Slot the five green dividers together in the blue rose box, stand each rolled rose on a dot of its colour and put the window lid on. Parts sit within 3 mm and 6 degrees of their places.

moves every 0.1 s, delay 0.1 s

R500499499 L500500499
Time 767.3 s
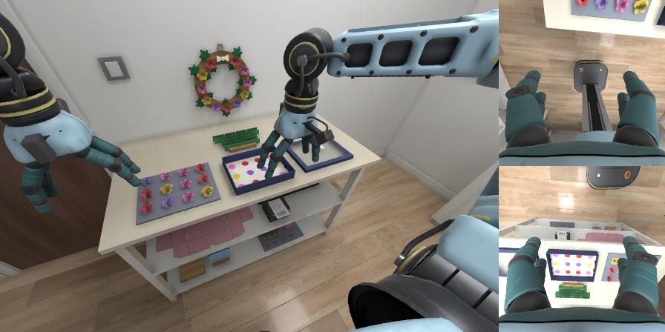C543 R522576332500600499410500457112t519434631i519566631m481566631r481434631e588514292 L429565303500600500590500543112t519566631i519434631m481434631r481566631e392524237 E474542

R500497499 L500497499
R500491499e499491501 L500491499e500491501
R500482498e499482501 L500481498e500482501
R500472498e499474500 L500472498e500474501
R500467498e498471499 L500467498e501472501
R500467499e498472500 L500468499e502472501
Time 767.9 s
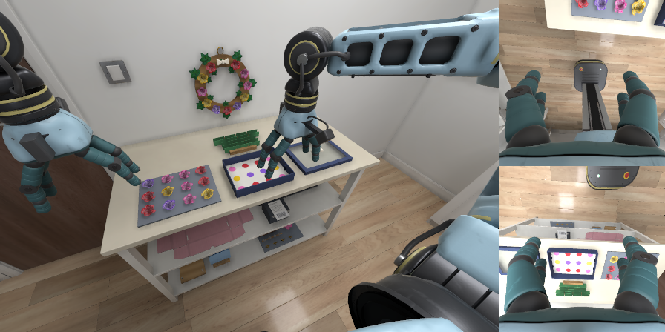C543 R522576332500600499410500457112t519434631i519566631m481566631r481434631e588513292 L429565303500600500590500543112t519566631i519434631m481434631r481566631e392523237 E474542

R500471499e498473500 L500471499e501474501
R500475499e499474501 L500475499e500475501
R500477499e499474501 L500477499e499475501
R500481498e500476503 L500481498e498477500
Re500484502
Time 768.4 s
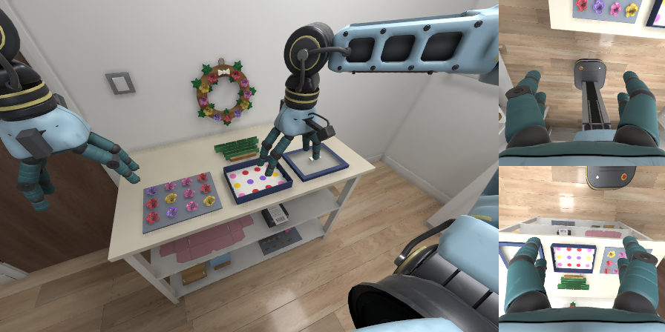C543 R522574332500600499410500457112t519434631i519566631m481566631r481434631e587513292 L429563303500600500590500543112t519566631i519434631m481434631r481566631e393522237 E474542

hold
hold
hold
L500499499 B501499501
B505496509
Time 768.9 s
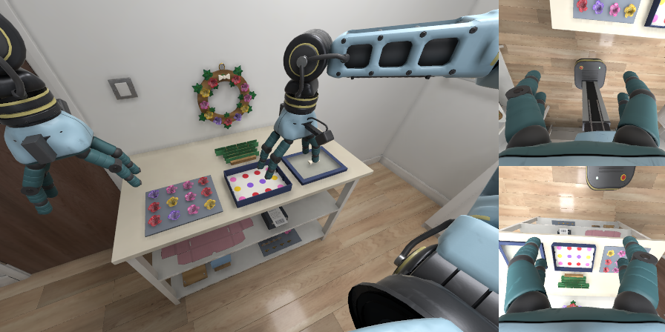C543 R522576332500600499410500457112t519434631i519566631m481566631r481434631e588515292 L429565303500600500590500543112t519566631i519434631m481434631r481566631e392524237 E474542

B512490522
R500500501 B521483536
B529478549
B536473559
B541470567
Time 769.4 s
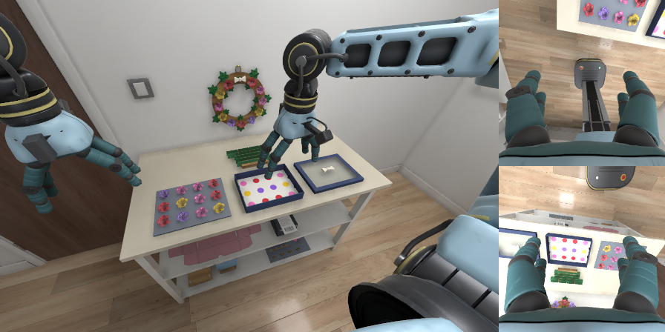C542 R522576332500600500410500457112t519434631i519566631m481566631r481434631e587515294 L429565303500600500590500543112t519566631i519434631m481434631r481566631e392524239 E474542

B544468572
B544468574
B543469572
B540471567
B536474559
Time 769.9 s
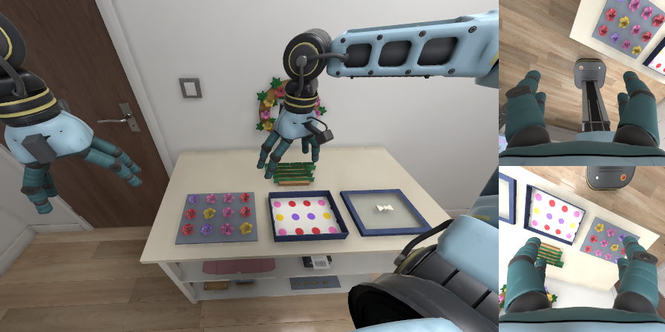C543 R522576332500600499410500457112t519434631i519566631m481566631r481434631e586514297 L429565303500600500590500543112t519566631i519434631m481434631r481566631e392524237 E474542

B529478549
B521484537
R500498496 B513490523
hold
hold
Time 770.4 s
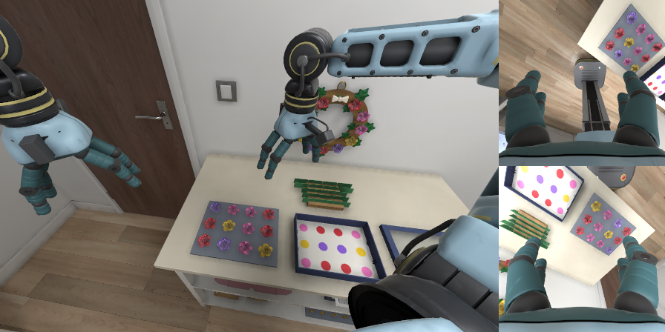C543 R522576331500600499410500457112t519434631i519566631m481566631r481434631e588514291 L429565302500600499590500543112t519566631i519434631m481434631r481566631e392524235 E474542

hold
hold
hold
hold
hold
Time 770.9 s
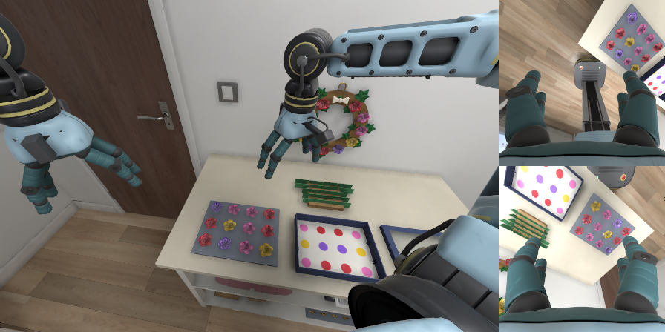C543 R522576332500600499410500457112t519434631i519566631m481566631r481434631e587514293 L429565303500600500590500543112t519566631i519434631m481434631r481566631e392524238 E474542

hold
hold
E490504
E465514
E433527
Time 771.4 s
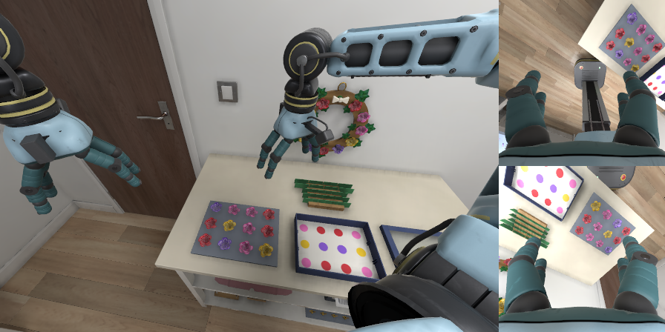C543 R521576332500600499410500457112t519434631i519566631m481566631r481434631e587514293 L429565302500600500590500544112t519566631i519434631m481434631r481566631e392524237 E474542

L500500499 E408538
E402541
E417535
E448522
hold
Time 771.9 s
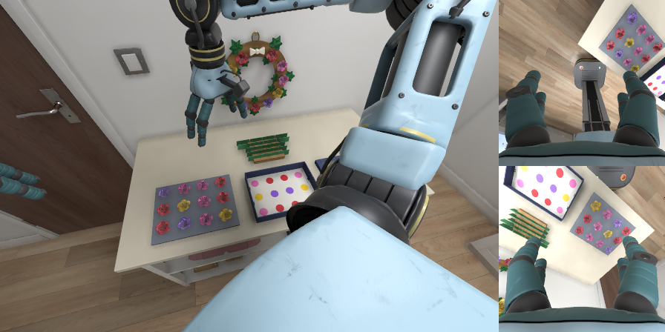C553 R476572334500600499435500424112t519434631i519566631m481566631r481434631e552510325 L404561269500600500564500577112t519566631i519434631m481434631r481566631e397520194 E450552

hold
hold
hold
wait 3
R502498505500500501500
R504494518501500503500
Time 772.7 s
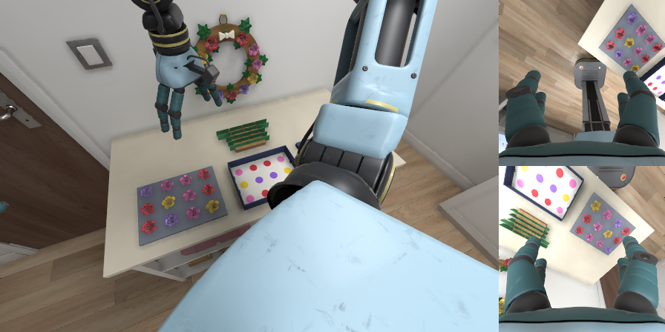C555 R467571332500600499442500418112t519434631i519566631m481566631r481434631e544510330 L401560261500600500557500582112t519566631i519434631m481434631r481566631e401519186 E444554

R510489537503500506500e518508501
R519486557504500509500e527514501
R530486574505499511500e536522501
R543491587506498512500e540532503
R554503593506495511500e539542505
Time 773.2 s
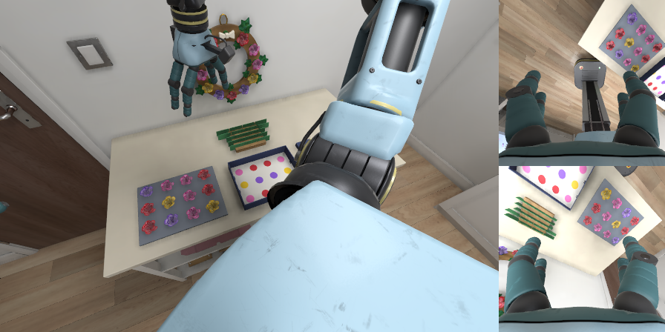C555 R472567349491600502443496418112t519434631i519566631m481566631r481434631e552515331 L401561261500600500557500582112t519566631i519434631m481434631r481566631e401519186 E444554

R562520592506492509500e535551507
R563540585505488506500e526558510
R555559572503483502500e513561513
R541573557502476498500e498563518
R524581542502471494500e485558520
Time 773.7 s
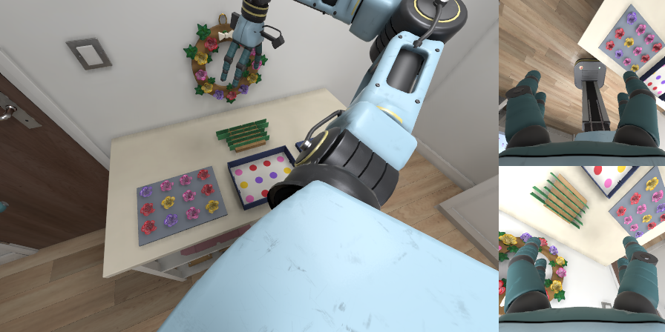C555 R495577386476597505455493411112t519434631i519566631m481566631r481434631e566536334 L400560261500600500557500582112t519566631i519434631m481434631r481566631e400519186 E444554

R506579530503466491500e473553520 Le500500501
R493571520503464489500e466544519
R484556514504463488500e460532518
R481541511505465487500e460519515
R481527509506469488500e462512513
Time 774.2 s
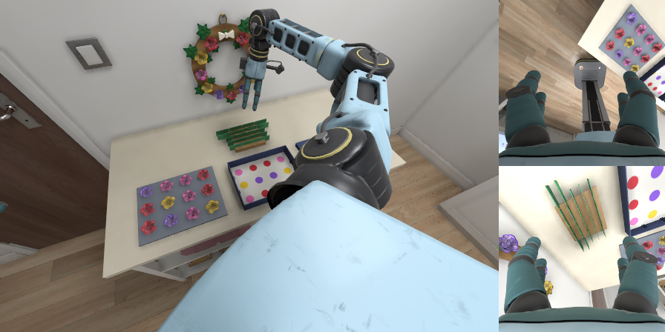C555 R500606399483599497495496400112t519434631i519566631m481566631r481434631e556557342 L400560261500600500557500582112t519566631i519434631m481434631r481566631e400519185 E444554

R484516507505475489500e469507508
R489508505504483492500e477503506
R494503503503490495500
hold
hold
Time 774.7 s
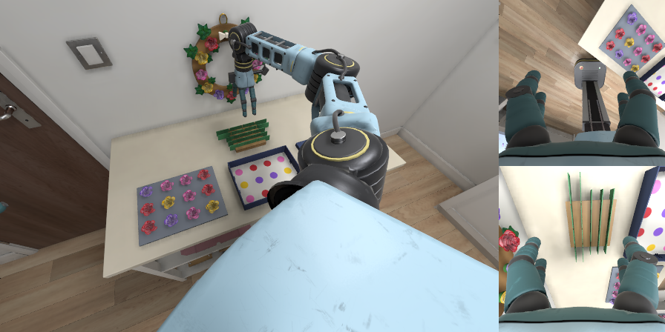C555 R494616403500600499534499406112t519434631i519566631m481566631r481434631e544560345 L401560261500600500557500582112t519566631i519434631m481434631r481566631e401519185 E444554

hold
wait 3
R501498497
hold
hold
hold
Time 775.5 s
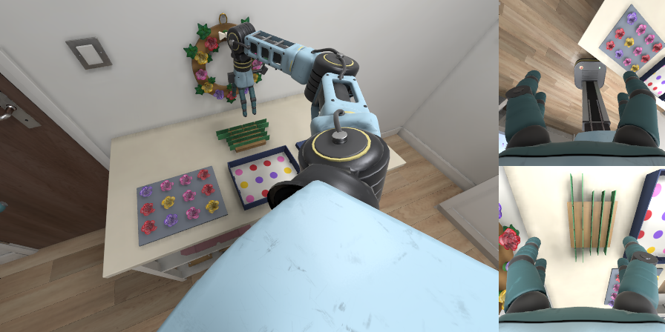C555 R494616404500600500535500406112t519434631i519566631m481566631r481434631e544560345 L401560261500600500557500582112t519566631i519434631m481434631r481566631e401519185 E444554

hold
R500509498t500507500i500493500m500493500r500507500
R500520498t500512500i500488500m500488500r500512500
R500534498t500512500
R500544498t500511500i500489500m500489500r500511500
R500551498t500511500i500489500m500489500r500511500
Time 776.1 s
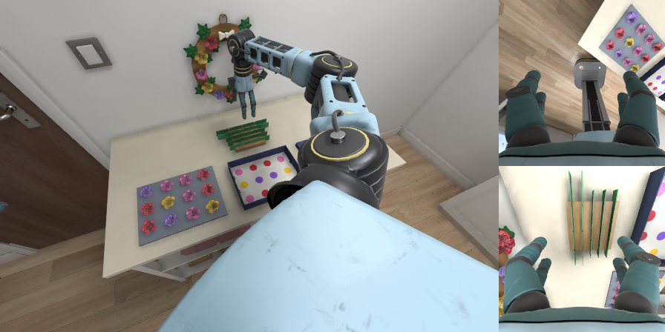C555 R494620403500600500535500406099t519443631i519558632m481558632r481442632e544561345 L401560261500600500557500582112t519566631i519434631m481434631r481566631e401519186 E444554

R501552498t500511500i500489500m500489500r500511500
R501546498501500501500t500511500i500489500m500489500r500511500
R501536498t500511500i500489500m500489500r500511500
R500522498t500511500i500489500m500489500r500511500
Rt500512500i500489500m500489500r500511500
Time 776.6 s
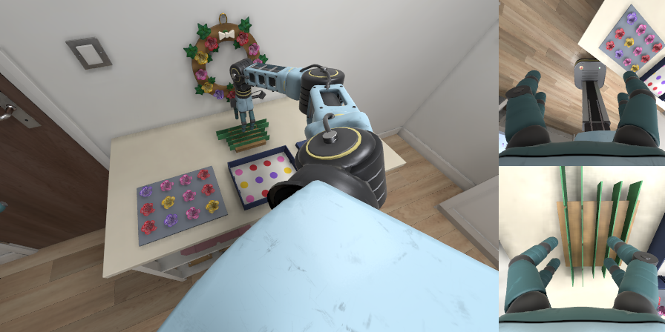C555 R494642403500600500535500406065t519461631i519542632m481542632r481458632e541568345 L401560261500600500557500582112t519566631i519434631m481434631r481566631e401519185 E444554

Rt500512500i500489500m500489500r500511500
Rt500513500i500488500m500488500r500512500
Rt500513499i500487499m500487499r500513499
Rt500513499i500487499m500487499r500513499
Rt500506500i500487500m500487500r500513500
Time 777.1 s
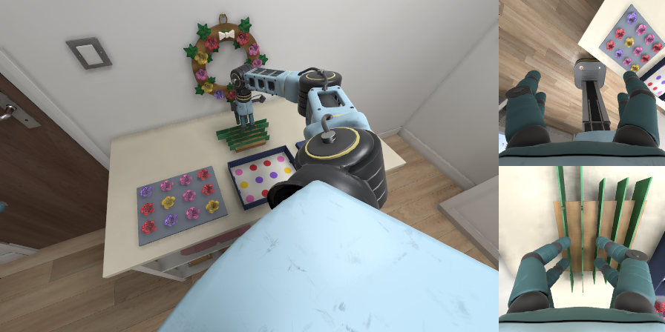C555 R494644403500600500535500406030t519479631i519526632m481526632r481474632e540569345 L401560261500600500557500582112t519566631i519434631m481434631r481566631e401519185 E444554

Rt500505500i500495500m500495500r500505500
Ri500495500m500495500r500505500
Rt500503499i500496499m500496499r500504499
Rt500501500i500497500m500497500r500503500
R500502498t500504498i500493497m500493497r500507497
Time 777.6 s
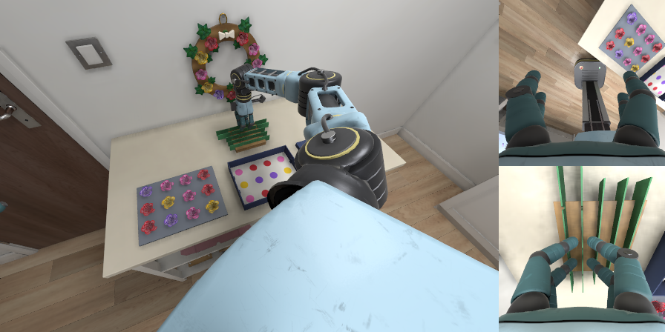C555 R494644403500600500535500406010t519488631i519515631m481515631r481485631e540569345 L401560261500600500557500582112t519566631i519434631m481434631r481566631e401519185 E444554

R499505497499500500500t500499500i500499500m500499500r500501500
R499509497
R500511498t500498501
R500510498
R500507499
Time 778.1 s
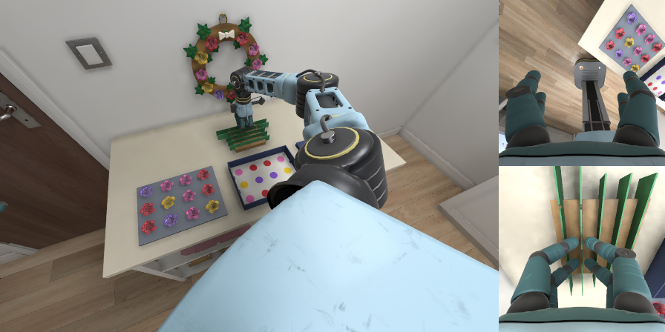C555 R493647403500600499535499406007t519488630i519511630m481511630r481489630e539570345 L401560261500600500557500582112t519566631i519434631m481434631r481566631e401519185 E444554

R500503498
hold
hold
R501499499
hold
Rt500503500i500497500m500497500r500503500
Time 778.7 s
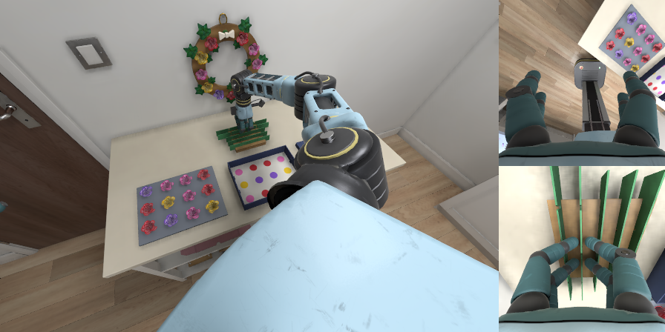C555 R493649403500600499535499406008t519488631i519512631m481512631r481488631e538571345 L401560261500600500557500582112t519566631i519434631m481434631r481566631e401519185 E444554

Rt500504500i500496500m500496500r500504500
Rt500504500i500496500m500496500r500504500
Rt500504500i500496500m500496500r500504500
R500498498t500504500i500496500m500496500r500504500
R500490498t500501499i500498499m500498499r500502499
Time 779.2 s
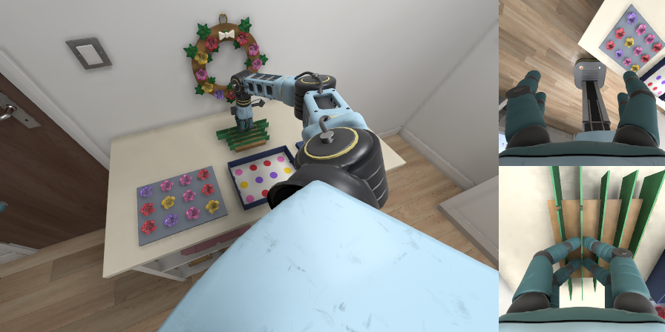C555 R493649403500600499535499406000t519492631i519508631m481508631r481492631e538571345 L401560261500600500557500582112t519566631i519434631m481434631r481566631e401519185 E444554

R500480498t500506497i500490495m500490495r500510495
R503468491t500511494i500482490m500482490r500517490
R507462481t500514493i500479488m500479488r500521488
R514468464501500500500t500513493i500480489r500520489
R520481448
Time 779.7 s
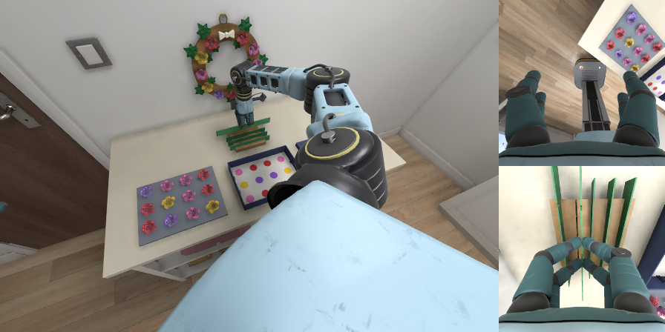C555 R494639399500600500535500406000t519494630i519506630m481506630r481494630e544567344 L401560261500600500557500582112t519566631i519434631m481434631r481566631e401519185 E444554

R525492437500500499500t500512494
R526497431
R527499430
R526499429
R526500432
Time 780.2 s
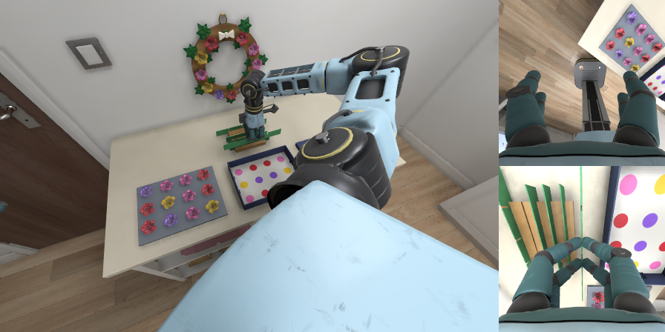C555 R503636377501600502535501406000t519494630i519506630m481506630r481494630e564554338 L400560261500600500557500582112t519566631i519434631m481434631r481566631e400519186 E444554

R524500435499500499500
R520503447e516482484
R514507460e512490489
R509507476
hold
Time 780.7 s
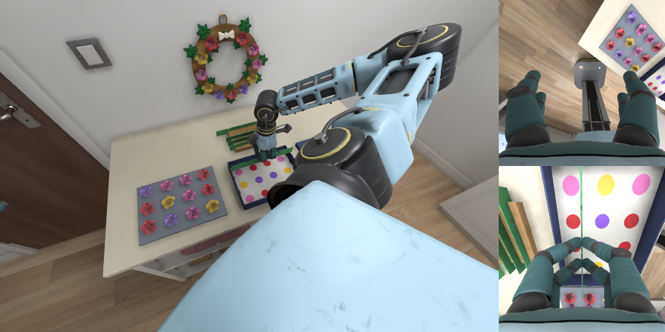C555 R512638352501600502535501406000t519494630i519506630m481506630r481494630e573543330 L400560261500600500557500582112t519566631i519434631m481434631r481566631e400519186 E444554

hold
R501500498499500500500
hold
hold
hold
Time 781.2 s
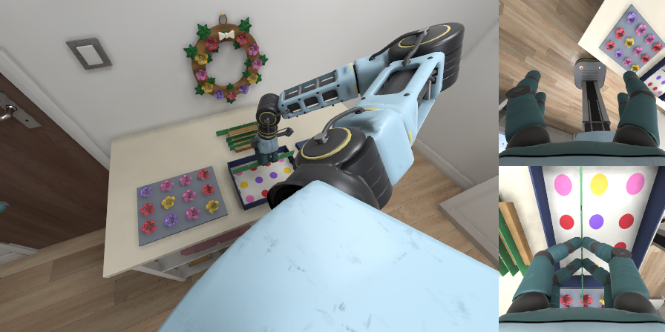C555 R513639350501600500534500406000t519494630i519506630m481506630r481494630e574543329 L400560261500600500557500582112t519566631i519434631m481434631r481566631e400519186 E444554

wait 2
R500500499
R500502500499500500500
R501504500498500500500
R501505500
R501505499
R499503498
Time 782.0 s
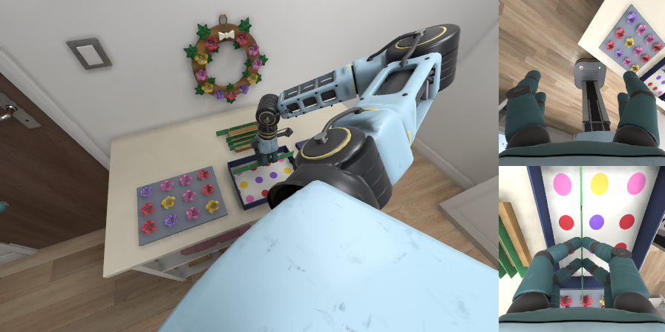C555 R513640350501600499535498406000t519494630i519506630m481506630r481494630e573544330 L400560261500600500557500582112t519566631i519434631m481434631r481566631e400519186 E444554

hold
R498501498
R499501498
R500503499
R501504499
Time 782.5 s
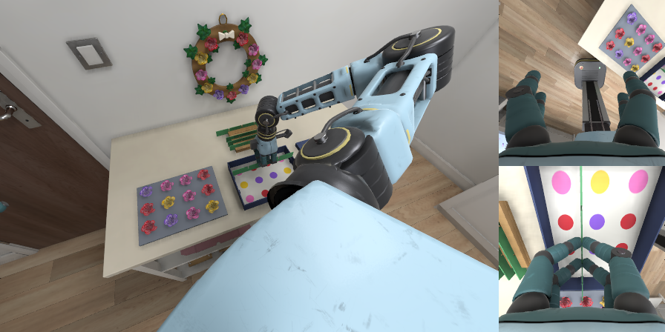C555 R513641350501600498535498406000t519494630i519506630m481506630r481494630e573544330 L400560261500600500557500582112t519566631i519434631m481434631r481566631e400519186 E444554

R501505499
R501505499
R501505499
R500506499
R500506499
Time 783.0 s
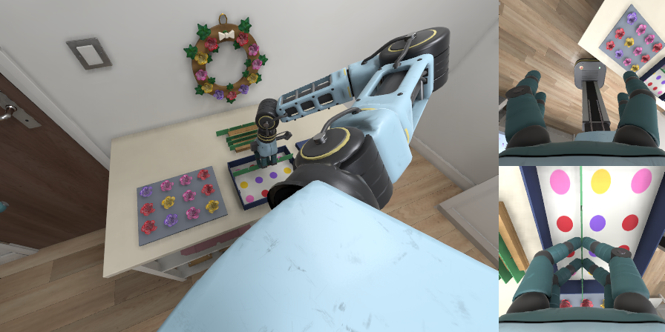C555 R513644350501600498535498406000t519494630i519506630m481506630r481494630e572545331 L400560261500600500557500582112t519566631i519434631m481434631r481566631e400519186 E444554

R500505499
R500503499
hold
hold
hold
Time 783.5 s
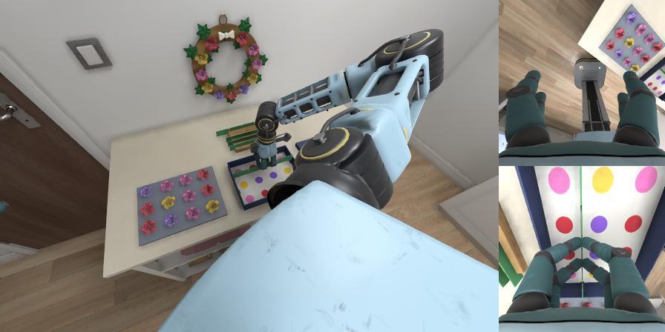C555 R513646350501600498535498406000t519494630i519506630m481506630r481494630e571546332 L400560261500600500557500582112t519566631i519434631m481434631r481566631e400519186 E444554

hold
R501502499500500501500
R501504499
R501505498
R500505498
R500505499
R500505499
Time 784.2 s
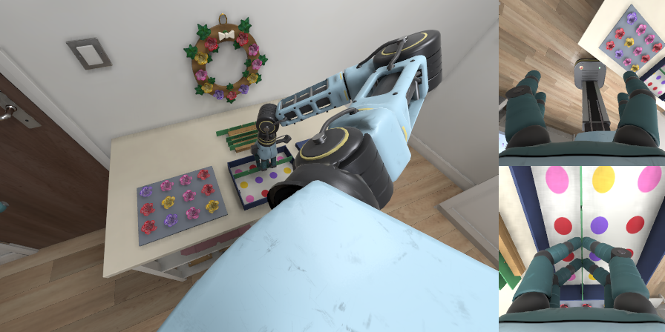C555 R513647350501600498535498406000t519494630i519506630m481506630r481494630e571546332 L400560261500600500557500582112t519566631i519434631m481434631r481566631e400519186 E444554

R500505499
R500505499
R500505499
R500505499
hold
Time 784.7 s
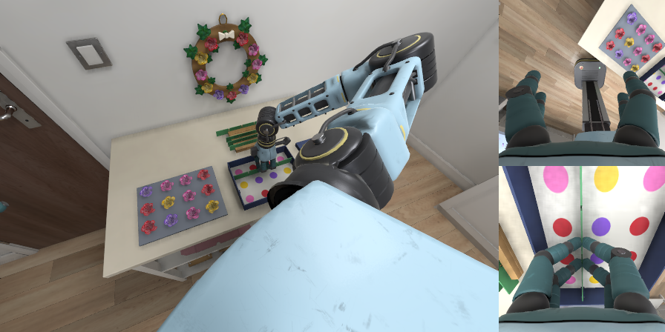C555 R513650350501600498535498406000t519494630i519506630m481506630r481494630e570548333 L400560261500600500557500582112t519566631i519434631m481434631r481566631e400519186 E444554

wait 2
Rt500511495i500481489m500481489r500518490
Rt500505498i500491496m500490496r500509496
Rt500499500i500501500m500501500r500499500
Rt500498500i500503500m500503500r500498500
Rt500496500i500504500m500504500r500496500
Ri500503500m500504500
Rr500497500
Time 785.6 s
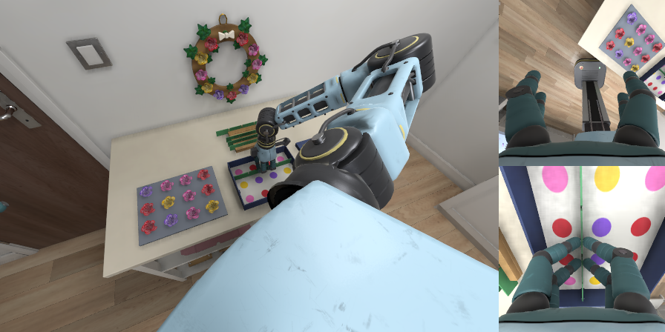C555 R513651350501600498535498406001t519491630i519509630m481509630r481492630e570548333 L400560261500600500557500582112t519566631i519434631m481434631r481566631e400519186 E444554

Rt500498500i500503500r500497500
Rt500498500m500502500
R501492498t500497501r500497501
R501479499i500502501
R496471510
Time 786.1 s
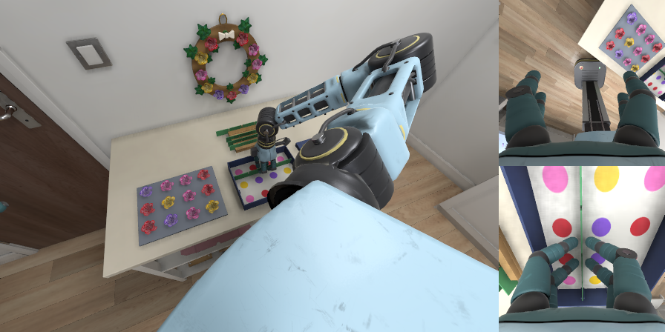C555 R513651350501600498535498406009t519488630i519513630m481513631r481488630e570548333 L400560261500600500557500582112t519566631i519434631m481434631r481566631e400519186 E444554

R489470527m500501500
R482477545
R478487557
R475494564
R474498566501500501500
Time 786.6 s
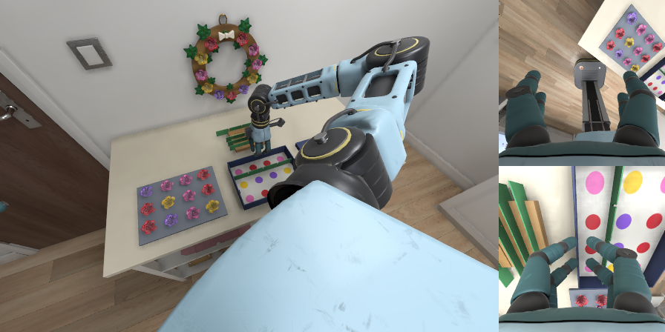C555 R507640366501600498535498406012t519486631i519514631m481514631r481486631e568549335 L400560261500600500557500582112t519566631i519434631m481434631r481566631e400519186 E444554

R474499567
R474499566502500500500
R475499566
R475500565503500500500
R478505555
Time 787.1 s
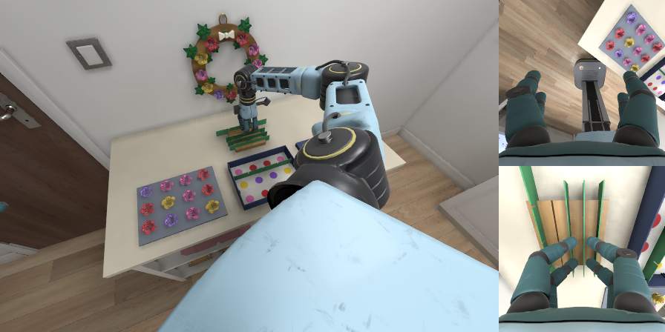C555 R496640395500600498535498406012t519486631i519514631m481514631r481486631e551563343 L400560261500600500557500582112t519566631i519434631m481434631r481566631e400519186 E444554

R484513540
R490515523
R496510511
hold
hold
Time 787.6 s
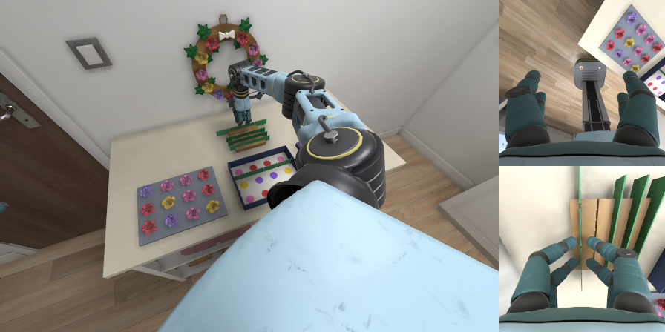C555 R491644409500600499535499406012t519486631i519514631m481514631r481486631e531571345 L401560261500600500557500582112t519566631i519434631m481434631r481566631e401519185 E444554

hold
hold
R501502499t500501499i500498499r500501499
R501504499t500504498i500493497m500495498r500507497
R501509499t500501500i500498500m500498501r500501500
R500511499t500504499i500494498m500494498r500506498
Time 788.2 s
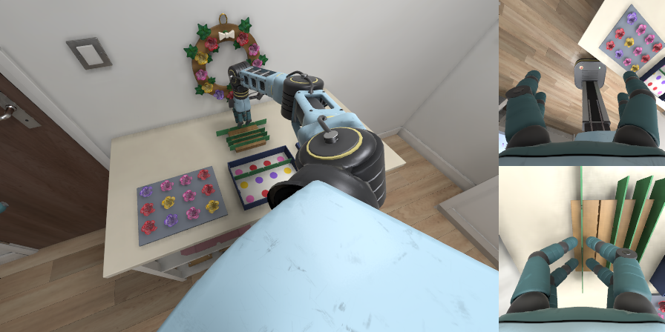C555 R491645409500600500535500406010t519487631i519514631m481514631r481487631e531571345 L401560261500600500557500582112t519566631i519434631m481434631r481566631e401519185 E444554

R500511499t500508497i500488495m500488495r500512495
R500509498t500499501i500502501m500501501r500498501
hold
Rt500495502i500507503m500506503r500493503
Rr500496502
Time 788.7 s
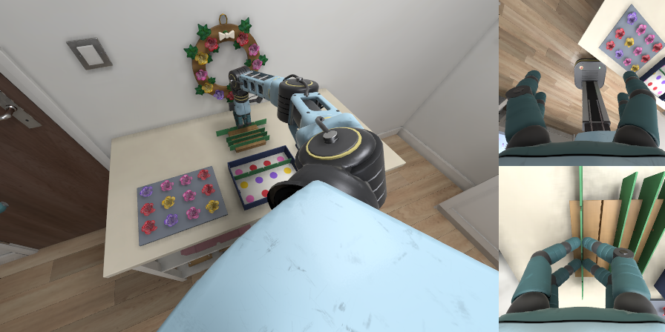C555 R491649409500600500535500406003t519490630i519509630m481509630r481490630e528573345 L401560261500600500557500582112t519566631i519434631m481434631r481566631e401519186 E444554

Ri500501500m500502500r500499500
hold
hold
hold
Rt500505500i500495500m500495500r500504500
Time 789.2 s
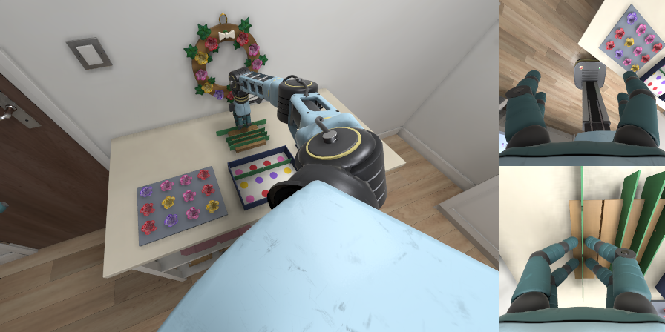C555 R491650409500600500535500406009t519487631i519512631m481513631r481488631e528573345 L401560261500600500557500582112t519566631i519434631m481434631r481566631e401519185 E444554

hold
Rt500505500
Rt500505500i500495500m500495500r500504500
R501497499t500501500i500498500m500495500r500504500
R501486499i500500499m500499500r500504500
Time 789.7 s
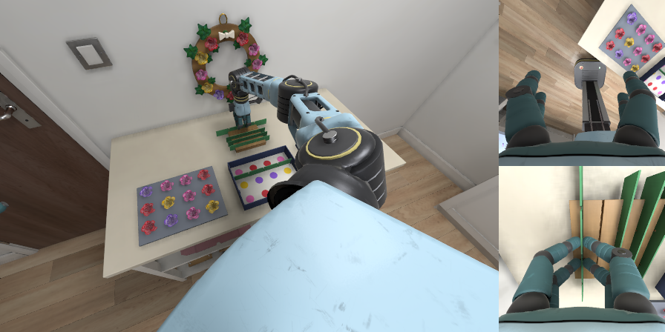C555 R491650409500600500535500406000t519492631i519508631m481508631r481491631e528573345 L401560261500600500557500582112t519566631i519434631m481434631r481566631e401519185 E444554

R501474497t500506497i500491496m500492496r500507497
R505464485t500512494i500483491m500484491r500515492
R512462470t500516492i500477488m500477487r500521488
R520472451i500478488r500520488
R525485435t500514493m500479488
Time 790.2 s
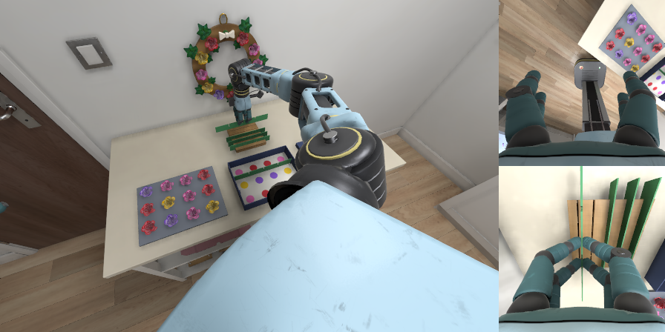C555 R492640406500600501535501406000t519494631i519507631m481507631r481494631e538568345 L401560261500600500557500582112t519566631i519434631m481434631r481566631e401519185 E444554

R528495426499500499500
R529499422
R529499422
R529500421e539464476
R530500422e534467474
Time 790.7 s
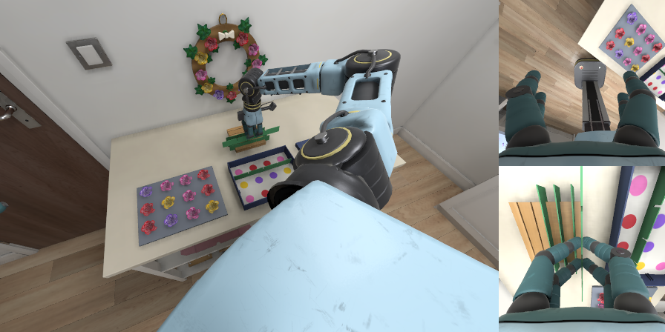C555 R503637378501600502535502406000t519494631i519506631m481506631r481494630e563554338 L400560261500600500557500582112t519566631i519434631m481434631r481566631e400519186 E444554

R530500422e529470473
R529500424e525471473
R527501428498500499500e519474476
R521504442
R515507457
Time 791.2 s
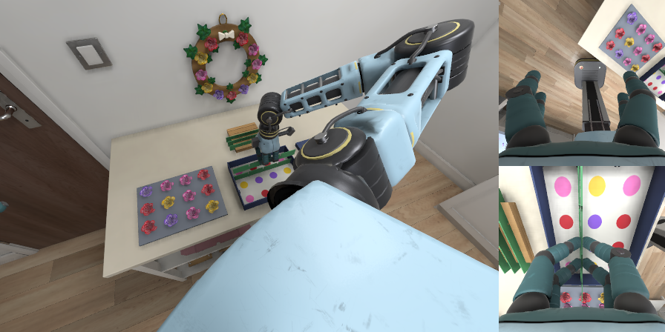C555 R515637347501600502535501406000t519494631i519506631m481506631r481494630e576540327 L400560261500600500557500582112t519566631i519434631m481434631r481566631e400519186 E444554

R509507475499500500500
hold
hold
hold
hold
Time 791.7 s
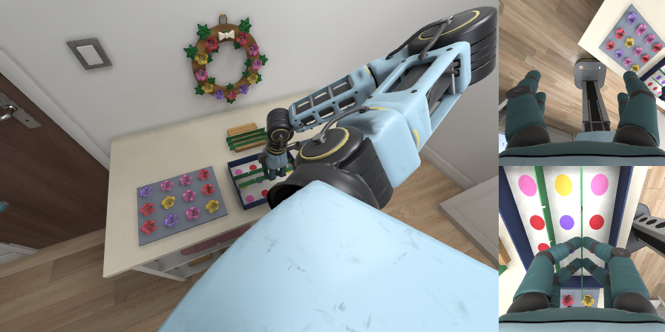C555 R519639336501600501535500406000t519494631i519506631m481506631r481494630e577537324 L400560261500600500557500582112t519566631i519434631m481434631r481566631e400519186 E444554

hold
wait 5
R501501500
R501504500500500501500
R501505500
R500505499
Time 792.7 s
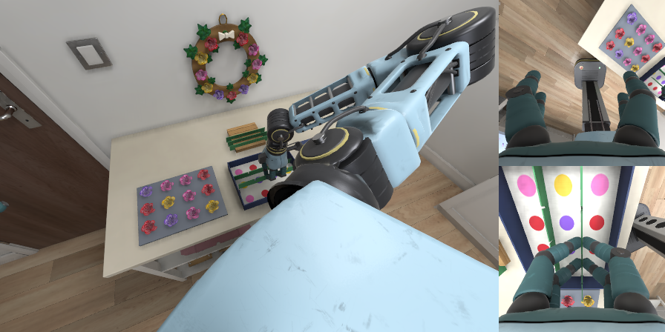C555 R519640336501600500535500406000t519494631i519506631m481506631r481494630e577537324 L400560261500600500557500582112t519566631i519434631m481434631r481566631e400519186 E444554

R499503499
R498502498
hold
R499501498
R500502499
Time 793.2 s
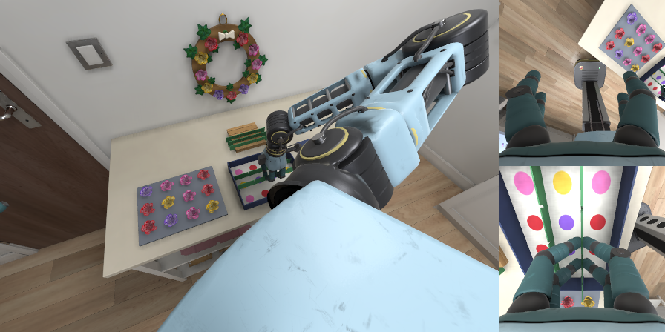C555 R518641336501600500535500406000t519494631i519506631m481506631r481494630e577538325 L400560261500600500557500582112t519566631i519434631m481434631r481566631e400519186 E444554

R501504499
R501505499
R501506499
R501506499
R501506499
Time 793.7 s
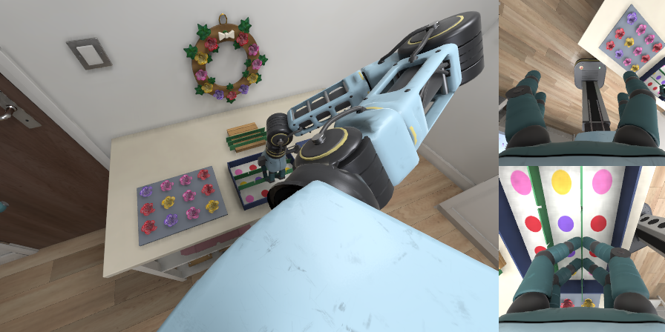C555 R518644336501600500535500406000t519494631i519506631m481506631r481494630e576539326 L400560261500600500557500582112t519566631i519434631m481434631r481566631e400519186 E444554

R500506499
R500505499
R500503499
hold
hold
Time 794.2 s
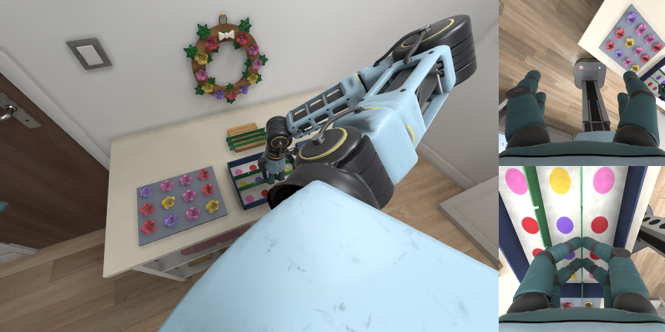C555 R518646336501600500535500406000t519494631i519506631m481506631r481494630e575540327 L400560261500600500557500582112t519566631i519434631m481434631r481566631e400519186 E444554

hold
R501501499
R501503499500500501500
R501505499
R500505499499500501500
R500505498
R500505498
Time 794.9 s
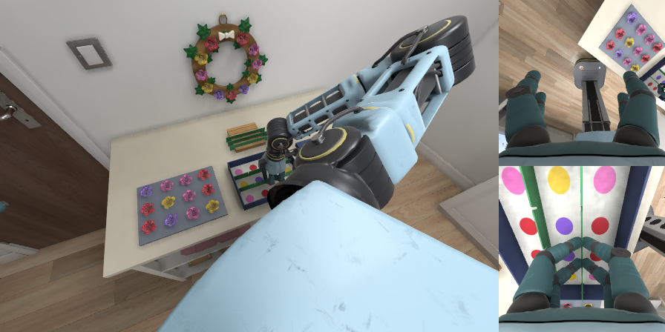C555 R519647336500600500535500406000t519494631i519506631m481506631r481494630e575541328 L400560261500600500557500582112t519566631i519434631m481434631r481566631e400519186 E444554

R500505499t500513494m500479487r500520488
R500505499
R501505499
R501506499
hold
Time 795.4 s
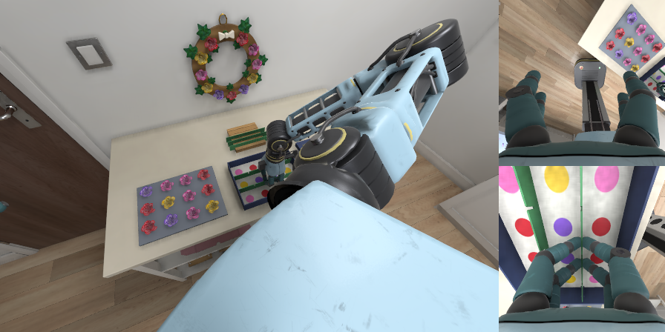C555 R518650336499600499535500406000t519494631i519506631m481506631r481494630e574542329 L400560261500600500557500582112t519566631i519434631m481434631r481566631e400519186 E444554

R500503498
hold
hold
hold
Rt500507497i500489495m500489495r500511495
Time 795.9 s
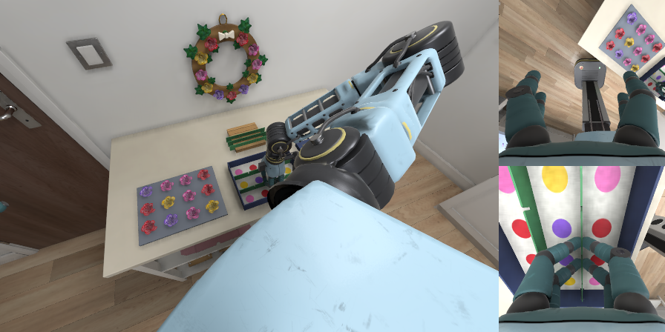C555 R519651336500600500535500406000t519494631i519506631m481506630r481494630e574543330 L400560261500600500557500582112t519566631i519434631m481434631r481566631e400519186 E444554

Rt500501500i500501500m500501500r500501500
Rt500498500i500502500m500502500r500498500
R500500499t500496500i500504500m500504500r500496500
Rt500493500i500506500m500506500r500493500
Rt500493500i500506500m500506500r500493500
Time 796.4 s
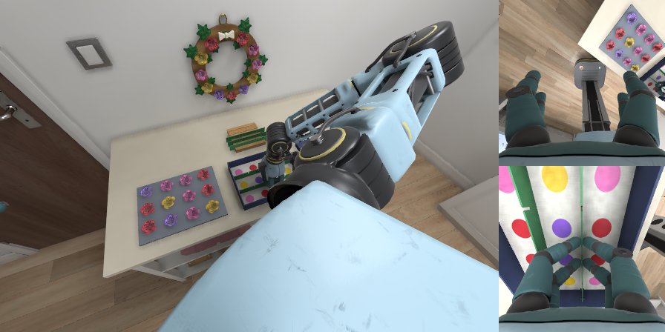C555 R518651336500600499535500406002t519491631i519509631m481509631r481491631e574543330 L400560261500600500557500582112t519566631i519434631m481434631r481566631e400519186 E444554

Rt500496500i500504500m500504500r500496500
hold
R501492499
R500479499
R496470509
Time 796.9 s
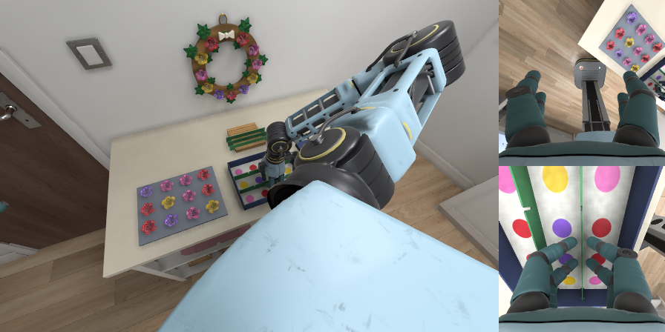C555 R519650336500600499535500406012t519486631i519514631m481514631r481486631e574543329 L400560261500600500557500582112t519566631i519434631m481434631r481566631e400519186 E444554

R490469526
R483476545
R477486559
R474494566
R473498569501500500500
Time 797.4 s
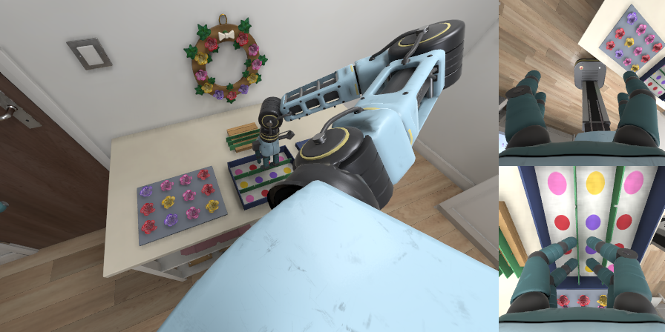C555 R514641349500600499535499406012t519486631i519514631m481514631r481486631e574542329 L400560261500600500557500582112t519566631i519434631m481434631r481566631e400519186 E444554

R473499569
R473499568
R473499568
R474500568
R477504559
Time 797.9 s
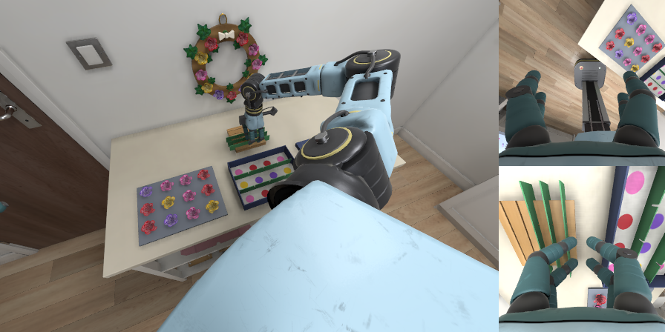C555 R502640381500600499535499406012t519486631i519514631m481514631r481486631e562556339 L400560261500600500557500582112t519566631i519434631m481434631r481566631e400519186 E444554

R483512544
R489515527502500499500e469516508
hold
hold
hold
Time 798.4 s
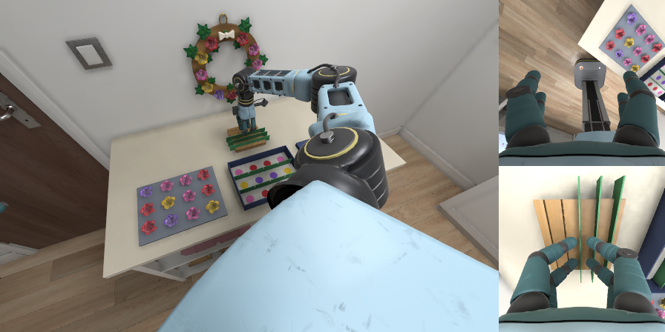C555 R496644396500600499535499406012t519486631i519514631m481514631r481486631e547566344 L401560261500600500557500582112t519566631i519434631m481434631r481566631e401519185 E444554

hold
R500500499
R500501499i500499500m500499500
R500506500t500504499i500493498m500493498r500506498
R500512500t500501500i500499500m500499500r500501500
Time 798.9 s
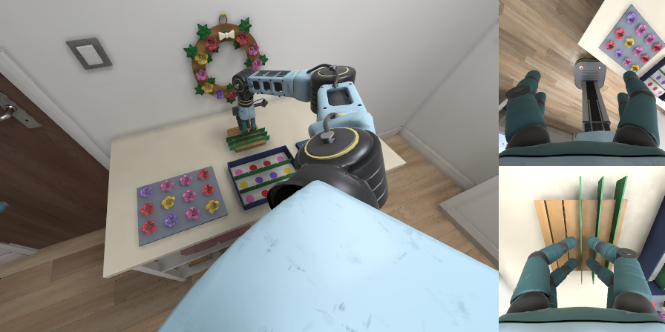C555 R496645396500600500535500406012t519486631i519514631m481514631r481486631e547566344 L401560261500600500557500582112t519566631i519434631m481434631r481566631e401519185 E444554

R501514500t500506498i500492497m500492497r500508497
R501512499t500499501i500501501m500501501r500498501
R501507499t500504499i500494498m500494498r500505498
Rt500498501i500503502m500503502r500497502
Ri500503501m500503501
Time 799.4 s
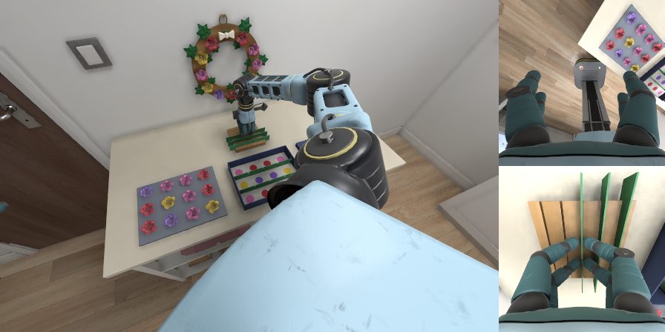C555 R496650397500600500535500406004t519489631i519509630m481509630r481490630e545568344 L401560261500600500557500582112t519566631i519434631m481434631r481566631e401519185 E444554

hold
hold
hold
Rt500505500i500496500m500496500r500505500
hold
Rt500505500i500495500r500505500
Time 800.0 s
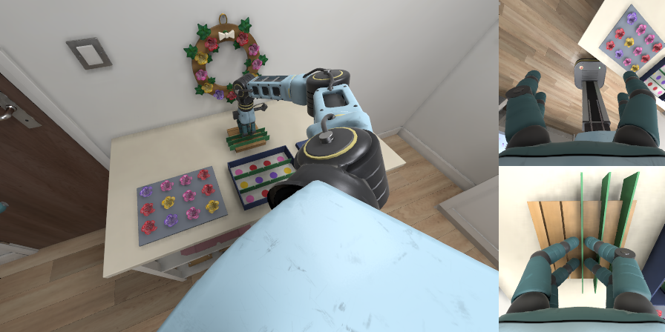C555 R496650397500600500535500406004t519490631i519511631m481511631r481490631e545568344 L401560261500600500557500582112t519566631i519434631m481434631r481566631e401519185 E444554

Rt500505500i500495500m500496500r500505500
R500493499t500501500i500499500m500499500r500501500
R500482499t500505497i500492496m500492496r500509496
R503471495501496500500t500510494i500483491m500483491r500517491
R507462489501489500500t500514492i500478487m500478488r500522487
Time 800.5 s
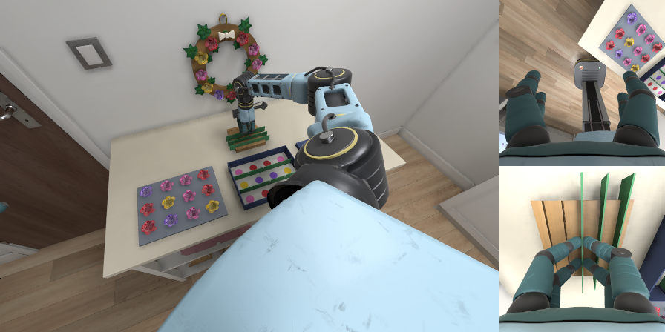C555 R496648397500600500535500406000t519493631i519508631m481508631r481493632e545567344 L401560261500600500557500582112t519566631i519434631m481434631r481566631e401519185 E444554

R514466479500479500500
R521477470500470500500m500480489
R527490462500464500500i500480489
R530497457500461500500
R531499456500460500500
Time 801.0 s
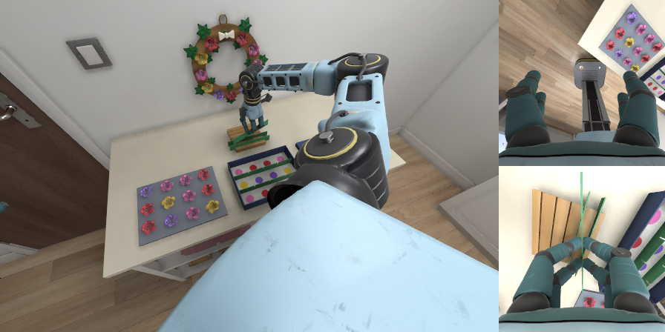C555 R503637387500600502566501425000t519494630i519507630m481507630r481494631e558558341 L401560261500600500557500582112t519566631i519434631m481434631r481566631e401519186 E444554

R532499455500460500500
R532499455500460499500
R531500455500460499500
R531500455499460499500
R531500456499460499500e523475474
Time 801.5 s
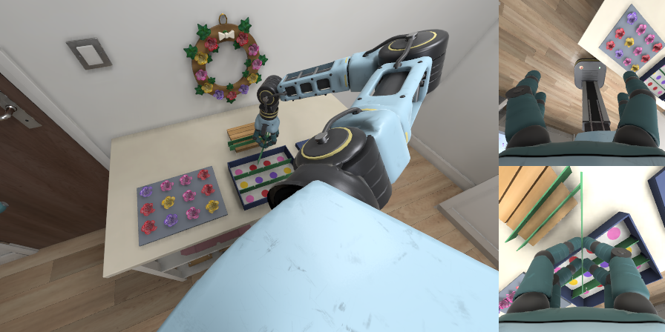C555 R516637369499600503596501473000t519494630i519507630m481507630r481494631e571546332 L400560261500600500557500582112t519566631i519434631m481434631r481566631e400519186 E444554

R531500457500460499500
R529500459500460499500
R525502464500466499500
R520506471499476499500
R513507480499487500500
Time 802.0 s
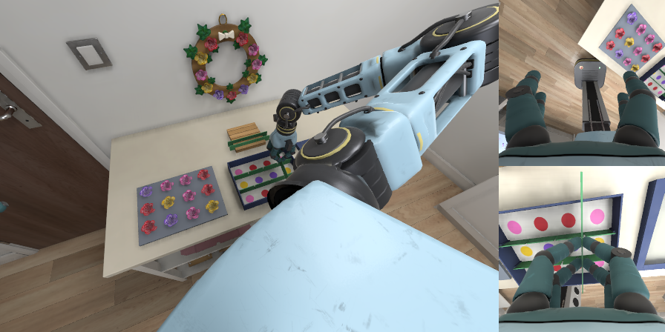C555 R526637354499600503597500524000t519494630i519507630m481507630r481494631e579535321 L400560261500600500557500582112t519566631i519434631m481434631r481566631e400519186 E444554

R507505489
R503502495500498500500
hold
hold
hold
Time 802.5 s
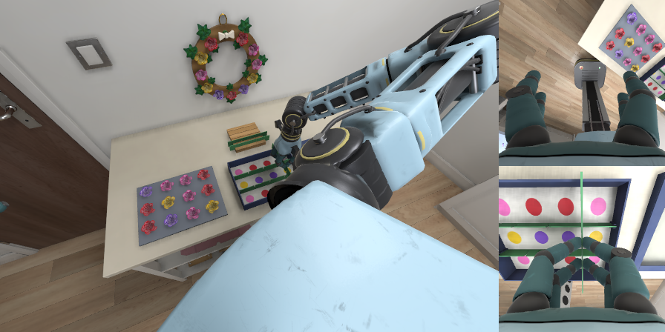C555 R530639349499600502594500535000t519494630i519507630m481507630r481494631e580533319 L400560261500600500557500582112t519566631i519434631m481434631r481566631e400519186 E444554

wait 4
R500500499
R500502500499500500500t500512494
R499504500
R500505499
R500504498
R501502497
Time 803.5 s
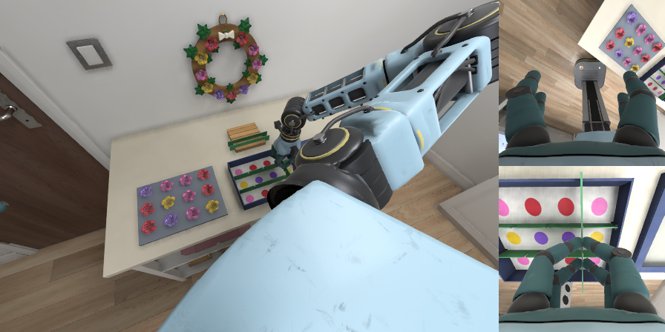C555 R530640349499600501594501535000t519494630i519507630m481507630r481494631e579534320 L400560261500600500557500582112t519566631i519434631m481434631r481566631e400519186 E444554

R501501497
R501501497
R501502498
R500503499
R500505500
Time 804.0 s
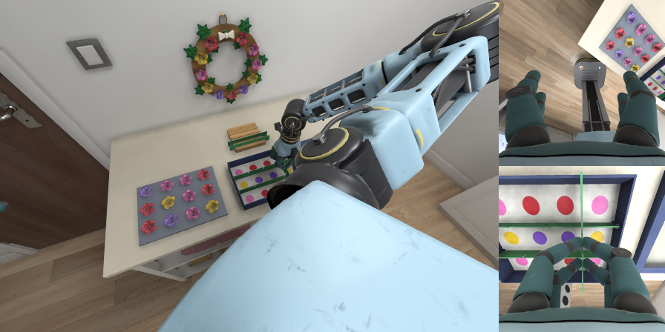C555 R530641348499600501594500535000t519494630i519507630m481507630r481494631e579534321 L400560261500600500557500582112t519566631i519434631m481434631r481566631e400519186 E444554

R500505500
R500506499
R500506499500500500500
R500506499
R500506499
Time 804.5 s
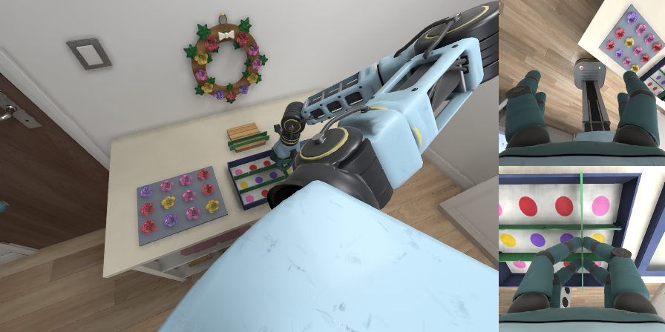C555 R530644349499600501594500535000t519494630i519507630m481507630r481494631e578535322 L400560261500600500557500582112t519566631i519434631m481434631r481566631e400519186 E444554

R500507499
R500507498
R500507498
R500506498
R500506499500500500500
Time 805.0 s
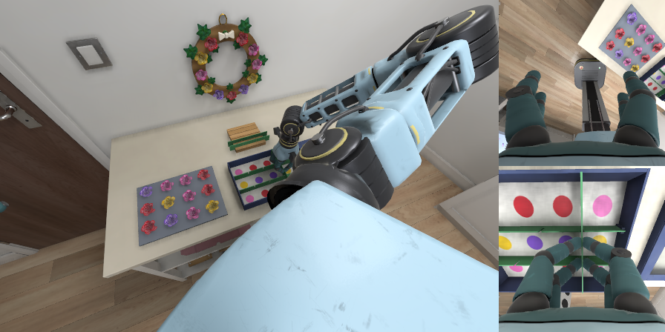C555 R530647349499600501594500535000t519494630i519507630m481507630r481494631e577537324 L400560261500600500557500582112t519566631i519434631m481434631r481566631e400519186 E444554

R501506499499500500500
R501507500499500499500
R500507499498500499500
R500505499
hold
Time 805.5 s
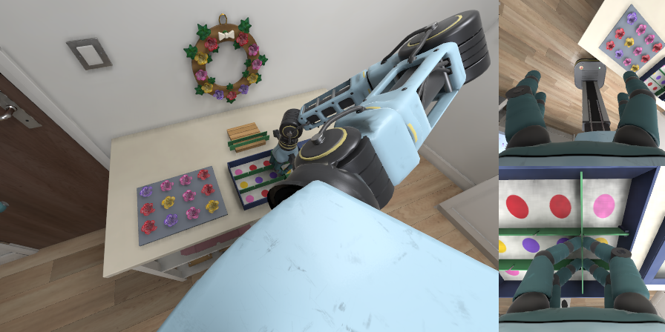C555 R530650349500600500594500535000t519494630i519507630m481507630r481494631e576539326 L400560261500600500557500582112t519566631i519434631m481434631r481566631e400519186 E444554

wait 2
R500500499t500508496i500484492m500484492r500516491
Rt500503499i500495498m500494498r500506498
Rt500499500i500501500m500501500r500499500
Rt500497500i500503500m500503500r500497500
Rt500495500i500505500m500505500r500495500
Rt500494500i500506500m500506500r500493500
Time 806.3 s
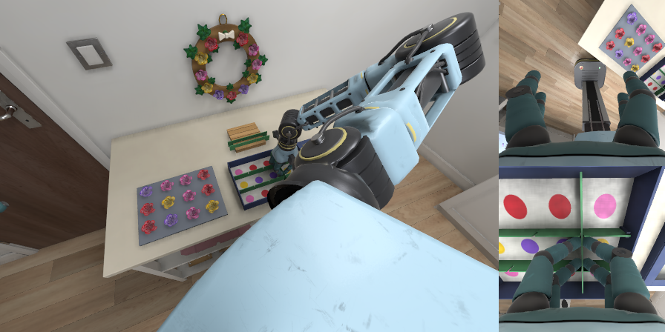C555 R530651349500600498594500535000t519493630i519508631m481508631r481493631e576540326 L400560261500600500557500582112t519566631i519434631m481434631r481566631e400519186 E444554

hold
Ri500503500m500502500
R500496498t500499501r500499500
R500485499500501500500
R499474501500504500500
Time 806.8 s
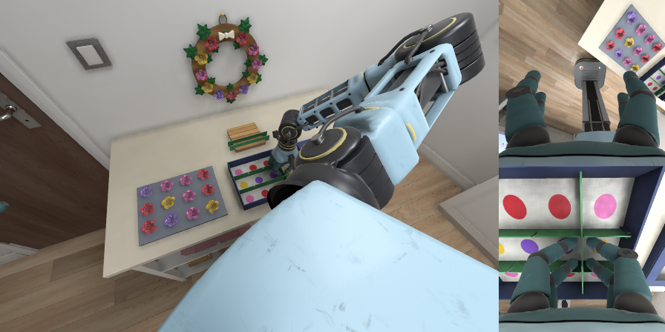C555 R530651349500600498594500535011t519486631i519514631m481514631r481486631e576540326 L400560261500600500557500582112t519566631i519434631m481434631r481566631e400519186 E444554

R493469510500515500500e506494491
R485472519500527500500e503503498
R477482529500536500500
R471491535500540500500
R469497539500541500500
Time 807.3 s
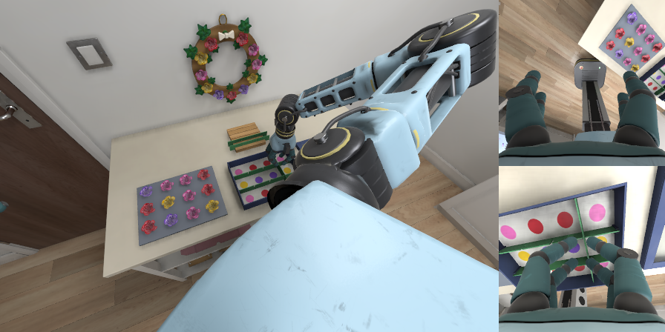C555 R527642353500600498599500516012t519486631i519514631m481514631r481486631e577539325 L400560261500600500557500582112t519566631i519434631m481434631r481566631e400519186 E444554

R468498540501540500500
R468499539501540500500
R468499539501540500500
R468499539501541500500
R469499540501541500500
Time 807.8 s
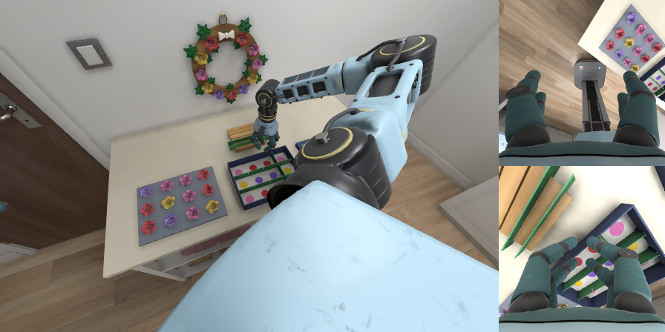C555 R512640371500600498588499453012t519486631i519514631m481514631r481486631e569549334 L400560261500600500557500582112t519566631i519434631m481434631r481566631e400519186 E444554

R469499539502541499500
R471501536502539499500
R477508528502534500500
R484514520502527500500
R492513510501516500500
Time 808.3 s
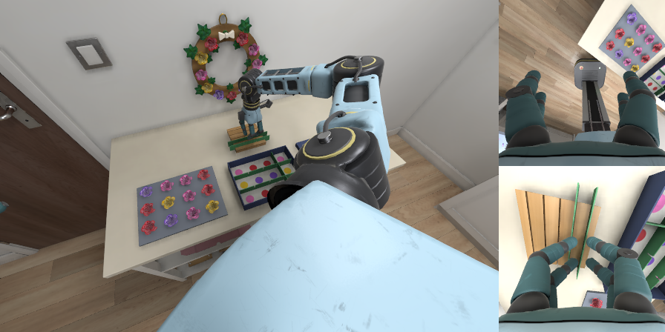C555 R500641387500600499548499412012t519486631i519514631m481514631r481486631e556560341 L401560261500600500557500582112t519566631i519434631m481434631r481566631e401519185 E444554

R497507504501508500500
hold
hold
hold
hold
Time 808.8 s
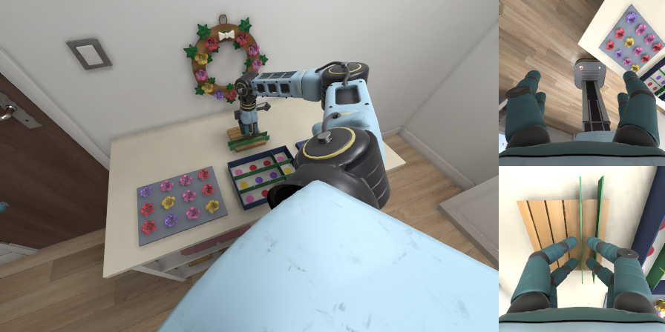C555 R498645391500600500535500406012t519486631i519514631m481514631r481486631e552563343 L401560261500600500557500582112t519566631i519434631m481434631r481566631e401519185 E444554

R500502499t500503499i500498499m500498499r500503499
R500505500501501500500t500506497i500492497m500492497r500509496
R501509500t500503499i500498499m500497499r500503499
R501511500t500505498i500493497m500493497r500508497
R501511499500500500500t500507498i500489496m500489496r500511496
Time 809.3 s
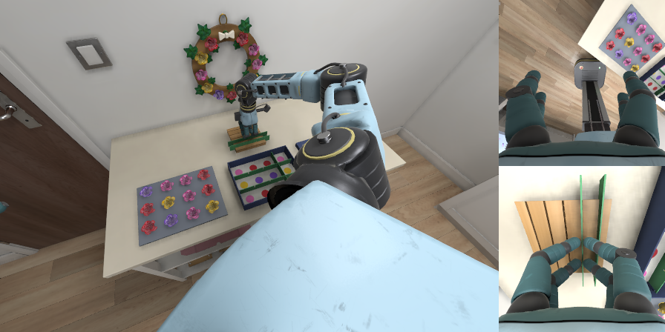C555 R498646391500600500534500406003t519491629i519510629m481509629r481491629e552564343 L401560261500600500557500582112t519566631i519434631m481434631r481566631e401519186 E444554

R500509499t500497501i500502502m500503502r500496502
Rt500494502m500506503
Rt500493503i500508504m500508504r500491504
Rr500494502
Rt500500501i500502501m500502501r500498501
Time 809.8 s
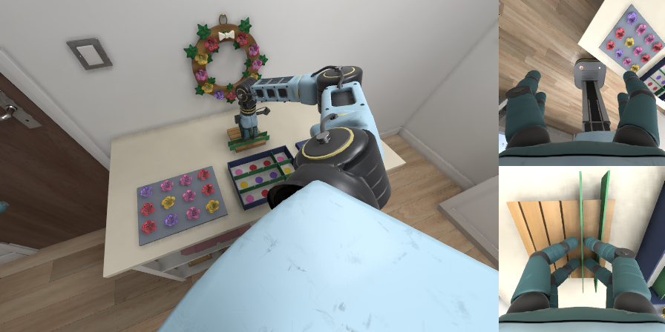C555 R498650391500600500534500406008t519487631i519512631m481512631r481488631e550565343 L401560261500600500557500582112t519566631i519434631m481434631r481566631e401519186 E444554

Rt500501500m500499500r500501500
Rm500499499
hold
hold
Rt500506500i500494500m500495500r500506500
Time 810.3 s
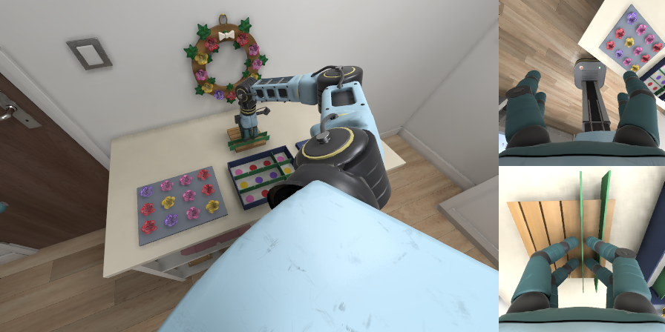C555 R498650391500600500534500406009t519487632i519513632m481512631r481488632e550565343 L401560261500600500557500582112t519566631i519434631m481434631r481566631e401519186 E444554

hold
Rt500506499i500494499m500495500r500506499
Rt500504499i500494499m500495500r500505499
Rt500504498i500494498m500495498r500506498
Rt500509495i500486493m500487493r500513493
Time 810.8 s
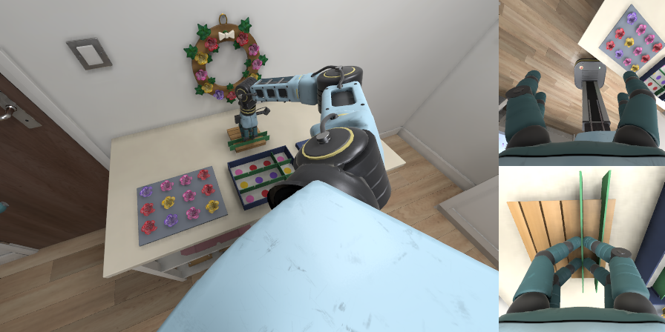C555 R498650391500600500534500406000t519493631i519508632m481508632r481493631e550565343 L401560261500600500557500582112t519566631i519434631m481434631r481566631e401519186 E444554

Rt500515492i500479488m500479488r500521488
Ri500478487m500478487r500522487
R500497498m500479488r500521488
R500487498
R501476498500499500500
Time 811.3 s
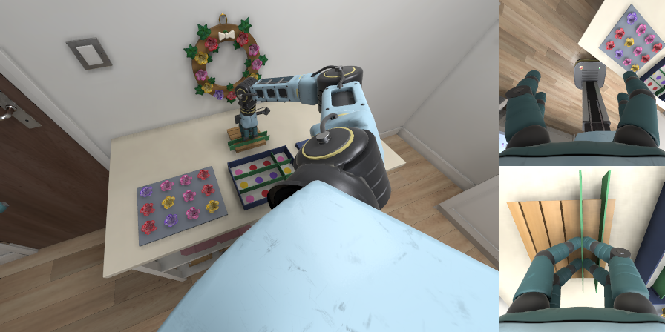C555 R498650391500600500534500406000t519494630i519507631m481507631r481495631e551565343 L401560261500600500557500582112t519566631i519434631m481434631r481566631e401519186 E444554

R503466493500492500500
R506463486500484500500
R510472474500474500500
R513484465501467500500
R515494459501462500500
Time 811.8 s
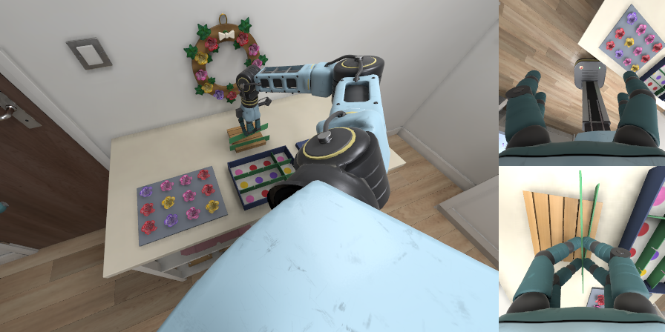C555 R500638386500600501552501415000t519494630i519507631m481507631r481495631e557559341 L401560261500600500557500582112t519566631i519434631m481434631r481566631e401519185 E444554

R516498457500461500500
R517500456500460499500
R517500456500460499500
R517500456500460499500e520484485
R516500456500460499500
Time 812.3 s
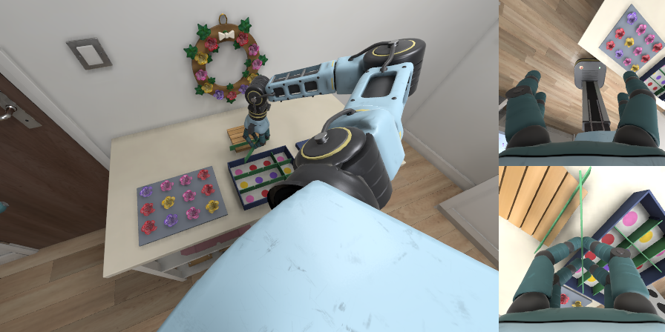C555 R506637368499600502590501456000t519494630i519507631m481507631r481495631e567550335 L400560261500600500557500582112t519566631i519434631m481434631r481566631e401519186 E444554

R516500456500460499500
R516500456500460499500
R515500458500460499500
R514501462500462499500
R512504468499471499500
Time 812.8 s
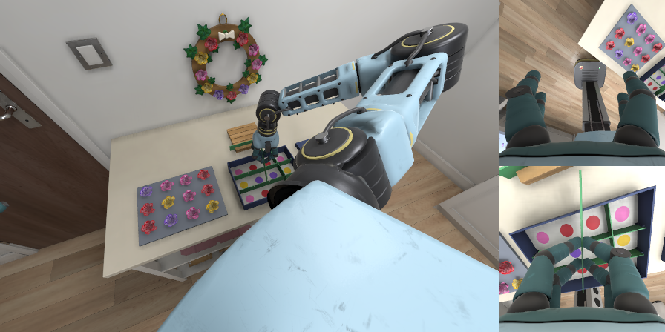C555 R512637351499600503599500513000t519494630i519507631m481507631r481495631e574543329 L400560261500600500557500582112t519566631i519434631m481434631r481566631e400519186 E444554

R509507475499481500500
R506506484
hold
hold
hold
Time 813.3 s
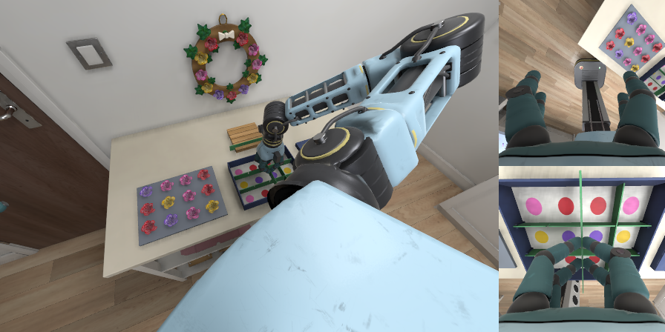C555 R515639343499600502594500535000t519494630i519507631m481507631r481495631e576539326 L400560261500600500557500582112t519566631i519434631m481434631r481566631e400519186 E444554

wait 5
R500501499
R500503500499501500500
R500505500
R500505500499501500500
R500504499
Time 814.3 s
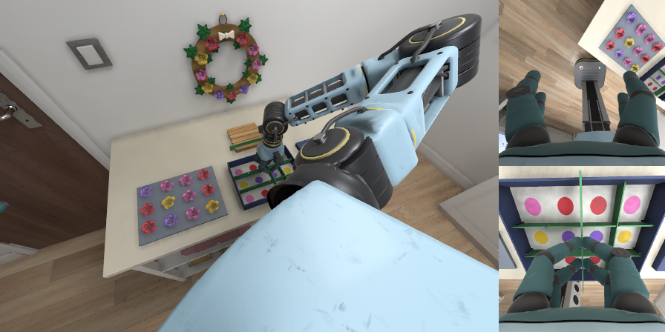C555 R515640343499600501594501534000t519494630i519507631m481507631r481495631e576540327 L400560261500600500557500582112t519566631i519434631m481434631r481566631e400519186 E444554

R501502497
R501501496
R501501497
R501502498
R500503499
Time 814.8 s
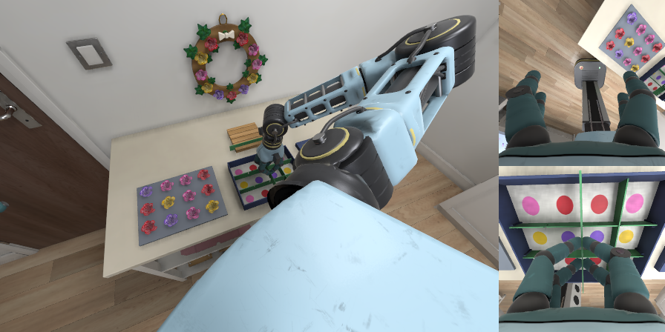C555 R515641343499600501594501534000t519494630i519507631m481507631r481495631e575540327 L400560261500600500557500582112t519566631i519434631m481434631r481566631e400519186 E444554

R500505500t500513494m500478487r500520488
R500505500
R500506499
R500506499
R500506499
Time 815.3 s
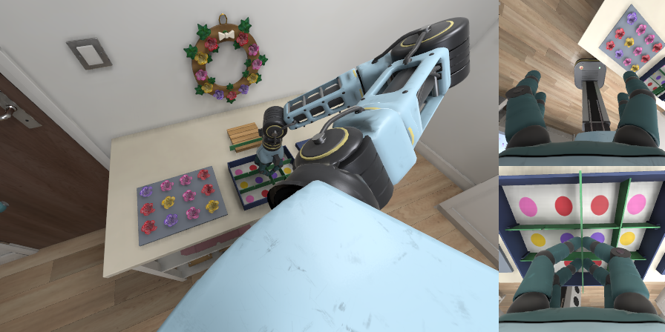C555 R515644343499600500594501534000t519494631i519506631m481507631r481495631e575541328 L400560261500600500557500582112t519566631i519434631m481434631r481566631e400519186 E444554

R500506499
R500506498
R500507498
R500507499
R500507499
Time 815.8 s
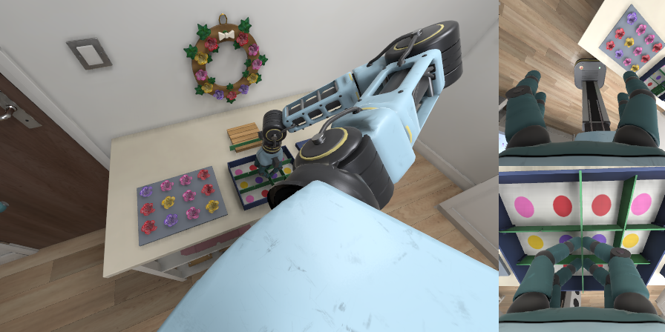C555 R515647343499600501594501534000t519494631i519506631m481507631r481495631e574543329 L400560261500600500557500582112t519566631i519434631m481434631r481566631e400519186 E444554

R501506499
R501506499499500499500
R500506499
R500507499499500499500
R500505499499500500500
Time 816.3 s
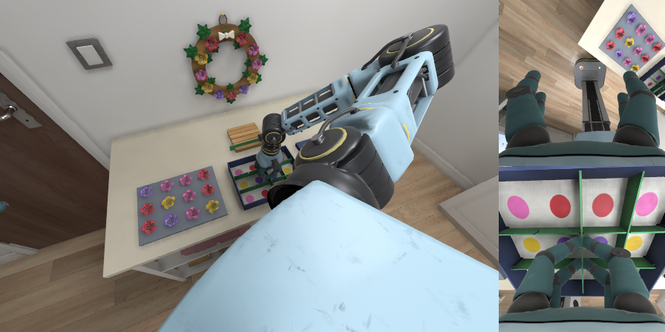C555 R515650343500600500594500534000t519494631i519506631m481507631r481495631e572545331 L400560261500600500557500582112t519566631i519434631m481434631r481566631e400519186 E444554

R500503499
hold
hold
Rt500510496i500484492m500483491r500516492
Rt500503499i500494498m500494498r500505498
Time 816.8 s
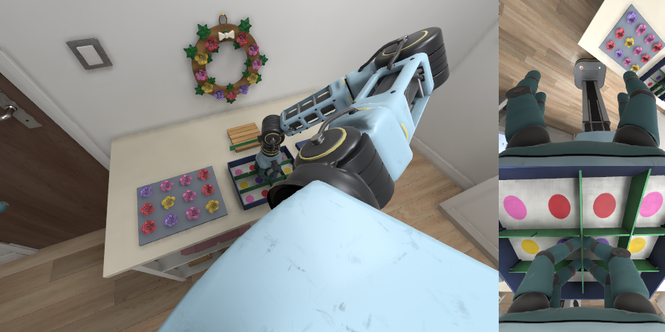C555 R515651343500600499594501534000t519494631i519506631m481507630r481495631e572546332 L400560261500600500557500582112t519566631i519434631m481434631r481566631e400519186 E444554

Rt500499500i500501500m500501500r500499500
Rt500497500i500503500m500503500r500497500
Rt500495500i500505500m500505500r500495500
Rt500493500i500506500m500507500r500493500
Rm500505500
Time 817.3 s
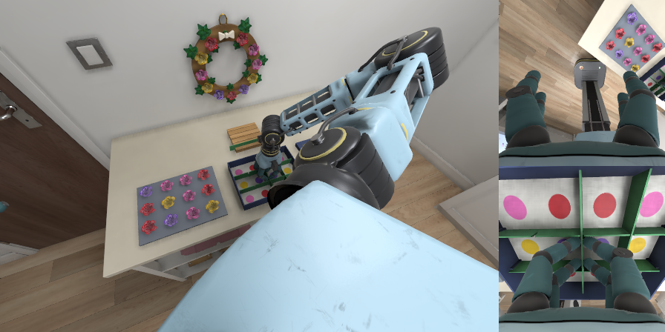C555 R515651343500600499594501534004t519490631i519510631m481511631r481491631e572546332 L400560261500600500557500582112t519566631i519434631m481434631r481566631e400519186 E444554

Rt500497500m500502500
R500497499i500501500
R500486499500501500500
R500474501500504500500
R497469508500515499500e509493491
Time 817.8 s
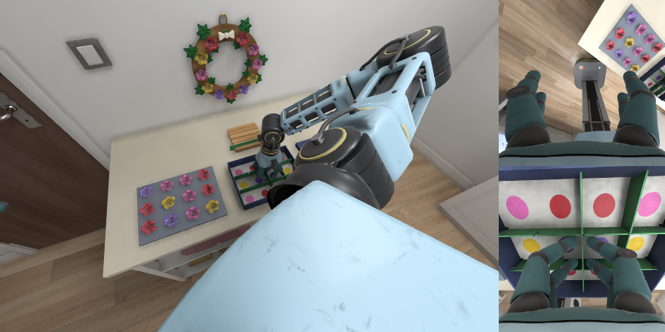C555 R515649343500600498594501533012t519486631i519514631m481514631r481486631e572545331 L400560261500600500557500582112t519566631i519434631m481434631r481566631e400519186 E444554

R493471517500527499500
R490481528500535500500
R487490535500539500500
R485497540500540500500
R484499540500540500500
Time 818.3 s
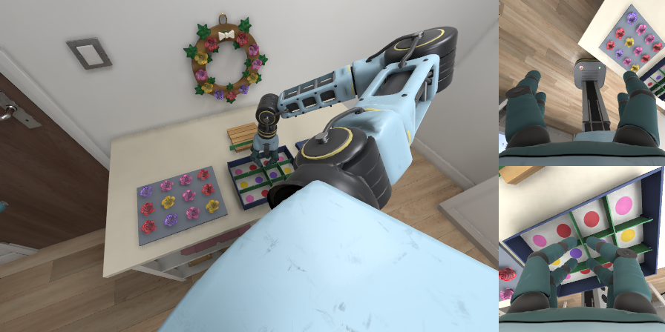C555 R512640353500600498600500492012t519486631i519514631m481514631r481486631e573544330 L400560261500600500557500582112t519566631i519434631m481434631r481566631e400519186 E444554

R484499540501540500500
R484499540501540500500
R485499540501540500500
R485499540501540500500
R486499539501540499500
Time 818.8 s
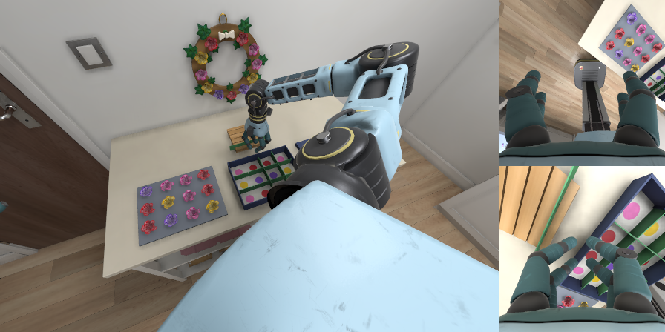C555 R505640371499600498578499438012t519486631i519514631m481514631r481486631e566552336 L400560261500600500557500582112t519566631i519434631m481434631r481566631e401519186 E444554

R486501536502539499500
R489508527502534500500
R492514519502527500500
R496512510501516500500
hold
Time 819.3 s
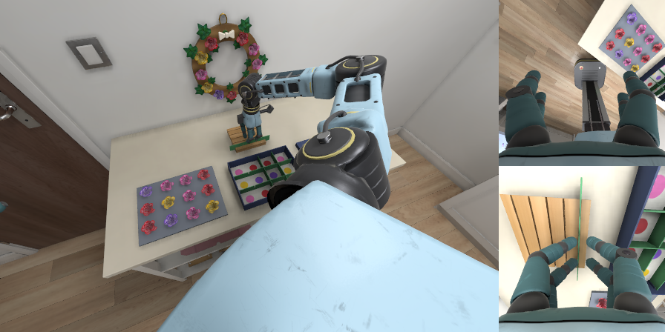C555 R501643383500600499541499409012t519486631i519514631m481514631r481486631e558559341 L401560261500600500557500582112t519566631i519434631m481434631r481566631e401519185 E444554

R500502500501502500500
R501500499
hold
hold
R500506499500500500500t500502499i500496499m500497499r500504499
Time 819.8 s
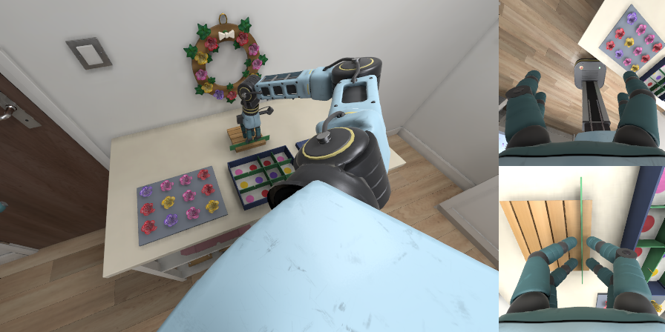C555 R500645385500600500535500406012t519486631i519514631m481514631r481486631e557560341 L401560261500600500557500582112t519566631i519434631m481434631r481566631e401519186 E444554

R500512499500501500500t500507497i500489495m500490496r500511496
R500514499t500503499i500495498m500496498r500505498
R500511499t500507498i500489496m500490496r500510496
R500506499t500496502i500504502m500504502r500496502
Rt500501500i500498500m500498500r500503500
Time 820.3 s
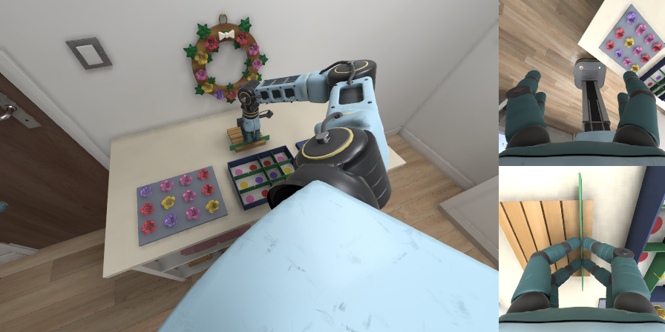C555 R500649385500600500534500406000t519491629i519507629m481508628r481493629e555562341 L401560261500600500557500582112t519566631i519434631m481434631r481566631e401519186 E444554

Rt500496502i500507503m500506503r500494503
R500501499r500495502
Rt500498501i500506502r500494502
Ri500502501m500502501r500498501
hold
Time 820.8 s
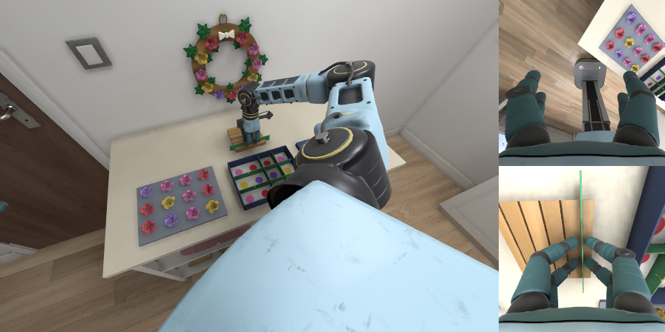C555 R500650385500600500534500406009t519488631i519513631m481512631r481487631e555562341 L401560261500600500557500582112t519566631i519434631m481434631r481566631e401519185 E444554

Rt500505500i500494500m500495500r500506500
hold
Rt500505500i500494500m500494500r500507500
Rt500505500i500495500m500495500r500506500
R501493499t500505498i500492496m500493497r500508496
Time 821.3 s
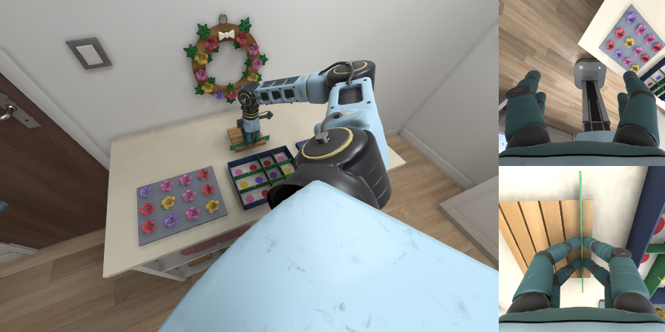C555 R500650385500600500534500406000t519492631i519508632m481508632r481492632e555562342 L401560261500600500557500582112t519566631i519434631m481434631r481566631e401519186 E444554

R501482499t500510495i500484491m500485492r500516491
R500470496500496500500t500514491i500477486m500478486r500522486
R500462489500488500500t500513492i500478487m500479487r500521487
R501467480501479500500i500479488r500520488
R502479470501470500500m500480488
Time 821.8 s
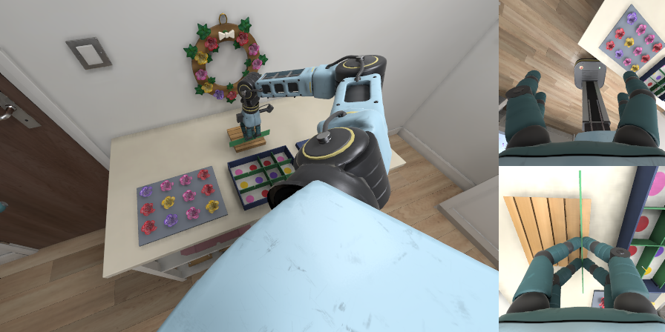C555 R500640383500600500541500409000t519494630i519506631m481507630r481494631e558559341 L401560261500600500557500582112t519566631i519434631m481434631r481566631e401519185 E444554

R502490463500464500500
R501497459500461500500
R501499457500461499500
R501500457500461499500
R501499457500461500500
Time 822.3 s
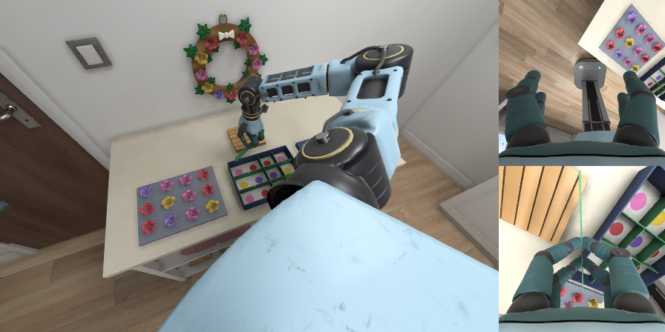C555 R500637368500600502581501442000t519494630i519506631m481507630r481494631e565553337 L400560261500600500557500582112t519566631i519434631m481434631r481566631e401519186 E444554

R502499457500460500500
R502499457500460500500
R501500457500460499500e506497496
R501500459500461499500e506499496
R501500462500461499500
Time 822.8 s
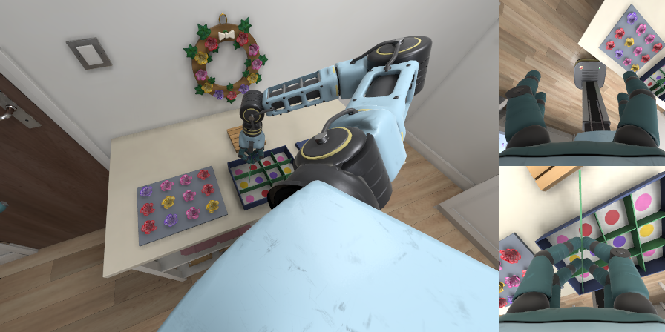C555 R501637350499600502600501497000t519494630i519506631m481507630r481494631e569549334 L400560261500600500557500582112t519566631i519434631m481434631r481566631e401519186 E444554

R501502466500467500500
R501506471500477500500
R501507479500487500500
hold
hold
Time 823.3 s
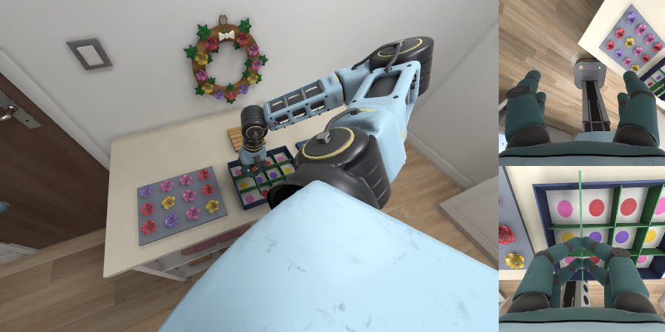C555 R501639338499600502594500534000t519494630i519506631m481507630r481494631e570549334 L400561261500600500557500582112t519566631i519434631m481434631r481566631e400519186 E444554

R500500498
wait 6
R501500499
R501503500500501498500
R500505500t500512494
R500505499
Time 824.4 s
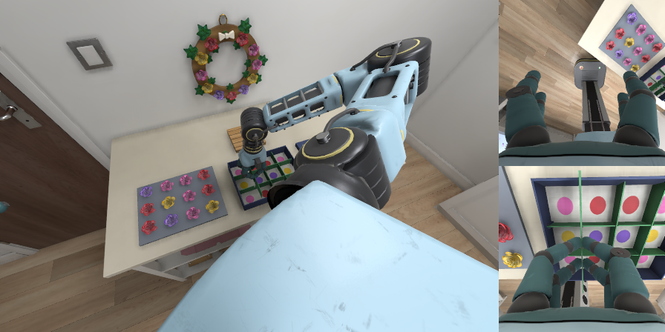C555 R501640338500600502594500535000t519494630i519506631m481507630r481494631e569549334 L400561261500600500557500582112t519566631i519434631m481434631r481566631e400519186 E444554

R500504498
R501502497
R501501497
R501501497
R501502498
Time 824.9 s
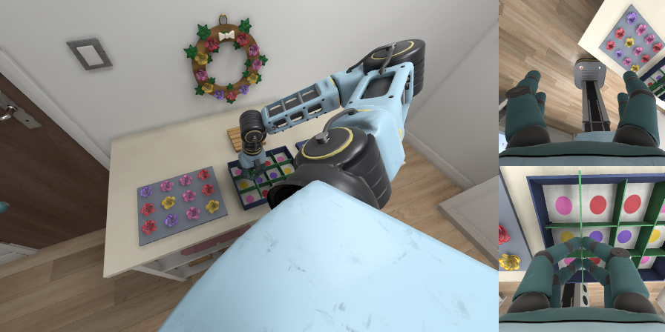C555 R501642337501600502594499534000t519494630i519506631m481507630r481494631e568550335 L401561261500600500557500582112t519566631i519434631m481434631r481566631e400519186 E444554

R500504499
R500505499
R500505499
R501506499
R501506499
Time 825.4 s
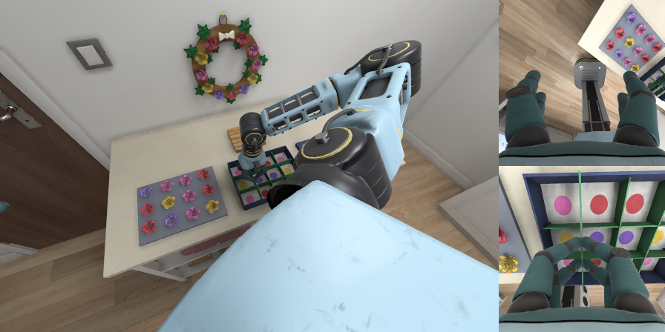C555 R501644337501600502594499534000t519494630i519506631m481507630r481494631e568551335 L400561261500600500557500582112t519566631i519434631m481434631r481566631e400519186 E444554

R500506499
R500506499
R500506499
R500507499
R500507499
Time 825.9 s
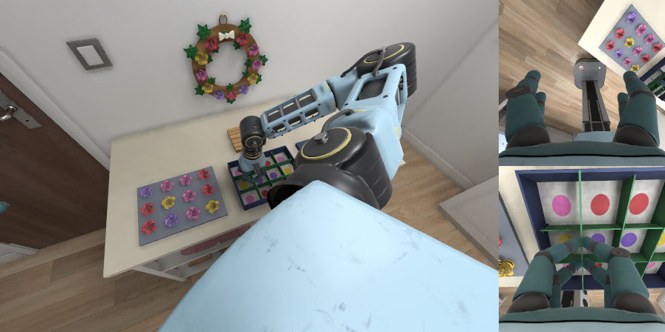C555 R501646337501600501594499534000t519494630i519506631m481507630r481494631e567552336 L400561261500600500557500582112t519566631i519434631m481434631r481566631e400519186 E444554

R500507499
R501506498
R501506499499500500500
R500506499
R500507499498500499500
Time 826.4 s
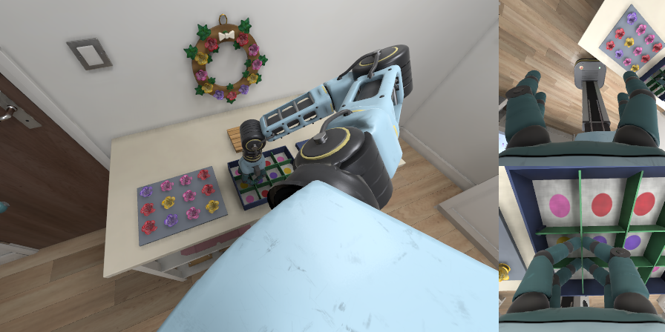C555 R501649337501600501594499534000t519494630i519506631m481507630r481494631e566554337 L400561261500600500557500582112t519566631i519434631m481434631r481566631e401519186 E444554

R500505499
R500503499
hold
hold
Rt500509496i500484491m500484491r500515491
R500499499t500503499i500494498m500494498r500505498
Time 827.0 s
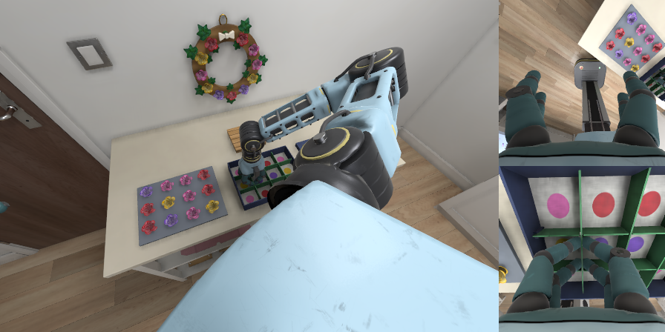C555 R501651338502600499594498534000t519494630i519506631m481507630r481494631e565555337 L400561261500600500557500582112t519566631i519434631m481434631r481566631e400519186 E444554

Rt500499500i500501500m500501500r500499500
R500497499t500497500i500503500m500503500r500497500
R501487499t500495500i500505500m500505500r500495500
R500476498t500482500i500519500m500518500r500481500
R496472495500502500500t500478500i500523500m500522500r500477500
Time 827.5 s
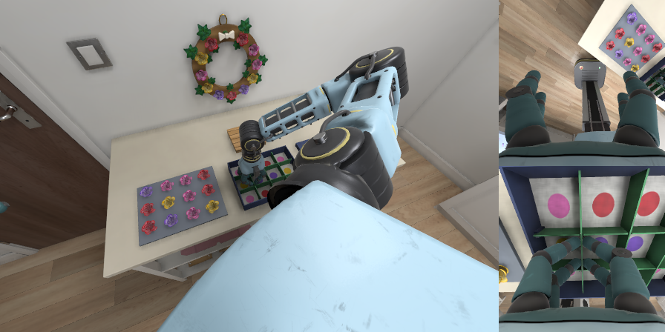C555 R501650338502600499594499534002t519490630i519509631m481510631r481491631e565554337 L400561261500600500557500582112t519566631i519434631m481434631r481566631e401519186 E444554

R489475491500503500500t500483500i500519500r500481500
R476485481500506501500m500510500
R462493471500509502500
R452498463500511502500r500499500
R448500459500512502500m500501500
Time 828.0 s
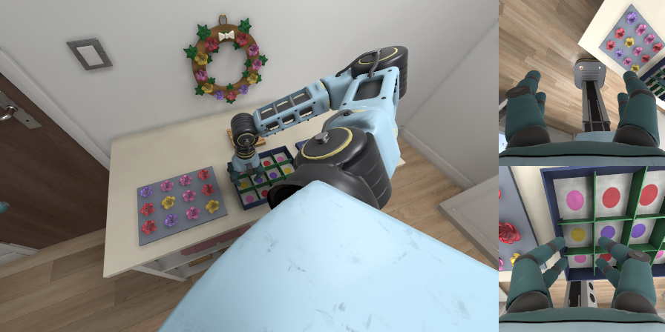C555 R494642333501600500596499528045t519470631i519531631m481530631r481469631e563555338 L400561261500600500557500582112t519566631i519434631m481434631r481566631e400519186 E444554

R447500457500513503500
R446500457500513503500
R446500458500512503500e441537506
R446500458500512503500e438534501
R447501459500512503500
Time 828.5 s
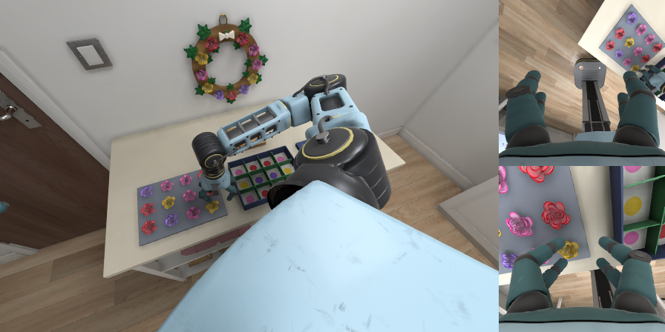C555 R474642317498600500599502512045t519470631i519531631m481531631r481469631e542572344 L401561261500600500557500582112t519566631i519434631m481434631r481566631e401519186 E444554

R451502461500512503500
R462507468499510503500
R473510477
R486509487500503502500
hold
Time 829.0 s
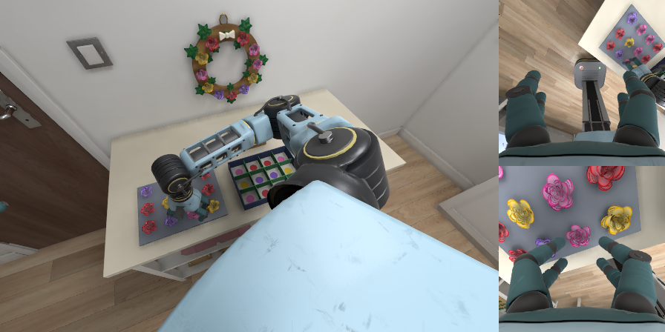C555 R454643302495600500600505496045t519470631i519531631m481531631r481469631e521583341 L401560261500600500557500582112t519566631i519434631m481434631r481566631e401519186 E444554

hold
hold
R501500500
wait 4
R501500500
hold
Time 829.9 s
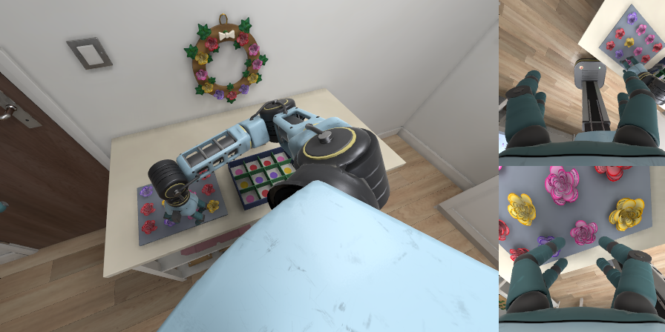C555 R451646300494600501600506494045t519470631i519531631m481531631r481469631e519584340 L401560261500600500557500582112t519566631i519434631m481434631r481566631e401519186 E444554

hold
R501502501
R502506502500500499500
R502510502
R502513501
R501514500
R501513499
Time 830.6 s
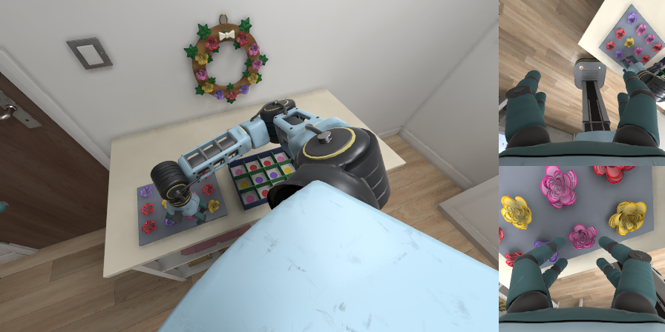C555 R451649301495600500600505494045t519470631i519531631m481531631r481469631e520585340 L401560261500600500557500582112t519566631i519434631m481434631r481566631e401519186 E444554

R500510499
R501506499
hold
hold
hold
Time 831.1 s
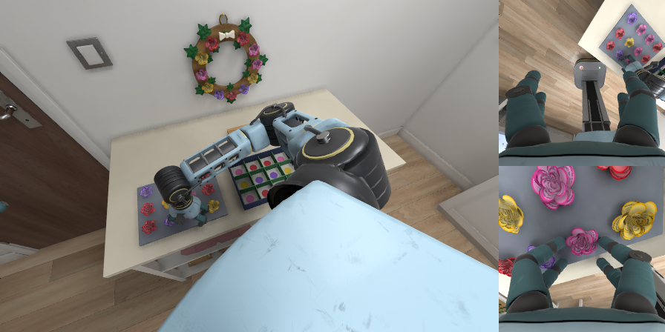C555 R452653301495600500600505494045t519470631i519531631m481531631r481469631e520586339 L401560261500600500557500582112t519566631i519434631m481434631r481566631e401519186 E444554

Rt500504501i500495500m500495500r500505500
hold
Rt500504500i500495500m500495500r500505500
hold
Rt500502499i500497499m500497499r500503499
hold
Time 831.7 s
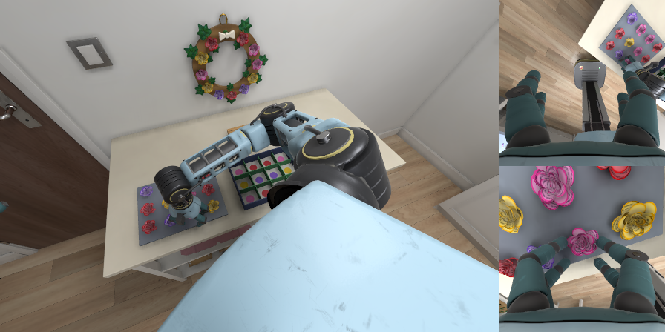C555 R452653301495600500600505494038t519473631i519527631m481527631r481473631e520586339 L401560261500600500557500582112t519566631i519434631m481434631r481566631e401519186 E444554

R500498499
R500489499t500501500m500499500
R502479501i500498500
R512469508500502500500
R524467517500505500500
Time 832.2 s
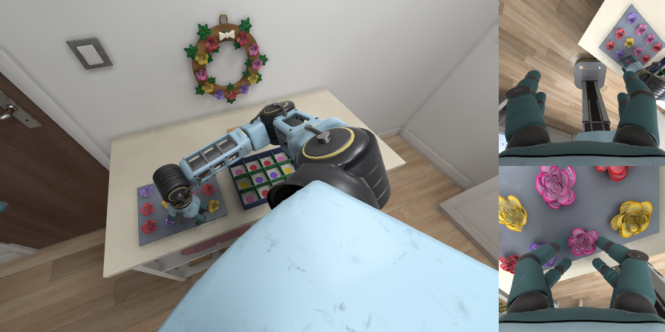C555 R451651301495600500600505494036t519474631i519526631m481524630r481476630e520585340 L401560261500600500557500582112t519566631i519434631m481434631r481566631e401519186 E444554

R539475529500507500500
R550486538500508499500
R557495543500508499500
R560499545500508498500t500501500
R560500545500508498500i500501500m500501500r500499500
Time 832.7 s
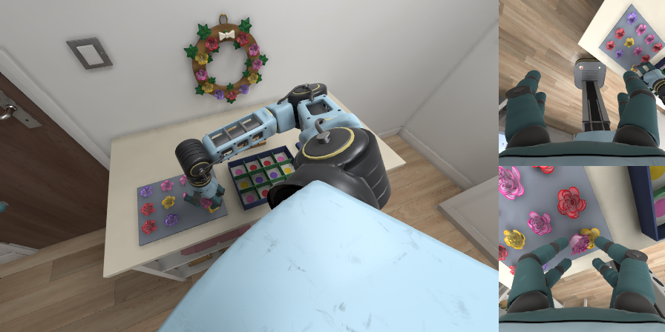C555 R467641313495600501599505485035t519474631i519525631m481524631r481476630e539574344 L401560261500600500557500582112t519566631i519434631m481434631r481566631e401519186 E444554

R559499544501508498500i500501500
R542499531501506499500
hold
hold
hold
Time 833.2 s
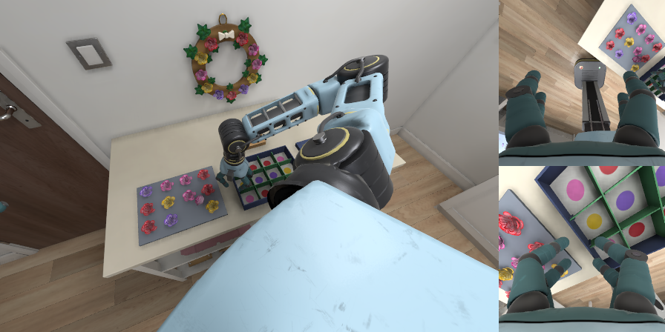C555 R487641328496600501597504476035t519475631i519526631m481525631r481475630e560559340 L400560261500600500557500582112t519566631i519434631m481434631r481566631e400519186 E444554

hold
hold
R491498495498500504500t500497500i500502500m500503500r500497500
R480496491496500508500t500494500i500505500m500506500r500494500
R464494486495500512500
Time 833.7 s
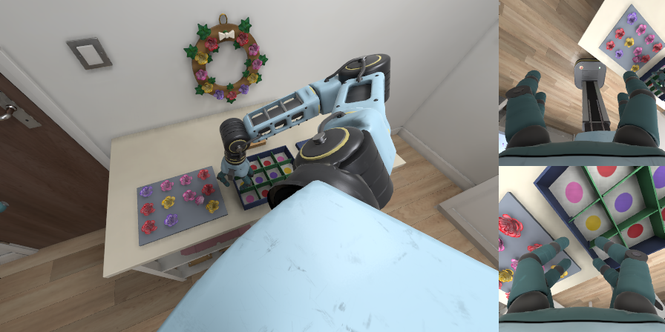C555 R487641329495600501597505475035t519475631i519526631m481525631r481475630e560558340 L401560261500600500557500582112t519566631i519434631m481434631r481566631e401519186 E444554

R452492482495500513500
R443491478495500513500
R440491476494500513500
R440491476494500513500
R443492477495500513500
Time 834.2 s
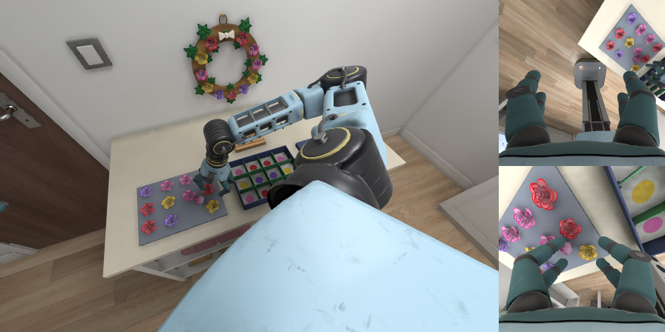C555 R467638322478597494595519474045t519469631i519530631m481530631r481469630e551566343 L401560261500600500557500582112t519566631i519434631m481434631r481566631e401519186 E444554

R454497482496499511500
R468503487497500508500
R483505492
R493503496
hold
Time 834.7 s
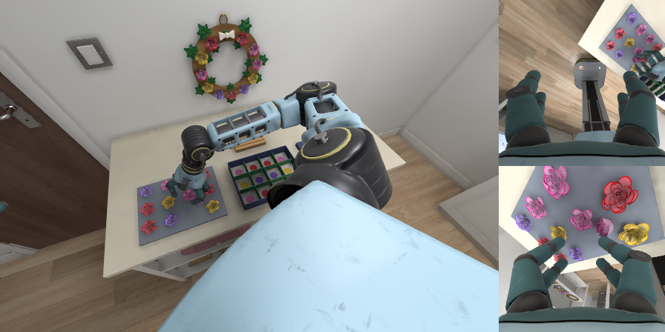C555 R449637315466593488592530473045t519469631i519531631m481531631r481469630e540575343 L401560261500600500557500582112t519566631i519434631m481434631r481566631e401519186 E444554

hold
hold
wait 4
R504500498504489499500
R509501496508478497500
R514502494511469495500
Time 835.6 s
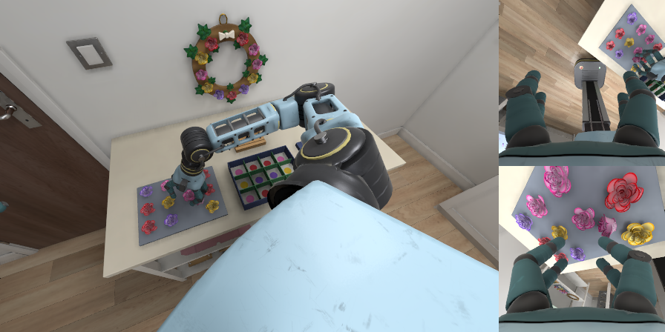C555 R448638315466593488592531476045t519469631i519531631m481531631r481469630e540575343 L401560261500600500557500582112t519566631i519434631m481434631r481566631e401519186 E444554

R518503493512467494500
R523504492512466493500
R527505490512467491500
R531506489512467490500e496496502
R531506489511468489500
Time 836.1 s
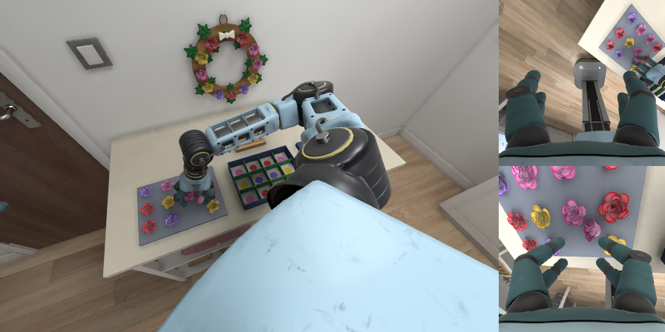C555 R455639312477597490595524520045t519469631i519531631m481531631r481469630e539574344 L401560261500600500557500582112t519566631i519434631m481434631r481566631e401519186 E444554

R530506489510468488500
R527506490510469487500
R521510492508475489500
R514513495506483491500
R508511496
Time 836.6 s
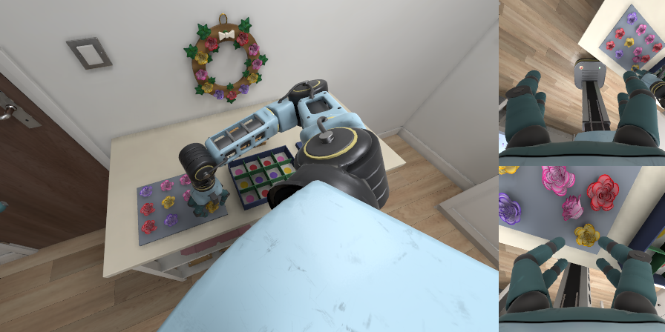C555 R469642308498600500575501566045t519469631i519531631m481531631r481469630e536574344 L401560261500600500557500582112t519566631i519434631m481434631r481566631e401519186 E444554

R504506498
hold
hold
hold
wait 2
R500503500
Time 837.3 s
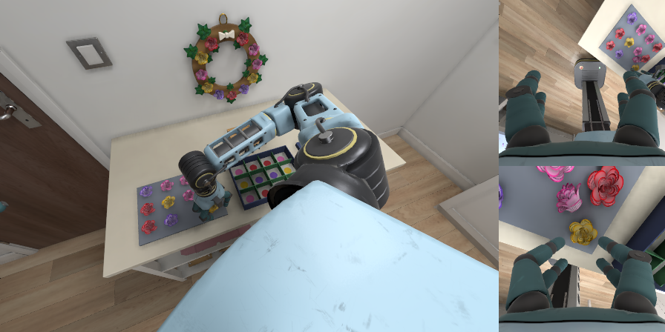C555 R471645308503600503570496571045t519469631i519531631m481531631r481469630e534576344 L401560261500600500557500582112t519566631i519434631m481434631r481566631e401519186 E444554

R501506501
R501510501
R501513500
R501514500
R501513500
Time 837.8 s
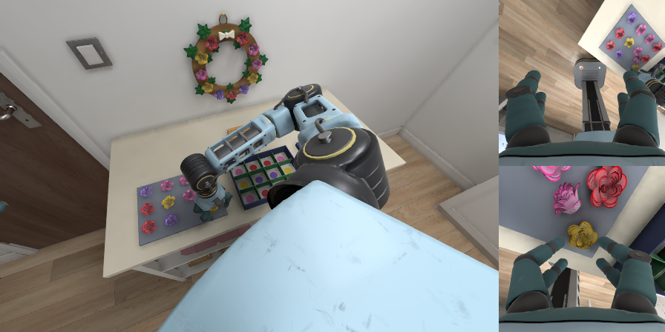C555 R471649308503600503570496571045t519469631i519531631m481531631r481469630e534577344 L401560261500600500557500582112t519566631i519434631m481434631r481566631e401519186 E444554

R500510499
R500507499
hold
hold
hold
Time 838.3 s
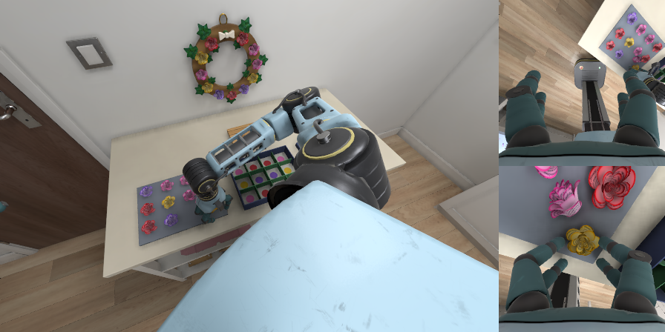C555 R471653308503600503570496571045t519469631i519531631m481531631r481469630e534578343 L401560261500600500557500582112t519566631i519434631m481434631r481566631e401519186 E444554

hold
Rt500505500i500495500m500496500r500504500
hold
Ri500496500
Rt500501500m500499500r500501500
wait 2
R501494499t500501500i500497499m500499500r500501500
R501485499
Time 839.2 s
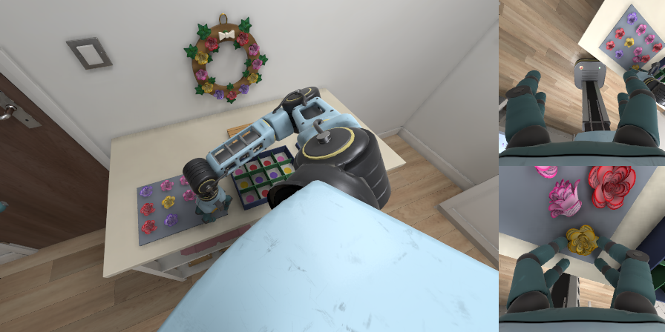C555 R471653308502600503570496571039t519473631i519528631m481527631r481473630e534578343 L401560261500600500557500582112t519566631i519434631m481434631r481566631e401519186 E444554

R506474502500499500500i500498500
R515466508500497500500
R530468517500495500500
R545480525500493500500m500499500
R556491531500492500500t500502500
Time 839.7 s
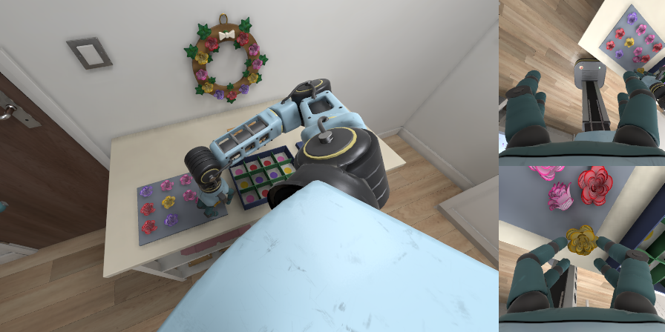C555 R475643311502600503568497573038t519473631i519527631m481527631r481473630e540572344 L401560261500600500557500582112t519566631i519434631m481434631r481566631e401519186 E444554

R562497534500491499500
R563499535500491499500i500498499r500501500
R563499535500491499500
R563499535501491499500i500497499
R563499536501492499500e540455462
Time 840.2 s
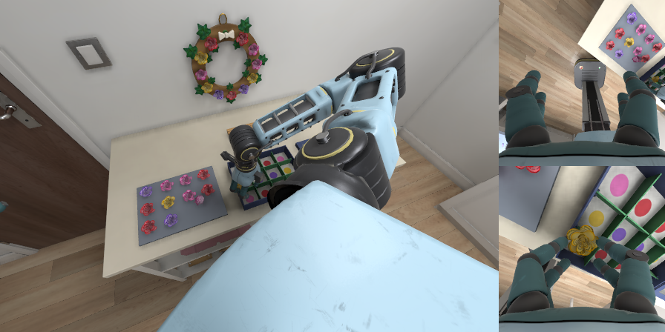C555 R499641324502600502558498581038t519473631i519527631m481526631r481474630e566553336 L400560261500600500557500582112t519566631i519434631m481434631r481566631e400519186 E444554

R563499536501492499500i500498500e532460462
R563499536500492500500e525465463
R562499534500491500500e517469468
R559500533501491500500e512475473
R551501528501492499500e507483482
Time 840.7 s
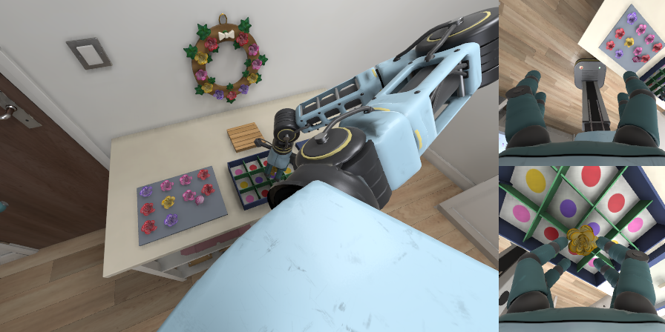C555 R526641340501600502548498588037t519473631i519527631m481526631r481474630e580535320 L400560261500600500557500582112t519566631i519434631m481434631r481566631e400519186 E444554

R539505521501494499500e503492491
R525506513
Ri500498500m500499500r500501500
hold
hold
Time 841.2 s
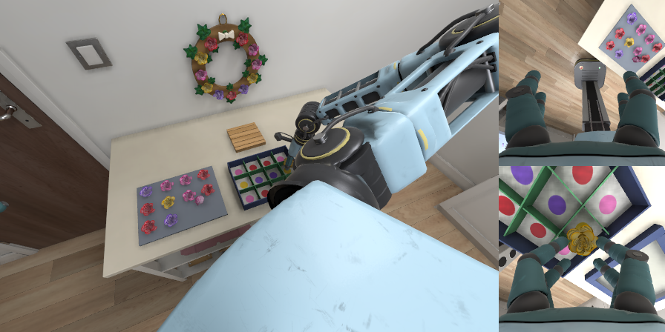C555 R541643348501600503541497591037t519473631i519527631m481526631r481474630e582531315 L400560261500600500557500582112t519566631i519434631m481434631r481566631e400519186 E444554

Rt500502499
hold
hold
Rt500501500i500497499
hold
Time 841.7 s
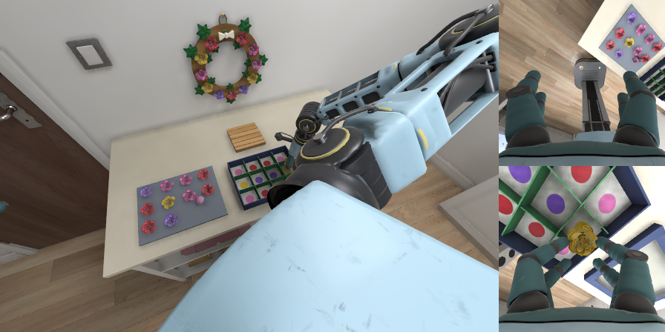C555 R542643349501600503541497591036t519474630i519527631m481525631r481475630e582531316 L400560261500600500557500582112t519566631i519434631m481434631r481566631e400519186 E444554

hold
Ri500498500
hold
hold
R500499498
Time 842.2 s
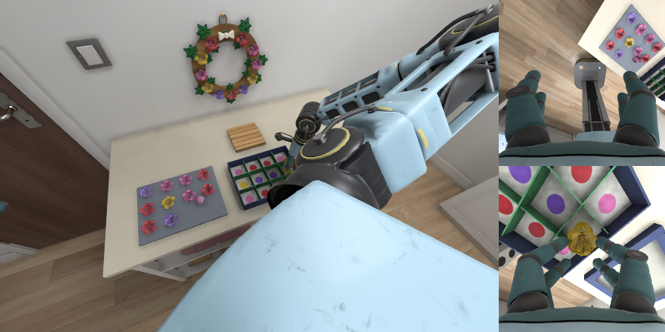C555 R541643349501600503541497591036t519474631i519526631m481525631r481475630e582531316 L400560261500600500557500582112t519566631i519434631m481434631r481566631e400519186 E444554

hold
hold
R500499499
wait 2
R500501500499500500500
R500503501
R501507500498501500500
R501510500
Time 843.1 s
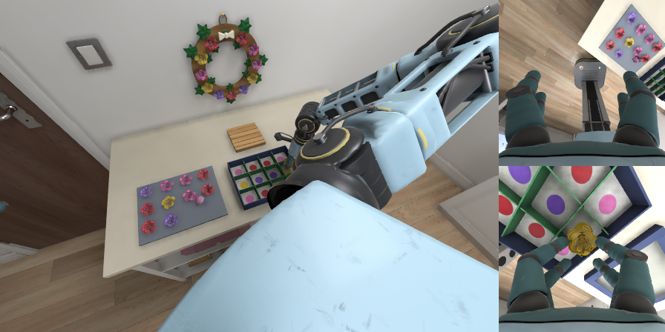C555 R541644349501600502541498591036t519474631i519526631m481525631r481475630e581532316 L400560261500600500557500582112t519566631i519434631m481434631r481566631e400519186 E444554

R501510499
R500508499
R500507499
R499508498
R499506498
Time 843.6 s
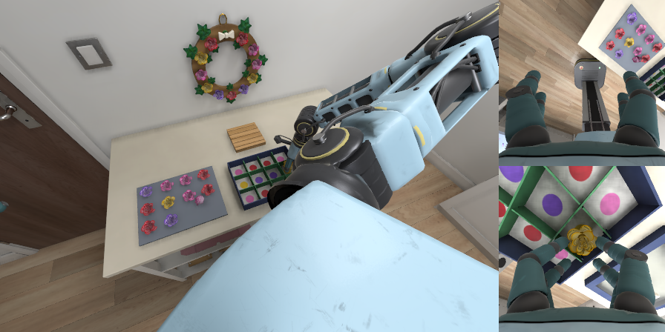C555 R541648349501600501542499591036t519474631i519526631m481525631r481475630e580534319 L400560261500600500557500582112t519566631i519434631m481434631r481566631e400519186 E444554

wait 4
Ri500499500
Rt500499500i500501500m500501500r500499500
Rt500498500i500502500m500502500r500498500
Ri500502500
Rm500502500r500498500
Rt500499500
R500498499
R500497499
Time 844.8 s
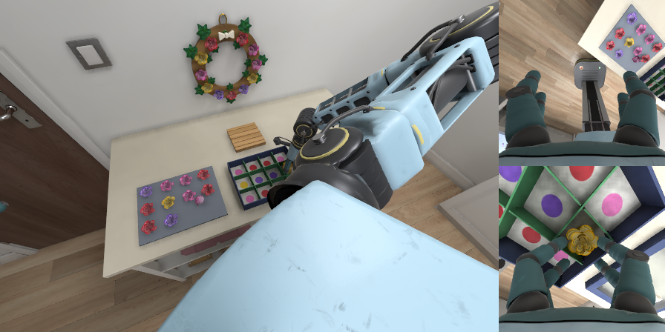C555 R541649349502600501542499591040t519472631i519528631m481527631r481473630e580535320 L400560261500600500557500582112t519566631i519434631m481434631r481566631e400519186 E444554

hold
hold
hold
Rt500498500i500502500m500502500r500498500
hold
R501498498t500499500
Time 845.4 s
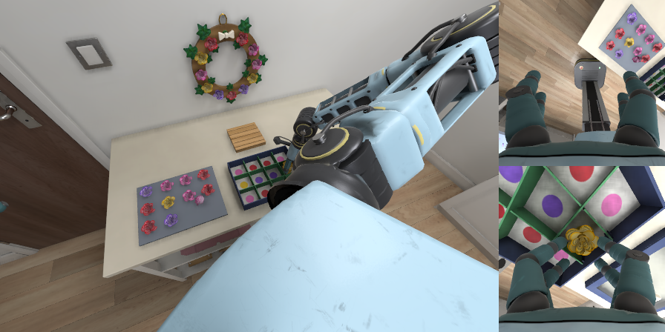C555 R541648349501600501542499591040t519471631i519528631m481527631r481473630e580534320 L400560261500600500557500582112t519566631i519434631m481434631r481566631e400519186 E444554

R501497498
R501496499
R500497499m500501500
hold
Rr500499500
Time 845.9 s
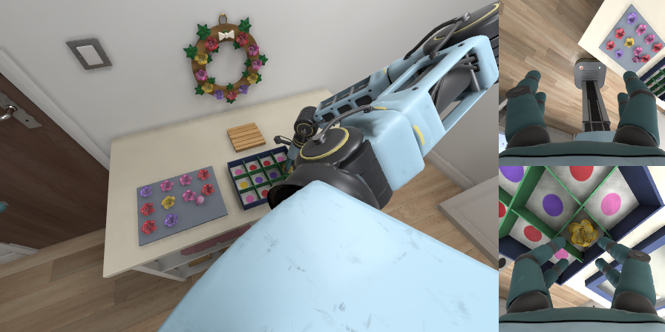C555 R541648349501600501542499591043t519470631i519530631m481529631r481471630e580534319 L400560261500600500557500582112t519566631i519434631m481434631r481566631e400519186 E444554

Rr500499501
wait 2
R500491499t500499500i500501500m500501500r500499500
R499484499500501500500
R493485497496507498500
R486492496492514495500
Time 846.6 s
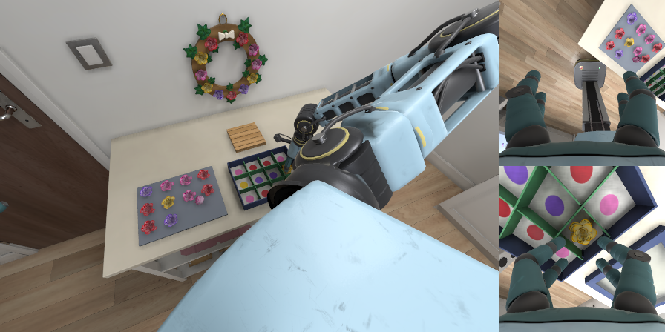C555 R541645349502600501543499590044t519469631i519530631m481530631r481469631e581533318 L400560261500600500557500582112t519566631i519434631m481434631r481566631e400519186 E444554

R481499495489519493500
R481502496489520492500
R486502497492514494500
R493502498
R498504498
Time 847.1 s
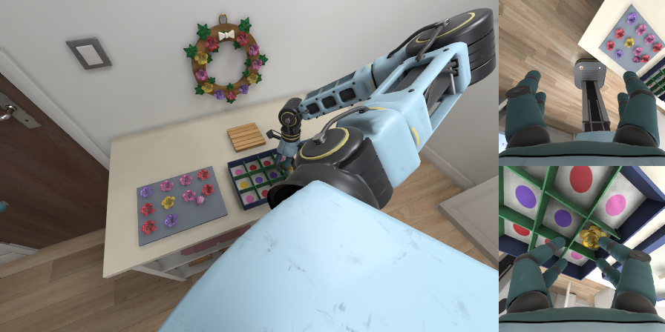C555 R535644347509599487562505578045t519469631i519530631m481530631r481469631e578538324 L400560261500600500557500582112t519566631i519434631m481434631r481566631e401519186 E444554

R500508498
R501510498500500500500
R500509499
R500506499
R500503499
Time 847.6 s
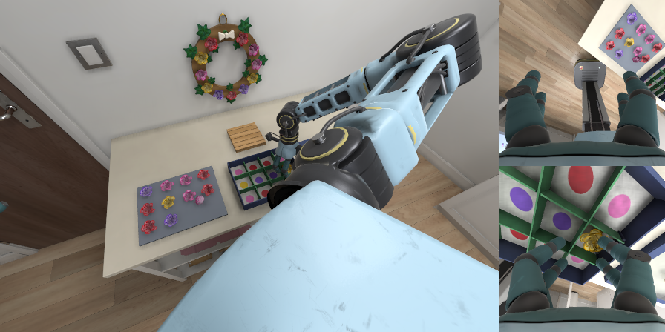C555 R534648347510598485563506577045t519469631i519530631m481530631r481469631e576540326 L400560261500600500557500582112t519566631i519434631m481434631r481566631e400519186 E444554

R501501498
R501499497
R501499496
hold
hold
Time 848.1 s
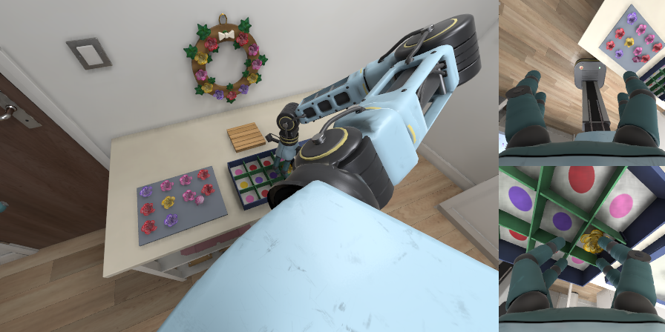C555 R534648347510598485563506577045t519469631i519530631m481530631r481469631e576540327 L400560261500600500557500582112t519566631i519434631m481434631r481566631e400519186 E444554

hold
hold
R500499500
hold
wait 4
R501491498
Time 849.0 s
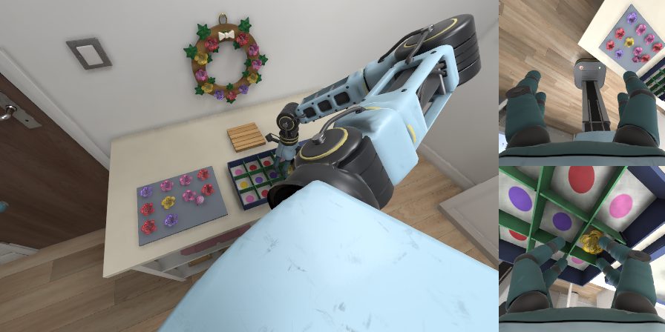C555 R534648347510598485563506577045t519469631i519530631m481530631r481469631e576540327 L400560261500600500557500582112t519566631i519434631m481434631r481566631e400519186 E444554

R499483498500501500500e508496491
R493479496500504501500e507496491
R484481492500508502500
R467486486500514503500
R452491481500520504500
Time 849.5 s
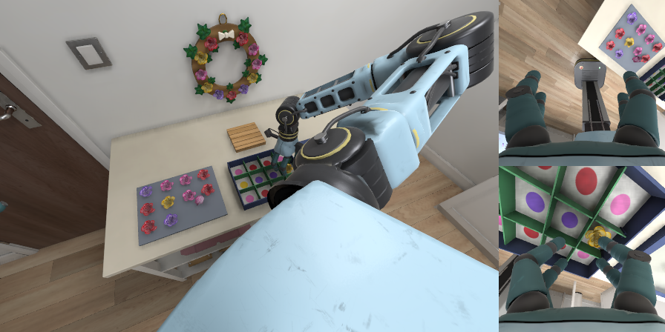C555 R532642346508599485566506575045t519469631i519530631m481530631r481469631e578538324 L400560261500600500557500582112t519566631i519434631m481434631r481566631e400519186 E444554

R441494477499524506500
R436495475499525506500
R434495473498525507500
R433495473498525507500
R434495473498525507500
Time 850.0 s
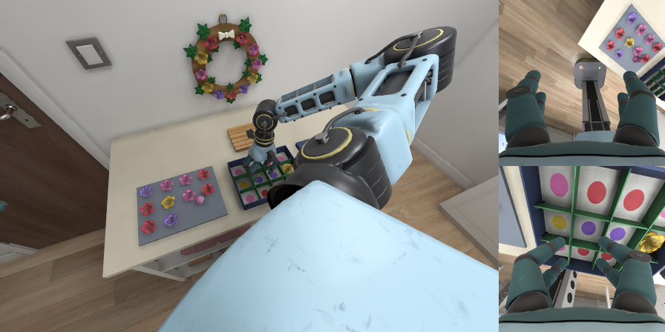C555 R506639336495598483588512547045t519469631i519530631m481530631r481469631e573544330 L400560261500600500557500582112t519566631i519434631m481434631r481566631e401519186 E444554

R434495473497526507500
R433495473497526507500
R433495473496526507500
R433495473496525507500
R434495473496525507500e456530516
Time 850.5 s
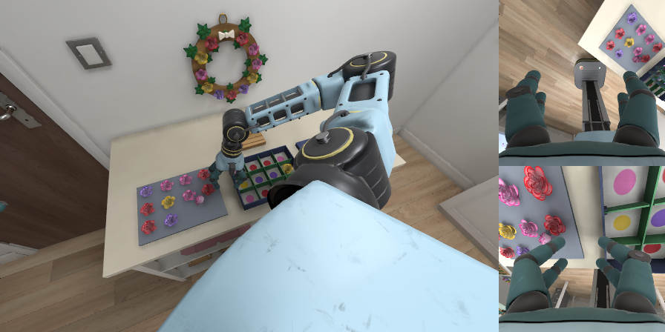C555 R480638327482597484597521515045t519469631i519530631m481530631r481469631e561557339 L400560261500600500557500582112t519566631i519434631m481434631r481566631e401519186 E444554

R435495474495525507500
R439497475495524507500
R451502480496520506500
R465508485497514504500
R481508491499508503500
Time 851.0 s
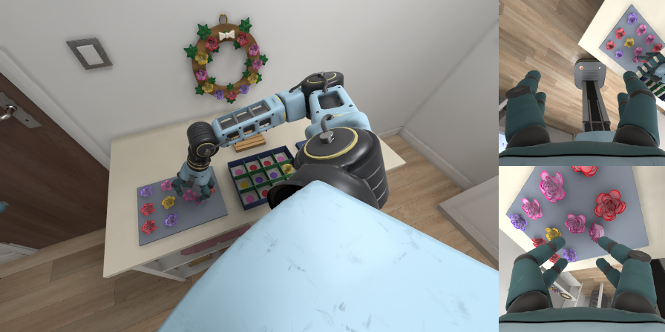C555 R452637316467594487593529478045t519469631i519530631m481530631r481469631e543569344 L401560261500600500557500582112t519566631i519434631m481434631r481566631e401519186 E444554

R492505495
hold
hold
R501500500500500500500
hold
hold
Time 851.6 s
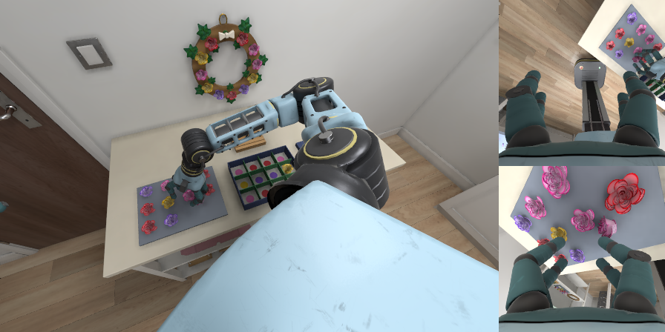C555 R448639315465593488591531473045t519469631i519530631m481530631r481469631e539573344 L401560261500600500557500582112t519566631i519434631m481434631r481566631e401519186 E444554

R500499499
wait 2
R501503501
R502506502
R502508502
R502507500
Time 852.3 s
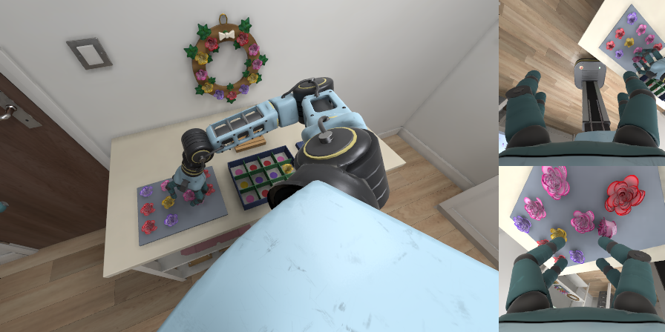C555 R448640316465593488591531473045t519469631i519530631m481530631r481469631e539573344 L401560261500600500557500582112t519566631i519434631m481434631r481566631e401519186 E444554

R501506499
R501504499
R504502498
R507500498i500501500
R509500498
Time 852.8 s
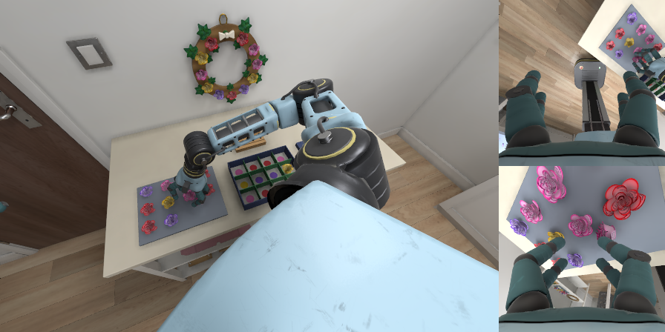C555 R449642316465593488591531473044t519469631i519530631m481530631r481469631e539573344 L401560261500600500557500582112t519566631i519434631m481434631r481566631e401519186 E444554

R510500498i500502500
R510501498i500503500
R509502499
R509503498
R509504498
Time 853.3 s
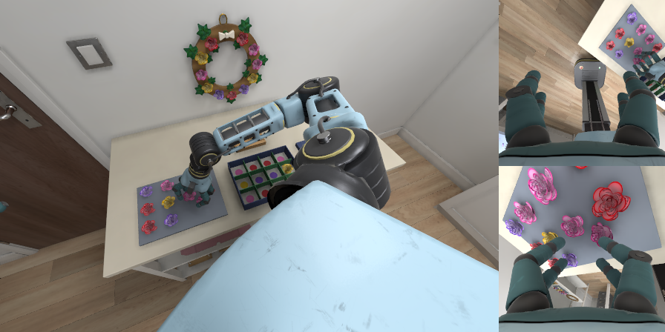C555 R452643315465593488591531473046t519469631i519531631m481530631r481469631e542572344 L401560261500600500557500582112t519566631i519434631m481434631r481566631e401519186 E444554

R509505498
R508505499i500499500
hold
hold
R501497499
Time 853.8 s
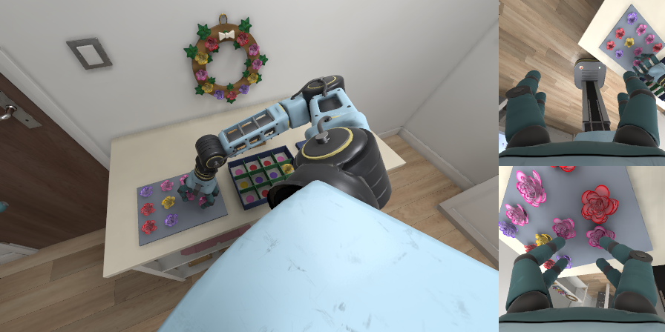C555 R455645315465593488591531473046t519469631i519532631m481530631r481469631e545571343 L401560261500600500557500582112t519566631i519434631m481434631r481566631e401519186 E444554

R501493499
R501487499
R501484498500501499500
R501488497502506492500
R503494494504512484500
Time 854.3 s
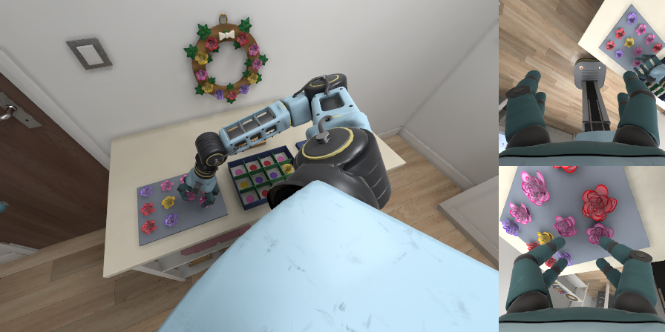C555 R456642315465593488591531473046t519469631i519531631m481530631r481469631e546570344 L401560261500600500557500582112t519566631i519434631m481434631r481566631e401519186 E444554

R504500492507516478500
R504504492508517477500
R504509493507513482500
R503512495505509488500
R502510497
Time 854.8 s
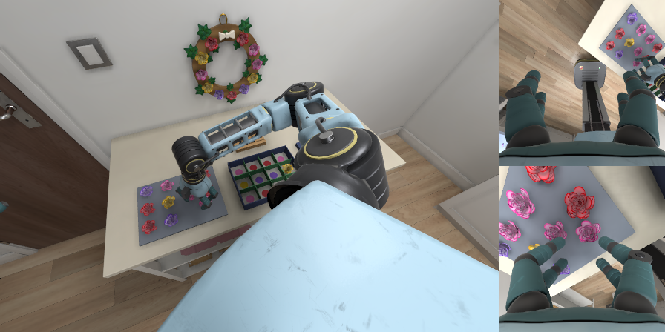C555 R458642313490599500590509457046t519469631i519531631m481530631r481469631e533576344 L401560261500600500557500582112t519566631i519434631m481434631r481566631e401519186 E444554

hold
R501501499501500499500
R501500499
hold
hold
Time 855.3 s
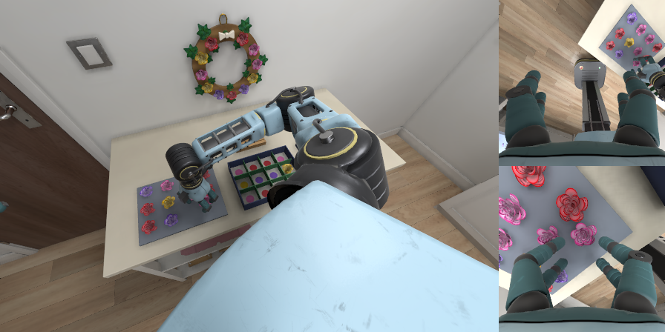C555 R458644313495600503588506454046t519469631i519531631m481530631r481469631e529578344 L401560261500600500557500582112t519566631i519434631m481434631r481566631e401519186 E444554

hold
hold
hold
R501500500
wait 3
R500502498500502501500
R500506498500503501500
R500511498
R500515498
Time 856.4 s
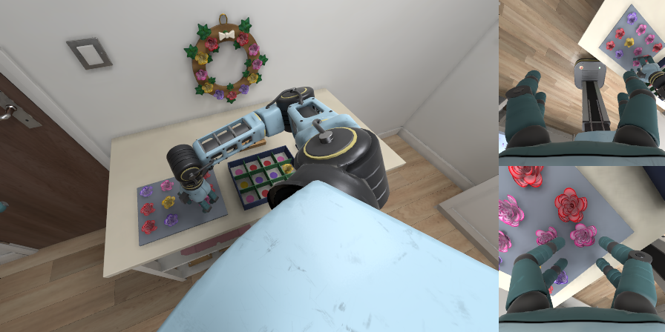C555 R458646312495600503588506452046t519469631i519531631m481530631r481469631e529578343 L401560261500600500557500582112t519566631i519434631m481434631r481566631e401519186 E444554

R500516499
R501515499
R500511499
R500507499e497500500
hold
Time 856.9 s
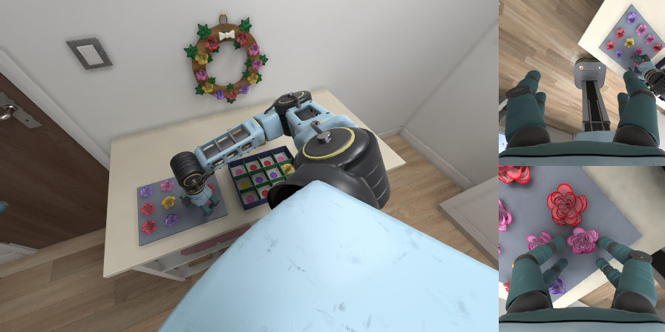C555 R458652312495600503587506452046t519469631i519531631m481530631r481469631e529580342 L401560261500600500557500582112t519566631i519434631m481434631r481566631e401519186 E444554

R501501499
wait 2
Rt500505500i500495500m500496500r500505500
hold
Rr500505500
Rt500501500
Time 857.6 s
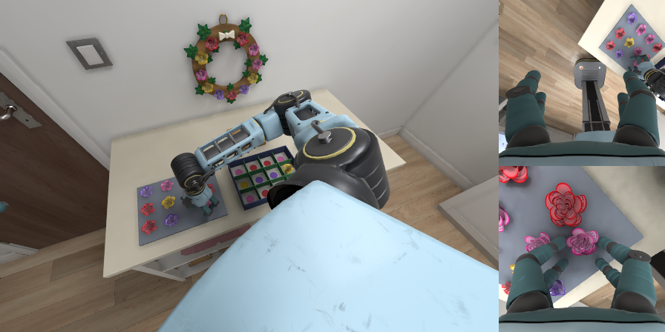C555 R458653312495600503587506452040t519472631i519529631m481528631r481472631e529580343 L401560261500600500557500582112t519566631i519434631m481434631r481566631e401519186 E444554

Ri500498500m500498500
Rt500501500
Rr500501500
hold
R500494499t500502500i500498500m500499500r500501500
R501483499
R507473505500506500500r500501500
R518466514500515500500m500499500
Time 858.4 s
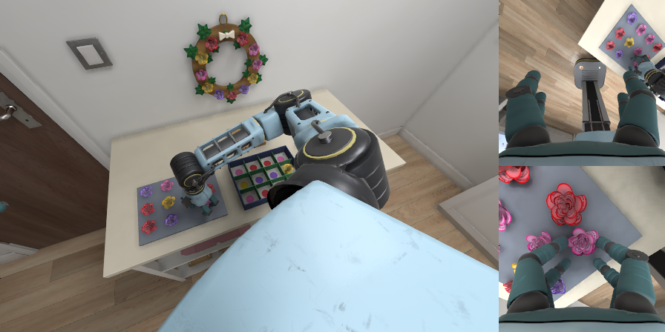C555 R458651312495600503587506452037t519474631i519527631m481525631r481475631e529579343 L401560261500600500557500582112t519566631i519434631m481434631r481566631e401519186 E444554

R532470525499524500500
R546481535499530500500
R555491543499534499500i500497499
R559497546500535499500
R560499547500536499500i500498500
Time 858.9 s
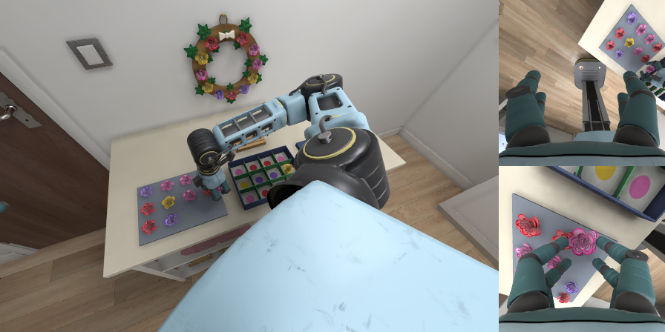C555 R472641323495600503567506426036t519474631i519527631m481524631r481475631e546569344 L401560261500600500557500582112t519566631i519434631m481434631r481566631e401519186 E444554

R560500547500536499500
R560499547500536499500
R560499547500535499500m500501500
R561499547499535499500
R561499547499536499500e526474478
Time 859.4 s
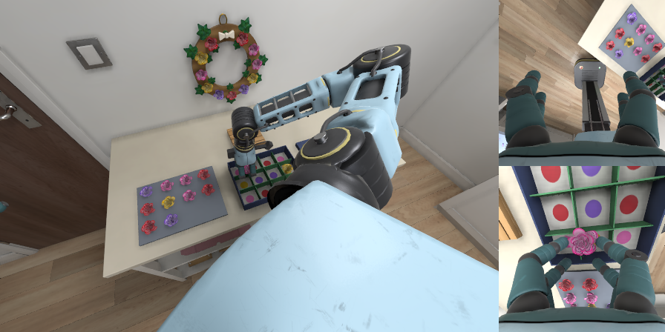C555 R494641341498600504525505403036t519474631i519526631m481524631r481476631e566552336 L401560261500600500557500582112t519566631i519434631m481434631r481566631e401519186 E444554

R559499546500536499500i500499500r500499500
R557499544500536499500
R550501538500531499500
R539504529500522499500t500500499
R525506518501513499500t500500499
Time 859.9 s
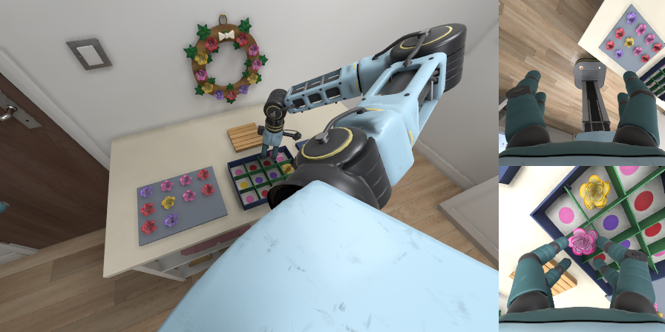C555 R521641362501600503469503405036t519474631i519527631m481525631r481475631e575543328 L400561261500600500557500582112t519566631i519434631m481434631r481566631e400519186 E444554

R513504509t500500501
Rt500501500i500498499m500499500r500501499
hold
Ri500498499r500502499
Rt500502500m500499500r500501500
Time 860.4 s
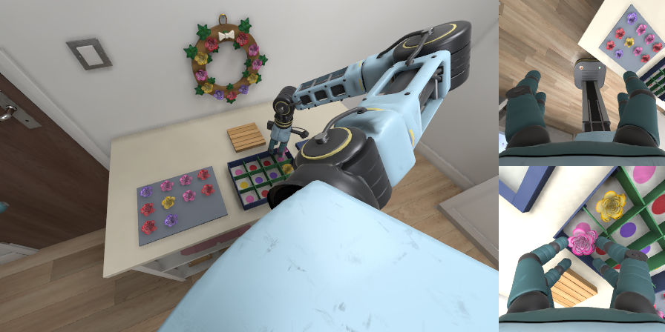C555 R528643367502600503458504409035t519474631i519526631m481525631r481475631e575542327 L400561261500600500557500582112t519566631i519434631m481434631r481566631e400519186 E444554

Ri500498500
hold
Rt500501500
hold
hold
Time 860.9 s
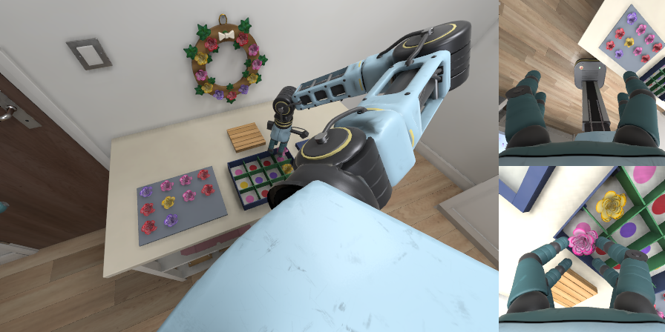C555 R528643367502600504459504409035t519475631i519526631m481524631r481476630e575542327 L400561261500600500557500582112t519566631i519434631m481434631r481566631e400519186 E444554

Ri500499500m500501500
Rr500499500
R499499498
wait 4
R500501499
R500504499501500501500
R500508499
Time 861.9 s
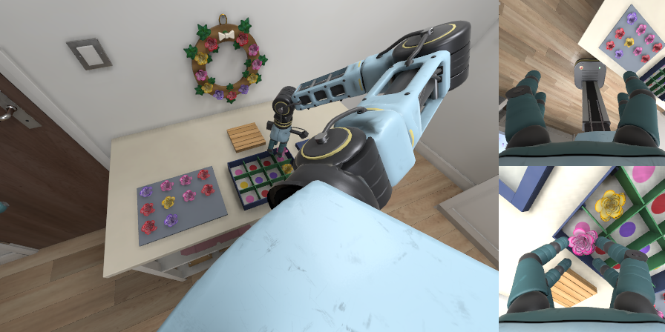C555 R527643367502600504459504409035t519475631i519526631m481525631r481476631e575542328 L400561261500600500557500582112t519566631i519434631m481434631r481566631e400519186 E444554

R500511499
R501511499
R501509498
R500509498
R500509498
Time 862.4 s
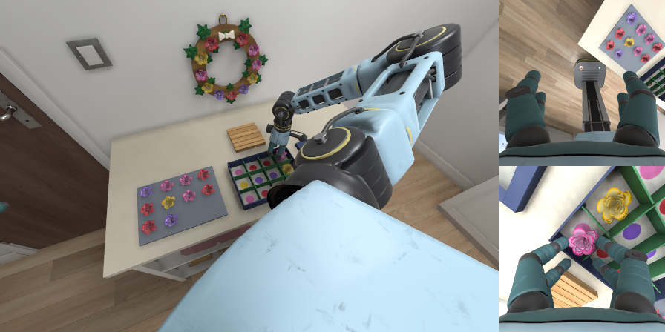C555 R527647367501600504459505409035t519475631i519526631m481525631r481475631e574543329 L400561261500600500557500582112t519566631i519434631m481434631r481566631e400519186 E444554

R500506498
hold
hold
hold
Rt500500499i500499500
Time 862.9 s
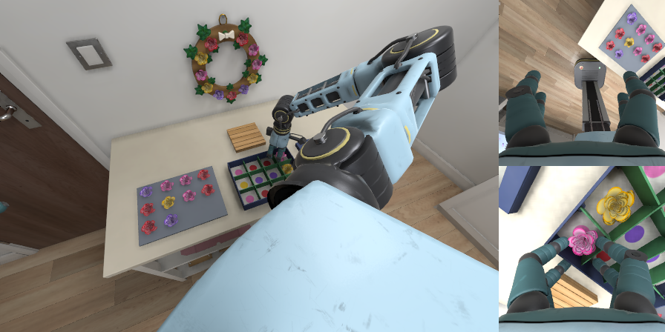C555 R527650367501600504459505409035t519475631i519526631m481525631r481475631e573544330 L400561261500600500557500582112t519566631i519434631m481434631r481566631e400519186 E444554

Rt500500499i500499500
Rt500499500i500501500m500501500r500499500
Rt500497501i500503500m500502500r500497500
hold
Ri500502500m500502500r500498500
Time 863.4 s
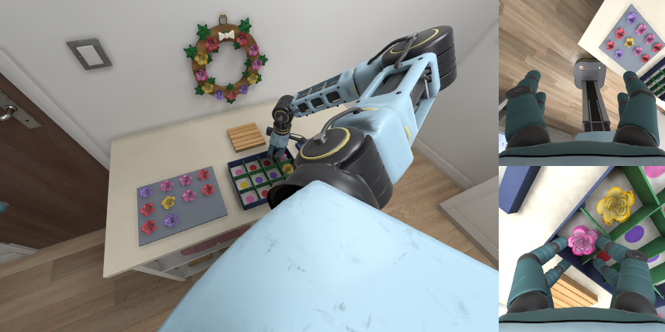C555 R527650367501600504459505409037t519474631i519527631m481525631r481475631e573544330 L400561261500600500557500582112t519566631i519434631m481434631r481566631e400519186 E444554

Rt500499500m500502500
R501498499r500499501
R501497499
R500497499
hold
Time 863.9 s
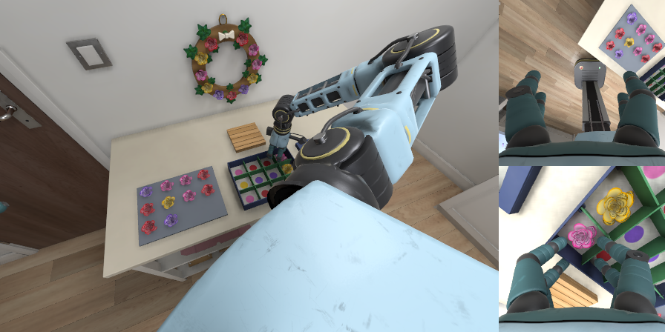C555 R528649367501600504459505409041t519472631i519529631m481528631r481472631e574544330 L400561261500600500557500582112t519566631i519434631m481434631r481566631e400519186 E444554

hold
hold
R500491499
R500484498
R494478494501497500500
R486479488500493499500
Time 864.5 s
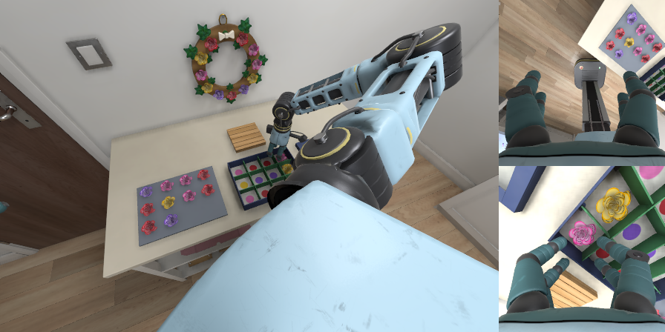C555 R527646367501600505459505409041t519472631i519529631m481528631r481472631e574543329 L400561261500600500557500582112t519566631i519434631m481434631r481566631e400519186 E444554

R470485477500487499500
R456493467499481499500
R444498460499477499500
R440500457499476499500
R438500455499476499500
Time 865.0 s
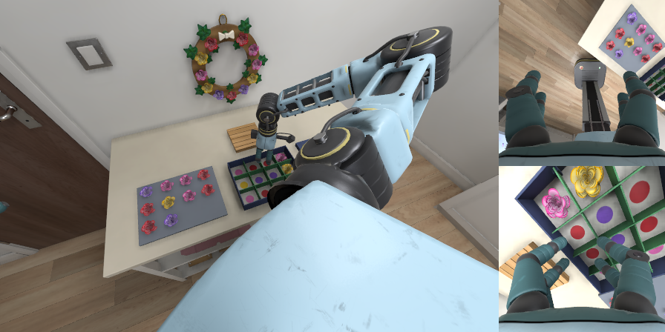C555 R514642358502600505477505403041t519472631i519529631m481528631r481472631e572545331 L400561261500600500557500582112t519566631i519434631m481434631r481566631e400519186 E444554

R438500454499476499500
R438499454499476500500
R438499455499475500500
R438499455499475500500e447540518
R438500455499475500500
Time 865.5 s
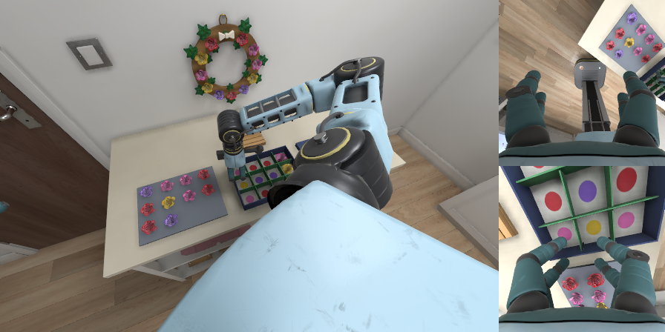C555 R485642338502600504517503401041t519472631i519529631m481528631r481472631e558560341 L401561261500600500557500582112t519566631i519434631m481434631r481566631e401519186 E444554

R438500455499476500500
R438499455498476500500
R439499454498476499500
R439499454498475500500
R438500454498475500500
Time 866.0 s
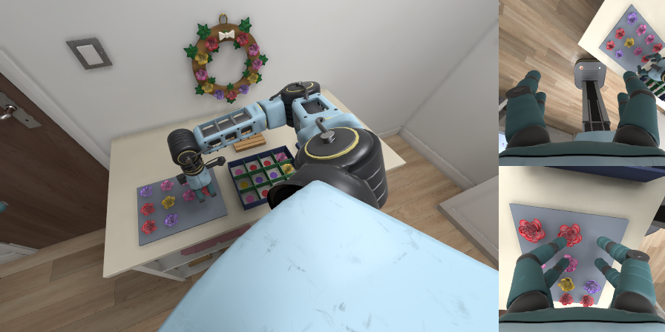C555 R461642321503600502547501412041t519472631i519529631m481528631r481472631e532575344 L401560261500600500557500582112t519566631i519434631m481434631r481566631e401519186 E444554

R438500454498475500500
R439500455498476500500
R439500455498476501500
R440500456498476501500
R443501458498476501500
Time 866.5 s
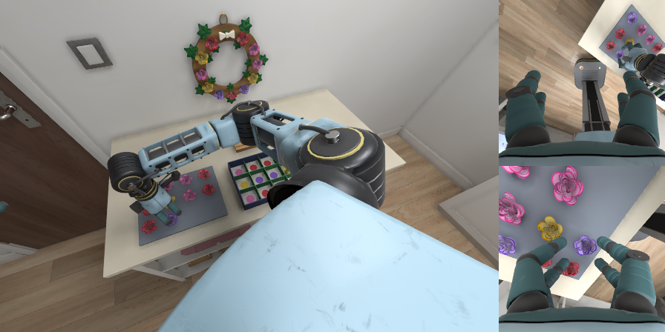C555 R432642301504600500578497437041t519472631i519529631m481528631r481472631e502582336 L401560261500600500557500582112t519566631i519434631m481434631r481566631e401519186 E444554

R454506466498481501500
R467510475499486501500
R482510486
hold
hold
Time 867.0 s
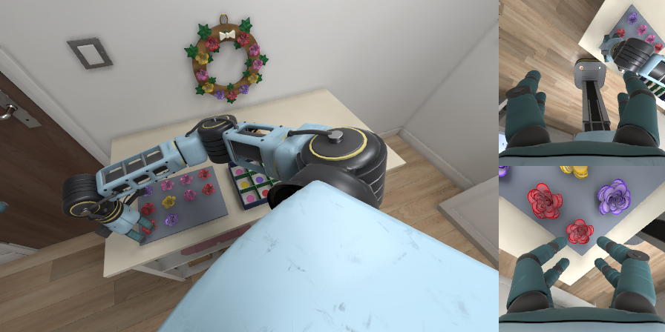C555 R416645289504600499590496457041t519472631i519529631m481528631r481472631e484582323 L401560261500600500557500582112t519566631i519434631m481434631r481566631e401519186 E444554

hold
hold
hold
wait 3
R502500501
hold
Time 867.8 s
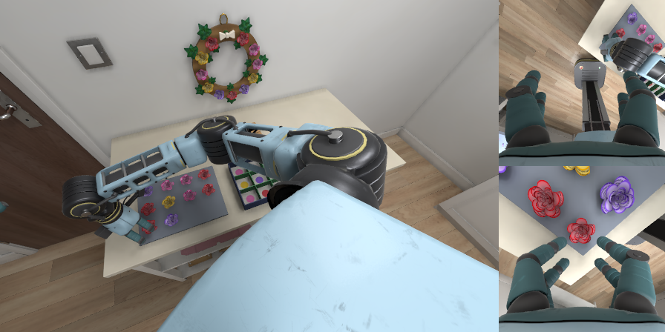C555 R416645289503600499590496457041t519472631i519529631m481528631r481472631e483583322 L401560261500600500557500582112t519566631i519434631m481434631r481566631e401519186 E444554

R502500501
hold
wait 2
R502502502499499500500t500497500i500502500m500503501r500497500
R503505503
R503509503i500502500
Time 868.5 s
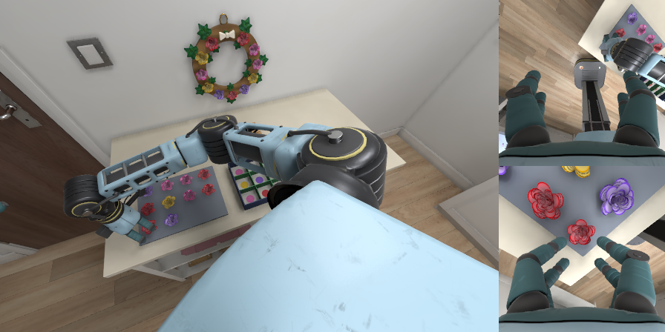C555 R416646290503600499590496457041t519471631i519529631m481528631r481472631e484583323 L401560261500600500557500582112t519566631i519434631m481434631r481566631e401519186 E444554

R502512501m500502500
R501513500500500501500
R501512500
R501509500
R501506500
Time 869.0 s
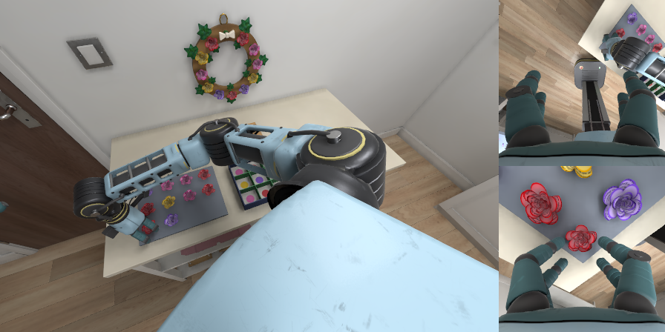C555 R417650291503600498590496457045t519469631i519531631m481531631r481469631e485584322 L401560261500600500557500582112t519566631i519434631m481434631r481566631e401519186 E444554

hold
hold
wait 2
Rt500505500i500495500m500495500r500505500
hold
Rt500505500i500495500m500495500r500506500
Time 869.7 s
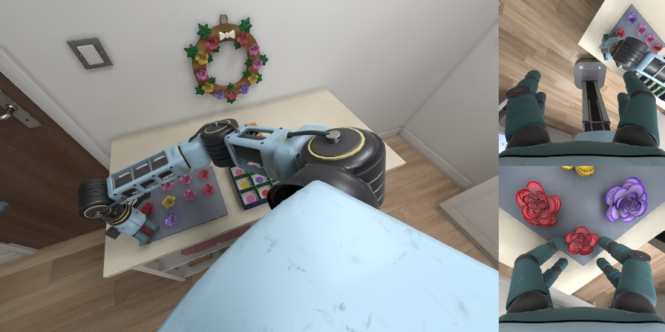C555 R417652291503600498590497457045t519469631i519531631m481531631r481469631e485585322 L401560261500600500557500582112t519566631i519434631m481434631r481566631e401519186 E444554

Rr500503499
Rt500502499i500497499m500497499r500503499
Rr500503499
hold
Rt500502500
R501494499m500499500
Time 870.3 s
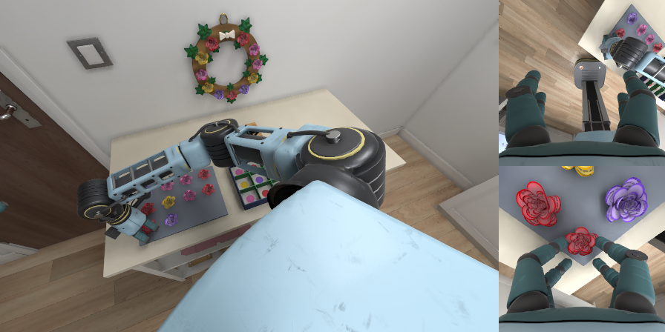C555 R417652291503600498590497457035t519474631i519525631m481525630r481477631e485585322 L401560261500600500557500582112t519566631i519434631m481434631r481566631e401519186 E444554

R501483499
R509472504
R521466513
R537470525
R552481535
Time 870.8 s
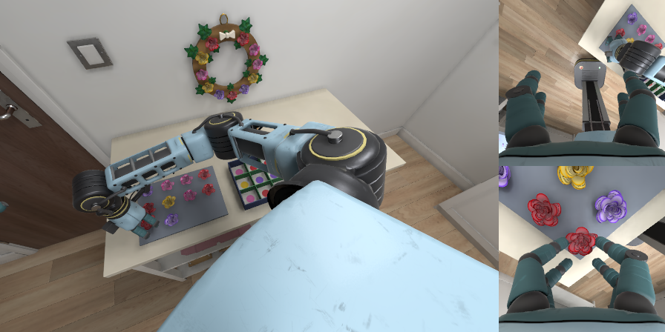C555 R421643293502600498590497457034t519475631i519525631m481524630r481477630e487583326 L401560261500600500557500582112t519566631i519434631m481434631r481566631e401519186 E444554

R562492541500499500500
R566498543
R567499543
R568499543
R568500543i500498500
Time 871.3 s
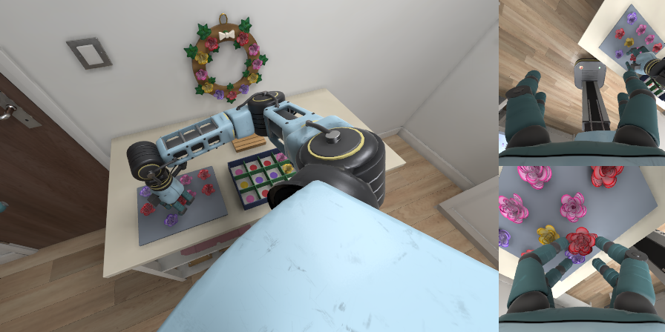C555 R443640308501600498591498458034t519475631i519525631m481524630r481477630e511579341 L401560261500600500557500582112t519566631i519434631m481434631r481566631e401519186 E444554

R568500544500499499500
R568500544
R568500544
R567500543
R567500543i500498500
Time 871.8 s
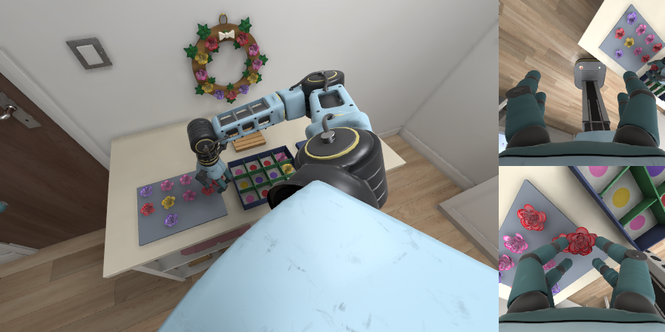C555 R474640328501600498591498459034t519475631i519525631m481524630r481477630e543569345 L401560261500600500557500582112t519566631i519434631m481434631r481566631e401519186 E444554

R566499543501499499500
R566499543
R565499541
R564499541e535469475
R556501535e527478478
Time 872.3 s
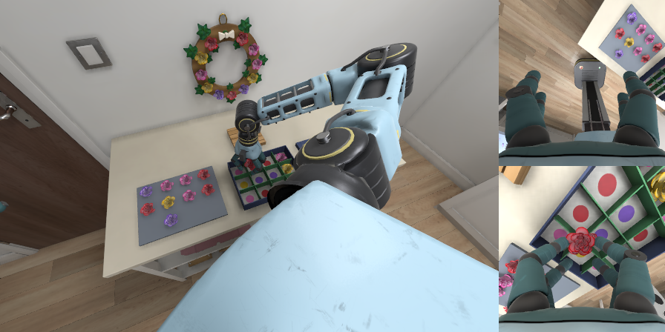C555 R498640344501600498591498460034t519475631i519525631m481524630r481477630e566552336 L401560261500600500557500582112t519566631i519434631m481434631r481566631e401519186 E444554

R543504527
R528505517500499500500
hold
R506501503
hold
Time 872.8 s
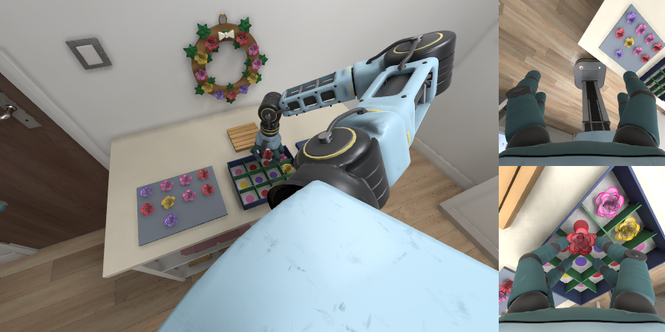C555 R515642355501600498592498460033t519475631i519525631m481524630r481477630e574546330 L400560261500600500557500582112t519566631i519434631m481434631r481566631e400519186 E444554

hold
hold
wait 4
R500499498
R500500498501500500500
R499502498
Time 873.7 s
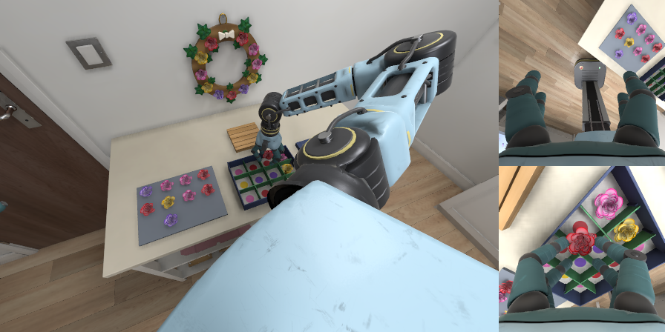C555 R516642355501600498592498460033t519475631i519525631m481524630r481477630e574546330 L400560261500600500557500582112t519566631i519434631m481434631r481566631e401519186 E444554

R499505498502500499500
R499510499
R499515499
R499516499m500499500
R500514499
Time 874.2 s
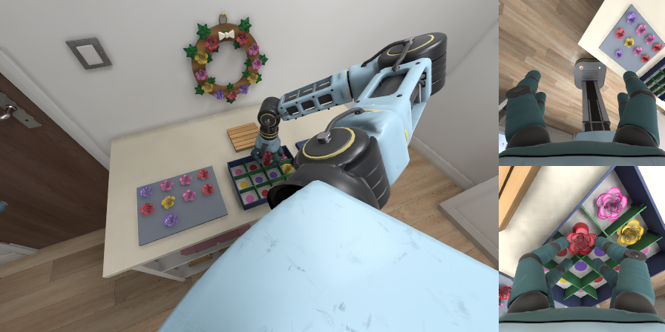C555 R515646355502600499592498460033t519475631i519525631m481524630r481477630e573547331 L400560261500600500557500582112t519566631i519434631m481434631r481566631e401519186 E444554

R501510499
R500507499i500498499
Rr500501500
hold
Ri500498500
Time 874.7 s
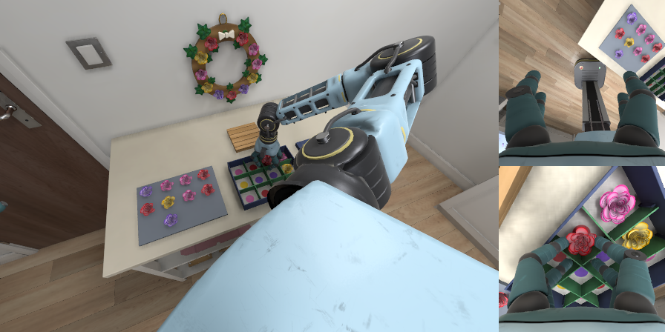C555 R515650355502600500592498460033t519475631i519524631m481523630r481477630e571549333 L400560261500600500557500582112t519566631i519434631m481434631r481566631e401519186 E444554

hold
Rt500502500
hold
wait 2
R500499497t500501500
Ri500499500m500501501r500499501
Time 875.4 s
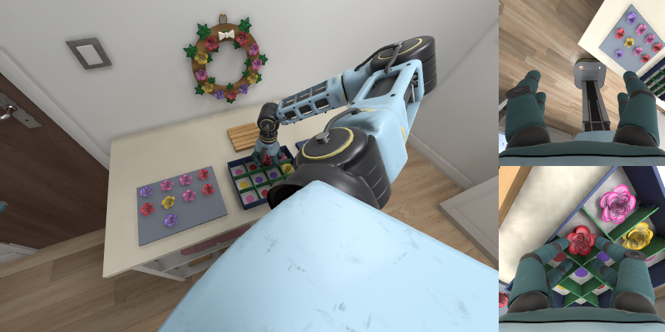C555 R515650355502600500592498460032t519476631i519524631m481523630r481478630e571549333 L400560261500600500557500582112t519566631i519434631m481434631r481566631e401519186 E444554

hold
Rm500501500r500499500
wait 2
Rt500500499i500499500
R500499499t500499500i500499500
Rt500498500i500502500m500502500r500498500
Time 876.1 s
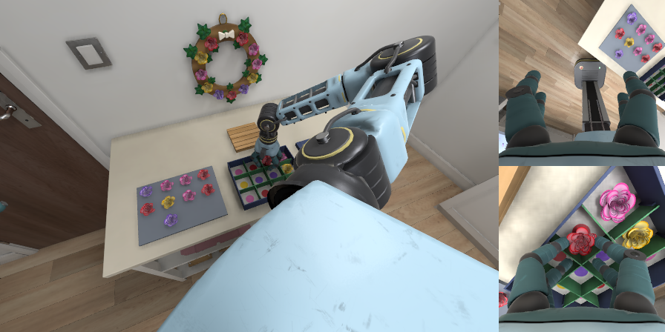C555 R515650355502600500592498460033t519476631i519525631m481524631r481477631e571549332 L400560261500600500557500582112t519566631i519434631m481434631r481566631e401519186 E444554

Rt500497501i500503500m500503501r500497501
Rt500498500
Rm500502500r500497500
R500498499m500501500r500498500
R500497499
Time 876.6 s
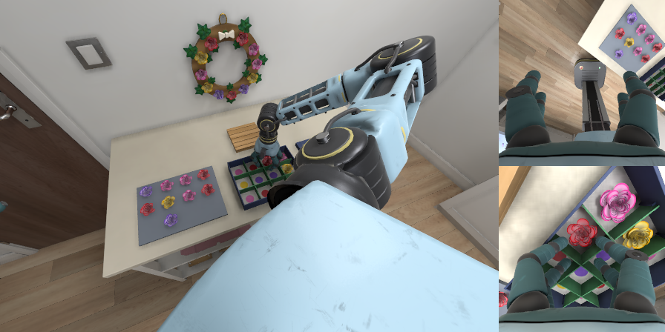C555 R515650355502600500592498460038t519473631i519527631m481527631r481474631e571549333 L400560261500600500557500582112t519566631i519434631m481434631r481566631e401519186 E444554

hold
R501497499
hold
hold
hold
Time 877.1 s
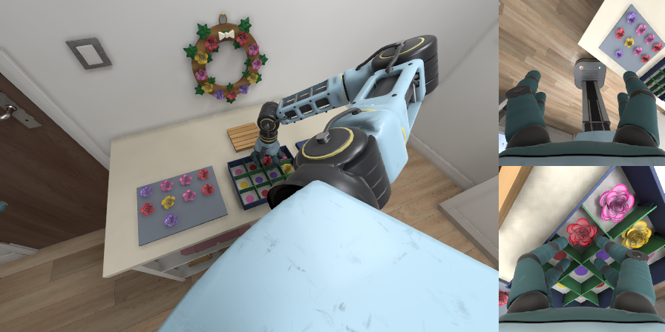C555 R515649355502600500592498460038t519473631i519528631m481527631r481473631e571548332 L400560261500600500557500582112t519566631i519434631m481434631r481566631e401519186 E444554

R500494498t500498500i500502500m500503500r500497500
R500488499500499500500
R500488500497492500500t500498500
R499492502494483500500m500501500
R500496504492477501500
R500498506491475502500
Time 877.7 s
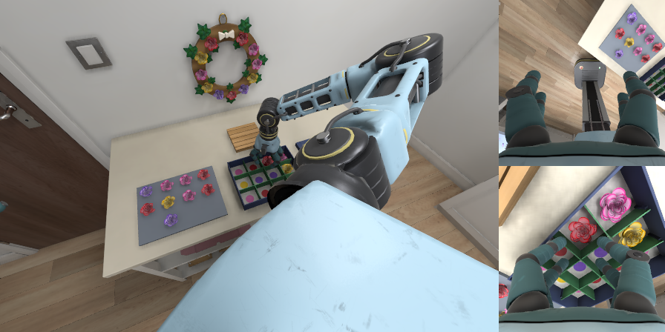C555 R515646356503600497595497468042t519471631i519529631m481529631r481471631e572547332 L400560261500600500557500582112t519566631i519434631m481434631r481566631e400519186 E444554

R499498506491475502500
R499497506491475503500
R500497505492475504500
R500498505491474504500
R500498504491475505500
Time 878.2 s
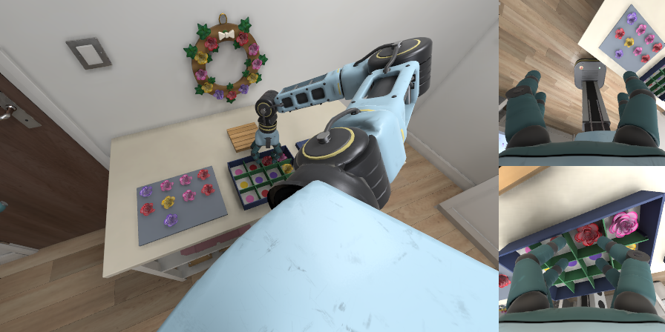C555 R515645358502599485600498504042t519471631i519529631m481529631r481471631e570549334 L400560261500600500557500582112t519566631i519434631m481434631r481566631e401519186 E444554

R499499503492476505500
R500499501494483504500
R500501500
R500503499
R500506498
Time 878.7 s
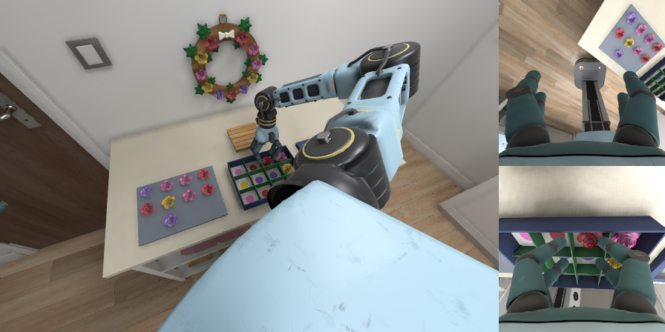C555 R515645359502597475594506533042t519471631i519529631m481529631r481471631e567552335 L400560261500600500557500582112t519566631i519434631m481434631r481566631e401519186 E444554

R501507499
R501506499
R500504499
hold
R499500497
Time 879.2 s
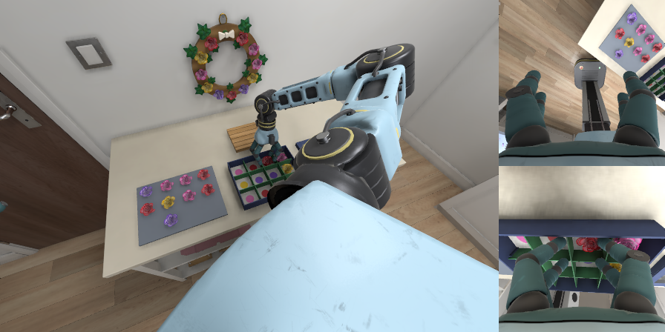C555 R515648359502597474594507533042t519471631i519529631m481529631r481471631e566553336 L400560261500600500557500582112t519566631i519434631m481434631r481566631e401519186 E444554

R499499496
R499499494
R499499494
hold
hold
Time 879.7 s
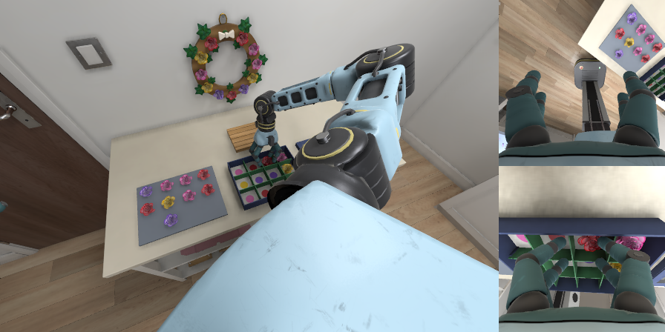C555 R514648358502597475594507533042t519471631i519529631m481529631r481471631e566553336 L400560261500600500557500582112t519566631i519434631m481434631r481566631e401519186 E444554

R500499499
R500498500
hold
hold
hold
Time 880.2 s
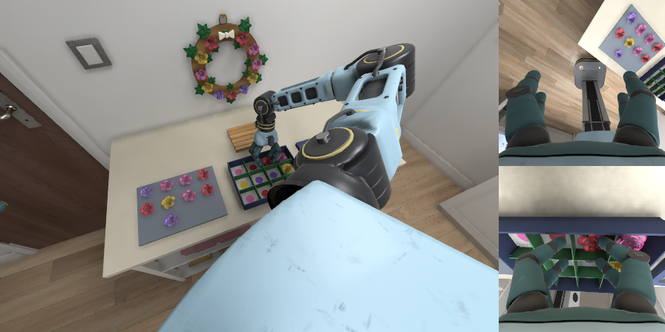C555 R514648358502597475594507533042t519471631i519529631m481529631r481471631e567553336 L400560261500600500557500582112t519566631i519434631m481434631r481566631e401519186 E444554

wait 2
R501492499
R499484498
R493480493501501500500
R483482484502502500500
R468489472503503499500
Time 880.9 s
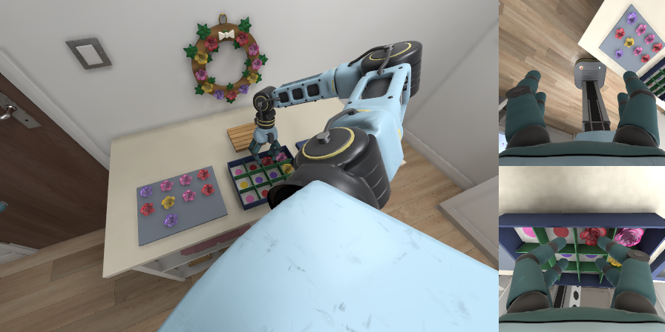C555 R513643357502597475594506533042t519471631i519529631m481529631r481471631e568551335 L400560261500600500557500582112t519566631i519434631m481434631r481566631e400519186 E444554

R454494461504504499500
R445498453505505499500
R441499450506506500500
R440500449506506500500
R439500448505506500500e457530517
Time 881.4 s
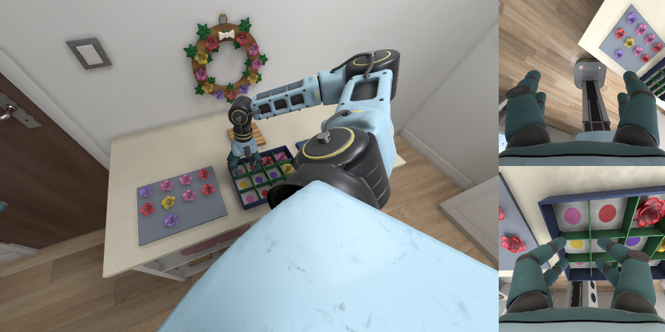C555 R495641343503598481596503528042t519471631i519529631m481529631r481471631e562556339 L400560261500600500557500582112t519566631i519434631m481434631r481566631e401519186 E444554

R439500448505506500500e448530516
R439499449505506500500
R439499449506506500500
R440500448506506501500
R440500448506506501500
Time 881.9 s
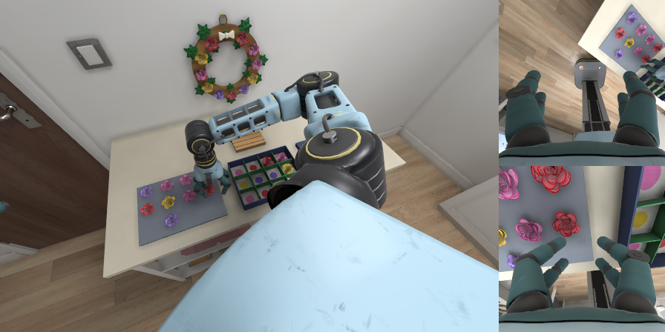C555 R467642320503599490598499519042t519471631i519529631m481529631r481471631e540569345 L401560261500600500557500582112t519566631i519434631m481434631r481566631e401519186 E444554

R440500448505506501500
R440500449505506501500
R443501451505505501500e428515476
R454506460505504501500
R467510471504503501500
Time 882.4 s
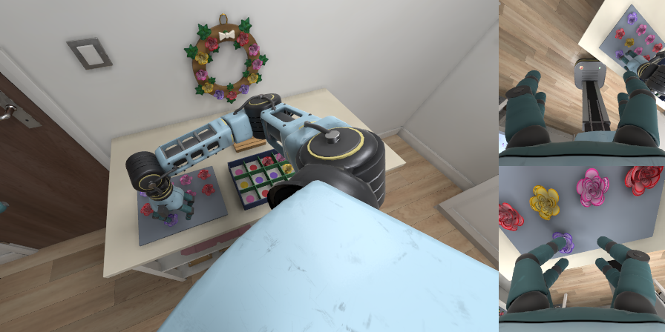C555 R442643300502600498599498511042t519471631i519529631m481529631r481471631e510580340 L401560261500600500557500582112t519566631i519434631m481434631r481566631e401519186 E444554

R483509484
R493505493
R499502498
hold
hold
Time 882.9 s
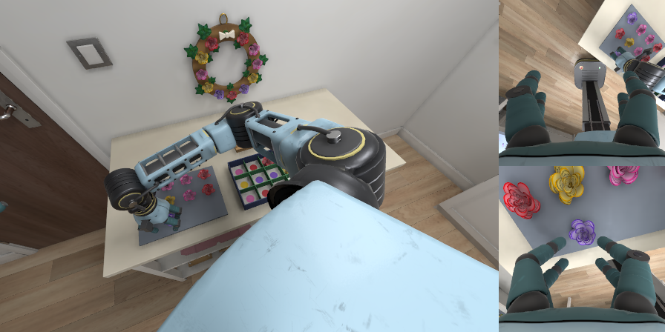C555 R435645294502600501600498509042t519471631i519529631m481529631r481471631e499582334 L401560261500600500557500582112t519566631i519434631m481434631r481566631e401519186 E444554

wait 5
R501500500
hold
R502500501
hold
hold
hold
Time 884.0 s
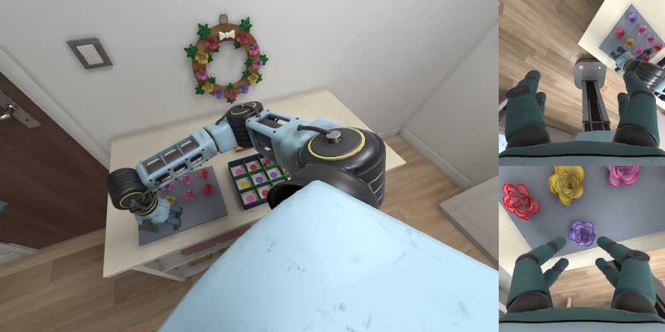C555 R435645295502600500600498509042t519471631i519529631m481529631r481471631e499582335 L401560261500600500557500582112t519566631i519434631m481434631r481566631e401519186 E444554

hold
R501502501t500498500i500502500m500502500r500498500
R502504502499501500500
R502508502
R502511501
R501512500
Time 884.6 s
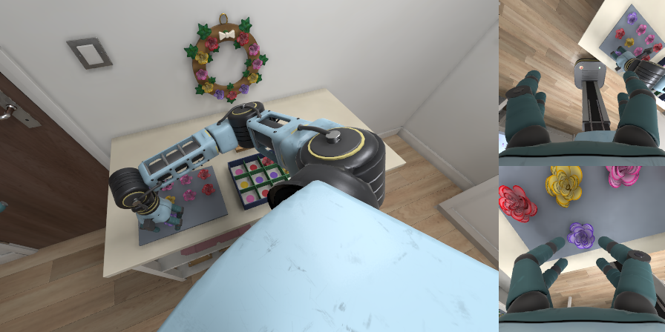C555 R435647295502600500600498508045t519469631i519531631m481531631r481469631e500583335 L401560261500600500557500582112t519566631i519434631m481434631r481566631e401519186 E444554

R501511500
R500508499
R501505499
R501503499
R501501500
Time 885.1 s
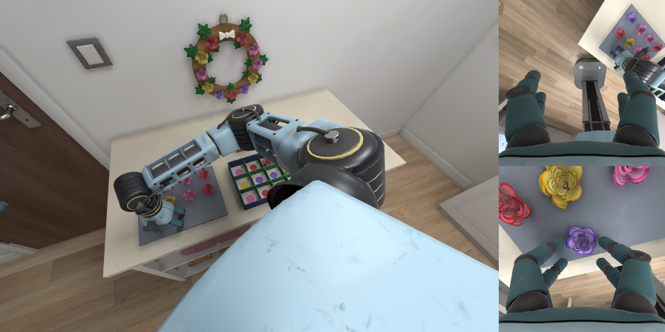C555 R435651295502600499600498508046t519469631i519531631m481531631r481469631e500584334 L401560261500600500557500582112t519566631i519434631m481434631r481566631e401519186 E444554

hold
hold
Rt500505500i500495500m500495500r500505500
hold
Rt500505500i500495500m500495500r500505500
Rt500502500
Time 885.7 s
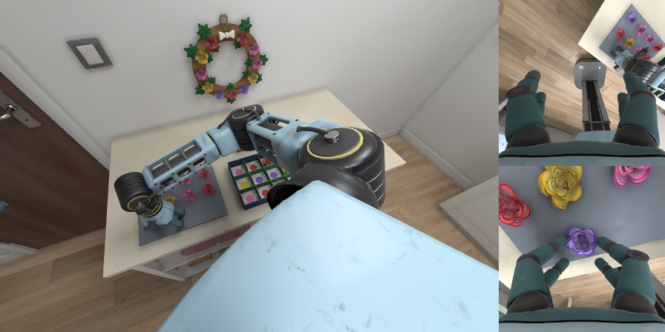C555 R435651296502600500600498508038t519473631i519528631m481528631r481472631e500584334 L401560261500600500557500582112t519566631i519434631m481434631r481566631e401519186 E444554

Rt500502500i500497500m500498500r500502500
Ri500497499m500498499r500502499
hold
Rt500502500m500498500r500502500
R501494499
R501484499
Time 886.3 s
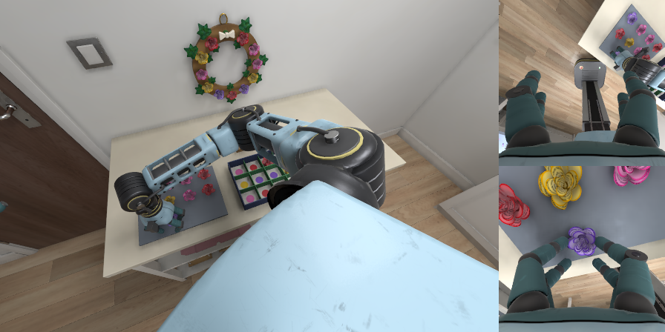C555 R435651296502600500600498508035t519474631i519526631m481524631r481476631e500584334 L401560261500600500557500582112t519566631i519434631m481434631r481566631e401519186 E444554

R507473503500502500500
R518466509501504500500
R533470518501507500500
R549480526500509500500
R560491532500510499500
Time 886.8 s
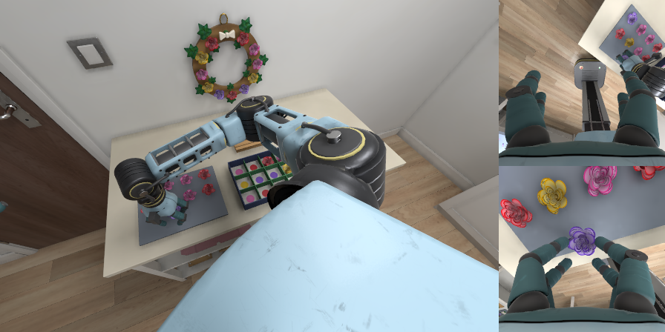C555 R442641299501600500600499503034t519475631i519526631m481524631r481476631e505580338 L401560261500600500557500582112t519566631i519434631m481434631r481566631e401519186 E444554

R565497534500510499500i500498500
R567500535500510499500
R567500535501510499500m500501500r500499500
R567500535501510499500i500499500
R567500535501511499500
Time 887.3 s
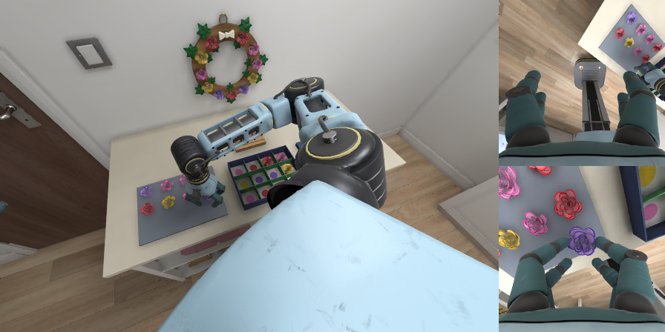C555 R469639313501600500599499488034t519475631i519525631m481524631r481476631e534573345 L401560261500600500557500582112t519566631i519434631m481434631r481566631e401519186 E444554

R567500535500511499500
R567500535500510499500
R566499534501510499500
R566499534501510499500
R564499533501510500500
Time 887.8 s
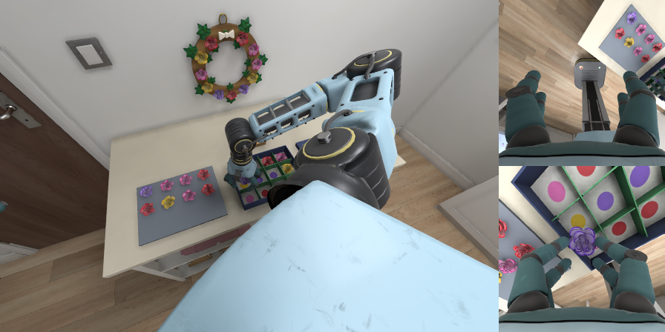C555 R496639328501600500596499473034t519475631i519526631m481524631r481476631e563556338 L401560261500600500557500582112t519566631i519434631m481434631r481566631e401519186 E444554

R563500533501511500500e537461464
R554501528501509500500e527473469
R541505521500507499500
R526506513
hold
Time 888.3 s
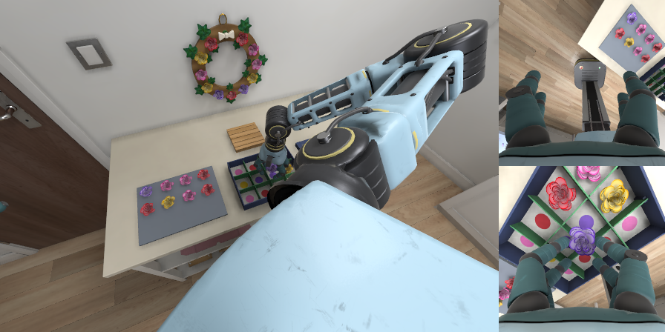C555 R518640340501600500592500461034t519475631i519526631m481525631r481475631e578541325 L400560261500600500557500582112t519566631i519434631m481434631r481566631e400519186 E444554

R505502502
R501500499501500500500
hold
hold
hold
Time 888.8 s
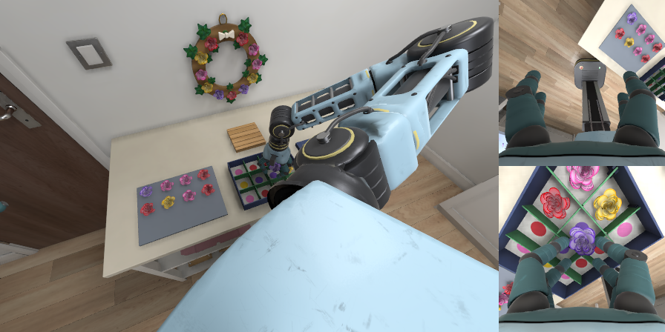C555 R521642341501600501592499460034t519475631i519526631m481525631r481475631e579540324 L400560261500600500557500582112t519566631i519434631m481434631r481566631e400519186 E444554

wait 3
Rt500500499
hold
R500499498
Rt500501500i500498500m500499500r500501500
hold
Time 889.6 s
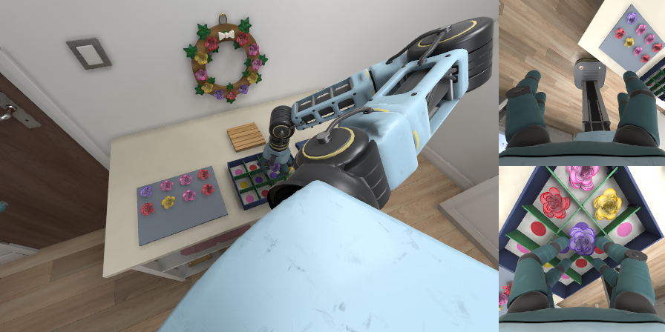C555 R521642341501600501592499460034t519475631i519525631m481525631r481475631e579540324 L400560261500600500557500582112t519566631i519434631m481434631r481566631e400519186 E444554

hold
R500502499500499500500i500498500
R500505500t500502500m500499500r500501500
R500512500
R500517499i500497499
R500518499
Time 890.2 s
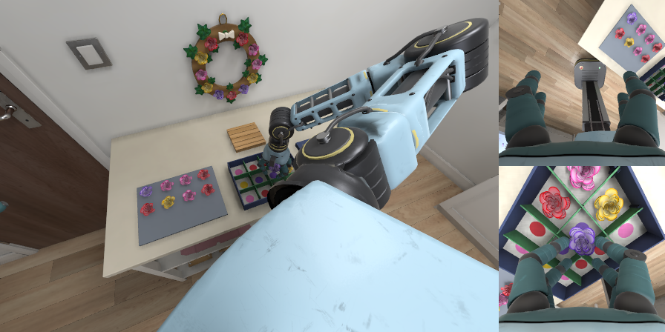C555 R521643342501600500592499461033t519476631i519525631m481523631r481477631e578541325 L400560261500600500557500582112t519566631i519434631m481434631r481566631e400519186 E444554

R500515499t500501500i500498499
R500511499
R500507498m500501500r500499500
Ri500499500
hold
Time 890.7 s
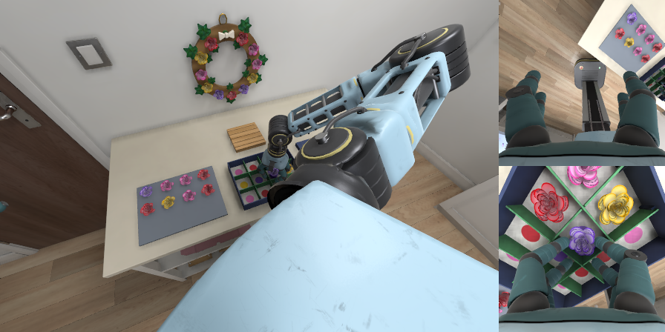C555 R521649341501600500592499461033t519475631i519525631m481523631r481477631e576543328 L400560261500600500557500582112t519566631i519434631m481434631r481566631e400519186 E444554

hold
hold
Rt500500499i500499500
Rt500499500i500501500m500501500r500499500
Rt500497500i500503500m500503500r500497500
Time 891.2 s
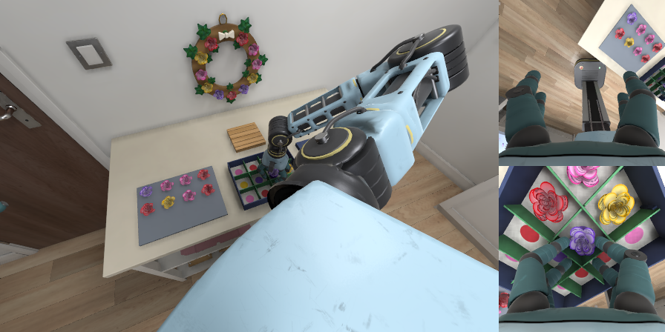C555 R521650341501600501592499461033t519476631i519525631m481524631r481476631e575544328 L400560261500600500557500582112t519566631i519434631m481434631r481566631e400519186 E444554

hold
hold
Ri500501500
R501498499m500501500r500499500
R501497499
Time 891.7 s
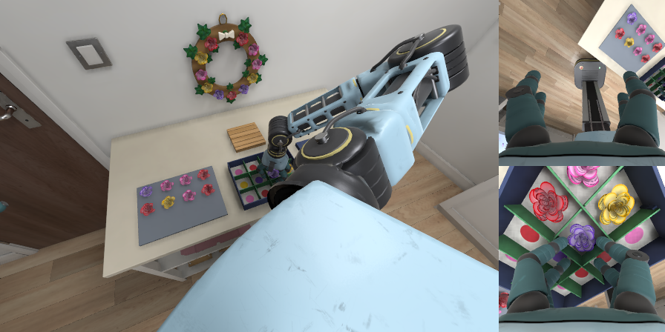C555 R521650341501600501592499461038t519473631i519528631m481526631r481474631e575544328 L400560261500600500557500582112t519566631i519434631m481434631r481566631e400519186 E444554

hold
R500498499
hold
hold
R500490499
R499482498
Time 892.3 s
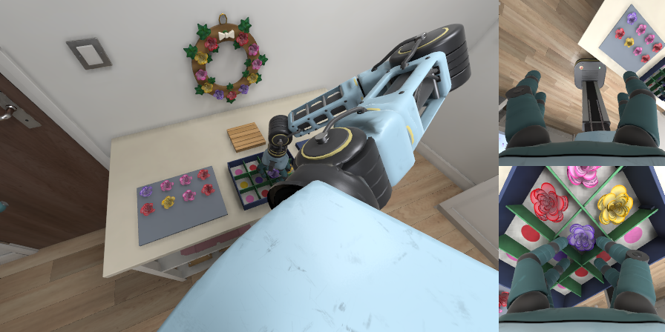C555 R521649341501600501592499461039t519473631i519528631m481527631r481473631e576543327 L400560261500600500557500582112t519566631i519434631m481434631r481566631e400519186 E444554

R494477496500499500500
R485478493500498500500
R468485488500495501500
R451493483500493502500
R439498479500492502500
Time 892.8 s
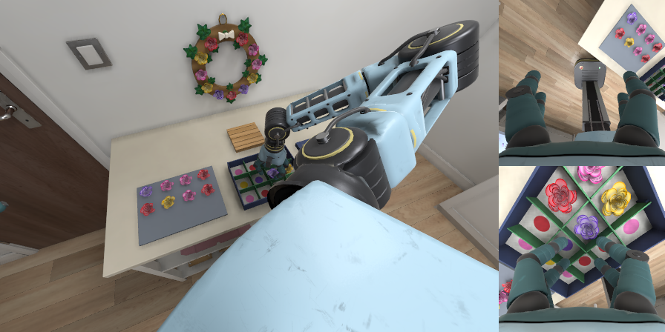C555 R516642340501600501593499463039t519473631i519528631m481527631r481473631e576542327 L400560261500600500557500582112t519566631i519434631m481434631r481566631e400519186 E444554

R433500477500492502500
R431500476500492502500
R431500475500491502500
R431499475500491502500
R431499475500491503500e438536518
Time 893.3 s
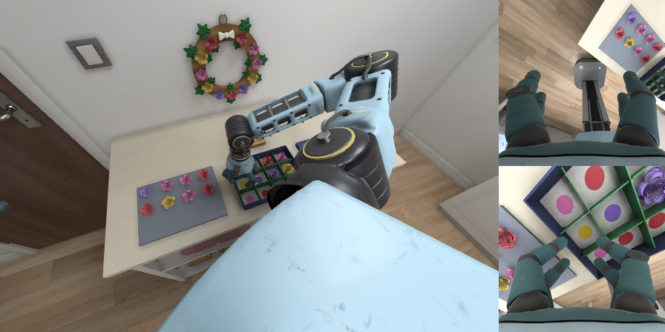C555 R489642331499600500597501475039t519473631i519528631m481527631r481473631e560558340 L400560261500600500557500582112t519566631i519434631m481434631r481566631e401519186 E444554

R432500475500492503500
R432500476501492503500
R433500476501491503500
R437502477501492502500
R449506481500493502500
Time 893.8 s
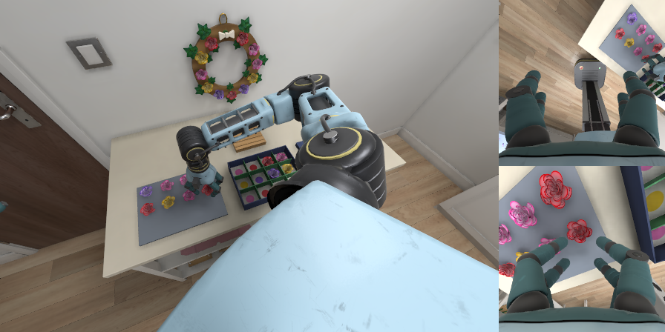C555 R460642322496600500599504487039t519473631i519528631m481527631r481473631e533572345 L401560261500600500557500582112t519566631i519434631m481434631r481566631e401519186 E444554

R464511486500495502500
R481510492
hold
hold
hold
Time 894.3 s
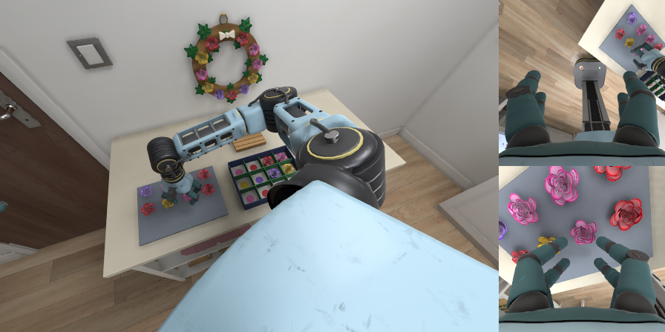C555 R445645317495600500600505494039t519473631i519528631m481527631r481473631e519578343 L401560261500600500557500582112t519566631i519434631m481434631r481566631e401519186 E444554

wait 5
R501499500
hold
hold
R501500500
hold
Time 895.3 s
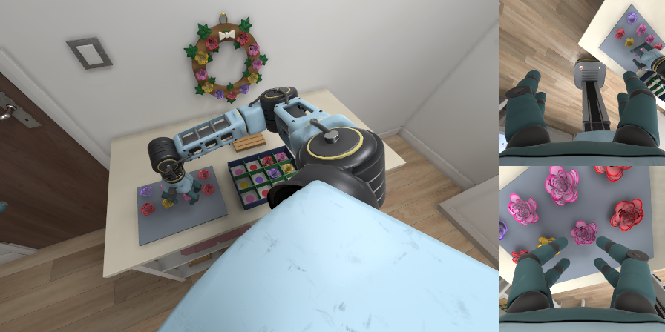C555 R445645317494600500600506494039t519473631i519528631m481527631r481473631e519578343 L401560261500600500557500582112t519566631i519434631m481434631r481566631e401519186 E444554

hold
R501502500t500496500i500503500m500504500r500496500
R502505501
R502510501500499500500
R502513501
R501514500
R500512500
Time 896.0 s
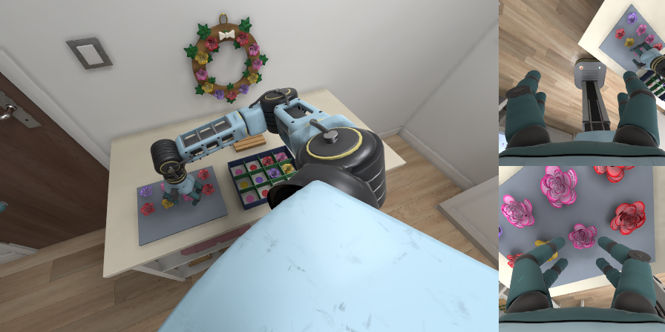C555 R445648317494600500600506495045t519469631i519530631m481531631r481469631e519579343 L401560261500600500557500582112t519566631i519434631m481434631r481566631e401519186 E444554

R500509499
R501506499
R501503499
hold
hold
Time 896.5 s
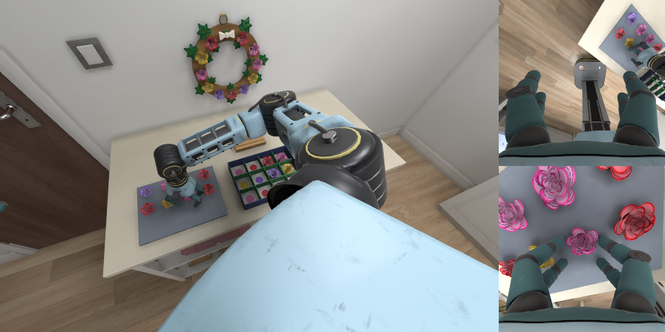C555 R445652318494600500600506495045t519469631i519530631m481531631r481469631e519580342 L401560261500600500557500582112t519566631i519434631m481434631r481566631e401519186 E444554

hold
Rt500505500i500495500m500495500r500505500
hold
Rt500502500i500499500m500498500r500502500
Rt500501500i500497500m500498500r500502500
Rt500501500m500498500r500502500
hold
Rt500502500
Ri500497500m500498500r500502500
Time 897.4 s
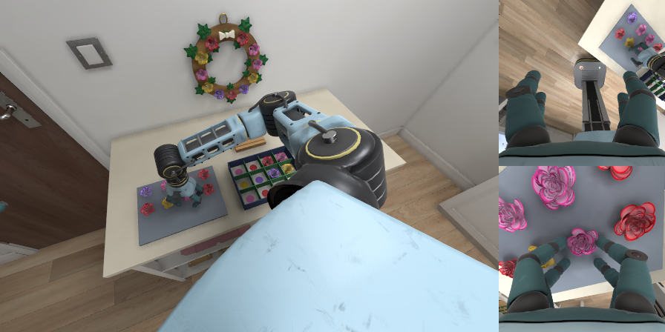C555 R445652318494600500600506495037t519473631i519527631m481526631r481474631e519580342 L401560261500600500557500582112t519566631i519434631m481434631r481566631e401519186 E444554

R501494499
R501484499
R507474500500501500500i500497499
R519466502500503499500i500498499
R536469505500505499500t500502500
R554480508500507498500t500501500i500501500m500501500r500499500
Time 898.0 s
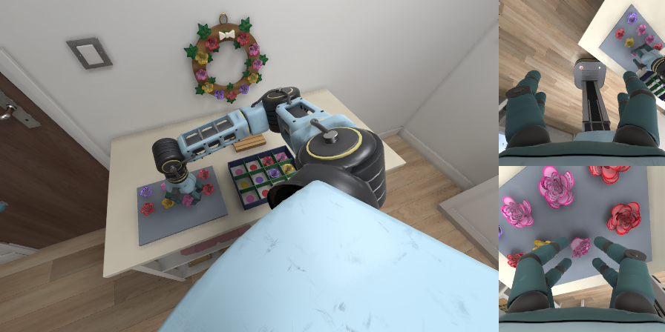C555 R447647318494600500600506494034t519474631i519525631m481524631r481476631e522577343 L401560261500600500557500582112t519566631i519434631m481434631r481566631e401519186 E444554

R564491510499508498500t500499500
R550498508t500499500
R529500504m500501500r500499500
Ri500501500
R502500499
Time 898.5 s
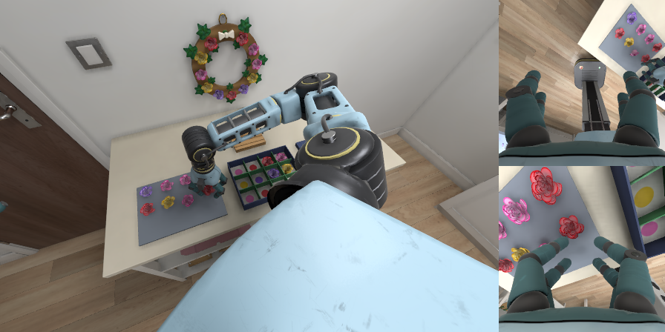C555 R467640321495600500599505485034t519474631i519525631m481525631r481475631e540570345 L401560261500600500557500582112t519566631i519434631m481434631r481566631e400519186 E444554

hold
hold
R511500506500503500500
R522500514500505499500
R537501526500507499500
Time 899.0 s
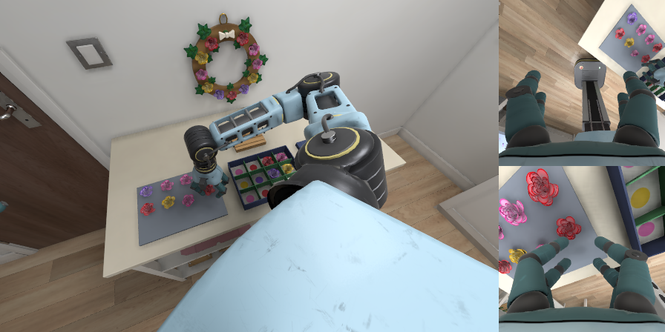C555 R468640321496600500599504485035t519474631i519525631m481525631r481475631e542569345 L401560261500600500557500582112t519566631i519434631m481434631r481566631e401519186 E444554

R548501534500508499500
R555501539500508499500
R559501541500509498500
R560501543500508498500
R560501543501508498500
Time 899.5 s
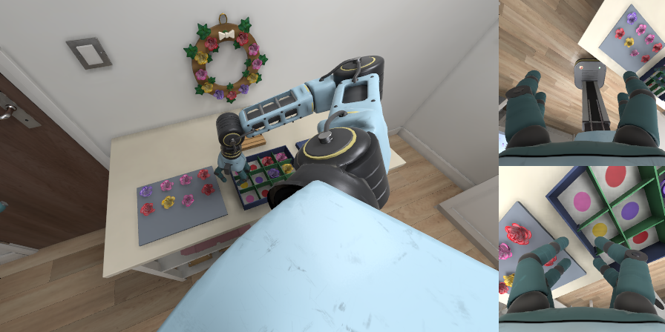C555 R487641335497600499596503473035t519474631i519526631m481525631r481475631e560558340 L401560261500600500557500582112t519566631i519434631m481434631r481566631e401519186 E444554

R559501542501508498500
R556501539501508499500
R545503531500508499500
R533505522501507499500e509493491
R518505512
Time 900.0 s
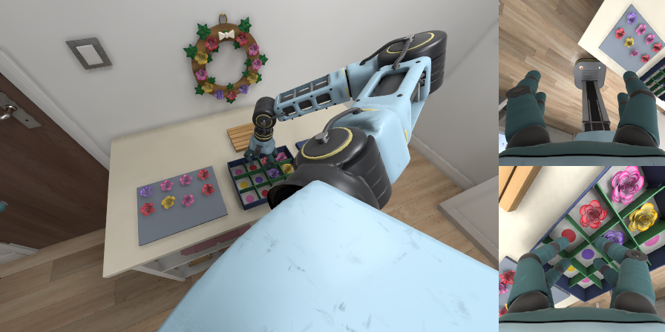C555 R509642351499600500593501463035t519474631i519526631m481525631r481475631e572545331 L400560261500600500557500582112t519566631i519434631m481434631r481566631e401519186 E444554

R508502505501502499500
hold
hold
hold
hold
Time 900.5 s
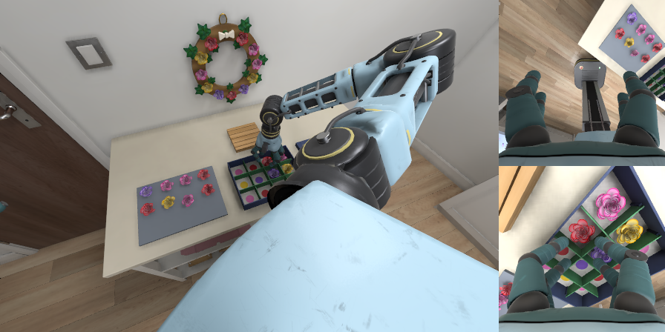C555 R516644356500600500591500459035t519474631i519526631m481525631r481475631e574545330 L400560261500600500557500582112t519566631i519434631m481434631r481566631e401519186 E444554

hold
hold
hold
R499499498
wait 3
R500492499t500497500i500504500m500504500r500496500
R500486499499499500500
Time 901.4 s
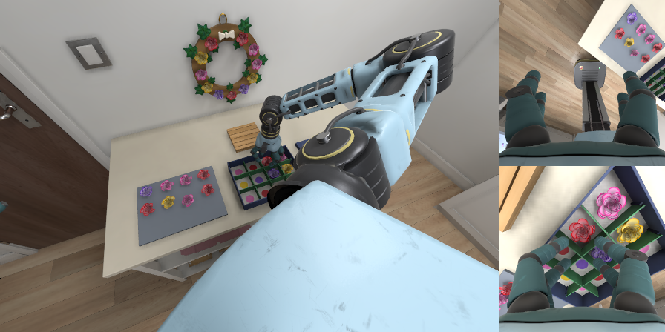C555 R515644355500600500591500459035t519474631i519526631m481525631r481475631e574545330 L400560261500600500557500582112t519566631i519434631m481434631r481566631e401519186 E444554

R500488500498491500500i500503500
R500495502496483499500
R499502504494476500500
R498506505493474500500
R498507505493473501500
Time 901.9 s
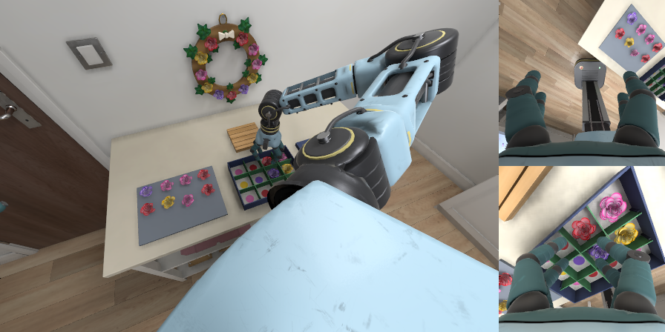C555 R515641356501600496596498473041t519471631i519529631m481529631r481471631e573545330 L400560261500600500557500582112t519566631i519434631m481434631r481566631e400519186 E444554

R498507505493473501500
R499506504493473502500
R499506503493473502500
R499505503493473503500
R499504502494474503500
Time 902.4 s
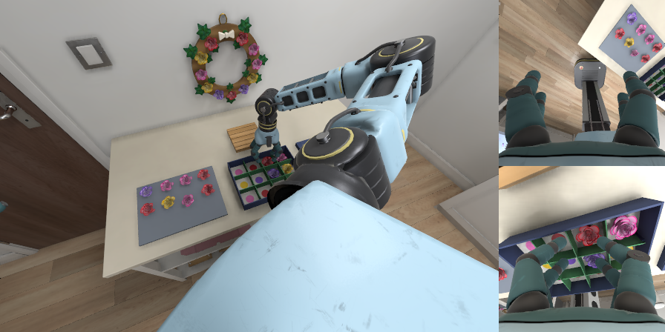C555 R514644358502599486599500513041t519471631i519529631m481529631r481471631e570549333 L400560261500600500557500582112t519566631i519434631m481434631r481566631e401519186 E444554

R499503502496482502500
R500503500
R500504499
R501507499
R500508499
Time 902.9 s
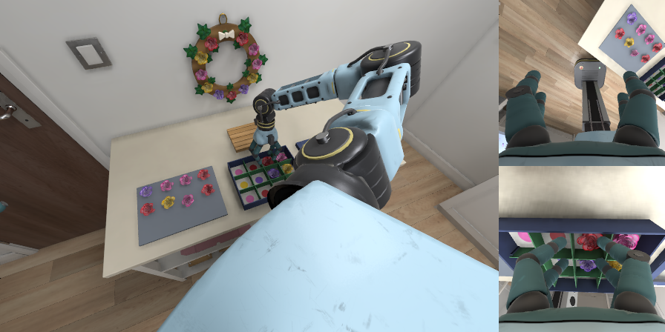C555 R514646359504598480593504536041t519471631i519529631m481529631r481471631e568551335 L400560261500600500557500582112t519566631i519434631m481434631r481566631e401519186 E444554

R500508499
R500505498
R501503498
hold
R500500497
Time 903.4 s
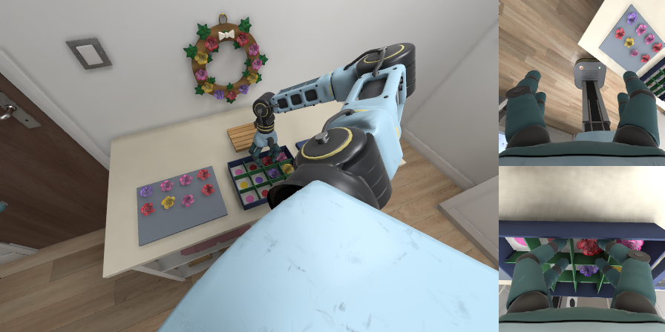C555 R514649359504598480593504536041t519471631i519529631m481529631r481471631e567552336 L400560261500600500557500582112t519566631i519434631m481434631r481566631e401519186 E444554

R499499497
R499499496
hold
hold
R500498499
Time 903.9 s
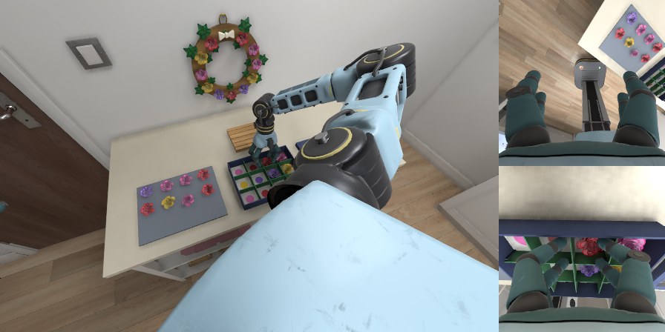C555 R514649358504598480593504536041t519471631i519529631m481529631r481471631e567552336 L400560261500600500557500582112t519566631i519434631m481434631r481566631e401519186 E444554

R501498500
hold
hold
R500499499
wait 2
R500491499t500498500i500502500m500502500r500498500
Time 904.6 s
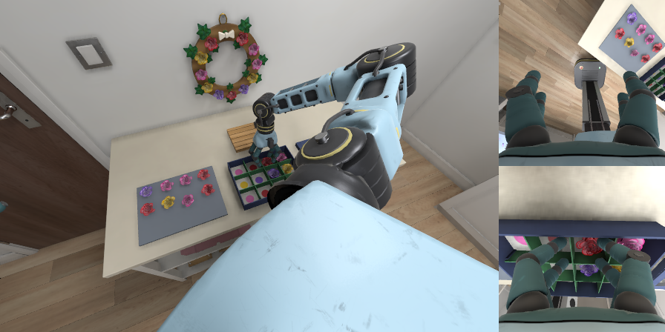C555 R514649358504598480593504536041t519471631i519529631m481529631r481471631e567552336 L400560261500600500557500582112t519566631i519434631m481434631r481566631e401519186 E444554

R499483498
R494478495501500502500t500498500
R484478490502500503500
R467482481503500506500
R450488472505500508500
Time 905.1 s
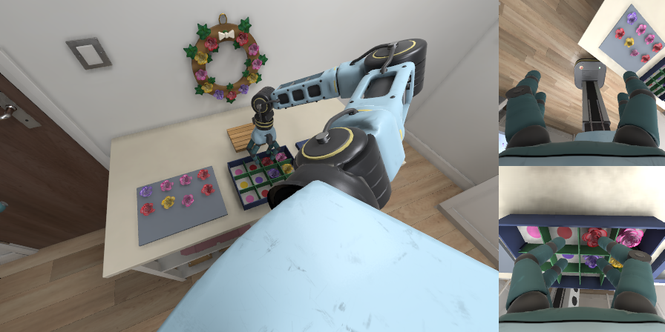C555 R511642357501598482593505536045t519469631i519530631m481531631r481469631e568550335 L400560261500600500557500582112t519566631i519434631m481434631r481566631e400519186 E444554

R438492466506501510500
R434494463507501510500
R432494462507501511500
R432494462506501511500
R432493462506501511500
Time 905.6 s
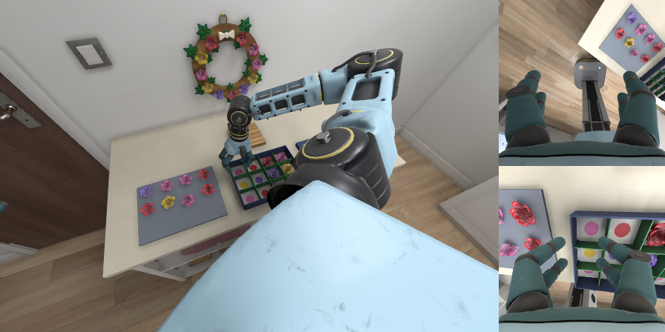C555 R484639344488599491592514536045t519469631i519530631m481531631r481469631e563555338 L400560261500600500557500582112t519566631i519434631m481434631r481566631e401519186 E444554

R432493462506501511500e458526515
R432493462507501511500
R432494462507501511500
R433494463507501511500
R436495464507501511500
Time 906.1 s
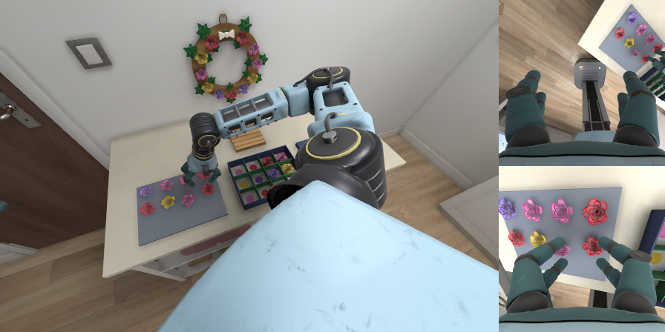C555 R455637329474597501590524537045t519469631i519530631m481531631r481469631e545566345 L401560261500600500557500582112t519566631i519434631m481434631r481566631e401519186 E444554

R447500470506501509500
R461505477504500507500
R478506486
hold
hold
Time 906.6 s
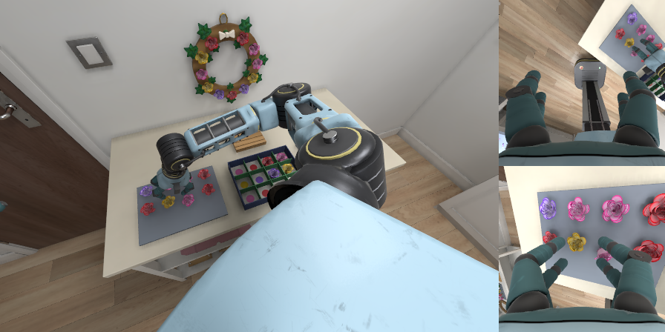C555 R436637319465593507587530538045t519469631i519530631m481531631r481469631e527576344 L401560261500600500557500582112t519566631i519434631m481434631r481566631e401519186 E444554

hold
R501500500
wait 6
R501500500
hold
hold
R501499500
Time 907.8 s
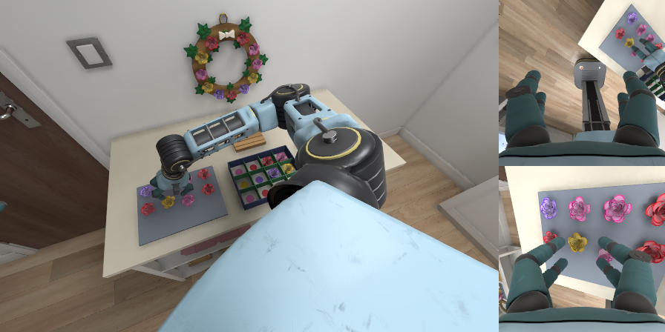C555 R436638319464593507587531538045t519469631i519530631m481531631r481469631e526576344 L401560261500600500557500582112t519566631i519434631m481434631r481566631e401519186 E444554

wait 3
R501507499
R500514499501501500500
R500515499
R500511499
R499506500500500501500
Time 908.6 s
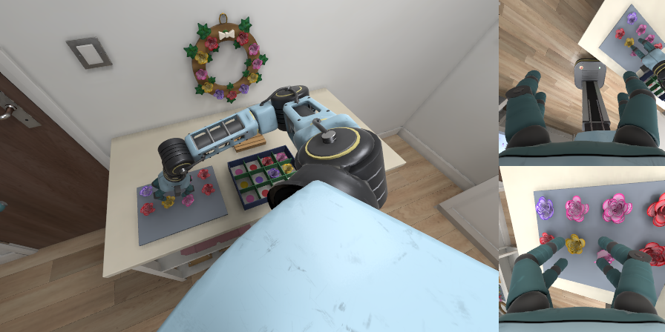C555 R436640319464593508588530538045t519469631i519530631m481531631r481469631e526578344 L401560261500600500557500582112t519566631i519434631m481434631r481566631e401519186 E444554

R497503501
R495503503
R494503503m500503501
R494503503
R495503503m500504501
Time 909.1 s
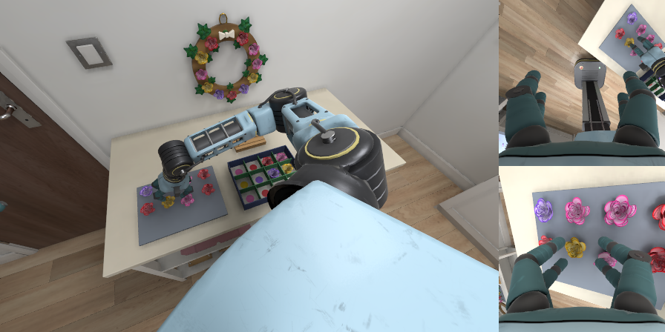C555 R434643320464593508587531537045t519469631i519530631m481529631r481469631e525578343 L401560261500600500557500582112t519566631i519434631m481434631r481566631e401519186 E444554

R495503503
R495503503m500501500
R495504503m500499500
R496504502
R498503501
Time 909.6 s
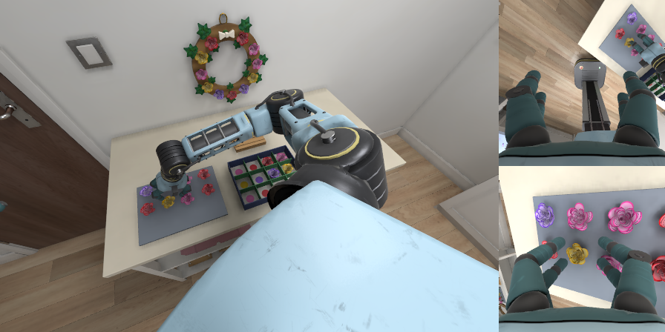C555 R432644322464593508587531537045t519469631i519530631m481532631r481469631e523579343 L401560261500600500557500582112t519566631i519434631m481434631r481566631e401519186 E444554

hold
R500496500
R500491499
R500485499
R501481499
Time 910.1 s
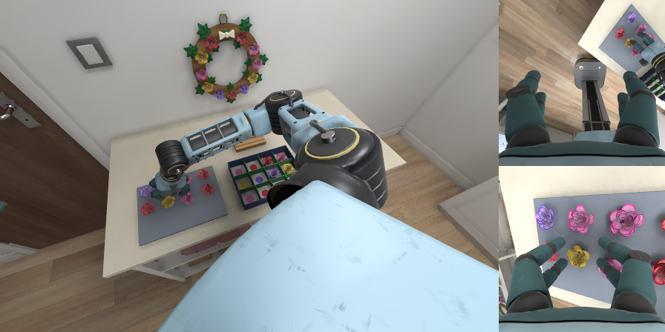C555 R431644322464593508587531537045t519469631i519530631m481531632r481469631e522579343 L401560261500600500557500582112t519566631i519434631m481434631r481566631e401519186 E444554

R501481500
R501484499
R500490499
R500495499
hold
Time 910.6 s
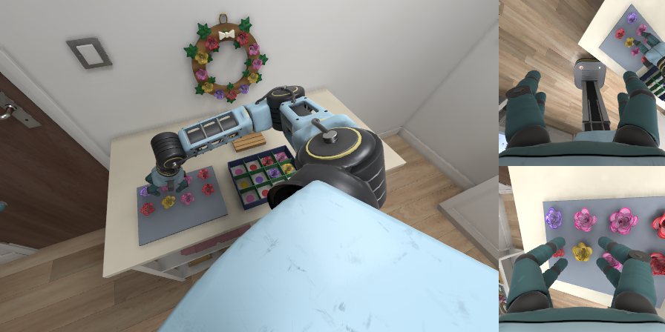C555 R431638322464593508587531537045t519469631i519530631m481531632r481469631e523577344 L401560261500600500557500582112t519566631i519434631m481434631r481566631e401519186 E444554

hold
hold
R496500495496511497500
R489502490492521493500
R481503483489529490500
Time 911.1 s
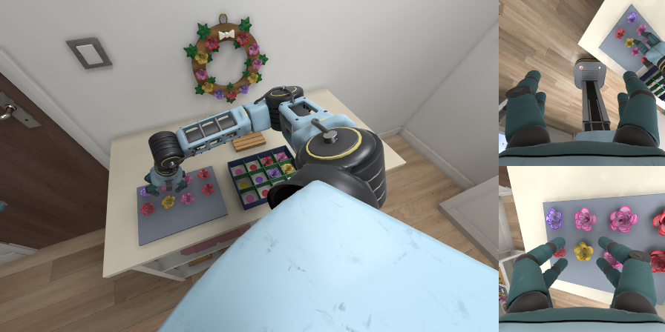C555 R430638322466594508590530531045t519469631i519530631m481531632r481469631e522577343 L401560261500600500557500582112t519566631i519434631m481434631r481566631e401519186 E444554

R474504478489532488500
R469505473490532487500e443508477
R465506470491532486500
R465506469491531484500
R467506471492530484500
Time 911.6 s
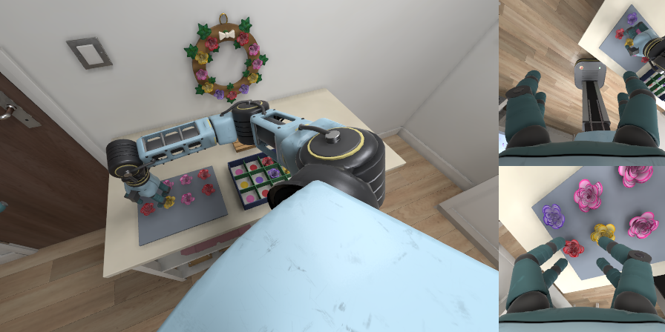C555 R419641312487599504598514484045t519469631i519531631m481531632r481469631e502582336 L401560261500600500557500582112t519566631i519434631m481434631r481566631e401519186 E444554

R476510477494524487500
R484513485497516491500
R493511492499509495500
R498506497
hold
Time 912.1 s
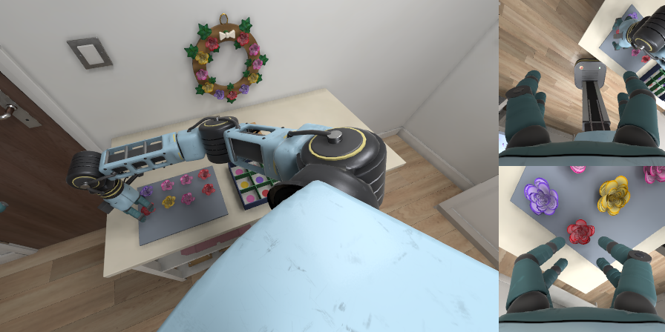C555 R411645305504600499590496457045t519469631i519531631m481531632r481469631e484583323 L401560261500600500557500582112t519566631i519434631m481434631r481566631e401519186 E444554

R501500500500500501500
R501500500
hold
hold
R501502502500499500500
R502505503
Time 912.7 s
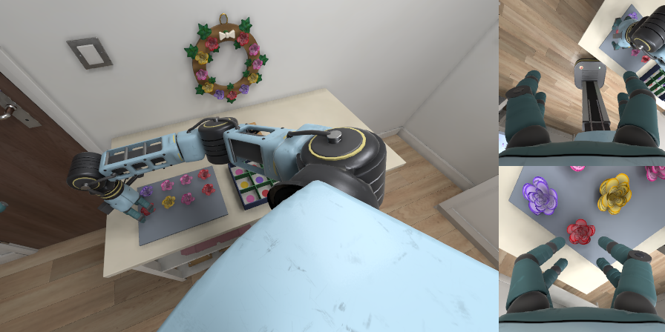C555 R410645305503600499590496456045t519469631i519531631m481531632r481469631e483583322 L401560261500600500557500582112t519566631i519434631m481434631r481566631e401519186 E444554

R502509503500499501500
R502512501
R502513500
R501512499
R501509500
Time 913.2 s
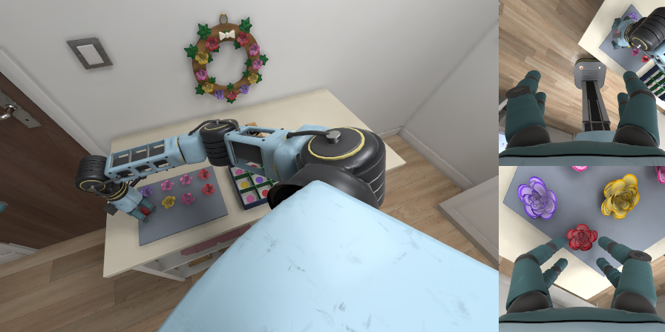C555 R411650305503600499590497457045t519469631i519531631m481531632r481469631e484584322 L401560261500600500557500582112t519566631i519434631m481434631r481566631e401519186 E444554

R501506500
hold
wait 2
Rt500505500i500495500m500494499r500505500
hold
Rt500505500m500494500r500505500
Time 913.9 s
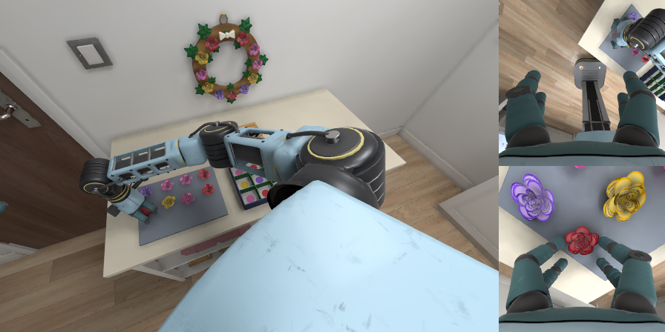C555 R411652306503600499590497457045t519469631i519530631m481531632r481469631e484585321 L401560261500600500557500582112t519566631i519434631m481434631r481566631e401519186 E444554

Rt500502500i500498500m500498500r500502500
Rt500502500i500498500m500498500r500502500
Rr500502500
Ri500497500m500498500
Rr500502500
R501498499t500502500
R501489499m500499500
R503478501
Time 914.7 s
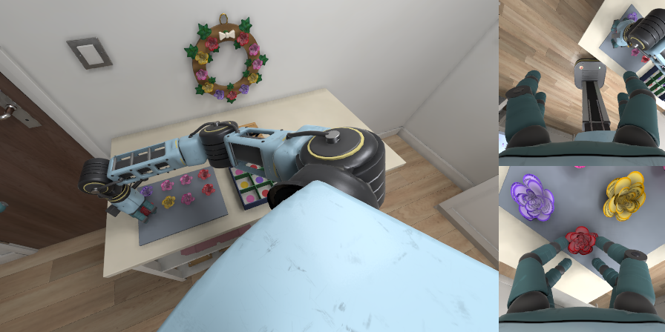C555 R411652306503600499590497457035t519475631i519526631m481524631r481476631e484585321 L401560261500600500557500582112t519566631i519434631m481434631r481566631e401519186 E444554

R514468506
R529466513
R546474522
R559486529500499500500m500501500r500499500
R567495533i500499500
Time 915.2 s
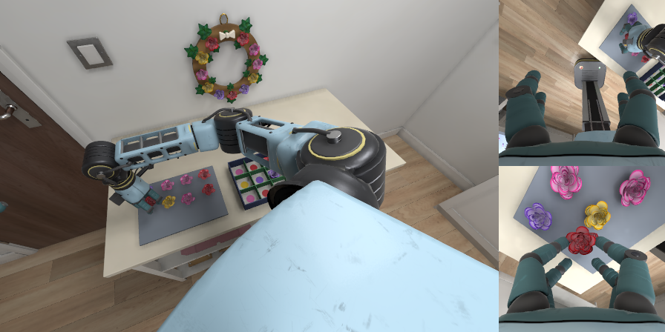C555 R421640310502600499590498457034t519475631i519526631m481523631r481476631e491582330 L401560261500600500557500582112t519566631i519434631m481434631r481566631e401519186 E444554

R570499534
R570500534t500501500
R570500533
R570500533
R570500534500499499500
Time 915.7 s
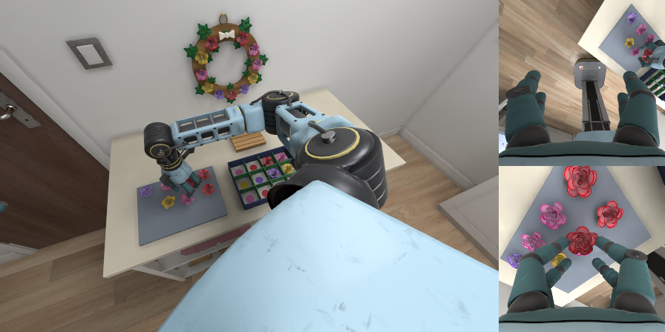C555 R449640324501600499591498458034t519475632i519526631m481524631r481476631e519579342 L401560261500600500557500582112t519566631i519434631m481434631r481566631e401519186 E444554

R570500534
R571500533
R570500533500499499500
R569499533
R567499532
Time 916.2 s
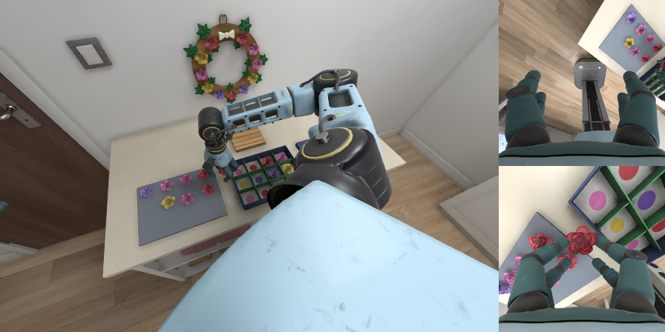C555 R478640338501600499591498459034t519475632i519526631m481524631r481476631e549567343 L401560261500600500557500582112t519566631i519434631m481434631r481566631e401519186 E444554

R563500530500499499500
R551503524
R537505517
R520505509
hold
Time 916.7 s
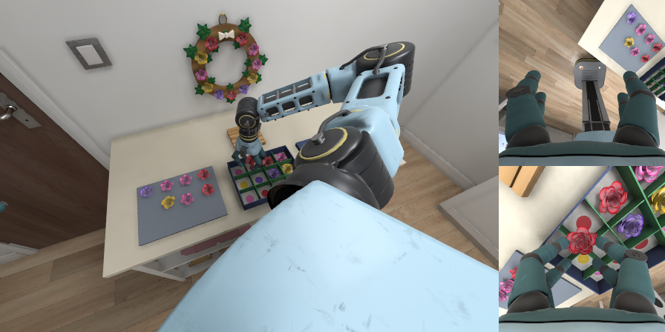C555 R500641349502600498592498460034t519476632i519526631m481524631r481476631e565552337 L400560261500600500557500582112t519566631i519434631m481434631r481566631e400519186 E444554

hold
R501499499
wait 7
R500499498
hold
hold
R499501499
R498504500500501500500
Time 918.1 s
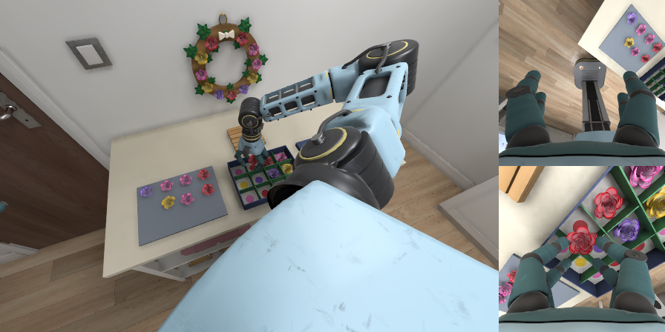C555 R501642350502600498592497460034t519476632i519526631m481524631r481476631e566551336 L400560261500600500557500582112t519566631i519434631m481434631r481566631e401519186 E444554

R499510500
R500514499
R500516498
R500514498
R501510499
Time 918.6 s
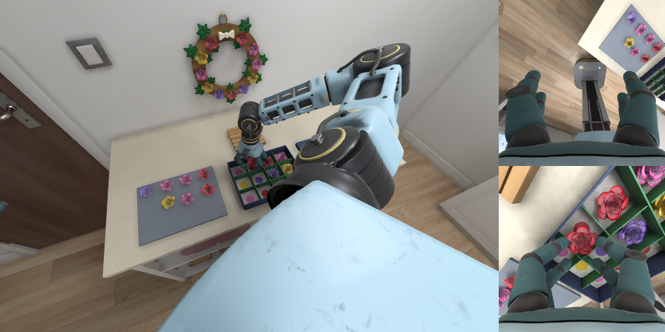C555 R501646350502600498591497459034t519476632i519526631m481524631r481476631e565553337 L401560261500600500557500582112t519566631i519434631m481434631r481566631e401519186 E444554

R500506499501500500500
R500503499
hold
hold
hold
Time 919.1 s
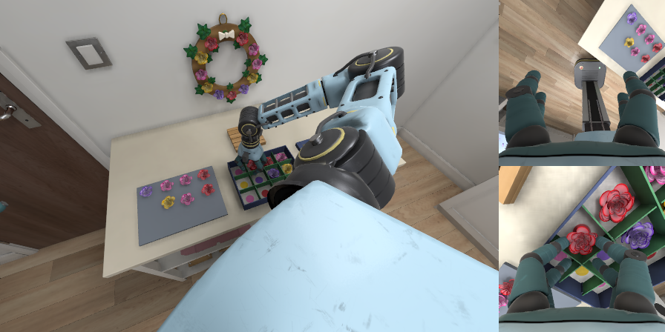C555 R501650350502600499591497459034t519476632i519526631m481524631r481476631e564555338 L401560261500600500557500582112t519566631i519434631m481434631r481566631e401519186 E444554

hold
Ri500499500
Rt500499500i500501500m500501500r500499500
Rt500497500i500503500m500503500r500497500
hold
Rt500497500i500502500r500498500
Rt500499500i500500499
R500498499i500499500
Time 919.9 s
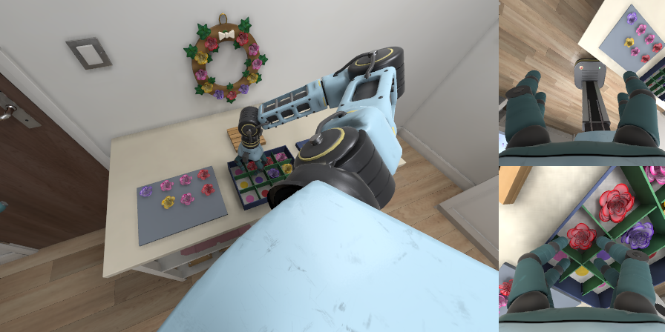C555 R501649350502600499591497459040t519472632i519528631m481527631r481473631e564555338 L401560261500600500557500582112t519566631i519434631m481434631r481566631e401519186 E444554

R500497499
hold
hold
R500498498
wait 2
R501499499
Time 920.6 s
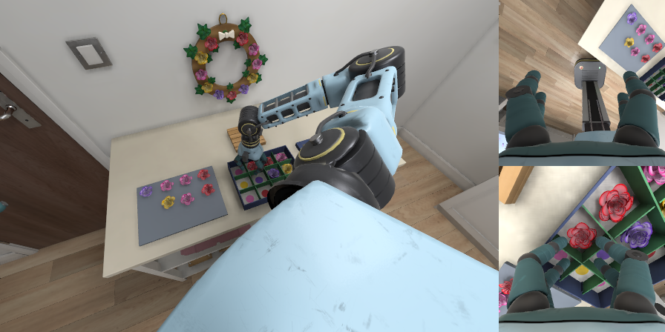C555 R501649350502600499591497459039t519472632i519527631m481527631r481473631e564554338 L401560261500600500557500582112t519566631i519434631m481434631r481566631e401519186 E444554

hold
hold
hold
R500491499
R499484498
R492478496500499500500
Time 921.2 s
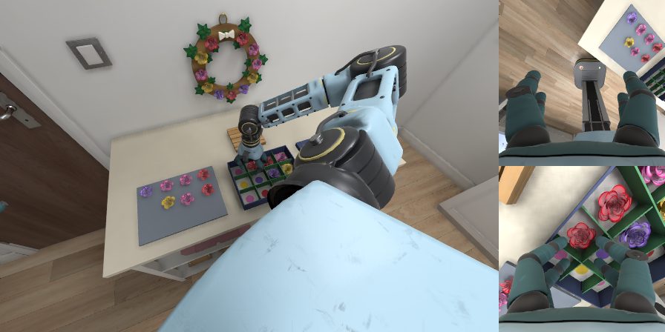C555 R501648350502600499591497459039t519472632i519527631m481527631r481473631e564554337 L401560261500600500557500582112t519566631i519434631m481434631r481566631e401519186 E444554

R483479493500497500500
R464485488500494500500
R447493482500491500500
R433498479500490500500
R428500477500489500500e443543516
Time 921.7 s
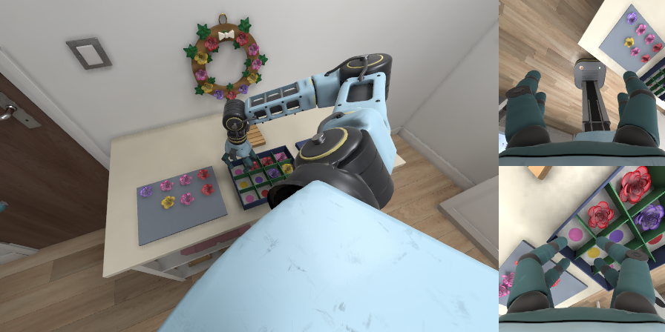C555 R490641347502600499593497464039t519472632i519527631m481527631r481473631e560558340 L400560261500600500557500582112t519566631i519434631m481434631r481566631e400519186 E444554

R427500475500489501500
R427499475501489501500
R427499475501489501500
R427499475501489501500
R427500475500489501500
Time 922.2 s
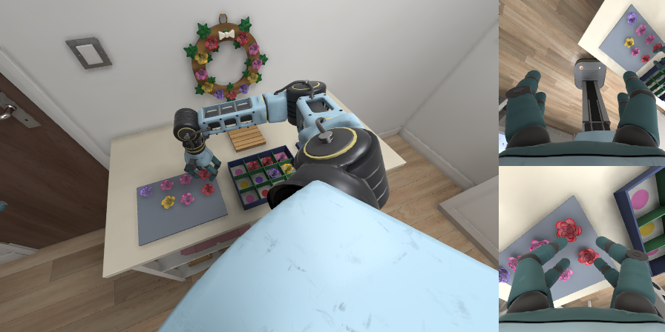C555 R457641337503600499598497481039t519472632i519527631m481527631r481473631e534574344 L401560261500600500557500582112t519566631i519434631m481434631r481566631e401519186 E444554

R427500475500489501500
R427500475501489501500
R427500476501489501500
R428500476501489502500
R432502477501489502500
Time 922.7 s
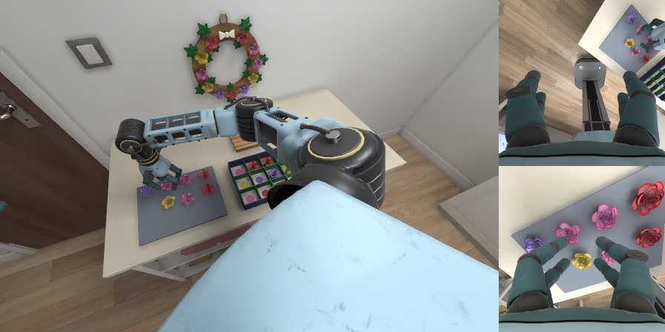C555 R426642327503600499600497497039t519472632i519527631m481527631r481473631e503580337 L401560261500600500557500582112t519566631i519434631m481434631r481566631e401519186 E444554

R445507481501491502500
R461511487501493502500
R479510493
hold
hold
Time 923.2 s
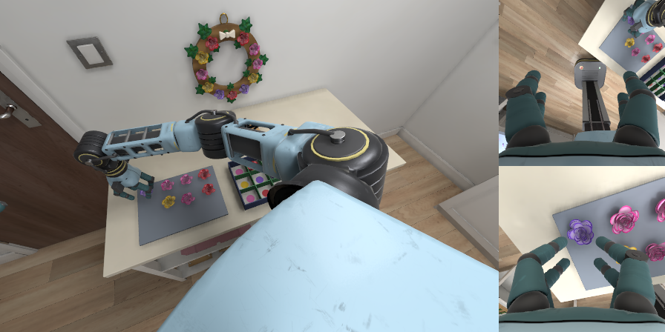C555 R407645321502600500600498508039t519472632i519527631m481527631r481473631e482579323 L401560261500600500557500582112t519566631i519434631m481434631r481566631e402519186 E444554

R501501501
R501500500500500500500
R501500500
hold
hold
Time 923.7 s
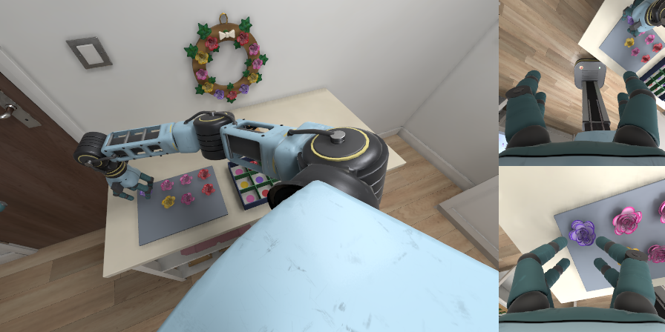C555 R406645321502600500600498509039t519472632i519527631m481527631r481473631e481579322 L401560261500600500557500582112t519566631i519434631m481434631r481566631e401519186 E444554

hold
hold
hold
R502500501
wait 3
R502501501t500497500i500504500m500504500r500496500
R503504502499501501500
R503508502
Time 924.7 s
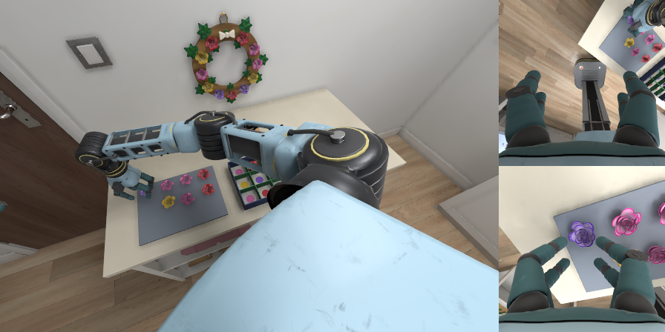C555 R406645322502600500600498509039t519472632i519528631m481527631r481473631e482579323 L401560261500600500557500582112t519566631i519434631m481434631r481566631e401519186 E444554

R503510501
R502511500500500500500
R501511500
R501508500
R501505499
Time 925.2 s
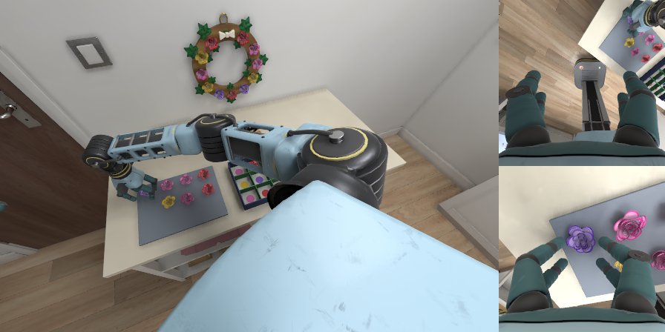C555 R407649322501600499600499508045t519470632i519531631m481530631r481469631e482581322 L401560261500600500557500582112t519566631i519434631m481434631r481566631e401519186 E444554

hold
hold
hold
Rt500506500i500495500m500495500r500505500
hold
Ri500494500m500495500r500505500
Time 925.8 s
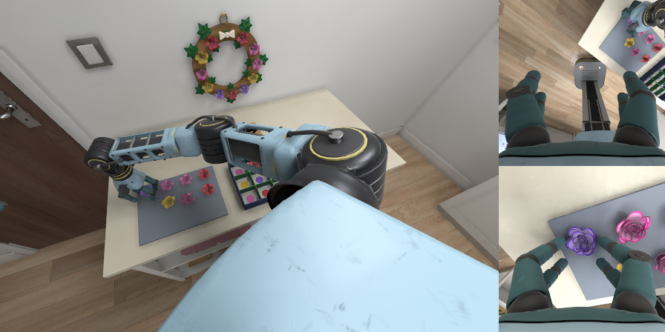C555 R407651322502600500600499508044t519470632i519530631m481530631r481470631e482581321 L401560261500600500557500582112t519566631i519434631m481434631r481566631e401519186 E444554

Rt500503499i500497499
Ri500497499
Rt500503499i500497499m500498499r500502499
Rm500498500
hold
Rr500501500
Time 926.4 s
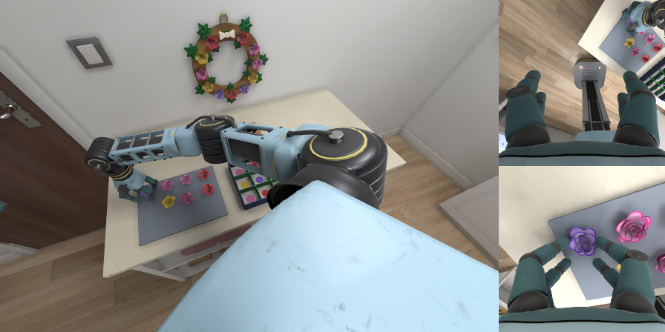C555 R407651322501600500600499508034t519476631i519527631m481524631r481476630e482581321 L401560261500600500557500582112t519566631i519434631m481434631r481566631e401519186 E444554

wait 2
R502489500
R504478500
R516468502500503500500
R531466504500506500500
R550474507500508500500
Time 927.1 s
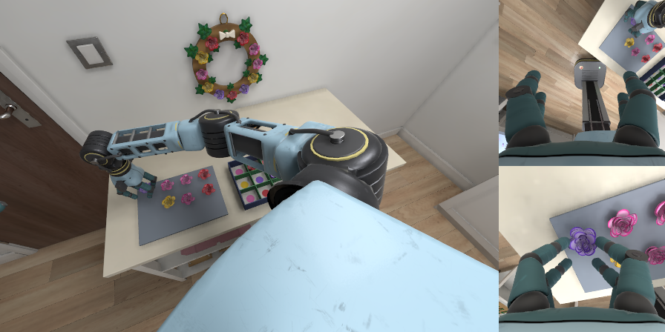C555 R409644323501600500600499506034t519476631i519526631m481524631r481476630e484580325 L401560261500600500557500582112t519566631i519434631m481434631r481566631e402519186 E444554

R565486509500509500500
R574495510500510499500
R577498511500511499500
R578499511500511499500
R578500510500510499500t500501500
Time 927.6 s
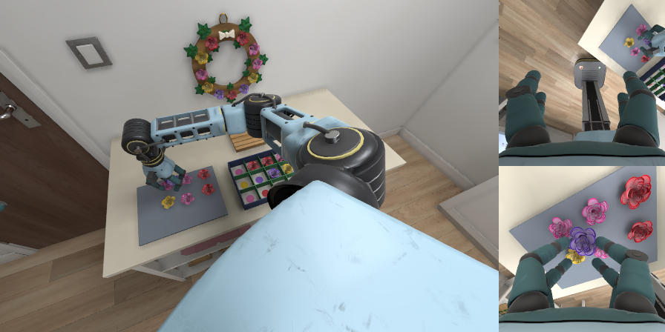C555 R436639326500600501600500492033t519476631i519526631m481524631r481476630e508580339 L401560261500600500557500582112t519566631i519434631m481434631r481566631e401519186 E444554

R578500510500510499500
R577500510500510498500
R577500510500511498500
R577500510499511499500m500501500r500499500
R578500510499510499500
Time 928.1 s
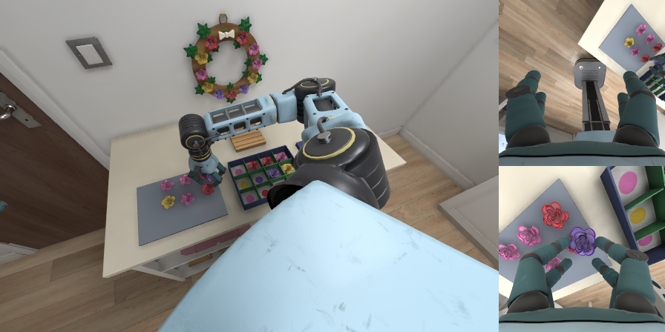C555 R468639331500600501597500477033t519476631i519526631m481524631r481476630e539573344 L401560261500600500557500582112t519566631i519434631m481434631r481566631e401519186 E444554

R577500510500510499500
R575500509500510499500
R570500508500510499500
R556503506500508499500m500499500
R540505505500505499500i500497500r500501500
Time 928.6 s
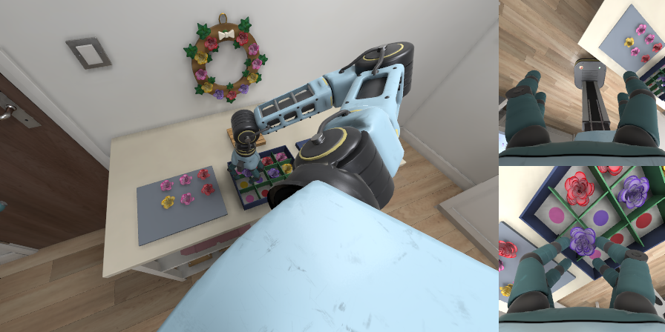C555 R499639335500600501593500463033t519476631i519526631m481524631r481476630e565552337 L400560261500600500557500582112t519566631i519434631m481434631r481566631e401519186 E444554

R523505502500503499500
hold
Ri500498500
R501500499
Ri500499500m500501500r500499501
hold
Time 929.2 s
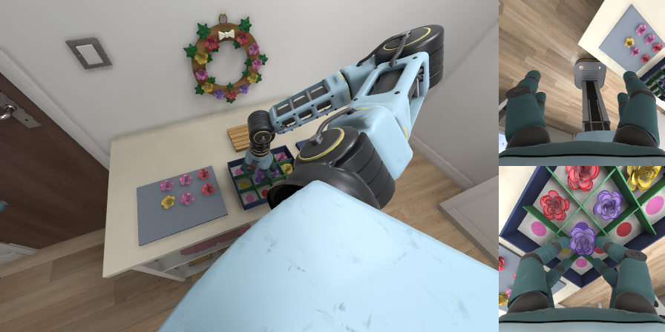C555 R507641336501600501592499460033t519476631i519525631m481524631r481476631e571545332 L400560261500600500557500582112t519566631i519434631m481434631r481566631e401519186 E444554

Rr500499500
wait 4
R500499498
hold
hold
hold
R500502500500498500500
R500505500499497500500
R500512500499497500500
R500518499
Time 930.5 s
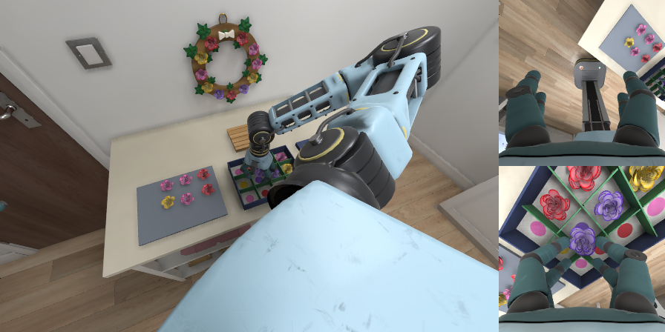C555 R507642336501600500592499462033t519476631i519525631m481524631r481475631e570545333 L400560261500600500557500582112t519566631i519434631m481434631r481566631e401519186 E444554

R500518499
R500515499
R500511499
R501507499
hold
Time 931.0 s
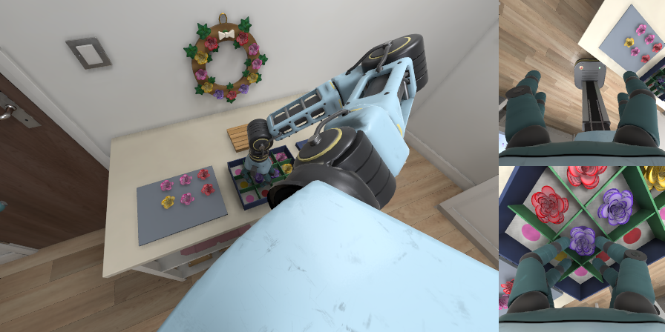C555 R506649336501600500593499463033t519476631i519525631m481524631r481475631e568549335 L400560261500600500557500582112t519566631i519434631m481434631r481566631e401519186 E444554

R500501499
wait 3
Ri500499500
Rt500499500i500499500
Rt500498500i500502500m500502500r500498500
Rt500497500i500503500m500503500
hold
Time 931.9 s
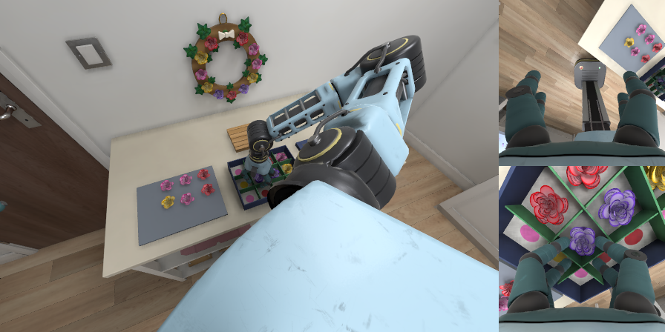C555 R506650336501600500593499463034t519475631i519526631m481525631r481475631e568550335 L400560261500600500557500582112t519566631i519434631m481434631r481566631e401519186 E444554

Rt500498500i500501500
R500498498
R500497498r500499500
R500496499
hold
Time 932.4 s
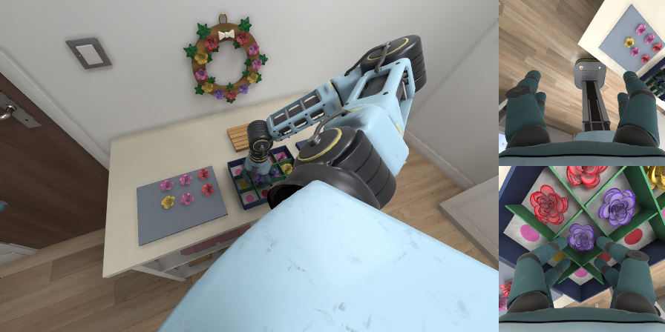C555 R506650336501600500593499463039t519473631i519528631m481527631r481474631e568549335 L400560261500600500557500582112t519566631i519434631m481434631r481566631e401519186 E444554

hold
hold
R501491499
R500483498
R494477498500499501500
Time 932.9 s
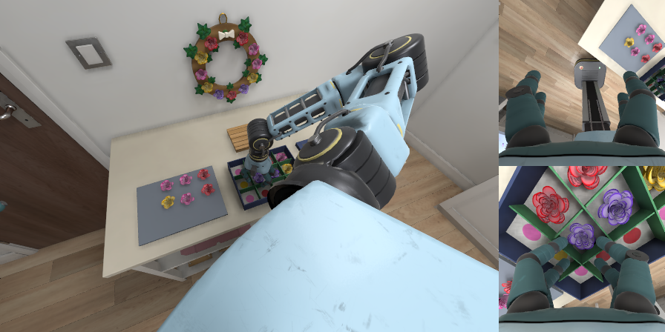C555 R506647336501600500593499463039t519473631i519528631m481527631r481473631e568549335 L400560261500600500557500582112t519566631i519434631m481434631r481566631e401519186 E444554

R485479497500497501500
R466485497500495501500
R448493497500493501500
R435498496500491502500
R429500495500491502500
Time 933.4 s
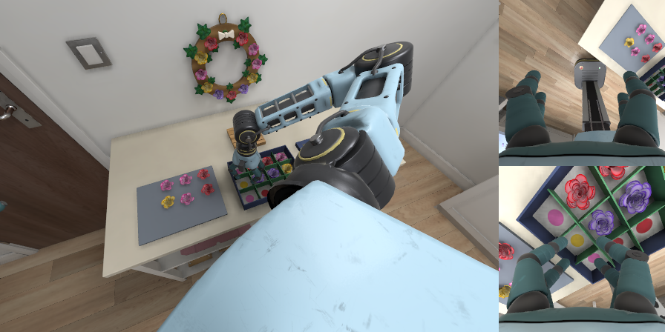C555 R494641336500600500595500469039t519473631i519528631m481527631r481473631e565552337 L400560261500600500557500582112t519566631i519434631m481434631r481566631e400519186 E444554

R428500495501490503500e445545517
R428500494501490503500
R428500494501490503500
R428500494501491503500
R429500495501491503500
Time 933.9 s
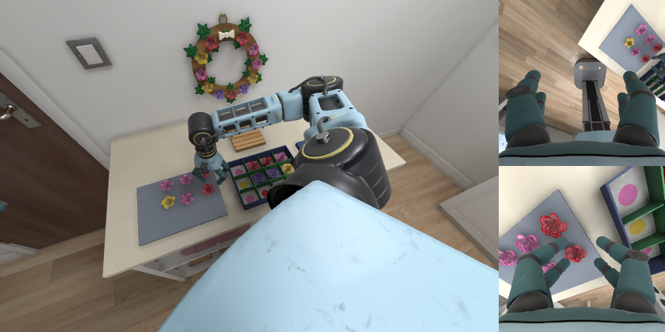C555 R467642334498600499598502481039t519473631i519528631m481527631r481473631e543571344 L401560261500600500557500582112t519566631i519434631m481434631r481566631e401519186 E444554

R433502495501491503500
R446507496501492503500
R462511497502494502500
R479510498
hold
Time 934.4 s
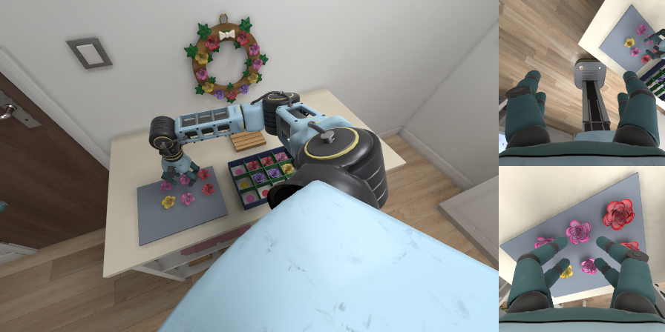C555 R440644333495600500600505494039t519473631i519528631m481527631r481473631e520580342 L401560261500600500557500582112t519566631i519434631m481434631r481566631e401519186 E444554

hold
hold
hold
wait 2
R501502501t500496500i500503500m500504500r500496501
R502505502499500500500
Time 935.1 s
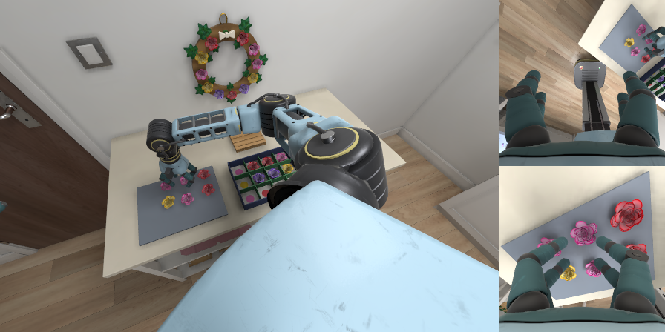C555 R439645333494600501600506495039t519473631i519528631m481527631r481473631e518581341 L401560261500600500557500582112t519566631i519434631m481434631r481566631e401519186 E444554

R502510502
R502513500r500498500
R501514499
R501513499
R500509499
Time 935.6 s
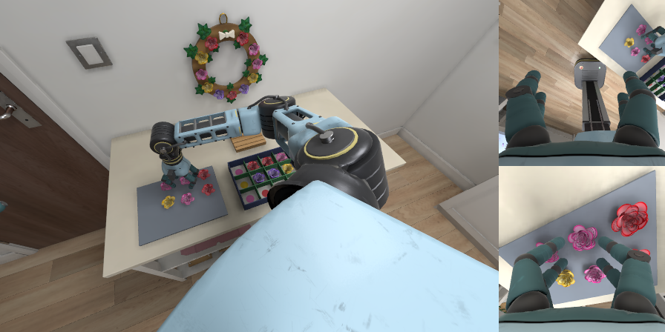C555 R439649334495600500600505495045t519469631i519530631m481531631r481469631e518582341 L401560261500600500557500582112t519566631i519434631m481434631r481566631e401519186 E444554

R501506500
R501503500
hold
hold
hold
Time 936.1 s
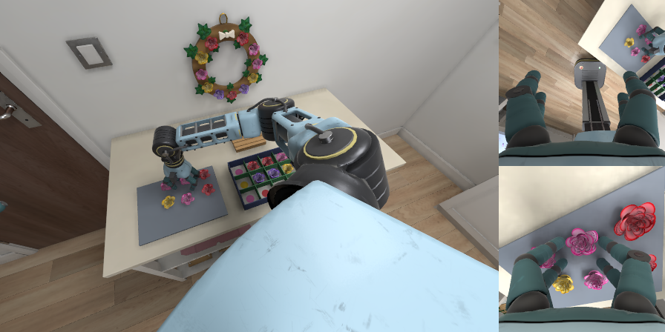C555 R439652334494600500600506494045t519469631i519531631m481531631r481469631e517583340 L401560261500600500557500582112t519566631i519434631m481434631r481566631e401519186 E444554

Rt500505500i500495500m500495500r500505500
hold
Rt500505500r500505500
Rt500501499i500497499r500503499
Rt500502499i500497499m500498499r500503499
Ri500496499
Rt500502500i500497500m500498500
hold
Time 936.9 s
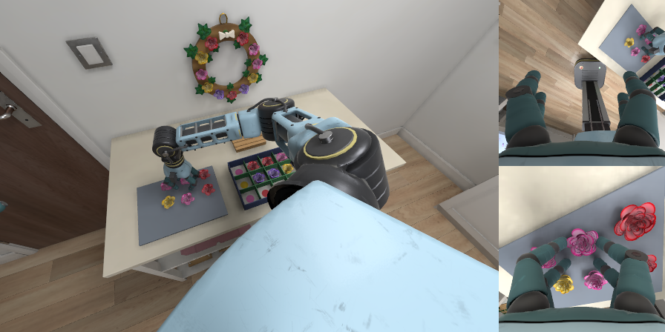C555 R439652334494600500600506494037t519473630i519526631m481526631r481475631e517583340 L401560261500600500557500582112t519566631i519434631m481434631r481566631e401519186 E444554

hold
R500488499
R503477499
R514468502500504500500
R530466506500508500500
R548475510500512499500
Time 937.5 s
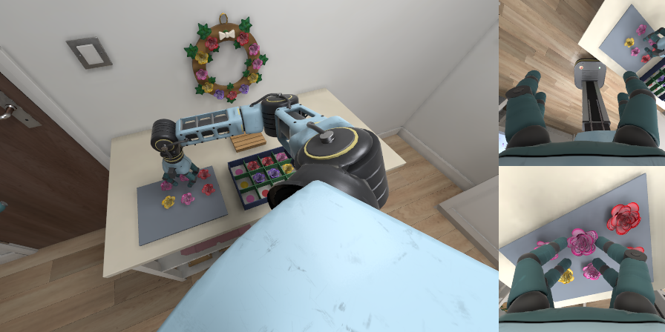C555 R440647334494600500600506493036t519474631i519526631m481524631r481475631e519581342 L401560261500600500557500582112t519566631i519434631m481434631r481566631e401519186 E444554

R563486514500514499500
R572495515500515498500
R574499516500516498500
R573500516500516498500
R568501515500515498500
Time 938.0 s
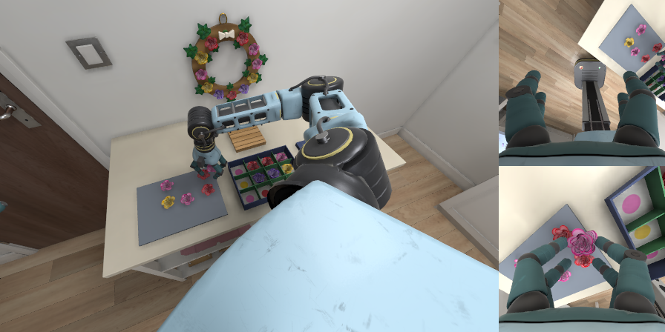C555 R467640340495600502596505472035t519474631i519525631m481524631r481475631e543571344 L401560261500600500557500582112t519566631i519434631m481434631r481566631e401519186 E444554

R555503511500512498500
R540506507500508498500
R523505504
hold
Rr500501500
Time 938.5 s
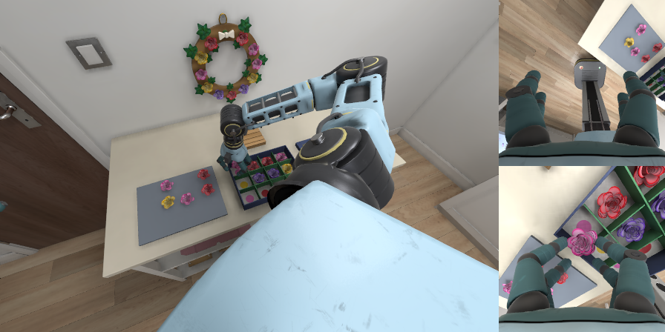C555 R486642345497600502591504459035t519474631i519525631m481524631r481475631e559559340 L400560261500600500557500582112t519566631i519434631m481434631r481566631e401519186 E444554

hold
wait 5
R501502499
R501504499499499500500i500498499
R501508499
R501511499
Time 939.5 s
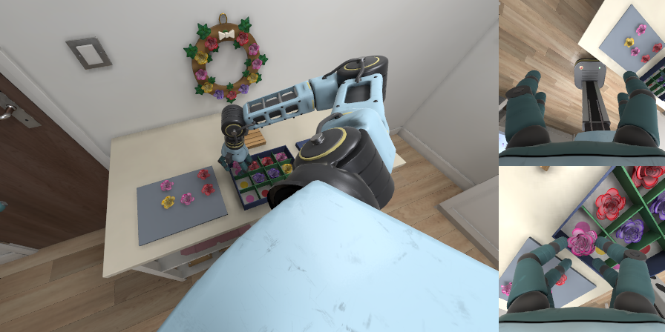C555 R487643345497600502591503459035t519474631i519525631m481524631r481476631e559559340 L401560261500600500557500582112t519566631i519434631m481434631r481566631e401519186 E444554

R500511499
R500509499
R501508499
R502508499
R502507499
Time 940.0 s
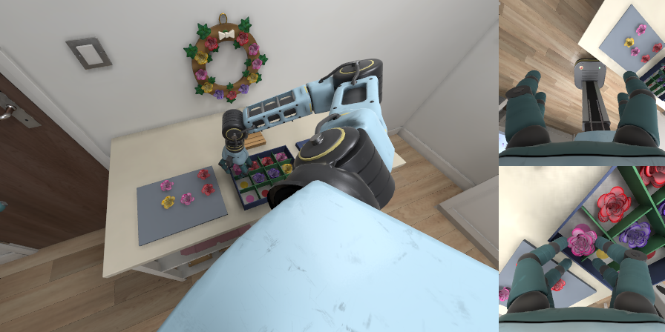C555 R487647345498600501591503460034t519474631i519525631m481524631r481476631e558561340 L401560261500600500557500582112t519566631i519434631m481434631r481566631e401519186 E444554

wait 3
R500499499
hold
Ri500499500
Rt500499500i500501500
Rt500498500i500502500m500502500r500498500
Ri500502500
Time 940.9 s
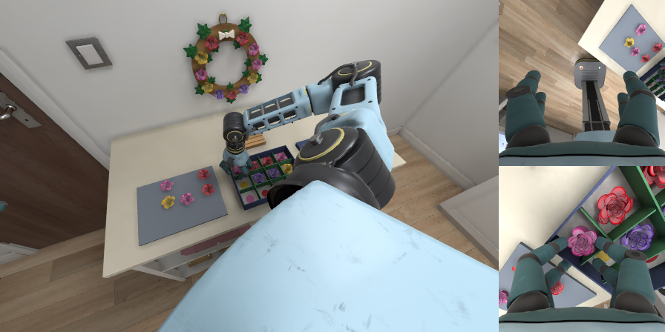C555 R487649345498600501591503460034t519474631i519525631m481524631r481476631e558562340 L401560261500600500557500582112t519566631i519434631m481434631r481566631e401519186 E444554

Rt500498500
Rt500499500i500502500m500503500r500497500
R500498499
R500497499
R500496499
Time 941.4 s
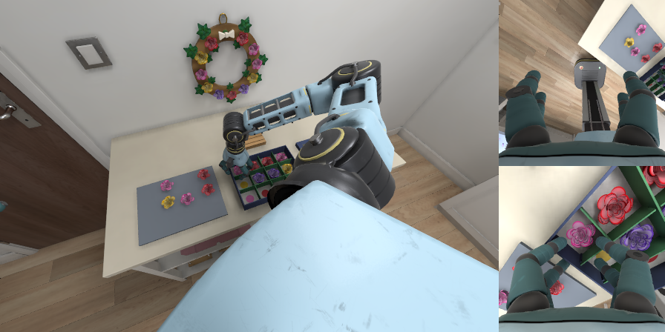C555 R487649345498600501591503460039t519472631i519527631m481528631r481473631e558562340 L401560261500600500557500582112t519566631i519434631m481434631r481566631e401519186 E444554

hold
hold
hold
R501487499t500499500i500501500m500501500r500499500
R501477499500499500500
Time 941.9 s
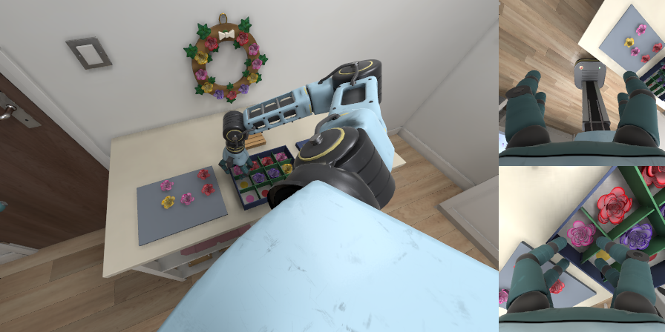C555 R487648345497600501591503460040t519472631i519528631m481528631r481472631e558561340 L401560261500600500557500582112t519566631i519434631m481434631r481566631e401519186 E444554

R500477501498491499500
R498486503495481498500
R496495505493474498500
R495499506492471498500
R495500507492470498500 L500500499
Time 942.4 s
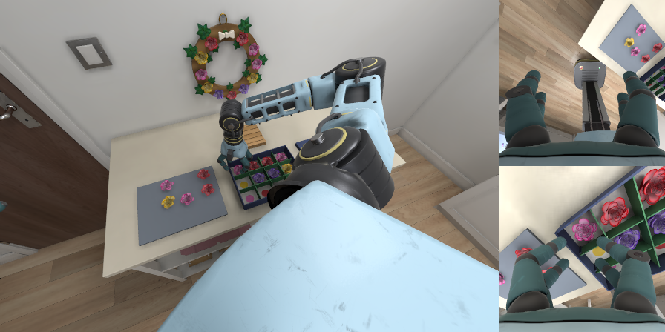C555 R486642346500600495598499480041t519471631i519529631m481529631r481472631e558560341 L400560261500600500557500582112t519566631i519434631m481434631r481566631e401519186 E444554

R496500507492470499500
R497500505492470500500
R497500503492472501500
R498500502494480500500
R499502500
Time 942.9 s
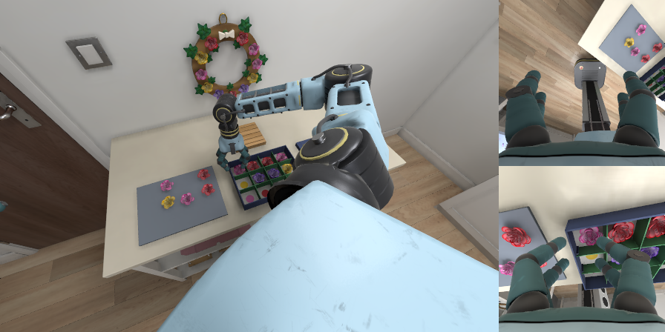C555 R485642349505599484597499522041t519471631i519529631m481529631r481472631e554564342 L401560261500600500557500582112t519566631i519434631m481434631r481566631e401519186 E444554

R500507500
R500513499
R500515499
R501514499
R501510499
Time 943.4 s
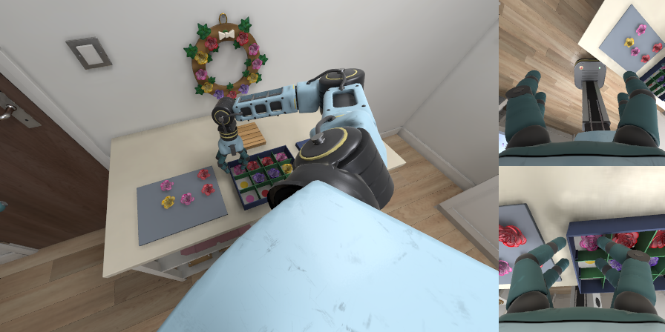C555 R484646349506598482596499528041t519471631i519529631m481529631r481472631e552566342 L401560261500600500557500582112t519566631i519434631m481434631r481566631e401519186 E444554

hold
R500501497
R500500496
R499499495
R499499495
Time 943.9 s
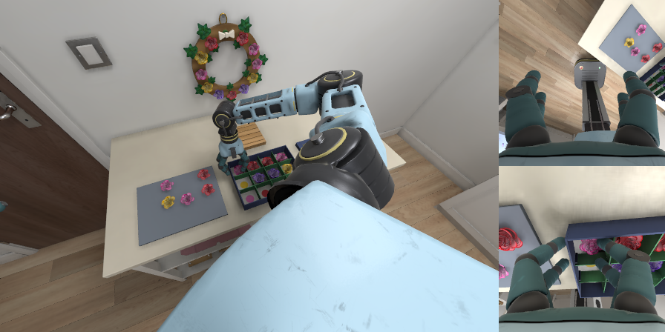C555 R485649348506598482596499528041t519471631i519529631m481529631r481472631e551567342 L401560261500600500557500582112t519566631i519434631m481434631r481566631e401519186 E444554

hold
hold
R500499499
R501499500
hold
hold
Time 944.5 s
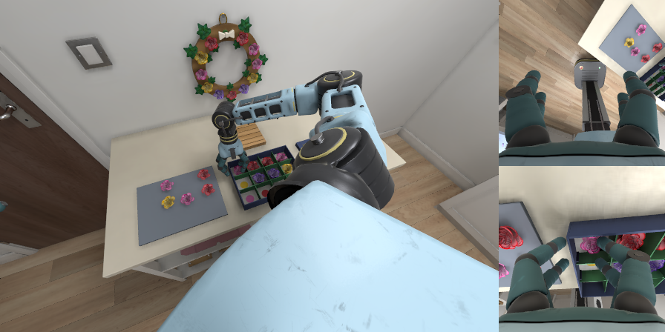C555 R484648348506598482596499528041t519471631i519529631m481529631r481472631e551567342 L401560261500600500557500582112t519566631i519434631m481434631r481566631e401519186 E444554

hold
R500499499
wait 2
R500499499499499501500t500499500i500502500m500501500r500498500
R500500500498498501500
R500500500498497501500
R499500500498496500500m500501500
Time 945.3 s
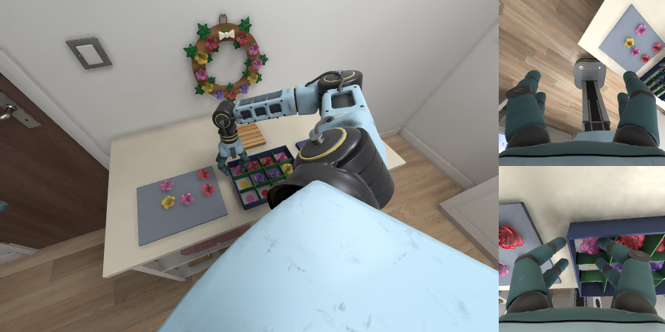C555 R484648348505598481596500529043t519470631i519530631m481529631r481470631e551567342 L401560261500600500557500582112t519566631i519434631m481434631r481566631e401519186 E444554

R499500499
R499500498
R499499496
R500499496
hold
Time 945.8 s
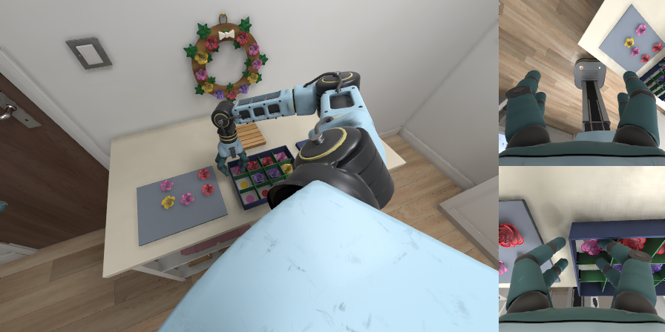C555 R484649348506598480595501532044t519470631i519530631m481530631r481470631e551568342 L401560261500600500557500582112t519566631i519434631m481434631r481566631e401519186 E444554

hold
hold
R500498500
hold
hold
hold
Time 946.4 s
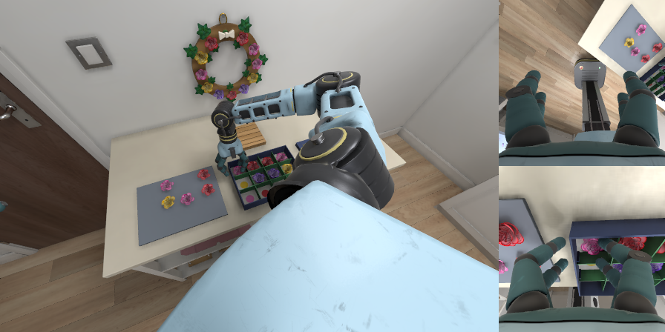C555 R484649348506598480595501532044t519470631i519530631m481530631r481470631e551568342 L401560261500600500557500582112t519566631i519434631m481434631r481566631e401519186 E444554

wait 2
R501492499
R500484498
R495479495500503500500
R487479489501506499500
R471486479502512498500e480506505
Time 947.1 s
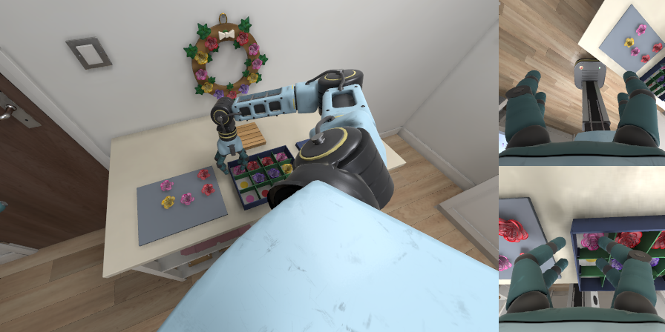C555 R484645348506598480595501532044t519470631i519530631m481530631r481470631e551567342 L401560261500600500557500582112t519566631i519434631m481434631r481566631e401519186 E444554

R456493470504518497500e466515506
R445498463505522497500e457524504
R441499460506523497500e449527501
R439499459506524498500
R439500458507524498500
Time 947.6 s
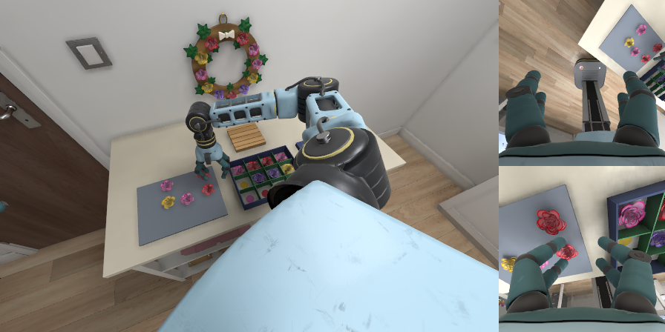C555 R466642336506599484600495507044t519470631i519530631m481530631r481470631e538573344 L401560261500600500557500582112t519566631i519434631m481434631r481566631e401519186 E444554

R439500458507524499500
R440500458507524499500
R441500459508524500500
R444502461508523500500
R455506468507519500500
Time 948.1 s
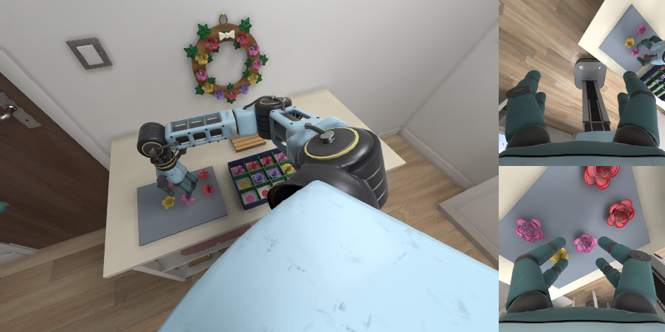C555 R440642320505600492596493472044t519470631i519530631m481530631r481470631e512583339 L401560261500600500557500582112t519566631i519434631m481434631r481566631e401519186 E444554

R469511477505513501500
R483510487503507501500
R494506494501503501500
hold
R501500500
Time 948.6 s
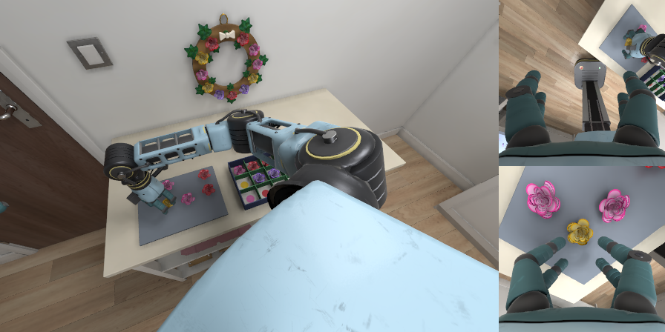C555 R427645311504600498589496455044t519470631i519530631m481530631r481470631e498586332 L401560261500600500557500582112t519566631i519434631m481434631r481566631e401519186 E444554

hold
hold
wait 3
R502499501
hold
hold
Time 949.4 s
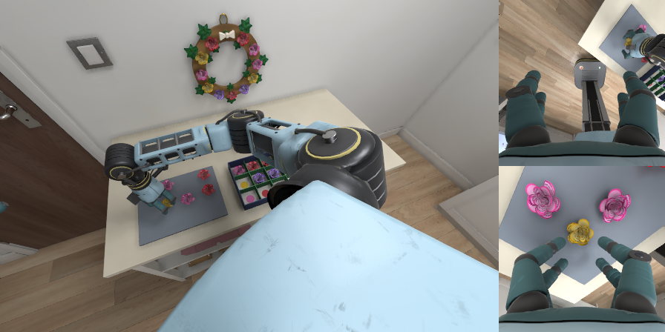C555 R427645311504600498589496454044t519470631i519530631m481530631r481470631e499586332 L401560261500600500557500582112t519566631i519434631m481434631r481566631e401519186 E444554

hold
hold
R501503500500501500500t500499500i500501500m500501500
R502506501
R502510502
R502512501
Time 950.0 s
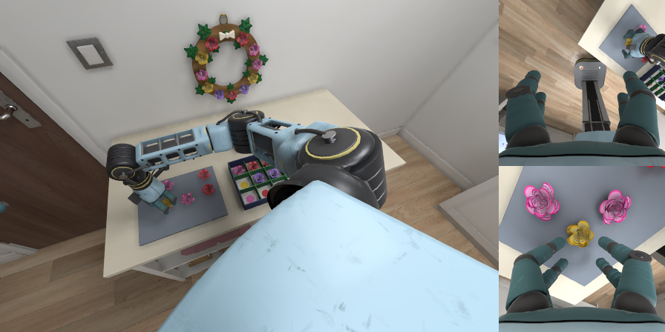C555 R427646312504600498589496454045t519470631i519531631m481530631r481470631e499586332 L401560261500600500557500582112t519566631i519434631m481434631r481566631e401519186 E444554

R501513500
R501512499
R501509500
R501506500
R501503500
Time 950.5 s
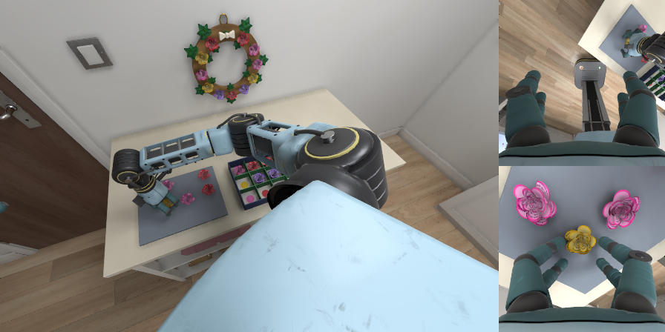C555 R427651312504600498588496454045t519469631i519531631m481531631r481470631e499588331 L401560261500600500557500582112t519566631i519434631m481434631r481566631e401519186 E444554

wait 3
Rt500504500i500495500m500495500r500504500
hold
Rt500502500i500499500m500499500r500501500
Rt500501500i500498500m500498500r500502500
hold
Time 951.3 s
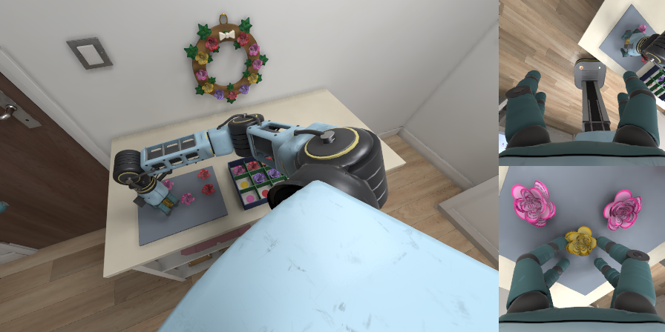C555 R427652312504600498588496454039t519472631i519528631m481527631r481473631e499588331 L401560261500600500557500582112t519566631i519434631m481434631r481566631e401519186 E444554

hold
Rt500501500
Rm500499500r500501500
hold
Ri500498500
hold
Rt500502500m500499500
Rr500501500
hold
R501498499
R501490499
R503480500
R511470503
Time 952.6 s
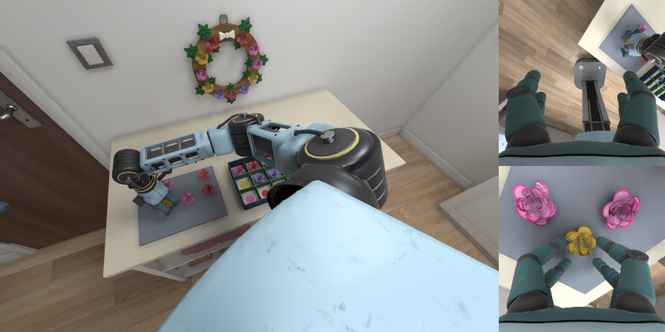C555 R427651312504600498588496454038t519473631i519527631m481525631r481475631e499588331 L401560261500600500557500582112t519566631i519434631m481434631r481566631e401519186 E444554

R522466506500501500500
R539473511i500497500m500499500r500501500
R554485515499502499500
R564494518
R568499519
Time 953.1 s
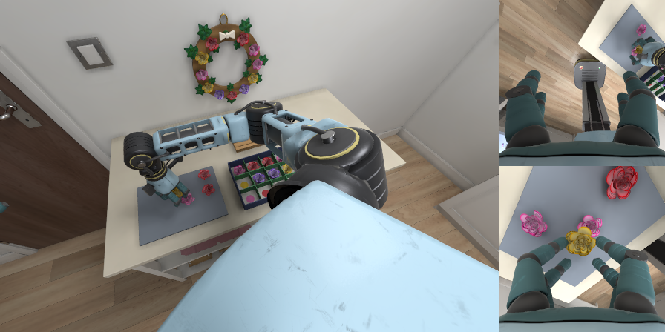C555 R441640316503600498588496452037t519473631i519527631m481524631r481476631e510584338 L401560261500600500557500582112t519566631i519434631m481434631r481566631e401519186 E444554

R569500520500501499500
R569500519500502499500
R569500519
R568500519t500502500
R565500518500501499500
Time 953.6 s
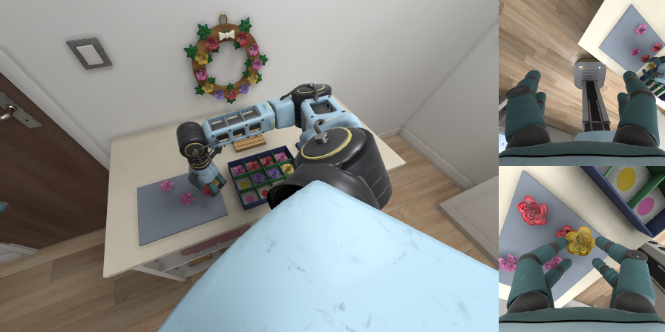C555 R469640324503600498587496450037t519473631i519526631m481524631r481476631e538576343 L401560261500600500557500582112t519566631i519434631m481434631r481566631e401519186 E444554

R561501517500501498500
R549503513t500501500
R535505509i500499499m500501500r500499500
R519504504499501499500
hold
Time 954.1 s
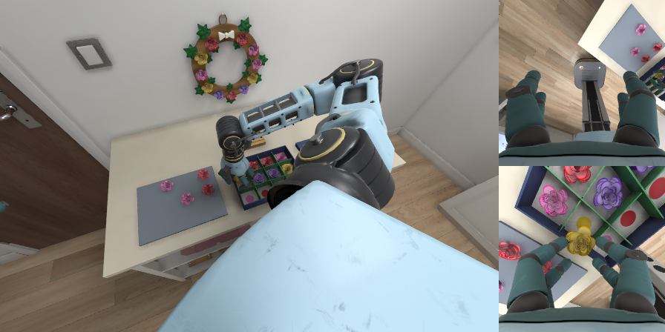C555 R490642330504600497586495449036t519474631i519526631m481524631r481476631e558561341 L400560261500600500557500582112t519566631i519434631m481434631r481566631e400519186 E444554

R503501500i500499500
Ri500498500m500499500r500501500
Rt500502500
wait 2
R500499499
Rt500501500
hold
Rm500501500
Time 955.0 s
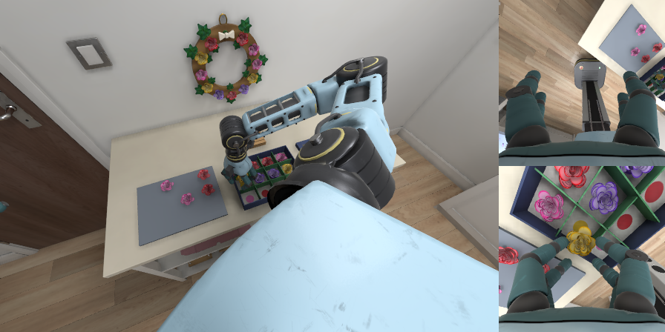C555 R491642330505600497586494449036t519474631i519526631m481524631r481476631e560560340 L400560261500600500557500582112t519566631i519434631m481434631r481566631e401519186 E444554

Ri500499500r500499500
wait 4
R500499498
hold
hold
Rt500500499
hold
R500500499
Rt500501500i500498500
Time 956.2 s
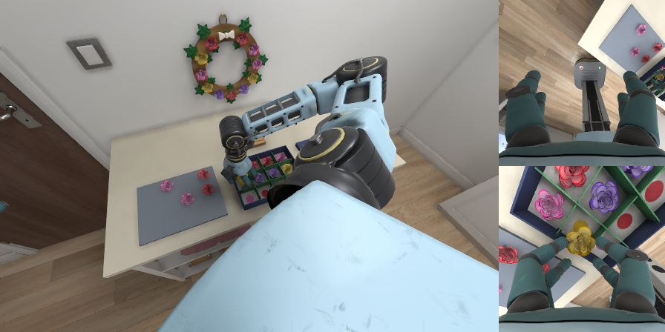C555 R491642330505600497586494449036t519474631i519527631m481525631r481475631e559560340 L401560261500600500557500582112t519566631i519434631m481434631r481566631e401519186 E444554

R500501499501500501500m500499500r500501500
R501502500502499502500
R501504501
R501507500501499502500
R501509500
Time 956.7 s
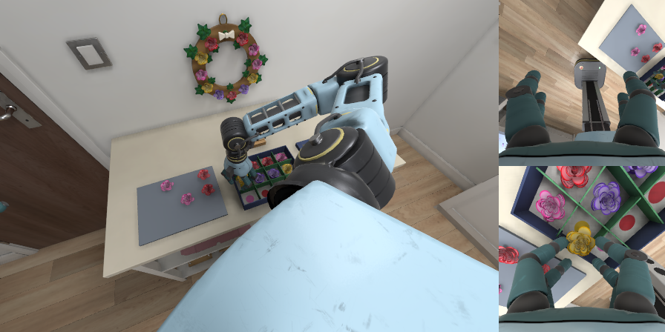C555 R491643331503600498586496449036t519474631i519526631m481524631r481476631e560559340 L401560261500600500557500582112t519566631i519434631m481434631r481566631e401519186 E444554

R500511499
R500510499
R500508499
R500505499
Rm500501500r500499501
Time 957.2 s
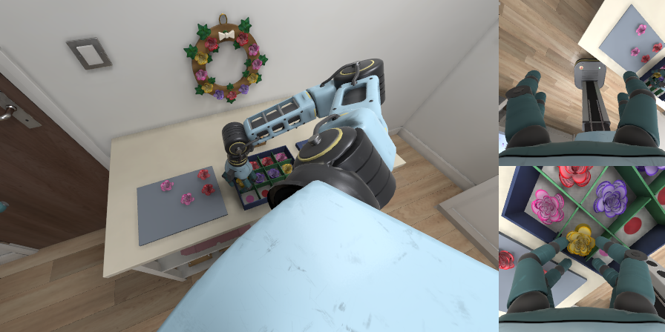C555 R491648331502600498586497450036t519474631i519526631m481524631r481476631e559561340 L400560261500600500557500582112t519566631i519434631m481434631r481566631e401519186 E444554

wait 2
Ri500499500
Rt500501500
Rt500499500i500501500r500499500
Rt500497500i500503500m500503500r500497500
hold
Rm500502500
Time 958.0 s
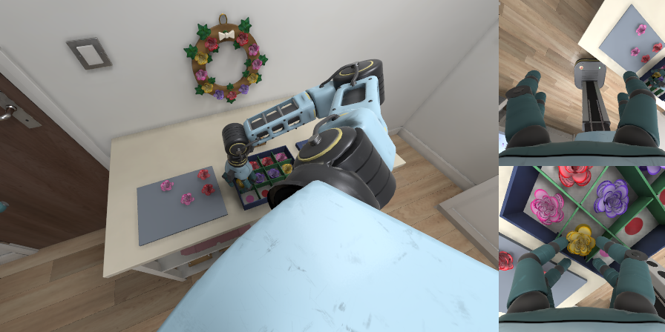C555 R491648331502600498586497450038t519473631i519527631m481525631r481474631e559561340 L401560261500600500557500582112t519566631i519434631m481434631r481566631e401519186 E444554

Rm500502500
R501498499
R501497499
Rr500499500
hold
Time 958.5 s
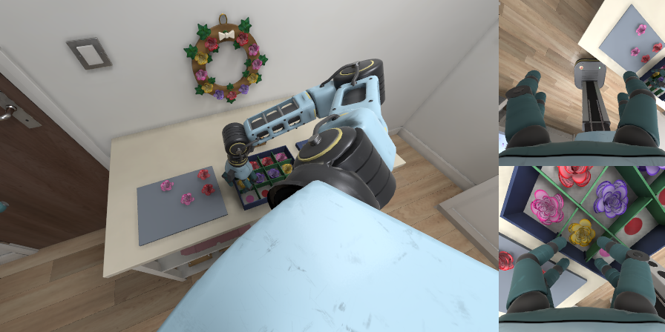C555 R491648331502600498586497450041t519471631i519529631m481528631r481472631e559561340 L401560261500600500557500582112t519566631i519434631m481434631r481566631e401519186 E444554

hold
R500488498t500499500i500501500m500502500r500498500
R500480499500499500500
R500481500499491500500
R500490502497483500500
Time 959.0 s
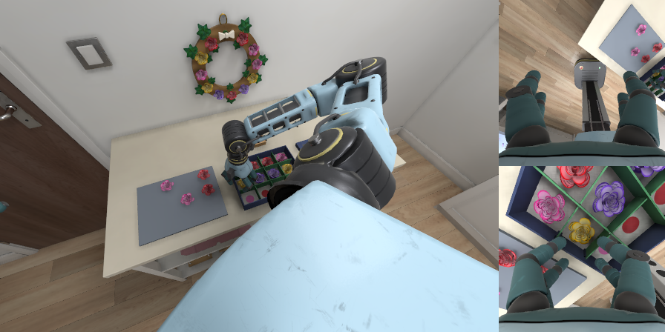C555 R491645331502600498586498450042t519471631i519529631m481529631r481471631e560560340 L401560261500600500557500582112t519566631i519434631m481434631r481566631e401519186 E444554

R499497503496476501500
R499501505496474502500
R499502505496473502500
R500502505496473502500
R500501504496473503500
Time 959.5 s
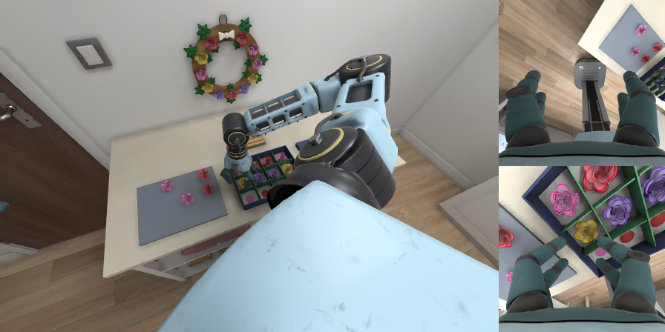C555 R491643333502600494598497479043t519470631i519530631m481530631r481470631e560558340 L400560261500600500557500582112t519566631i519434631m481434631r481566631e401519186 E444554

R499501503496472503500
R499500503496473504500
R499500502496474504500
R500501502498482503500
R501503500499490501500
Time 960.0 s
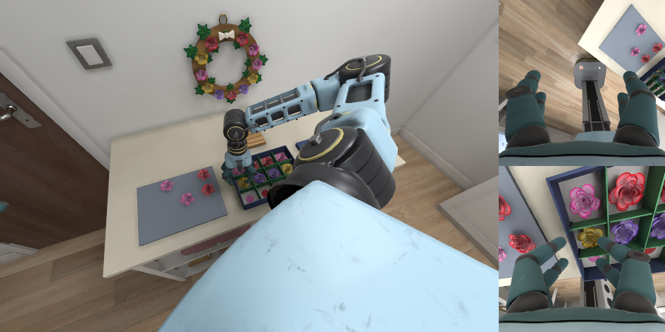C555 R490643334501599488598502519043t519470631i519530631m481530631r481470631e560558340 L401560261500600500557500582112t519566631i519434631m481434631r481566631e401519186 E444554

R501507499
R501510499
R500512499
R500511499
R500508498
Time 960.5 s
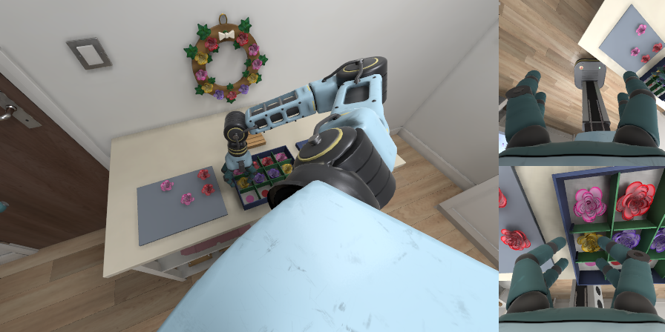C555 R490646335501599487596503527043t519470631i519530631m481530631r481470631e560560340 L401560261500600500557500582112t519566631i519434631m481434631r481566631e401519186 E444554

hold
R500501498
R500500497
R499499496
R499499496
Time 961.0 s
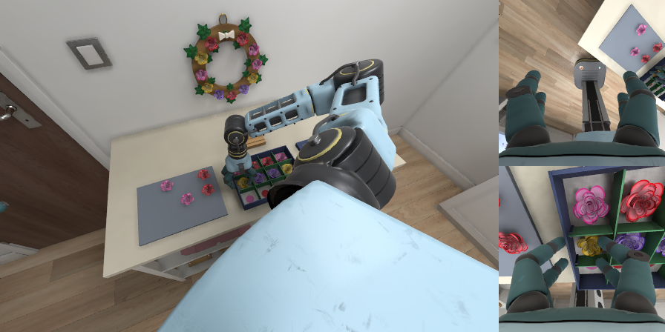C555 R490649334501599487596503527043t519470631i519530631m481530631r481470631e559561340 L401560261500600500557500582112t519566631i519434631m481434631r481566631e401519186 E444554

hold
hold
R501499499
R501499500
hold
hold
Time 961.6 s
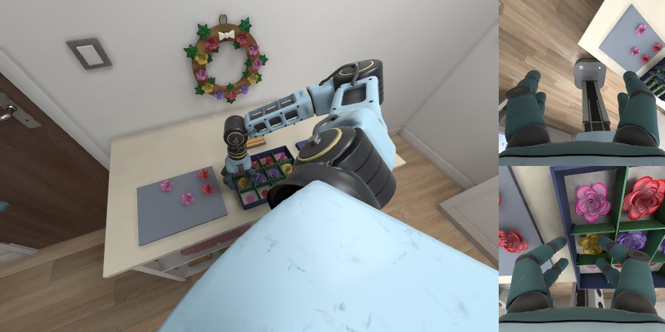C555 R490649334501599487596503527043t519470631i519530631m481530631r481470631e559561340 L401560261500600500557500582112t519566631i519434631m481434631r481566631e401519186 E444554

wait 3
R500499499500499499500t500499500i500501500m500501500
R499500499499497497500
R499501499498496496500
R499501499498495495500
R499501498
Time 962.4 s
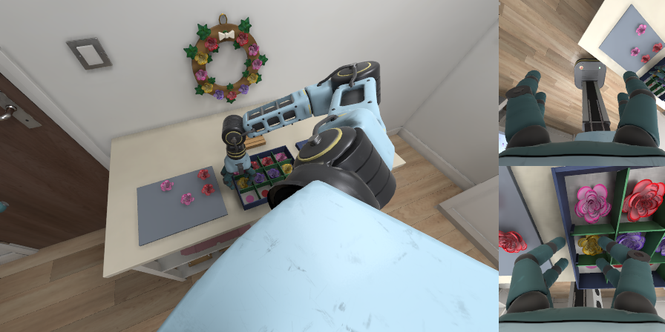C555 R490649334503599486596501529044t519470631i519530631m481530631r481470631e557563341 L400560261500600500557500582112t519566631i519434631m481434631r481566631e401519186 E444554

R499501497
R500501496
R500500496
R500500496
hold
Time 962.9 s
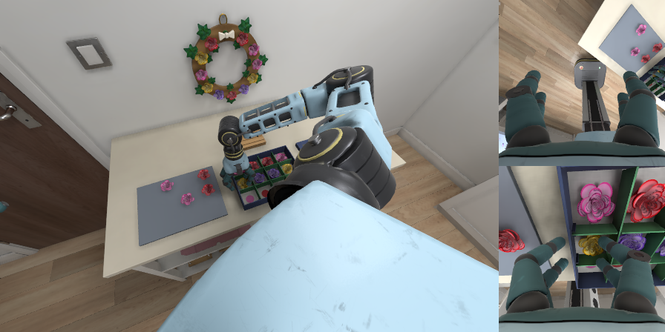C555 R489649333507599485595498532045t519470631i519530631m481530631r481470631e556565341 L401560261500600500557500582112t519566631i519434631m481434631r481566631e401519186 E444554

R500499499
R501499500
hold
R501499500
hold
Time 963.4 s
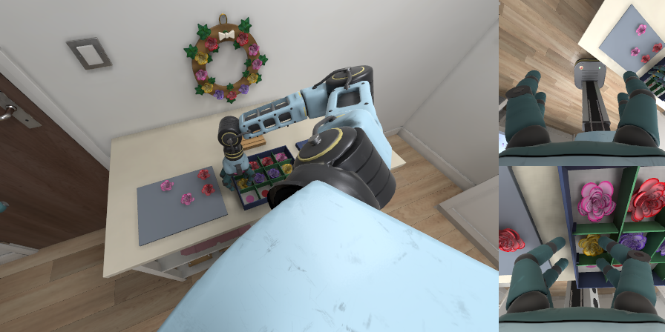C555 R489649333507599485595498532045t519470631i519530631m481530631r481470631e556565341 L401560261500600500557500582112t519566631i519434631m481434631r481566631e401519186 E444554

hold
R500499499
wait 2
R500489499
R500481500501503500500
R499479506503513499500
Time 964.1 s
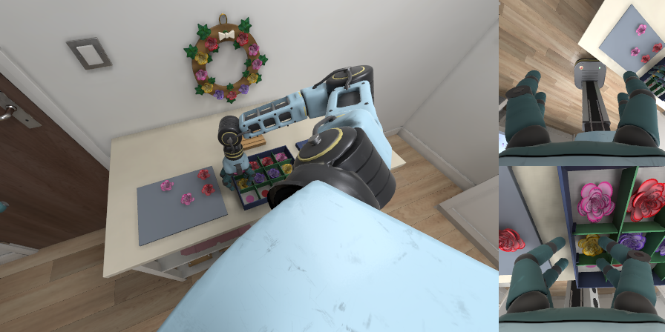C555 R489649333507599485595498532045t519470631i519530631m481530631r481470631e556564341 L401560261500600500557500582112t519566631i519434631m481434631r481566631e401519186 E444554

R497484511505523499500
R496490517507530499500
R495495520507533500500
R495498519508534501500
R496499516508533501500
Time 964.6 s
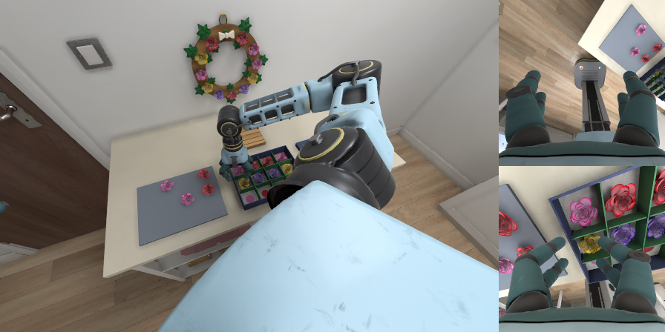C555 R488643339504599490600496502045t519469631i519530631m481530631r481470631e558561341 L401560261500600500557500582112t519566631i519434631m481434631r481566631e401519186 E444554

R497502512508530502500
R498504508507526502500
R499504504505517502500
R500502502502509501500
R500500500
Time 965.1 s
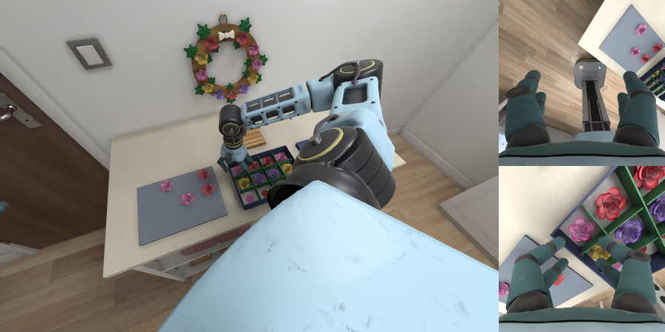C555 R487644344500600499592500461045t519469631i519530631m481531631r481470631e558561341 L401560261500600500557500582112t519566631i519434631m481434631r481566631e401519186 E444554

hold
hold
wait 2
R494494494501500500500
R485490488501502500500
R470491478501503501500e479516507
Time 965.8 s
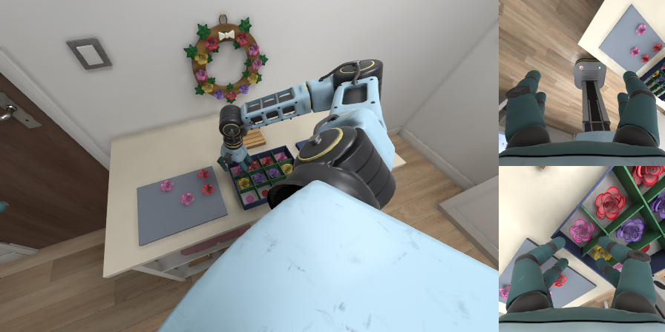C555 R486644344500600500591500458045t519469631i519530631m481531631r481470631e558561341 L401560261500600500557500582112t519566631i519434631m481434631r481566631e401519186 E444554

R457495470501504502500
R448499463501505502500
R444500460501505502500
R442500459501505502500
R442500459501505502500
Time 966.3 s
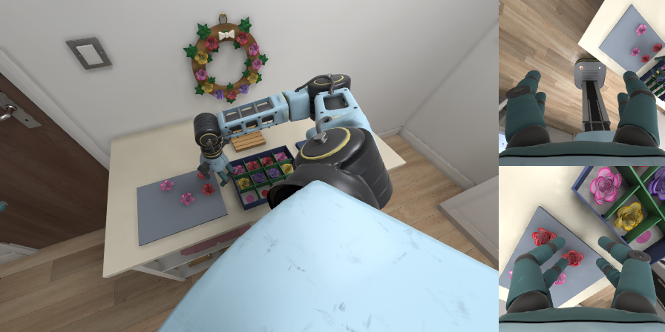C555 R469642333498600501588502453045t519469631i519530631m481531631r481470631e544572343 L401560261500600500557500582112t519566631i519434631m481434631r481566631e401519186 E444554

R443501459501506502500
R447502461501505503500
R458507469501504502500
R471511478501503502500
R484510487
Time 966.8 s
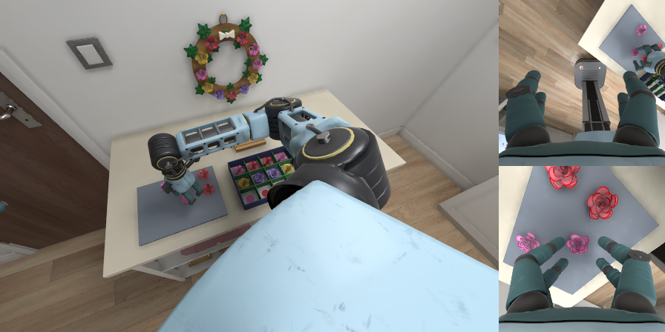C555 R446643317496600503585505447045t519469631i519530631m481531631r481470631e520584340 L401560261500600500557500582112t519566631i519434631m481434631r481566631e401519186 E444554

hold
hold
hold
hold
hold
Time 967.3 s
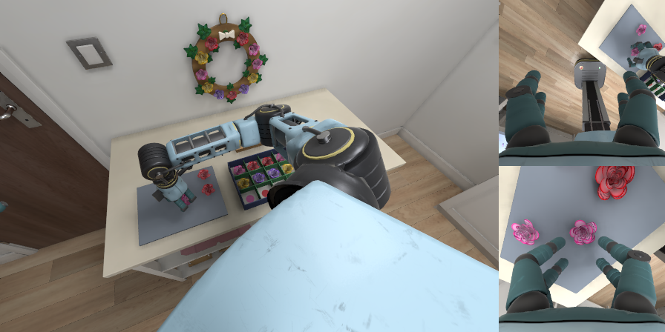C555 R441645314495600504584506445045t519469631i519530631m481531631r481470631e516586338 L401560261500600500557500582112t519566631i519434631m481434631r481566631e401519186 E444554

hold
hold
R501499500
hold
R501499500
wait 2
R502502501499499500500r500499500
R503506502
R503510502
R502513501
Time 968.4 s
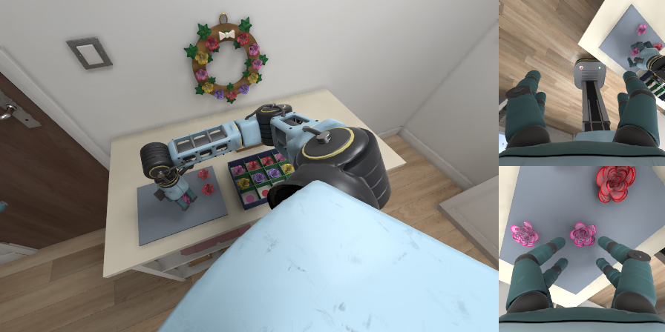C555 R442646315495600503584505446045t519469631i519530631m481531631r481470631e517586339 L401560261500600500557500582112t519566631i519434631m481434631r481566631e401519186 E444554

R501514500
R500513499
R500510499
R501506499
R501503499
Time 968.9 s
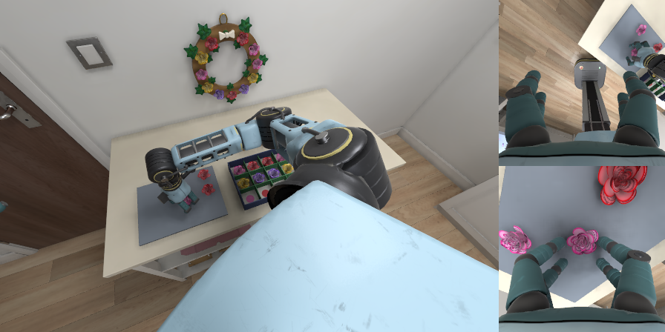C555 R442652315495600503584505446045t519469631i519530631m481531631r481469631e517588338 L401560261500600500557500582112t519566631i519434631m481434631r481566631e401519186 E444554

hold
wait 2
Rt500505500i500495500m500495500r500505500
hold
Rt500501500i500497499m500498500r500503499
Rt500501500i500497499m500498500r500503499
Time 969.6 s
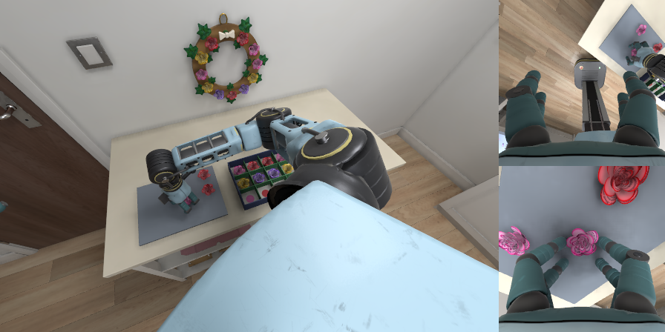C555 R442652315495600503584505446039t519473631i519528631m481528631r481472631e517588337 L401560261500600500557500582112t519566631i519434631m481434631r481566631e401519186 E444554

Rt500501500m500498500
Ri500497500r500502500
hold
hold
Rt500502500
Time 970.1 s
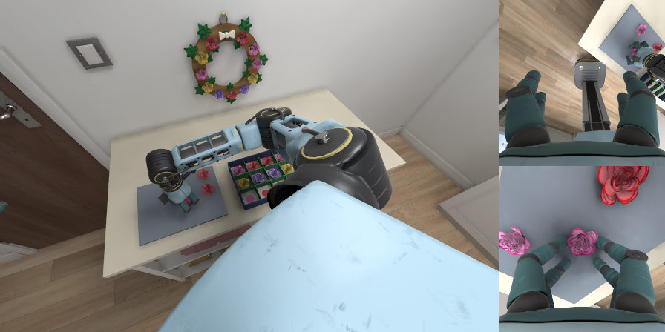C555 R442652315495600503584505446037t519473631i519526631m481525631r481475631e517588337 L401560261500600500557500582112t519566631i519434631m481434631r481566631e401519186 E444554

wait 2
R501489499
R503477500500499500500
R515468502
R530466505500498500500t500501500
R549475508500497499500i500499500
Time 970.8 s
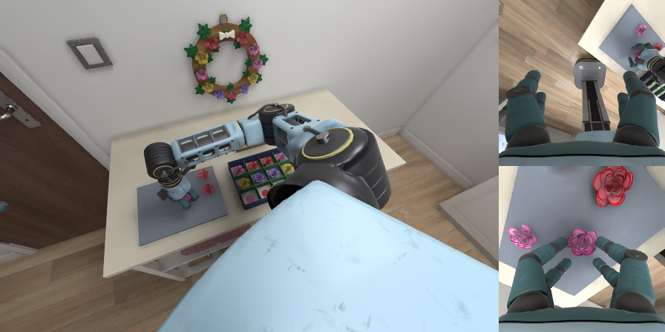C555 R443647315495600503584506447036t519474631i519526631m481525631r481475631e518586339 L401560261500600500557500582112t519566631i519434631m481434631r481566631e401519186 E444554

R563486511500497498500m500501500
R572495512499496498500r500499500
R575499513499496498500
R576500512499496498500t500500499
R577500512500496498500
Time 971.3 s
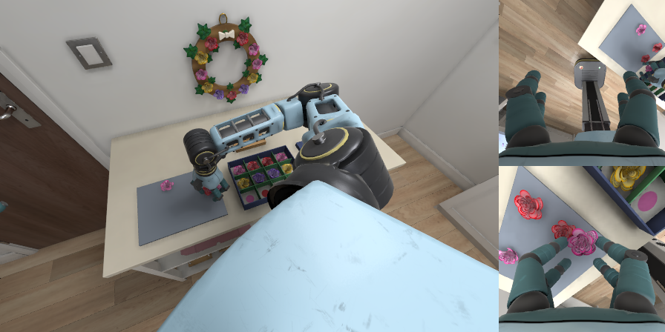C555 R471640320496600502587505451036t519474631i519526631m481526631r481475631e542575343 L401560261500600500557500582112t519566631i519434631m481434631r481566631e401519186 E444554

R577500512500496497500
R577499512499496497500t500501500i500497499m500498500r500502500
R576499512t500502500
R575499512498497498500e538435464
R575499512498496498500e531439460
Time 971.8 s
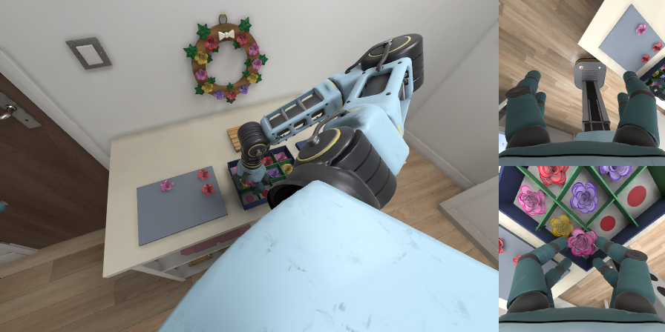C555 R503641326498600501589502455035t519474631i519525631m481525631r481476631e567549335 L400560261500600500557500582112t519566631i519434631m481434631r481566631e401519186 E444554

R575499512499496498500
R573499512500497498500
R568500511501497498500
R555503509
R540505506501498499500
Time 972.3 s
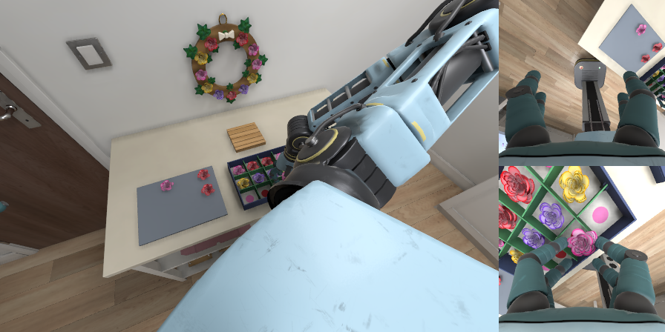C555 R533641331500600500592500460035t519474631i519525631m481524631r481477631e576525319 L400560261500600500557500582112t519566631i519434631m481434631r481566631e400519186 E444554

R523505503t500501500
Ri500499500m500501500r500499500
hold
hold
hold
hold
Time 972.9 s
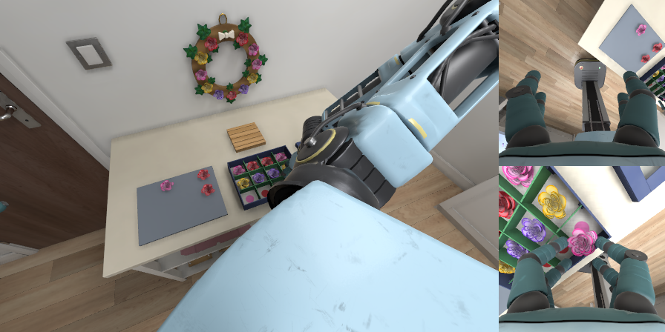C555 R541643332500600500592500461035t519474631i519525631m481525631r481476631e576521316 L400560261500600500557500582112t519566631i519434631m481434631r481566631e400519186 E444554

Ri500498500m500499500r500501500
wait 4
R500499498m500501500r500499500
hold
Ri500499500
hold
R500500499
hold
hold
R500501499500499499500
R500503500500498499500
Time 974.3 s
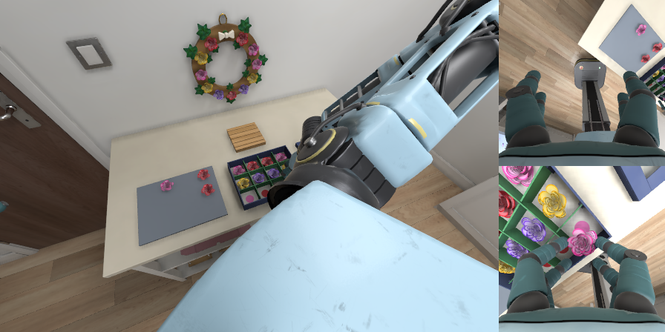C555 R541643332500600500592500461035t519474631i519525631m481525631r481476631e576521316 L400560261500600500557500582112t519566631i519434631m481434631r481566631e400519186 E444554

R501507500
R501510499
R501512499
R500511499
R500509499
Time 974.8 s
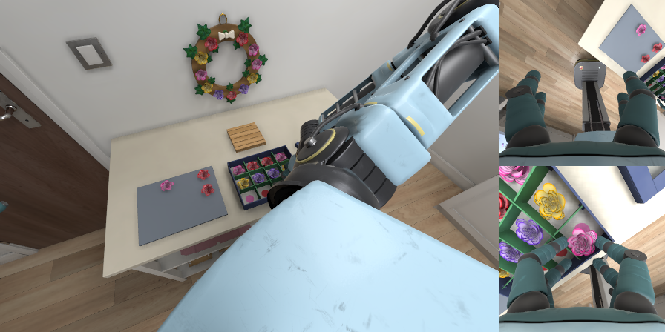C555 R541646332501600500593499463035t519474631i519525631m481525631r481476631e576524319 L400560261500600500557500582112t519566631i519434631m481434631r481566631e400519186 E444554

R500506498
R500503498
R500501499500500500500
hold
hold
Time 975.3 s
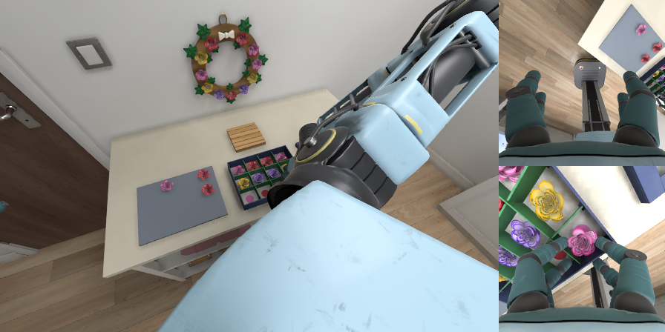C555 R541649332501600500593499463035t519474631i519525631m481525631r481476631e576527320 L400560261500600500557500582112t519566631i519434631m481434631r481566631e400519186 E444554

hold
Ri500499500
Rt500499500i500499500
Rt500498500i500502500m500502500r500498500
Rt500497500i500503500m500503500r500497500
hold
Rt500499500r500498500
Rr500498500
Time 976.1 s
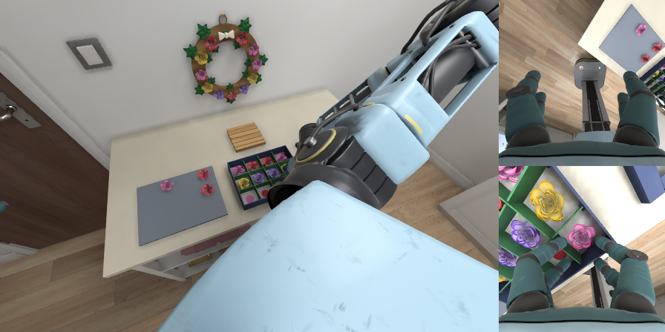C555 R541649332501600500593499463039t519472631i519527631m481527631r481474631e576527321 L400560261500600500557500582112t519566631i519434631m481434631r481566631e400519186 E444554

R500497499m500501500
hold
hold
hold
hold
R501489498t500496500i500504500m500504500r500496500
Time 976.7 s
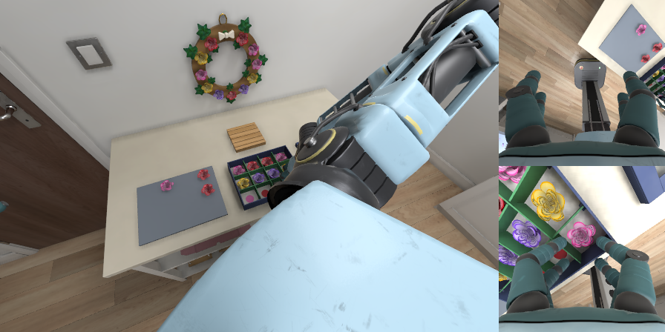C555 R541648332501600500593499463040t519472631i519528631m481528631r481472631e576526320 L400560261500600500557500582112t519566631i519434631m481434631r481566631e400519186 E444554

R501481498500501500500
R500483496500507500500t500497500
R498492495500515501500
R497499494500520501500
R498502494500523501500
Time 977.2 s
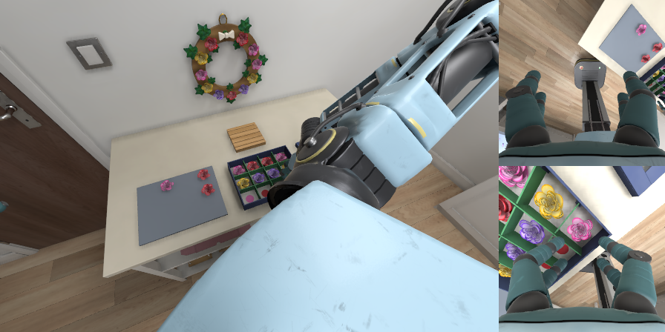C555 R541643331501600500589499453047t519468631i519532631m481532631r481468631e576522317 L400560261500600500557500582112t519566631i519434631m481434631r481566631e400519186 E444554

R498502494499523501500
R498502495499522501500
R499502496500515501500
R500503497
R500506498500503500500
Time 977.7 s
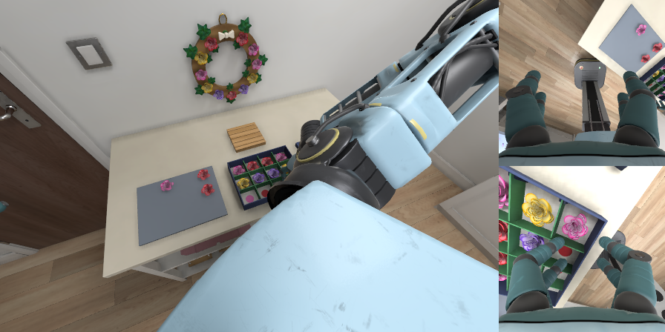C555 R540645330499600499571500430047t519468631i519532631m481532631r481468631e578524316 L400560261500600500557500582112t519566631i519434631m481434631r481566631e400519186 E444554

R500510499
R500511499
R500510499
R500507499
hold
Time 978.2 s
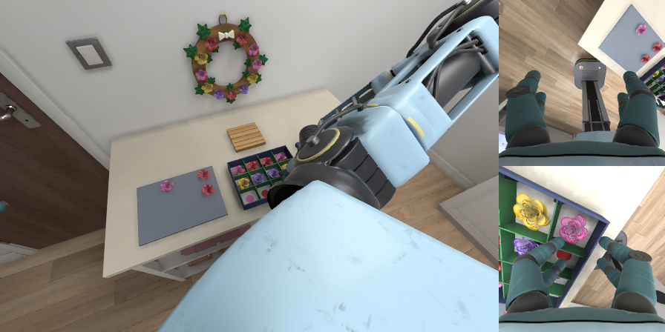C555 R539649329499600499570500429047t519468631i519532631m481532631r481468631e578528318 L400560261500600500557500582112t519566631i519434631m481434631r481566631e400519186 E444554

R501501498
R502500498
R503500498
hold
hold
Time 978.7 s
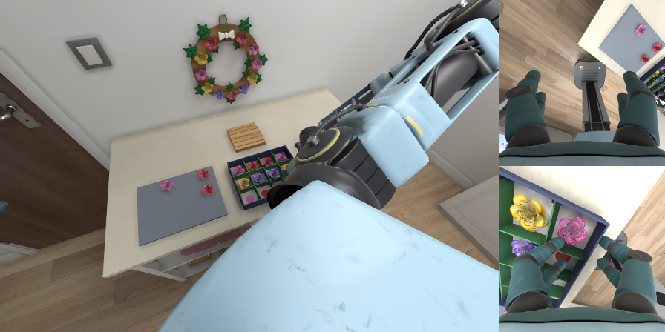C555 R540649329499600499570500429047t519468631i519532631m481532631r481468631e578529319 L400560261500600500557500582112t519566631i519434631m481434631r481566631e400519186 E444554

hold
hold
R499498499
hold
hold
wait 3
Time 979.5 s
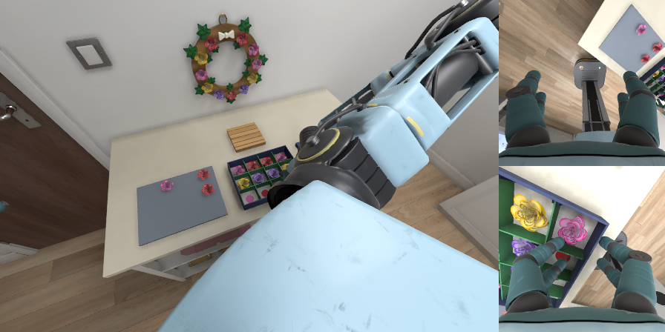C555 R540649329499600499570500429047t519468631i519532631m481532631r481468631e578528319 L400560261500600500557500582112t519566631i519434631m481434631r481566631e400519186 E444554

R500501499
R500502499501500500500
R500503499
R500502499501500500500
R500501499
R501500499
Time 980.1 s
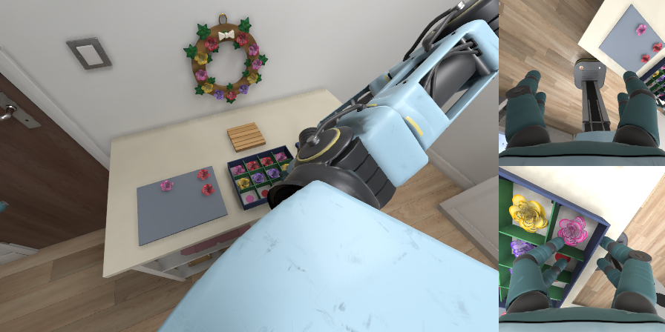C555 R540650329500600500570500429047t519468631i519532631m481532631r481468631e578529319 L400560261500600500557500582112t519566631i519434631m481434631r481566631e400519186 E444554

R502500498
hold
R502499498
hold
R500499499
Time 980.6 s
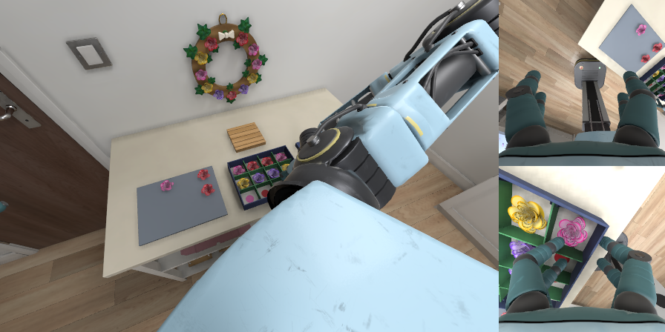C555 R540650329500600500570500429047t519468631i519532631m481532631r481468631e578529319 L400560261500600500557500582112t519566631i519434631m481434631r481566631e400519186 E444554

R499499499
hold
hold
R500499499
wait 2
R500489499
R499479499
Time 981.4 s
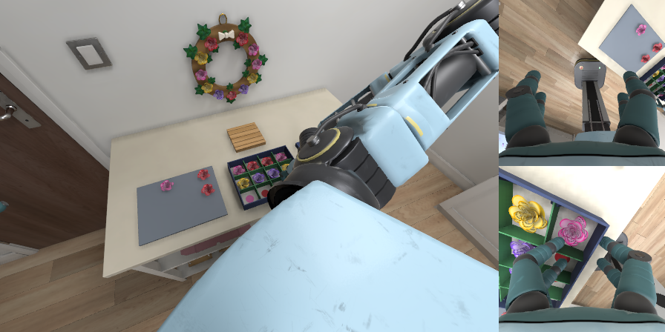C555 R540650329500600500570500429047t519468631i519532631m481532631r481468631e578529319 L400560261500600500557500582112t519566631i519434631m481434631r481566631e400519186 E444554

R493474498500499500500
R484477497500498500500
R466485495499495499500
R448493495499494499500
R434498494499492499500
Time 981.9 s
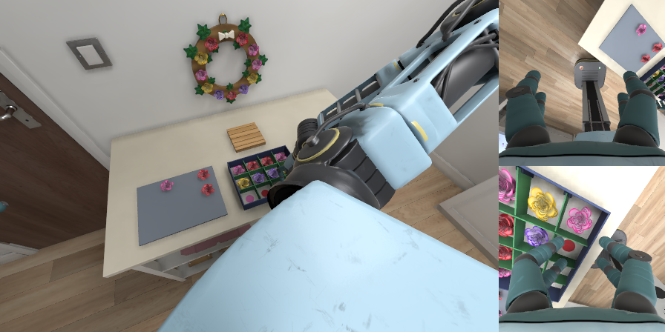C555 R535642329500600500572500430047t519468631i519532631m481532631r481468631e578525317 L400560261500600500557500582112t519566631i519434631m481434631r481566631e400519186 E444554

R429500494500492500500
R427500493501492500500
R427500492501492500500
R426499492501492500500
R426500492500492500500
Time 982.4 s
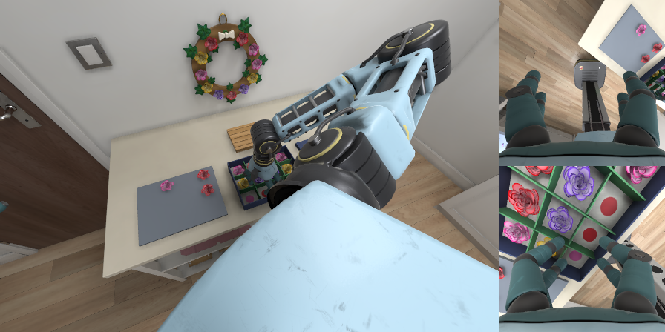C555 R506642327502600499580498440047t519468631i519532631m481532631r481468631e570546333 L400560261500600500557500582112t519566631i519434631m481434631r481566631e400519186 E444554

R426500492500492500500
R427500491499491500500e438554517
R428500491500491501500e435544511
R432501492500491501500
R445506493500493500500
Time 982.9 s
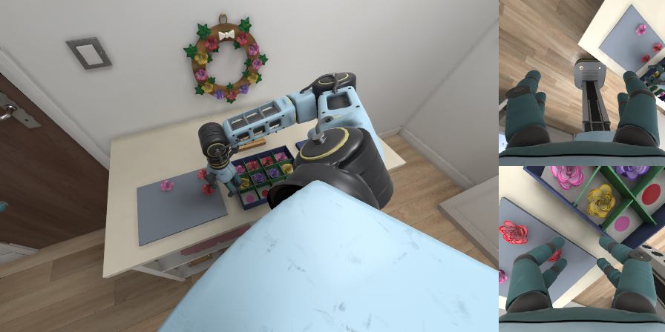C555 R475642324503600498586496450047t519468631i519532631m481532631r481468631e546571343 L401560261500600500557500582112t519566631i519434631m481434631r481566631e401519186 E444554

R461511495500495500500
R479510496
hold
hold
hold
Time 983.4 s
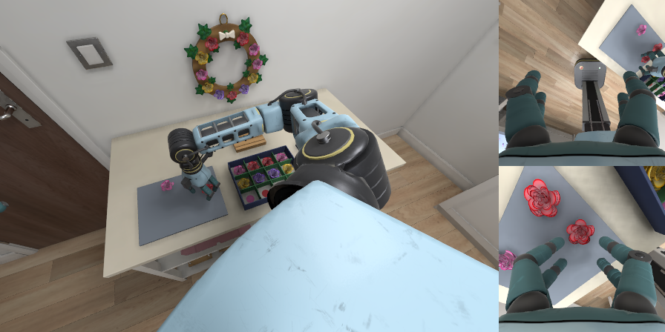C555 R460645323504600498590496456047t519468631i519532631m481532631r481468631e531579343 L401560261500600500557500582112t519566631i519434631m481434631r481566631e401519186 E444554

hold
R500500500
hold
hold
hold
R501502500t500501500i500498500m500499500r500501500
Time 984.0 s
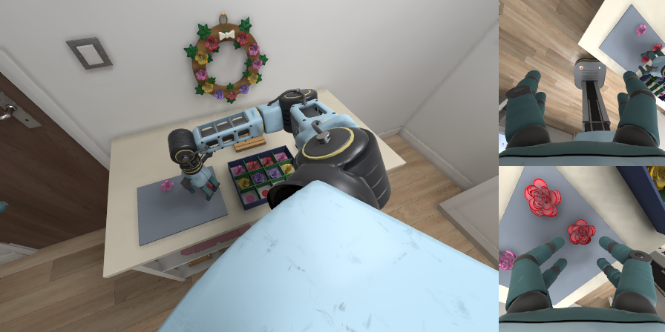C555 R459645323503600498590496456047t519468631i519532631m481532631r481468631e531579343 L401560261500600500557500582112t519566631i519434631m481434631r481566631e401519186 E444554

R502505502500499501500i500499500
R502509502
R502512501
R501513499
R501512499
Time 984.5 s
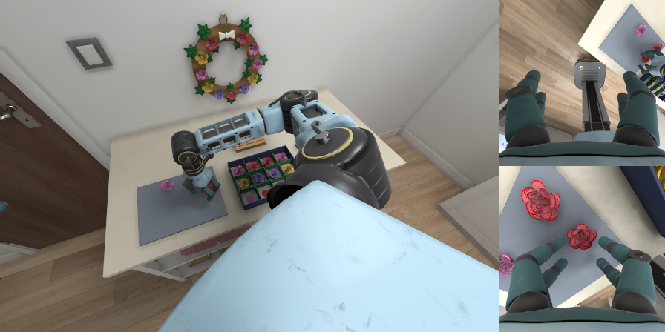C555 R460649324503600498590497457046t519469631i519531631m481531631r481469631e531579343 L401560261500600500557500582112t519566631i519434631m481434631r481566631e401519186 E444554

R501509499
R500506499
R500503499
hold
hold
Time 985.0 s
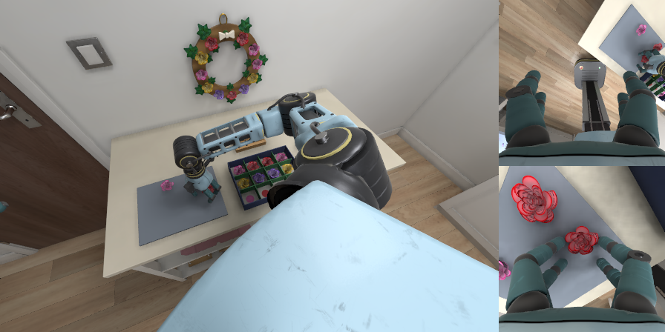C555 R460652324503600498590497457046t519469631i519531631m481531631r481469631e531581342 L401560261500600500557500582112t519566631i519434631m481434631r481566631e401519186 E444554

hold
Rt500505500i500495500m500495500r500505500
hold
Rt500505500i500495500m500495500
Rt500501500i500498500m500499500r500501500
Rt500501500i500497499m500498500r500502500
Rt500501500
hold
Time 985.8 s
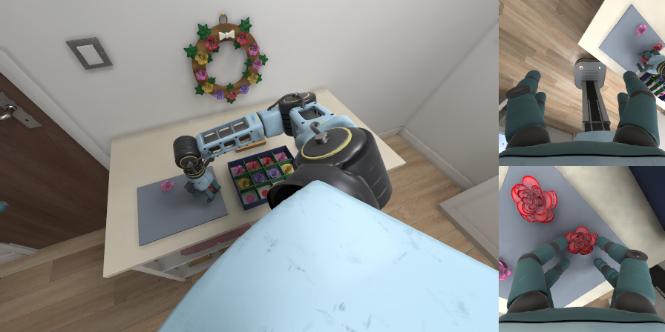C555 R460652324503600498590497457036t519474631i519526631m481527631r481473631e531581342 L401560261500600500557500582112t519566631i519434631m481434631r481566631e401519186 E444554

hold
Rt500502500i500498500m500499500r500501500
hold
Rm500499500r500501500
hold
hold
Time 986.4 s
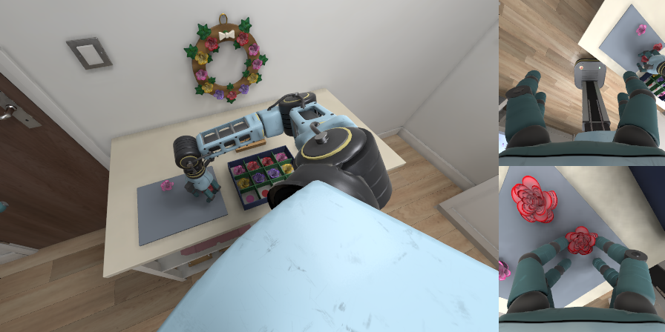C555 R460652324503600498590497457035t519475631i519525631m481525631r481475631e531581342 L401560261500600500557500582112t519566631i519434631m481434631r481566631e401519186 E444554

R501490499
R502480499
R511469500
R523465500500499500500
R542473501500498499500
R557485501500498499500
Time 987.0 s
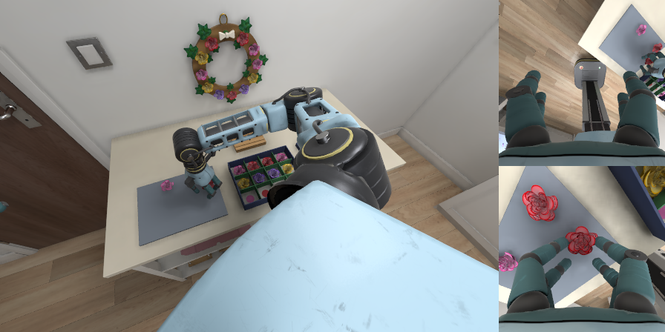C555 R463644324502600498590497457034t519475631i519525631m481524631r481475631e535577343 L401560261500600500557500582112t519566631i519434631m481434631r481566631e401519186 E444554

R567495502500498499500t500502500i500497500m500499500r500501500
R570499501500498499500
R571500501499497499500
R571500501
R572499501499498499500
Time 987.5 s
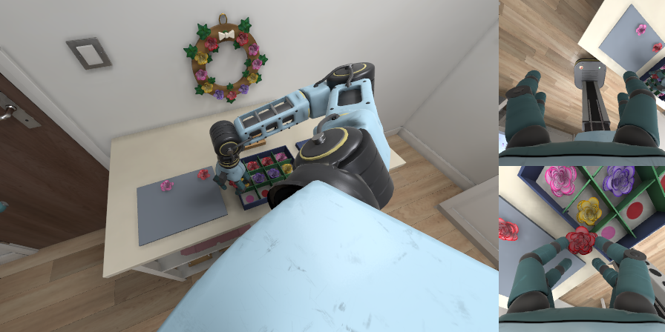C555 R485640325502600499591498459033t519475631i519525631m481524631r481476631e558561341 L401560261500600500557500582112t519566631i519434631m481434631r481566631e401519186 E444554

R571499501499498499500i500498499e543443465
R568499501497498499500e533446463
R562500502496498499500m500501500r500499500e524454465
R550503501t500501500i500499500
R535505501499499499500
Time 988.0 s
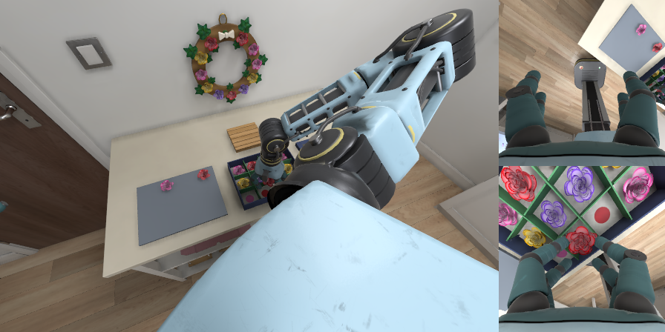C555 R517640326503600496593496463033t519475631i519525631m481524631r481476631e575537327 L400560261500600500557500582112t519566631i519434631m481434631r481566631e400519186 E444554

R520505500
R509503500501499500500
hold
hold
hold
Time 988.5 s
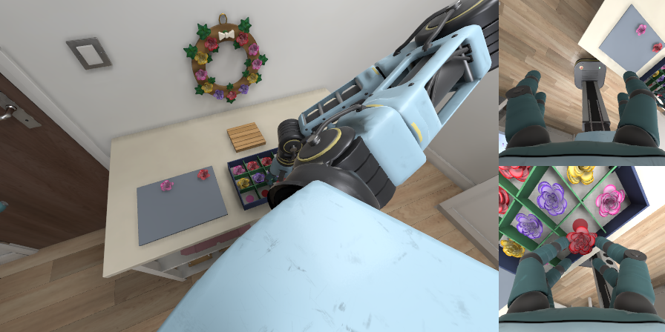C555 R526642326503600495593496464033t519475631i519525631m481524631r481475631e577531322 L400560261500600500557500582112t519566631i519434631m481434631r481566631e400519186 E444554

hold
hold
R500499499
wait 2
R500501500501502500500
R500504500502503501500
R500508500
R500512499
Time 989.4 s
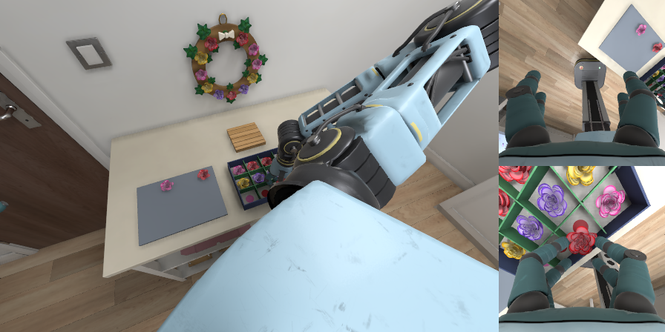C555 R526643326502600496592496462033t519475631i519525631m481524631r481475631e577531322 L400560261500600500557500582112t519566631i519434631m481434631r481566631e400519186 E444554

R500514499501500500500
R500513499
R500510499
R501507499
hold
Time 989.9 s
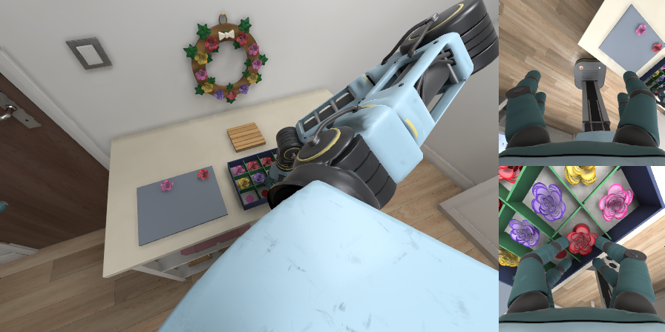C555 R526648326502600497592497462033t519475631i519525631m481524631r481475631e575535325 L400560261500600500557500582112t519566631i519434631m481434631r481566631e400519186 E444554

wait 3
Ri500499500
Rt500499500i500501500m500501500r500499500
Rt500497500i500503500m500502500r500498500
hold
Ri500502500m500502500
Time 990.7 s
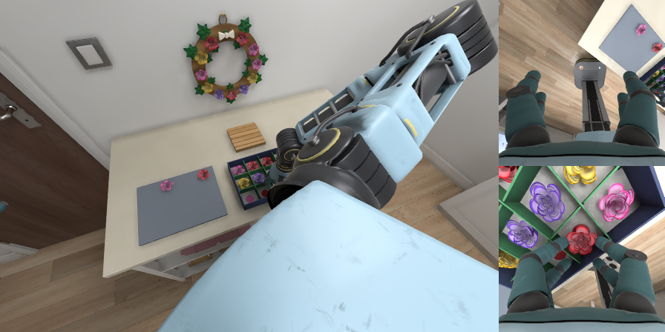C555 R526649326502600497592497462035t519474632i519526631m481525631r481475631e575536326 L400560261500600500557500582112t519566631i519434631m481434631r481566631e400519186 E444554

R500499499
R500498499
R500497499
R500497499
hold
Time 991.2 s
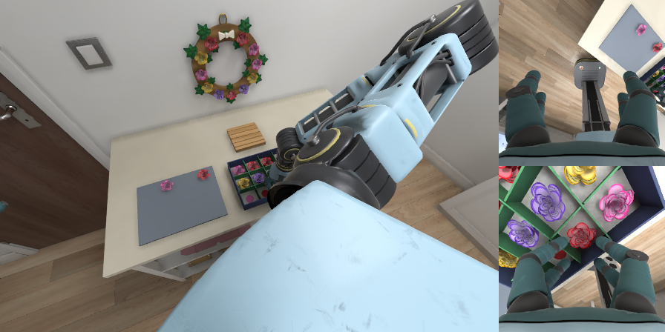C555 R526649327502600498592497462039t519473632i519528631m481527631r481474631e575536326 L400560261500600500557500582112t519566631i519434631m481434631r481566631e400519186 E444554

hold
Rr500499500
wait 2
R501491498
R499484499
R491480500
R480481502
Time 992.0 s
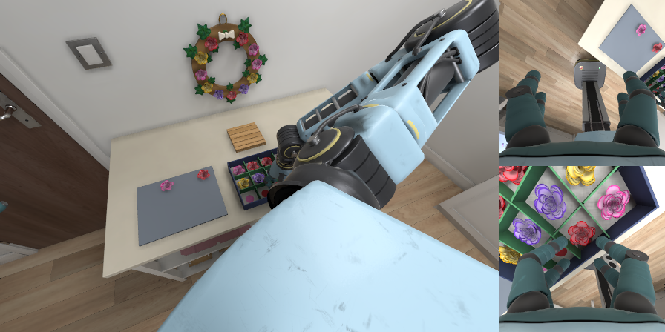C555 R526645327502600498592497462039t519473632i519528631m481527631r481473631e576534324 L400560261500600500557500582112t519566631i519434631m481434631r481566631e400519186 E444554

R461488505500501500500i500499500
R443494509
R430499512500502500500
R425500512501502500500
R423500511
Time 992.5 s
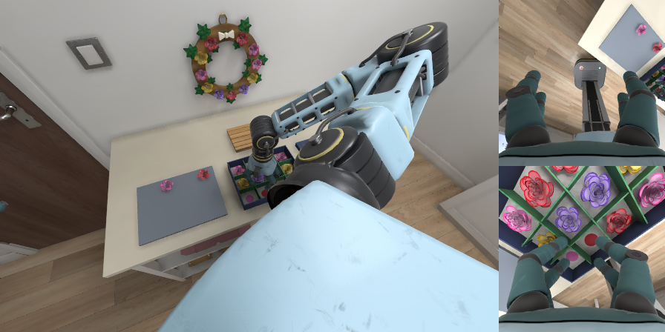C555 R506642330503600497592496460038t519472632i519527631m481527631r481473631e571544332 L400560261500600500557500582112t519566631i519434631m481434631r481566631e400519186 E444554

R423500511501502501500
R423499511501502501500
R423500511e436546515
R424500511501501500500
R428502511501501500500
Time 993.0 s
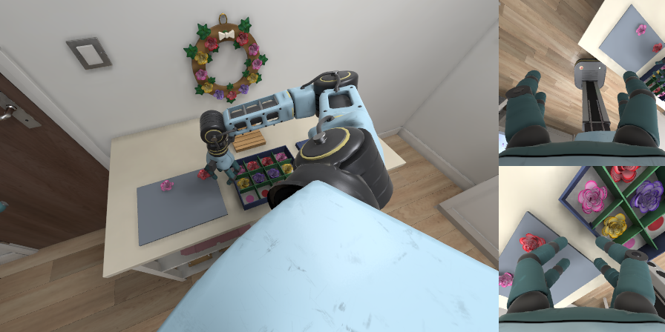C555 R474642336503600497591496458038t519472632i519527631m481527631r481473631e549568343 L401560261500600500557500582112t519566631i519434631m481434631r481566631e401519186 E444554

R441506508
R458511505502501501500
R477510503
hold
R498502501501500501500
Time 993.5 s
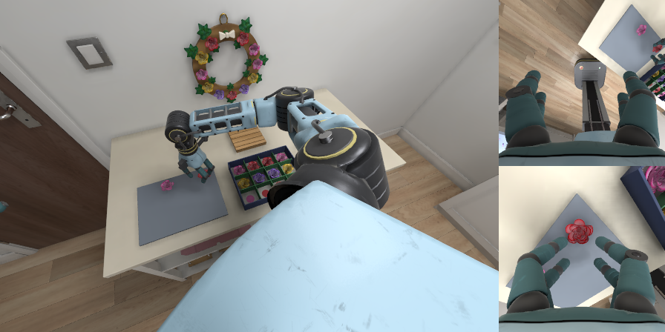C555 R454645339504600498590496457038t519472632i519527631m481527631r481473631e528578343 L401560261500600500557500582112t519566631i519434631m481434631r481566631e401519186 E444554

hold
hold
R501500499
hold
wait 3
R501502500t500496500i500504500m500504500r500496500
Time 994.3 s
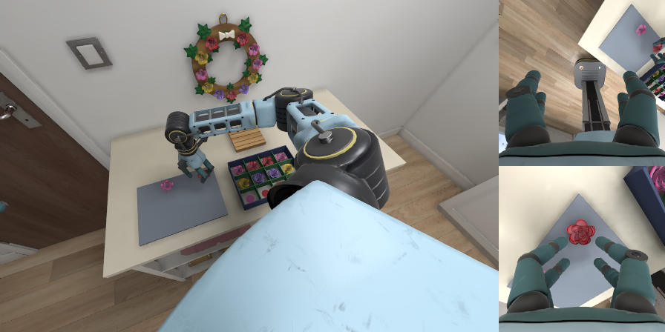C555 R453645339503600499590497457038t519472632i519527631m481527631r481473631e527578343 L401560261500600500557500582112t519566631i519434631m481434631r481566631e401519186 E444554

R502505501
R502509501
R502512500
R501513499
R500512499
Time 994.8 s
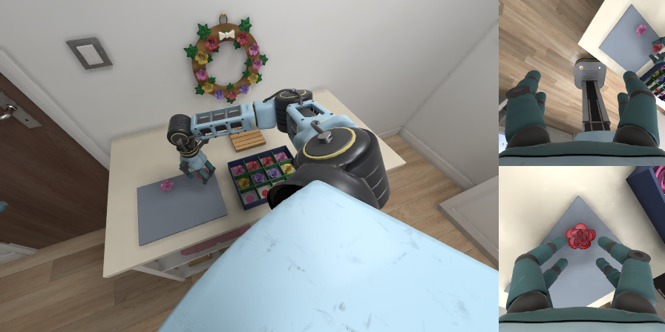C555 R454648340503600499590496457045t519469631i519530631m481530631r481469631e528579343 L401560261500600500557500582112t519566631i519434631m481434631r481566631e401519186 E444554

R500509499500500500500
R500506499
hold
hold
R501500499
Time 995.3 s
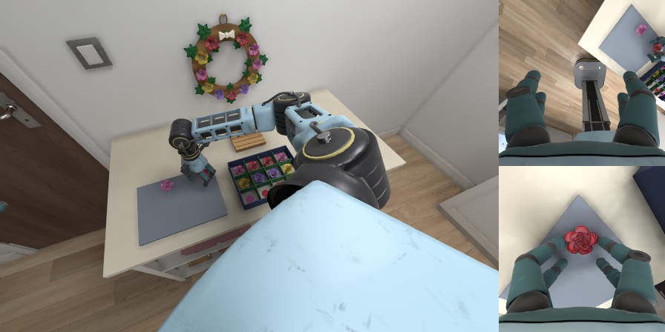C555 R454652340503600498590496457045t519469631i519530631m481531631r481469631e527580342 L401560261500600500557500582112t519566631i519434631m481434631r481566631e401519186 E444554

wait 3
Rt500506500i500495500m500495500r500505500
hold
Rt500506500i500495500m500495500
Rt500502499m500498500r500501500
Rt500502499i500497499m500498500r500502500
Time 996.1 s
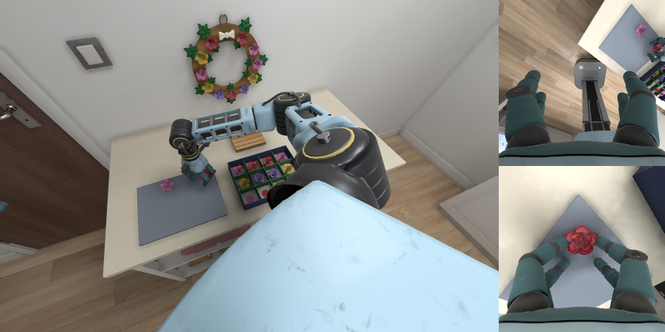C555 R454652340503600498590496457036t519474632i519526631m481526631r481473631e527580342 L401560261500600500557500582112t519566631i519434631m481434631r481566631e401519186 E444554

Rt500502499i500497499m500498500r500502500
hold
hold
R500489499
R503478498
R514467495
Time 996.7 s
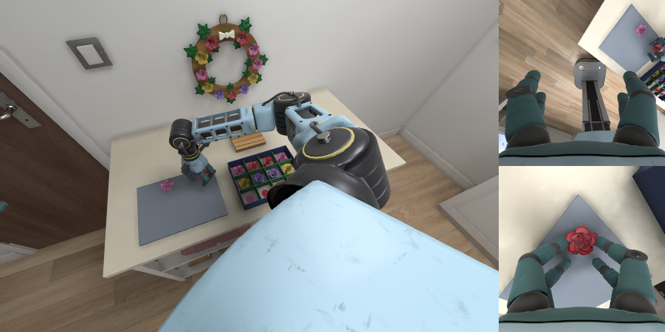C555 R454652340503600498590496457034t519475631i519526631m481524631r481475631e527580342 L401560261500600500557500582112t519566631i519434631m481434631r481566631e401519186 E444554

R529465491500499500500
R546474484500498500500
R561486480500497500500
R569495477499497500500
R573499476
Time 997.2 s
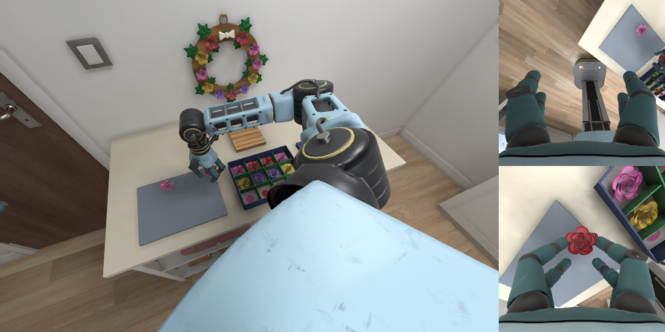C555 R464641337502600499591497458034t519475631i519525631m481524631r481475631e541572344 L401560261500600500557500582112t519566631i519434631m481434631r481566631e401519186 E444554

R573500475499497499500
R573499474499497499500
R571499475497497498500
R567500477496498498500
R554503481494498497500e527464478
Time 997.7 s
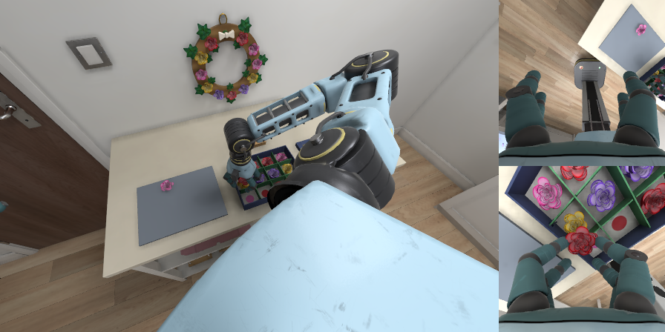C555 R493640327502600499592498462034t519475631i519525631m481524631r481475631e564554338 L401560261500600500557500582112t519566631i519434631m481434631r481566631e401519186 E444554

R539506486494499497500
R522505492
hold
hold
hold
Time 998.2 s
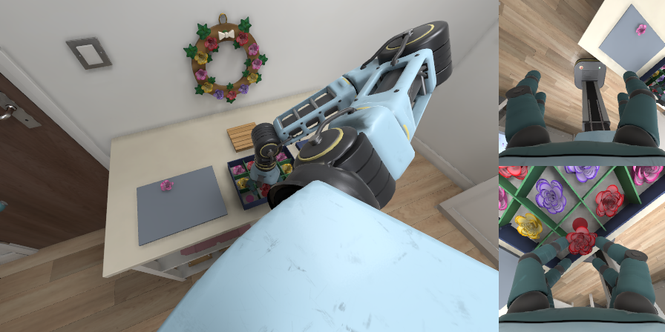C555 R511642321505600492593493464034t519475631i519525631m481524631r481475631e572543331 L400560261500600500557500582112t519566631i519434631m481434631r481566631e400519186 E444554

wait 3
Ri500498500
hold
hold
R500502499502501499500
R500505500504503499500
R500510500506503500500
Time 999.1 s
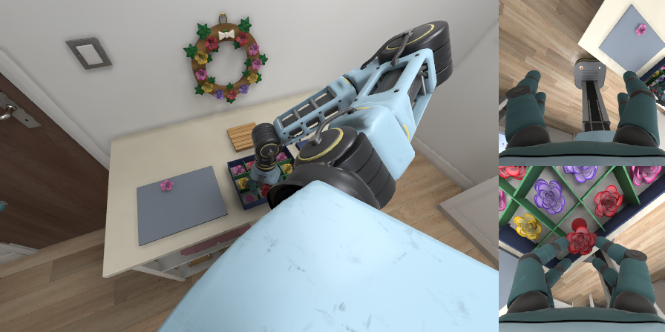C555 R512642321506600492593492464033t519475631i519525631m481524631r481475631e571543331 L400560261500600500557500582112t519566631i519434631m481434631r481566631e401519186 E444554

R500513500506502501500
R501514499
R501513498
R501510498
R500507498
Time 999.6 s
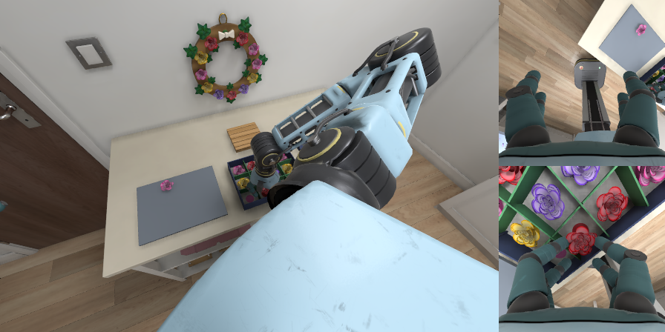C555 R512647321505600498592495461033t519475631i519525631m481524631r481475631e570547333 L400560261500600500557500582112t519566631i519434631m481434631r481566631e401519186 E444554

R500503499
R500501499
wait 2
Ri500499500
Rt500499500i500501500
R500499499t500498500i500502500m500502500r500498500
R500497499
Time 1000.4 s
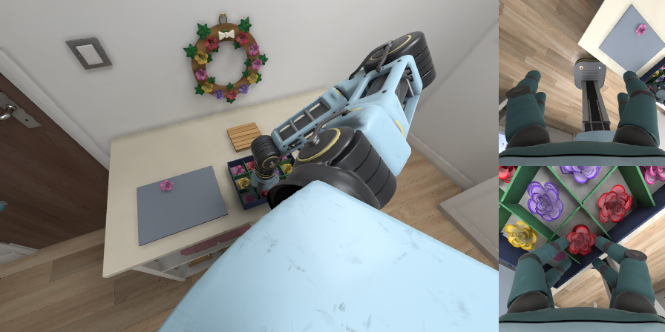C555 R512649321505600499592495461034t519475631i519525631m481524631r481475631e569548334 L400560261500600500557500582112t519566631i519434631m481434631r481566631e401519186 E444554

hold
Rm500502500
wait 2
Rt500498500i500502500m500502500r500498500
hold
R501498499
R501497499
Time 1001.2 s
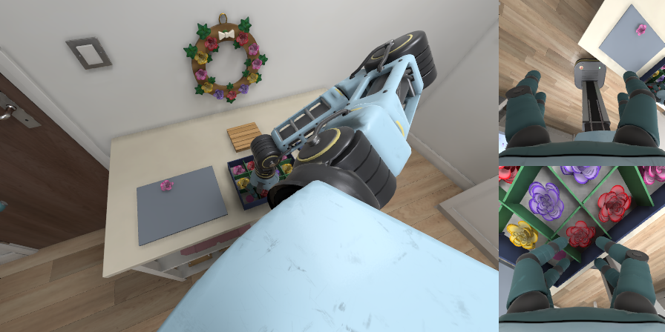C555 R512648321505600499592495461039t519472631i519528631m481528631r481472631e569548334 L400560261500600500557500582112t519566631i519434631m481434631r481566631e401519186 E444554

R500496499
hold
hold
hold
hold
hold
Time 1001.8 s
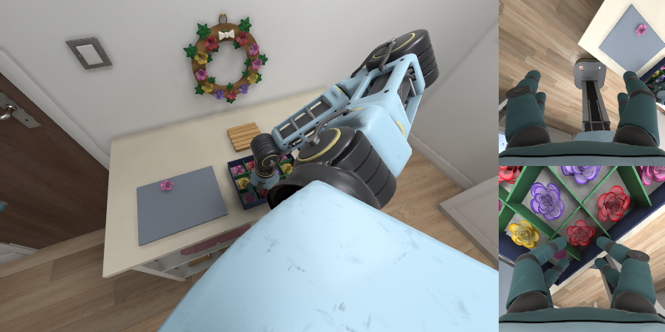C555 R512647321505600499592495461040t519472631i519528631m481528631r481472631e569547334 L400560261500600500557500582112t519566631i519434631m481434631r481566631e401519186 E444554

R501490499498500499500t500499500i500501500m500501500r500499500
R501482499496499499500
R500483501496492501500
R499490502497484505500
R499497503497477507500
R499499504497475508500
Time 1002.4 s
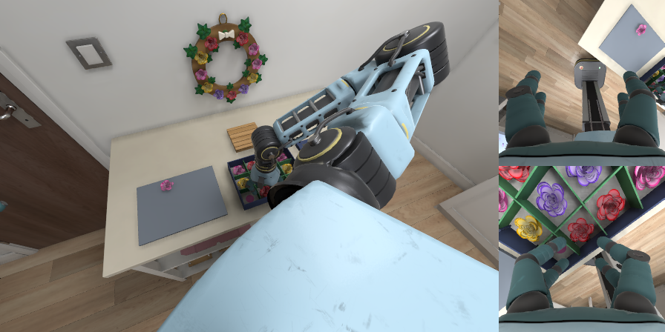C555 R512643321504600495595494468042t519471631i519529631m481529631r481471631e571543332 L400560261500600500557500582112t519566631i519434631m481434631r481566631e401519186 E444554

R499500505496475508500
R499500506496475509500
R499501505496475509500
R499501505496475509500
R499500503497475510500
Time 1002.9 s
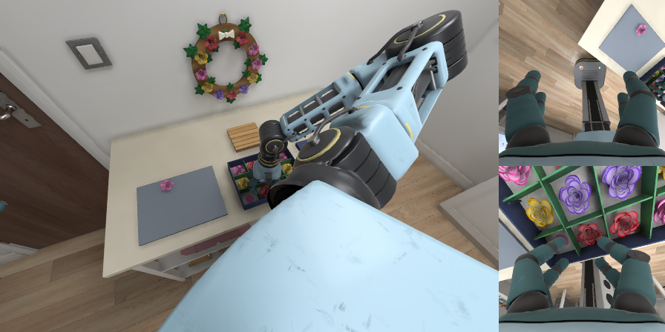C555 R511643324495599489600506504042t519471631i519529631m481529631r481471631e573539329 L400560261500600500557500582112t519566631i519434631m481434631r481566631e401519186 E444554

R500500503497476510500
R500501501498483507500
R501502500
R500506499
R500509499
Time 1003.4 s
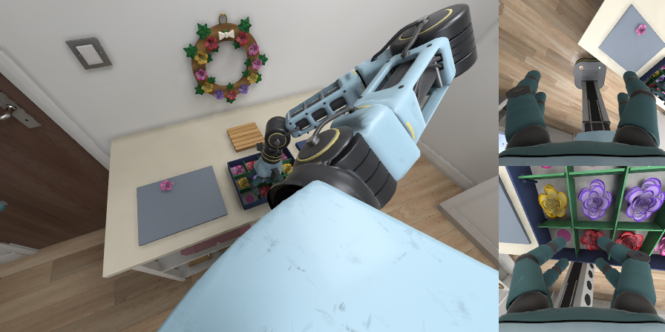C555 R510643325488598482593517531042t519471631i519529631m481529631r481471631e573538329 L400560261500600500557500582112t519566631i519434631m481434631r481566631e400519186 E444554

R500511499
R501510499
R501507498
R500504498
hold
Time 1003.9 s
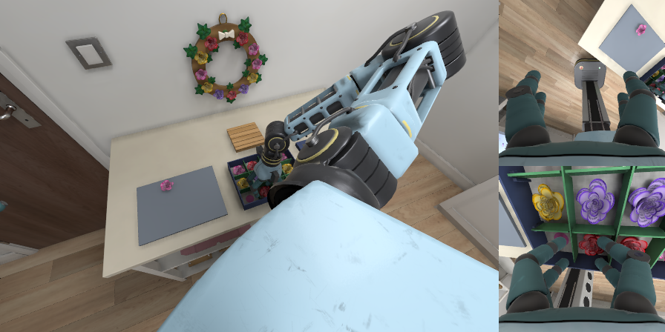C555 R511648325488598482593518532042t519471631i519529631m481529631r481471631e572540330 L400560261500600500557500582112t519566631i519434631m481434631r481566631e401519186 E444554

R499500497
hold
R500499496
hold
hold
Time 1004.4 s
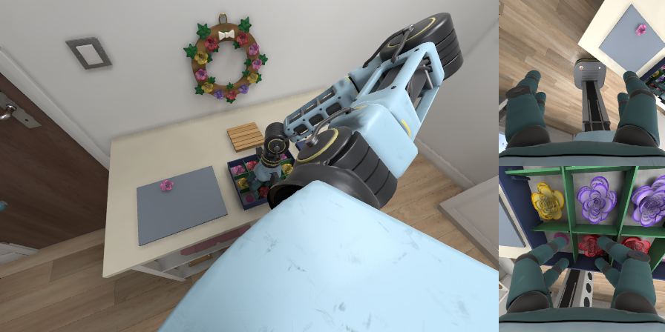C555 R510648324488598482593518532042t519471631i519529631m481529631r481471631e572541331 L400560261500600500557500582112t519566631i519434631m481434631r481566631e401519186 E444554

R500499499
R500499500
hold
hold
hold
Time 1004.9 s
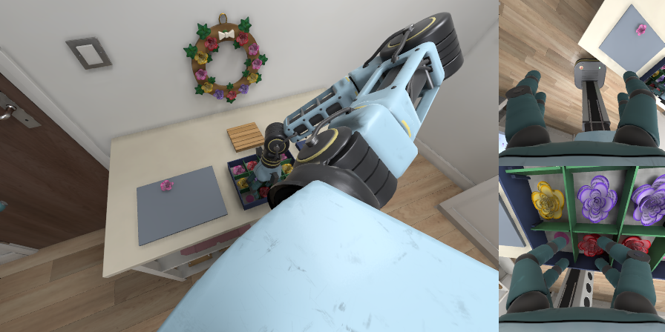C555 R510648324488598482593518532042t519471631i519529631m481529631r481471631e572541331 L400560261500600500557500582112t519566631i519434631m481434631r481566631e401519186 E444554

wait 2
R501489499t500499500i500501500m500501500r500499500
R502480498
R506481495502501496500
R511490491505502492500
R515497489506503489500
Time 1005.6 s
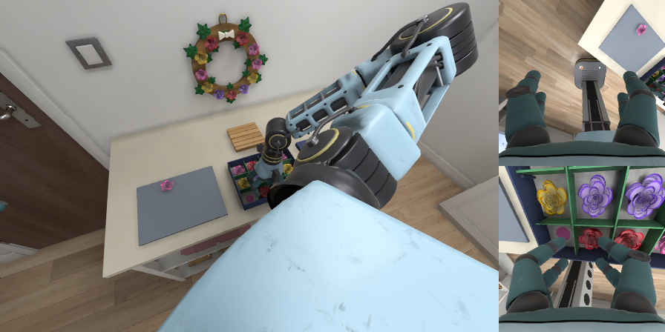C555 R511643324490598483593515532043t519470631i519530631m481530631r481470631e573537328 L400560261500600500557500582112t519566631i519434631m481434631r481566631e401519186 E444554

R517500488506504487500
R516501489504504486500
R514501490502504486500
R509501493501502490500
R505503496501501495500
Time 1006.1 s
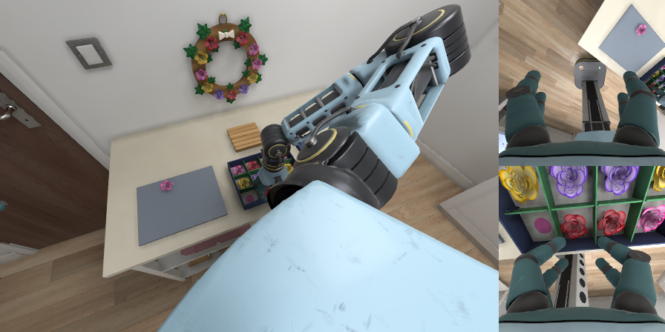C555 R518643320506599489596497528043t519470631i519530631m481530631r481470631e572538330 L400560261500600500557500582112t519566631i519434631m481434631r481566631e401519186 E444554

R502507497503500499500
R501511498504500501500
R500512498504500501500
R500511499503500501500
R501507499
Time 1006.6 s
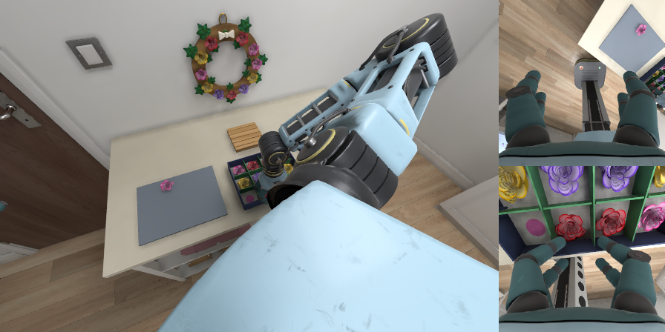C555 R519647319509599494596493527043t519470631i519530631m481530631r481470631e571541332 L400560261500600500557500582112t519566631i519434631m481434631r481566631e401519186 E444554

R501504499
hold
R501500500
R502500501
R502500502
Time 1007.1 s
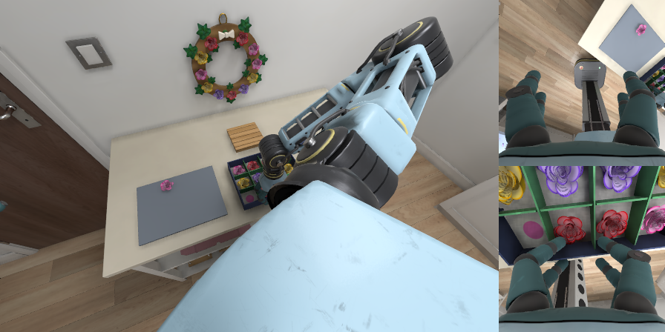C555 R519649319509599494596493527043t519470631i519530631m481530631r481470631e570543332 L400560261500600500557500582112t519566631i519434631m481434631r481566631e401519186 E444554

hold
R501499500
R500498498
hold
hold
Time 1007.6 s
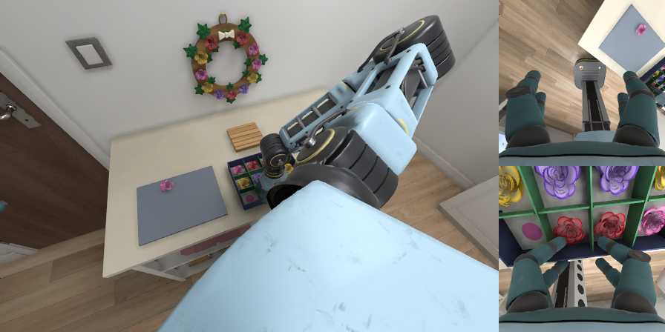C555 R520649320509599494596493527043t519470631i519530631m481530631r481470631e570542332 L400560261500600500557500582112t519566631i519434631m481434631r481566631e401519186 E444554

hold
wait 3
R500492499499500500500
R499484499497500499500e506494494
R492479499497501499500
R483479500498502499500
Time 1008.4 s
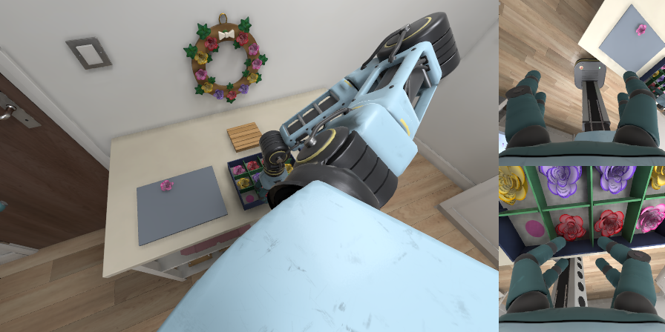C555 R519645320509599493596493527043t519470631i519530631m481530631r481470631e571541331 L400560261500600500557500582112t519566631i519434631m481434631r481566631e401519186 E444554

R463486501501504501500
R446493502504505503500
R432498504505506504500
R427499504504507505500
R425500504503508504500
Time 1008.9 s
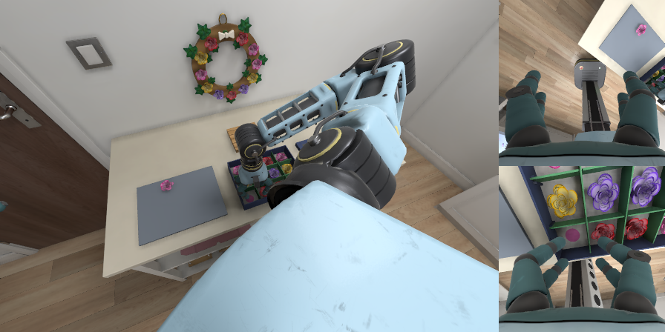C555 R503641321508600494597494522043t519470631i519530631m481530631r481470631e566551337 L400560261500600500557500582112t519566631i519434631m481434631r481566631e400519186 E444554

R424500503503508504500
R424500503502507504500
R424500503502507504500e438540506
R424500504502507504500
R424500504502507504500
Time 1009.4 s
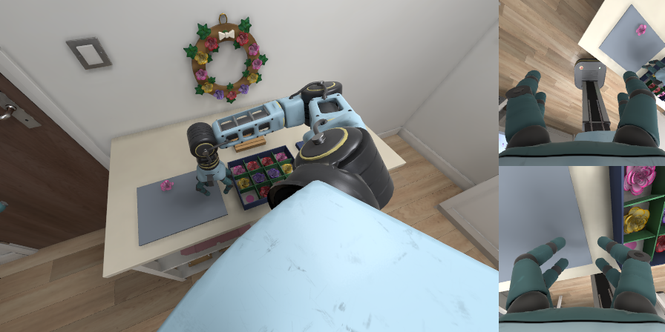C555 R468642324502600497599498510043t519470631i519530631m481530631r481470631e543574343 L401560261500600500557500582112t519566631i519434631m481434631r481566631e401519186 E444554

R425500504502507504500
R425500504502507504500
R426500504502507505500
R430502504502507505500
R444507503502506504500
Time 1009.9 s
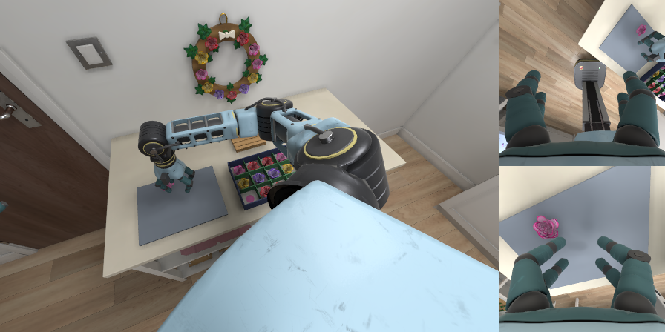C555 R436642326497600498600503500043t519470631i519530631m481530631r481470631e516583340 L401560261500600500557500582112t519566631i519434631m481434631r481566631e401519186 E444554

R460511502502504503500
R478510501
hold
hold
hold
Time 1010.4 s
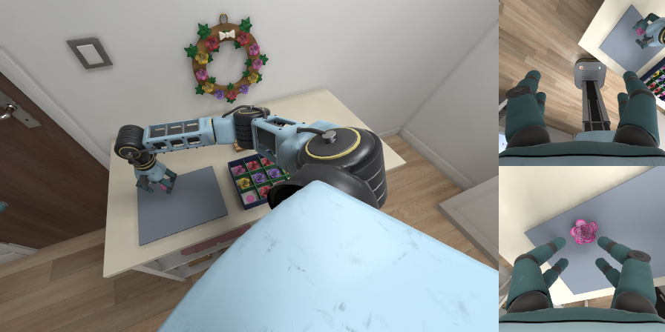C555 R422645327495600500600505495044t519470631i519530631m481530631r481470631e502585334 L401560261500600500557500582112t519566631i519434631m481434631r481566631e401519186 E444554

hold
hold
R501500500
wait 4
R501499500
hold
hold
R502502501500501500500t500499500i500501500m500501500r500499500
R502505502
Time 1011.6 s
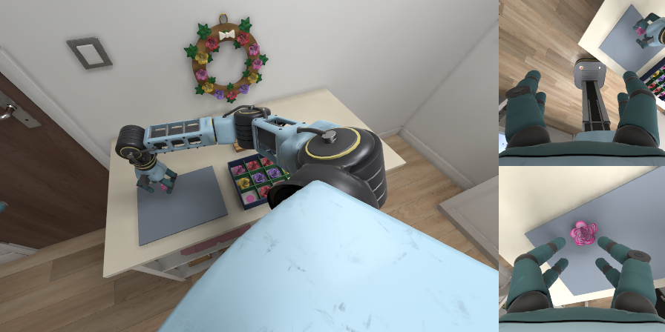C555 R423645327494600500600506495044t519470631i519530631m481530631r481470631e502585334 L401560261500600500557500582112t519566631i519434631m481434631r481566631e401519186 E444554

R502510502
R501513501m500501500
R501514499
R501513499
R501510499
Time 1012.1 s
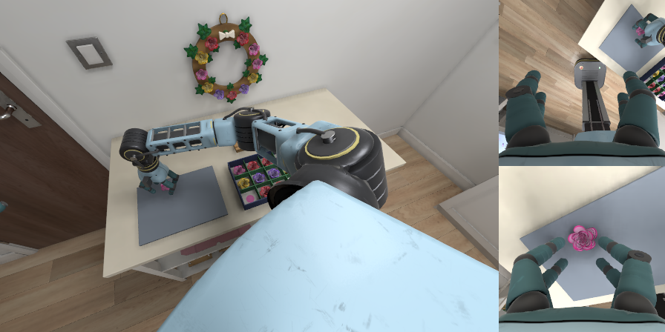C555 R423649328495600500600505494045t519469631i519530631m481531631r481470631e502586334 L401560261500600500557500582112t519566631i519434631m481434631r481566631e401519186 E444554

R501506499
hold
hold
hold
Rt500504500i500495500m500495500r500505500
hold
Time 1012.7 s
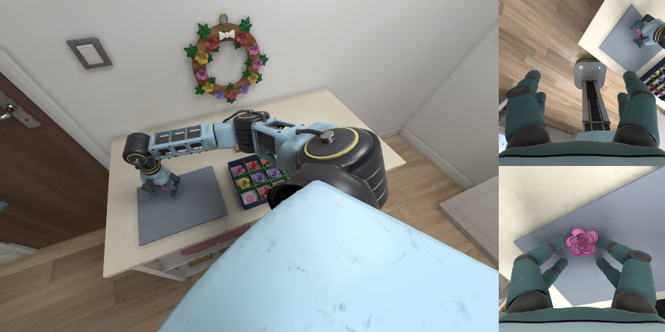C555 R423652328494600500600506494045t519469631i519530631m481531631r481470631e502587333 L401560261500600500557500582112t519566631i519434631m481434631r481566631e401519186 E444554

Rt500504500
Rt500501500r500502500
Rt500501500r500501500
Ri500498500m500499500r500501500
hold
Rm500499500r500501500
Rt500502500
Rm500499500
Rr500501500
Ri500497500
Ri500497499
R501494500
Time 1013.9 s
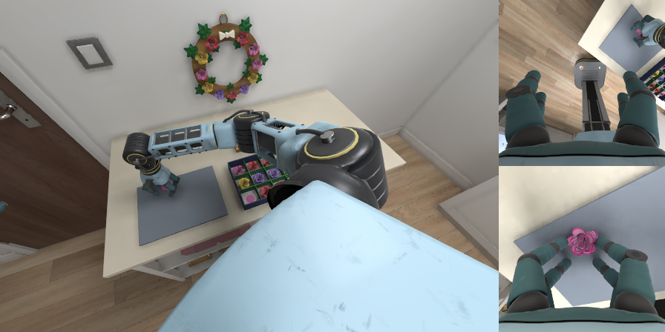C555 R423652328494600500600506494036t519473631i519526631m481525631r481475631e502587333 L401560261500600500557500582112t519566631i519434631m481434631r481566631e401519186 E444554

R501483500
R509473498500501500500i500498500
R523466496500503500500
R542470493500506500500
R559481491499507500500
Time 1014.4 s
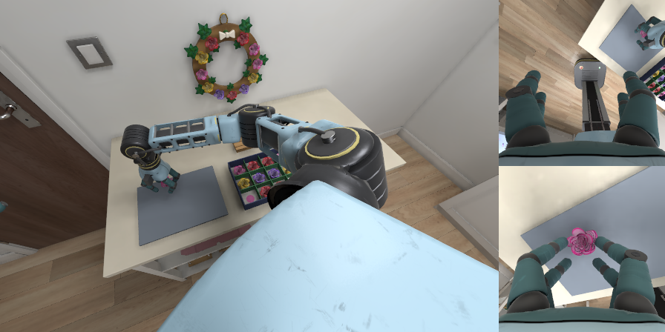C555 R427643327494600501600506492036t519473631i519526631m481525631r481476631e505585336 L401560261500600500557500582112t519566631i519434631m481434631r481566631e401519186 E444554

R571492489499508499500
R576498488499508499500
R578499487499508499500
R578500486499508499500t500502500m500499500r500501500
R578500486499508498500
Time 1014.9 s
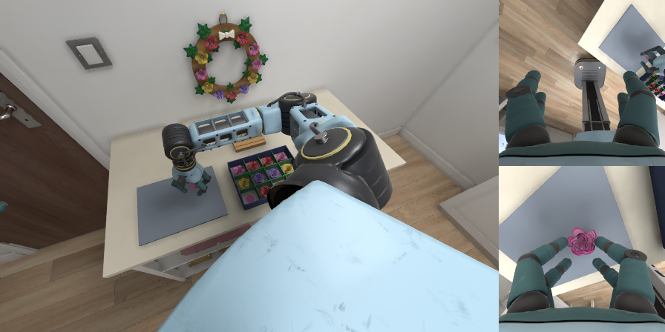C555 R456640323493600501598507481035t519474631i519525631m481525631r481476631e530581342 L401560261500600500557500582112t519566631i519434631m481434631r481566631e401519186 E444554

R578500486499508498500
R577500487498509497500
R575500487497508496500t500501500
R565502488495507495500r500499500
R550505491494505495500
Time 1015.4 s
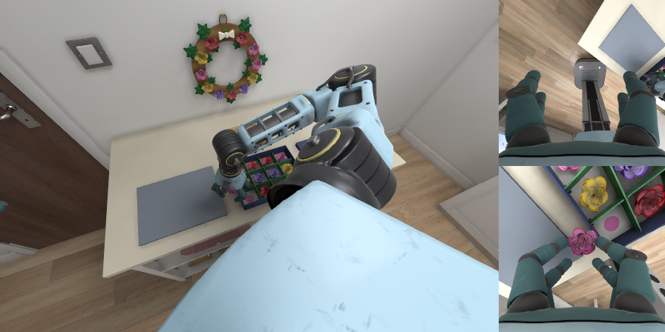C555 R487640317495600500595504469035t519474631i519525631m481524631r481476631e557564341 L401560261500600500557500582112t519566631i519434631m481434631r481566631e401519186 E444554

R532506494494503495500m500501500
R517504497
R507502498498501498500i500499500
hold
hold
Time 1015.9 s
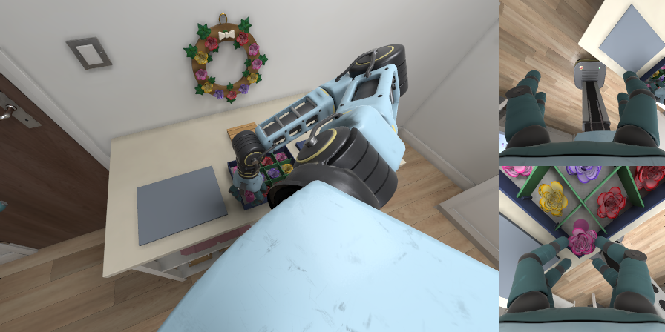C555 R498642315500600494594498466035t519474631i519525631m481525631r481476631e564554338 L400560261500600500557500582112t519566631i519434631m481434631r481566631e401519186 E444554

hold
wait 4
R500501499501500501500
R500504499502499502500
R500508499504499503500
R501511499505500503500
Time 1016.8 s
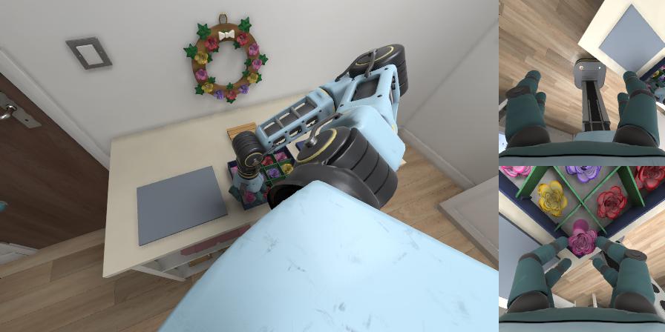C555 R498643315499600495594499466035t519474631i519526631m481525631r481476631e564554338 L400560261500600500557500582112t519566631i519434631m481434631r481566631e401519186 E444554

R501511499505500503500
R501510498
R501507499502500502500
R502506499
hold
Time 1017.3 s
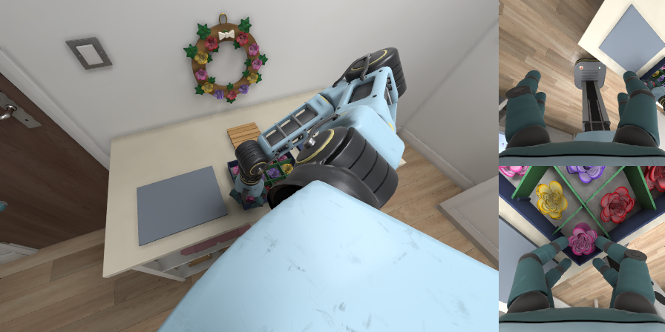C555 R498647315496600500594504466035t519474631i519526631m481525631r481476631e564556338 L400560261500600500557500582112t519566631i519434631m481434631r481566631e401519186 E444554

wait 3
Ri500499500
Rt500499500i500501500
Rt500498500i500502500m500502500r500498500
Rt500497500i500503500m500503500r500497500
hold
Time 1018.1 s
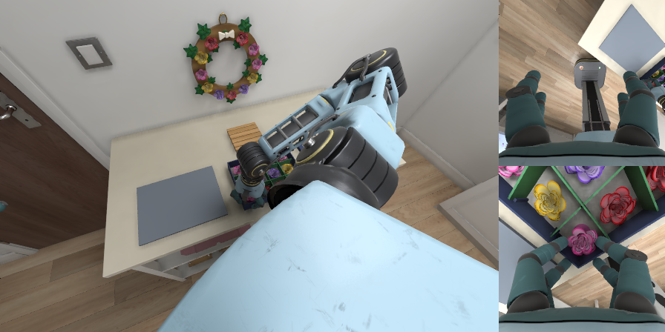C555 R498648316495600500594505466037t519474631i519526632m481525631r481475631e564556338 L400560261500600500557500582112t519566631i519434631m481434631r481566631e401519186 E444554

Rm500502500r500497500
hold
R500497499m500501500r500499500
hold
hold
hold
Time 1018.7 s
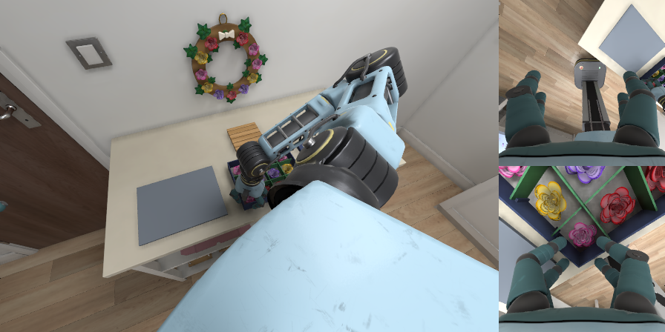C555 R498647316495600500594505466041t519471631i519529632m481528631r481472631e564555338 L400560261500600500557500582112t519566631i519434631m481434631r481566631e401519186 E444554

hold
R501491500498500498500
R502484501495500496500
R508481505494502496500
R517484510494505497500
R533489520497510499500
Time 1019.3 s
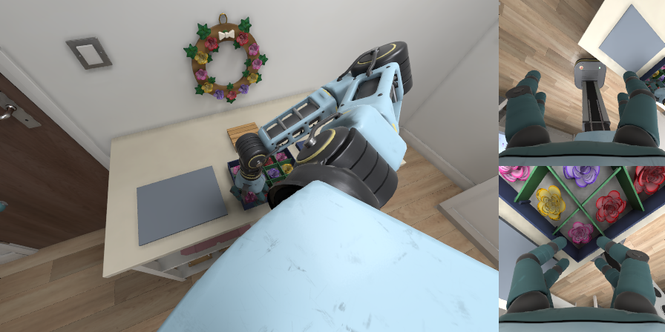C555 R500643317499600495594500465041t519471631i519529632m481528631r481472631e565553337 L400560261500600500557500582112t519566631i519434631m481434631r481566631e401519186 E444554

R546494528501514501500
R557497534505516502500e524445465
R561499537507517502500e519450464
R562499538505517501500
R563499538503517499500
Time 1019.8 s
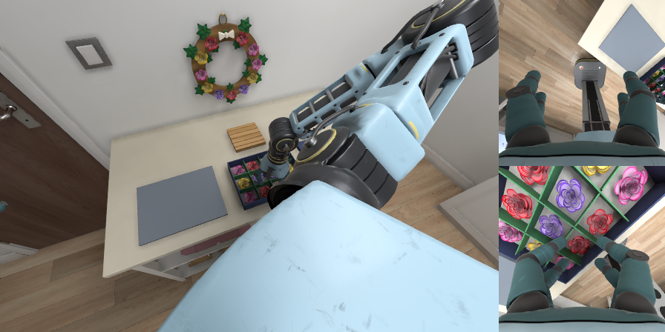C555 R520641330496600499584503446041t519471631i519529632m481528631r481472631e573532326 L400560261500600500557500582112t519566631i519434631m481434631r481566631e400519186 E444554

R562499539501516499500
R562499540500516498500
R563499540500516498500e506492486
R563498539500517498500e510502488
R563498538500517499500
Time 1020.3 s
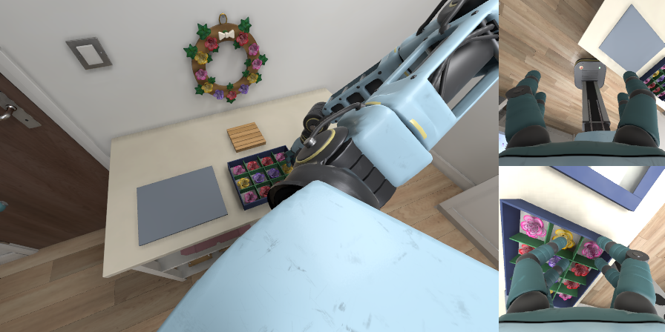C555 R547641346497600500569502427041t519471631i519529632m481528631r481472631e576521317 L400560261500600500557500582112t519566631i519434631m481434631r481566631e401519186 E444554

R563498538500517499500
R563499539500516499500
R562499538500516498500
R560500538500516498500
R557500535500516498500e506524507
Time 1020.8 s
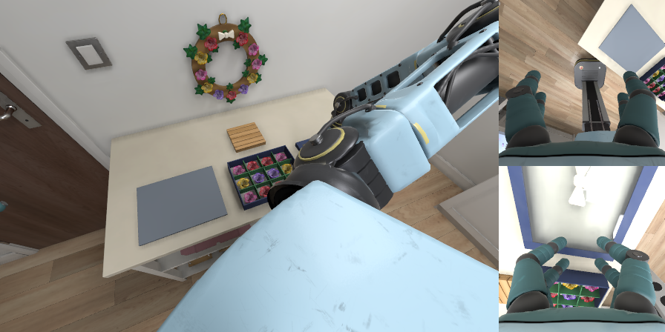C555 R573641363498600500549501413041t519471631i519529632m481528631r481472631e581527314 L400560261500600500557500582112t519566631i519434631m481434631r481566631e400519186 E444554

R547503529500513498500
R535506521501509498500
R520506512501505499500
hold
hold
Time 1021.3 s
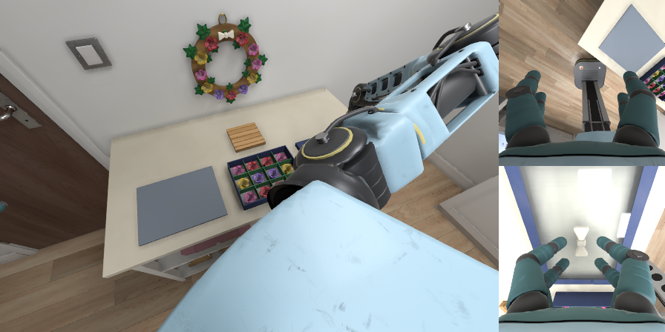C555 R589643373499600500535500406041t519471631i519529632m481528631r481472631e582536317 L400560261500600500557500582112t519566631i519434631m481434631r481566631e400519186 E444554

hold
hold
hold
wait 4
R500499498
hold
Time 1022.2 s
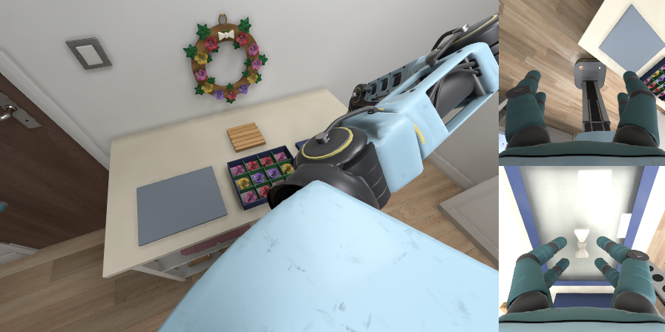C555 R590643373500600500535500406041t519471631i519529632m481528631r481472631e582536317 L400560261500600500557500582112t519566631i519434631m481434631r481566631e400519186 E444554

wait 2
R500503499t500502500i500496499m500497500r500503500
R499507499t500507498i500489497m500490498r500510498
R499512499t500503500i500495499m500496500r500503500
R500514499t500508498i500488497m500488497r500511497
R500514499t500501500i500498500m500498500r500502500
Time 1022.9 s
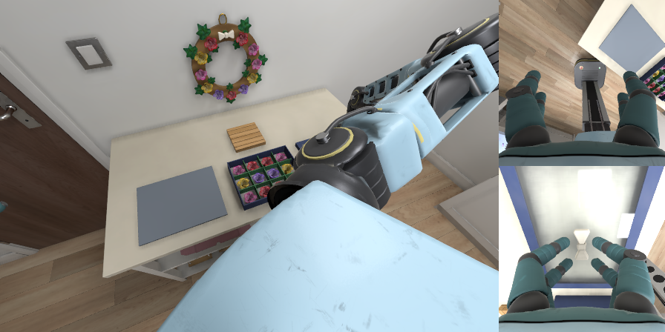C555 R589646373500600500535500406030t519476630i519522630m481522630r481477630e582537318 L400560261500600500557500582112t519566631i519434631m481434631r481566631e400519186 E444554

R500512499500500500500t500500501i500503501m500502501r500498501
R500509498
R500506498t500498501
hold
hold
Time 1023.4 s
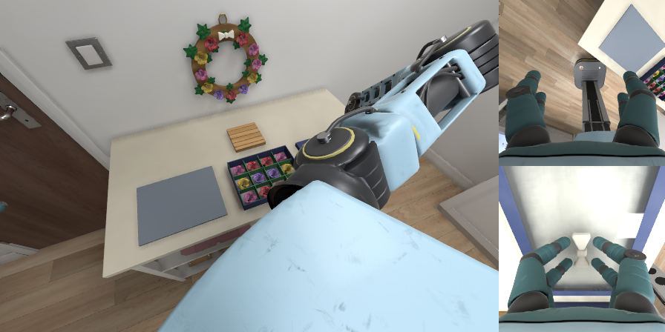C555 R589650373500600500535500406030t519476631i519523631m481523631r481477631e581540320 L400560261500600500557500582112t519566631i519434631m481434631r481566631e400519186 E444554

Rm500501500
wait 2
Rt500505500i500496500m500495500r500505500
hold
Rt500505500i500496500m500495500r500505500
Rt500505500i500496500m500495500r500505500
Rt500505500i500496500m500495500r500505500
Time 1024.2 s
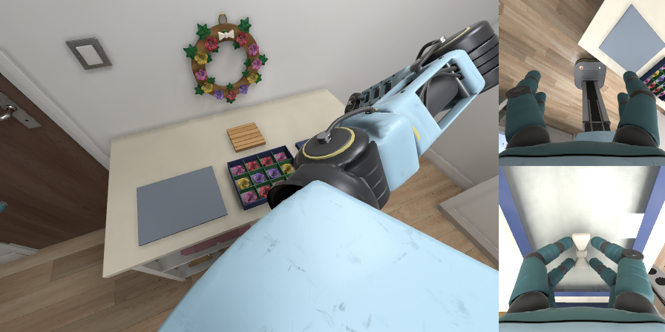C555 R589651373500600500535500406024t519480631i519521631m481520631r481480631e581540320 L400560261500600500557500582112t519566631i519434631m481434631r481566631e400519186 E444554

Rt500505500i500496500m500495500r500505500
Rt500500499i500499501m500500499r500500499
Rt500504498i500494498m500493497r500507497
Rt500508497i500488496m500486495r500513495
Rt500512496i500484493m500482493r500518493
R500493499
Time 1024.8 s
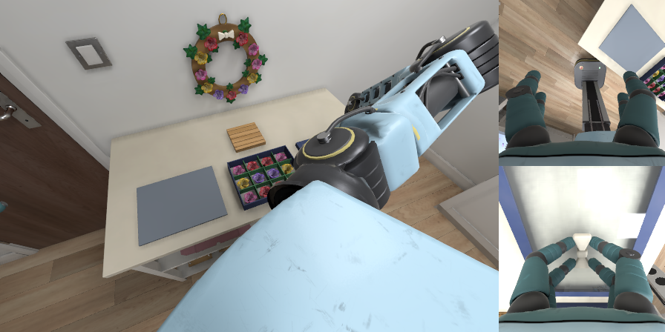C555 R589651373500600500535500406017t519484631i519517631m481517631r481483631e581540320 L400560261500600500557500582112t519566631i519434631m481434631r481566631e400519186 E444554

R500484499t500510496r500516494
R496471497
R488460493
R474460487e502470482
R457472481e497471487
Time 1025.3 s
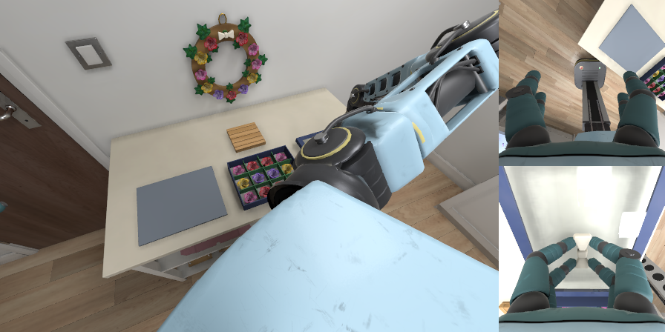C555 R587641372500600500535500406016t518485630i519517631m481517631r481484631e582535317 L400560261500600500557500582112t519566631i519434631m481434631r481566631e400519186 E444554

R443486475e492475494
R436496472e488479501
R433499471e486482506
R432500470e485485509
R433500469e484489512
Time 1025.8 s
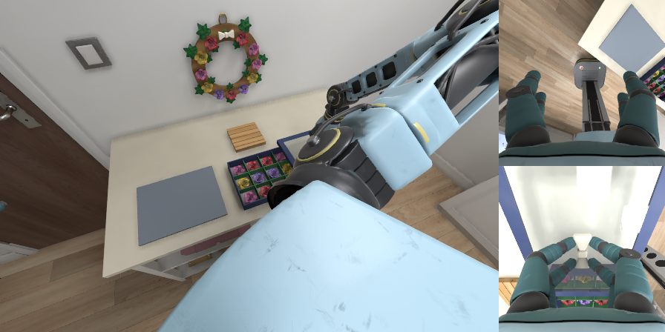C555 R566636364501600500535500406016t518485630i519517630m481517631r481484631e578523314 L400560261500600500557500582112t519566631i519434631m481434631r481566631e400519186 E444554

R433500469e484494514
R433500469e485499516
R433500469
R434501470
R437501472
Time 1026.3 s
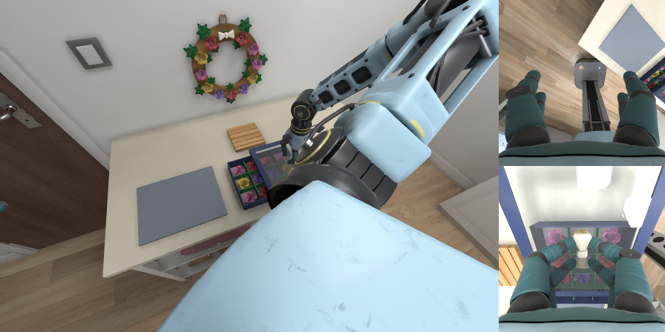C555 R538637352501600500535500406016t518485630i519517630m481517631r481484631e572521321 L400560261500600500557500582112t519566631i519434631m481434631r481566631e400519186 E444554

R446502475
R459504481
R474505487
R487503493
hold
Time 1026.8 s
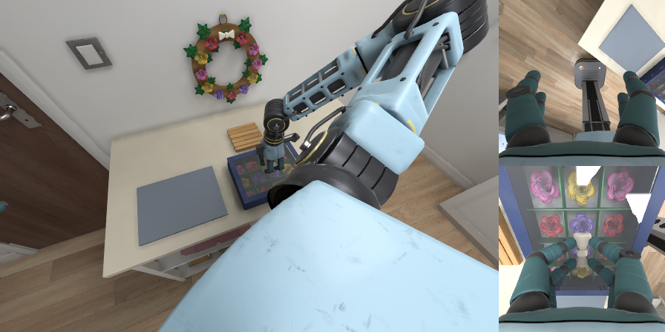C555 R516638343501600500535500406015t518485630i519517630m481517631r481484631e569529329 L400560261500600500557500582112t519566631i519434631m481434631r481566631e401519186 E444554

hold
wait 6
R500499499
R500500500501499499500
hold
hold
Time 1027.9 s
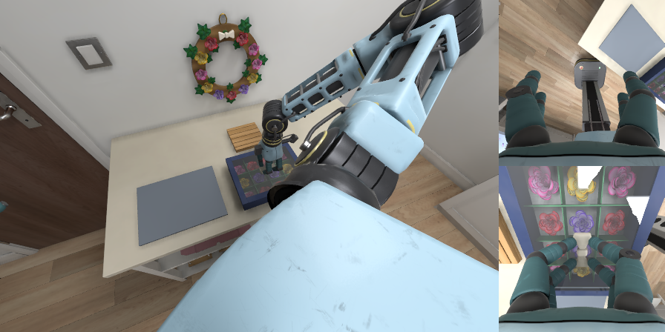C555 R516639343500600500535500406015t518485630i519517630m481517631r481484631e568530329 L400560261500600500557500582112t519566631i519434631m481434631r481566631e400519186 E444554

R500499499t501509497i499484494
hold
R500500499
R500502499
R500504498
R500505498
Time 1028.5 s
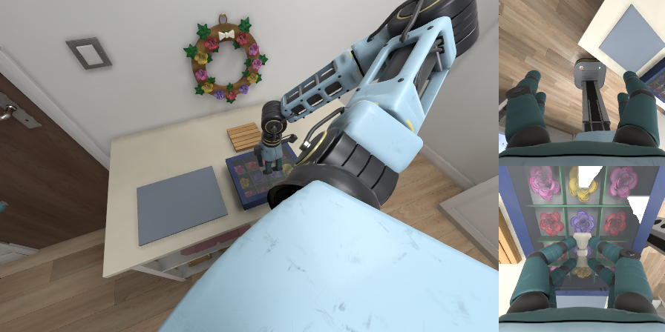C555 R515639343501600501536500407015t518485630i519517630m481517631r481484631e568530330 L400560261500600500557500582112t519566631i519434631m481434631r481566631e401519186 E444554

R500506499
R501506499
R501506499
R500505499
R500504499
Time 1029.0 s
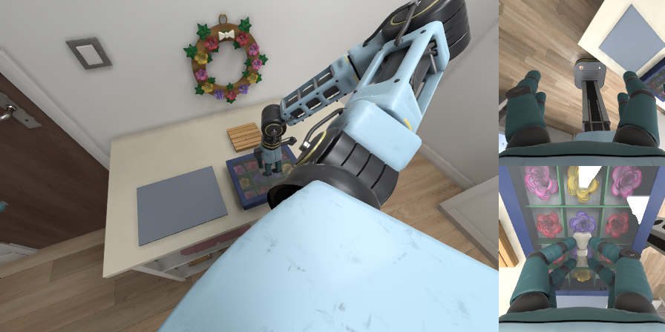C555 R516642343501600501536500407015t518485630i519517630m481516631r481484631e568532331 L400560261500600500557500582112t519566631i519434631m481434631r481566631e401519186 E444554

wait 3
Rt500504498i500492497m500492497r500508497
Rt500499500i500499500m500500501r500499500
Rt500498500i500502500m500502500r500498500
Rt500496500i500504500m500504500r500496500
Rt500496500i500505500m500505500r500496500
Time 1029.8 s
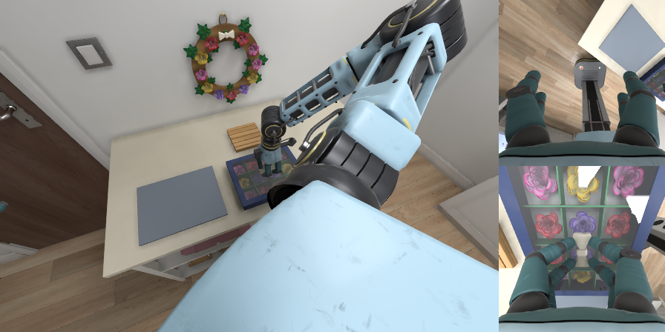C555 R515643343501600501536500407019t518483631i519518631m481518631r481482631e568533332 L400560261500600500557500582112t519566631i519434631m481434631r481566631e401519186 E444554

Rm500504500
Rt500497500i500502500
Rr500498500
R500494498
R500483498i500501500
R500467499
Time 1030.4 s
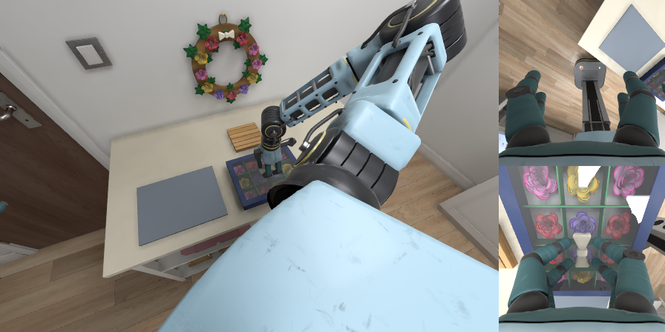C555 R515643343501600501536500407028t518478631i519522631m481523631r481478631e568533332 L400560261500600500557500582112t519566631i519434631m481434631r481566631e401519186 E444554

R501451499t500499500
R501445499
R501448498
R501462498
R500478498
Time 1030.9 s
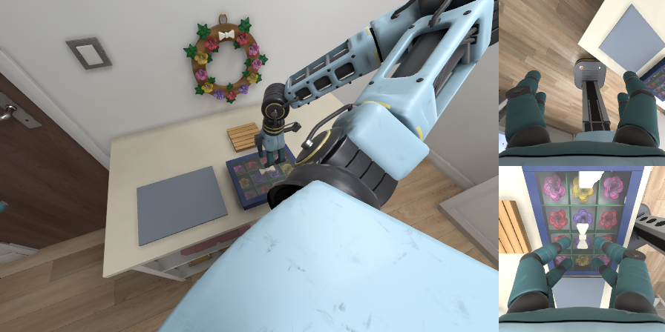C555 R515625343501600501536501407029t518477631i519523631m481523631r481477631e571521322 L400560261500600500557500582112t519566631i519434631m481434631r481566631e401519186 E444554

hold
hold
hold
R501499499
hold
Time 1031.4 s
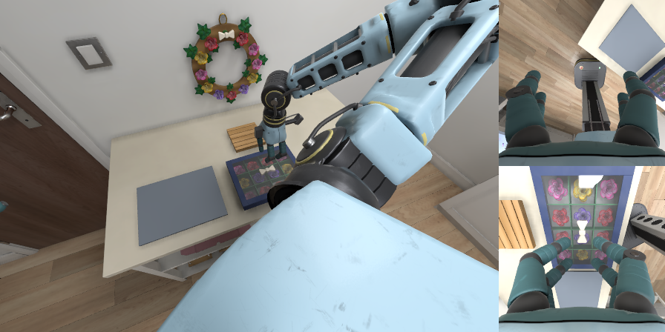C555 R515619343501600501536500407030t518477631i519523631m481523631r481477631e572519319 L400560261500600500557500582112t519566631i519434631m481434631r481566631e401519186 E444554

hold
hold
hold
hold
hold
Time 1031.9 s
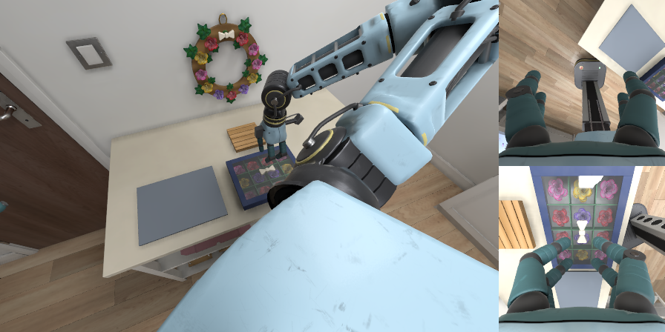C555 R515619343501600501536500407030t518477631i519523631m481523631r481477631e572518319 L400560261500600500557500582112t519566631i519434631m481434631r481566631e401519186 E444554

hold
hold
hold
hold
hold
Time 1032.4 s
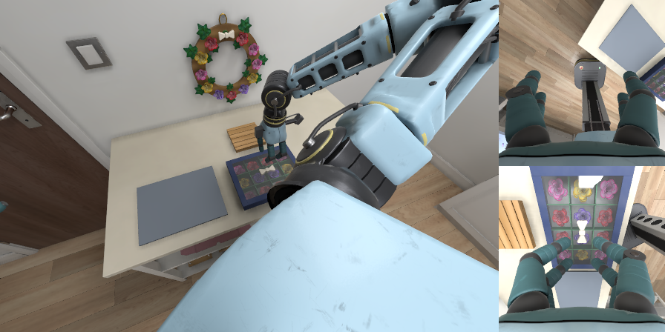C555 R515619343501600501536500407030t518477631i519523631m481523631r481477631e572518319 L400560261500600500557500582112t519566631i519434631m481434631r481566631e401519186 E444554

done
